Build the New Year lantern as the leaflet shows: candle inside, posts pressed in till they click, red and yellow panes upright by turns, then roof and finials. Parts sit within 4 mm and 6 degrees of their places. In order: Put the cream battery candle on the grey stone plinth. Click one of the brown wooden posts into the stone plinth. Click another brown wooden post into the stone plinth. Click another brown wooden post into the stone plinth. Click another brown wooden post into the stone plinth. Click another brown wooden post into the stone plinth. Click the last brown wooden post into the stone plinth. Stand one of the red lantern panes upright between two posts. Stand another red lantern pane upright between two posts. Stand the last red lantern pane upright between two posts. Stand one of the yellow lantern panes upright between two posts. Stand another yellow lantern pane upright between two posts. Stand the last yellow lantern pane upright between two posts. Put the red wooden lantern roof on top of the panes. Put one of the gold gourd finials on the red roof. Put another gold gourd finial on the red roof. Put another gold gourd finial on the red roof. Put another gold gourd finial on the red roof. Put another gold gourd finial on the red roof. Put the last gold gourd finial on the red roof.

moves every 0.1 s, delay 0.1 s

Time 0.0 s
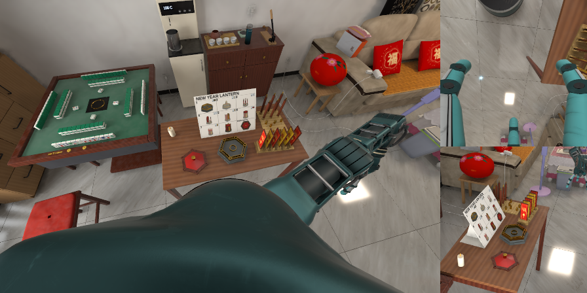C560 R623651307500600500519500598148t500416653i573542653m427542653e571584290 E511560

hold
R498503503500497500500
R495507507499492501500
R490511511499486501500
R487514514499483501500
R484517514499482501500
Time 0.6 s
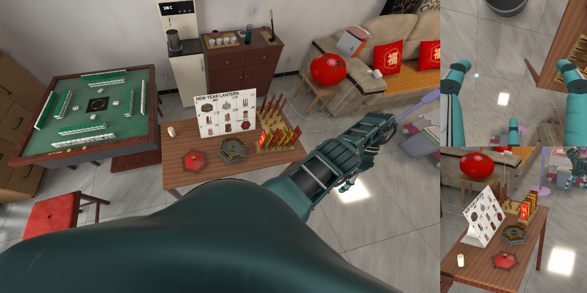C560 R620655310499600499505501600148t500416653i573542653m427542653e568588292 E511560

R484515515499481501500
R482515514500481501500
R480514514500481501500
R477513513500481500500
R474513513500481500500
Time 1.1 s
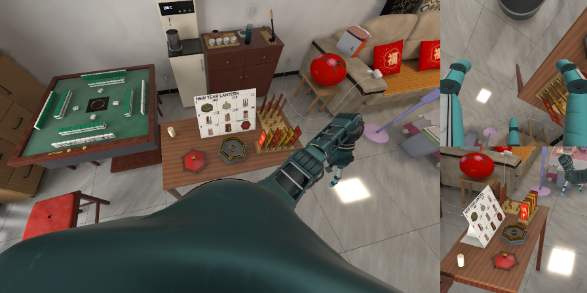C560 R611663318498600497470502596148t500416653i573542653m427542653e557605294 E511560

R472512512500481500500
R469511512501481501500
R467511511501481500500
R465510511501481500500
R462510511501481500500t500506500i495497500m505497500
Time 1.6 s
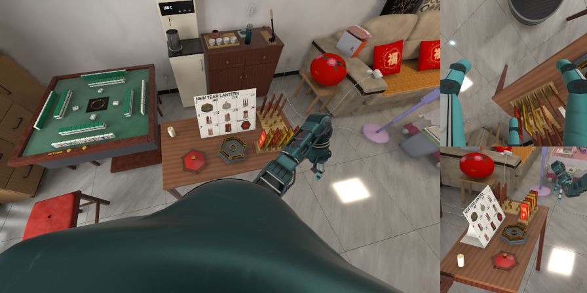C560 R595669324499600498439501579148t500416653i573542653m427542653e543622292 E511560

R460509512500482500500t500512500i490494500m510494500
R458509512500482501500t500511500i490494500m510494500
R456508513501481501500t500509500i491495500m509495500
R454508512501481501500t500506500i491495500m509495500
R452508512500481500500t500505500i491495500m509495500
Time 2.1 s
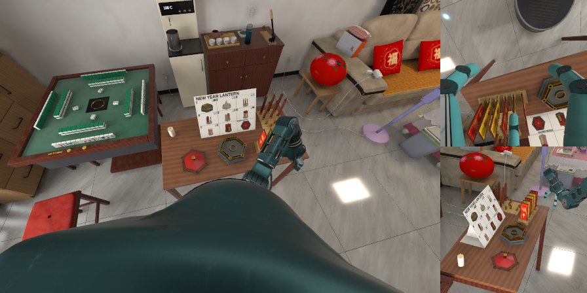C560 R573673330499600498416500554123t500430653i560535653m440535653e527633288 E511560

R451508512500481500500t500505500i491495500m509495500
R451507512501481501500t500507500i491495500m509495500
R450507512501481501500t500508500i491495500m510495500
R450507512501482501500t500508500i490494500m510494500
R450508512500481501500t500508500i490494500m510494500
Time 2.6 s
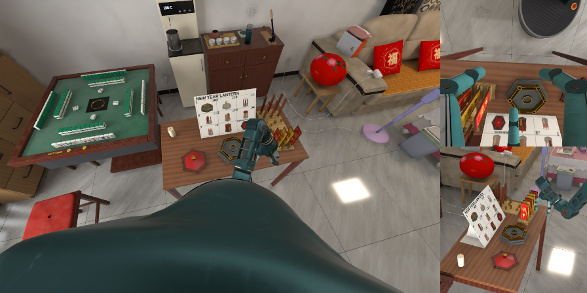C560 R547677337500600499402500522095t500440653i547527653m454527653e512640282 E511560

R451507512500481501500t500508500i490494500m510494500
R450507512501481501500t500508500i491495500m505497500
R450507512501481501500t500509500i495497500m505497500
R450507512500481500500t500512500i497498500m504498500
R451507512500482500500t500503499i495497499m505497499
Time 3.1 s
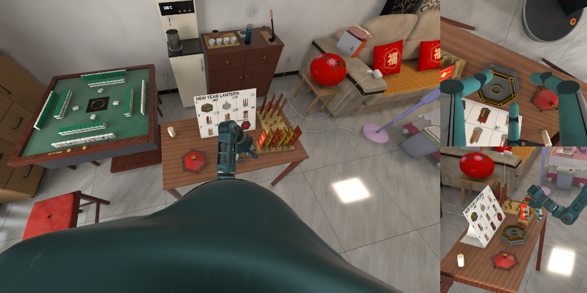C560 R520681343500600499401500487069t500453653i534520653m464521653e502642279 E511560

R450507512501481501500t500511497i484491495m516490495
R450507512501481501500t500504500i500500499m501500500
R450507512500481501500t500509499i494497498m507496498
R450507512500481501500t500499501i508505502m492504502
R449507512501481501500
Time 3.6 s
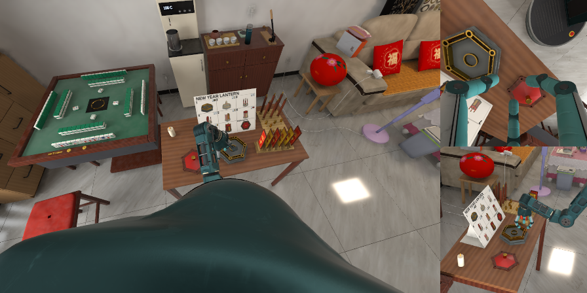C560 R494685350500600499411499454048t500465652i527516651m473515651e493642279 E511560

R449507512501481501500
R450507512500482501500
R450507512500482501500
R450507512501481500500
R450507512501481500500
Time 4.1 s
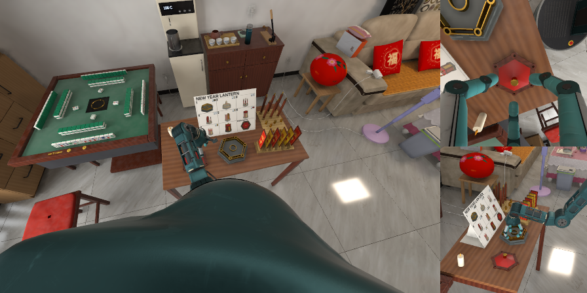C560 R467689356500600499432499426059t500462652i533519652m467519652e484638284 E511560

R450507512501481501500
R449508512501481501500
R450508512501481501500
R452509512500482501500
R460510510500485501500
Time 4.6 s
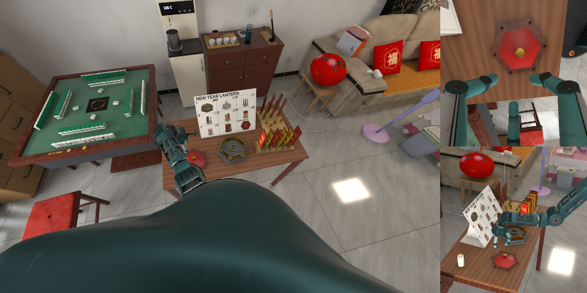C560 R440693363500600500462500407060t500462652i533519652m467519652e471630291 E511560

R471511507501489501500
R484509504501494501500
hold
R500500501
hold
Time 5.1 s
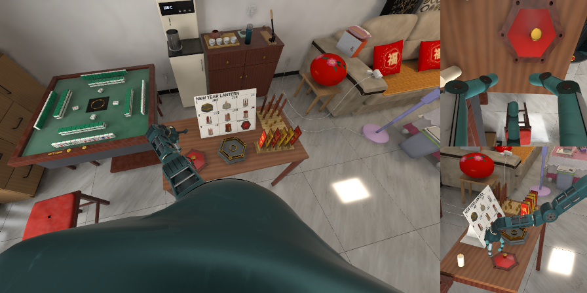C560 R430697365500600500475500403060t500462652i533519652m467519652e463622297 E511560

R501500501500500500500
R500500500 B504500502
B514500506
B528500512
B542501517
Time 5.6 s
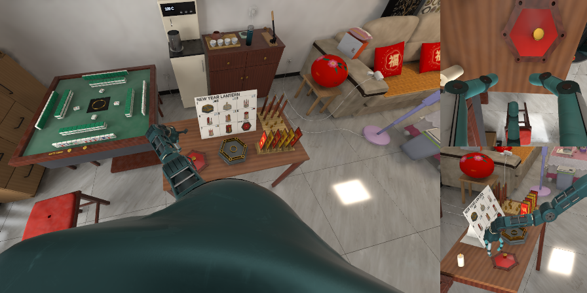C560 R430696366500600500475500403060t500462652i533519652m467519652e463622298 E511560

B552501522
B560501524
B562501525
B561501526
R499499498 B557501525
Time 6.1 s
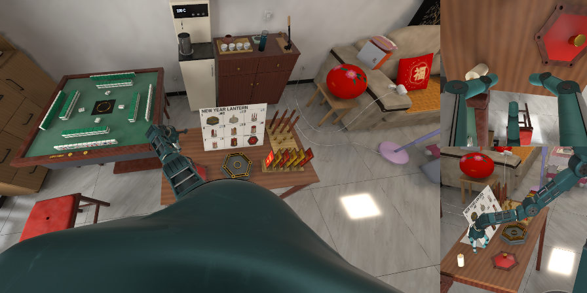C560 R429697365500600500475499403060t500462652i533519652m467519652e463622293 E511560

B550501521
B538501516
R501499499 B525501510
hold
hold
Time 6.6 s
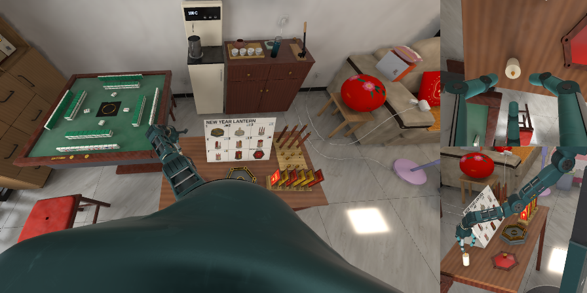C560 R429697364500600499475499403060t500462652i533519652m467519652e463622294 E511560

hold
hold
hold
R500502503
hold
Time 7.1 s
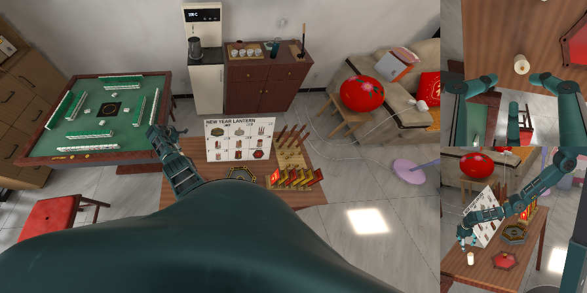C560 R430697365500600500475500403060t500462652i533519652m467519652e463622297 E511560

hold
hold
R500490499 B500500500
R500480501500499500500
R498470505500497500500
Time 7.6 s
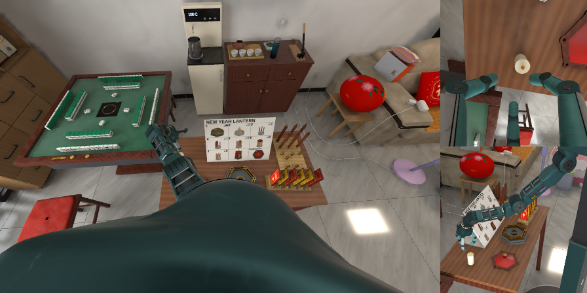C560 R430694366500600500475500403060t500462652i533519652m467519652e463622297 E511560

R496463507500495500500
R493457510500493500500
R492456511500491500500
R492462511500492500500
R493472509500493500500
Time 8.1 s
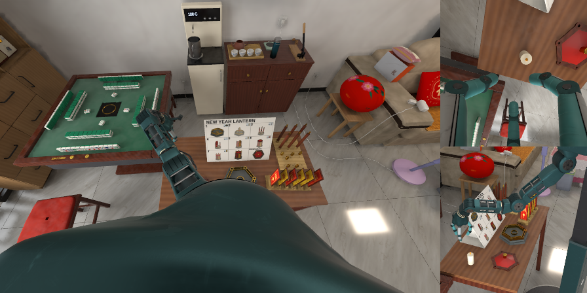C560 R426674370499600501487501401060t500462652i533519652m467519652e463621298 E511560

R495486507500495500500
R498498504
R499502502500499500500
hold
hold
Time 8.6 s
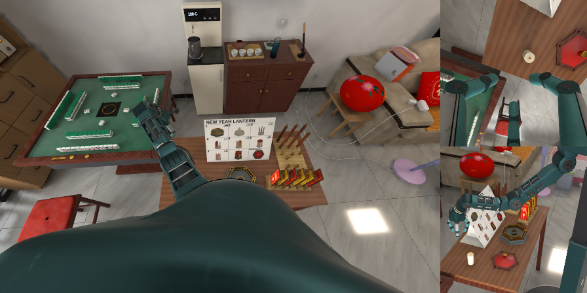C560 R425669372500600501493501400060t500462652i533519652m467519652e462617301 E511560

hold
R500502499
R500507499e500506500
R500513500e499513501
R500520500e500519501
R500525500e500521500
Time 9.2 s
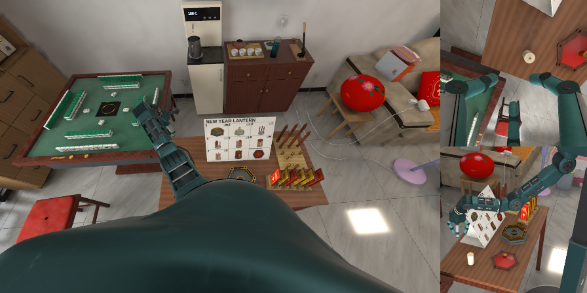C560 R425670372500600500493500400060t500462652i533519652m467519652e462617301 E511560

R500524500e500520500
R500521500e500519501
R500517500e500518501
R501517500e500519501
R501518500e500519501
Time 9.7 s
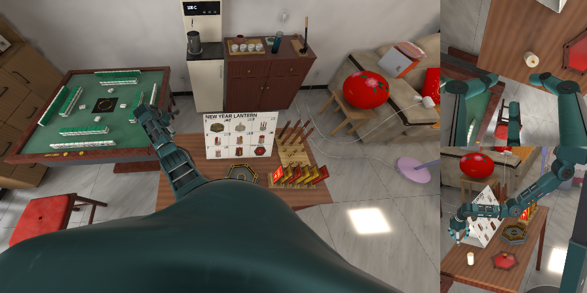C560 R425671372500600500493500400060t500462652i533519652m467519652e462617301 E511560

R500519500e500519501
R500519500e499519501
R500519500e499519501
R500519500e500519500
R500519500e500519500
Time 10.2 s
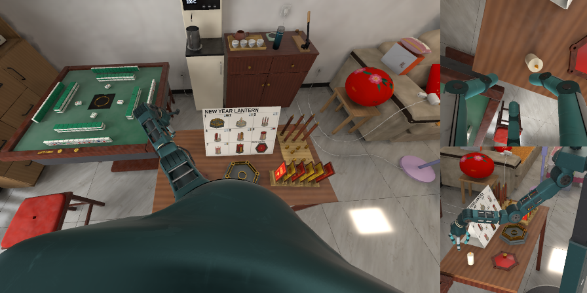C560 R425671372500600500493500400060t500462652i533519652m467519652e462617301 E511560

R500519500e500519500
R500517500e499519501
R500512500e499518501
Re499511501
hold
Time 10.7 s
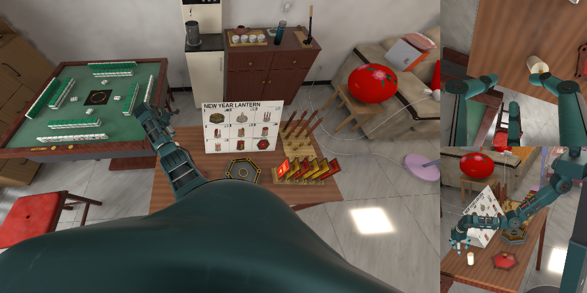C560 R425670372500600500493500400060t500462652i533519652m467519652e462617301 E511560

hold
hold
hold
R501496500
R501491500
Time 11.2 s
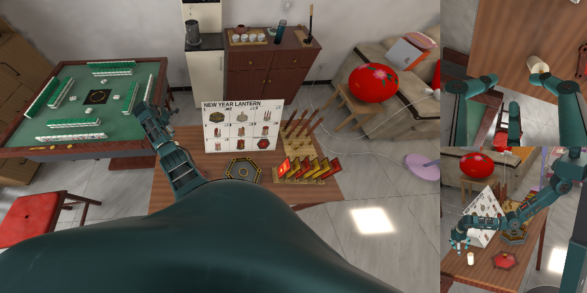C560 R425669372500600501493501400060t500462652i533519652m467519652e462617301 E511560

R500488500
R500489500
R500493499
hold
hold
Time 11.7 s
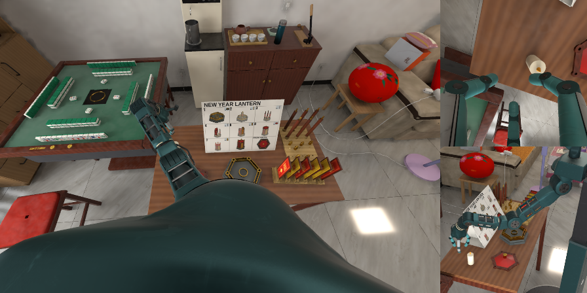C560 R425664372500600501493501400060t500462652i533519652m467519652e461617301 E511560

hold
B502500505
B507500518
R499500500 B515500536
B522501552
R498502502 B525501561
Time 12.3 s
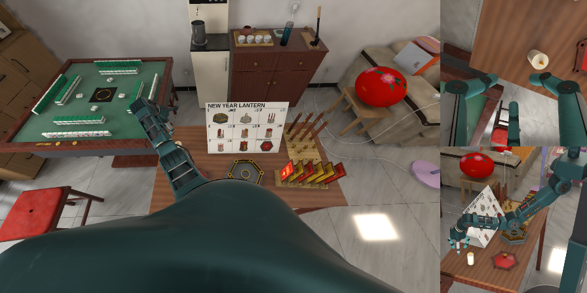C560 R425664373499600501493501400060t500462652i533519652m467519652e461617302 E511560

B524501560
B521501552
B516501537
R501498498 B508500518
R502499499500500500500
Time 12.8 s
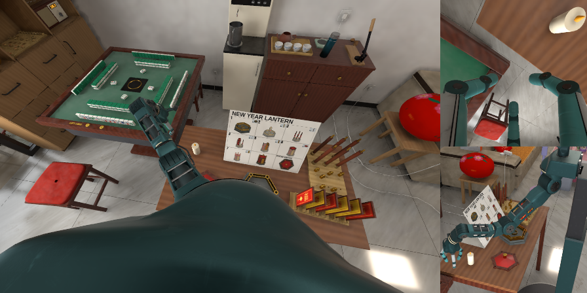C560 R424664372500600500493500400060t500462652i533519652m467519652e461617301 E511560

R503499500
hold
R500500500
hold
hold
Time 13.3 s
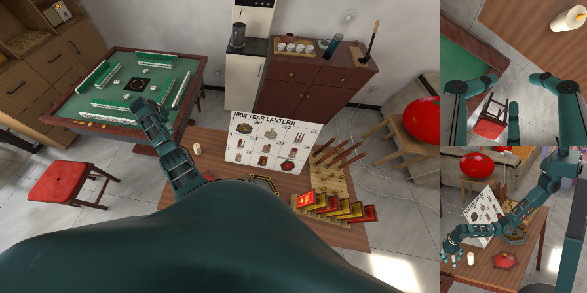C560 R425664372500600500493500400060t500462652i533519652m467519652e461617302 E511560

hold
E499500
E486495
E459486
E425475
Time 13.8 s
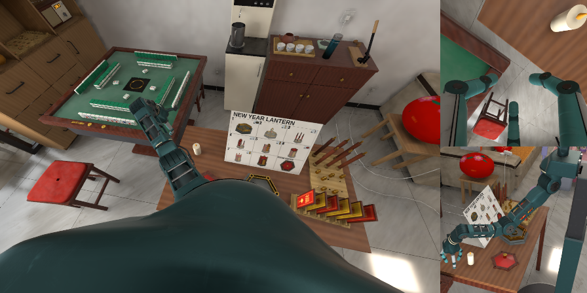C560 R423664371500600500494500400060t500462652i533519652m467519652e460617301 E510560

E398467
E388463
E398466
E428476
hold
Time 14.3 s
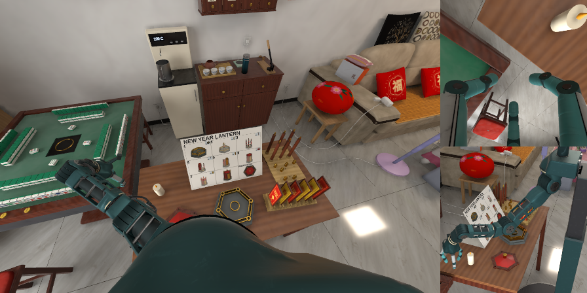C551 R369667320500600500541500409060t500462652i533519652m467519652e434619274 E483551

hold
hold
hold
hold
hold
R500498500
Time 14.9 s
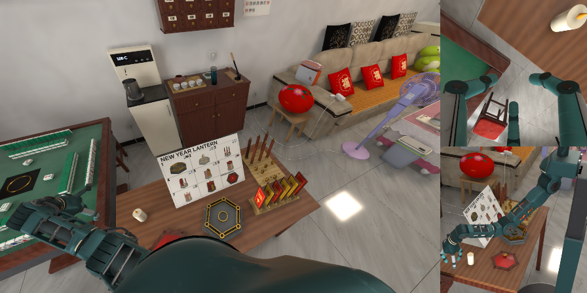C548 R358667301500600500553500415060t500462652i533519652m467519652e429620265 E475548

R500491499
R500484498
R500489493
R500499487
R500511480
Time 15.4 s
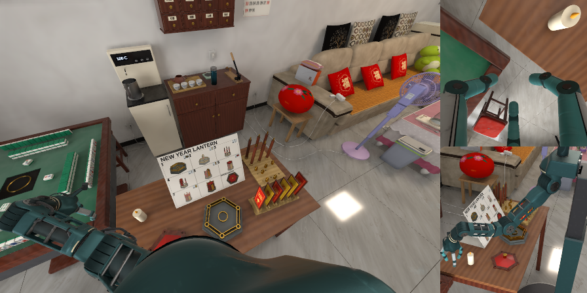C548 R358663299499600500553501415060t500462652i533519652m467519652e429620264 E475548

R499519477
R499522482
R500519491
R500511497
R500504499
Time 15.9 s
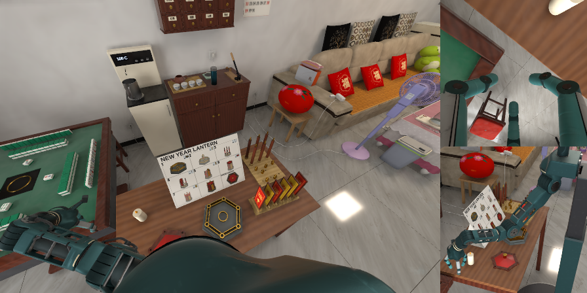C548 R358672291500600500553500415060t500462652i533519652m467519652e430623259 E475548

R500500500
hold
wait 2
R500498500
R500494500e499493500
R500488500e499486500
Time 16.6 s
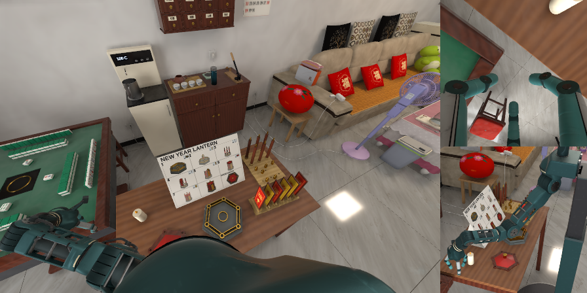C548 R358672290500600500553500415060t500462652i533519652m467519652e431624259 E475548

R500481500e499480500
R501476500e499478500
R500472500e499476501
R500473500e499476500
R500475500e499476500
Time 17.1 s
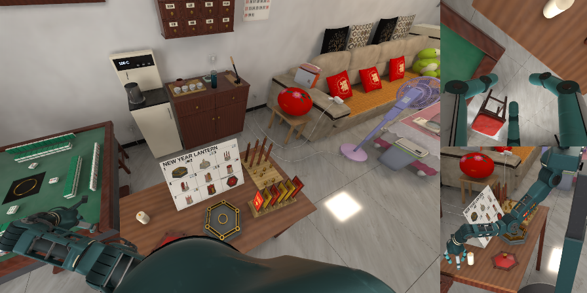C548 R357671290500600500553500415060t500462652i533519652m467519652e430625259 E475548

R500477500e499477500
R500479500e499478500
R501479500e500478500
R501477500e500477500
R500477500e499476500
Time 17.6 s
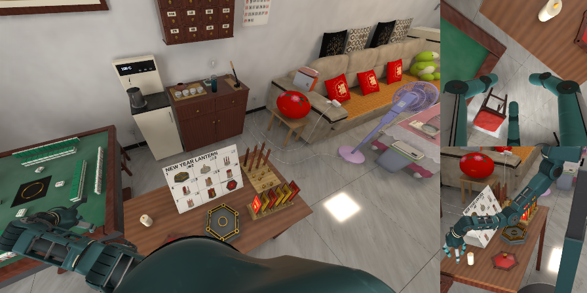C548 R358671290500600500553500415060t500462652i533519652m467519652e430625259 E475548

R500478500e499476500
R500477500e499477500
R500477500e499477500
R500479500e500477500
R500484500e500478500
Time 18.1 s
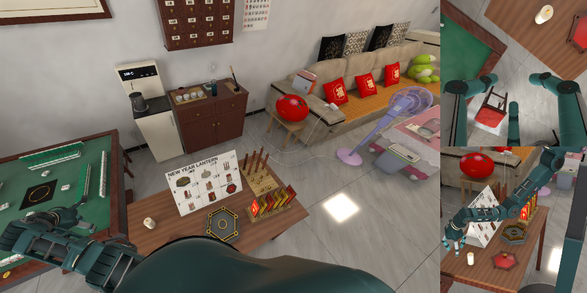C548 R358671290500600500553500415060t500462652i533519652m467519652e430624259 E475548

R501491500e500487500
hold
hold
hold
hold
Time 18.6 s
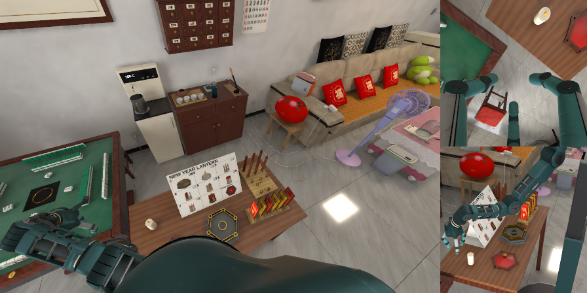C548 R358673290500600500553500415060t500462652i533519652m467519652e431624259 E475548

R501493501500501500500
R504488503
R509493505500502500500
R515504508500503500500
R523516512500504500500
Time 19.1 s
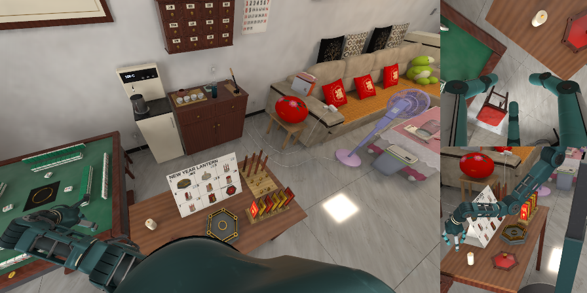C548 R360670292500600500551500414060t500462652i533519652m467519652e431624260 E475548

R529525516500505499500
R534532518499506499500
R535534519500507500500
R536536520500507500500
R536536520500507500500
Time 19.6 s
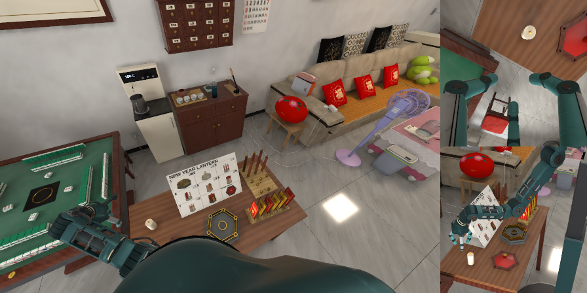C548 R377685301500600500541500409060t500462652i533519652m467519652e444634261 E475548

R536537519500507500500
R535537519500507500500
R533536518500506500500
R530534517501505500500
R522529512501504500500
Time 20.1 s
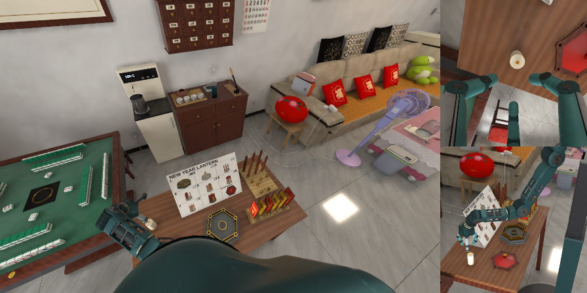C548 R395705311500600499530499405060t500462652i533519652m467519652e457642262 E475548

R513523506500503500500
R506512503
R502504501
hold
hold
R498508497
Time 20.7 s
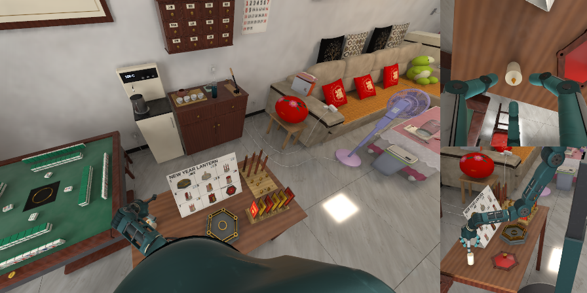C548 R400713313500600499527499404060t500462652i533519652m467519652e460643263 E475548

R496517495
R497525496
R498529499501500500500
R500529500
R500525500
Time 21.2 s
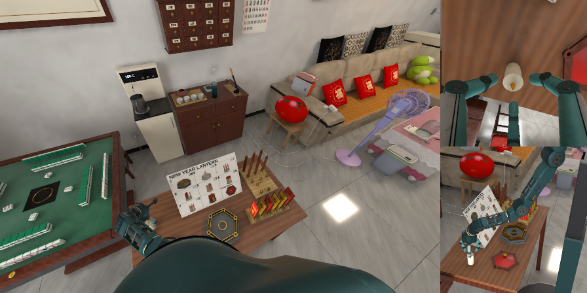C548 R399722312500600500527500404060t500462652i533519652m467519652e457641264 E475548

R501515500
R500505500
hold
Rt500502500i498499500m502499500
Rt500508500i493496500m507496500
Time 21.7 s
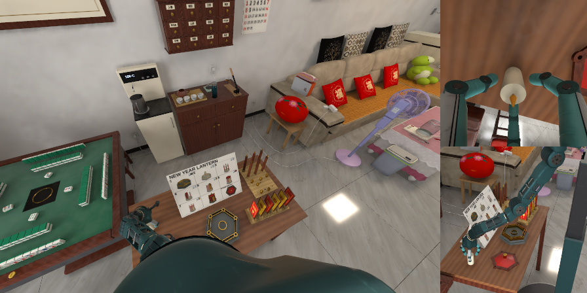C548 R399729312500600500527500404060t500462652i533519652m467519652e453639266 E475548

Rt500511500i490494500m510494500
Rt500511500i490494500m510494500
Rt500503500i496497499m505497499
Rt500511496i486492494m515491494
Rt500519491i477487487m523487487
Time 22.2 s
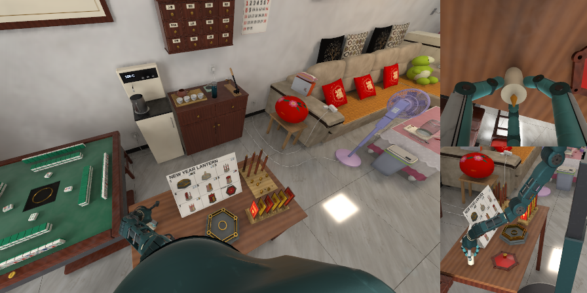C548 R399729312500600500527500404038t500473652i524514652m477513653e453639266 E475548

Rt500522490i474485485m526485485
R500498500i474485485
R501490500t500521490m525485485
R503482500500501500500t500522489i473484484m526485484
R512477500500505500500
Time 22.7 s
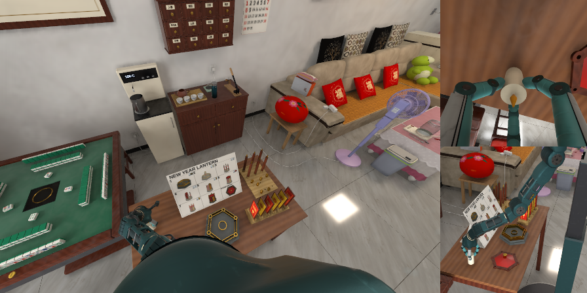C548 R399728312500600500527500404033t500475651i522513651m479512651e455640265 E475548

R523476500500510500500t500523489i471483483m528484483
R534478499500514500500
R541481499500517500500
R544484500499519500500
R545487500499520499500
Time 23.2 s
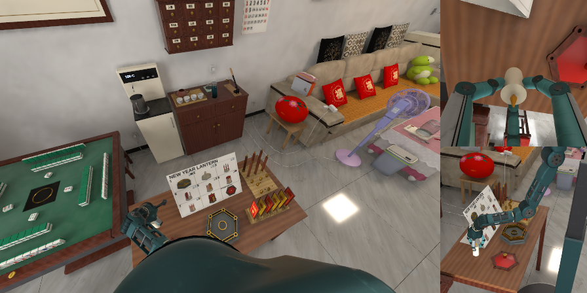C548 R412716312499600501508501400033t500475651i522513651m479512651e469647259 E475548

R545489500500520499500
R544491500500520499500
R544493500500519499500
R544494499500519499500
R544495499500519499500
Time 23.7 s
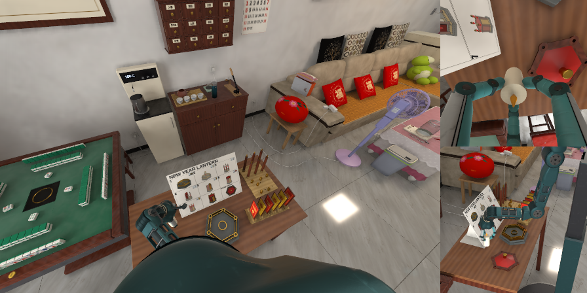C548 R436710312500600500472500404033t500475651i522513651m479512651e482651252 E475548

R545496500500519500500i472482482
R544497500500519500500
R544498500500519499500
R544499500500519499500i472482482m527484483
R545500499500520499500i472482482
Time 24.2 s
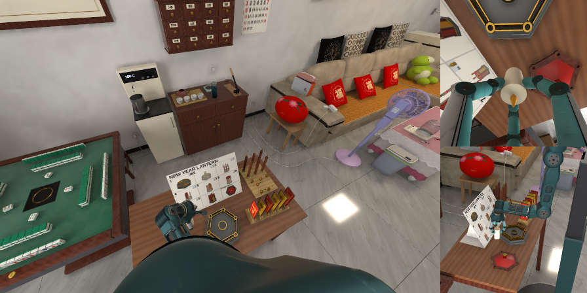C548 R459708311499600500441500419033t500475651i522513651m479512651e490652246 E475548

R544500499500520499500i472482482
R544501500500519499500i472482482
R544503500500519499500i472482482
R544504499500519499500i472482482
R544505499500519499500i472482482
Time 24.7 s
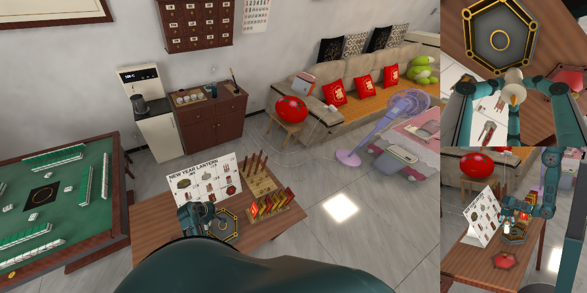C548 R483709311499600500416499446033t500475651i522513651m479512651e493652240 E475548

R541507500500518499500i472482482
R531510500500513499500i472482482
R520511501500508499500i472482482m527484483
R509507501500504499500i472482482m527484483
Ri472482482m527484483
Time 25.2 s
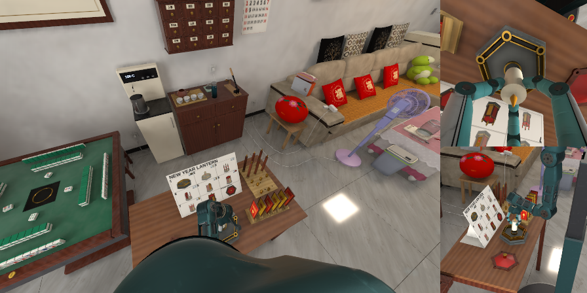C548 R501713310499600500405499470033t500475651i522513651m479512651e492652240 E475548

R500500500i472481482m527484483
Ri472481482m527484483
R500501499i472481482m527484483
R499504500i472481482m527484483
R497507500500500499500i472481482m527484483
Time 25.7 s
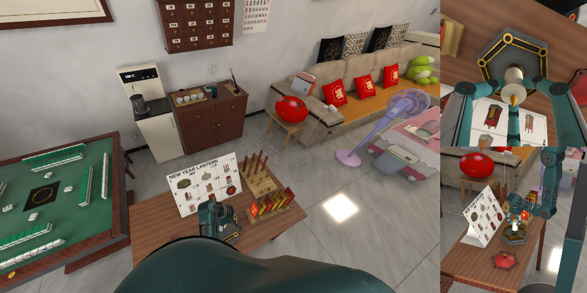C548 R502714311500600500404500472033t500475651i522513651m479512651e493652240 E475548

R497508500t500524488i473481482m527484483
R497509499500500499500i473481482m527484483
R499509500i473481482m527484483
R500510500i473481482m527484483
R500510500i473481482m527484483
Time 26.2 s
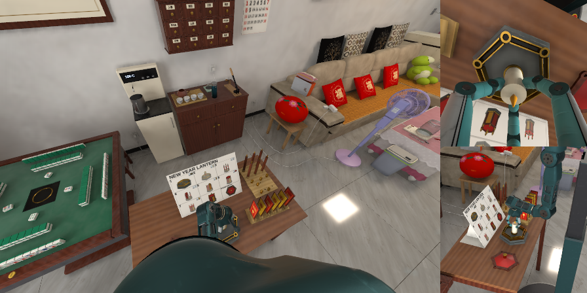C548 R501719311502600500404501471033t500475651i522513651m479512651e493652241 E475548

R500510499i473481482m527484483
R500506500i473481482m527484483
R500502500i473481482m527484483
Ri473481482
Ri473481482
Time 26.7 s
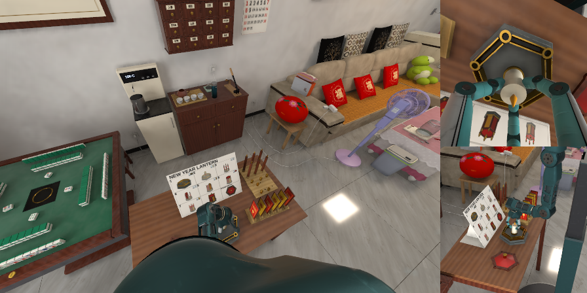C548 R501722311502600500404502471033t500475651i522513651m479512651e492652242 E475548

Rt500518492i479485488m521487489
Rt500506498i492494497m507495497
R500500499t500499500i501500500m499500500
Rt500499500
R500498500t500499500i501501500m499501500
R500487500t500498500i501501500m499501500
R500475500t500494500i505503500m494503500
R500468499t500493500i506504500m493504500
R500467499
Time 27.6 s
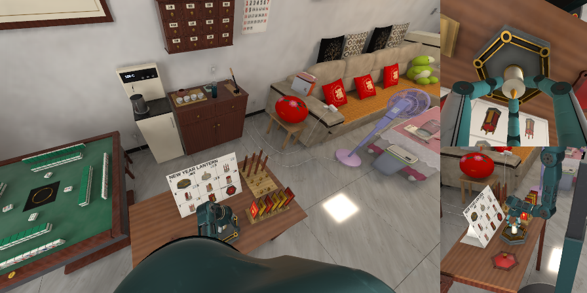C548 R501717311502600500404501472041t500470652i525514652m476514652e493652241 E475548

R500468500i503502501m496502501
R500472501t500499501
R500482501
hold
hold
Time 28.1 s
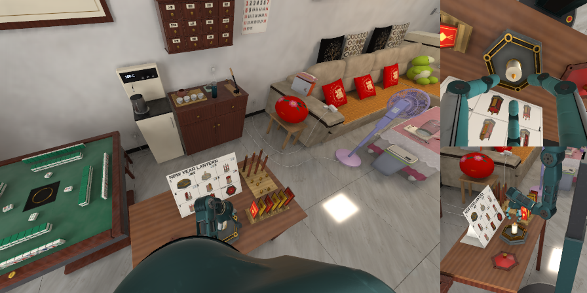C548 R501702310502600500404501471054t500464653i531518653m469518653e493652240 E475548

hold
B497500500
B490500500
B479500499
B467500499
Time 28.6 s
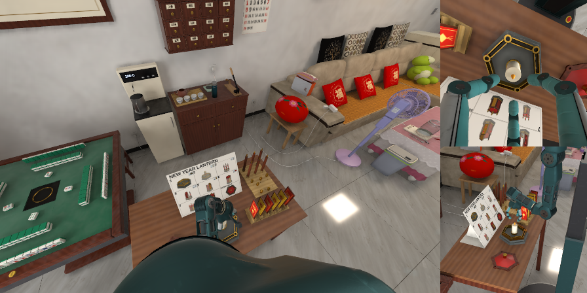C548 R501702310502600500404501472054t500464653i531518653m469518653e493652240 E475548

B456500498
B447500498
B440500498
B435500499
B433500499
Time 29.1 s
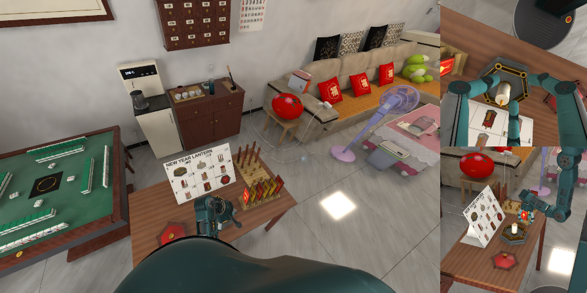C548 R501702310502600500404501472054t500464653i531518653m469518653e493652241 E475548

B432500499
B434500500
B437500500
B443500500
B451500500
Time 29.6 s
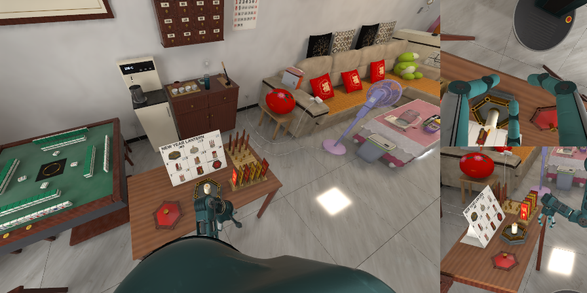C548 R501702311501600500404501471054t500464653i531518653m469518653e492652241 E475548

B460500501
B470500501
B481500500
hold
B500500495
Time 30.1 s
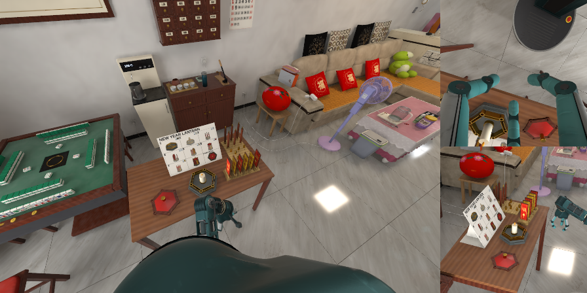C548 R501702311501600500404501471054t500464653i531518653m469518653e492652242 E475548

B504500488
B506500477
B508500467
B510500458
R501500500 B512500450
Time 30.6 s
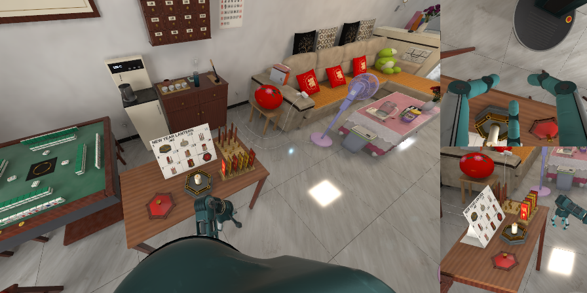C548 R501702310502600500404501472054t500464653i531518653m469518653e493652241 E475548

B514500442
R500500501 B515500434
B516499428
R501500500 B518499423
B519499421
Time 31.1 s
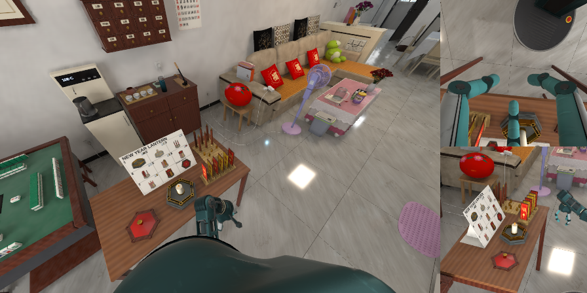C548 R501702310502600500404501471054t500464653i531518653m469518653e493652241 E475548

B519499418
B518499417
R500500500500501500500 B519499416
B519499417
B519499419
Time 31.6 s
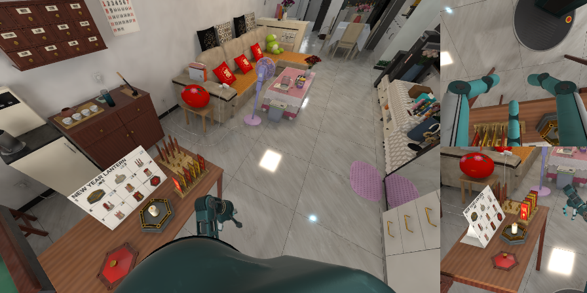C548 R501702310501600500404501472054t500464653i531518653m469518653e493652241 E475548

B518499423
B516499428
B515499433
B514499441
B512499448
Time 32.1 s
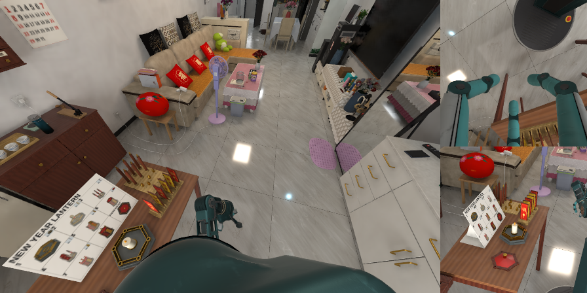C548 R501702310501600500404501472054t500464653i531518653m469518653e493652240 E475548

B510499457
B508500465
R499500500500499500500 B506500476
B503500485
B503500494
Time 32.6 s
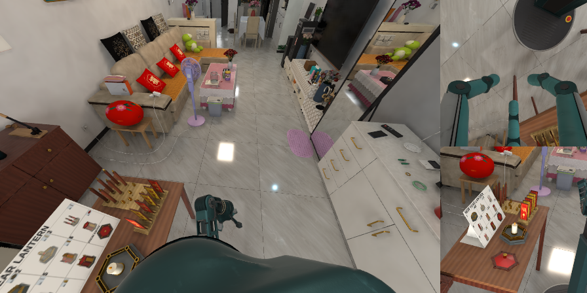C548 R501702310501600500404501472054t500464653i531518653m469518653e493652240 E475548

B509500499
B522500501
B536500501
B549500500
B557500500
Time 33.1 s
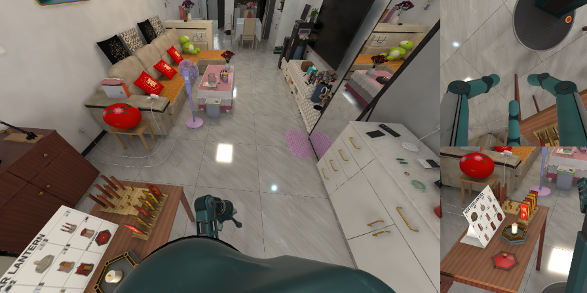C548 R500701312501600500404501471054t500464653i531518653m469518653e491652243 E475548

B561500500
B561500500
B556500500
R501499497 B548500500
B537500500
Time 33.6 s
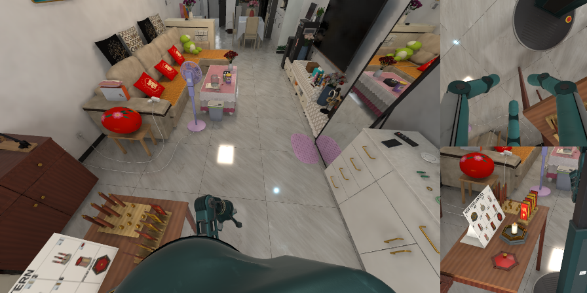C548 R501702310502600499404501472054t500464653i531518653m469518653e493652240 E475548

B523500500
B509500502
B505500510
B510500524
B517500539
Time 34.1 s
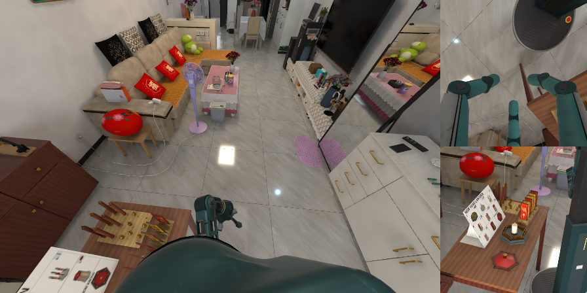C548 R501702310502600499404501472054t500464653i531518653m469518653e493652240 E475548

R497501504 B524501552
B529501563
B532502570
R499500500 B534502575
B534502575
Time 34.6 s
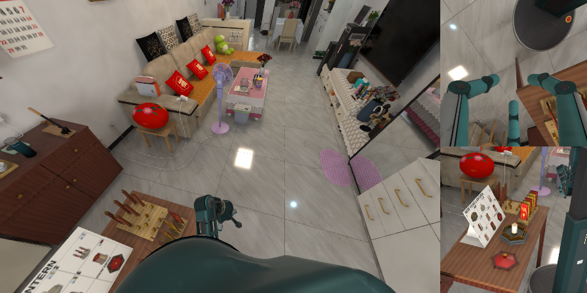C548 R501702310501600499404501472054t500464653i531518653m469518653e493652239 E475548

B532502572
B530502566
B526502556
B521501544
B514501530
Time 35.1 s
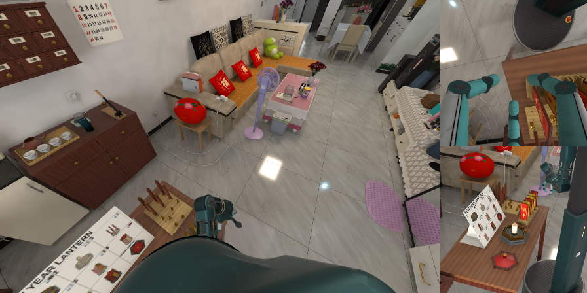C548 R501702310502600500404501472054t500464653i531518653m469518653e493652240 E475548

B507500514
R502499497
hold
hold
hold
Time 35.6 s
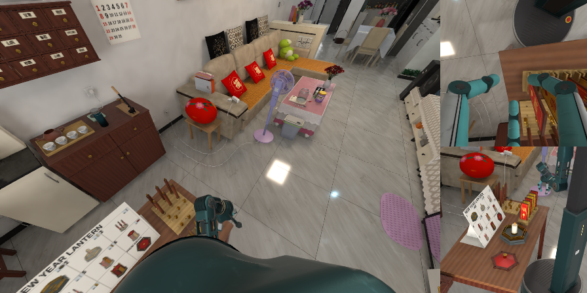C548 R501702311501600500404501472054t500464653i531518653m469518653e493652241 E475548

hold
hold
hold
hold
E504500
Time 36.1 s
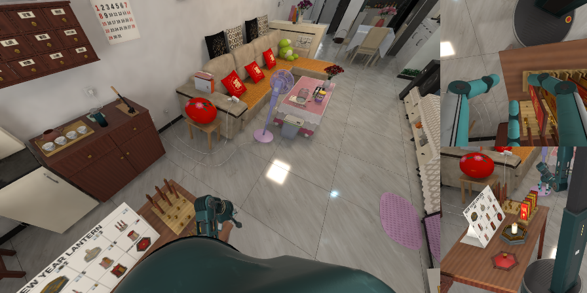C548 R501702310501600500404501472054t500464653i531518653m469518653e493652241 E475548

E522500
E553500
E588500
E616500
E631500
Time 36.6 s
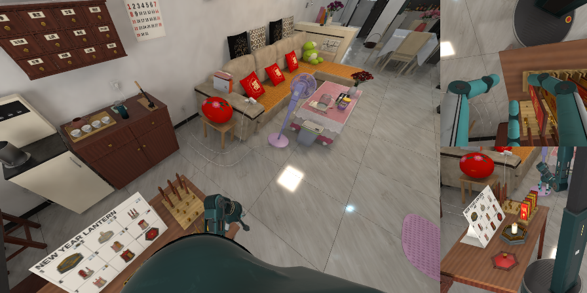C548 R514702309501600499401501489054t500464653i531518653m469518653e494652241 E485548

E630500
E613500
E581500
hold
hold
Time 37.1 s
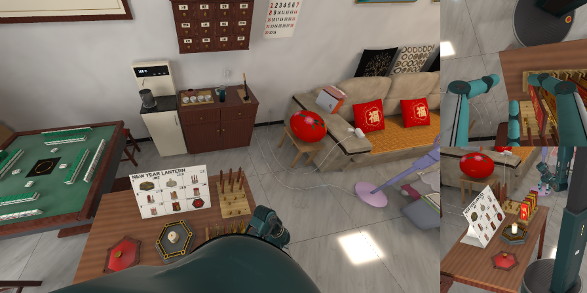C548 R556702284501600499413501549054t500464653i531518653m469518653e500652242 E521548

hold
hold
hold
hold
hold
R498491503500499500500
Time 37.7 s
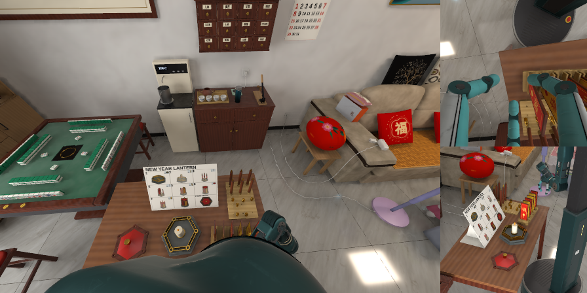C548 R560702280501600499416501555054t500464653i531518653m469518653e501652241 E525548

R496483507500497500500
R491480517500494500500
R485482527500490501500
R480483538500486501500
R476484544500483501500t500504500i497498500m503498500
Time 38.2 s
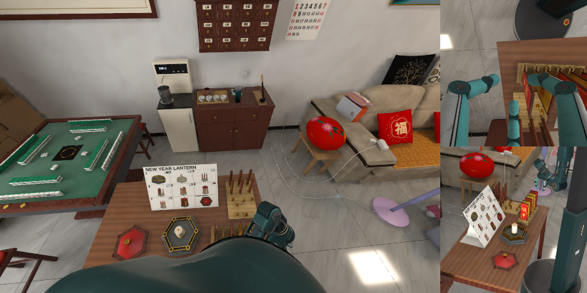C548 R555693289501600499411501545054t500464653i531518653m469518653e503652244 E525548

R474486547501481501500t500509500i492496500m508496500
R474489548501481501500t500503499i496498499m504498499
R474491549501481501500t500511496i486492495m514492495
R473492549500481501500t500504500i497498500m503498500
R473493549500481501500i498499501m502499501
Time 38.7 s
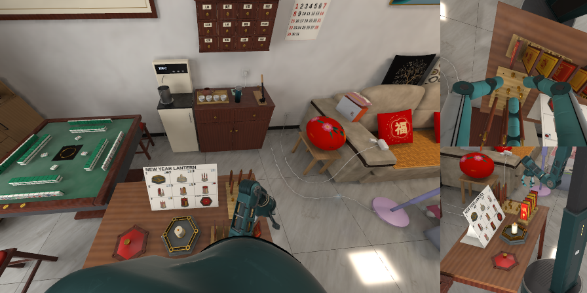C548 R541687314501600499401501513032t500474651i521512650m479512650e506651255 E525548

R474494549501481501500t500499501i499500501m501500501
R474495549501482501500t500511495i485491493m515491493
R474495549501482500500t500501500i500500501m500500501
R473496548501481500500m496502502
R474498547501481501500t500494503
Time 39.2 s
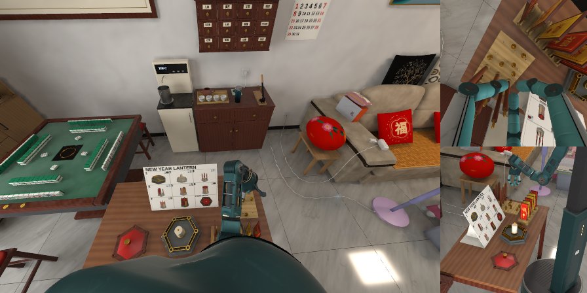C548 R527684340501600499402500478020t500479650i515509650m485509650e505647272 E525548

R476499545501483501500
R478501540501485501500i502501500
R485505528501489500500
R491508517501493500500
R497506507
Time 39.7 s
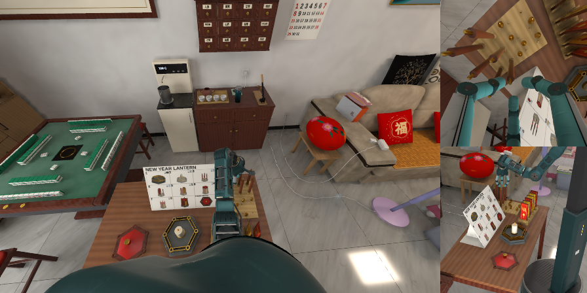C548 R516685359500600499412500453032t500475652i521512653m479512652e502640286 E525548

hold
hold
hold
hold
R501509500
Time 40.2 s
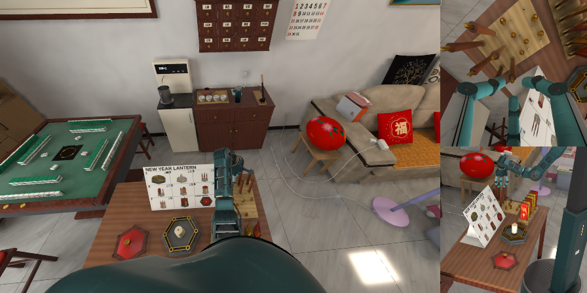C548 R516686361500600500412500452033t500475652i522512653m479512652e502640287 E525548

R502517501
R502524500
R501527500
R500527500
R500523500
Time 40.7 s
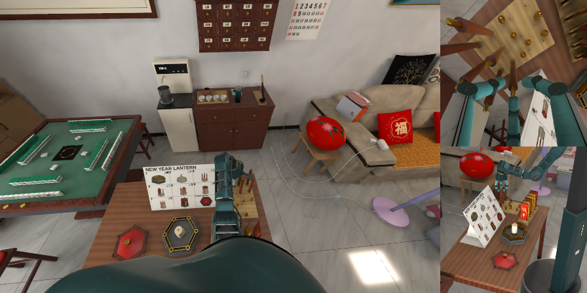C548 R516697361500600499412500452033t500475652i522512653m479512652e502640287 E525548

R499514500
hold
hold
Rt500503500i497499500m502499500
Rt500508500i493496500m507496500
Rt500512500i490494500m510494500
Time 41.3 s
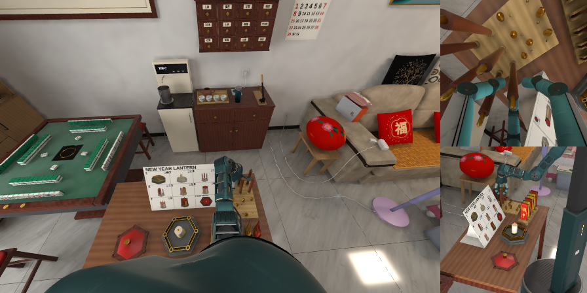C548 R516702361500600500412500452032t500476652i521512653m479512652e502640287 E525548

Rt500506498i492495497m508495497
Rt500501500i498499500m501499500
Rt500505498i494496497m506496497
Rt500515493i482490490m518490490
Rt500524487i472484480m528484480
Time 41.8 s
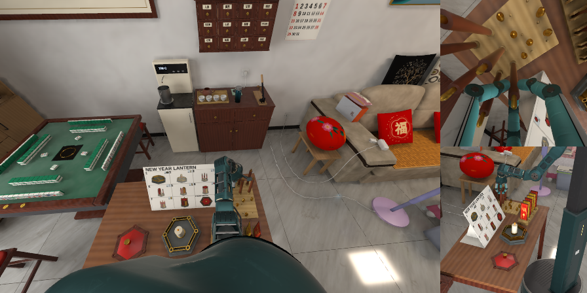C548 R516702361500600500412500452014t500485652i514508652m487508652e502640286 E525548

R501498500t500525485i470483477m530483477
R501490500t500524486
R500481500
R497476498500499500500
R493475494500498500500m529484478
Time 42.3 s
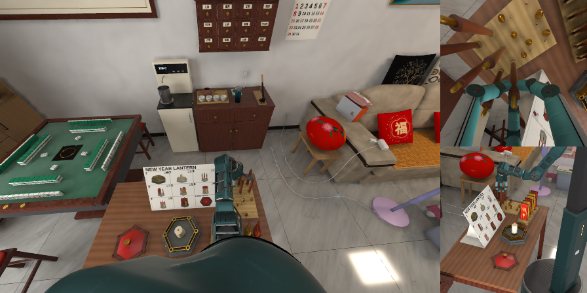C548 R516697361500600500412500452011t500487652i513507652m488507651e502640286 E525548

R484478486499496500500
R475480479499494499500
R467482473499493499500
R462484469498491499500
R458488469498491500500
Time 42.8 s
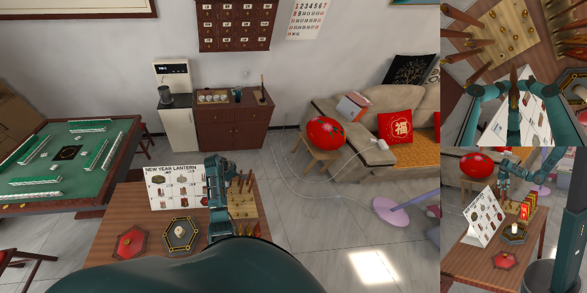C548 R504686351501600500417501444011t500487652i513507652m488507651e498644279 E525548

R455491470499490500500
R454495472500490501500
R453498474500490501500
R451500475500491501500
R451501475500491501500
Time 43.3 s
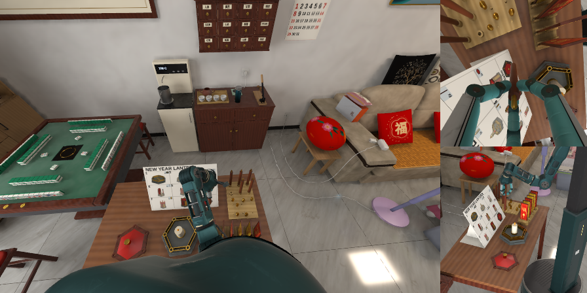C548 R480682336502600500429501430011t500487652i513507652m488507651e493648268 E525548

R452501476500491501500
R452501476500490502500
R452502476501490502500
R452502476501491501500
R452503474500491501500
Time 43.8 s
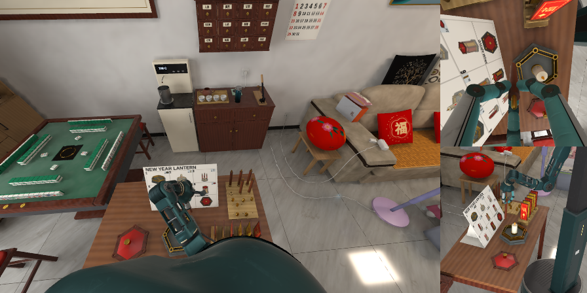C548 R455683323500600502442502419011t500487652i513507652m488507651e487648262 E525548

R453504473500490501500
R454505471500490501500
R457506470499491500500
R461508469499492500500t500523486m529485479
R466510470498492500500
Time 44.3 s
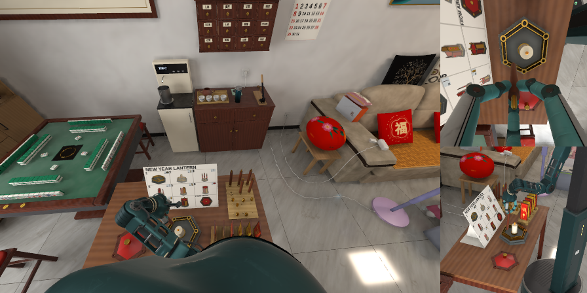C548 R430686308500600502456502410011t500487652i512507652m488507651e478647259 E525548

R476512477498494500500
R485512485499497501500
R494508493499498501500
R499503498
hold
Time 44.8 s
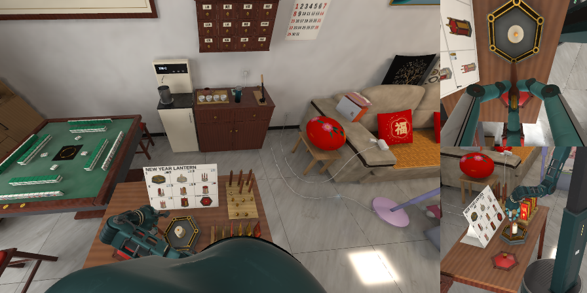C548 R421691299500600500464500407011t500487652i512507652m488507651e474646256 E525548

hold
R503501500
R506504500m529485479
R505507500m529485479
R502509501m529485479
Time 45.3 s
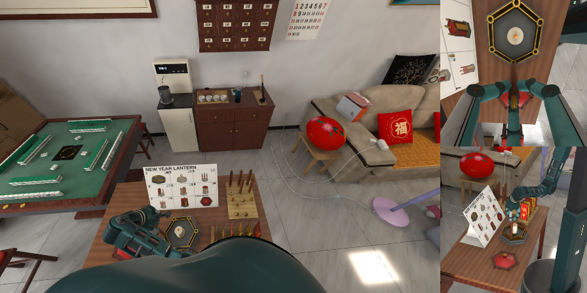C548 R423692299500600500464500407011t500487652i512507652m488507651e475646256 E525548

R501511500m529485479
R500511500m529485479
R500511500m529485479
R500510500m529485479
R500506500m529485479
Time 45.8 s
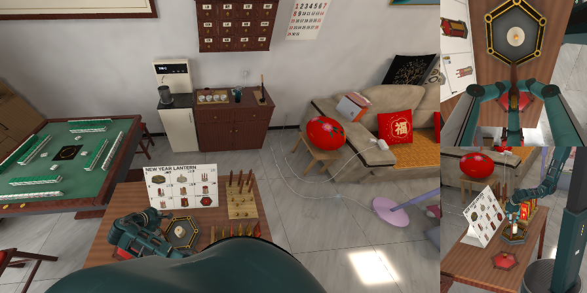C548 R423698299500600500464500407011t500487652i512507652m488507651e476647256 E525548

Rm529485478
Rm529485478
Rm529485478
Rt500518490i477487485m523488485
R502502500t500506497i492495496m508496496
R502499500t500499500i501500500m499500500
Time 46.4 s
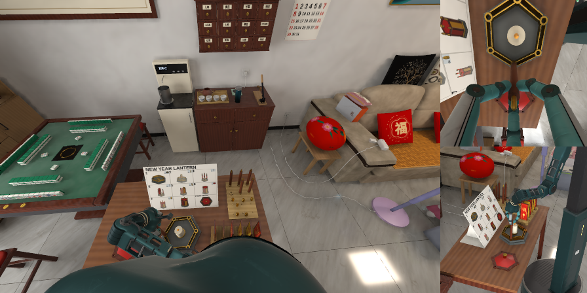C548 R422698299500600500464500407011t500486652i512507652m488507652e476647256 E525548

R502491500t500499500
R501480500t500499500i501501500m499500500
R502470502500501500500t500498499i502501499m500500499
R504466504500502500500t500494500i505503500m496502499
R509469509500503500500t500492500i507504500m494504500
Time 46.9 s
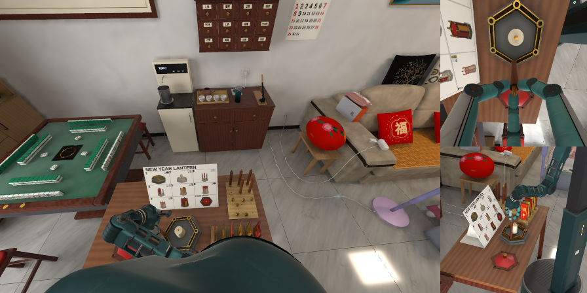C548 R423689300500600500463500407017t500483651i515508651m485509652e475646256 E525548

R514475514500503500500i506503501
R524483522500503500500t500496501
R533487527500504500500
R540491531500504500500
R543493532500504500500
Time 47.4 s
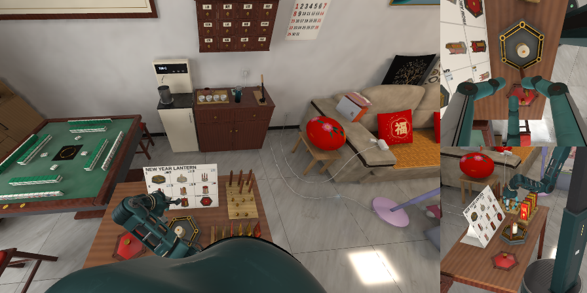C548 R435678310499600500457499410032t500475653i521512652m479512652e478646260 E525548

R545494533500504500500
R544494533500504499500
R543495533500504499500
R543496533501504500500
R543496533501504500500
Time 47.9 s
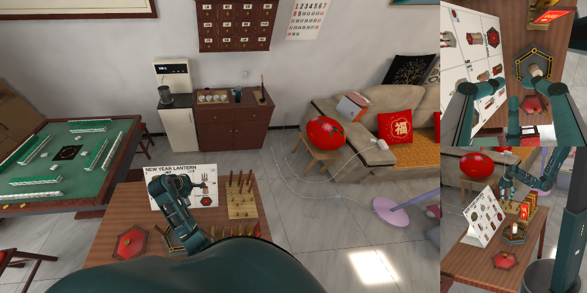C548 R459675328499600499451499413032t500475653i521512652m479512652e485647265 E525548

R544496533501504500500
R544497533501504500500
R544498532501504499500
R544497533501504499500
R544498533500504500500
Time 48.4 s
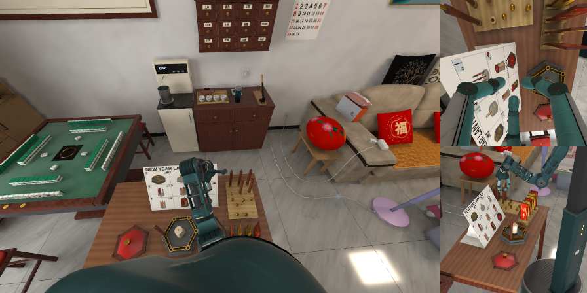C548 R482673345499600500445499417032t500475653i521512652m479512652e491645274 E525548

R544500534500504500500
R543503534501504500500
R541507535501504500500
R539511535501504499500
R534518534501504499500
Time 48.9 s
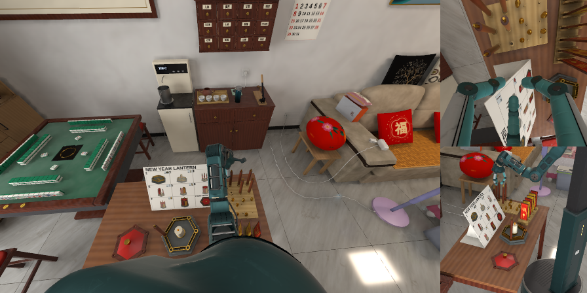C548 R504675363498600499439498421032t500475653i521512652m479512652e499640286 E525548

R528523532501503499500
R518524523501502499500
R509521514501502498500
R503513506501501499500
hold
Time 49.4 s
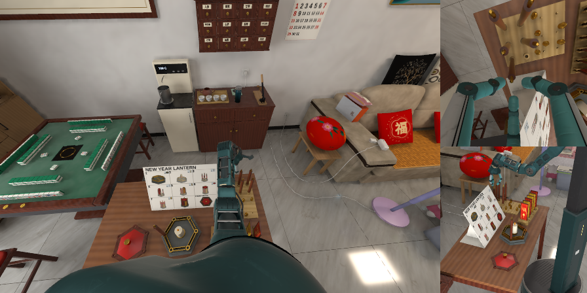C548 R515686375500600499435499424032t500475653i521512652m479512652e503634296 E525548

hold
hold
R500509501
R500518501
R499524501
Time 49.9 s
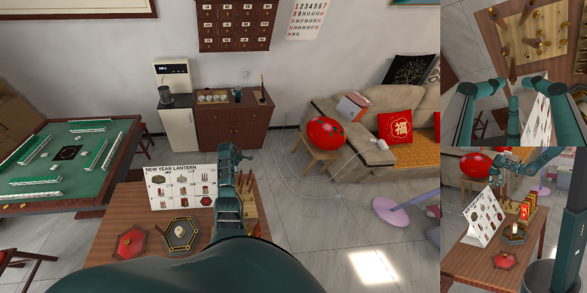C548 R515689376500600500435500424032t500475653i521512652m479512652e503633296 E525548

R499527501
R500526500
R500522499
R500513500
hold
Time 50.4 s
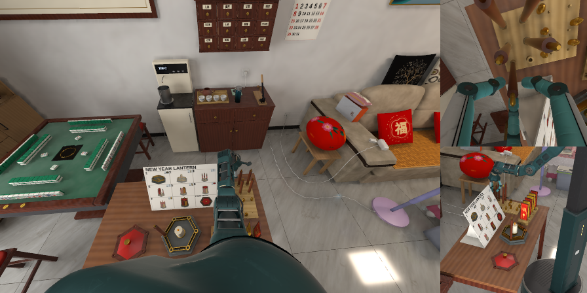C548 R515702376500600500435499424032t500475653i521512652m479512652e503633297 E525548

R500500500
Rt500503500i498499500m502499500
Rt500509500i493496500m507496500
R500500500t500512500i490494500m510494500
Rt500504498i496497498m504498498
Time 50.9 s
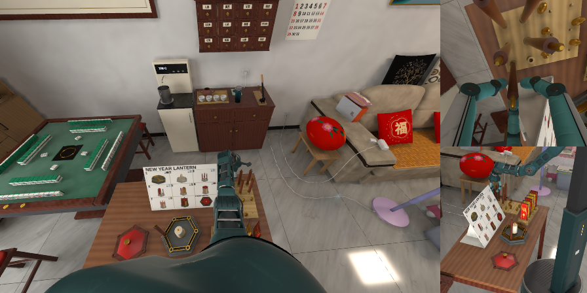C548 R515702376500600500435500424023t500481653i518510653m482510652e503633297 E525548

Rt500512494i485492492m514492492
Rt500520489i476486484m524486484
R500498500t500524486i471483479m529483479
R500490500
R500481499
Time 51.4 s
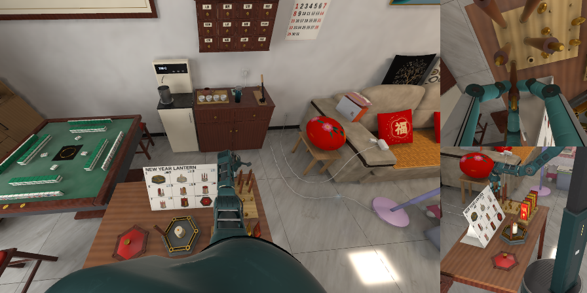C548 R515701376500600500435500424011t500486651i512507651m488507651e503633297 E525548

R499476496
R498477491500498500500
R494479481500496500500
R490481470500495500500
R483485460499494500500
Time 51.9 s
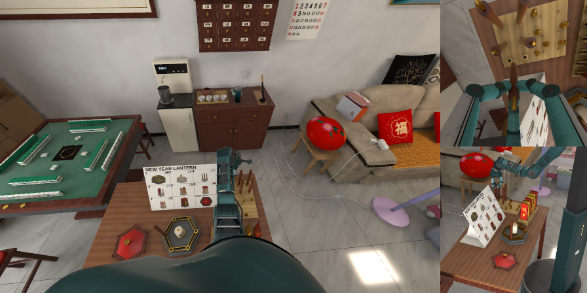C548 R514690370500600501438501422011t500487651i512507651m488507651e503637291 E525548

R477488455499493500500
R472491454499493500500
R469493456499493500500
R467495457499492500500
R466497457499492500500
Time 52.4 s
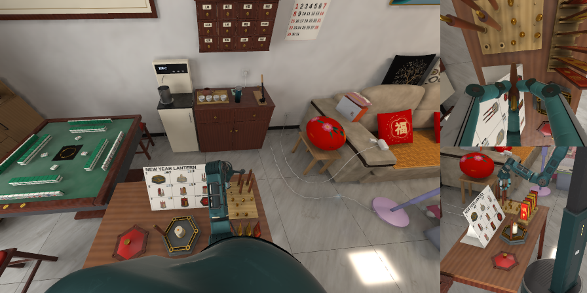C548 R500684347500600501448501415011t500487651i512507651m488507651e500647272 E525548

R466498457498493500500
R465499458498493500500
R464500458499493500500
R465500458499493499500
R465501458498493499500
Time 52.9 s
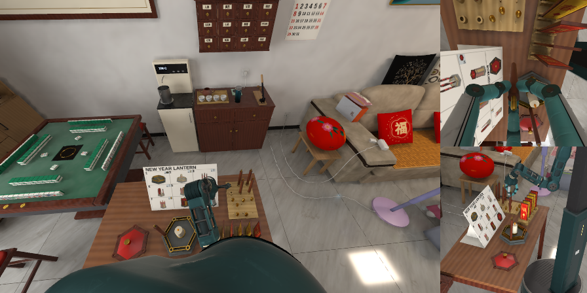C548 R482683325501600500460501408011t500486651i512507651m488507651e498651255 E525548

R464502458498493500500
R464502459498493501500
R464503459498493500500
R463504460499493500500
R462505461499493501500
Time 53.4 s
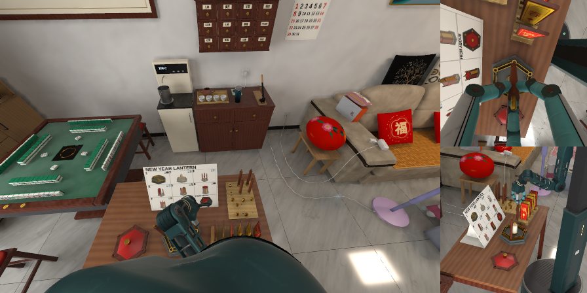C548 R463684303503600499472499404011t500486651i512507651m487507651e501652245 E525548

R460506463499493501500
R458507466499493501500
R457508470500493502500
R460509476500494502500
R469511483500495502500
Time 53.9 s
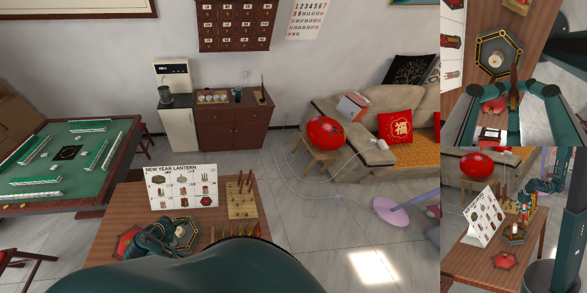C548 R442687285501600499485500401011t500486651i512507651m487507651e498652245 E525548

R480511490500497501500i473484480m527483480
R491507496i473484480m527483480
Ri473484480m527483479
R500500500500500501500i473484480m527482479
Ri473484480m527482479
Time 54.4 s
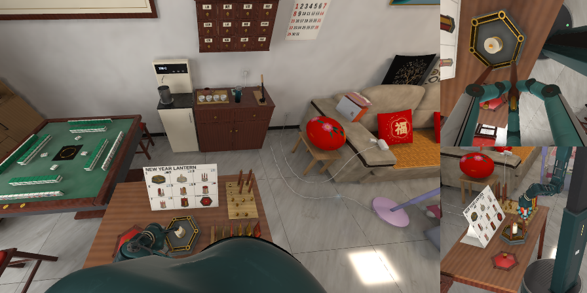C548 R435691282500600500488500401011t500486651i512507651m487507651e493651246 E525548

Ri473484480m527482479
R500502501i473484480m527482479
R500505502i473484480m527482479
R500508501i473484480m527482479
R500510500i473484480m527482479
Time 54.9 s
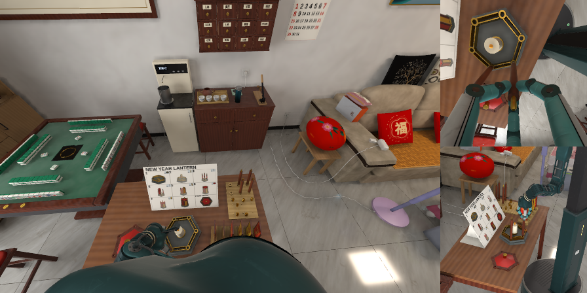C548 R435692282500600500489500401011t500486651i512507651m487507651e494651246 E525548

R500510500i473484480m527482479
R500511500i473484480m527482479
R500511500i473484480m527482479
R501510500i473484480m527482479
R500506500i473484480m527482479
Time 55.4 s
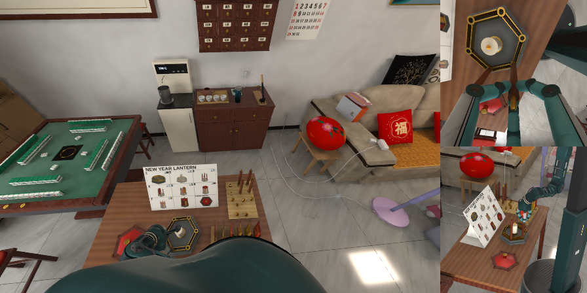C548 R435698282500600500488500401011t500487651i512507651m487507651e495651246 E525548

Ri474484480m527482479
R500503500500500500500i474484480m527482479
R500503500i473484480m527482479
Rt500518491i479487486m521486486
R500502500t500506497i492495496m508495496
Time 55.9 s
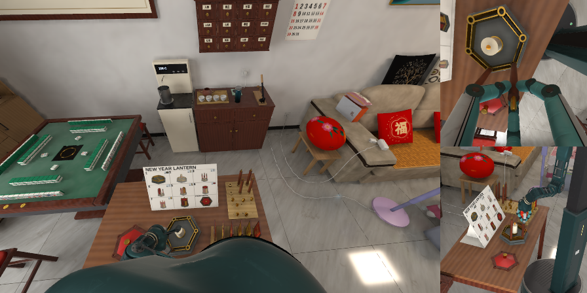C548 R435698282499600500489500401011t500487651i512507651m487507651e495651246 E525548

R500499500t500499500i501500500m499500500
R500490500t500499500
R500479500t500499500i501501500m499501500
R500469502500501500500t500498499i502501499m499501499
R503466504500503500500t500494500i505503500m495503500
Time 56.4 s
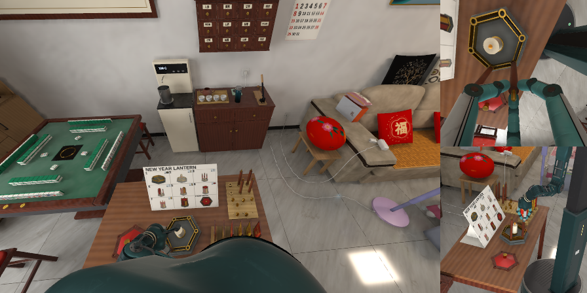C548 R435692282500600500488500401016t500484652i514508652m485509652e495651246 E525548

R508471508500505500500t500493501i506504501
R513480513500507500500t500494501m495503501
R523488522499508500500i503502501
R532493529499508500500m498501501
R540497533500508500500t500499500
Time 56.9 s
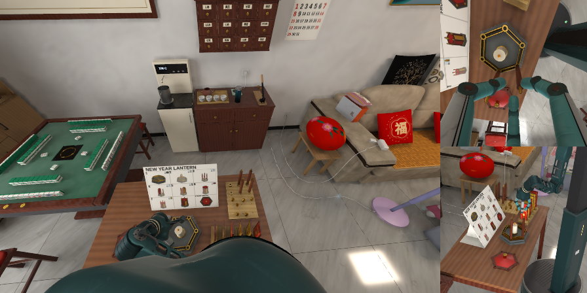C548 R443681290499600499477499403030t500476652i520512652m480512652e493651248 E525548

R543499535501508499500i501501500
R544501536501508499500
R543501536501508499500
R543501536501508499500
R543501536501508499500
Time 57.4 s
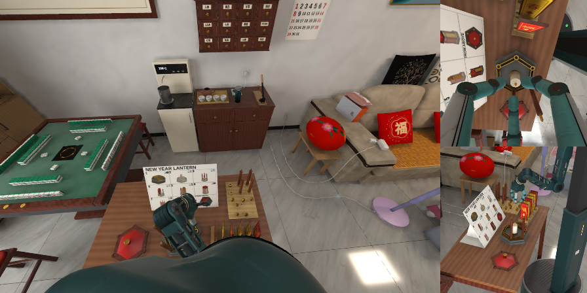C548 R465680308499600499463499407032t500476652i521512652m479512653e498652248 E525548

R543502536501508499500
R544502536501508499500
R544502536501509499500
R543502536500508499500
R543502536500508499500
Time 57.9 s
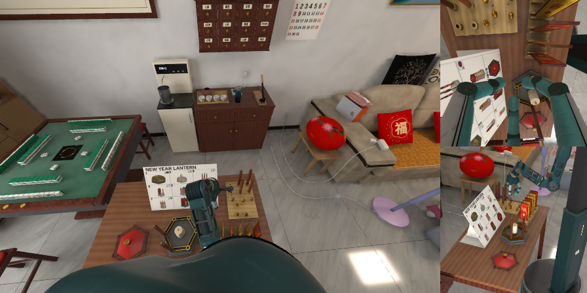C548 R488681327499600499449499414032t500476652i521512652m479512653e499651254 E525548

R544502536501508500500
R544502536501508500500
R544502536501508499500
R544502537501509499500
R543503536501508499500
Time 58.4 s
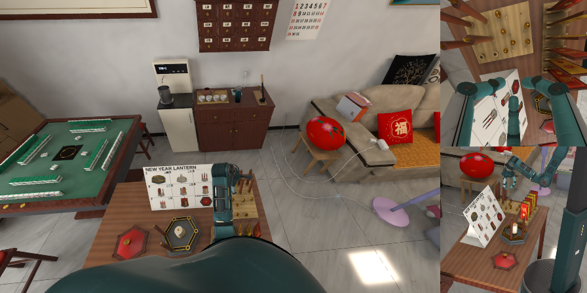C548 R511682345499600499437499422032t500476652i521512652m479512653e502648269 E525548

R541504534501508499500
R537505531501507499500
R528507523501505499500
R517509515501503499500
R507506507
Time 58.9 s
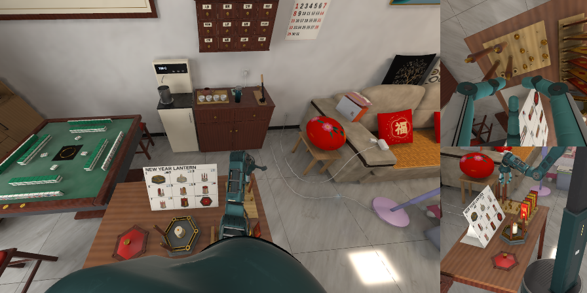C548 R530685360500600499428499430032t500476652i521512652m479512653e508642283 E525548

R501502502
hold
R499500500500500500500
R500501500
R500508501
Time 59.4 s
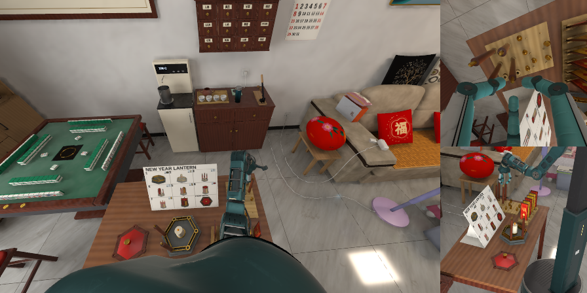C548 R531686362500600500428500431032t500476652i521512652m479512653e509641285 E525548

R500517501
R500524501
R500527500
R500527500
R500523500
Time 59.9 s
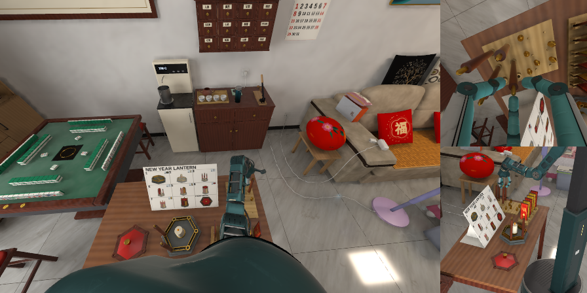C548 R531697362500600500428500431032t500476652i521512652m479512653e509641285 E525548

R500514500
hold
hold
Rt500502500i498499500m503499500
Rt500508500i493496500m507496500
Rt500511500i490494500m510494500
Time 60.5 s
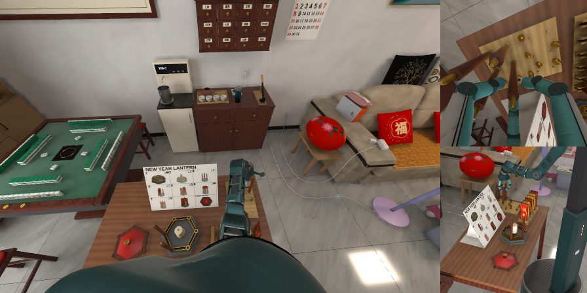C548 R531702362500600500428500431032t500476652i521512652m479512653e509641285 E525548

Rt500503500i497498499m503498499
Rt500510496i487493494m514492493
Rt500518490i477487485m524486484
R500498500t500524486i471483479m530483478
R500489500
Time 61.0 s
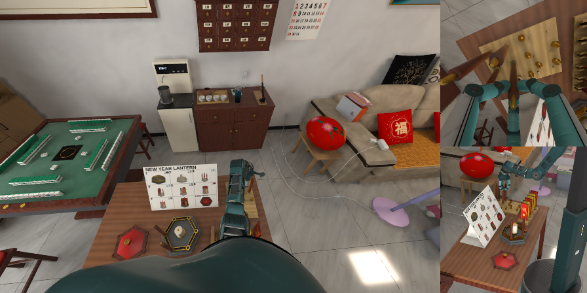C548 R531702362500600500428500431012t500485651i512507651m488507651e509641284 E525548

R499480500
R496476498
R491477495
R480480488499499500500
R468484482499498500500
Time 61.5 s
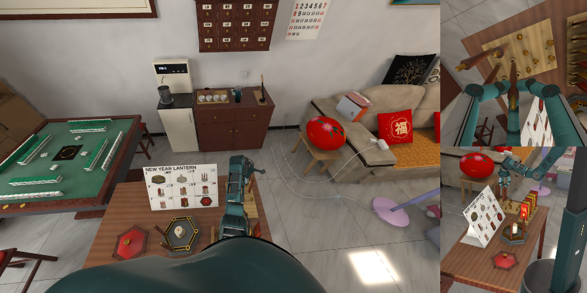C548 R529693361500600500428500431011t500486651i512507651m488507651e508642283 E525548

R459487477499497500500
R454488474499497500500
R451490473498498500500
R449492473498498500500
R449495474499497500500
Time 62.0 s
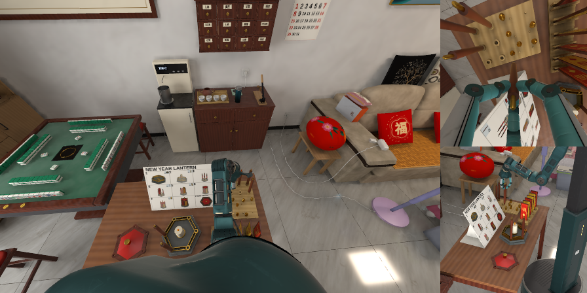C548 R508686349501600499431500428011t500486651i512507651m488507651e501646274 E525548

R448497475499497500500
R447499477499497501500
R447500479499497501500
R447502480500497501500
R447503481500497501500
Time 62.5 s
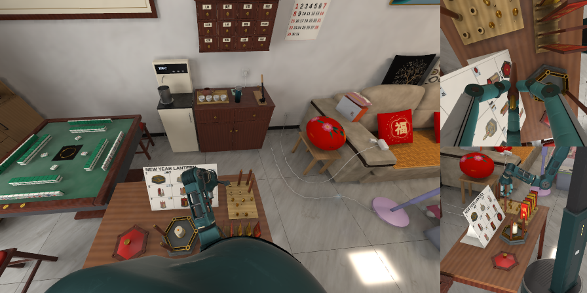C548 R481684336501600498435499424011t500486651i512507651m488507651e493648266 E525548

R446503481500497501500
R446503481500497501500
R446504480500497501500
R447505480500497501500
R449505482500497501500
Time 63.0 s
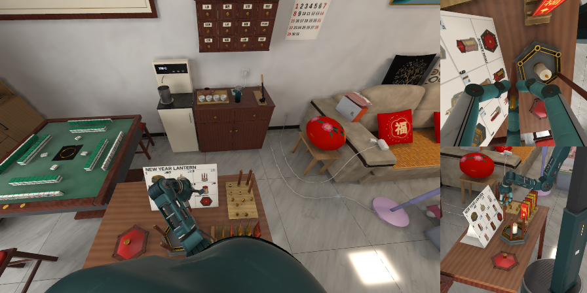C548 R452686326501600499439500421011t500486651i512507651m488507651e483647265 E525548

R454507484
R466509488500498501500
R480510492
R492506496
R498502499
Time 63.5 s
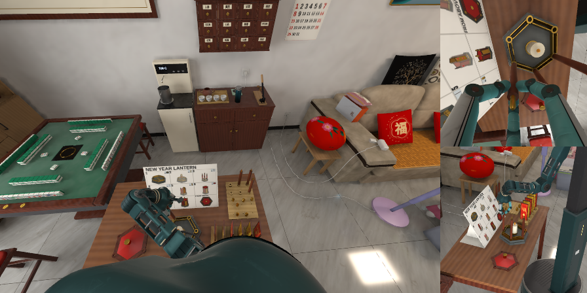C548 R432690318500600500442500418011t500486651i512507651m488507651e474644265 E525548

hold
hold
R501499500501500500500
R501499500501500499500
R500503500t500523486i474484480m528483479
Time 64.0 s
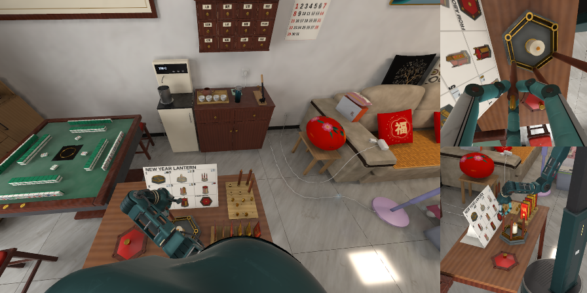C548 R431691318500600500442500418011t500486651i511507651m488507651e474644265 E525548

R500507500m528483479
R500510500m528482479
R500511500m528482478
R500511500m528482478
R501514499i474484481m528482479
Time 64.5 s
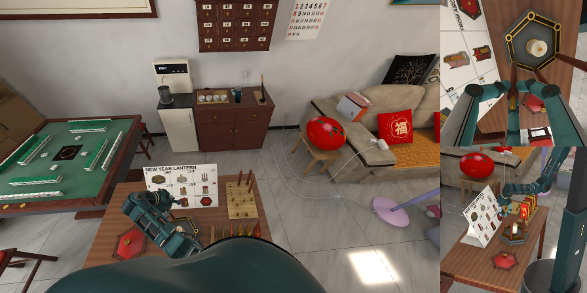C548 R431694319500600501442501418011t500486651i511507650m488507651e473644265 E525548

R502514499
hold
hold
R503508498
R503502498
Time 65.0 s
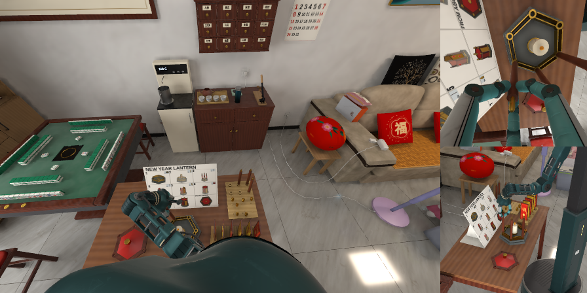C548 R430694320499600502442502418011t500486651i511506650m488507651e473644266 E525548

R502497498
R501492499t500522487i473485480
R500487500
R500485500
hold
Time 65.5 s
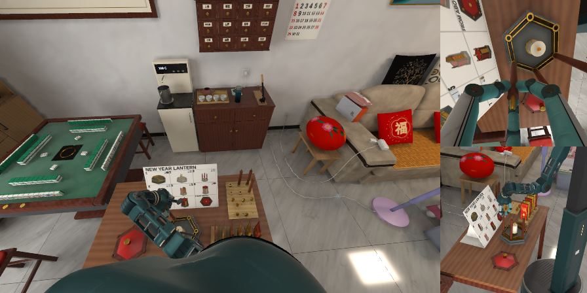C548 R431691318501600501442501418011t500486651i511507650m488507651e474644265 E525548

R500497500
hold
hold
R499506500501500501500
R498511499
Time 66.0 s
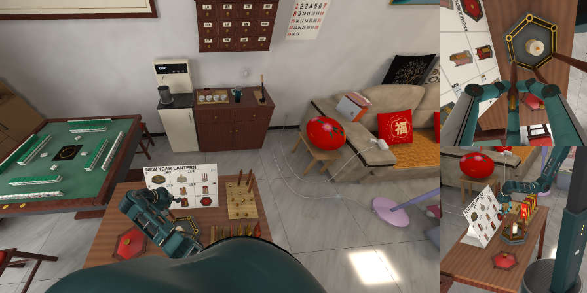C548 R431689318501600501442501418011t500486651i511507650m488507651e473643265 E525548

R499513499501500501500
R500512500
R500511500
R500511500
R500511500
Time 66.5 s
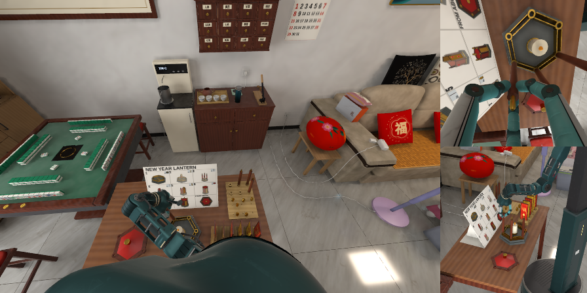C548 R431695318499600502442501419011t500486651i511507650m488507651e474644264 E525548

R500510500
R500506500
hold
hold
R500501500t500512494i485491491m516491491
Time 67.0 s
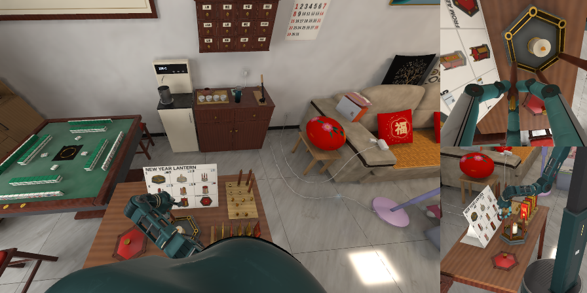C548 R430698319499600502442501419011t500486651i511507650m488507651e474644264 E525548

R500498500t500501500i499500500m501500500
R500489500t500499500i501500500m499500500
R500478500t500499500i501501500m499501500
R501468502t500499499i501501499m499501499
R504465503t500498499i501501499m498501499
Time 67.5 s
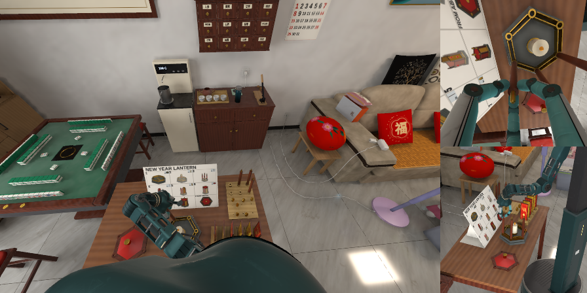C548 R431694318499600502442501419016t500483652i514508652m486508652e474644264 E525548

R511470508499501500500t500494500i506503500m494504500
R519478513t500494501i506504501m494504501
R530485519t500495501m495503501
R540489524500501499500i503502502
R547493527i502501501
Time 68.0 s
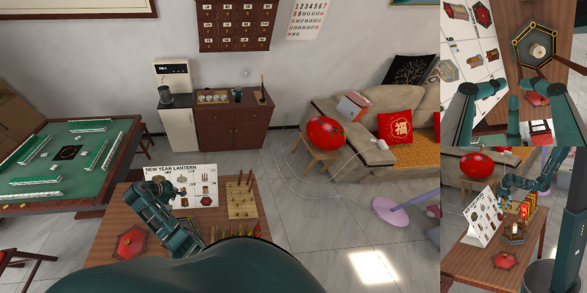C548 R439680324499600501441500419028t500477652i519511651m480511652e476644267 E525548

R549495527500501500500t500499500m499501500
R550496527
R550496528
R549498528500501499500
R549499527
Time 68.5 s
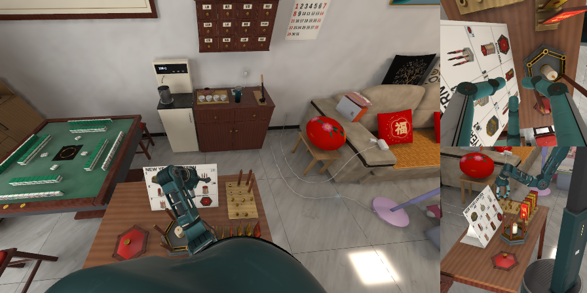C548 R464677338499600501440500420032t500475652i521512652m479512652e486645272 E525548

R550499527
R551499527
R550501526
R550502527
R549504528500501499500
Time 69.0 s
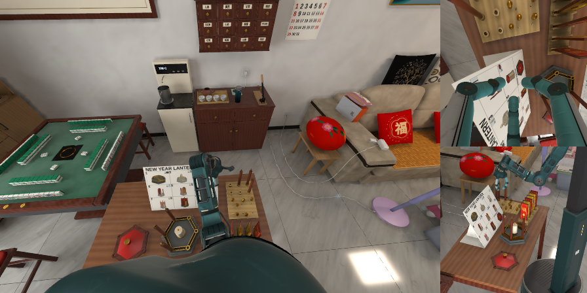C548 R491677352499600500440500420032t500475652i521512652m479512652e494644279 E525548

R549506528
R548508529
R547509530501501500500
R544511529
R540513527501501499500
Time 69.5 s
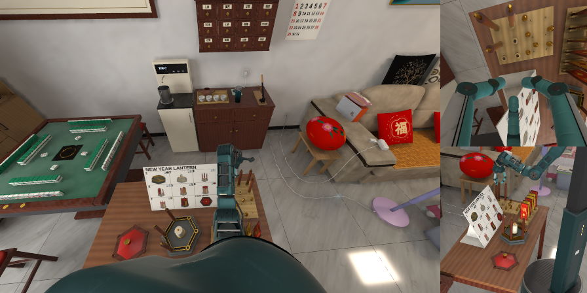C548 R517680367499600500439499421032t500475652i521512652m479512652e504638290 E525548

R529514520
R518513512
R508508505
hold
R499500500500501500500
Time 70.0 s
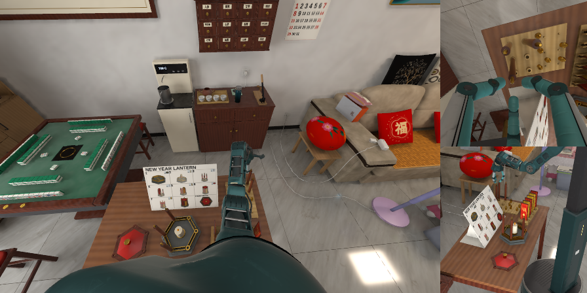C548 R530686376500600500438500422032t500475652i521512652m479512652e510632297 E525548

hold
hold
R500509501
R499517501
R499524500
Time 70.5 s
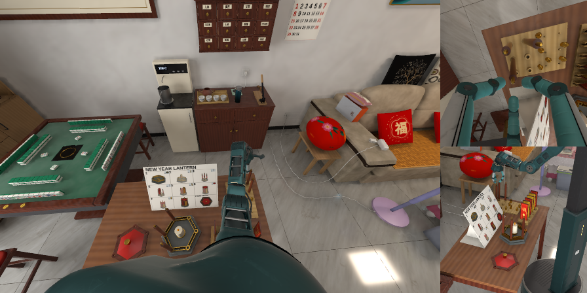C548 R530688377500600500437500422032t500475652i521512652m479512652e510632298 E525548

R500527500
R500527500
R500523500
R500513500
R500504500
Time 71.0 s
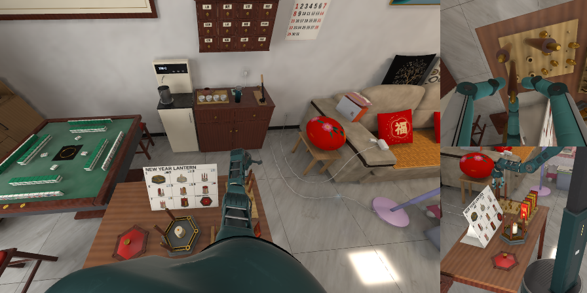C548 R530701377500600499437499422032t500475652i521512652m479512652e510631299 E525548

R500500500
Rt500502500i498499500m502499500
Rt500508500i493496500m507496500
Rt500511500i490494500m510494500
Rt500504500i498499500m503498500
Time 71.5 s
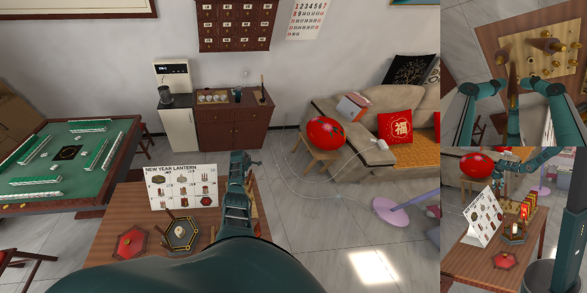C548 R530702377500600500437500422024t500480652i517510653m482510652e510631299 E525548

Rt500507497i490494495m509495495
Rt500514492i480489487m519489488
Rt500523487i471483479m528484480
Rt500523487i472484479m528484480
R500498500t500522487
R500489500
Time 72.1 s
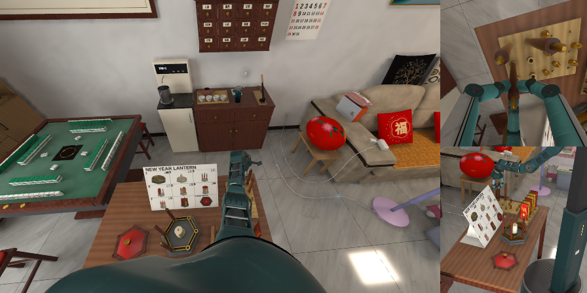C548 R530702377500600500437500422011t500486651i512507651m488507651e510631299 E525548

R500480500
R498477497500499500500
R494479492
R486484482500498500500
R479488473500497500500
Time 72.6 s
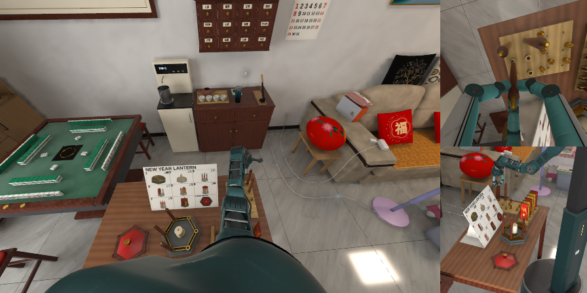C548 R529693375500600500438500422011t500486651i512507651m488507651e510633296 E525548

R472492464500497500500
R468494459500496500500
R466496455499496500500
R466497455499496500500
R465498455499495501500
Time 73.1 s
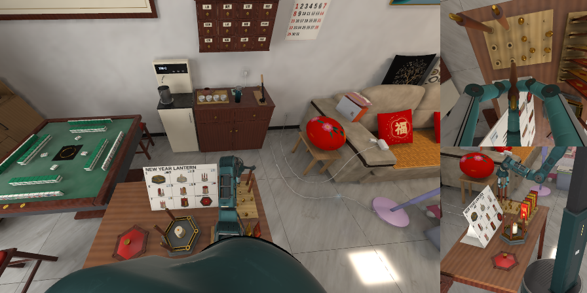C548 R515689357500600501443501418011t500486651i512507651m488507651e503645277 E525548

R465499455499495501500
R465499455499496500500
R466499455499496500500
R466499455499496501500
R465499455499495501500
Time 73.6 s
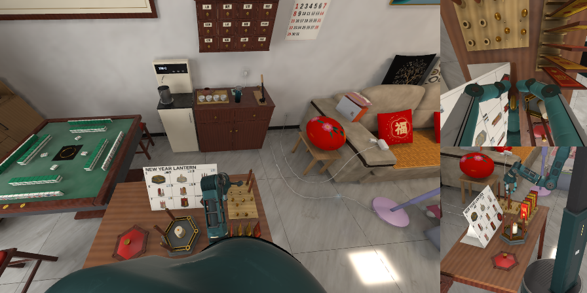C548 R496687333501600501450501413011t500486651i512507651m488507651e500651256 E525548

R465499455499495500500
R465499455499496500500
R465500456499496501500
R465501456499496501500
R464502456499495500500
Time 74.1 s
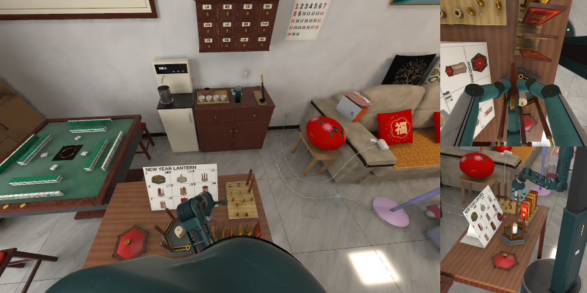C548 R478686309500600501457501410011t500486651i512507651m488507651e504652241 E525548

R464502457499495500500
R465504460499496501500
R467506465499497501500
R474509474499497500500
R483510484
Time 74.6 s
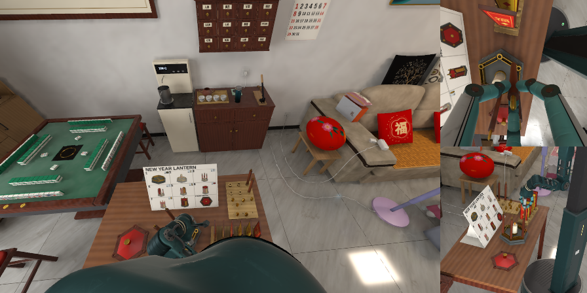C548 R460688288500600501464501407011t500486651i512507651m488507651e508652240 E525548

R492507493
hold
R500501500
hold
hold
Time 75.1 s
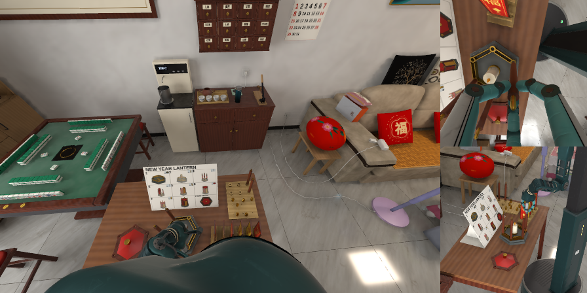C548 R456691284500600500466500406011t500486651i512507651m488507651e507652241 E525548

R499502501m526483480
R499505501m526483480
R499508500m526483480
R500510500m526483480
R500511500m526483480
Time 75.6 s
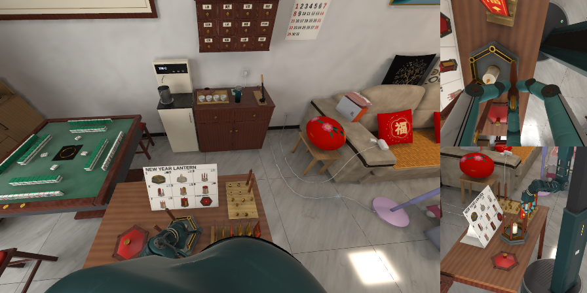C548 R456693284500600500466500406011t500486651i512507651m488507651e508652241 E525548

R500511500i474484480m526483480
R500510500i474484480m526483480
R500509500i474484480m526483480
R500506500i474484480m526483480
Ri474484480m526483480
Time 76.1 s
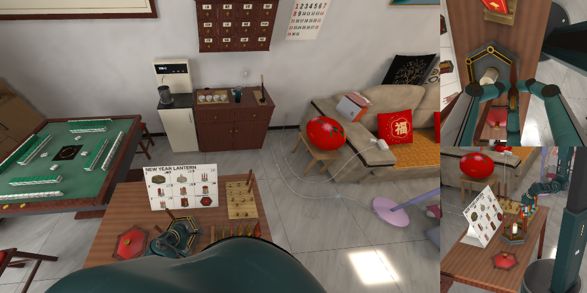C548 R456698284500600500466500406011t500486651i512507651m488507651e509652241 E525548

Ri474484480m526483480
Ri474484480m526483480
Rt500517490i480487486m520487486
R500502500t500506497i493495496m507495496
R500499500t500499500i501500500m500500501
R500491500t500499500m499500500
R500481500t500499500i501501500m499501500
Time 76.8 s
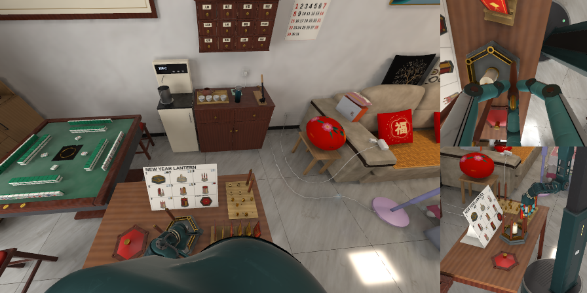C548 R456697284500600500466500406015t500484651i513508651m486508652e509652241 E525548

R500471501500501500500t500499499i501501499m498501499
R501467503500502501500t500495500i505503500m495503500
R506472507500504501500t500493501i506504501m494503501
R512480513500505500500i506503501m495503501
R521487521499506499500m497502501
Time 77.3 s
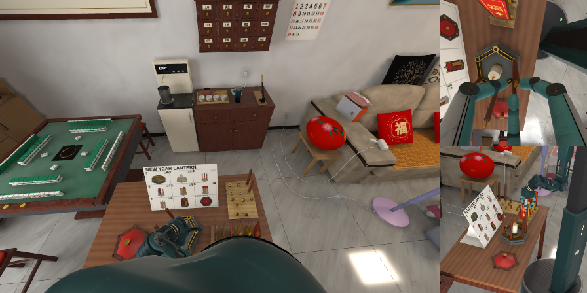C548 R457683286499600500462500408027t500478652i518511652m481511652e506652242 E525548

R529492528499507500500
R536496533500507500500t500499500
R540499534501507499500
R541501535501507499500
R541501536501507499500
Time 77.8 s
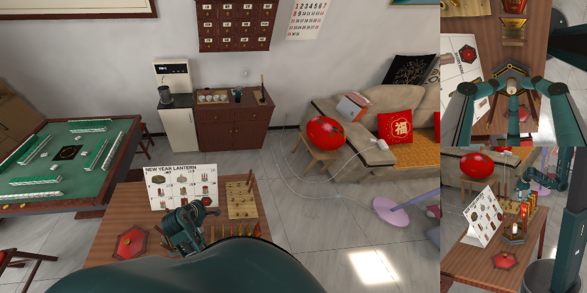C548 R474680302499600499451499413031t500476652i521512652m479512652e504652241 E525548

R542501536501507499500
R542502537501507499500
R541502536501506499500
R542502536501507499500
R542502536501507499500
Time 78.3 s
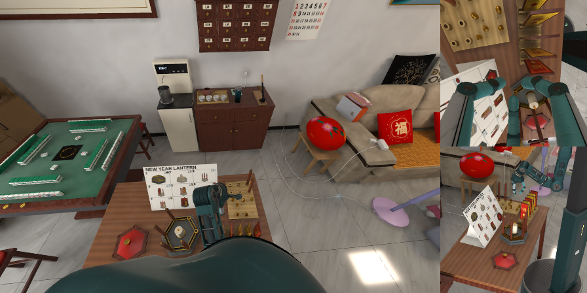C548 R496681320499600499440499420031t500476652i521512652m479512652e501652248 E525548

R542502536501507499500
R542502536500507499500
R541502536500507500500
R541502536501507499500
R541502536501507499500
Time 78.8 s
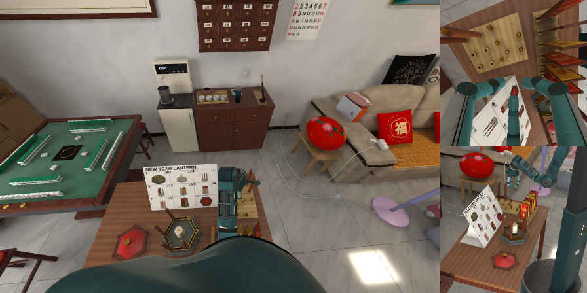C548 R519682339499600499430499428031t500476652i521512652m479512652e503649264 E525548

R542502535501506499500
R542503535501506499500
R539504533501506500500
R535505531501506500500
R525508522501505499500
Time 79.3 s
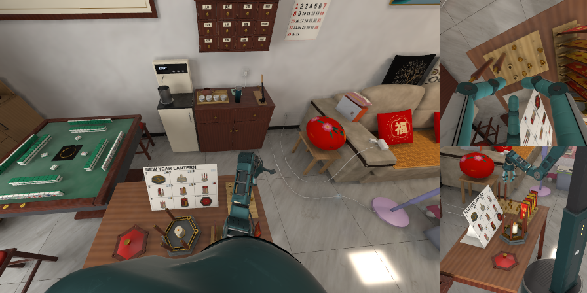C548 R540684357499600500423499437031t500476652i521512652m479512652e511642282 E525548

R515509514
R506506506
R501502502
R499501500500501500500
hold
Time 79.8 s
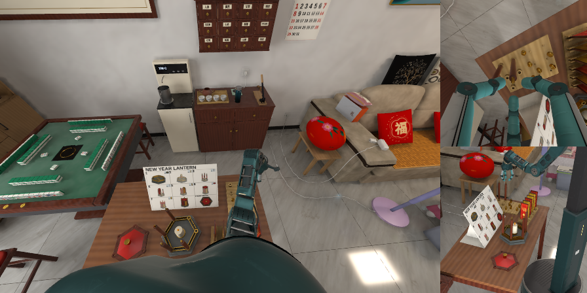C548 R546686362500600500420500439031t500476652i521512652m479512652e515638289 E525548

R500500500500500500500
R500501500
R500508501
R500516501
R500523501
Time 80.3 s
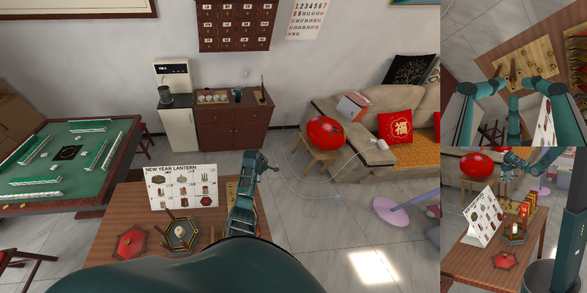C548 R546689363500600500420500440031t500476652i521512652m479512652e515638289 E525548

R500527501
R500527500
R500523500
R500514500
hold
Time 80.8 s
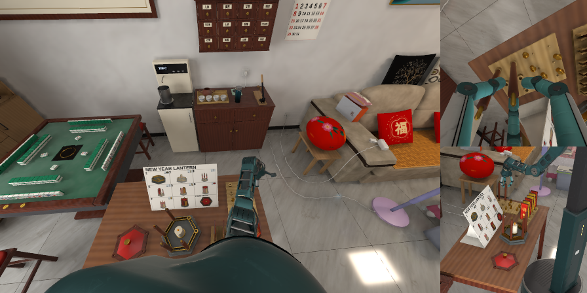C548 R546702363500600500420500440031t500476652i521512652m479512652e515638289 E525548

hold
Rt500502500i499499500m502499500
Rt500508500i494496500m507496500
Rt500511500i491495500m510494500
Rt500506500i496497500m504498500
Rt500506497i492495496m509495495
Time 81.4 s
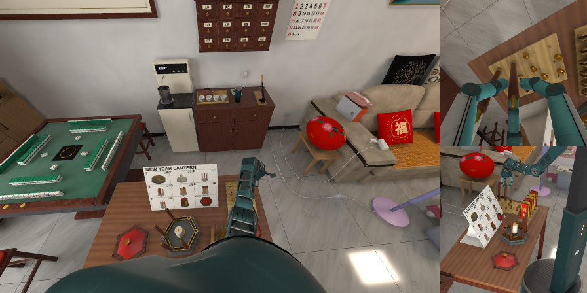C548 R546702363500600500420500440019t500482652i516509652m485509653e515638289 E525548

Rt500514492i481489488m519489487
Rt500522486i472484479m529483478
Rt500522487i472484479
R500498500
R500490500
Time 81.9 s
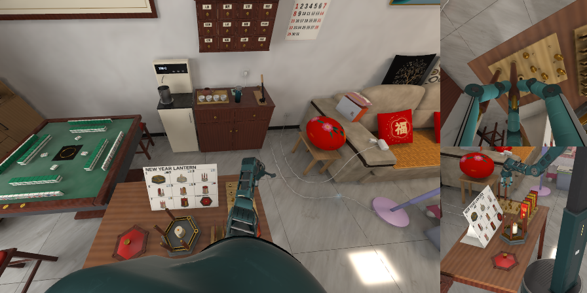C548 R546702363500600500420500440011t500487650i513507651m488507651e515638289 E525548

R500481500
R497476498
R492477496
R482482491500499500500
R472486487500498500500
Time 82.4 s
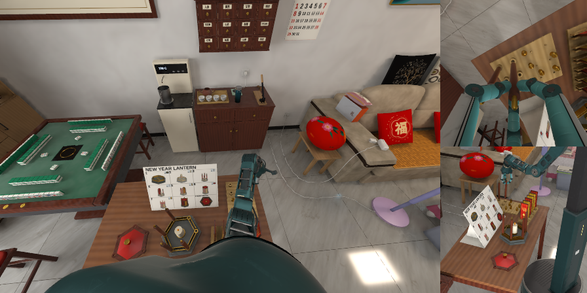C548 R545693362500600500420500440011t500487650i513507651m488507651e514639287 E525548

R461490482499497500500
R454491479499497500500
R451494478499497500500
R450496477
R450498477500497501500
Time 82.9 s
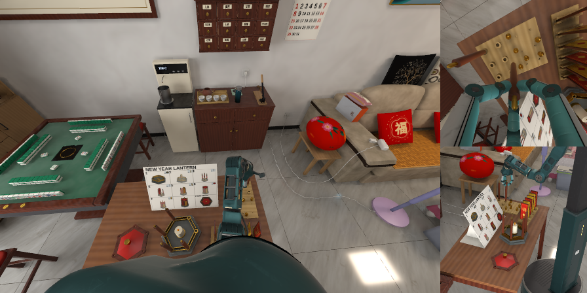C548 R524687353501600500423501436011t500487650i513507651m488507651e505645277 E525548

R450499477500497501500
R451500478499497501500
R451500478499496500500
R450500478499496500500
R450501477499497501500
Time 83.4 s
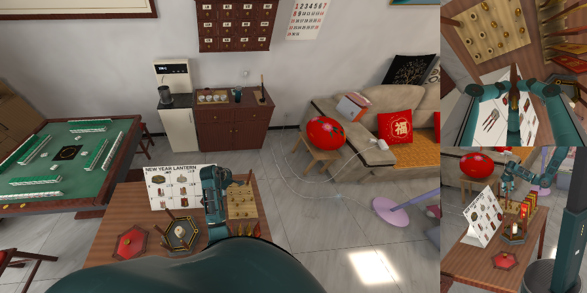C548 R498687341501600500427501432011t500487650i513507651m488507651e498648267 E525548

R450501478500496501500
R450501478500496501500
R450501478500496501500
R451502478499496501500
R454503479499496500500
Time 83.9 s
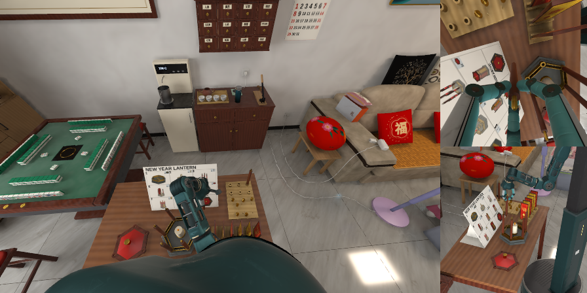C548 R471687329500600501432501427011t500487650i513507651m488507651e492649262 E525548

R458504481499497500500
R470506487500498501500
R483508493500498501500
R493506497
R498502499
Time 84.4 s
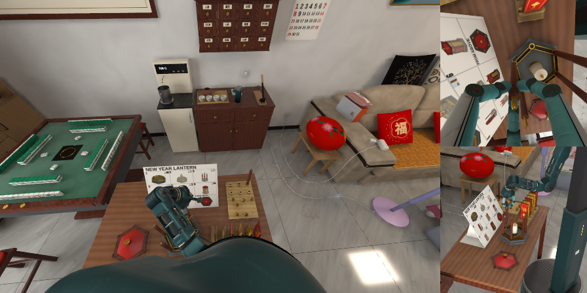C548 R453690321501600501436501424011t500487650i513507651m488507651e486648261 E525548

hold
hold
R500503499
R499505499
R499508499
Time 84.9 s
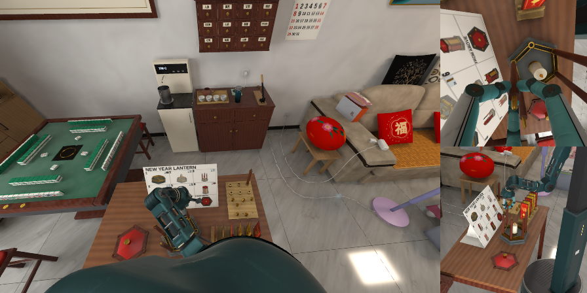C548 R452691320500600500436500423011t500487650i513507651m488507651e486648260 E525548

R500509500
R500511500
R500511500
R500511500
R500510500
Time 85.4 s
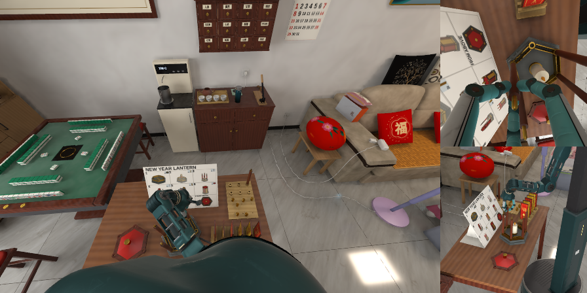C548 R452696320500600500436500423011t500487650i513507651m488507651e486649260 E525548

hold
hold
hold
R500502498t500516491i478488486m521488486
R500499498t500506497i492496496m508496496
R500490498t500499500i501500500m499500500
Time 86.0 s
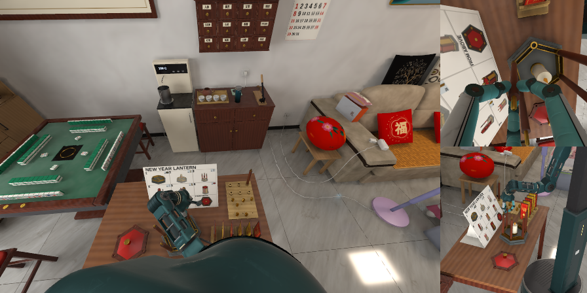C548 R452698321500600501436501423011t500487651i513507650m488507651e486649260 E525548

R500480498t500499500
R501469500t500499499i502501499m499500499
R503466501t500499499m499501499
R508471505t500495500i505503500m495503500
R515480511t500493501i506503501m494504501
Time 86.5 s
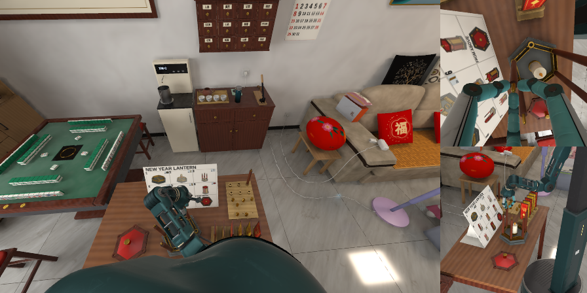C548 R453687321500600501436500423016t500484650i514508650m486508651e485648261 E525548

R525487518t500494502i505503502
R535491524t500496501i503502502m496502501
R542495527t500498501i502501501
R546497528
R547498528t500499500
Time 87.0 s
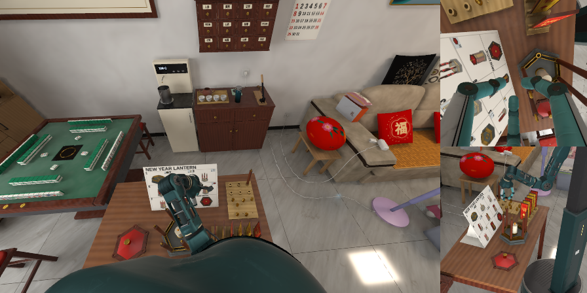C548 R467680330500600500436500423031t500476652i520512652m479512652e489648265 E525548

R547499529501499500500
R546500529
R547501528
R547501528
R547501528
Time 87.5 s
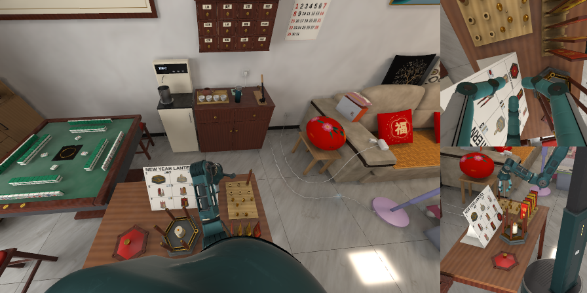C548 R492680346499600500437500423032t500475652i521512652m479512652e496646272 E525548

R547501528
R547502528500499499500
R547503529
R547503529
R547504528
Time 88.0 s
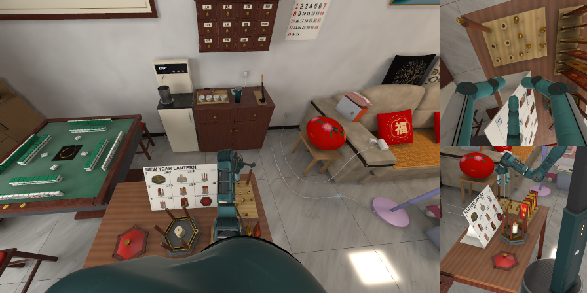C548 R517681361500600499437499422032t500475652i521512652m479512652e504642284 E525548

R546504528
R543505526
R539507524
R528509517
R517510511501499500500
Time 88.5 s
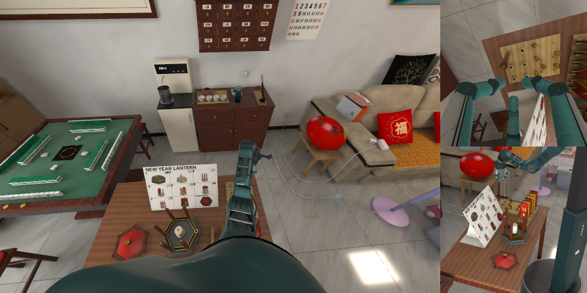C548 R541684375500600499437499422032t500475652i521512652m479512652e515632297 E525548

R507507505
hold
hold
hold
R499509501
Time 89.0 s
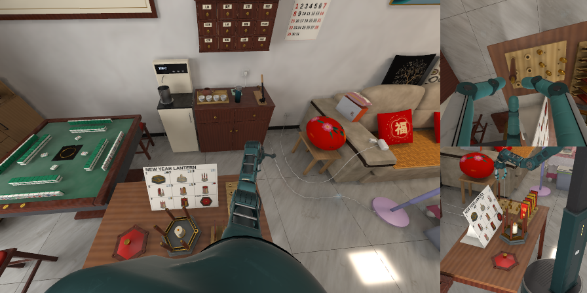C548 R545686377500600500438500422032t500475652i521512652m479512652e518629300 E525548

R500517502
R500524501
R500527500
R500527499
R500523500
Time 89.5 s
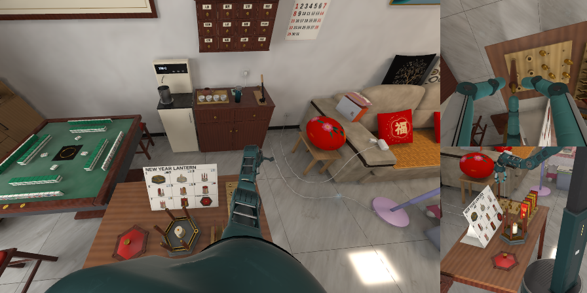C548 R545696378499600500438499422032t500475652i521512652m479512652e518628301 E525548

R500513500
hold
hold
Rt500502500i498499500m502499500
Rt500508500i493496500m506496500
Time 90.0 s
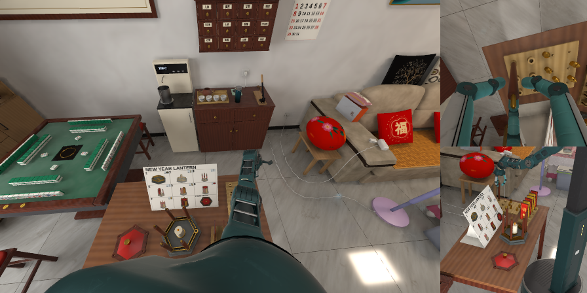C548 R545702378500600500438500422032t500475652i521512652m479512652e518626302 E525548

R500501500t500511500i490494500m510494500
Rt500503499i498499499m502499499
Rt500509496i487493494m513493494
Rt500505498i494496497m506497497
Rt500514494i483490491m517490491
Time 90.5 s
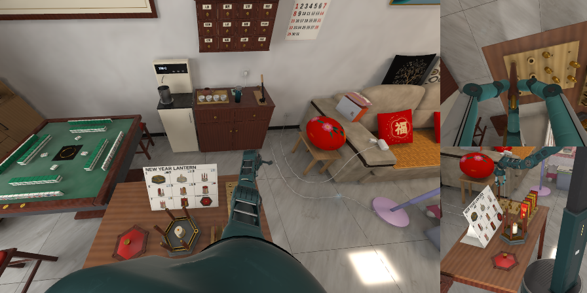C548 R545702378500600500438500422014t500484651i513507651m487508651e518626303 E525548

Rt500522488i474485481m526485482
R500498500t500524486i471483478m529483479
R500489500m528484479
R499480499
R497476497
R493477492i472484479
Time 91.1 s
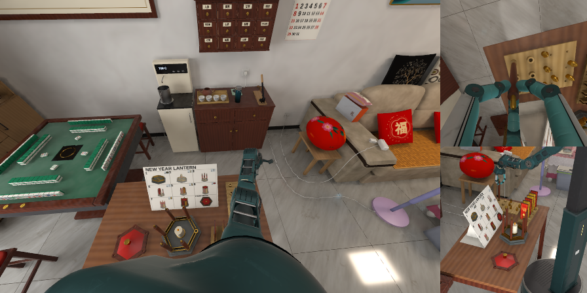C548 R545698378500600500438500422011t500486651i512507651m488507651e518628301 E525548

R484482483
R475487474499499500500
R467491465
R463493460499498499500
R461495457
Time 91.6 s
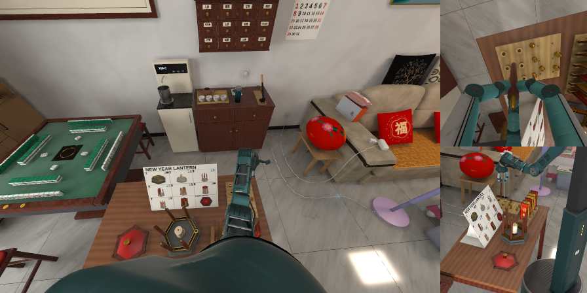C548 R535689367500600500439500421011t500486651i512507651m488507651e512638289 E525548

R461496457499499500500
R460498458498498500500
R460499459
R460500458
R460501458499499500500
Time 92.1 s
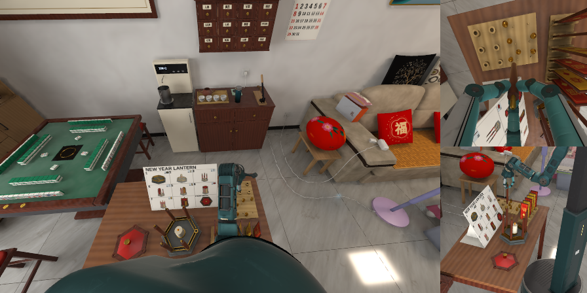C548 R514687345502600499441500419011t500486651i512507651m488507651e503648268 E525548

R460501458499498500500
R460501458498498500500
R458501459
R457502462499498501500
R455503464
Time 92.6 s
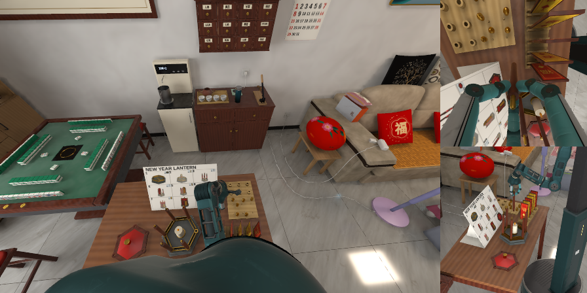C548 R493687323502600498443500418011t500486651i512507651m488507651e501652250 E525548

R454503466500499501500
R454503470501499501500
R457505474501498502500
R468508481
R480510489
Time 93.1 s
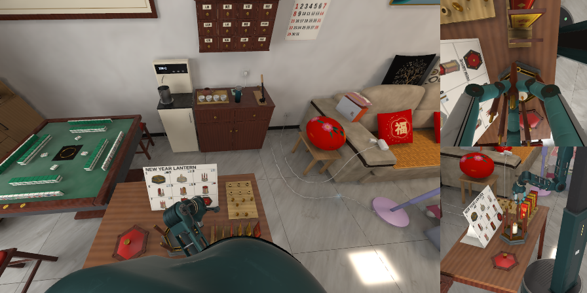C548 R470688306501600500446501416011t500486651i512507651m488507651e502652245 E525548

R490507496
hold
hold
hold
R500502500
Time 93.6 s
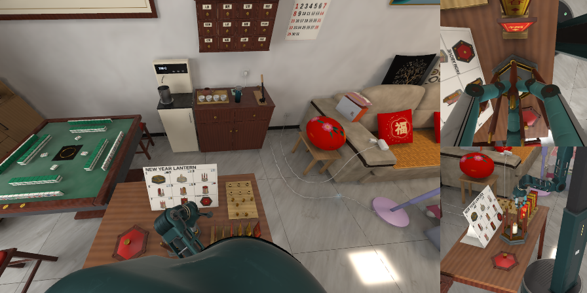C548 R465691303500600500446500416011t500486651i512507651m488507651e501652245 E525548

R500504501501500500500
R500508501
R500510500
R500511500
R500511500
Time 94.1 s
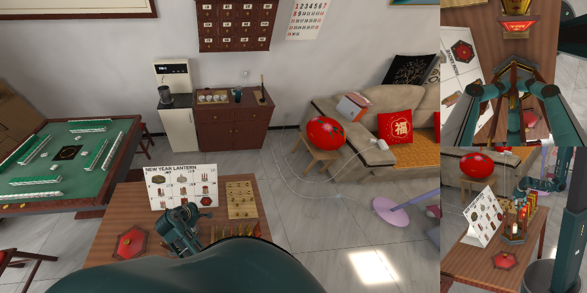C548 R465694303500600501446501416011t500486651i512507651m488507651e502652244 E525548

R500511500
R501510499
hold
R500504499
R500504500
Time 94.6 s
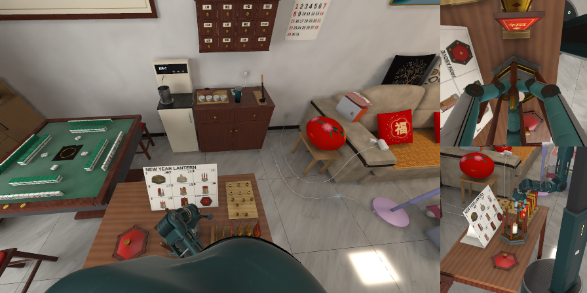C548 R465698304500600501446501416011t500486651i511507651m488507651e502652244 E525548

hold
Rt500518490i479487486m521487486
R500503500t500506497i492495496m508495496
R500499500t500499500i501500500m499500500
R500491500t500499500
R501480500t500499500i501501500m499501500
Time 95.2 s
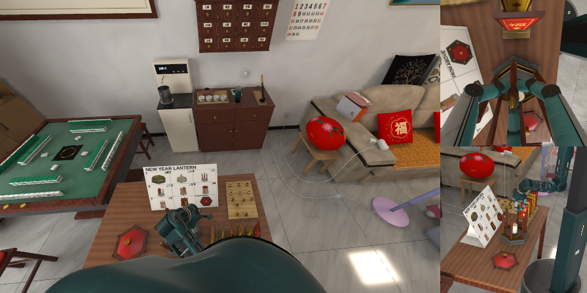C548 R464698303500600501446501416014t500484652i512507651m487508651e502652244 E525548

R502470501500501500500t500498499i501501499m499501499
R504466502500503500500t500494500i505503500m495503500
R509471505500505500500t500493501i507504501m494503501
R517479509500507500500t500498501i503502501m498501501
R529488514499509500500t500506499i493496498m507496498
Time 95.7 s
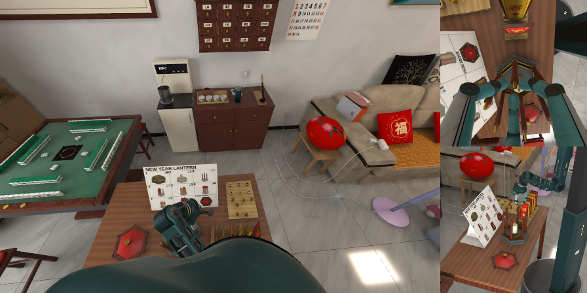C548 R467684304500600501443501418025t500478652i517510651m482510652e500652247 E525548

R541493518499510500500t500502500i499500500m501500500
R549496520500510500500t500504498i496498498m505497498
R552498520500511500500t500512495i487492493m514492493
R553500520500511499500t500502499i498499499m502499499
R553501521500511499500t500506498i492495496m508496496
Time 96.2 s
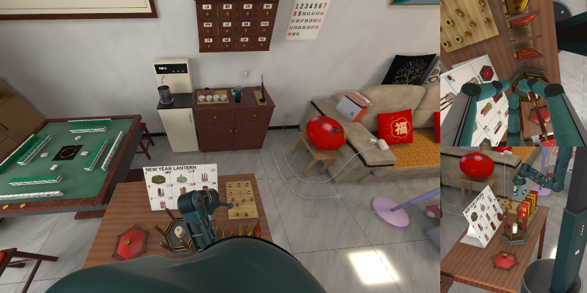C548 R488680313499600500429499430012t500485650i512507649m488507649e501652247 E525548

R552501522500511499500t500493504i508505505m491505505
R552501522501511499500
R553501522501511498500t500494503
R553502521500511498500
R550503520500510499500
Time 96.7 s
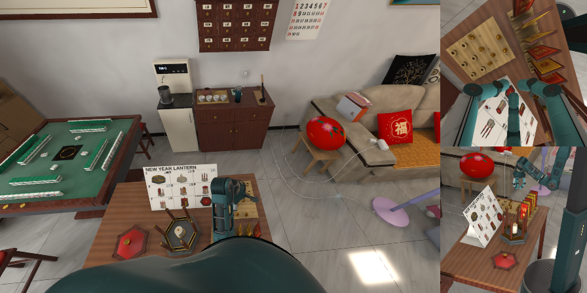C548 R516680324499600500416499445018t500482652i515509652m485509652e503651255 E525548

R543505517501509499500
R531508513501507499500
R518509508500504499500
R507506503
hold
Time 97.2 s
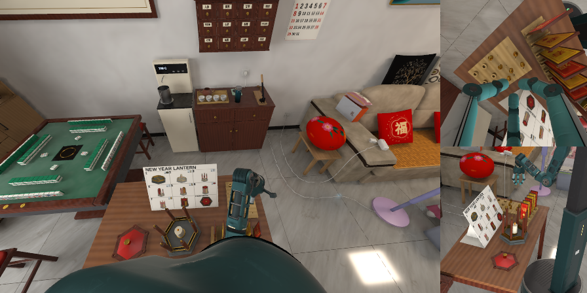C548 R535683332499600500409499458020t500481653i516509652m484509652e507649264 E525548

R500501500
hold
hold
B492500500
B479500499
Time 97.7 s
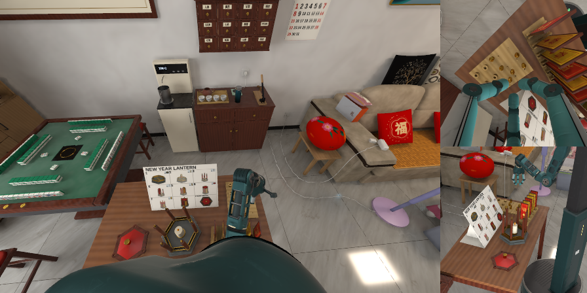C548 R536684332500600500409500458020t500481653i516509652m484509652e507649264 E525548

B464500498
R497497494 B451500497
B443500497
B439500497
B441501497
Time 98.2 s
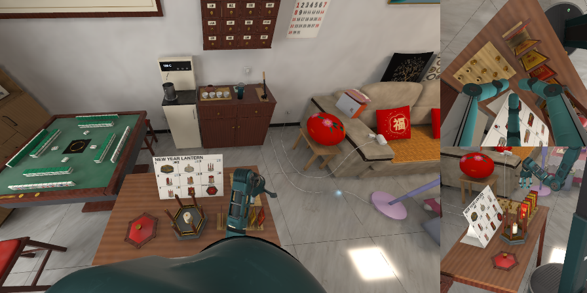C548 R536684332500600500409500458020t500481653i516509652m484509652e509649268 E525548

B446501497
B455500499
B468500501
B483500500
hold
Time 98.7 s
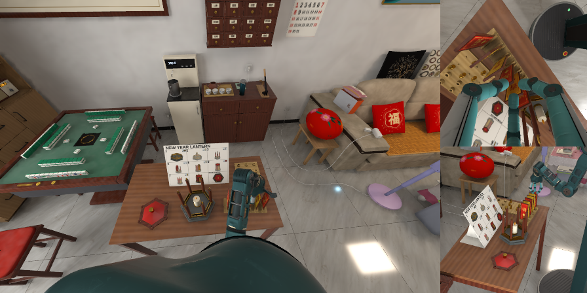C548 R536684333500600500409500458020t500481653i516509652m484509652e508649266 E525548

hold
hold
hold
hold
hold
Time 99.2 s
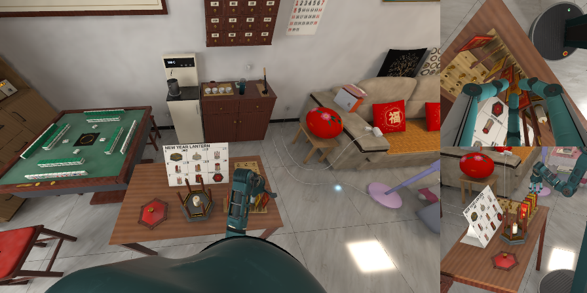C548 R535684332500600500409500458020t500481653i516509652m484509652e507649263 E525548

hold
hold
R501499502
R500492501500499500500
R499484501500497500500
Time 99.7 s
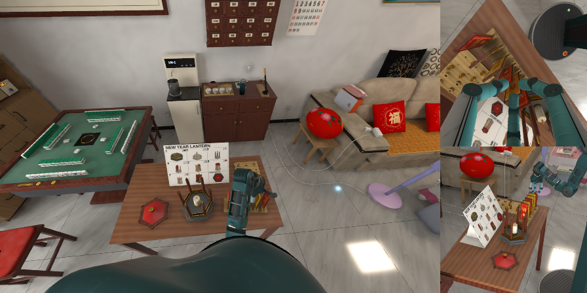C548 R536684332500600500409500458020t500481653i516509652m484509652e507649264 E525548

R499487504500492500500
R499496508500486500500
R499504511500483500500
R498508512500482500500
R498510512500482500500
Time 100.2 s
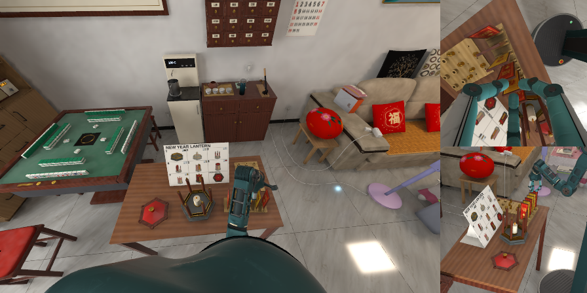C548 R535681336500600499420500440020t500481653i516509652m484509652e508649266 E525548

R498510511501481500500
R498511511501481501500
R498513510500482501500
R499515509500486500500
R499516506501491500500
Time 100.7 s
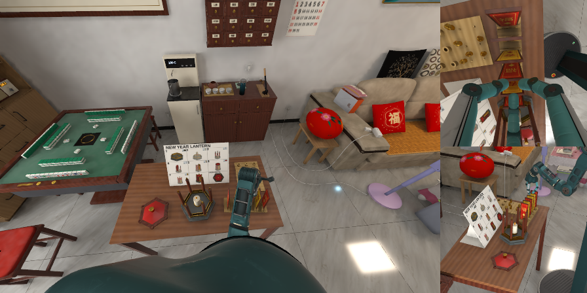C548 R534687342500600499445499417020t500481653i516509652m484509652e509648267 E525548

R499511502501496500500
hold
hold
hold
R500506500
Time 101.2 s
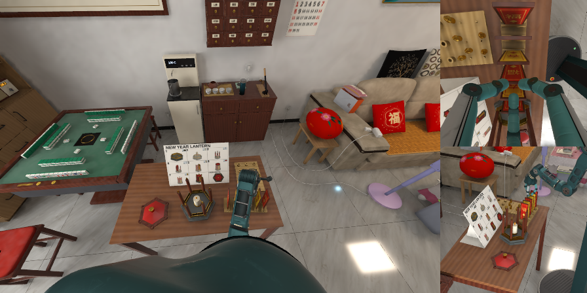C548 R534690343500600500449500414020t500481653i516509652m484509652e509649266 E525548

R500512500500501500500
R500518500
R500521500
R500521500
R500517500
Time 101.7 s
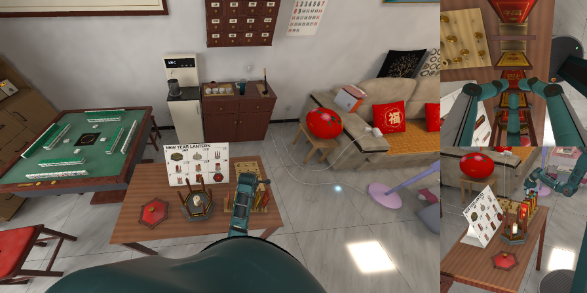C548 R534699343500600500449500414020t500481653i516509652m484509652e508649265 E525548

R500509500
R500503500
hold
Rt500503500i498499500m502499500
Rt500505500i496498500m504498500
Rt500505500m504497500
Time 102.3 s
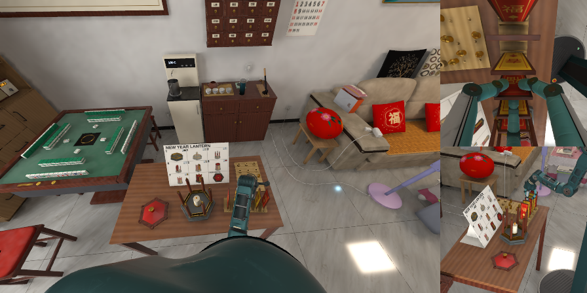C548 R534702343500600500449500414020t500482653i516509652m484509652e508649264 E525548

Rt500505500i496497500m504497500
Rt500505500i496497500m505497500
Rt500503500i496497500m501500500
Rt500499499i495497499
Ri495497500
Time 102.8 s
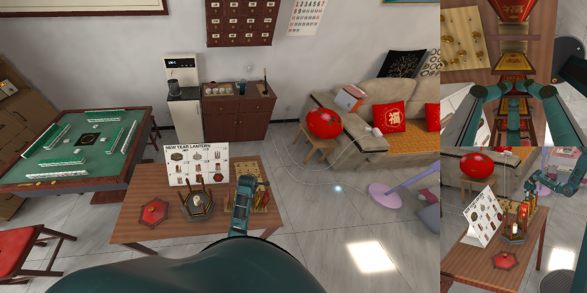C548 R534702343500600500449500414008t500489653i510506653m488507654e508649264 E525548

R500499500t500499500i495497500
R500497500t500506498i493496496m509495496
R500495500t500516492i482490486m521488487
R500487500t500523486i473485476m531482477
R500477500t500522486i472484475m532481474
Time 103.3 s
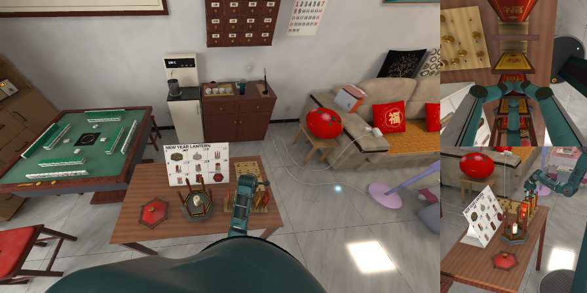C548 R534701343500600500449500414003t500492651i506503652m488507653e508649264 E525548

R499465500500500499500t500520487
R497457500500500498500
R494450500501499497500m531482475
R492446500502499496500
R489445500502499495500
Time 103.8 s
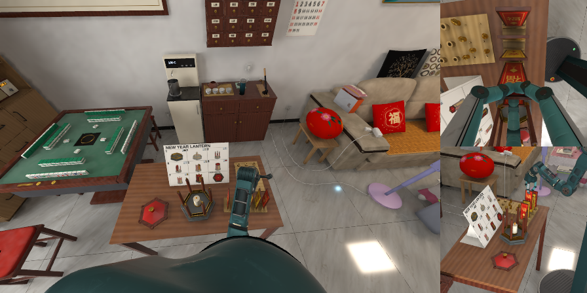C548 R533682343503600501449502414001t500494650i505503651m488507653e508648267 E525548

R485445500502499496500
R479450500501498498500
R472457500501496499500
R463465500501494501500
R455472499501492503500
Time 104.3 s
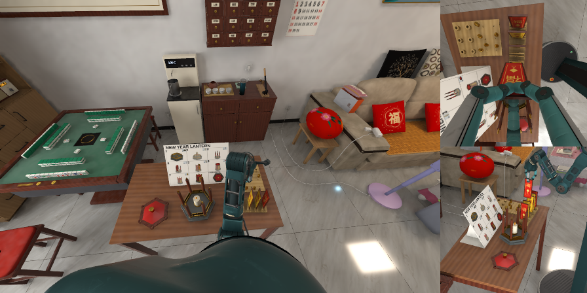C548 R523655343508599506453509412001t500494650i505503651m488507653e506645276 E525548

R450478498501490504500
R447482497501489504500
R445487495500489505500
R446492495500488505500
R450501495499489504500
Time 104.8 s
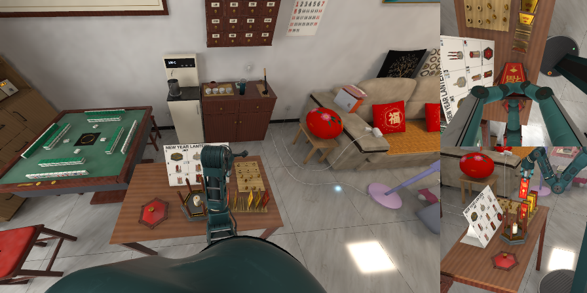C548 R497644341501600509468509406001t500494650i505503651m488507653e497642282 E525548

R455511495499489503500
R459524494498490502500
R461534493497490501500
R463540494497490500500
R465543495498490500500
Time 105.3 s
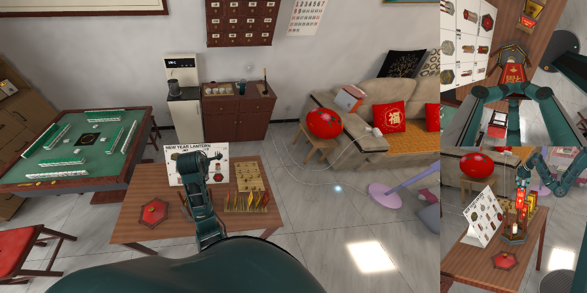C548 R473652338496600506487505401001t500494650i505503651m488507653e489644276 E525548

R468547495498491500500
R472549496498491500500
R477550497499491499500
R482549498499492498500
R489541499499495498500
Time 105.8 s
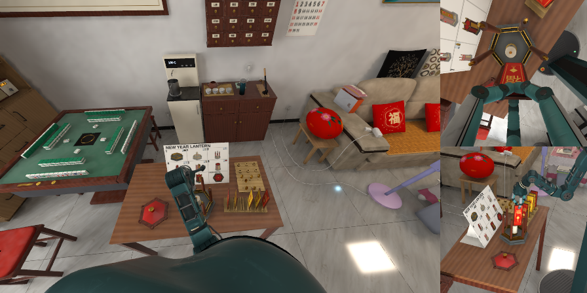C548 R457677336497600500504501400001t500494650i505503651m488507653e489647267 E525548

R494530500500497499500
R498516501
hold
R501500500
hold
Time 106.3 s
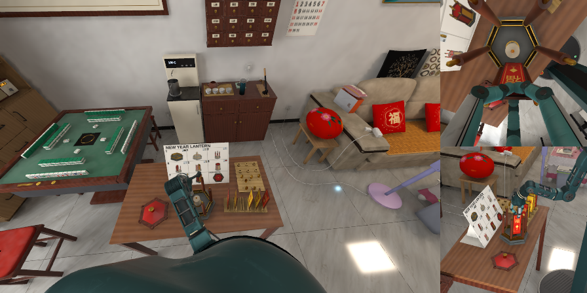C548 R453690336500600499510499400001t500494650i505503651m488507653e490648264 E525548

R500500499
R496500497500499501500
R492501495500498502500
R490501494500498502500
R491502493500498502500
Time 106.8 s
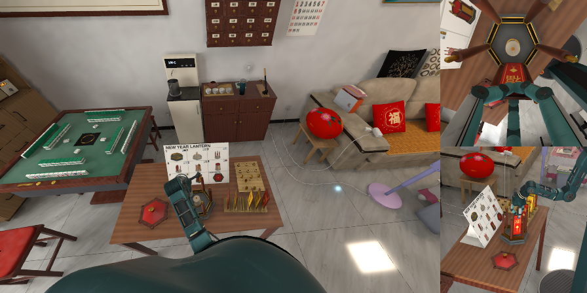C548 R452691334498600500511500401001t500494650i505503651m488507653e490648263 E525548

R495505496500499502500
R498509498
R500511500
R500512500
R500511500
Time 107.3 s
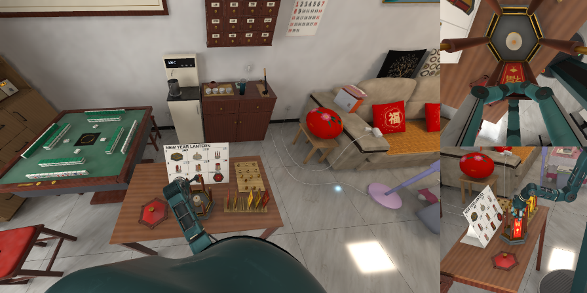C548 R449694333496600499513500401001t500494650i505503651m488507653e490649262 E525548

R500510500
R500507500
hold
hold
R501501499i474485476
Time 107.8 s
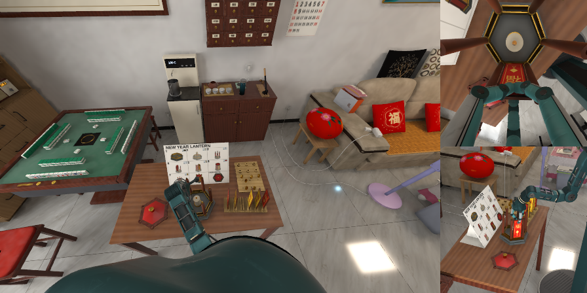C548 R449698333496600500513500401001t500494650i505503651m488507653e490649262 E525548

R501500499t500511492i482490484m523487483
Rt500496499i500500496m506496494
R500497500t500486502i512507501m494504499
R500488500t500485503i515508502m492505500
R500479501t500486503i515509503m492505501
R503475501500501500500t500495501i507504501m495503501
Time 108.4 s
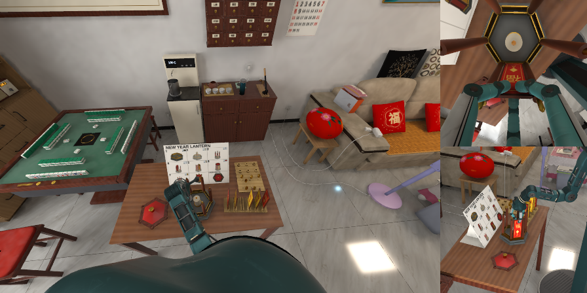C548 R449696333496600500513500401018t500482651i514508651m484509651e491649261 E525548

R509476502500504500500i502501501m499501501
R520480504500509499500t500501500i499499500
R530484506499513499500
R538488505499516499500
R543490504499518499500
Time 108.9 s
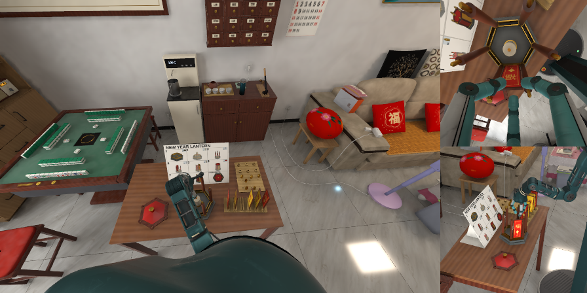C548 R457685334496600500501500400029t500477652i520512652m480512653e491649263 E525548

R543492503499519499500
R543494502500519498500t500503500i498499500m503498500
R543497502500519498500t500503499i497498499m504497498
R543498503500519499500t500511496i487492494m514492493
R543500503499519499500t500501500i499500500m501499500
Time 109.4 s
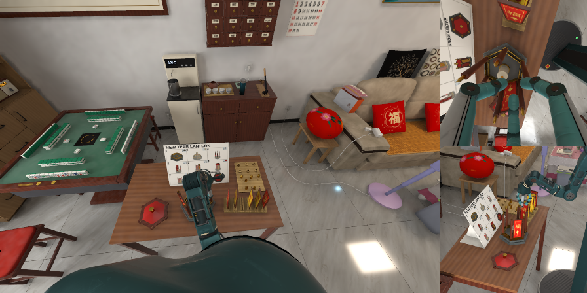C548 R480681336498600500467500405025t500480652i518511652m482510652e496649262 E525548

R544502503499519499500t500507497i492495496m509495496
R545503503499519499500t500496502i504502503m495503503
R544503503500518499500t500503499i496497498m504498498
R543503504500518499500t500496502i505503503m494503503
R544503504500519499500
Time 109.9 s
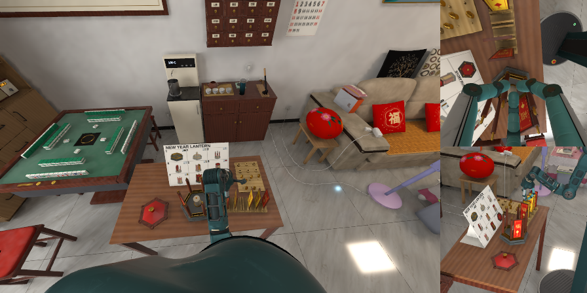C548 R503682337498600500437499422013t500484651i513507650m488507650e500649263 E525548

R544503504500519499500t500497502
R544503504500519499500
R544504504500519499500
R544504504500518499500
R544504503500518499500
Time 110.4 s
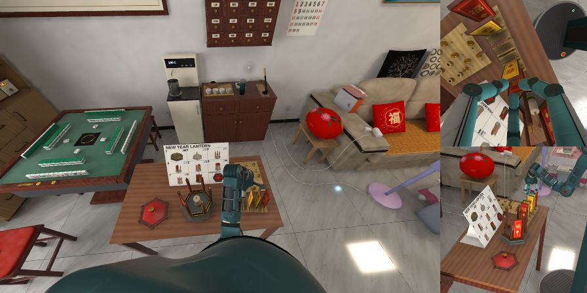C548 R526684339498600500414499448020t500482653i516509652m484509652e505648268 E525548

R543504503500519499500
R543504504500519499500
R544505504500519499500
R544505504500518499500
R541507503499517499500
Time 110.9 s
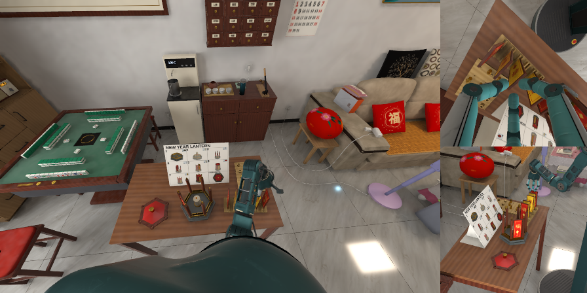C548 R550686341499600500402499481020t500482653i516509652m484509652e513644277 E525548

R531509502500514499500
R520510501500509499500
R509506501
R502502500
hold
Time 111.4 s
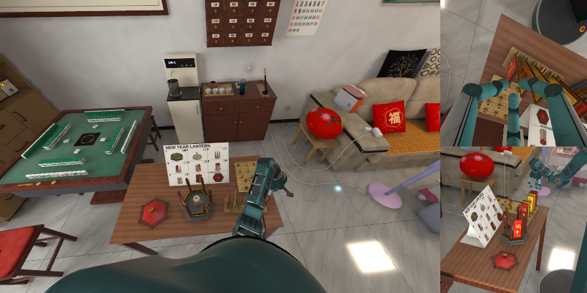C548 R564690342500600500400500501020t500482653i516509652m484509652e520640283 E525548

hold
R499506501
R499513501
R499519500
R499521500
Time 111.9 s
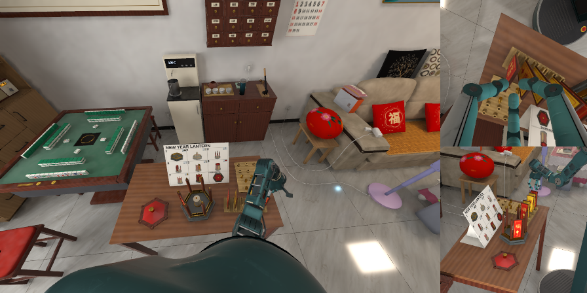C548 R564693342500600500400500501020t500482653i516509652m484509652e520640283 E525548

R500520500
R500516500
R500510500
hold
hold
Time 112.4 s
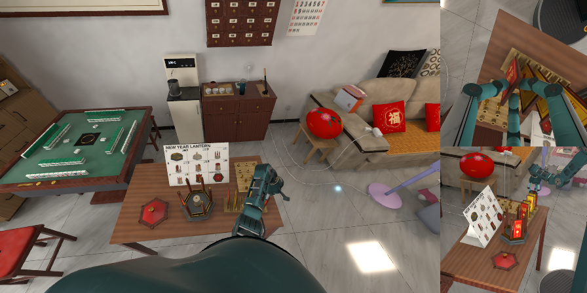C548 R564702342500600500400500501020t500482653i516509652m484509652e520641282 E525548

Rt500503500i498499500m502499500
Rt500505500i496498500m504498500
Rt500505500
Rt500505500i496498500m504498500
Rt500505500i496498500m504498500
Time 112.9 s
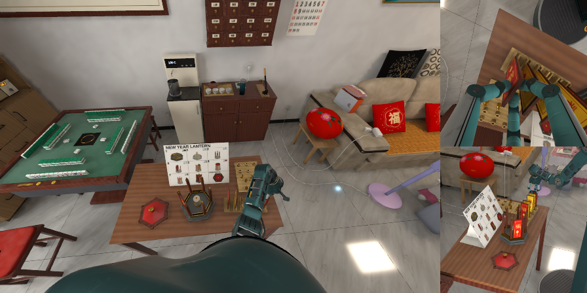C548 R564702342500600500400500501013t500486653i513508652m487507652e520641282 E525548

Rt500500499i496498500m500500501
Ri495497500m499500500
R500500500t500503499i498499499m502499499
R500499500t500514494i489493492m514492492
R500497500t500523488i478487483m525486483
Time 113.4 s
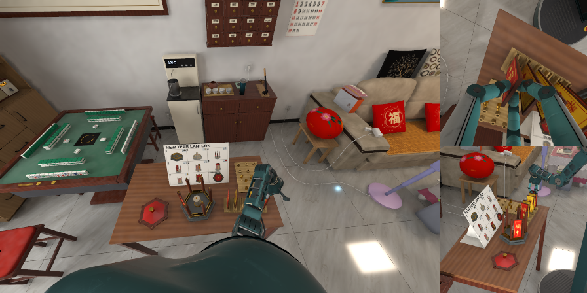C548 R564702342500600500400500501009t500486653i510506653m488507653e520641282 E525548

R500494500t500528482i472483476m529483476
R500487500t500529482i476485480m524486480
R500479500t500528483i477486482m523486482
R499476504500498500500i478486482m522486482
R498477509501495499500i478485482m522486482
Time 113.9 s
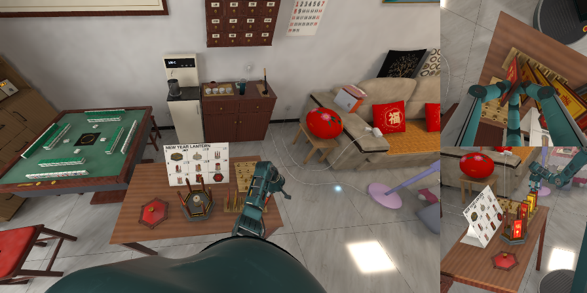C548 R564695343500600500400500501001t500487653i506503650m494503650e520641282 E525548

R495481518501490499500i478485482m522486482
R493485525502485498500t500528482i479485482m522485482
R489489529502483497500i479485482m521485482
R485492528502482497500i479484482m521485482
R480493526501481498500i479484482m521484482
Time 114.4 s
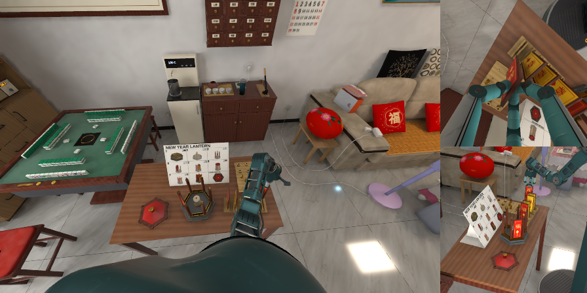C548 R560687354504600503403504478001t500487653i506503650m494503650e519639286 E525548

R475493523501481498500i480484482m521484482
R469493519501481498500t500529482i480483482m520484482
R463494515500482499500i480483482m520484482
R456496511499482500500i480483482m520483482
R451496509499481500500t500529481i481483482m520483482
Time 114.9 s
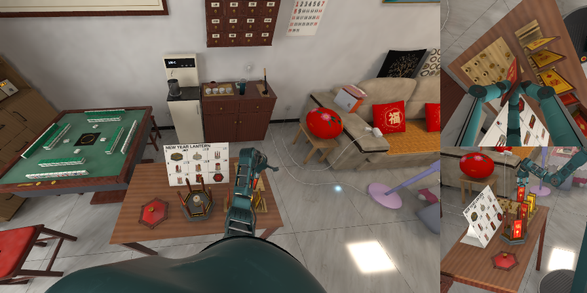C548 R544684365505600505416507446001t500487653i506503650m494503650e513638289 E525548

R447496506499481500500i481483483m519483483
R445495505499481501500i481482483m519483483
R444496504499481501500t500528483i475486479m525486479
R445496504499482501500
R445497504499482500500
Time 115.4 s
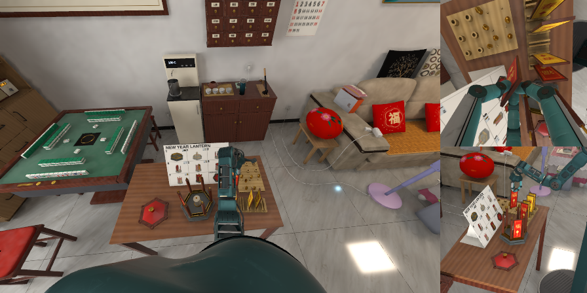C548 R515682368504600504440506421001t500487653i506503650m494503650e504640287 E525548

R445496505499481501500
R445497504499481501500
R444497503499481501500
R444498502499482501500
R445498502500482501500
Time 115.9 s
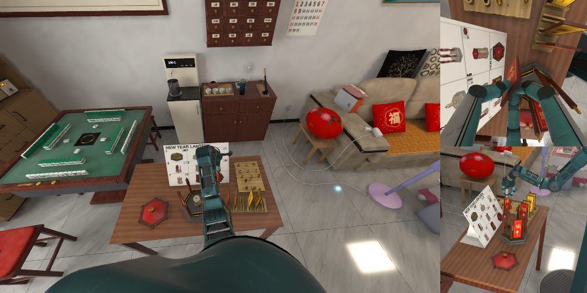C548 R486680370502600503470504405001t500487653i506503650m494503650e494639288 E525548

R448501500500482501500
R454505497499482501500
R467512493499484501500
R479518490499486501500
R489521489498489501500
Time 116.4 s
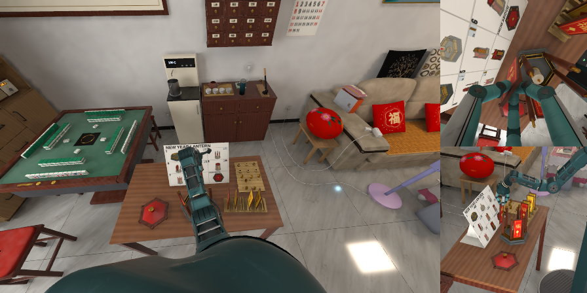C548 R463683368501600502501502400001t500487653i506503650m494503650e486637289 E525548

R495521492499492501500
R499514495
R500505498500499500500
hold
hold
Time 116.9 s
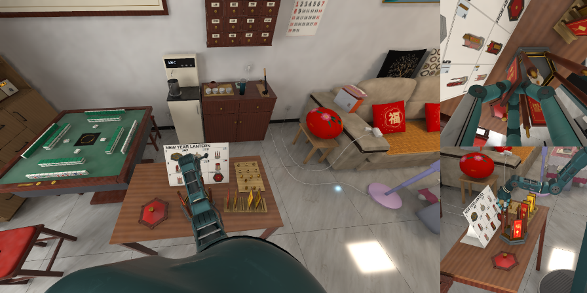C548 R460690365500600501510501401001t500487653i506503650m494503650e486639286 E525548

R501500495
R502501490501499501500
R502501487502499501500
R501502488
R500505493
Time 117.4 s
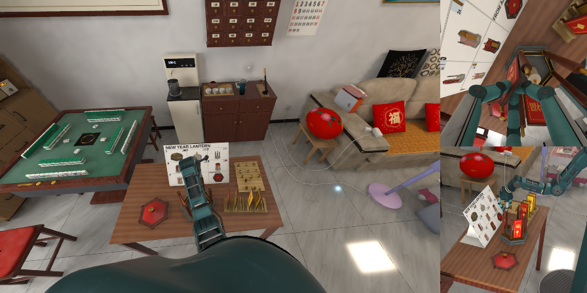C548 R461691361499600503511503401001t500487653i506503650m494503650e487641282 E525548

R500509498
R500512500
R500512500
R500511500
R500510500
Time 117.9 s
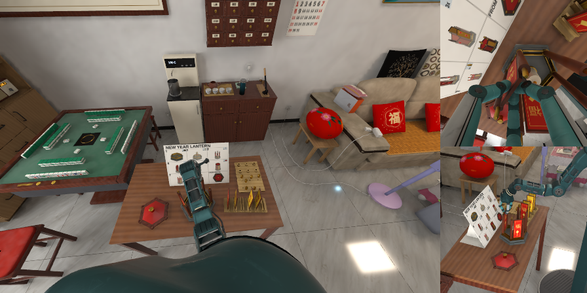C548 R461696360499600502511502401001t500487653i506503650m494503650e488642280 E525548

R501506499
hold
R500501500
hold
Rt500522488i481489485m519489485
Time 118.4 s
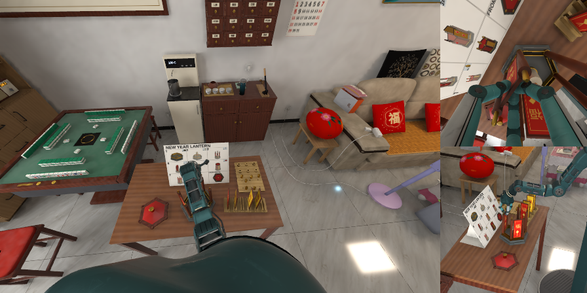C548 R461698360499600503511503401001t500487653i506503650m494503650e488642280 E525548

Rt500508497i493496496m507496496
R501500500t500499500i501500500m499500500
Rt500499500
R500498500t500499499i501501500m499501500
R500489500t500499499i502501500m498501500
R500478500t500496499i505503500m495503500
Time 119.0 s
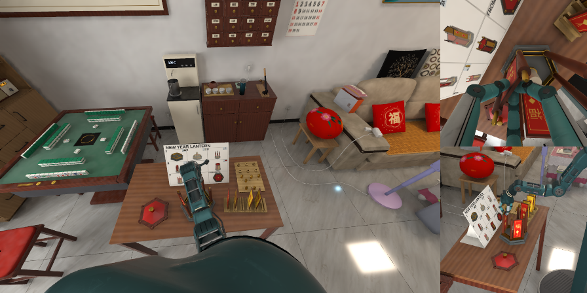C548 R461697360499600502511502401006t500483654i508504651m492504651e488642280 E525548

R502471498500501500500t500492499i511506501m489506501
R505469496500503500500t500494499
R513473492500507500500t500497500i507504502m493504502
R523479489499510500500t500504500i500500501m500500501
R535486487498514500500t500507497i493496497m507496497
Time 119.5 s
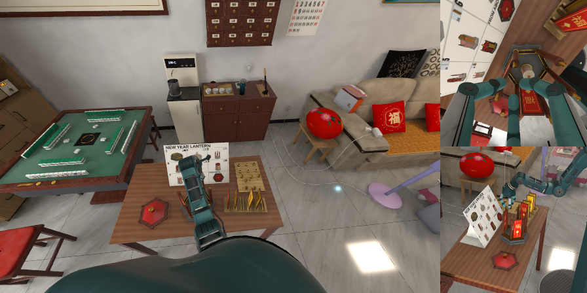C548 R465683358499600503504503400027t500477653i518511652m482511652e489643279 E525548

R545491487498516500500t500503499i499499500m501499500
R551497486499517500500t500506498i494496497m506496497
R553502486499518500500t500512496i487492493m513492493
R553508485498519499500t500499500i500500501m500500501
R552512484498518499500t500495503i506504504m494503504
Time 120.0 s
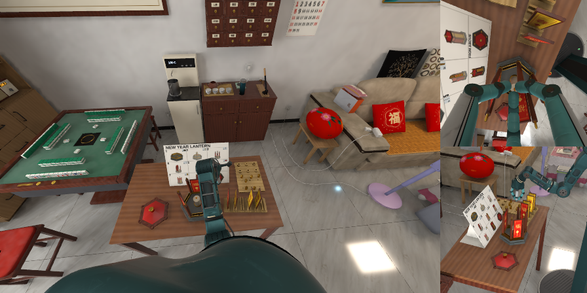C548 R490680350499600501474501403002t500489649i507504647m493504647e496646273 E525548

R547515484499516499500
R542517485500515499500
R529517490500510499500t500499500
R517516494500506499500
R507510498
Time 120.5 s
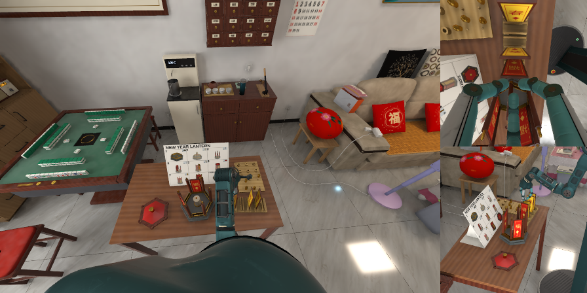C548 R510689343499600500451500413020t500481653i516509653m484509653e502649265 E525548

hold
R499500500
hold
hold
hold
R501505500500501500500
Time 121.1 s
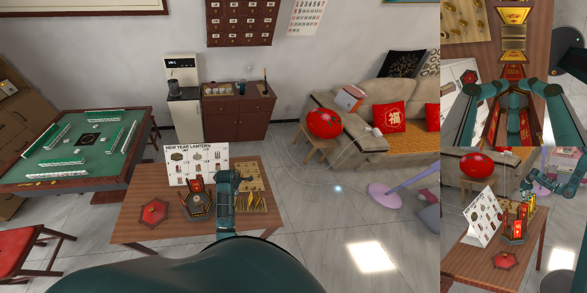C548 R512690343500600500450500414020t500481652i516509653m484509653e503649264 E525548

R501512500
R501519500
R500522500
R500521500
R500517500
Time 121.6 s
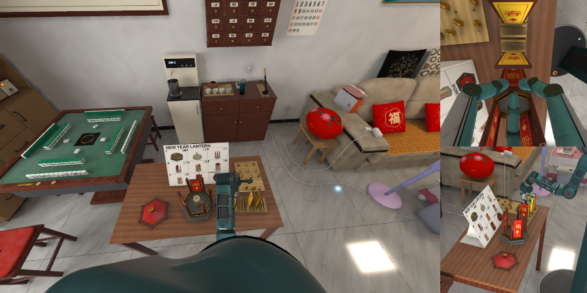C548 R512697343500600500449500414020t500481652i516509653m484509653e503650262 E525548

R500510500
hold
hold
Rt500503500i497498500m503498500
Rt500505500i495497500m505497500
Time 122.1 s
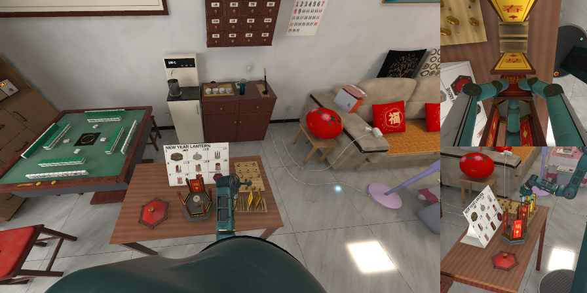C548 R512702343500600500449500414020t500481652i516509653m484509653e503650262 E525548

hold
Rt500505500i495497500m505497500
Rt500505500i495497499m501499499
Rt500500499i494497499
Rt500499500i494497499
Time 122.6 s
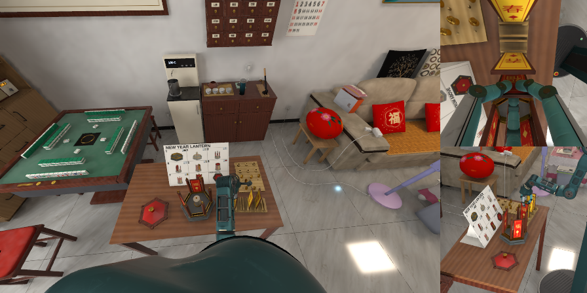C548 R512702343500600500449500414009t500488653i510506653m488507653e503650262 E525548

Rt500501500i499499499m503499499
R500499500t500511495i488493492m514492492
R500497500t500520489i478487482m525485483
R500494500t500524485i471483475m532482475
R500488500t500521487
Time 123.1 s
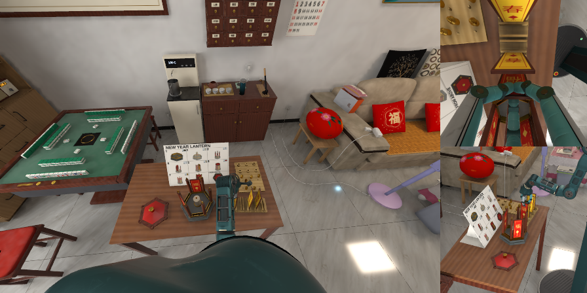C548 R512701343500600500449500414002t500493650i506503651m488507652e503650262 E525548

R500481500
R499476499500501500500i474485477
R497474498499502500500
R491478497499505500500t500519487
R485485494499508500500
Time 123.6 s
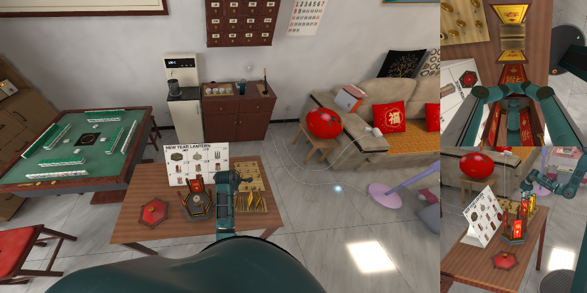C548 R511690342500600500447500415001t500494650i505503651m488507652e502650263 E525548

R476490491499512500500
R469492488500515500500
R464495486500516500500
R462499485499515500500
R466502488499513500500
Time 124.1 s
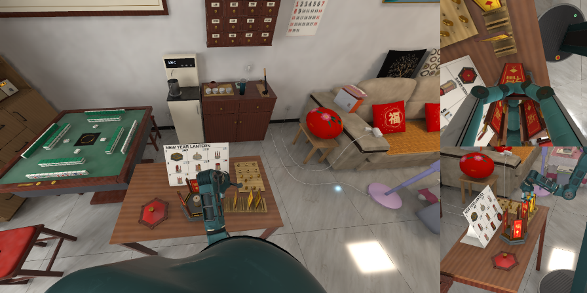C548 R496686336500600500428500430001t500494650i505503650m488507652e499649263 E525548

R473506492500510500500
R483510496500506500500
R491512498500503501500
R497508499
hold
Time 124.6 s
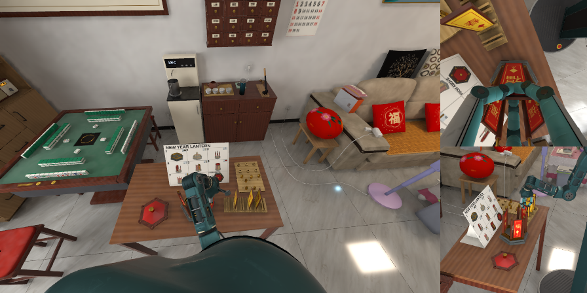C548 R485690333500600500419500441001t500494650i505503650m488507652e495649263 E525548

hold
R495501502
R490501504501500501500
R488501504502500501500
R489502504502500501500
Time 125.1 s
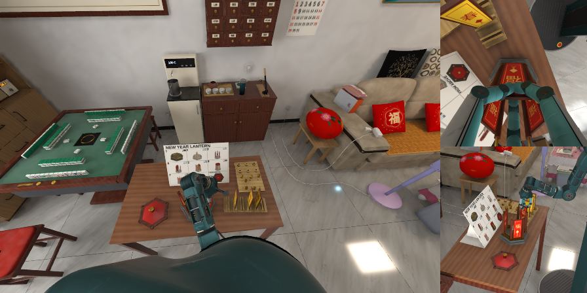C548 R483691334499600501420500441001t500494650i505503650m488507652e494649264 E525548

R493506502501499501500
R498509501
R501511500
R501511500
R500511499
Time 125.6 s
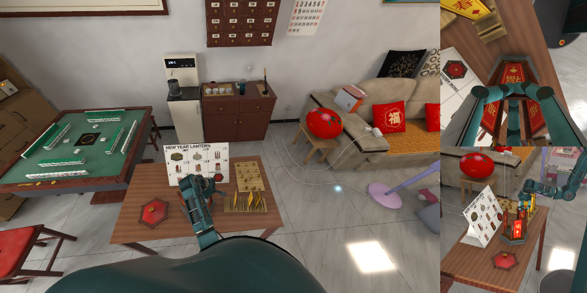C548 R480695335498600502420500440001t500494650i505503650m488507652e494649264 E525548

R500510499
R500506500
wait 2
Ri474485478
R500500500t500511492i482490486m523487484
R500499500t500496499i500500497m506496495
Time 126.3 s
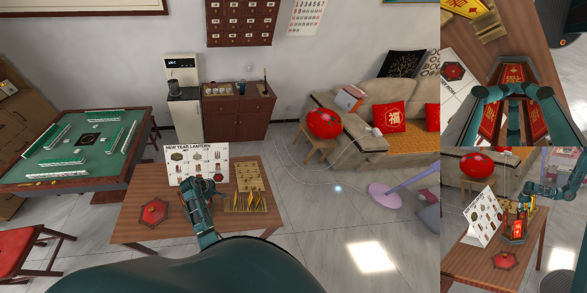C548 R480698335498600502420500440001t500494650i505503650m488507652e494649263 E525548

R500497500t500485503i512507502m494503500
R500488500t500485503i515508502m492505500
R500478500t500486503i515509503m492505501
R503474500t500495501i507504502m495503501
R507475500500498500500t500499500i502501500m499501500
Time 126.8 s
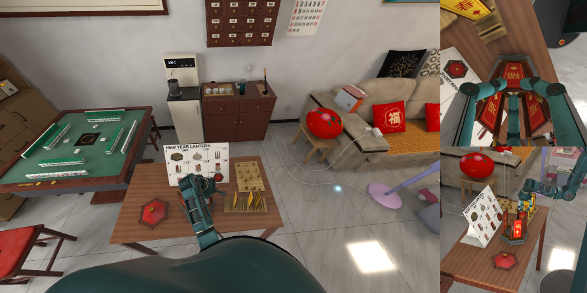C548 R480692335498600503420500440029t500477653i520511652m481511652e494649264 E525548

R517482501500496499500i499499500
R527490502499493499500t500504500i497498500m503499500
R540496506498490499500t500503499i496498499m504498499
R550500509499487499500t500511495i486492493m514492493
R555502511500486499500t500501500i499499500m501500500
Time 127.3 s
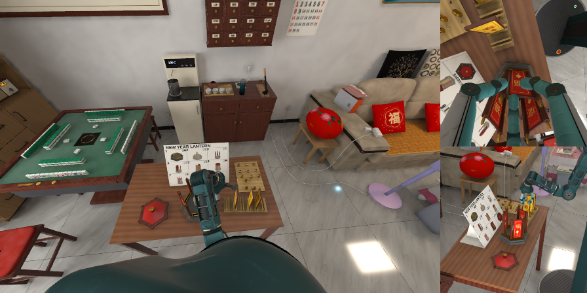C548 R495685337499600501428500431023t500480652i518510652m483510652e497649264 E525548

R555503512500485499500t500507497i491495496m508495496
R551505511500486499500t500496503i505503504m495503504
R543506509500489499500t500502499i497498499m503498499
R529509507500493499500t500496502i505503503m495503503
R515511504500496499500
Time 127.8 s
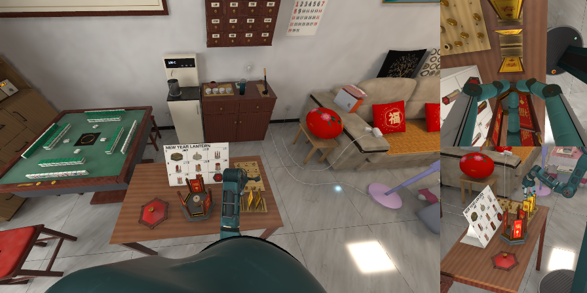C548 R520688342500600500446499416013t500484651i512507651m488507651e504649264 E525548

R506508501
hold
R499500499501500500500
hold
R500500500
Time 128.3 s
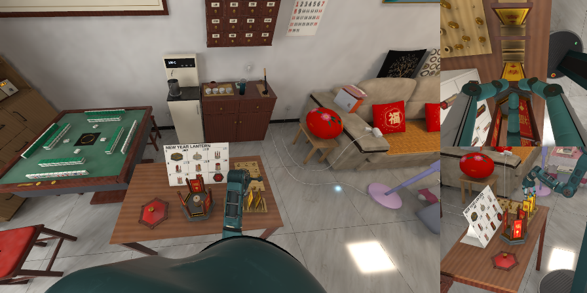C548 R523690343500600500448500414020t500481652i516509653m484509652e506649264 E525548

R500501501
R500506501
R500512500
R500518500
R500521500500499500500
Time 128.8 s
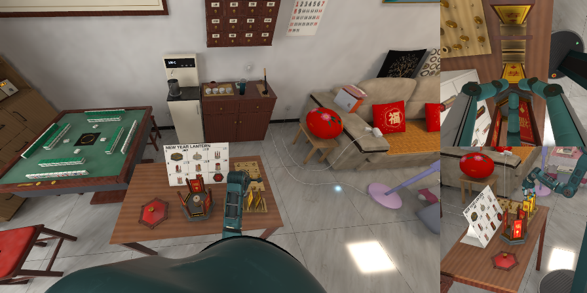C548 R523694343500600500448500414020t500481652i516509653m484509652e505649264 E525548

R500521500
R500517500500500500500
R500510500
hold
hold
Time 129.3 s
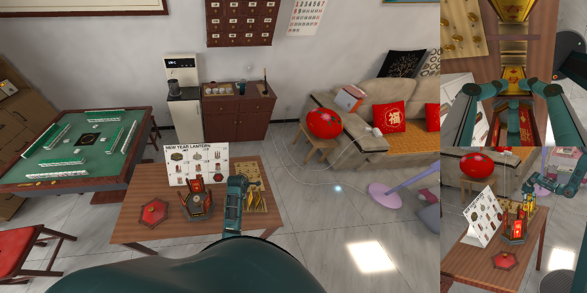C548 R523702343500600500449500414020t500481652i516509653m484509652e505650263 E525548

Rt500502500i497499500m502499500
Rt500504500i496497500m504498500
Rt500504500i495497500
Rt500504500i495497500m504498500
Rt500504500i495497500m504498500
Rt500504501i499499500m501500500
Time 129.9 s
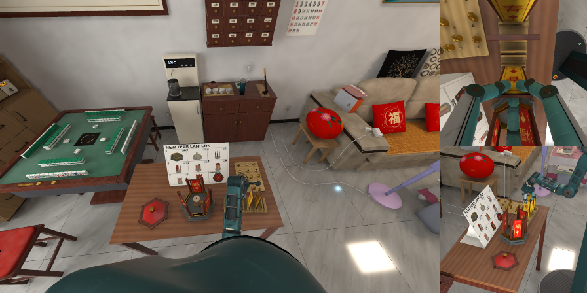C548 R523702343500600500449500414011t500486652i511506653m488507653e505650263 E525548

Rt500504500
Rt500505500
R500499500i500500499
R500497500t500509495i487492492m514492492
R500494500t500517489i476486483m525485483
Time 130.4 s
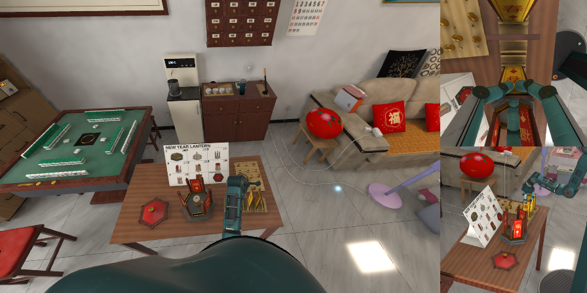C548 R523702343500600500449500414007t500491653i510506652m487508653e505650263 E525548

R500486500t500523484i471483476m533481473
R499477500i474485479
R495467500i473485477m531482475
R489460501501500499500i474485478m531482476
R481454502501499499500
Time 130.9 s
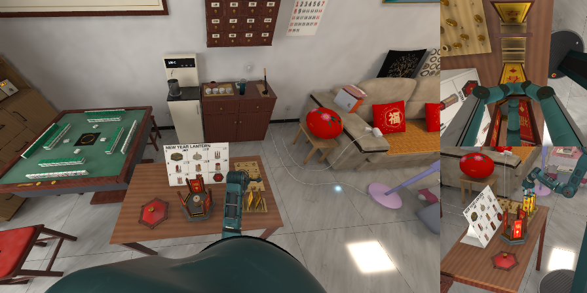C548 R521690343500600500449500414001t500494651i506503650m488507652e505649264 E525548

R473452503501499499500
R469452503502499499500
R467453503502499499500
R467452503502499499500
R466453503502499499500
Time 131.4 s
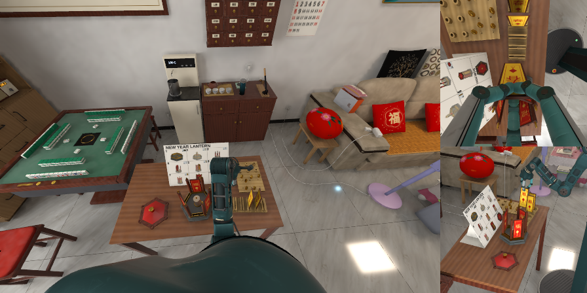C548 R507665344503600505450505413001t500494651i506503650m488507652e501647271 E525548

R465454503502500499500
R463457503502500499500
R462467503502501499500
R463479502
R464493500500503500500
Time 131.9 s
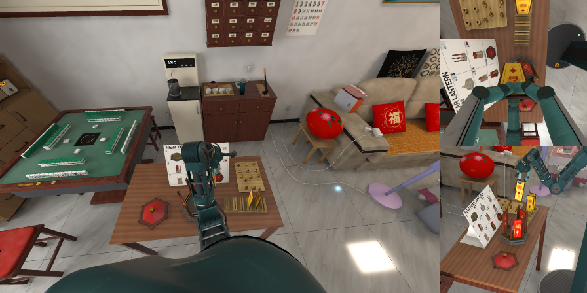C548 R488644346505599509450511414001t500494651i505503650m488507652e490640285 E525548

R465506499499505501500
R464522498498508503500
R464534498497510504500
R465542499496511503500
R466545501496512503500
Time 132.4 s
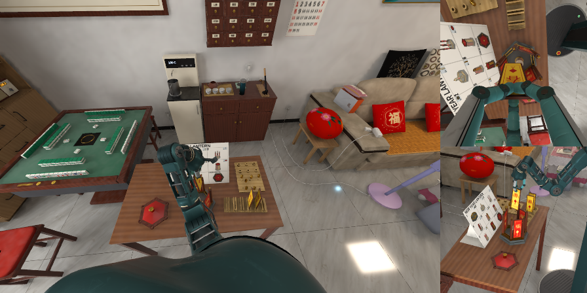C548 R468653345502600505439506421001t500494651i505503650m488507652e481639284 E525548

R468547504498512503500
R471548506499512503500
R477550506499512502500
R484549506499511501500
R490541504499508500500
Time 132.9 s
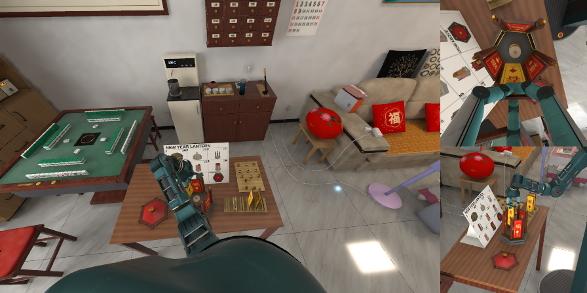C548 R454680347500600500423500436001t500494651i505503650m488507652e476638282 E525548

R495530502500505500500
R499516501
hold
hold
hold
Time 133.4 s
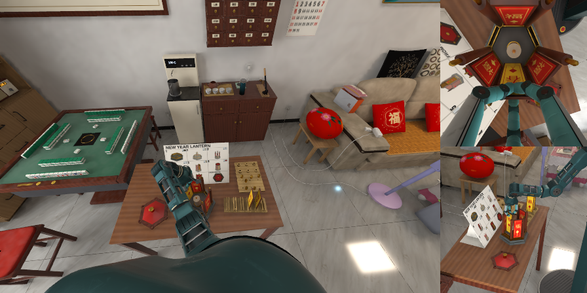C548 R452690348500600500419500441001t500494651i505503650m488507652e475636284 E525548

R495501501500500501500
R490501503
R488501505500500501500
R489502504500499501500
R493506502
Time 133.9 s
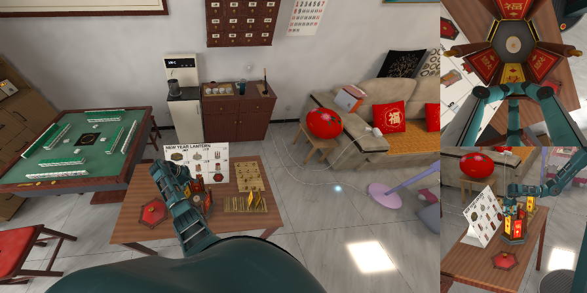C548 R448691350499600500419499441001t500494651i505503650m488507652e473635285 E525548

R498509501
R500510500
R501511499
R500511499
R500510500
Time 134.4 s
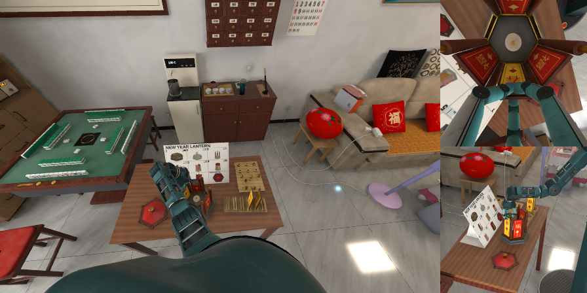C548 R447696350498600500420499440001t500494651i505503650m488507652e472634286 E525548

R500506500
hold
hold
Rt500518488i477487481m528484479
R500501500t500505495i490494492m515491490
R500500500t500490500i507504500m499501498
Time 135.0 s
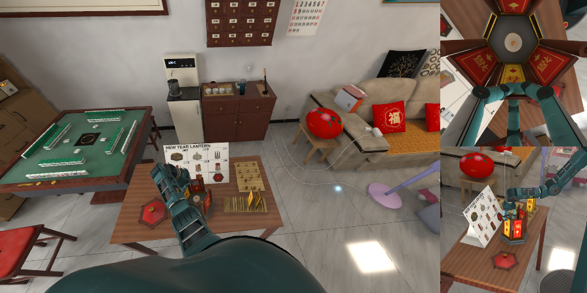C548 R447698350498600500420499440001t500494651i505503650m488507652e472634286 E525548

R500497500t500484502i514508502m493504500
R500488500i515509503m492505500
R501480499t500491502i512507503m493504501
R504476499500501500500t500497500i504502501m497502500
R509476499500502500500
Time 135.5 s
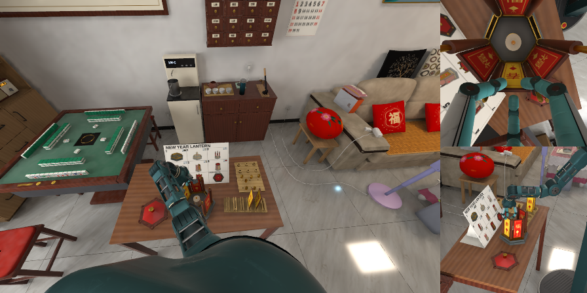C548 R447692350498600500420499440029t500477653i520512652m480511652e472634286 E525548

R520480499500504500500t500501500i499499500m501500500
R532485498500506500500
R544488497499507500500
R552489496499509499500t500502500i498499500m501499500
R556491495499510499500t500503499i497498499m502499499
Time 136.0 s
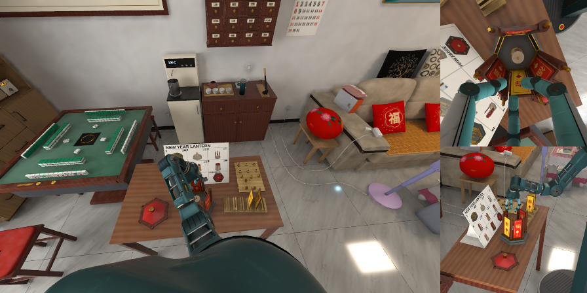C548 R463683349498600500414498449028t500478653i520511652m481511652e479638284 E525548

R556494495500510499500t500511495i487492493m512493494
R556497496500510499500t500502500i498499500m502499500
R556499496499510499500t500506498i492495497m508496497
R556502496499510499500t500496503i505503504m495503504
R556504496500510499500t500502499i497498499m503499499
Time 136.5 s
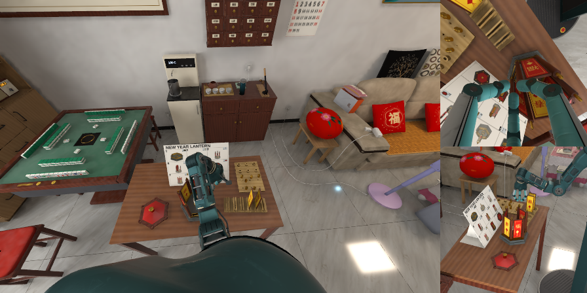C548 R492681346499600500406499465011t500485650i512507650m488507650e492643280 E525548

R556505496500510499500t500496502i505503503m496502503
R556505496500510499500
R556505496500510499500
R556506496500510499500
R555507496500510499500
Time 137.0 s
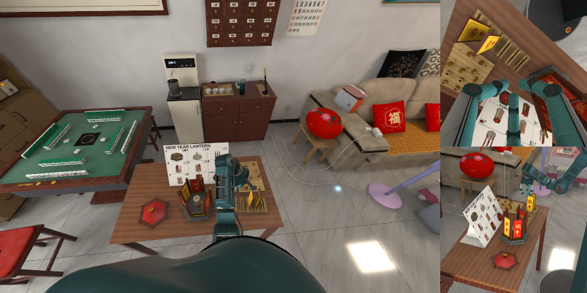C548 R522683344499600500401499483020t500482652i516509653m484509653e503644278 E525548

R555507496500510499500
R553508496500510499500
R548508497500509499500
R534510498500506499500
R521510499501503499500
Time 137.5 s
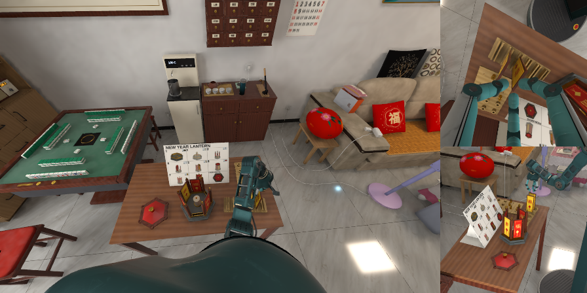C548 R549688342499600499400499500020t500482652i516509653m484509653e513643280 E525548

R509507499
hold
hold
hold
R500506502
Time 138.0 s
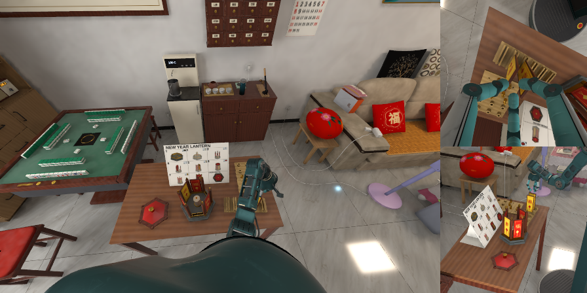C548 R553690342500600500400500502020t500482652i516509653m484509653e515643280 E525548

R499513503500499500500
R499519502
R499521501
R500521500
R500517500500500500500
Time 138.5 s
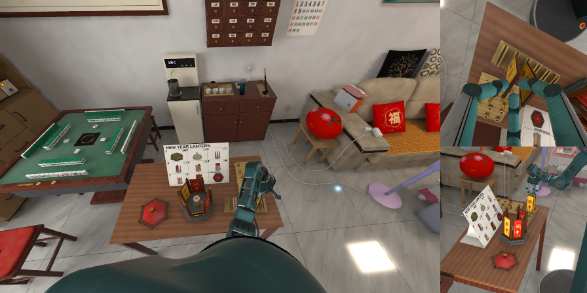C548 R553698343500600500400500501020t500482652i516509653m484509653e515643280 E525548

R500509499
R500503500
hold
Rt500503500i497498500m503498500
Rt500505500i495497500m505497500
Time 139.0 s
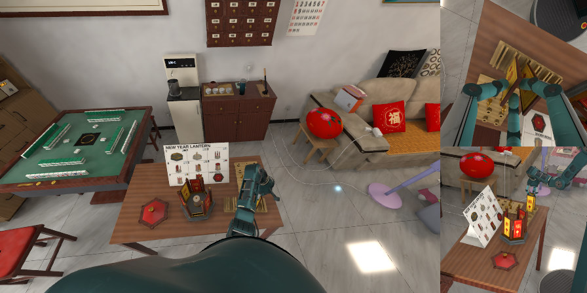C548 R553702343500600500400500501020t500482652i516509653m484509653e515643280 E525548

Rt500505500
Rt500505500i495497500m505497500
Rt500501500i495497500m505497500
Ri499499499m506497499
Rt500500499m506496499
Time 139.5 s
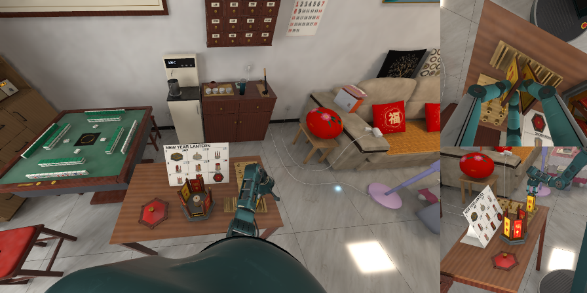C548 R553702343500600500400500501009t500486653i510506654m490506654e515643280 E525548

Rt500507497i492496496m507496496
R500499500t500517491i480489488m517490488
R500497500t500526485i472484479m526485478
R500494500t500528483i473484477m527484476
R500487500i474484478
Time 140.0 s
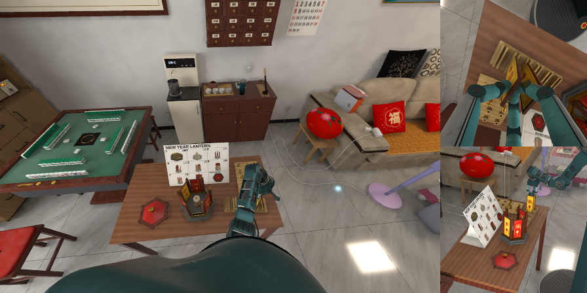C548 R553701343500600500400500501001t500487652i506503651m494503652e515643280 E525548

R500480499m526484477
R500475495500499500500t500526484m526484478
R500474489499497499500i475484479m526484478
R498472478497494499500i475484479m525484478
R495470467496490498500i473484477m525483478
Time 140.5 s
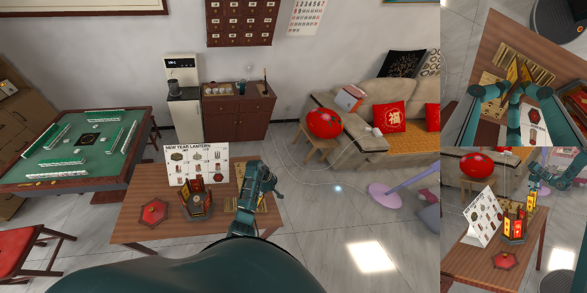C548 R552690339501600499400501498001t500487652i506503651m494503651e514643278 E525548

R490470463497487498500m525483478
R485472465497485499500m525483478
R477473473498483500500m528484476
R470474482499482501500
R465476491501482502500
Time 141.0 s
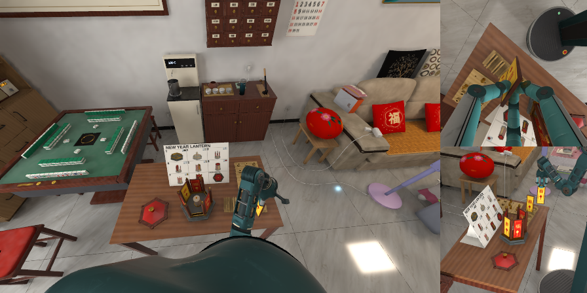C548 R544674323504600496404503472001t500487652i505503651m495503651e509649266 E525548

R461478497502482502500
R458479502502482502500
R457480505503482503500
R457480507504482503500
R456481508504482503500
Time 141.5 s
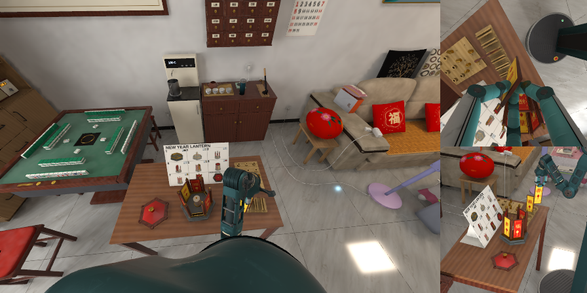C548 R523663323502600502418503443001t500487652i505503651m495503651e505650262 E525548

R455482509504482503500
R455482510504481502500
R455483509504482502500
R454484509504482502500
R452485509504482502500
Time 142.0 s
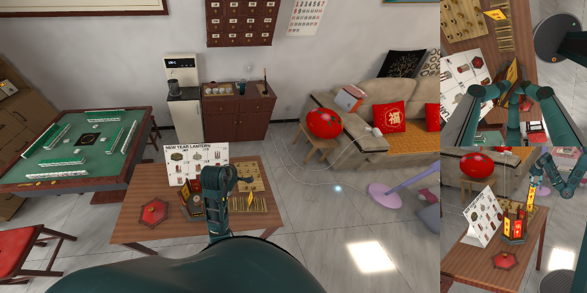C548 R500653327497600509441506419001t500487652i505503651m495503651e499648267 E525548

R451487508504482502500
R451492507503482502500
R454498506502482501500
R462506504500484501500
R471516501499486500500
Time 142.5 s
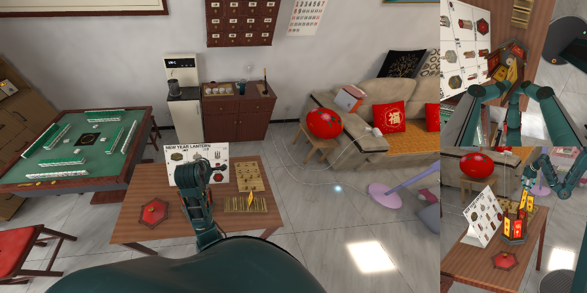C548 R474649331492599512471509405001t500487652i505503651m495503651e491646271 E525548

R479529499499487498500
R485539497498486497500
R490547496497486496500
R494553496496487496500
R496555496496488496500
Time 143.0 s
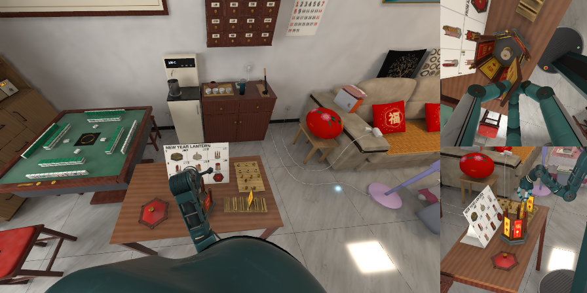C548 R465668330495600506496505400000t500487652i505503651m495503651e492649263 E525548

R498552496497489496500
R500542497498492498500
R501530498499495499500
R501516499
hold
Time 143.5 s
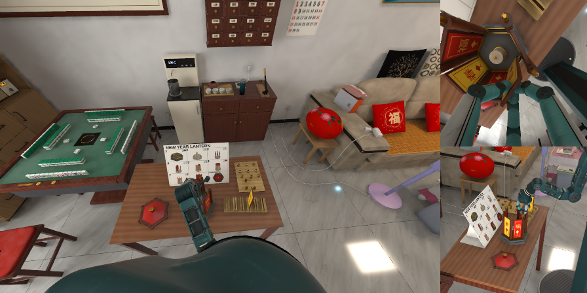C548 R464690328500600500511500401000t500487652i505503651m495503651e496651255 E525548

hold
hold
hold
R500500496501501500500
R500501491502501499500
R501502488
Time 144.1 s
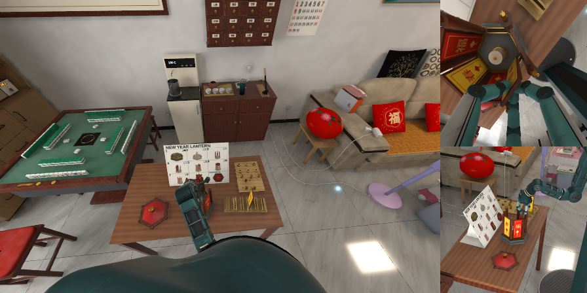C548 R464690328500600501510501401000t500487652i505503651m495503651e497651254 E525548

R501502488502500499500
R500505492
R500510497
R500512500
R500512501
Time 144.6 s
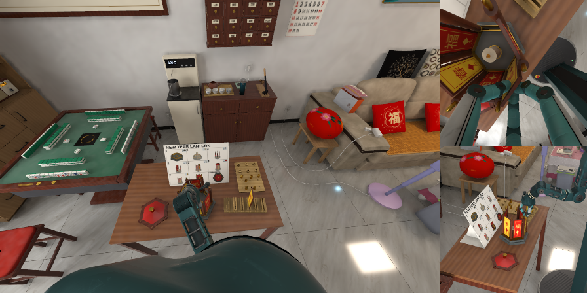C548 R464693323501600504510503401000t500487652i505503651m495503651e499652249 E525548

R500511500
R501510500
R501506500
hold
hold
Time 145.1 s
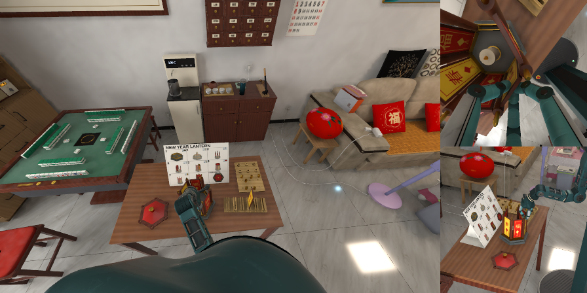C548 R464698324501600504510504401000t500487653i505503651m495503651e500652249 E525548

hold
R500501500t500521489i479488484m521488483
Rt500507496i492496495m508495495
R500500499t500499500i501500500m499500500
R500498499t500499500
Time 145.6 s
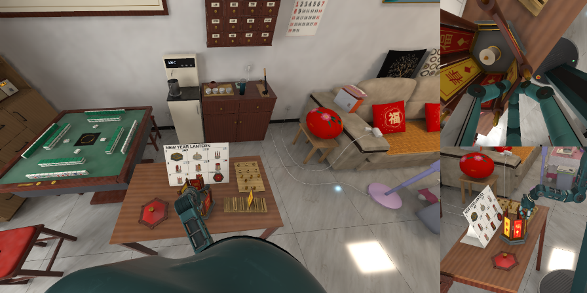C548 R464698324501600504510504401002t500486653i506503651m494503652e500652249 E525548

R500489499t500499500i501501500m499501500
R501479500500501500500t500499499i501501499m499501499
R502470500500505500500t500495499i506503500m494503500
R505467500499509500500t500491499i510506501m489506500
R511473500499513501500t500493500i510506502
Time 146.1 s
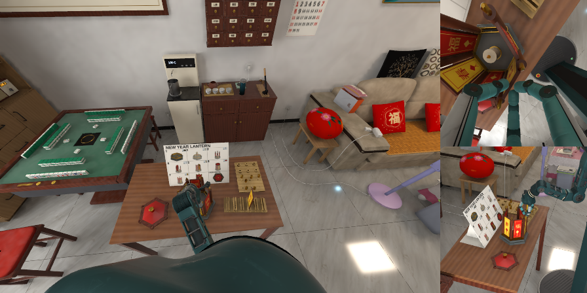C548 R465688323501600504505503400012t500481652i510506651m490506652e499651250 E525548

R517482502499517501500t500498500i507504501
R523488505499519500500t500502500
R527492507499519500500t500503500i499499500m501499501
R531496508499519500500t500502499i497498499m502499499
R533498509500519500500t500509496i487493494m512493494
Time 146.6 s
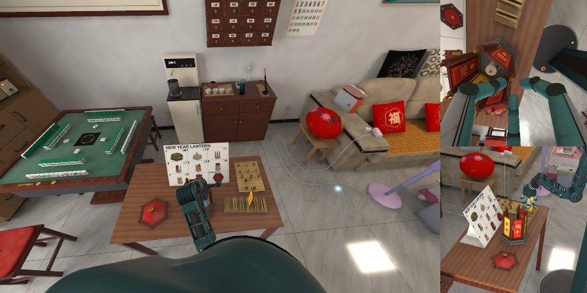C548 R476680325500600502474502403025t500478652i518510652m482510652e498651253 E525548

R533500509500519500500t500502500i499500500m501499500
R532502509499519500500t500507498i492495496m509495496
R532503509499519500500t500497502i505503503m495503503
R532503509500519500500t500501500i498499500m502499500
R532504508500519499500t500497502i506503503m494503503
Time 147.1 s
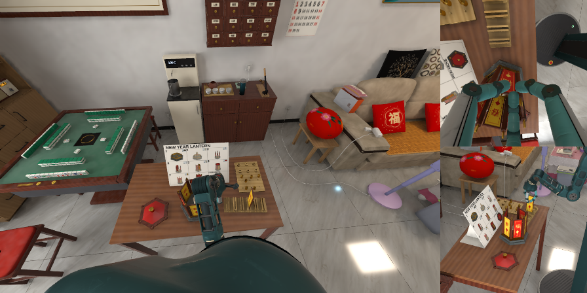C548 R494681330499600501442500418013t500483651i512507650m488507650e499651257 E525548

R533504509500519499500
R533503509500519500500
R533504509500519500500
R533504509500519499500
R533504509500518499500
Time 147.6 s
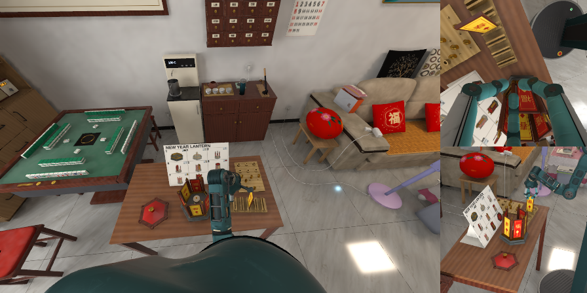C548 R511683335499600501418500443020t500481652i516509652m484509652e501650262 E525548

R533504509500519500500
R533504508500519500500
R533504509500519499500
R532505509499519499500
R532506509499519500500
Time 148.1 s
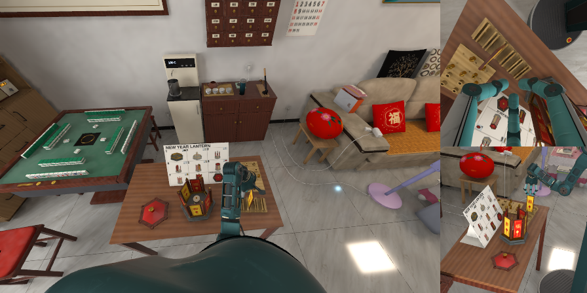C548 R529685339500600500403500475020t500481652i516509652m484509652e505647271 E525548

R531507508500518500500
R525510507500514499500
R517511504500509499500
R508507502
R502502500501502500500
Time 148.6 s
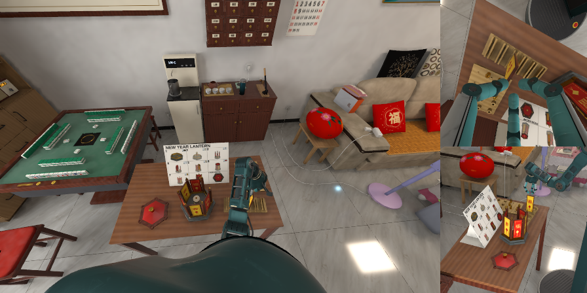C548 R541690342500600499400500500020t500481652i516509652m484509652e510644279 E525548

hold
hold
R500506500
R501513500
R500519500
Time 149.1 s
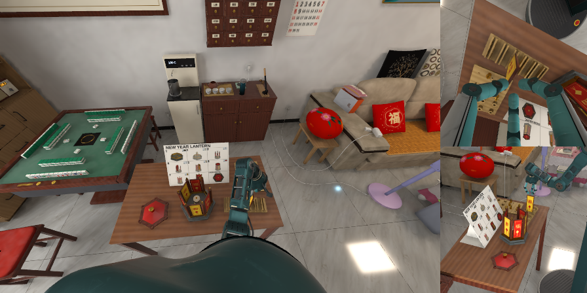C548 R542692343500600500400500501020t500481652i516509652m484509652e510644279 E525548

R500521500
R500520500
R500517500
R500510500
hold
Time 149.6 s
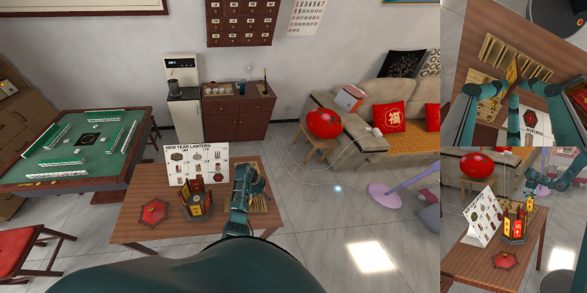C548 R542702343500600500400500501020t500481652i516509652m484509652e510644278 E525548

hold
Rt500503500i498499500m502499500
Rt500505500i496498500m504498500
Rt500505500
Rt500505500i496498500m504498500
Rt500505500i496498500m504498500
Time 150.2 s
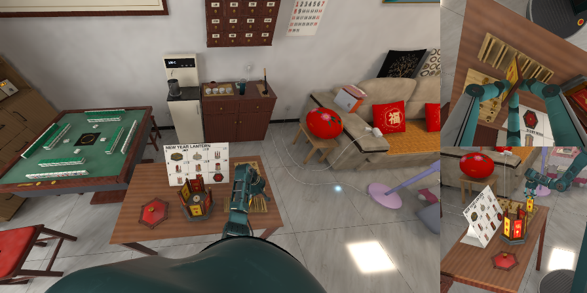C548 R542702343500600500400500501013t500485652i513508652m487508652e510644278 E525548

Rt500500499i496498500m504498500
Rt500499500i501500500m505497500
Rm505497499
R500499500t500502499i498499499m502499499
R500497500t500512494i486492492m512493492
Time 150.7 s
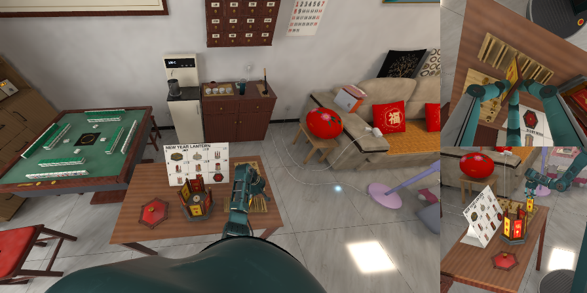C548 R542702343500600500400500501009t500485653i512507653m491505653e510644278 E525548

R500494500t500522488i475485483m522487483
R500486500t500526483i472484477m528484476
R500479500t500526483i476486480m525485478
R497476501i477486481m524485479
R492476502499498500500t500525485m524485480
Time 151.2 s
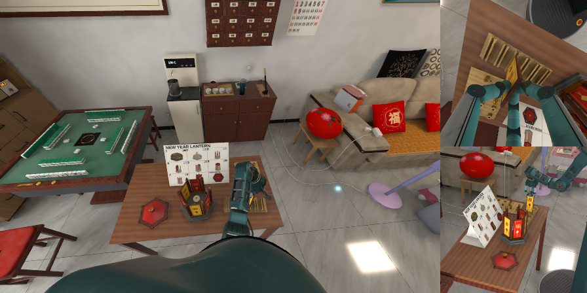C548 R542697343500600500400500501001t500487652i506503650m494503650e510644278 E525548

R483481505499495500500i477486482m524485480
R473487508500492500500t500525484i477485481m524485480
R462492511500489500500i477485481m523484480
R452494514500486500500i477485481m523484480
R448495516500485500500i478485481m523484480
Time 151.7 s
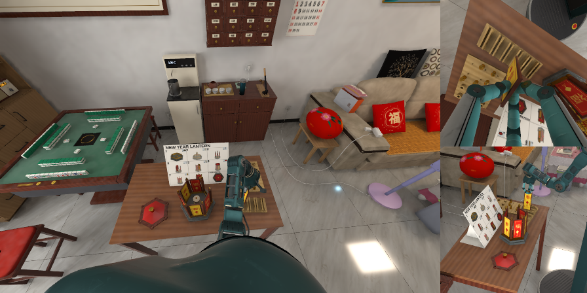C548 R530688346500600500400500490001t500487652i506503650m494503650e506644280 E525548

R447497516500484500500i478485481m523484480
R447498516500484501500i478485482m523484480
R446498515500485501500i478484482m522483480
R447498514500485500500t500526484i478484482m522483481
R450499513500485500500i478484482m522483481
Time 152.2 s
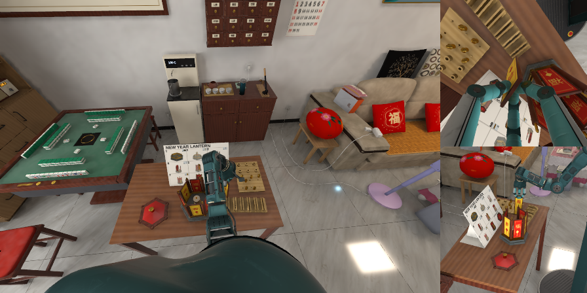C548 R503686354501600500407500463001t500487652i506503650m494503650e496641284 E525548

R457502507500487501500i478484482m522483481
R467505501501489501500i479484481m522482480
R479510496501492500500i479483481m522482480
R488512495500495500500i479483481m521482480
R496508497i479483482m521482481
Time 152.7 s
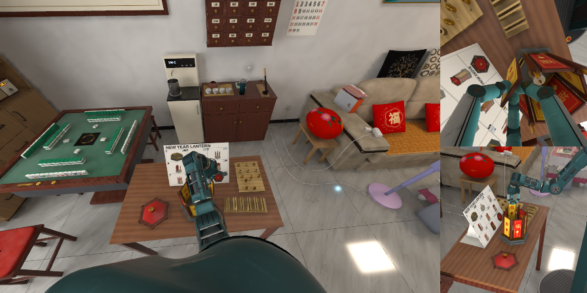C548 R482688357501600500418501443001t500487652i506503650m494503650e489640285 E525548

R499503499500499501500t500526483i479483482m521482481
Ri479483482m521482481
Ri480483482m521482481
R499500500i480483482m521482481
R496500497i480483482m520481481
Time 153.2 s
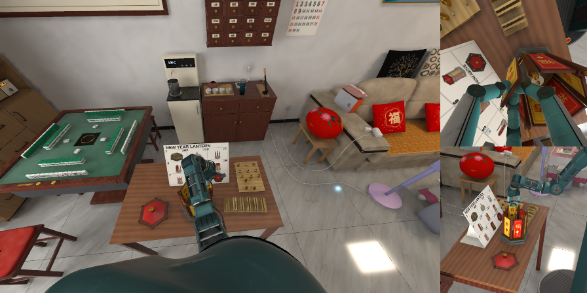C548 R481690356500600500419500441001t500487652i506503650m494503650e488640284 E525548

R491500495500500499500i480483482m520481481
R489501493i480483483m520481482
R490502494500500499500t500527483i480483483m520481482
R494506496500500499500i481483483m520481482
R498509499i481483483m520481482
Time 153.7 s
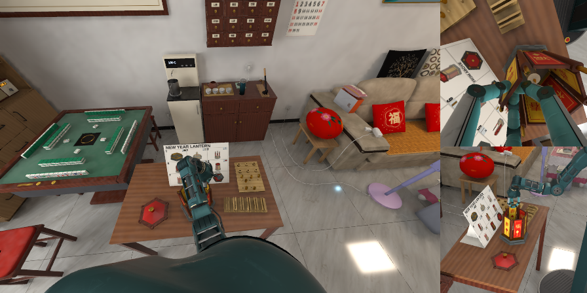C548 R477691354502600500419501441001t500487652i506503650m494503651e487641283 E525548

R500511500i481483483m519481481
R500511500t500527482i481483483m519481481
R500511500i475485479m520480481
R500510500i476486480m519480481
R500506500m519480482
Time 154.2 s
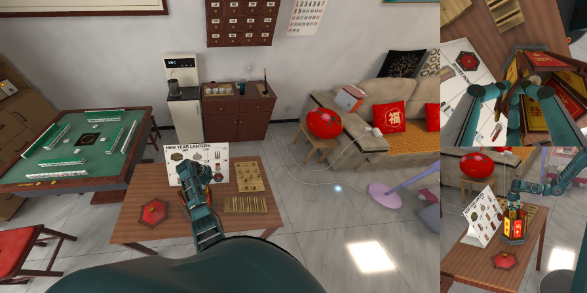C548 R476696353502600500419502441001t500487652i506503650m494503651e486641282 E525548

Rm518480482
Rm518480482
Rm518480482
Rt500521488i481489486m516487488
Rt500507497i493496496m505494497
Rt500499500i501500500m499500500
R500499500t500499500
R500497500t500499499i501501499m499501499
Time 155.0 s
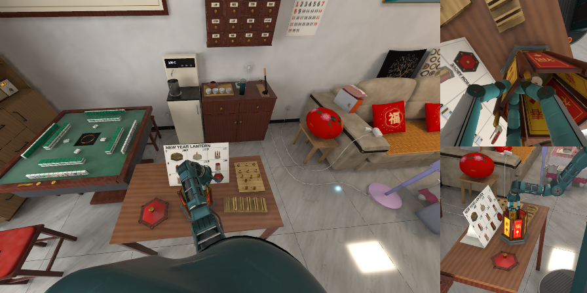C548 R476698354502600500419502441003t500485653i506504650m494504651e486641282 E525548

R500489500t500499499i502501499m498501499
R500480500t500495499i506504500m494504500
R497475498500499500500t500492500i510506502m489506501
R492475497499497500500i510506502
R482479494499493500500t500498500m494504501
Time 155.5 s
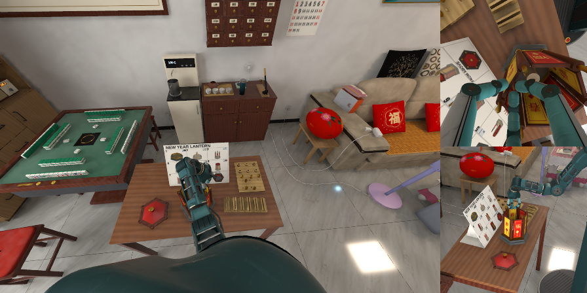C548 R476691353502600500419502441016t500479652i512507650m487507651e486641282 E525548

R471484491500489500500t500501500i503502501
R461488488500485501500
R455490487499483501500t500497500i504502500m496502500
R452492487499482501500t500492500i507504500m492504500
R452494488500481501500t500493500
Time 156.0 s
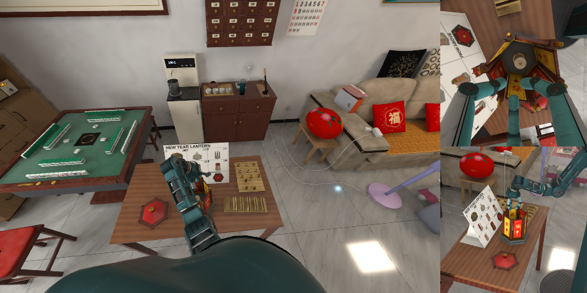C548 R460682348502600500434501425029t500477652i520511652m481511652e480640280 E525548

R452496488500481501500
R452496488500481501500
R452496488500481501500
R453496487500482501500
R452496487500482501500
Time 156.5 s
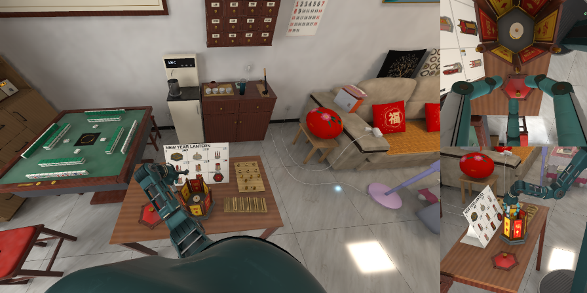C548 R434680342501600500464500407043t500470652i526515652m474515652e470637278 E525548

R452496487500481501500
R452497487500481501500
R453498488500482500500
R455499488500483500500
R458500489500484501500
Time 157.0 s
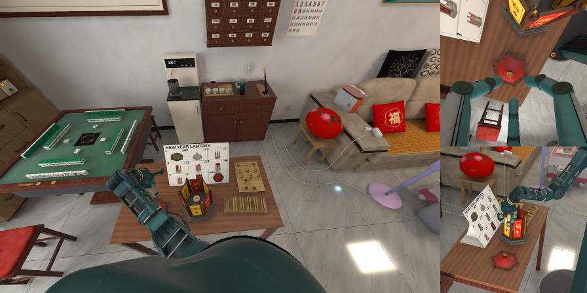C548 R409678335501600500497500400044t500470652i526515652m474515652e459631277 E525548

R470504492500488501500
R483507495500493501500
R493505498500497501500
hold
hold
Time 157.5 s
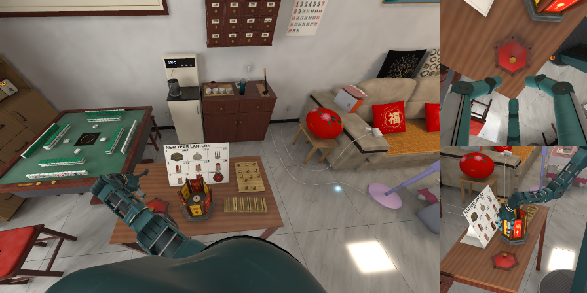C548 R395680331501600500515500401044t500470652i526515652m474515652e452626277 E525548

hold
R500501500
R500504500e501504500
R501509500e501510500
R501515500e501516500
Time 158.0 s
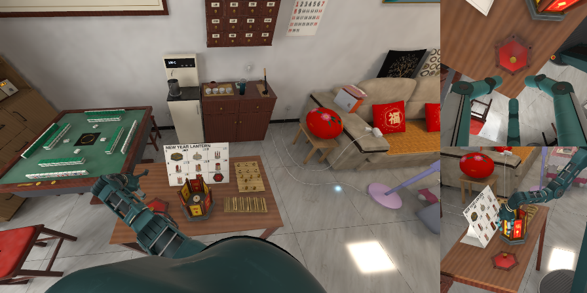C548 R395680331500600500515500401044t500470652i526515652m474515652e452626277 E525548

R500521500e500520500
R500526500e500522500
R500527500e500522500
R500524500e500522500
R500521500e500522500
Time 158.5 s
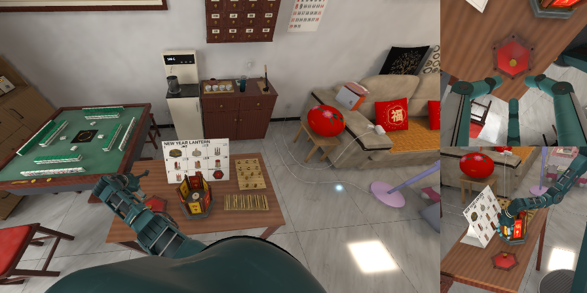C548 R395682331500600500515500401044t500470652i526515652m474515652e452626277 E525548

R500521500e500522500
R500521500e500522500
R500523500e500522500
R500522500e500522500
R500521500e501522500
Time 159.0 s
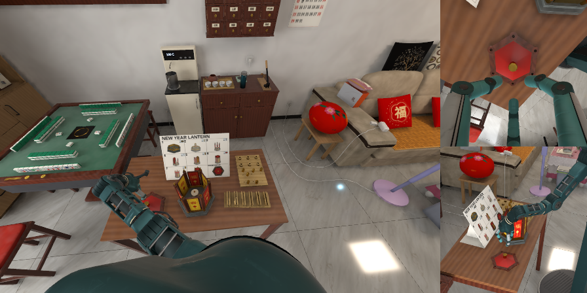C548 R395682331500600500515500401044t500470652i526515652m474515652e452626277 E525548

R500520500e501522500
R501521500e501522500
R501521500e500522500
R500520500e500522500
R500516500e500522500
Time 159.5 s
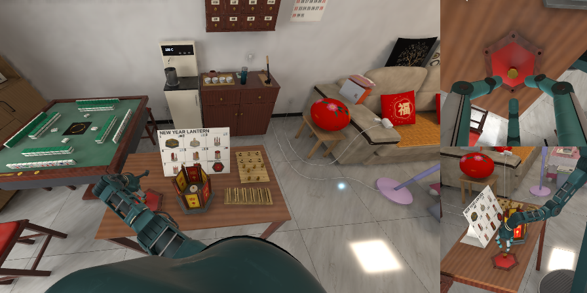C548 R395682331500600500515500401044t500470652i526515652m474515652e452626277 E525548

R500510500e500516500
hold
hold
hold
hold
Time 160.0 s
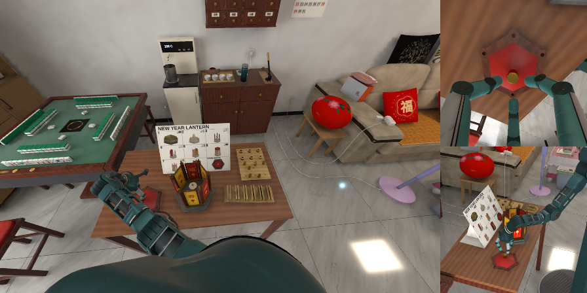C548 R395680332500600500515500401044t500470652i526515652m474515652e452626277 E525548

R500508501
R501515501
R501521501
R501524500
R500523500
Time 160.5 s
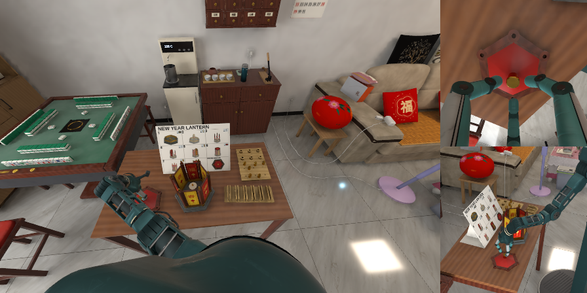C548 R395685332500600500515500401044t500470652i526515652m474515652e452626277 E525548

R500519500
R500511500
R500504500
hold
Rt500502500i498499500m501499500
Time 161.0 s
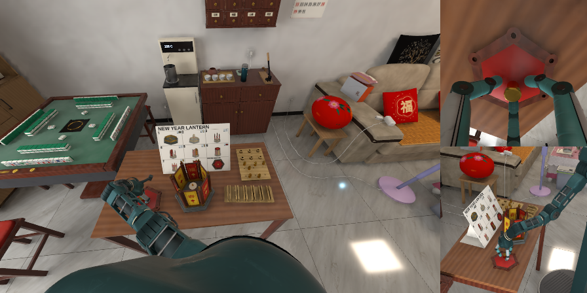C548 R395693332500600500515500401044t500470652i526515652m474515652e452626278 E525548

Rt500508500i493496500m506496500
Rt500512500i490494500m509495500
Rt500512500i490494500m509495500
Rt500507500i491495500m510494500
Rt500499500i496497500m504498500
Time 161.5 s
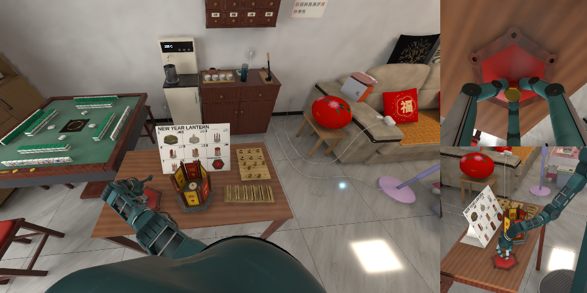C548 R395693332500600500515500401022t500482653i516509653m482510652e452626278 E525548

Rt500501500i499500500m499500500
Rt500511495i488493493m511494494
Rt500521490i477487484m522487485
Ri476486484m523487485
Rt500518491i479488486m521488487
hold
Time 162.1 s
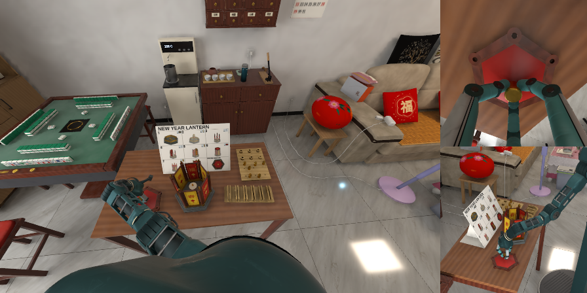C548 R395693332500600500515500401016t500484652i513508652m485509651e452626278 E525548

hold
R500498500
R500493500e500492500
R500485500e500484500
R500478500e500479500
R500472500t500519490i478488485m522488486e501479500
R501473500t500521488i475486483m525486484e501479500
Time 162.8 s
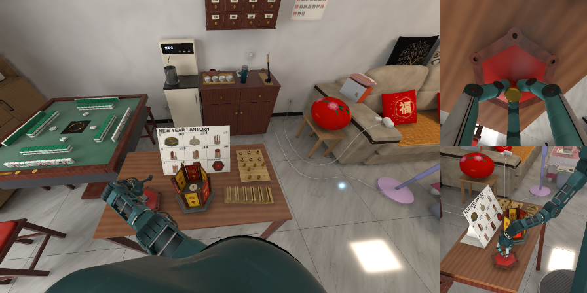C548 R395693332500600500515500401016t500484652i513508652m485509651e452626278 E525548

R501475500t500522487i474485481m526485482e500479500
R501478500t500524486i472485480m527485481e500479500
R500479500t500525485i471484478m528484479e500479500
R500479499e500479500
R500478499i471484479e500479500
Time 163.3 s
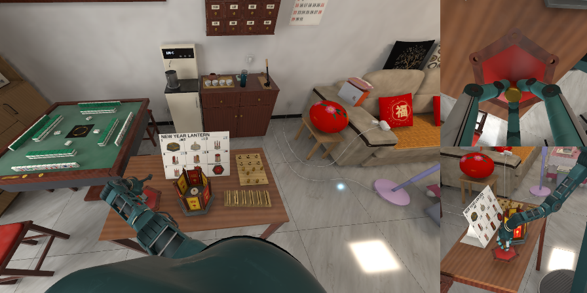C548 R395692332500600500515500401015t500484652i513508652m485508651e452626278 E525548

R500478500e500478500
R500479500e500478500
R500481500e499478500
R500487500e499481501
hold
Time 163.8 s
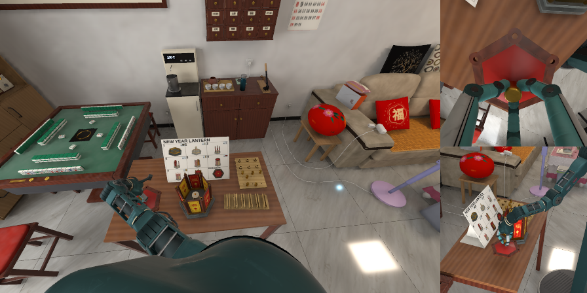C548 R395692332500600500515500401015t500484652i513508652m485508651e452626278 E525548

hold
hold
hold
R502489500
R505478500500502500500i471485479m528485480
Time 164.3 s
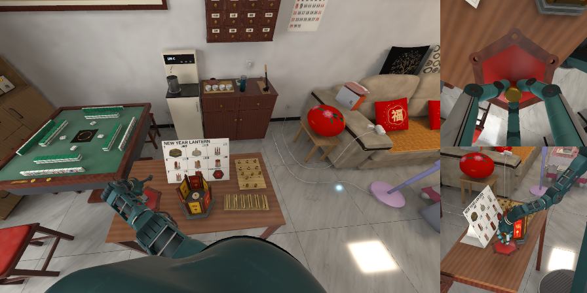C548 R395693332500600500515500401015t500484652i513508652m485508651e452626278 E525548

R512467500500505499500
R519461500500507498500
R525458501500509498500
R530458502500510498500i471485479m528485480
R533460504500511498500i471485479m528485480
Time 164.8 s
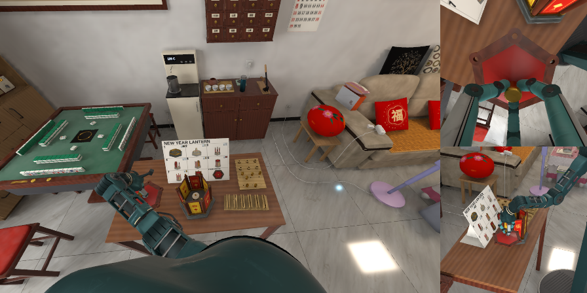C548 R402677332501600500506500400015t500484652i513508652m485508651e456629277 E525548

R536465505500512498500i471485479m528485480
R539475506500511498500i471485479m528485480
R541484507500511499500i471485479m528485480
R546492508500511500500i471485479m528485480
R550495510500511501500i471485479m528485480
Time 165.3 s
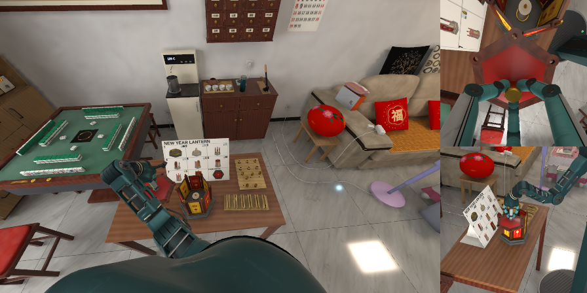C548 R421661335503600501486501401015t500484652i513507652m485508651e462633278 E525548

R552498511499511501500i471485479m528485480
R551499511499511501500i471485479m528485480
R545501509500510501500i471485479m528485480
R538503508500508500500i471485479m528485480
R526506505500506500500i471485479m528485480
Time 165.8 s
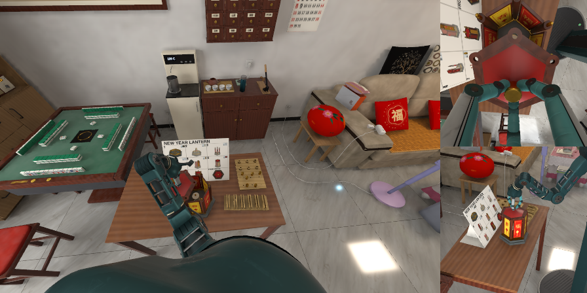C548 R447660340500600500467500406015t500484652i513507652m485508651e475639279 E525548

R514507503i471485479m528485480
R506506501i471486479m528486480
Ri471486479m529486480
Ri471486479m529486480
R500499500500501500500i471486479m529486480
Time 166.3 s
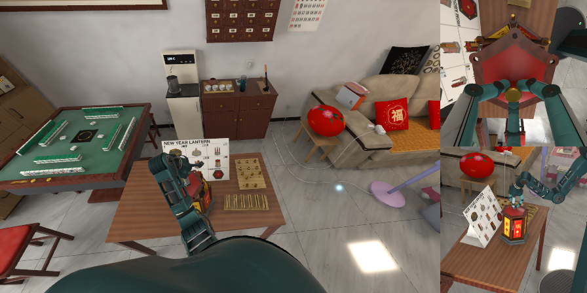C548 R455663342500600500462500408015t500484652i513507652m485508651e479640279 E525548

Ri471486479m529486480
Ri471486479m529486480
R501499500i471486479m529486480
R505500501i471486479m529486480
R510501501501499500500t500525484i471486479m529486480
R513502501i471486479m529486480
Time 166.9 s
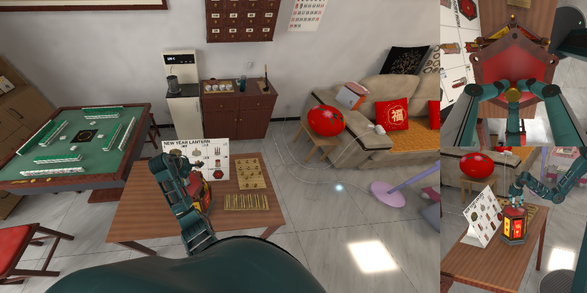C548 R455664342500600500461500408015t500484652i513507652m485508651e479641279 E525548

R514502501501499499500i471486479m529486480
R514502502i471486480m529486481
R512502502501500500500i471486480m529486481
R507506501501500500500i471486480m529486481
R503509500i471486480m529486481
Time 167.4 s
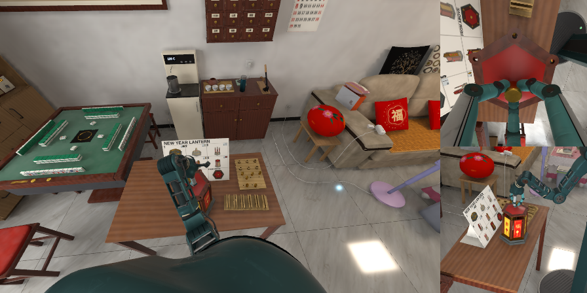C548 R462665343500600502462502408015t500484652i513507652m485508651e483642277 E525548

R501511500i471486479m529486480
R500511500i471486479m529486480
R500511500i471486479m529486480
R500510499i471486480m529486481
Ri471486480m529486481
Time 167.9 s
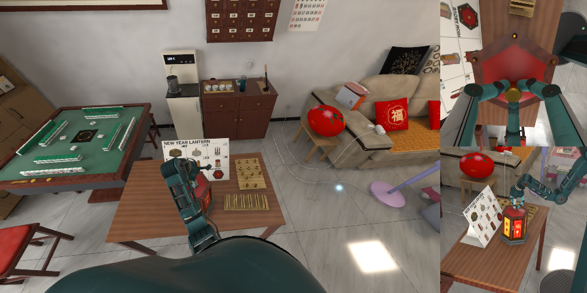C548 R463671343501600502462502407015t500484652i513507652m485508651e485644275 E525548

R500501500i471486480m529486481
Ri471487480m529486481
Ri471487480m529486481
R500500500t500520489i477490486m523489486
Rt500507497i492496496m508496496
Rt500499500i501500500m499500500
Rt500499500
Rt500499500i501501500m499501500
Rt500498500i501501500m499501500
Rt500495500i506503500m495503500
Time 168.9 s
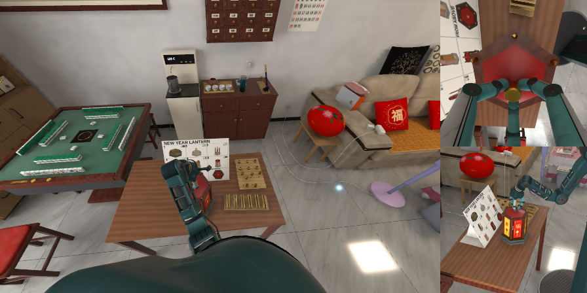C548 R463672343501600502462502407020t500481652i515509652m483510652e485644274 E525548

Rt500488500i512507500m490506500
Rt500490500i510506500m491505500
Rt500494500
hold
hold
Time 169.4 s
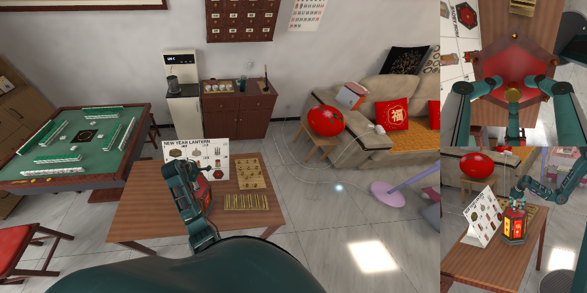C548 R463672343501600502462502407044t500470652i526515652m474515652e485644274 E525548

R501498500
R501490500
R501480500
R504475500500501500500
R511477500499503500500
R522482501499506501500
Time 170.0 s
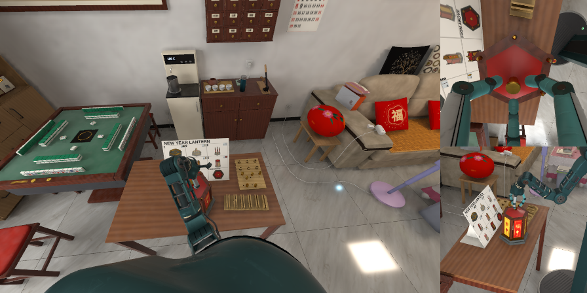C548 R464666343501600502462502408044t500470652i526515652m473515652e484643276 E525548

R533490502499509501500t500503500i498499500m501499500
R544501502499512501500t500505500i496498500m503498500
R550510502499514501500t500505500
R552519502500514500500i496498500m503498500
R549527502500513499500t500501500i501500500m500500501
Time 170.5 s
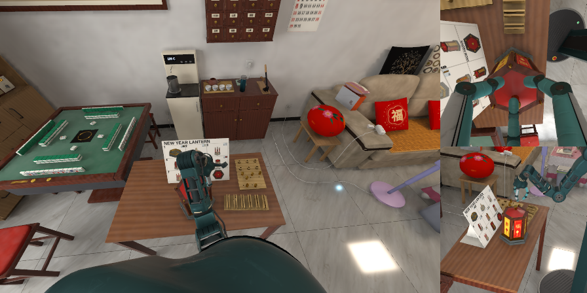C548 R482662344499600501446500416037t500474652i524514652m476514652e491644278 E525548

R546533502500512499500t500505498i494497498m505497498
R544536502500512500500t500500501i499499500m501499500
R542539501500512500500t500502499i497498499m503498499
R540540501500512499500t500506498i492496497m508495497
R539542501500512499500t500499500i501501501m500500501
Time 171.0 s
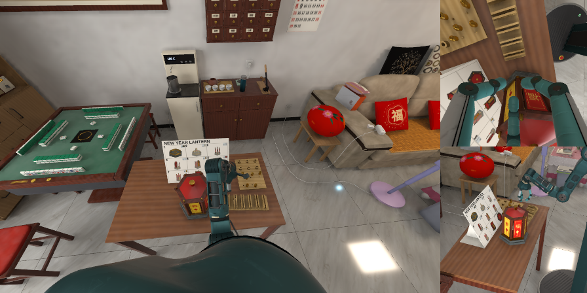C548 R507680345499600500428499431031t500477652i520512652m479512651e500647272 E525548

R538542502500511499500
R536542502500510499500
R533540502501510499500t500498501
R524534501501508499500
R515526501
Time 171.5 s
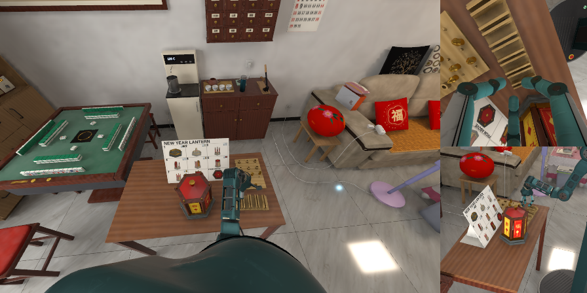C548 R526702345499600499416499446032t500476652i521512652m479512652e505647271 E525548

R507514501500502499500
hold
R499500500501500499500
R499500500
hold
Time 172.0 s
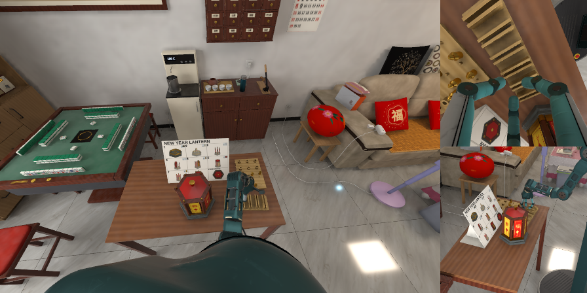C548 R530709346500600500413500450032t500475653i521512652m479512652e506647272 E525548

hold
hold
B504500495
B516500481
R501500500 B528499465
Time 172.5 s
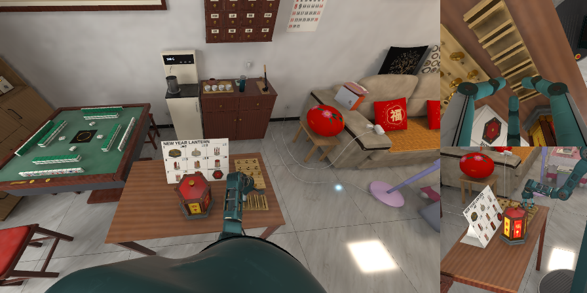C548 R530709346500600500413501450032t500476653i521512652m479512652e506647272 E525548

R503502503 B533499459
R504503504 B527499467
B515500484
R498498496500500500500 B513500497
B524500502
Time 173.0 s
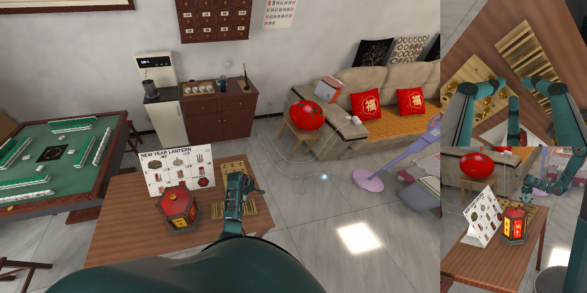C548 R529710344500600499414499450032t500476653i521512652m479512652e504647268 E525548

R497498498 B537500501
B539500501
B531500501
B517500501
B512500511
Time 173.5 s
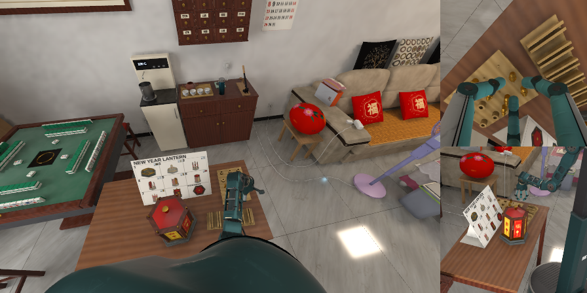C549 R529710343500600499414499450032t500476653i521512652m479512652e504647266 E525548

B520500527
R495495493 B529501540
B531501541
B521501528
hold
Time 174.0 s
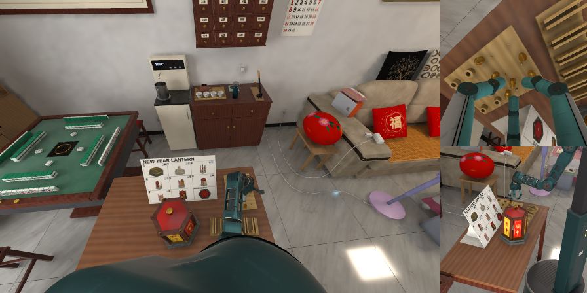C548 R530709346500600500413500450032t500476653i521512652m479512652e506647270 E525548

R499497495
hold
hold
hold
hold
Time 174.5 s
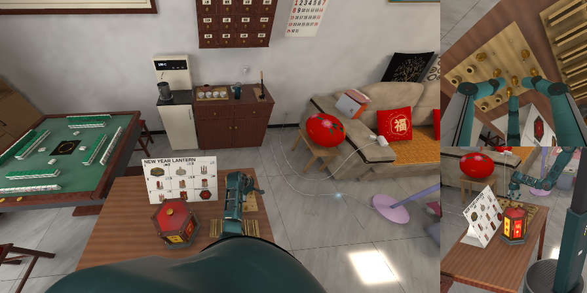C548 R531708347500600501413501450032t500476653i521512652m479512652e508647275 E525548

hold
hold
hold
hold
R500491500
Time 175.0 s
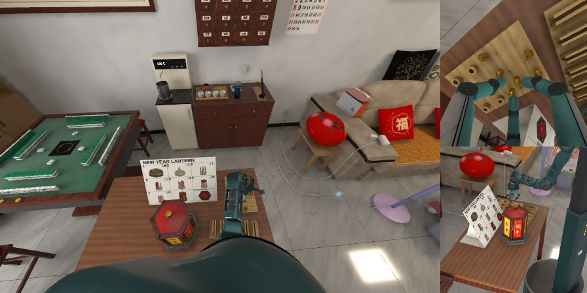C548 R530709346500600500413500450032t500476653i521512652m479512652e507647272 E525548

R501486503500499500500
R503489506500496500500
R503496506500492500500
R504504508500488500500
R505511510500485500500
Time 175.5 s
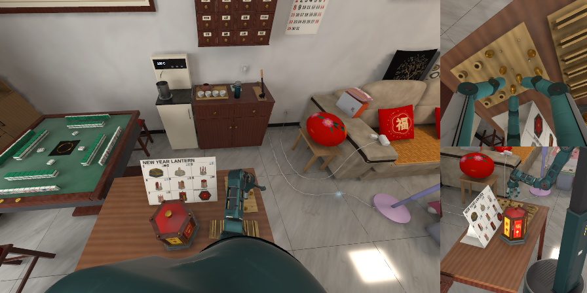C548 R531705347500600500418500443032t500476653i521512652m479512652e507647271 E525548

R506516512500484500500
R506518512500485500500
R505518509501490500500
R502516505501494500500
R500509501
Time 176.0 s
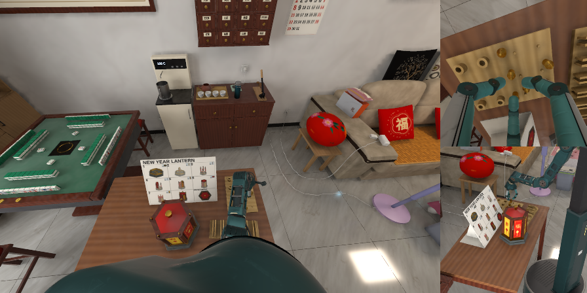C548 R534714353500600500434500425032t500476653i521512652m479512652e509645275 E525548

hold
hold
hold
R501507502
R501515503
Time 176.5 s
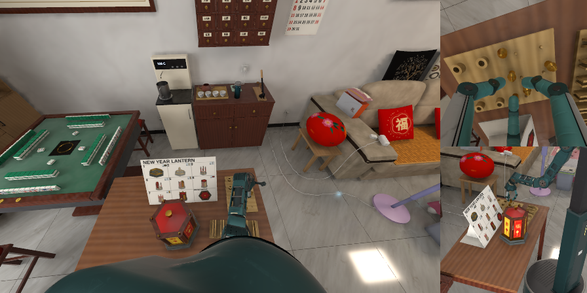C548 R534715353500600500435500424032t500476653i521512652m479512652e509645276 E525548

R501521502
R501524501
R500523500
R500519500
R500511500
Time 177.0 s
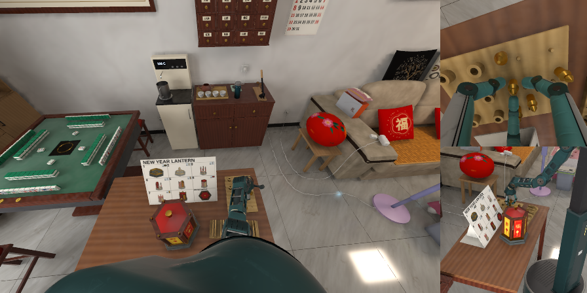C548 R534727354500600500435500424032t500476653i521512652m479512652e510643281 E525548

hold
hold
Rt500503500i498499500m502499500
Rt500509500i493496500m507496500
Rt500503499i497498499m503498499
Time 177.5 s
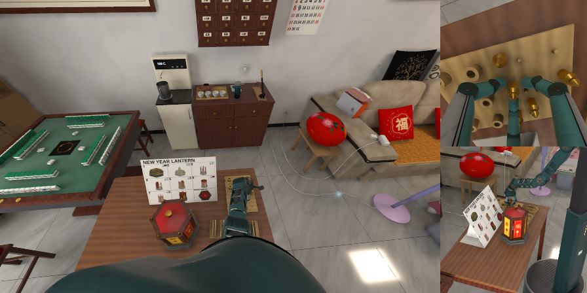C548 R534728354500600500435500424030t500477653i520512652m480512652e511642282 E525548

Rt500511496i487492494m513492494
Rt500504500i497498500m503498500
hold
Rt500503498i495497497m505497497
Rt500513492i482490488m518489488
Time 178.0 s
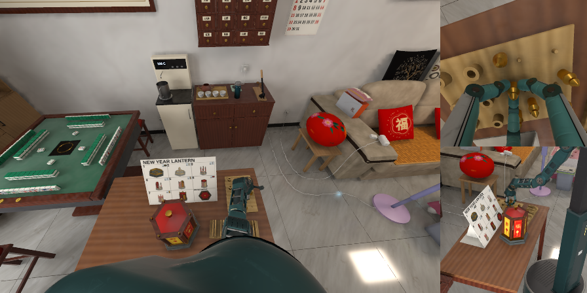C548 R534728354500600500435500424016t500485653i514508652m486508652e511642282 E525548

R499499500t500520486i474485480m527485479
R499490500i476486482
R498480500m526485480
R489471499500499500500t500518489i477487483
R479465497500497500500
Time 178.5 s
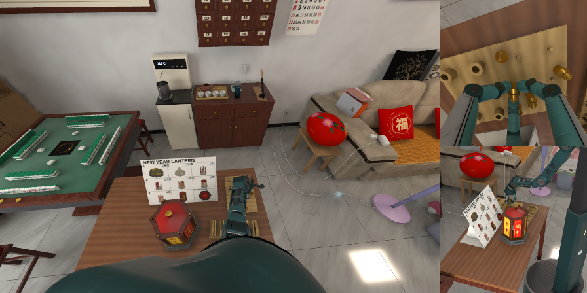C548 R533723354500600500435501424010t500487649i511507650m487507650e510643279 E525548

R468462494500495500500
R460463491499494501500
R456466487499494501500
R454469485499494500500
R454470484499493500500i477488484m527485479
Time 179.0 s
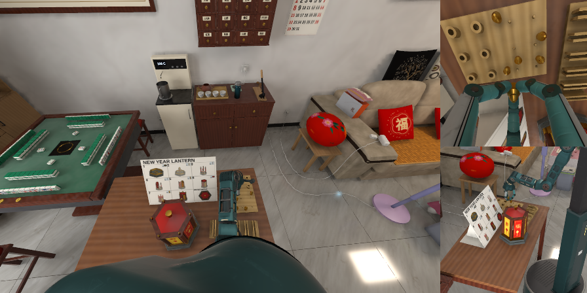C548 R515704349500600501442501419010t500487649i511507649m487507650e504648270 E525548

R453471484499493501500
R453472484499493501500
R453472484499493501500i477488485
R453471484499494500500i477488485
R453471484499494500500i477489485
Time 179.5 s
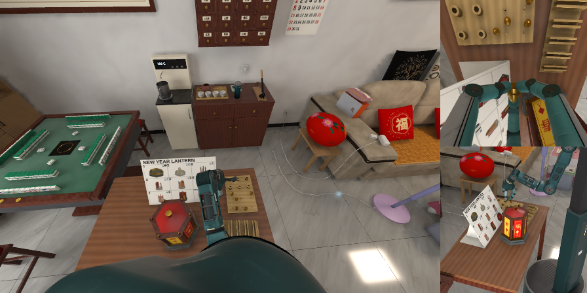C548 R490688341500600500453500412010t500487650i511506650m487507650e498649264 E525548

R452471484499493501500i477489485
R452472484499493501500i477489484m527484478
R452473484499493500500i477489484
R451474483500493500500i477489485
R450476482500493501500i477489485
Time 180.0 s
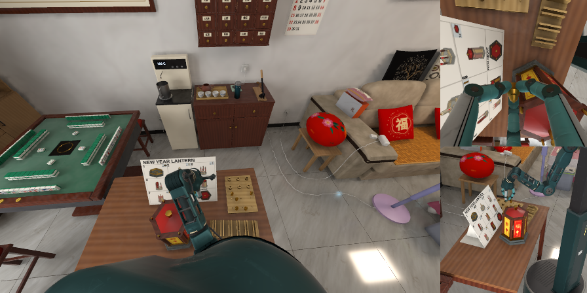C548 R465674332500600500464500407010t500487650i511506650m487507650e490648266 E525548

R449478482499493501500i477489485
R449482480499493500500i477489485
R449487478499492500500i477490485
R451494474499492500500i477490485m528484478
R453500470500492500500i477490485
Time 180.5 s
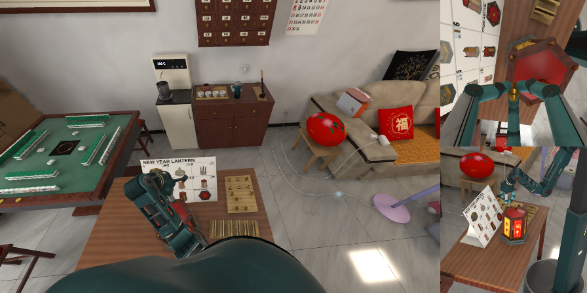C548 R438664321500600500477500403010t500487650i511506650m487507650e476644268 E525548

R459509466500492500500i477490486
R466516465500493501500i477490486
R477519472500495501500i477490485
R487517482500497501500t499518490i477490485m528484477
R494511492t499518490i477490485
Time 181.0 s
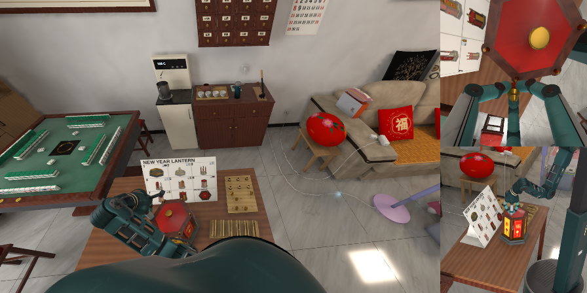C548 R420671305501600500489501401010t500487650i511506650m487507650e470643261 E525548

Ri477491485
Rt499518489i477491485
R501500500t499518489i477491485
Rt499518489i477491485
R505501500t499518489i477491485
R508502501t499518489i477491486
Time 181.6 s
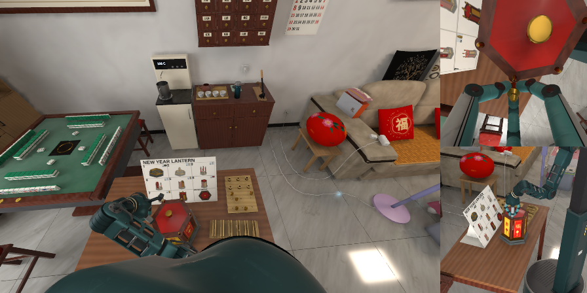C548 R419673304500600500489500401010t500487650i511506650m487507650e470644259 E525548

R507505501t499518489i477491486
R503507501t499518489i477491486
R500509500i477491486
R499508500i477492486
R500508499t499518489i477492486
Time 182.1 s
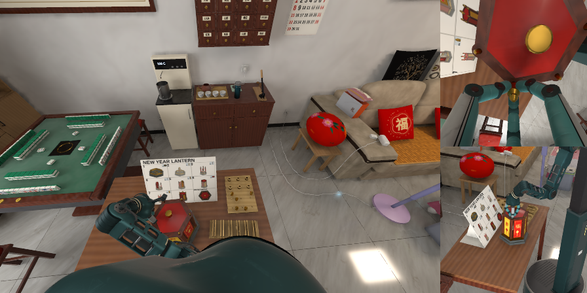C548 R421676304500600500489500401010t500487650i511506650m487507650e473645259 E525548

R500508500t499518489i477492486m528484476
Rt499518489i477492486
Rt499518489i477492486
Rt499518489i478492486m528484477
Rt499518489i478492486
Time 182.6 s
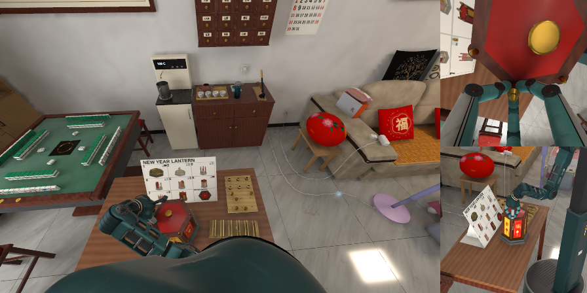C548 R421679304500600500489500401010t500487650i511507650m488507650e474645258 E525548

R501501500t499514492i483494490m522487484
Rt500505498i494498498m508495496
Rt500499500i501500500m500500501
Rt500499500m499500500
Rt500498500i502501500m499500500
Rt500498500i502501500m499501499
Rt500496500i504502500m498501499
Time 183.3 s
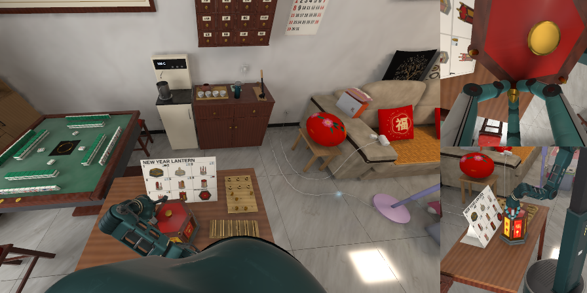C548 R421679304500600500489500401015t500485650i513507650m485509651e474645258 E525548

Rm497501499
Rt500498500i502501500
Rt500497501i503502501m498501501
R500498500t500496501i504502501m497502502
R500489500t500496501i504502501
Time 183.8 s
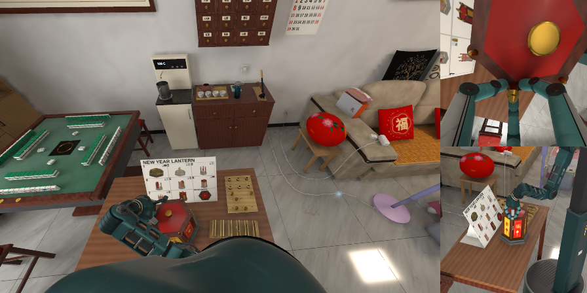C548 R422679304500600500489500401024t500480651i517510651m482510650e474645258 E525548

R500479501t500497501i503502501
R504472505501502500500t500498501i502501501m498501501
R509468510501504500500
R518471516501507500500
R525476522502510501500
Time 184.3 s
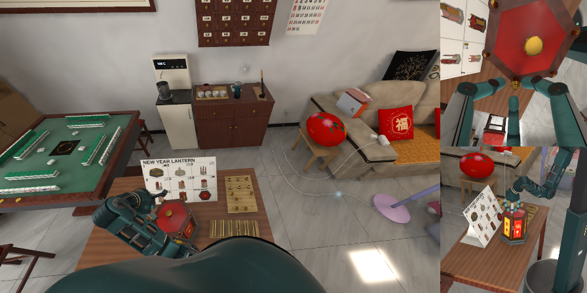C548 R424666307500600501485501401032t500476652i521512652m479512652e471644261 E525548

R534486525502514501500
R540495525502516501500
R544505521501517500500
R546512518501519500500
R544517514501520500500
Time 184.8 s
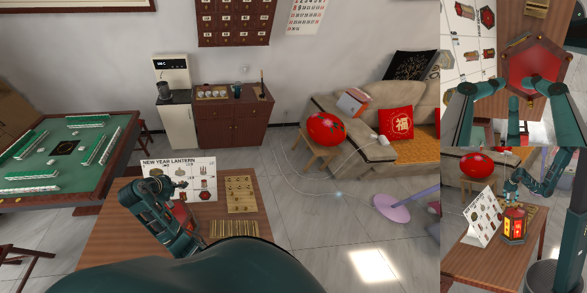C548 R444663319498600504459503409032t500476652i521512652m479512652e476644265 E525548

R541519510500519500500
R538520507499519500500
R537520505499519500500
R536520505500519500500
R535519505500519500500
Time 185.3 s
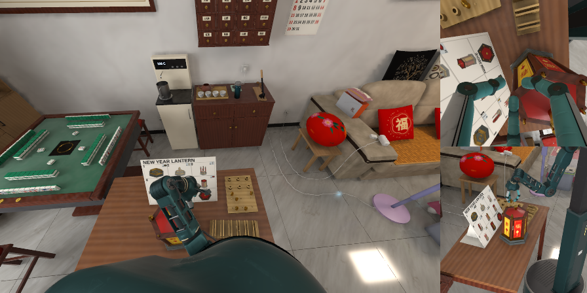C548 R465673324499600504430502429032t500476652i521512652m479512652e487648263 E525548

R535519504499520500500
R534519504499520500500
R534519504499519500500
R534518504499519500500
R534517504499519500500
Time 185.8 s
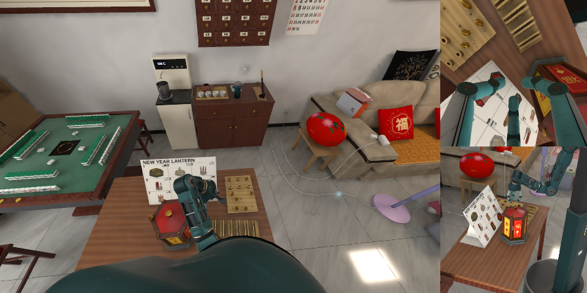C548 R483683326499600502409500458032t500476652i521512652m479512652e494649262 E525548

R534517504499519500500
R534518504499519500500
R534518504500519499500
R534518504500519499500
R534519504499519499500
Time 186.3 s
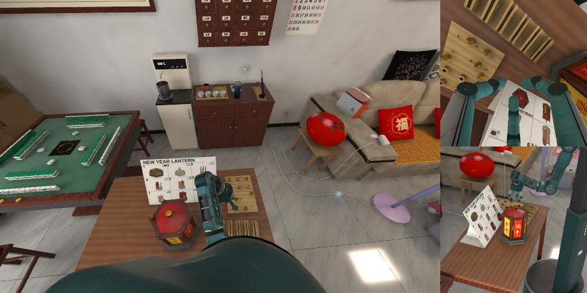C548 R501693328499600501400499492032t500476652i521512652m479512652e498649263 E525548

R536520505499519500500
R537520505500519500500
R537521504500519499500
R537522505500519499500
R538523505500519499500
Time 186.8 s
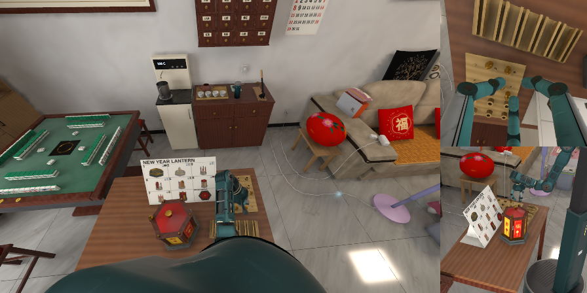C548 R521704330500600500404500527032t500476652i521512652m479512652e502648268 E525548

R536523505500519499500
R529522503500515500500
R520519502500510500500
R510511501500505499500
hold
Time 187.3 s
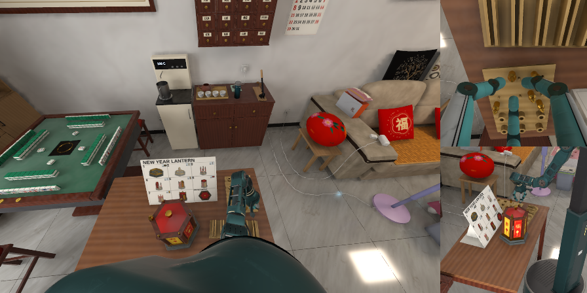C548 R536715332499600500414500552032t500476652i521512652m479512652e509645277 E525548

hold
hold
R500507500
R500515500
R499521500
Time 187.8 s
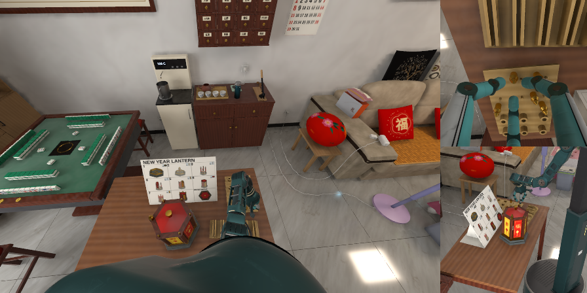C548 R536717332500600500415500552032t500476652i521512652m479512652e509644278 E525548

R499523500
R500522500
R500518500
R500511500
R500504500
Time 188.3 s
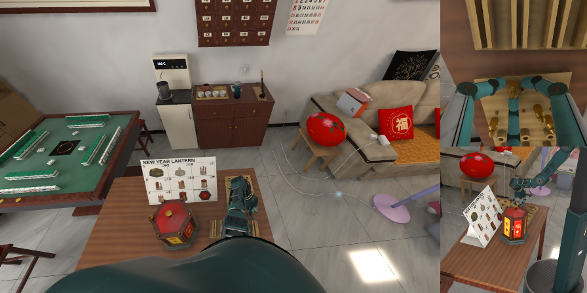C548 R536728332500600500415500552032t500476652i521512652m479512652e510642283 E525548

hold
Rt500502500i498499500m502499500
Rt500508500i493496500m507496500
Rt500505500i497499500m503498500
Rt500507497i491495496m509495496
Rt500501500i499499500m501499500
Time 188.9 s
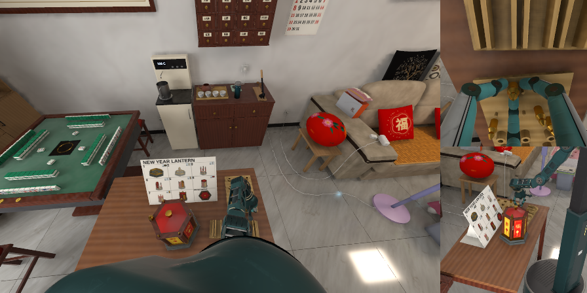C548 R536728332500600500415500552022t500481652i517510652m483510652e510642283 E525548

Rt500503501i498499501m503498501
Rt500498501i501501501m499501501
Rt500510495i487492493m513492493
Rt500520489i476486484m524486484
Rt500517492i479488487m521488487
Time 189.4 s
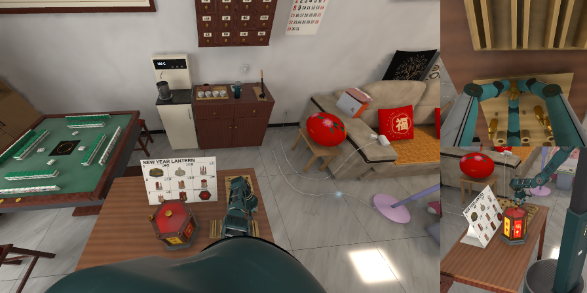C548 R536728332500600500415500552013t500485651i512507651m487507651e510642283 E525548

R500498500
R500490500t500515492m522488486
R498480499500498500500
R491473498500493500500
R484469496500488500500t500517491i479488486m523487484
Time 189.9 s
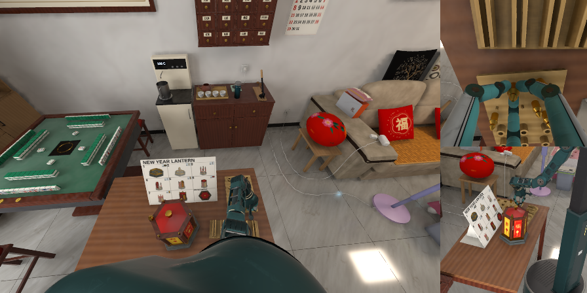C548 R535723332500600500414500550011t500486651i511507650m487507651e509643280 E525548

R478471495500484501500t500519489i476487483m526485481
R475474495500482501500t500521488i474485481m528484479
R473477496500481500500t500521487i473485480m529483478
R473479497500481500500i474485480
R472480497500480500500
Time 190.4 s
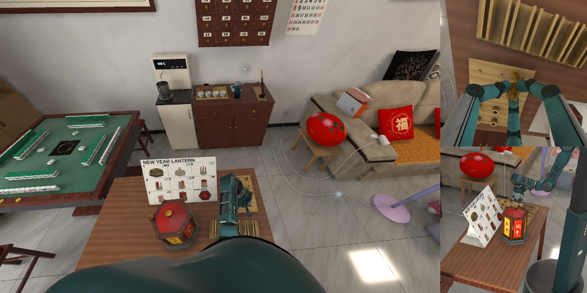C548 R523709330500600500402500522010t500487651i511506650m487507651e504648268 E525548

R471480497500481500500
R471480496500481501500
R471480497500481501500
R471481497500481501500
R471482497500481500500i474486481
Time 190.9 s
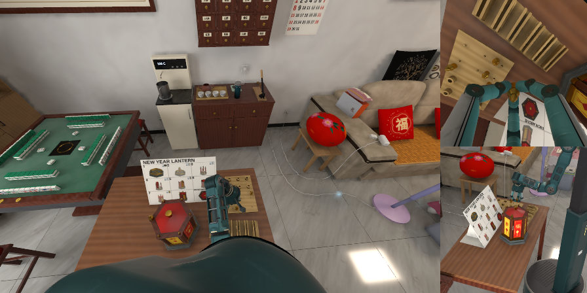C548 R508698328500600500401500486010t500487651i511506650m487507651e500650261 E525548

R471482497500481500500i474486481
R472482497500482501500i473486481
R471481497499481501500i473486481
R471481497499481500500i473486481
R471481497500481500500i473487481
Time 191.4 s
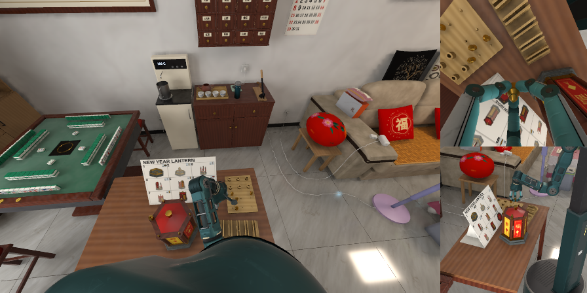C548 R492688326500600500412500453010t500487651i511506651m487507651e498650259 E525548

R472482497500481501500i473487480
R471482497500481501500i473487480
R471483497500481501500i473487480
R471484497500482501500i473487480
R471484498500481500500i473487480
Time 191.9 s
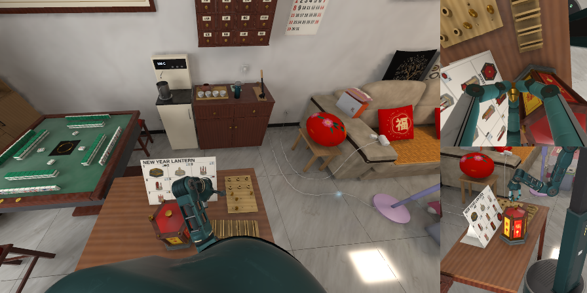C548 R477679325500600500433500426010t500487651i511506651m487507651e494650259 E525548

R471485498500481500500i473487480m530483477
R470486497500481501500i473487480
R470487497500481501500i473487480
R470490497500481500500i473487480
R470492498500482500500i473488480
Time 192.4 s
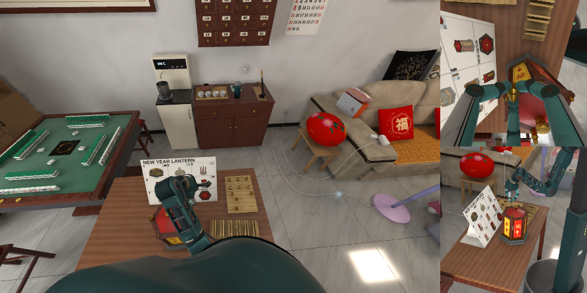C548 R461671323500600500463500407010t500487651i511506651m487507651e489649262 E525548

R470494498500482501500i473488480
R469496498500481501500t499520488i473488480
R469498498500481500500t499520488i473488480
R469500499500481500500t499520488i473488481
R468501500500481501500t499520488i473488481
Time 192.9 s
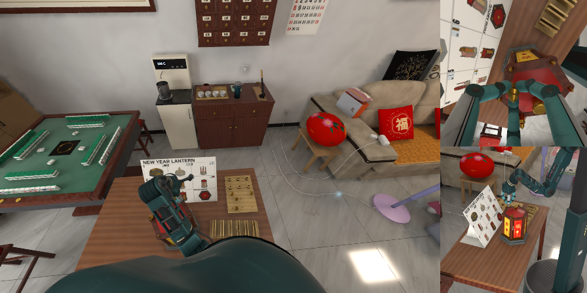C548 R445669322500600500496500400010t500487651i511506650m487507651e483647264 E525548

R469502500500481501500t499520488i473488481
R470503499500482500500t499520488i473488481
R476507499500486500500t499520488i472488481
R482509500500490501500t499520488i472488481
R491507500500494501500t499520488i472489481
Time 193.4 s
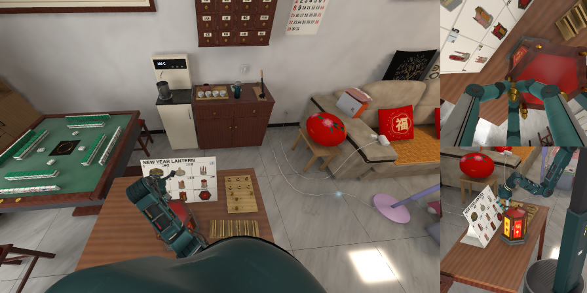C548 R430672322501600500526500404010t500487651i511506651m487507651e478645266 E525548

Rt499520488i472489480
Rt499520488i472489480
Rt499520488i472489480
Rt499520488i472489480
Rt499520488i472489480
R502500502t499520488i472489480m530483476
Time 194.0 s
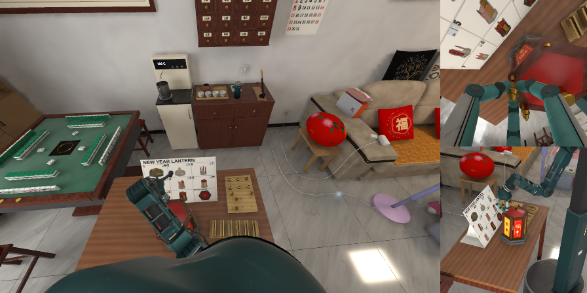C548 R428673322500600500530500405010t500487651i511506651m487507651e478645266 E525548

R504502504t499520488i472489480
R505505505t499520488i472489480
R503507503t499520488i472489480
R501508500t499520488i472489480
R500508499t499520488i472489480
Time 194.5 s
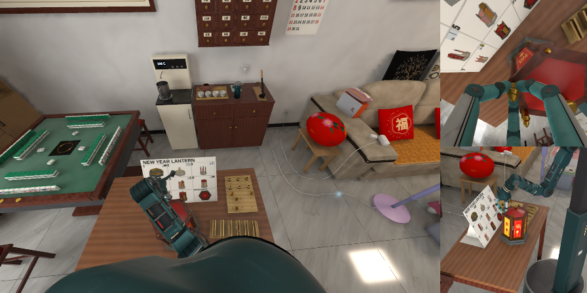C548 R430675324500600500530500405010t500487651i511506651m487507651e479645266 E525548

R499508499t499520488i472489480
R500509500t499520488i472489480
R500507500t499520489i472489481
Rt499520488i472489481
Rt499520489i472490481m529483478
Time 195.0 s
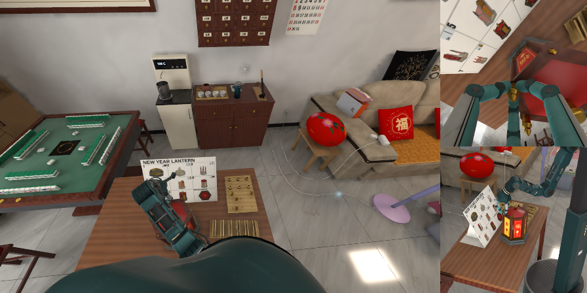C548 R430678324500600500530500405010t500487651i511506651m487507651e479646265 E525548

Rt499520488i472490481m530483477
Rt499520489i472490481
R500500500500500500500t499520489i472490481
Rt499520489i472490481
Rt499520488i472490481m530483476
Rt499520488i472490481
R500500500t499520488i472490481
Rt499520488i472490481
Rt499520488i472490481
Rt499520488i472490481
Rt499514492i480492488m522487485
Rt500504498i494498497m507496497
Rt500499500i501500500m499500500
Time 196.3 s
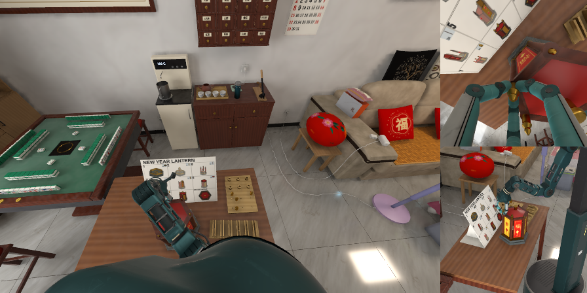C548 R430678324500600500530500405011t500487651i511506651m487507651e480646265 E525548

Rt500499500
Rt500499500i501501500m499501500
Rt500498500i501501500m499501500
Rt500493500i506504500m495503500
Rt500492500i508505500m493504500
Rt500494501i507504501m495503501
Rt500497501
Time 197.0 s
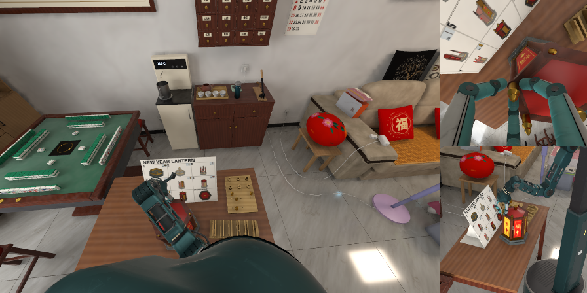C548 R430678324500600500530500405028t500478651i519511651m480511652e480646265 E525548

R500498500
R501490500
R502481500
R506475500500502500500
R511475500500503500500
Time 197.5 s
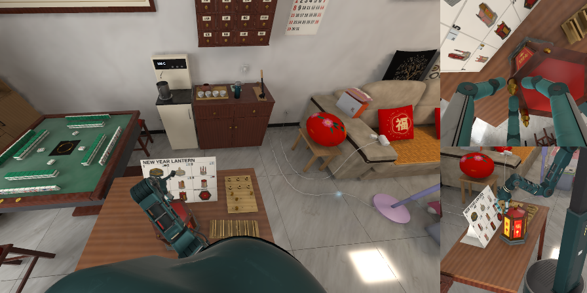C548 R430673324499600500530500404032t500476652i521512652m479512653e479645266 E525548

R520481501499505500500
R530489503499507500500
R541498508499508500500
R549505513500509499500
R553511515500509499500
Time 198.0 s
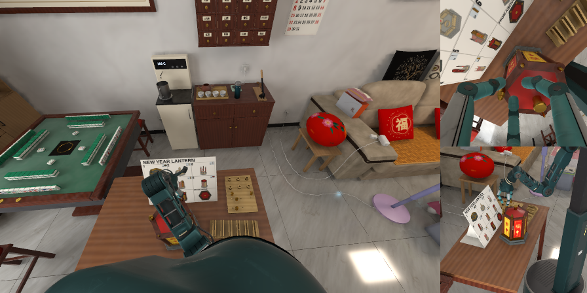C548 R446667326499600499518500402032t500476652i521512652m479512653e483646267 E525548

R553514515500509499500
R552515515500509499500
R552515516500509499500
R553517516500509499500
R552518515501510499500
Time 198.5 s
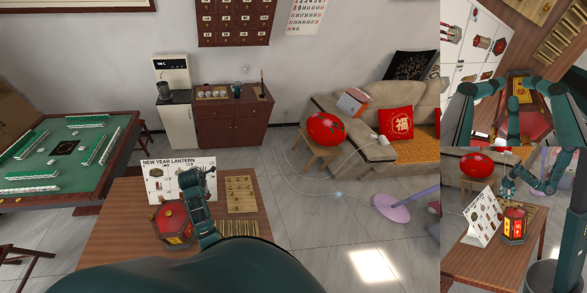C548 R474674334500600499502499400032t500476652i521512652m479512653e494649264 E525548

R552519515501510500500
R551519515501510500500
R551521515500511499500
R550523515500511499500
R549524515501512499500
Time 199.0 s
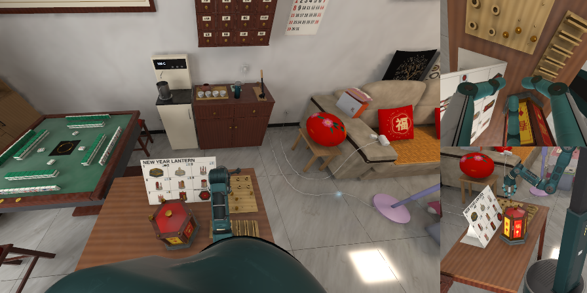C548 R501685342499600499483499402032t500476652i521512652m479512653e501649263 E525548

R548525515501512499500
R548526515501512499500
R548527515501511499500
R547527515501511499500
R546528514501511499500
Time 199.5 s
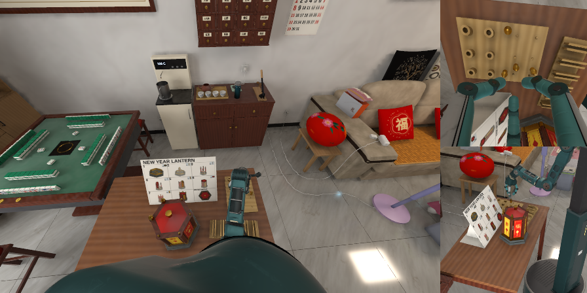C548 R527699350499600499462499407032t500476652i521512652m479512653e507648268 E525548

R544530514501511499500
R540529513501510499500
R530525510501508499500
R518520507501505499500
R507511503
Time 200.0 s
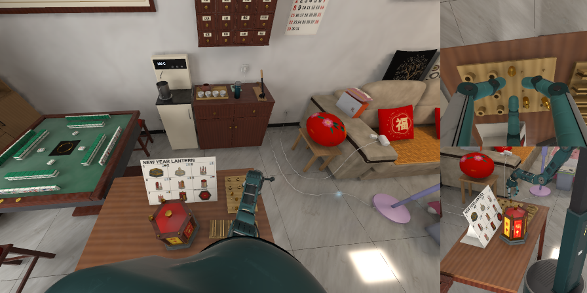C548 R546714355499600500447500415032t500476652i521512652m479512653e515643279 E525548

R501503501
hold
R499500500500500500500
R500500501
hold
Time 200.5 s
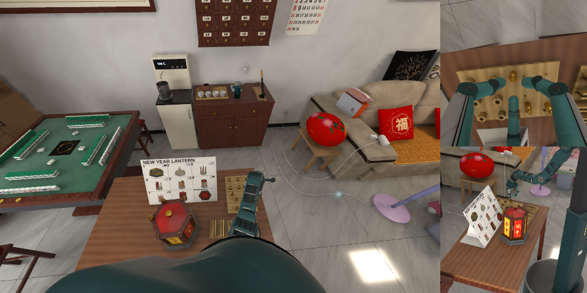C548 R548715356500600500446500416032t500476652i521512652m479512653e516642281 E525548

hold
R500506500
R501514500
R501520500
R501523501
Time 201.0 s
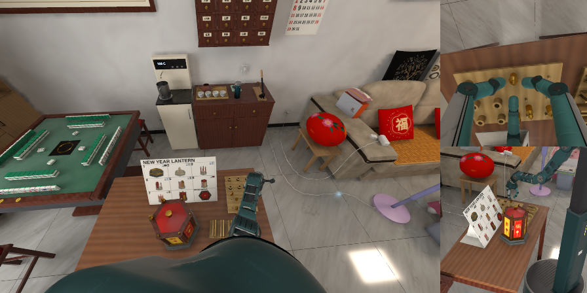C548 R548719356500600500446500416032t500476652i521512652m479512653e517641282 E525548

R500523500
R500519500
R499511500
hold
hold
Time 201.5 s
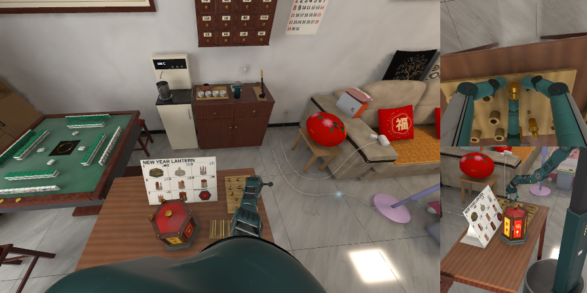C548 R548728356500600500446500416032t500476652i521512652m479512653e519638287 E525548

Rt500503500i498499500m503498500
Rt500508500i494496500m508496500
Rt500504500i497498500m503498499
Rt500507497i491495496m510494495
Rt500502500i499499500m502499500
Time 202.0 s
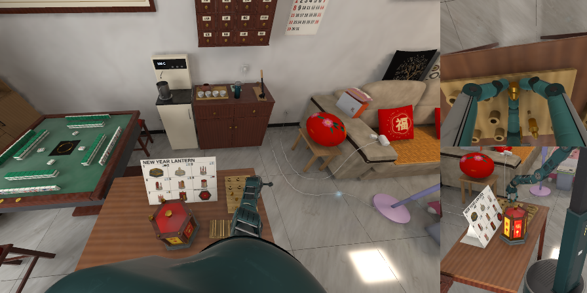C548 R548728356500600500446500416021t500481652i517510652m484509652e519638287 E525548

Rt500503501i498499501m502499501
Rt500501500i498499500m501499500
Rt500513494i484491491m516491491
Rt500521488i474485482m526485482
Rt500523486i472484479m528484479
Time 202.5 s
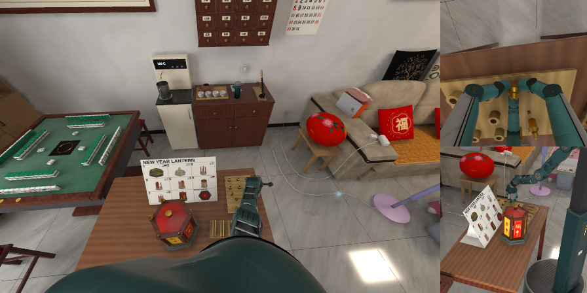C548 R548728356500600500446500416012t500486651i513508651m488507651e519638287 E525548

R500498500t500521487m526485480
R500491500i471483479
R499483498
R493476494500498500500
R484473488500496500500
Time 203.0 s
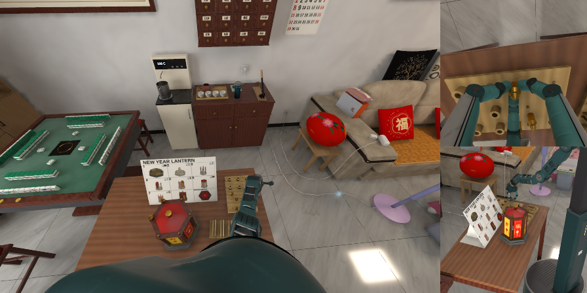C548 R547724356500600500446500416010t500487651i513508651m489506650e518640284 E525548

R474471481499494500500
R466471475499493500500
R462471472499492500500
R461472471499491500500
R461473471499491501500
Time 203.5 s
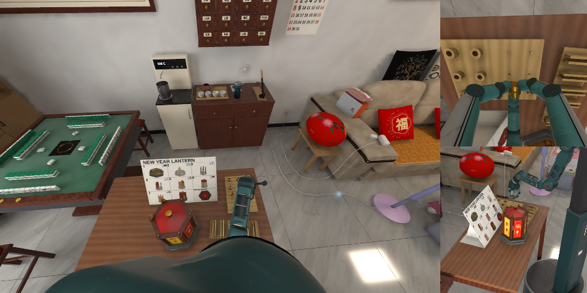C548 R532708344501600500457500410010t500487651i513508651m489506650e509649266 E525548

R460475471499491501500
R460475471499491500500
R460475471499491500500
R460475471499491501500
R460476471499491501500
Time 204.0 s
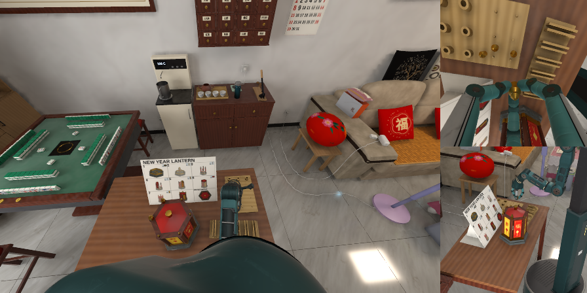C548 R511694329501600500472500404010t500487651i513508651m489506650e503652249 E525548

R459476470499491501500
R459477470499491501500
R459477471499491501500
R458478471499491501500
R458478471499490501500t500520488i471483478m526486481
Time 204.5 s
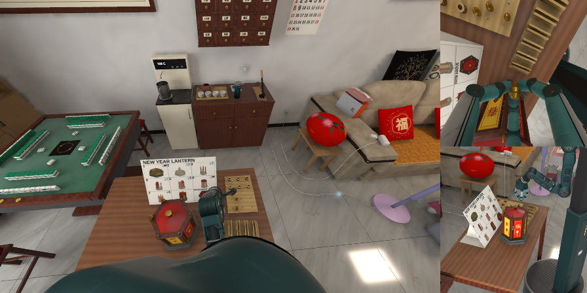C548 R489682313501600500489500401010t500487651i513508651m489506650e504652239 E525548

R457479471499490501500m526486481
R456481472500491501500m526487481
R454483472500491501500m526487481
R453486472499490500500m526487481
R452489473499490500500m526487481
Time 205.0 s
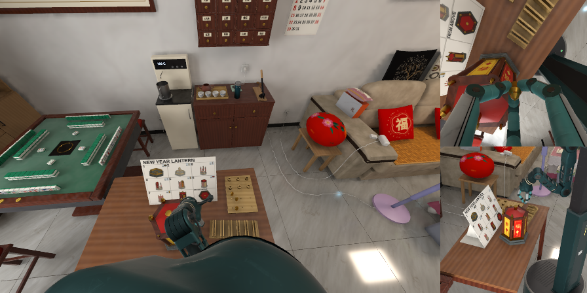C548 R467671298500600500506500400010t500487651i513508651m490506650e505652240 E525548

R450492475500490501500m526487481
R448496478500491501500m526487481
R448501485499491500500m526487481
R451505491499491500500m526487481
R463509495499493501500m526487481
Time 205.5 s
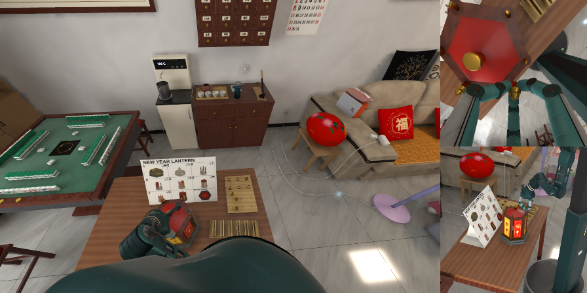C548 R441669287501600500524500403010t500487651i513508651m490506650e494651247 E525548

R477510498500496501500t501520488i471482477m526487481
R490507500t501520488m526487481
Rt501520488m526487481
Rt501520488m526487481
Rt501520488i471482477m526487481
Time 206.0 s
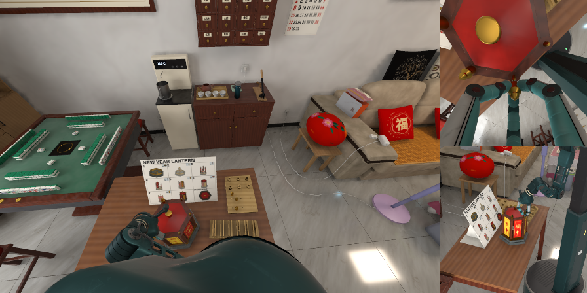C548 R432673286500600500529500404010t500487651i513508651m490506650e489650249 E525548

Rt501520488i471482477m526487481
R501502502t501520488i471482477m526488481
R503504504t501520488i471482477m526488481
R503506503t501520488i471482477m526488481
R502508501t501520488i471482477m526488481
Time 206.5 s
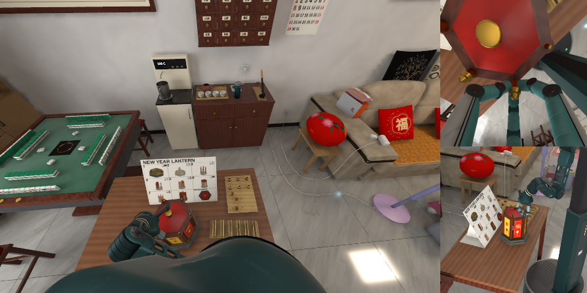C548 R433674287500600500528500404010t500487651i513508651m490506650e490651249 E525548

R501509500t501520488i471482477m526488481
R500508500t501519489i471482477m526488481
R500508500t501519489i471482477m526488481
R500508500t501520489i471482477m526488482
Rt501520488i471482476m526488481
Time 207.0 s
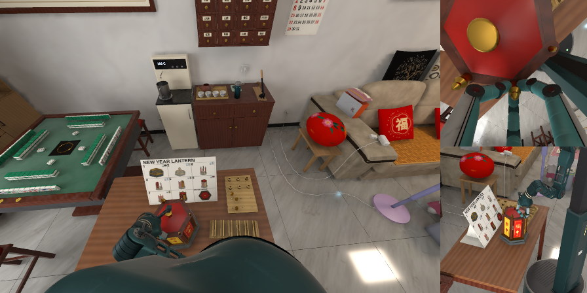C548 R433678287500600500529500404010t500487651i513508651m490506650e492651248 E525548

Rt501519488i471482477m526488481
Rt501520488i471482477m526488481
R500502500t501520488i471482477m526488481
R500500500t501519488i471482477m526488481
Rt501519489i471482478m526488482
Rt501519488i471482477m526488481
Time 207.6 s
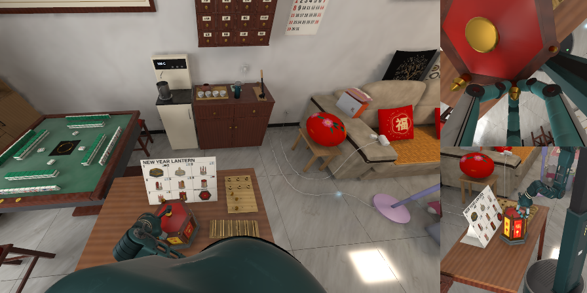C548 R433678287500600500528500404010t500487651i513508651m489506650e492651248 E525548

Rt501519488i471482477m526488481
R500500500t501519488i471482477m526488481
Rt501519489i471482478m526488482
Rt501519489i471482477m526488481
Rt501519489i471482477m526488481
Rt501518490i472483479m525489483
Rt500509496i486491492m513494493
Rt500500499i499500500m501500500
Rt500499500i501500500m499500500
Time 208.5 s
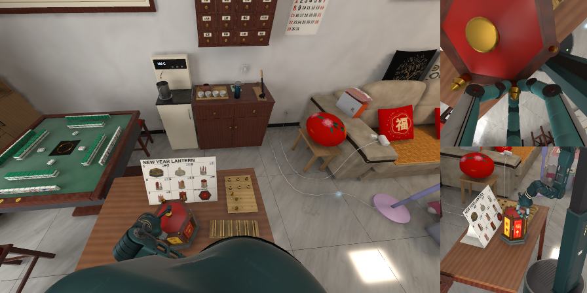C548 R433678287500600500528500404011t500487651i513508651m489506650e492651248 E525548

Rt500499500i501501500m499501500
Rt500499499i501501499m499501499
Rt500497499i502501499m498501499
Rt500492500i506503500m492504500
Rt500492501i506504501m492505501
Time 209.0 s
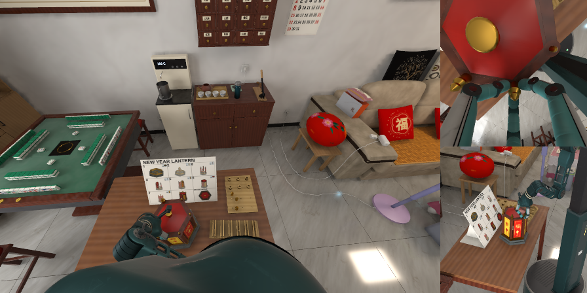C548 R433678287500600500528500404018t500483650i516509651m486508650e492651248 E525548

Rt500494502i504502502m494504502
hold
R500494500
R500486500
R503478500500502500500
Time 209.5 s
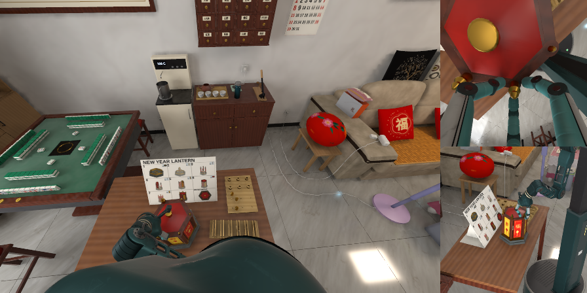C548 R433677287500600500529500404032t500476652i521512653m479512652e492651248 E525548

R507473500500506501500
R514475501500510501500
R521481502500514502500
R528490506500517502500
R533499509500518501500
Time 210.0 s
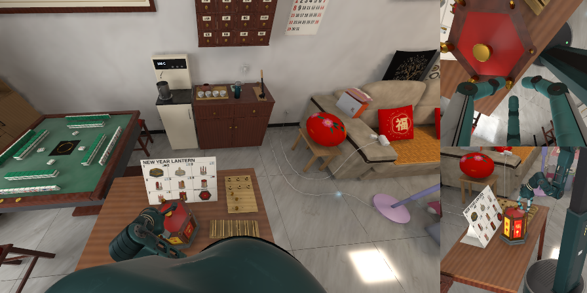C548 R440665288497600501512501401032t500476652i521512653m479512652e489650249 E525548

R535505512500519500500
R535508513500519500500
R534509513500518500500
R533509513499518500500
R532509513499519499500
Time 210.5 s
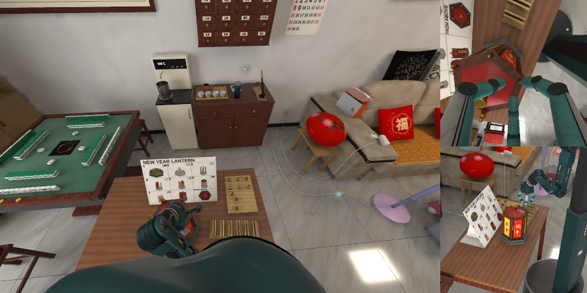C548 R458668294496600501478500402032t500476652i521512653m479512652e498652247 E525548

R530509512499518499500
R529510512499518499500
R528510512499519499500
R527511513499519499500
R526512513499518499500
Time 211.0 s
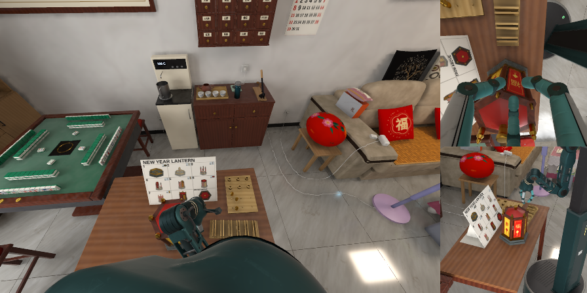C548 R474673301497600500446498416032t500476652i521512653m479512652e502652244 E525548

R526514514499518498500
R526515515499518498500
R526517516500518499500
R527519517500519499500
R527520517500519498500
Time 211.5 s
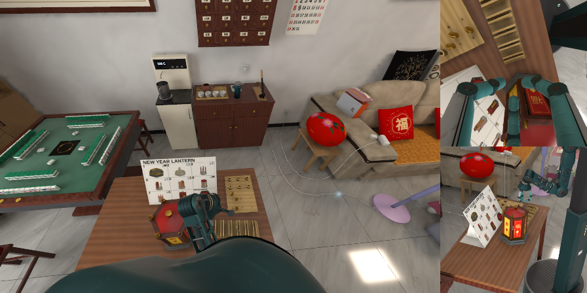C548 R488682308498600499422497438032t500476652i521512653m479512652e502652245 E525548

R527521519501518498500
R527523519501518499500
R527524519500519499500
R526524519500519499500
R527524520501518499500
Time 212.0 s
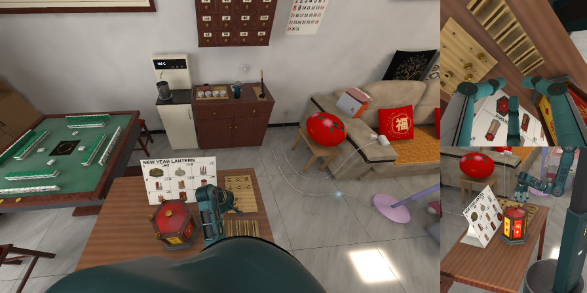C548 R502694318499600499405498469032t500476652i521512653m479512652e501652250 E525548

R527524519501518499500
R527524519501518499500
R527525519501518499500
R527526519500519499500
R522524516500516499500
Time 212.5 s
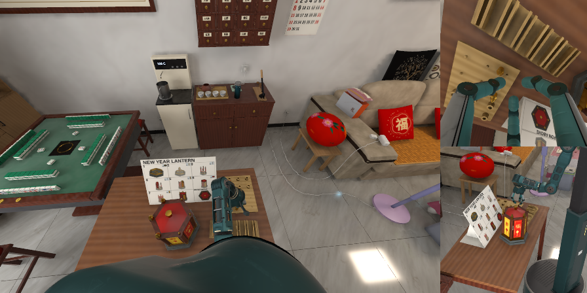C548 R517707328499600500400499501032t500476652i521512653m479512652e502650262 E525548

R516522512501511499500
R509515507501506500500
R503507502
R500501500
R500500499500500499500
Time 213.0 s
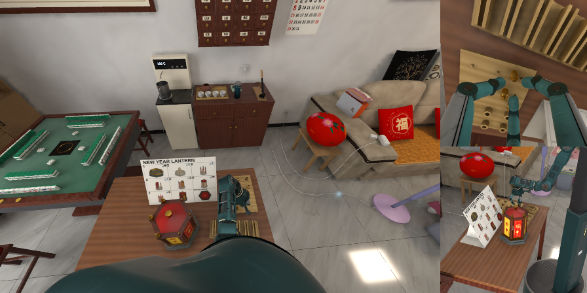C548 R522715333499600500401499516032t500476652i521512653m479512652e504647270 E525548

hold
hold
R499504500
R499510499
R500517499
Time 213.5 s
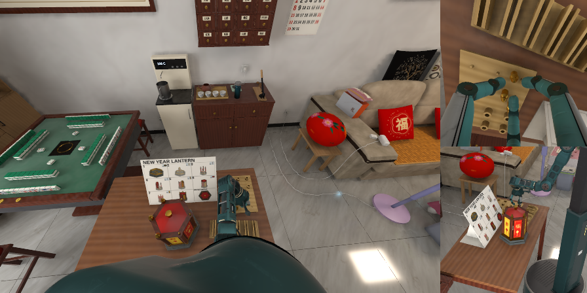C548 R522717333500600500401500516032t500476652i521512653m479512652e503647270 E525548

R500523499
R500524499
R500521500
R500514500
R500506500
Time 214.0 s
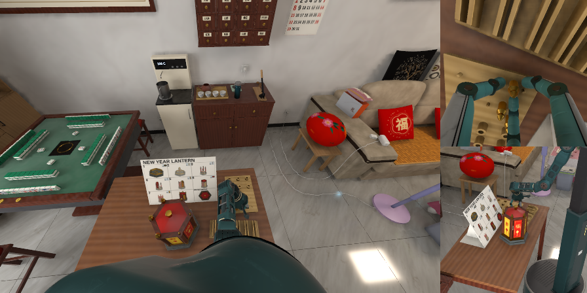C548 R522728332500600500401500516032t500476652i521512653m479512652e503646273 E525548

hold
Ri499499500
Rt500506500i494497500m505497500
Rt500511500i491495500m509495500
Rt500507498i491495496m508495497
Rt500501500i498499499m501499500
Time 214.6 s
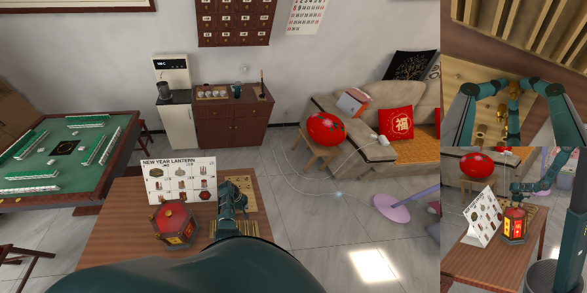C548 R522728332500600500401500516022t500481653i517510653m483510653e503646274 E525548

Rt500501500i500500501m500500501
Rt500510497i489493495m511494495
Rt500519490i477487485m523487485
Rt500523486i470483477m529483478
R500494500t500521488i473485480m526485481
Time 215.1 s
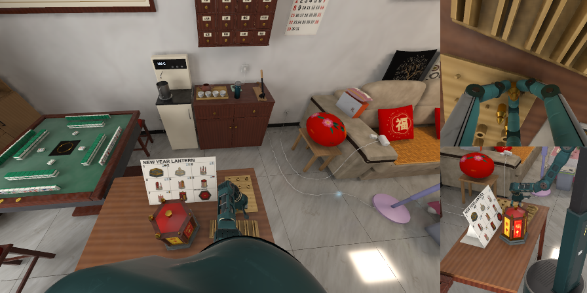C548 R522728332500600500401500516012t500486651i512507652m487507651e503646274 E525548

R499484500t500519489i474485481
R494475499500496500500
R486469498500492500500
R477467498500488500500
R470468497500484500500
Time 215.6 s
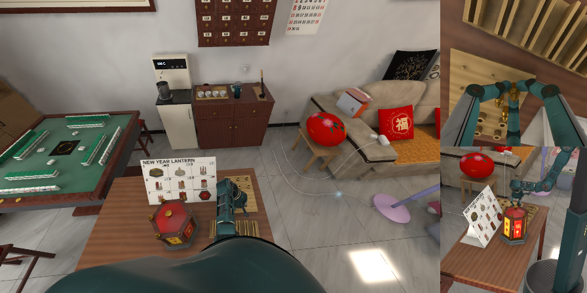C548 R520719332500600500401500511011t500487651i512507651m487507651e502648269 E525548

R467469496499481500500
R466470497499481501500
R466471497500481501500
R466472497500481501500
R466473496500481500500
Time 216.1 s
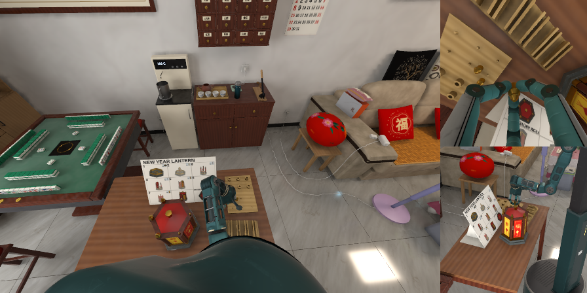C548 R503702331500600500402500479011t500487651i512507651m487507651e499650262 E525548

R467473497500482500500
R466473497500482501500
R466472497500481501500
R466473497499481500500
R466473497499482500500
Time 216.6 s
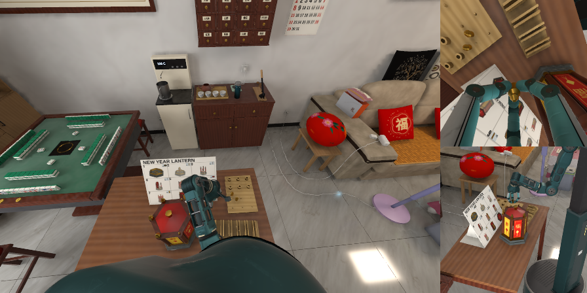C548 R485688329500600501415500447011t500487651i512507651m487507651e495650261 E525548

R466474497500482501500
R466474497500481501500
R466476497500481501500
R465478497500481501500
R464485496500482500500
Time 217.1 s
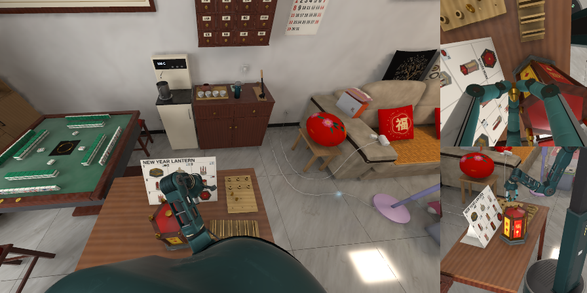C548 R467674327500600500438500421011t500487651i512507651m487507651e488648265 E525548

R464493496500482500500
R470501498500485500500
R479508499499490500500
R488508499500495501500
R496504499500498501500i474486481m526486482
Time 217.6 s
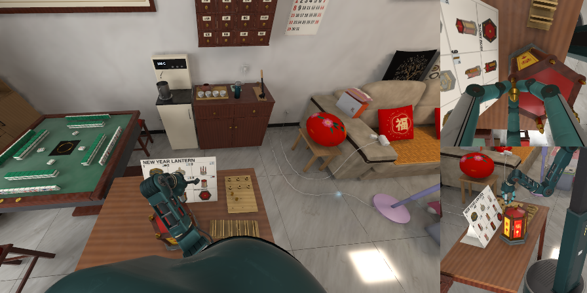C548 R450672326501600500463500407011t500487651i512507651m487507651e482646267 E525548

R500501500i474486481m526486482
Ri474486481m526486482
Ri474486481m526486482
R503501501
R506503501i474486481m526486482
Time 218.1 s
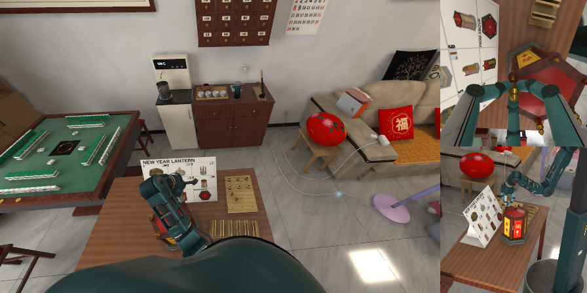C548 R449673326500600500465500406011t500487651i512507651m487507651e482646266 E525548

R507505501i474487481m526486482
R504507501i474487481m526486482
R501508500i474487481m526486482
R500508500i474487481m526486482
R500508500i474487481m526486482
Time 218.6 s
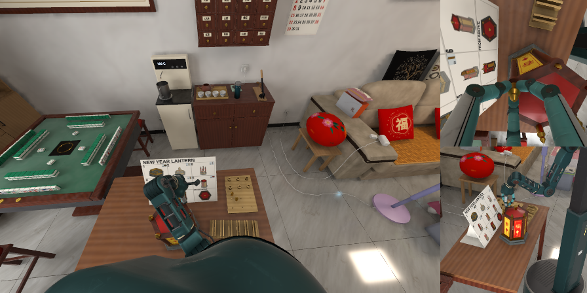C548 R451676326500600500465500407011t500487651i512507651m487507651e484647265 E525548

R500508500i474487482m526486482
R500506500i474487481m526486482
Ri474487481m526486482
Ri474487481m526486482
R500502500i474487482m526486482
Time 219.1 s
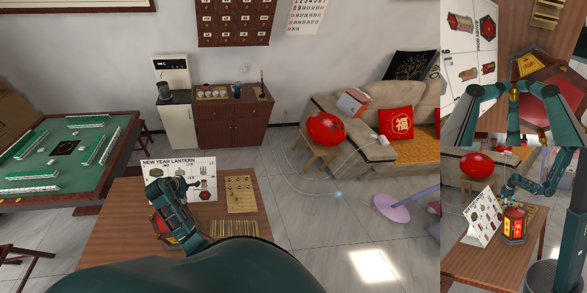C548 R451679326500600500465500407011t500487651i512507651m487507651e485647264 E525548

R500500500i474487481m526486481
Ri474487481m526486481
Ri474487481m526486481
Ri474487481m526486481
Ri474487481m526486481
Rt500511494i484492491m516492491
Rt500501499i498499499m502499499
Rt500499500i501500500m499500500
Rt500499500i501501500m499501500
Rt500498500i501501500m499501500
Rt500498500i502501500m498501500
Rt500492500i507504500m494504500
hold
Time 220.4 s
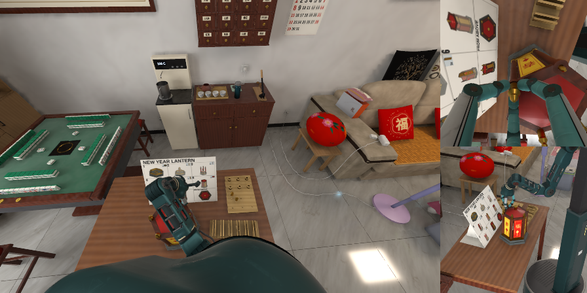C548 R451679326500600500465500407018t500483651i515508652m484509652e485647264 E525548

Rt500494501
Rt500497501i503502501m498501501
R500496500
R500486500
R501478501500502500500
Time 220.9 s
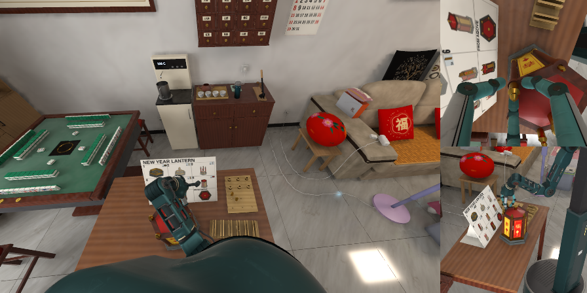C548 R451677326500600500464500407032t500476652i521512652m479512652e484647264 E525548

R504474505500507500500
R509477509500512500500
R514484512500516501500
R520494513500519500500
R525503512500520500500
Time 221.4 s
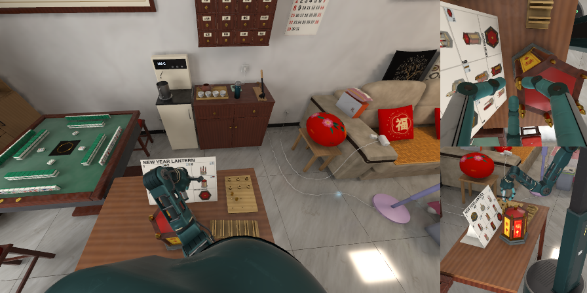C548 R456667330499600500447500415032t500476652i521512652m479512653e481645270 E525548

R528509511500519500500
R530512510500519500500
R531514510500519500500
R531517508500520499500
R531518507500520499500
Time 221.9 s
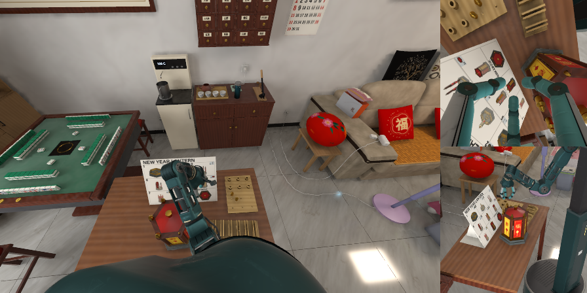C548 R471672336498600501421499439032t500476652i521512652m479512653e485645273 E525548

R531518507500519500500
R531518507500519500500
R531517507500519499500
R531517507500519499500
R530517507500519500500
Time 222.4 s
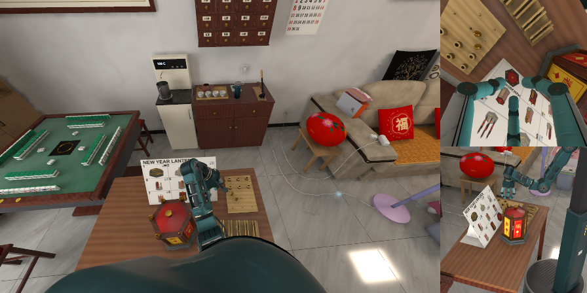C548 R487682339499600501404500471032t500476652i521512652m479512653e491645275 E525548

R530517507500520500500
R531516506500520500500
R530516506500519499500
R530517506500519499500
R529517506500519500500
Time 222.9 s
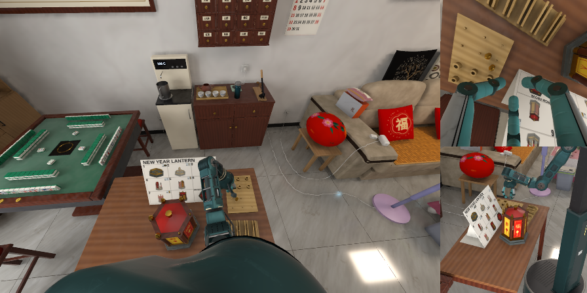C548 R503691343500600500400500506032t500476652i521512652m479512653e496644279 E525548

R529516506500519500500
R529516506500519500500
R529517506500519499500
R526518505500518499500
R521519504500514500500
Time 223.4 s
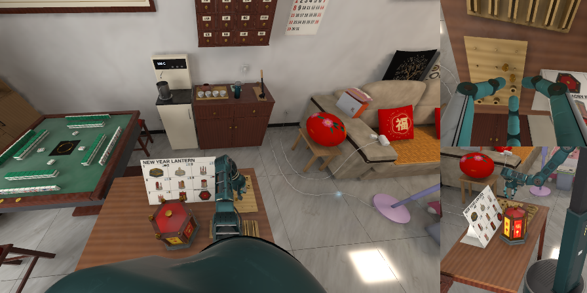C548 R519700346500600500409500540032t500476652i521512652m479512653e502640286 E525548

R513515502500509500500
R506508501
hold
hold
hold
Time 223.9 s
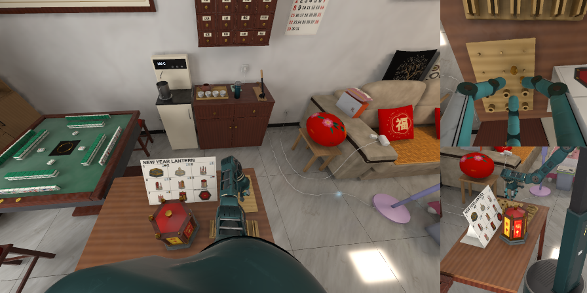C548 R524705347500600500414500551032t500476652i521512652m479512653e505638290 E525548

R500502500
R500508500e500508500
R500516500e500517500
R500521500e500522500
R500520501e500521500
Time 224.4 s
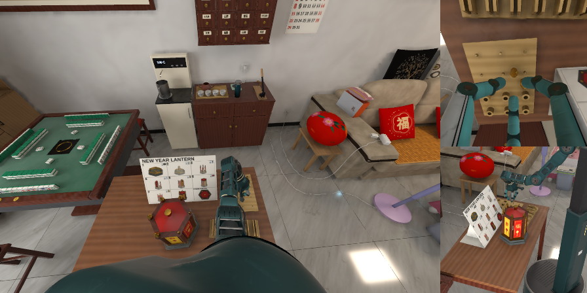C548 R524706347500600500414500550032t500476652i521512652m479512653e505637290 E525548

R500515500e500517500
Re500509500
R500501500
hold
hold
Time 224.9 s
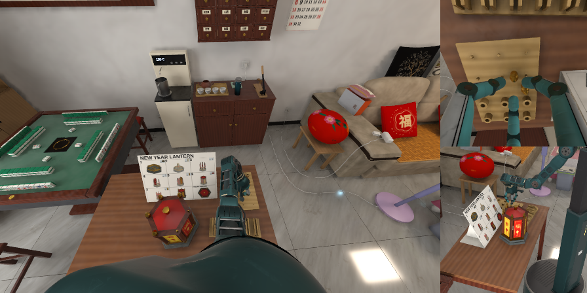C548 R524705347500600500414500550032t500476652i521512652m479512653e505638290 E525548

hold
R500507500
R499515500
R499521500
R500523500
R500522500
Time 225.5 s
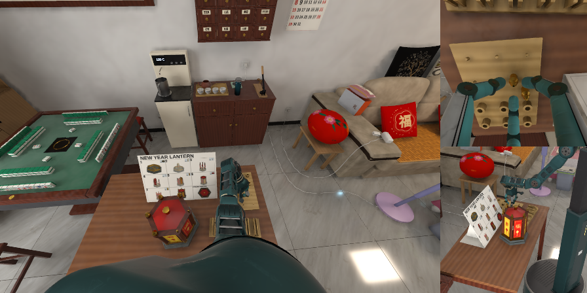C548 R523711347500600500414500550032t500476652i521512652m479512653e505637292 E525548

R500519499
R500511500
hold
hold
Rt500502500i498499500m503498500
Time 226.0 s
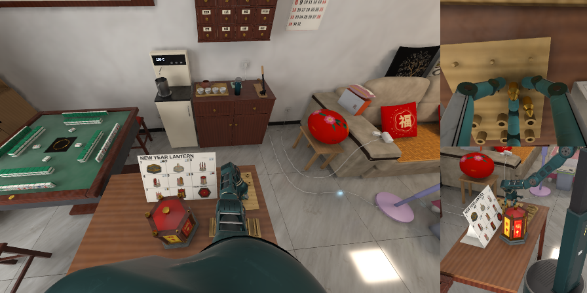C548 R523718347500600500414500550032t500476652i521512652m479512653e505635295 E525548

Rt500508500i493496500m508496500
Rt500504500i497498499m503498499
Rt500507498i490494496m509495496
Rt500501500i498499500m502499500
Rt500504501i498499501m502499501
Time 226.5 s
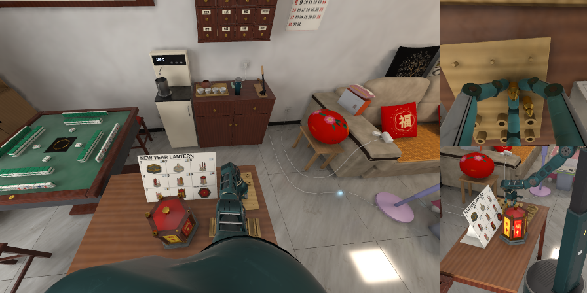C548 R523718347500600500414500550016t500483651i514508651m486508651e505635295 E525548

Rt500499501i501501501m499500501
Rt500511495i487492493m513492493
Rt500520488i475486483m524486483
Rt500524486i471484479m528484479
R500500500t500522487
Ri472484479
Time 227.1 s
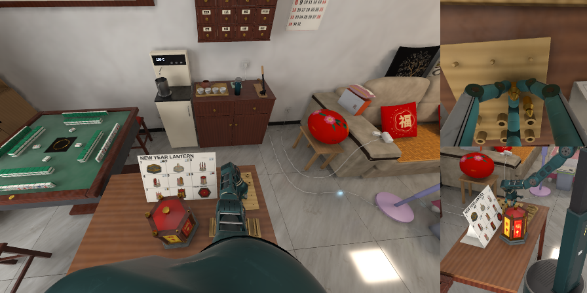C548 R523718347500600500414500550011t500487651i513507651m489507651e505635295 E525548

hold
hold
R500497500
R500491500e500491500
R500483500e500481501
R500478500e500476501
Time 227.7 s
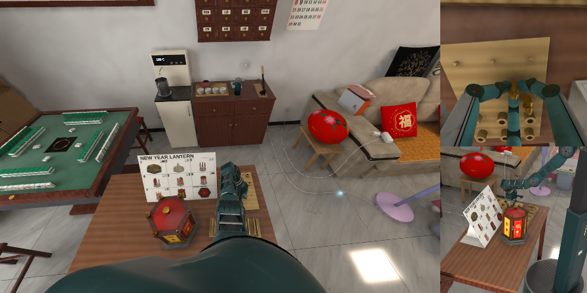C548 R523718346500600500414500550010t500487651i513507651m489506650e505635294 E525548

R500480499e500478500
R500485499e500484500
hold
hold
hold
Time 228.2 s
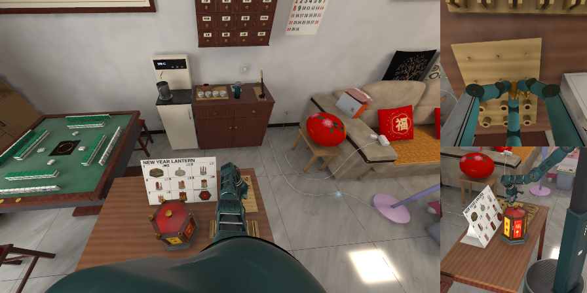C548 R523719347500600500414500550010t500487651i513507651m489506650e505635295 E525548

hold
Rt500520488i471483478m526486481
R499497499
R497488497500498500500m527486481
R493479493500494500500m527486481
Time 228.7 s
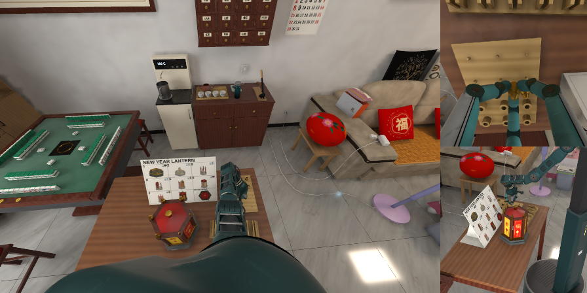C548 R523717346500600500413500550010t500487651i513507651m489506650e505635294 E525548

R486474487500489500500m527486481
R479473481499484500500m527486480
R476473477499482500500m527486480
R476476477499481501500m527486480
R477478477499481501500m527486480
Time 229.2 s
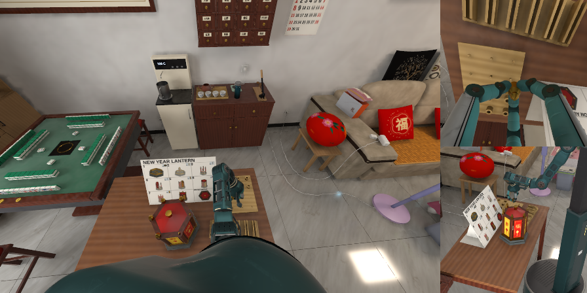C548 R514704338500600500404500528010t500487651i513507651m489506651e501644279 E525548

R477479478500481501500m527486480
R477480479500481500500m527487480
R478481479500481500500m527487480
R479482480500481501500m527487480
R480483480499481501500i471483477m527487480
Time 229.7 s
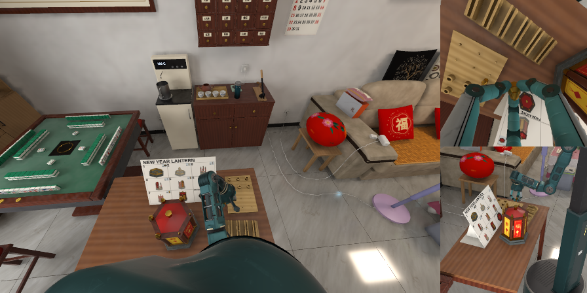C548 R502693326500600500400500493010t500487651i513507651m489506651e499649264 E525548

R480484481500481501500m527487480
R481485482500481501500m527487480
R481485482500481501500m527487480
R481485482500482501500m527487480
R481486482501482501500m527487480
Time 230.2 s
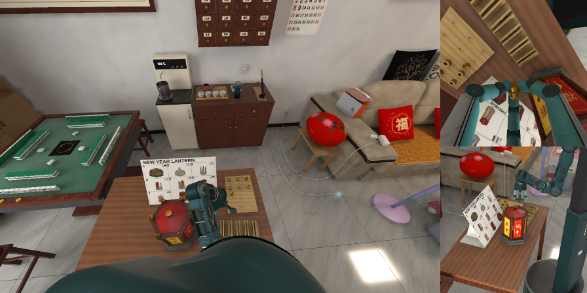C548 R492684317499600500409499459010t500487651i513507651m489506651e499651253 E525548

R481486482501481501500m527487480
R481486482500481500500m527487480
R480487483500481500500m527487480
R480488483501482501500m527487480
R479489483501482501500t501520488m527487480
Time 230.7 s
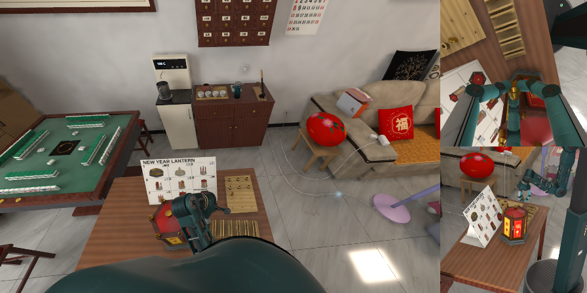C548 R481677307499600501428500430010t500487651i513507651m489506651e501652247 E525548

R478489484500481501500t501520488m527487480
R477489484500481501500t501520488m527487480
R476490484501481500500t501520488m527487480
R475491484501481500500t501520488m527488480
R473492484500481500500t501520488m527488480
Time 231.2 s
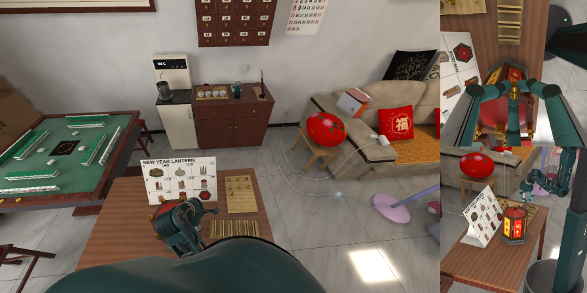C548 R469672299498600502456501410010t500487651i513507651m489506651e502652244 E525548

R472495484499482500500t501520488m527488480
R472498483499482499500t501520489m527488481
R474502483499483499500t501520489m527488481
R480507487499487499500t501520489m528488481
R487509492499492499500t501520488m528488480
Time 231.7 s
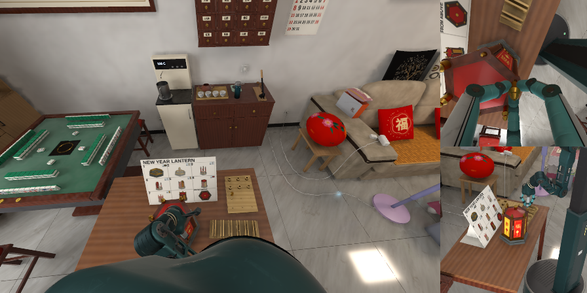C548 R455671290500600501487501401010t500487651i513507651m489506651e500652245 E525548

R494506496499496500500t501519489i471484478m527488481
Rt501519489m527489481
Rt501519489m527489481
Rt501519489m527489482
R501500500t501519489m526489482
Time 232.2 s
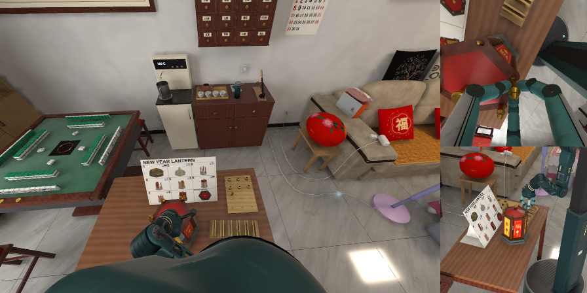C548 R453673288500600500492500400010t500487651i513507651m489506651e500652245 E525548

R504502502t501518489m526489482
R506503503t501518489m526489482
R505505502t501518489m526489482
R502507501t501519489m527489481
R500509501t501519489i471483477m527489481
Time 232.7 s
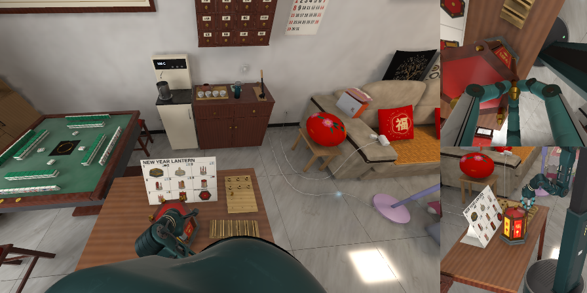C548 R454674289500600500492500400010t500487651i513507651m489506651e501652244 E525548

R500509500t501519489m527489481
R500508500t501519489m527489481
R500507500t501519489m527489481
Rt501519489m527489481
Rt501519489m527489481
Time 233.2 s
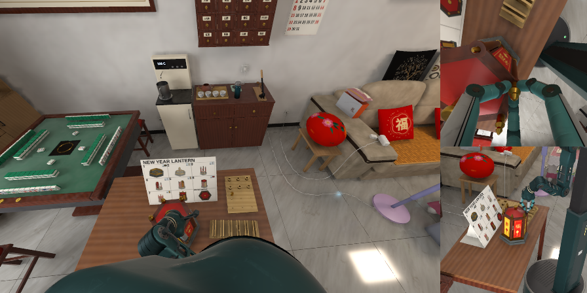C548 R454678289500600500492500400010t500487651i513507651m489506651e504652243 E525548

Rt501519489m527489481
Rt501519489m527489481
R500500500t501519489m527489481
Rt501519489m527489481
Rt501519489m527489481
Rt501519489m527489481
R500500500t501519489m527489481
Rt501519489m527489481
Rt501519489m527489481
Rt501519489m527489481
Rt501516491i474485481m523490485
Rt500507497i488493494m511496495
Rt500499500i500500501m500500501
Rt500499500i501500500m499500500
Rt500499499i501501499m499501499
Rt500499499i501501499m499501499
Rt500496500i503502500m496502500
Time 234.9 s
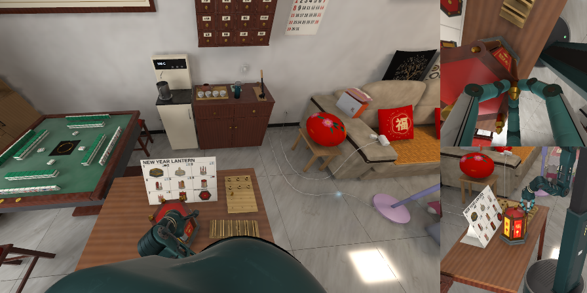C548 R454678289500600500492500400015t500485651i515508652m487508652e503652243 E525548

Rt500492501i507504501m492504501
hold
Rt500495501i504502501
R500499500
R500492500
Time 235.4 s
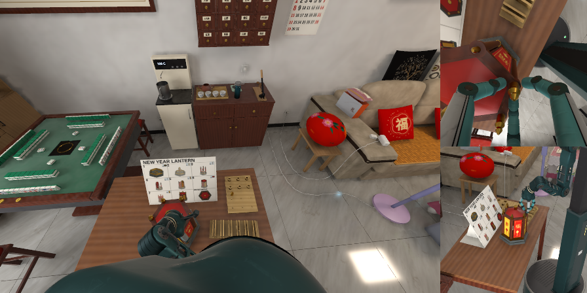C548 R454678289500600500492500400031t500477652i521512652m479512652e504652243 E525548

R500484500
R502477503
R504474507500501500500
R509478513500502501500
R515486518500503501500
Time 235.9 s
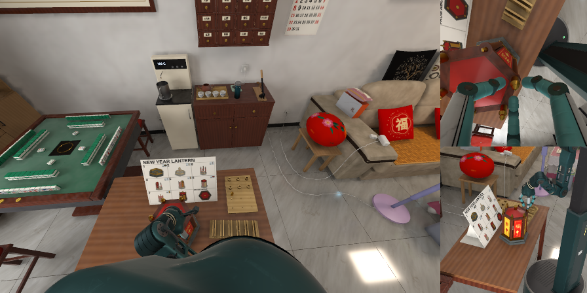C548 R455670291499600500492500400032t500476652i521512653m479512652e499652246 E525548

R524496525500504500500
R532504531500505500500
R537513534500505500500
R538519534501506499500
R537523534501506499500
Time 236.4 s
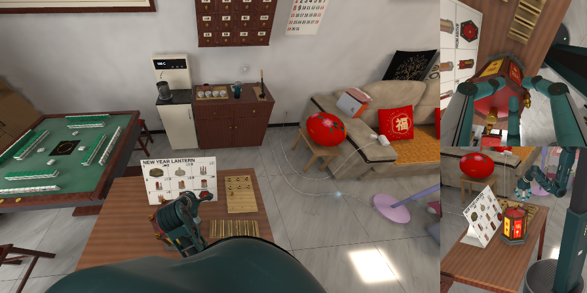C548 R468668304498600500484499401032t500476652i521512653m479512652e500652247 E525548

R535526534501505499500
R534529534501505499500
R533530534501506500500
R532531534501506500500
R531531535501506499500
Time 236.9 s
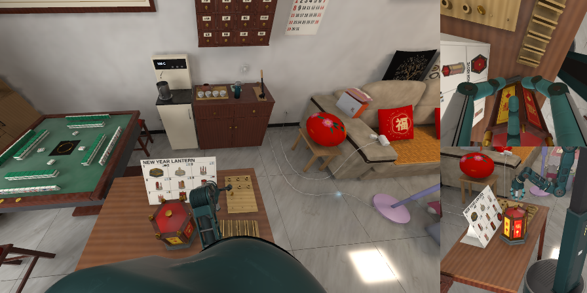C548 R487682322499600500474499403032t500476652i521512653m479512652e501652248 E525548

R530531535501506499500
R531531535501506499500
R531532534501506499500
R530532534501506499500
R529532533501505500500
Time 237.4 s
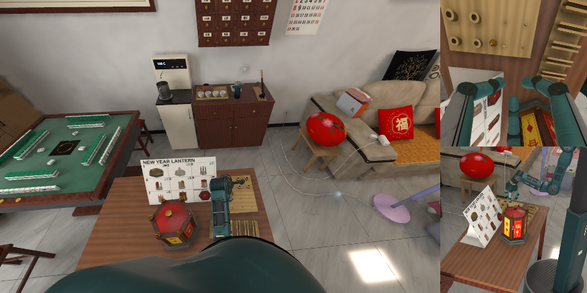C548 R504699340499600499464499407032t500476652i521512653m479512652e502650259 E525548

R528532532501505500500
R521529525501504499500
R513523516501503499500
R506514507
R501505502
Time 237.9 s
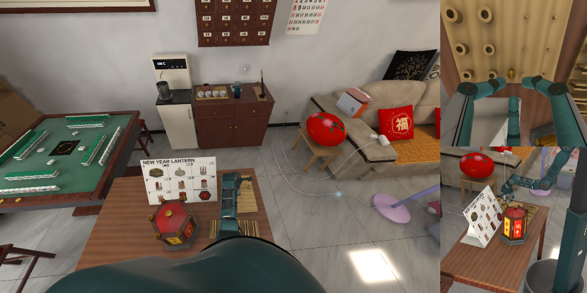C548 R516714354500600499456499410032t500476652i521512653m479512652e505646273 E525548

hold
hold
R499507500
R499515500
R499521500
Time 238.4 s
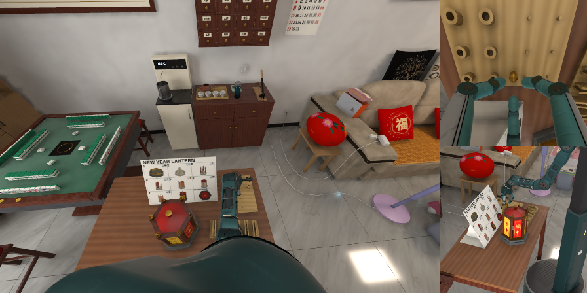C548 R517716355500600500456500410032t500476652i521512653m479512652e505646275 E525548

R500523500
R500522500
R500519500
R500511500
hold
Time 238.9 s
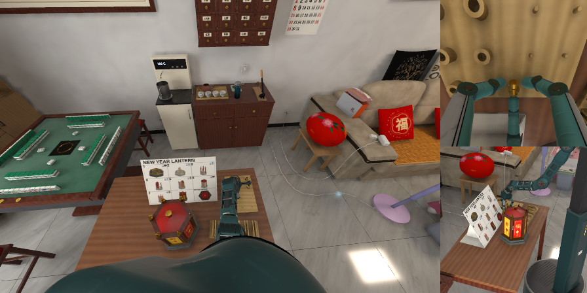C548 R517727355500600500456500410032t500476652i521512653m479512652e505644278 E525548

hold
Rt500502500i497499500m502499500
Rt500508500i493496500m507496500
Rt500504500i497498500m503498500
Rt500507497i490494495m509495496
Rt500502500i498499500m501499500
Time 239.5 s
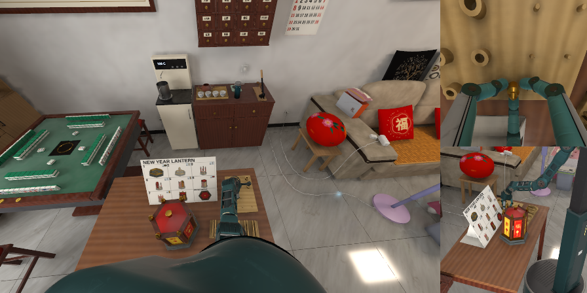C548 R517728355500600500456500410022t500481652i517510653m483510652e505644279 E525548

Rt500503501i497498501m502499501
Rt500501500i499499500m501499500
Rt500512494i484491491m516491491
Rt500521488i474485481m527485482
Rt500523486i472484478m528484479
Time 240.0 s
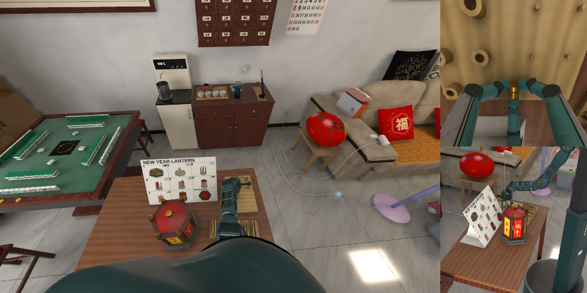C548 R517728355500600500456500410013t500485651i512507651m487508651e505644279 E525548

R500498500i473484480m527485481
R500490500t500523486i474485480
R498480498500499500500i474485481
R493471493500496500500
R486465486500492500500
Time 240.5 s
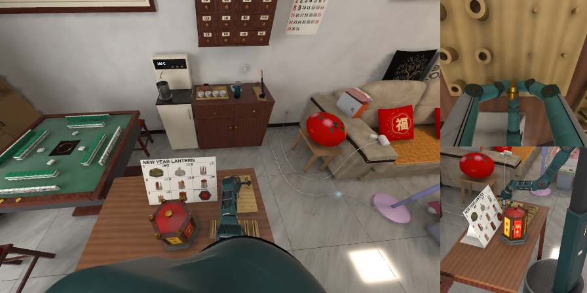C548 R516724354500600500456500410010t500485651i511506650m489507650e505645276 E525548

R479462479500488501500
R473461474499485501500
R470462472499484501500
R468463471499484501500
R467464471499486500500
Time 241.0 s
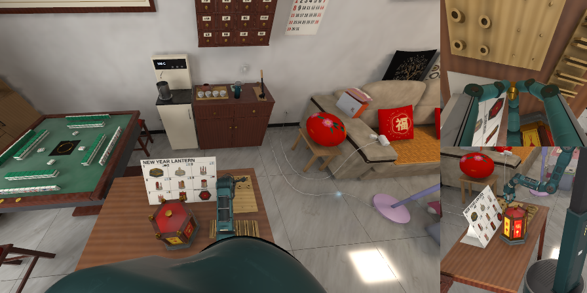C548 R505704344499600501477500403010t500485651i511506650m489507650e502650260 E525548

R466464471499488500500i475484481m525484481
R465465471499489500500i475484481m525484481
R465465471499489500500i475484481m525484481
R465465470499489500500i475484481m525484481
R465466470499488501500i476484481m525484481
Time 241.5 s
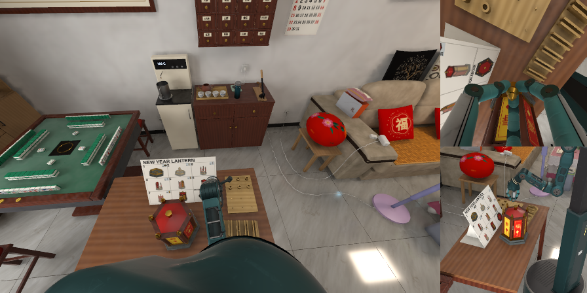C548 R487685328500600501499501400010t500485651i511506650m489507650e501652250 E525548

R464468470499488501500i476484481m525484481
R464472470499488501500i476484481m525484481
R466482472499489500500t500524486i476483481m525484481
R469493476499490500500i476483481m525484481
R477503483499493500500i476483481m524483481
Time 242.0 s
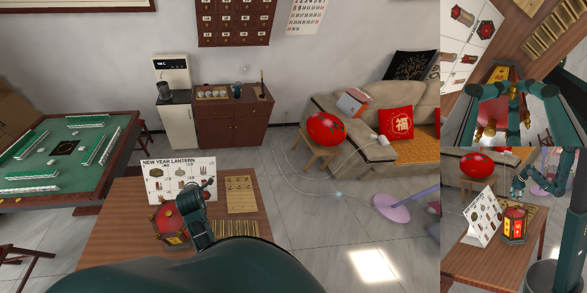C548 R469670313500600501521501402010t500485651i511506650m489507650e500652249 E525548

R486509489499496500500i476483481m524483481
R494508494i476483481m524483481
R498503498i476483481m524483481
R499500500500500501500i476483481m524483481
Ri476483481m524483481
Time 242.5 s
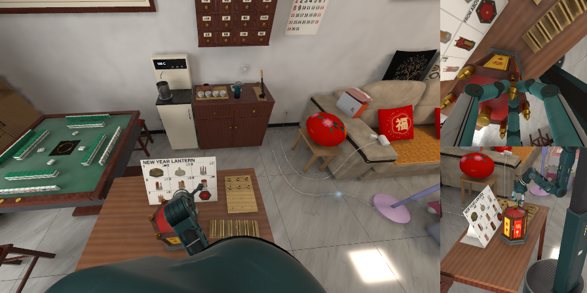C548 R462673307501600500528500404010t500485651i511506650m489507650e500652247 E525548

R500500501i477483481m524483481
R503502502501500500500i477482481m524483481
R505504503502500501500i477482481m524483481
R504506502i477482481m524483481
R502508501501500500500i477482481m524482481
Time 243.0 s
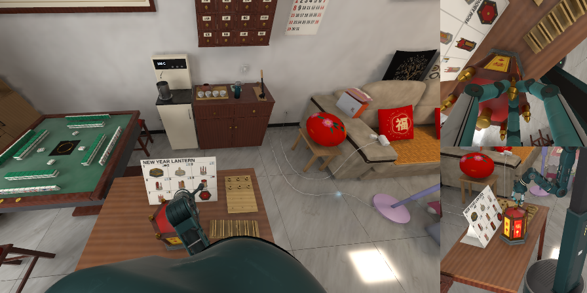C548 R463674308499600501528501404010t500485651i511506650m489507650e501652246 E525548

R500508501i477482481m524482481
R499508500i477482481m524482481
R500508500t500524485i477482481m524482481
R500508499i477482481m524482481
R500505500i477482481m523482481
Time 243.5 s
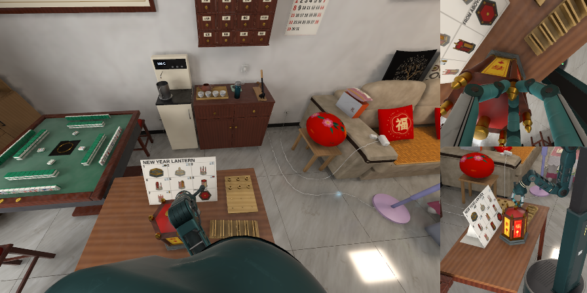C548 R463678308500600502528502404010t500485651i511506650m489506650e503652243 E525548

Rt500524486i477482482m523482481
Ri477482482m523482481
Ri478482482m523482482
R500500501500500500500i478482482m523482482
Ri478482482m523482482
Ri478482482m523482482
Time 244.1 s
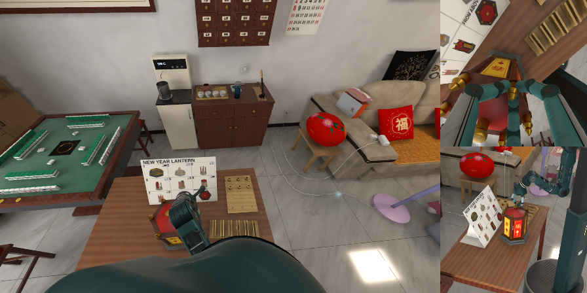C548 R463678308499600503528503404010t500485651i511506650m489506650e503652243 E525548

Ri478481482m523482482
R500500500i478481482m523482482
Ri478481482m523482482
Rt500524485i478481482m523482482
Ri478481482m523482482
Rt500523486i478484483m522484483
Rt500512494i489491493m511491493
Rt500499500i499500500m501500500
Ri501500500m499500500
Rt500499500i501501500m499501500
Rt500499499i501501499m499501499
Rt500497500i502501500m498501500
Rt500493500i508504500m493504500
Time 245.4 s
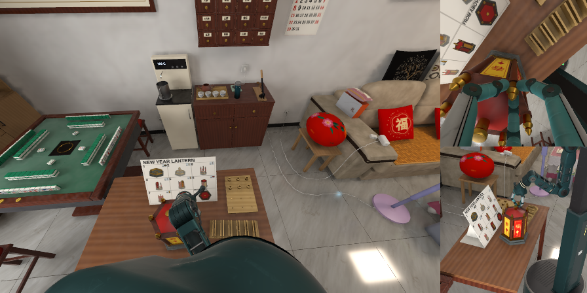C548 R463678308499600502528503404015t500482652i513507651m486508651e503652243 E525548

Rt500494501i508505501m493504501
Rm494503501
Ri503502501
R500494500m499501501
R500485499
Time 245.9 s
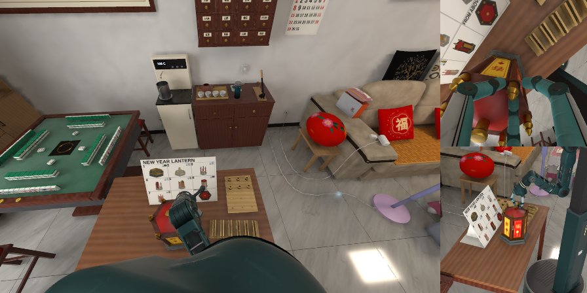C548 R463678308499600502528503404031t500476652i521512652m479512652e503652243 E525548

R499476501499500500500
R497471503499501500500t500499500i501501500m499501500
R489469510499503499500t500494500i505503500m495503500
R479471518499505499500
R471472525499506500500
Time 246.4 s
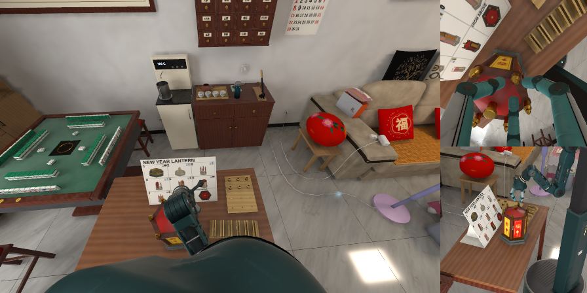C548 R461666310499600502526502403035t500474652i523513652m478513652e496651252 E525548

R465472529499507500500
R466474529499507500500t500499500
R471479524499506500500
R480490517500504500500
R488500509
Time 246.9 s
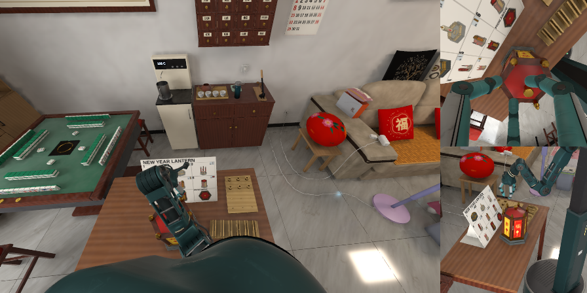C548 R445653324500600500514500401044t500469652i526515652m474515652e478643272 E525548

R495505504
hold
hold
hold
hold
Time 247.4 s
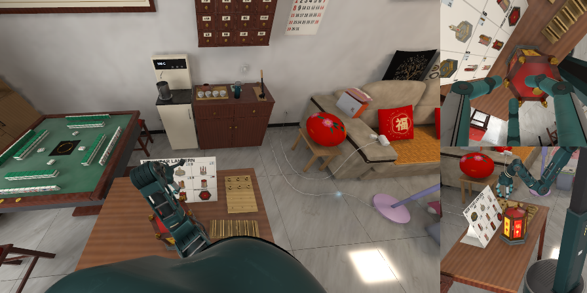C548 R442653326500600500513500401044t500469652i526515652m474515652e476642274 E525548

hold
hold
hold
hold
hold
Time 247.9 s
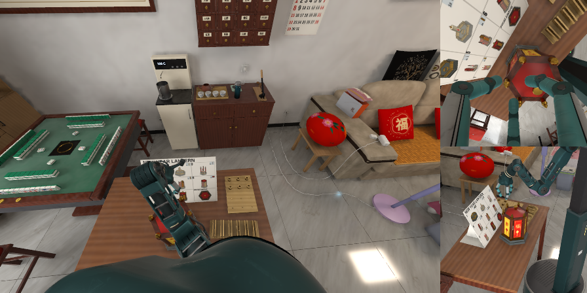C548 R442653326500600500513500401044t500469652i526515652m474515652e476642274 E525548

hold
hold
hold
hold
hold
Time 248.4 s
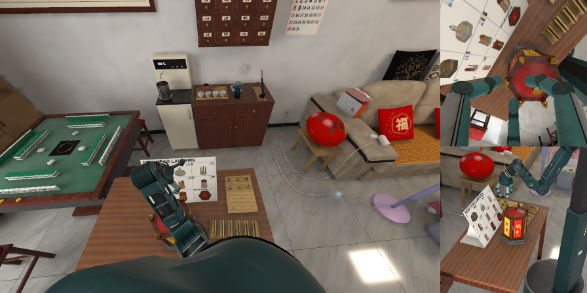C548 R442653326500600500513500401044t500469652i526515652m474515652e476642274 E525548

done
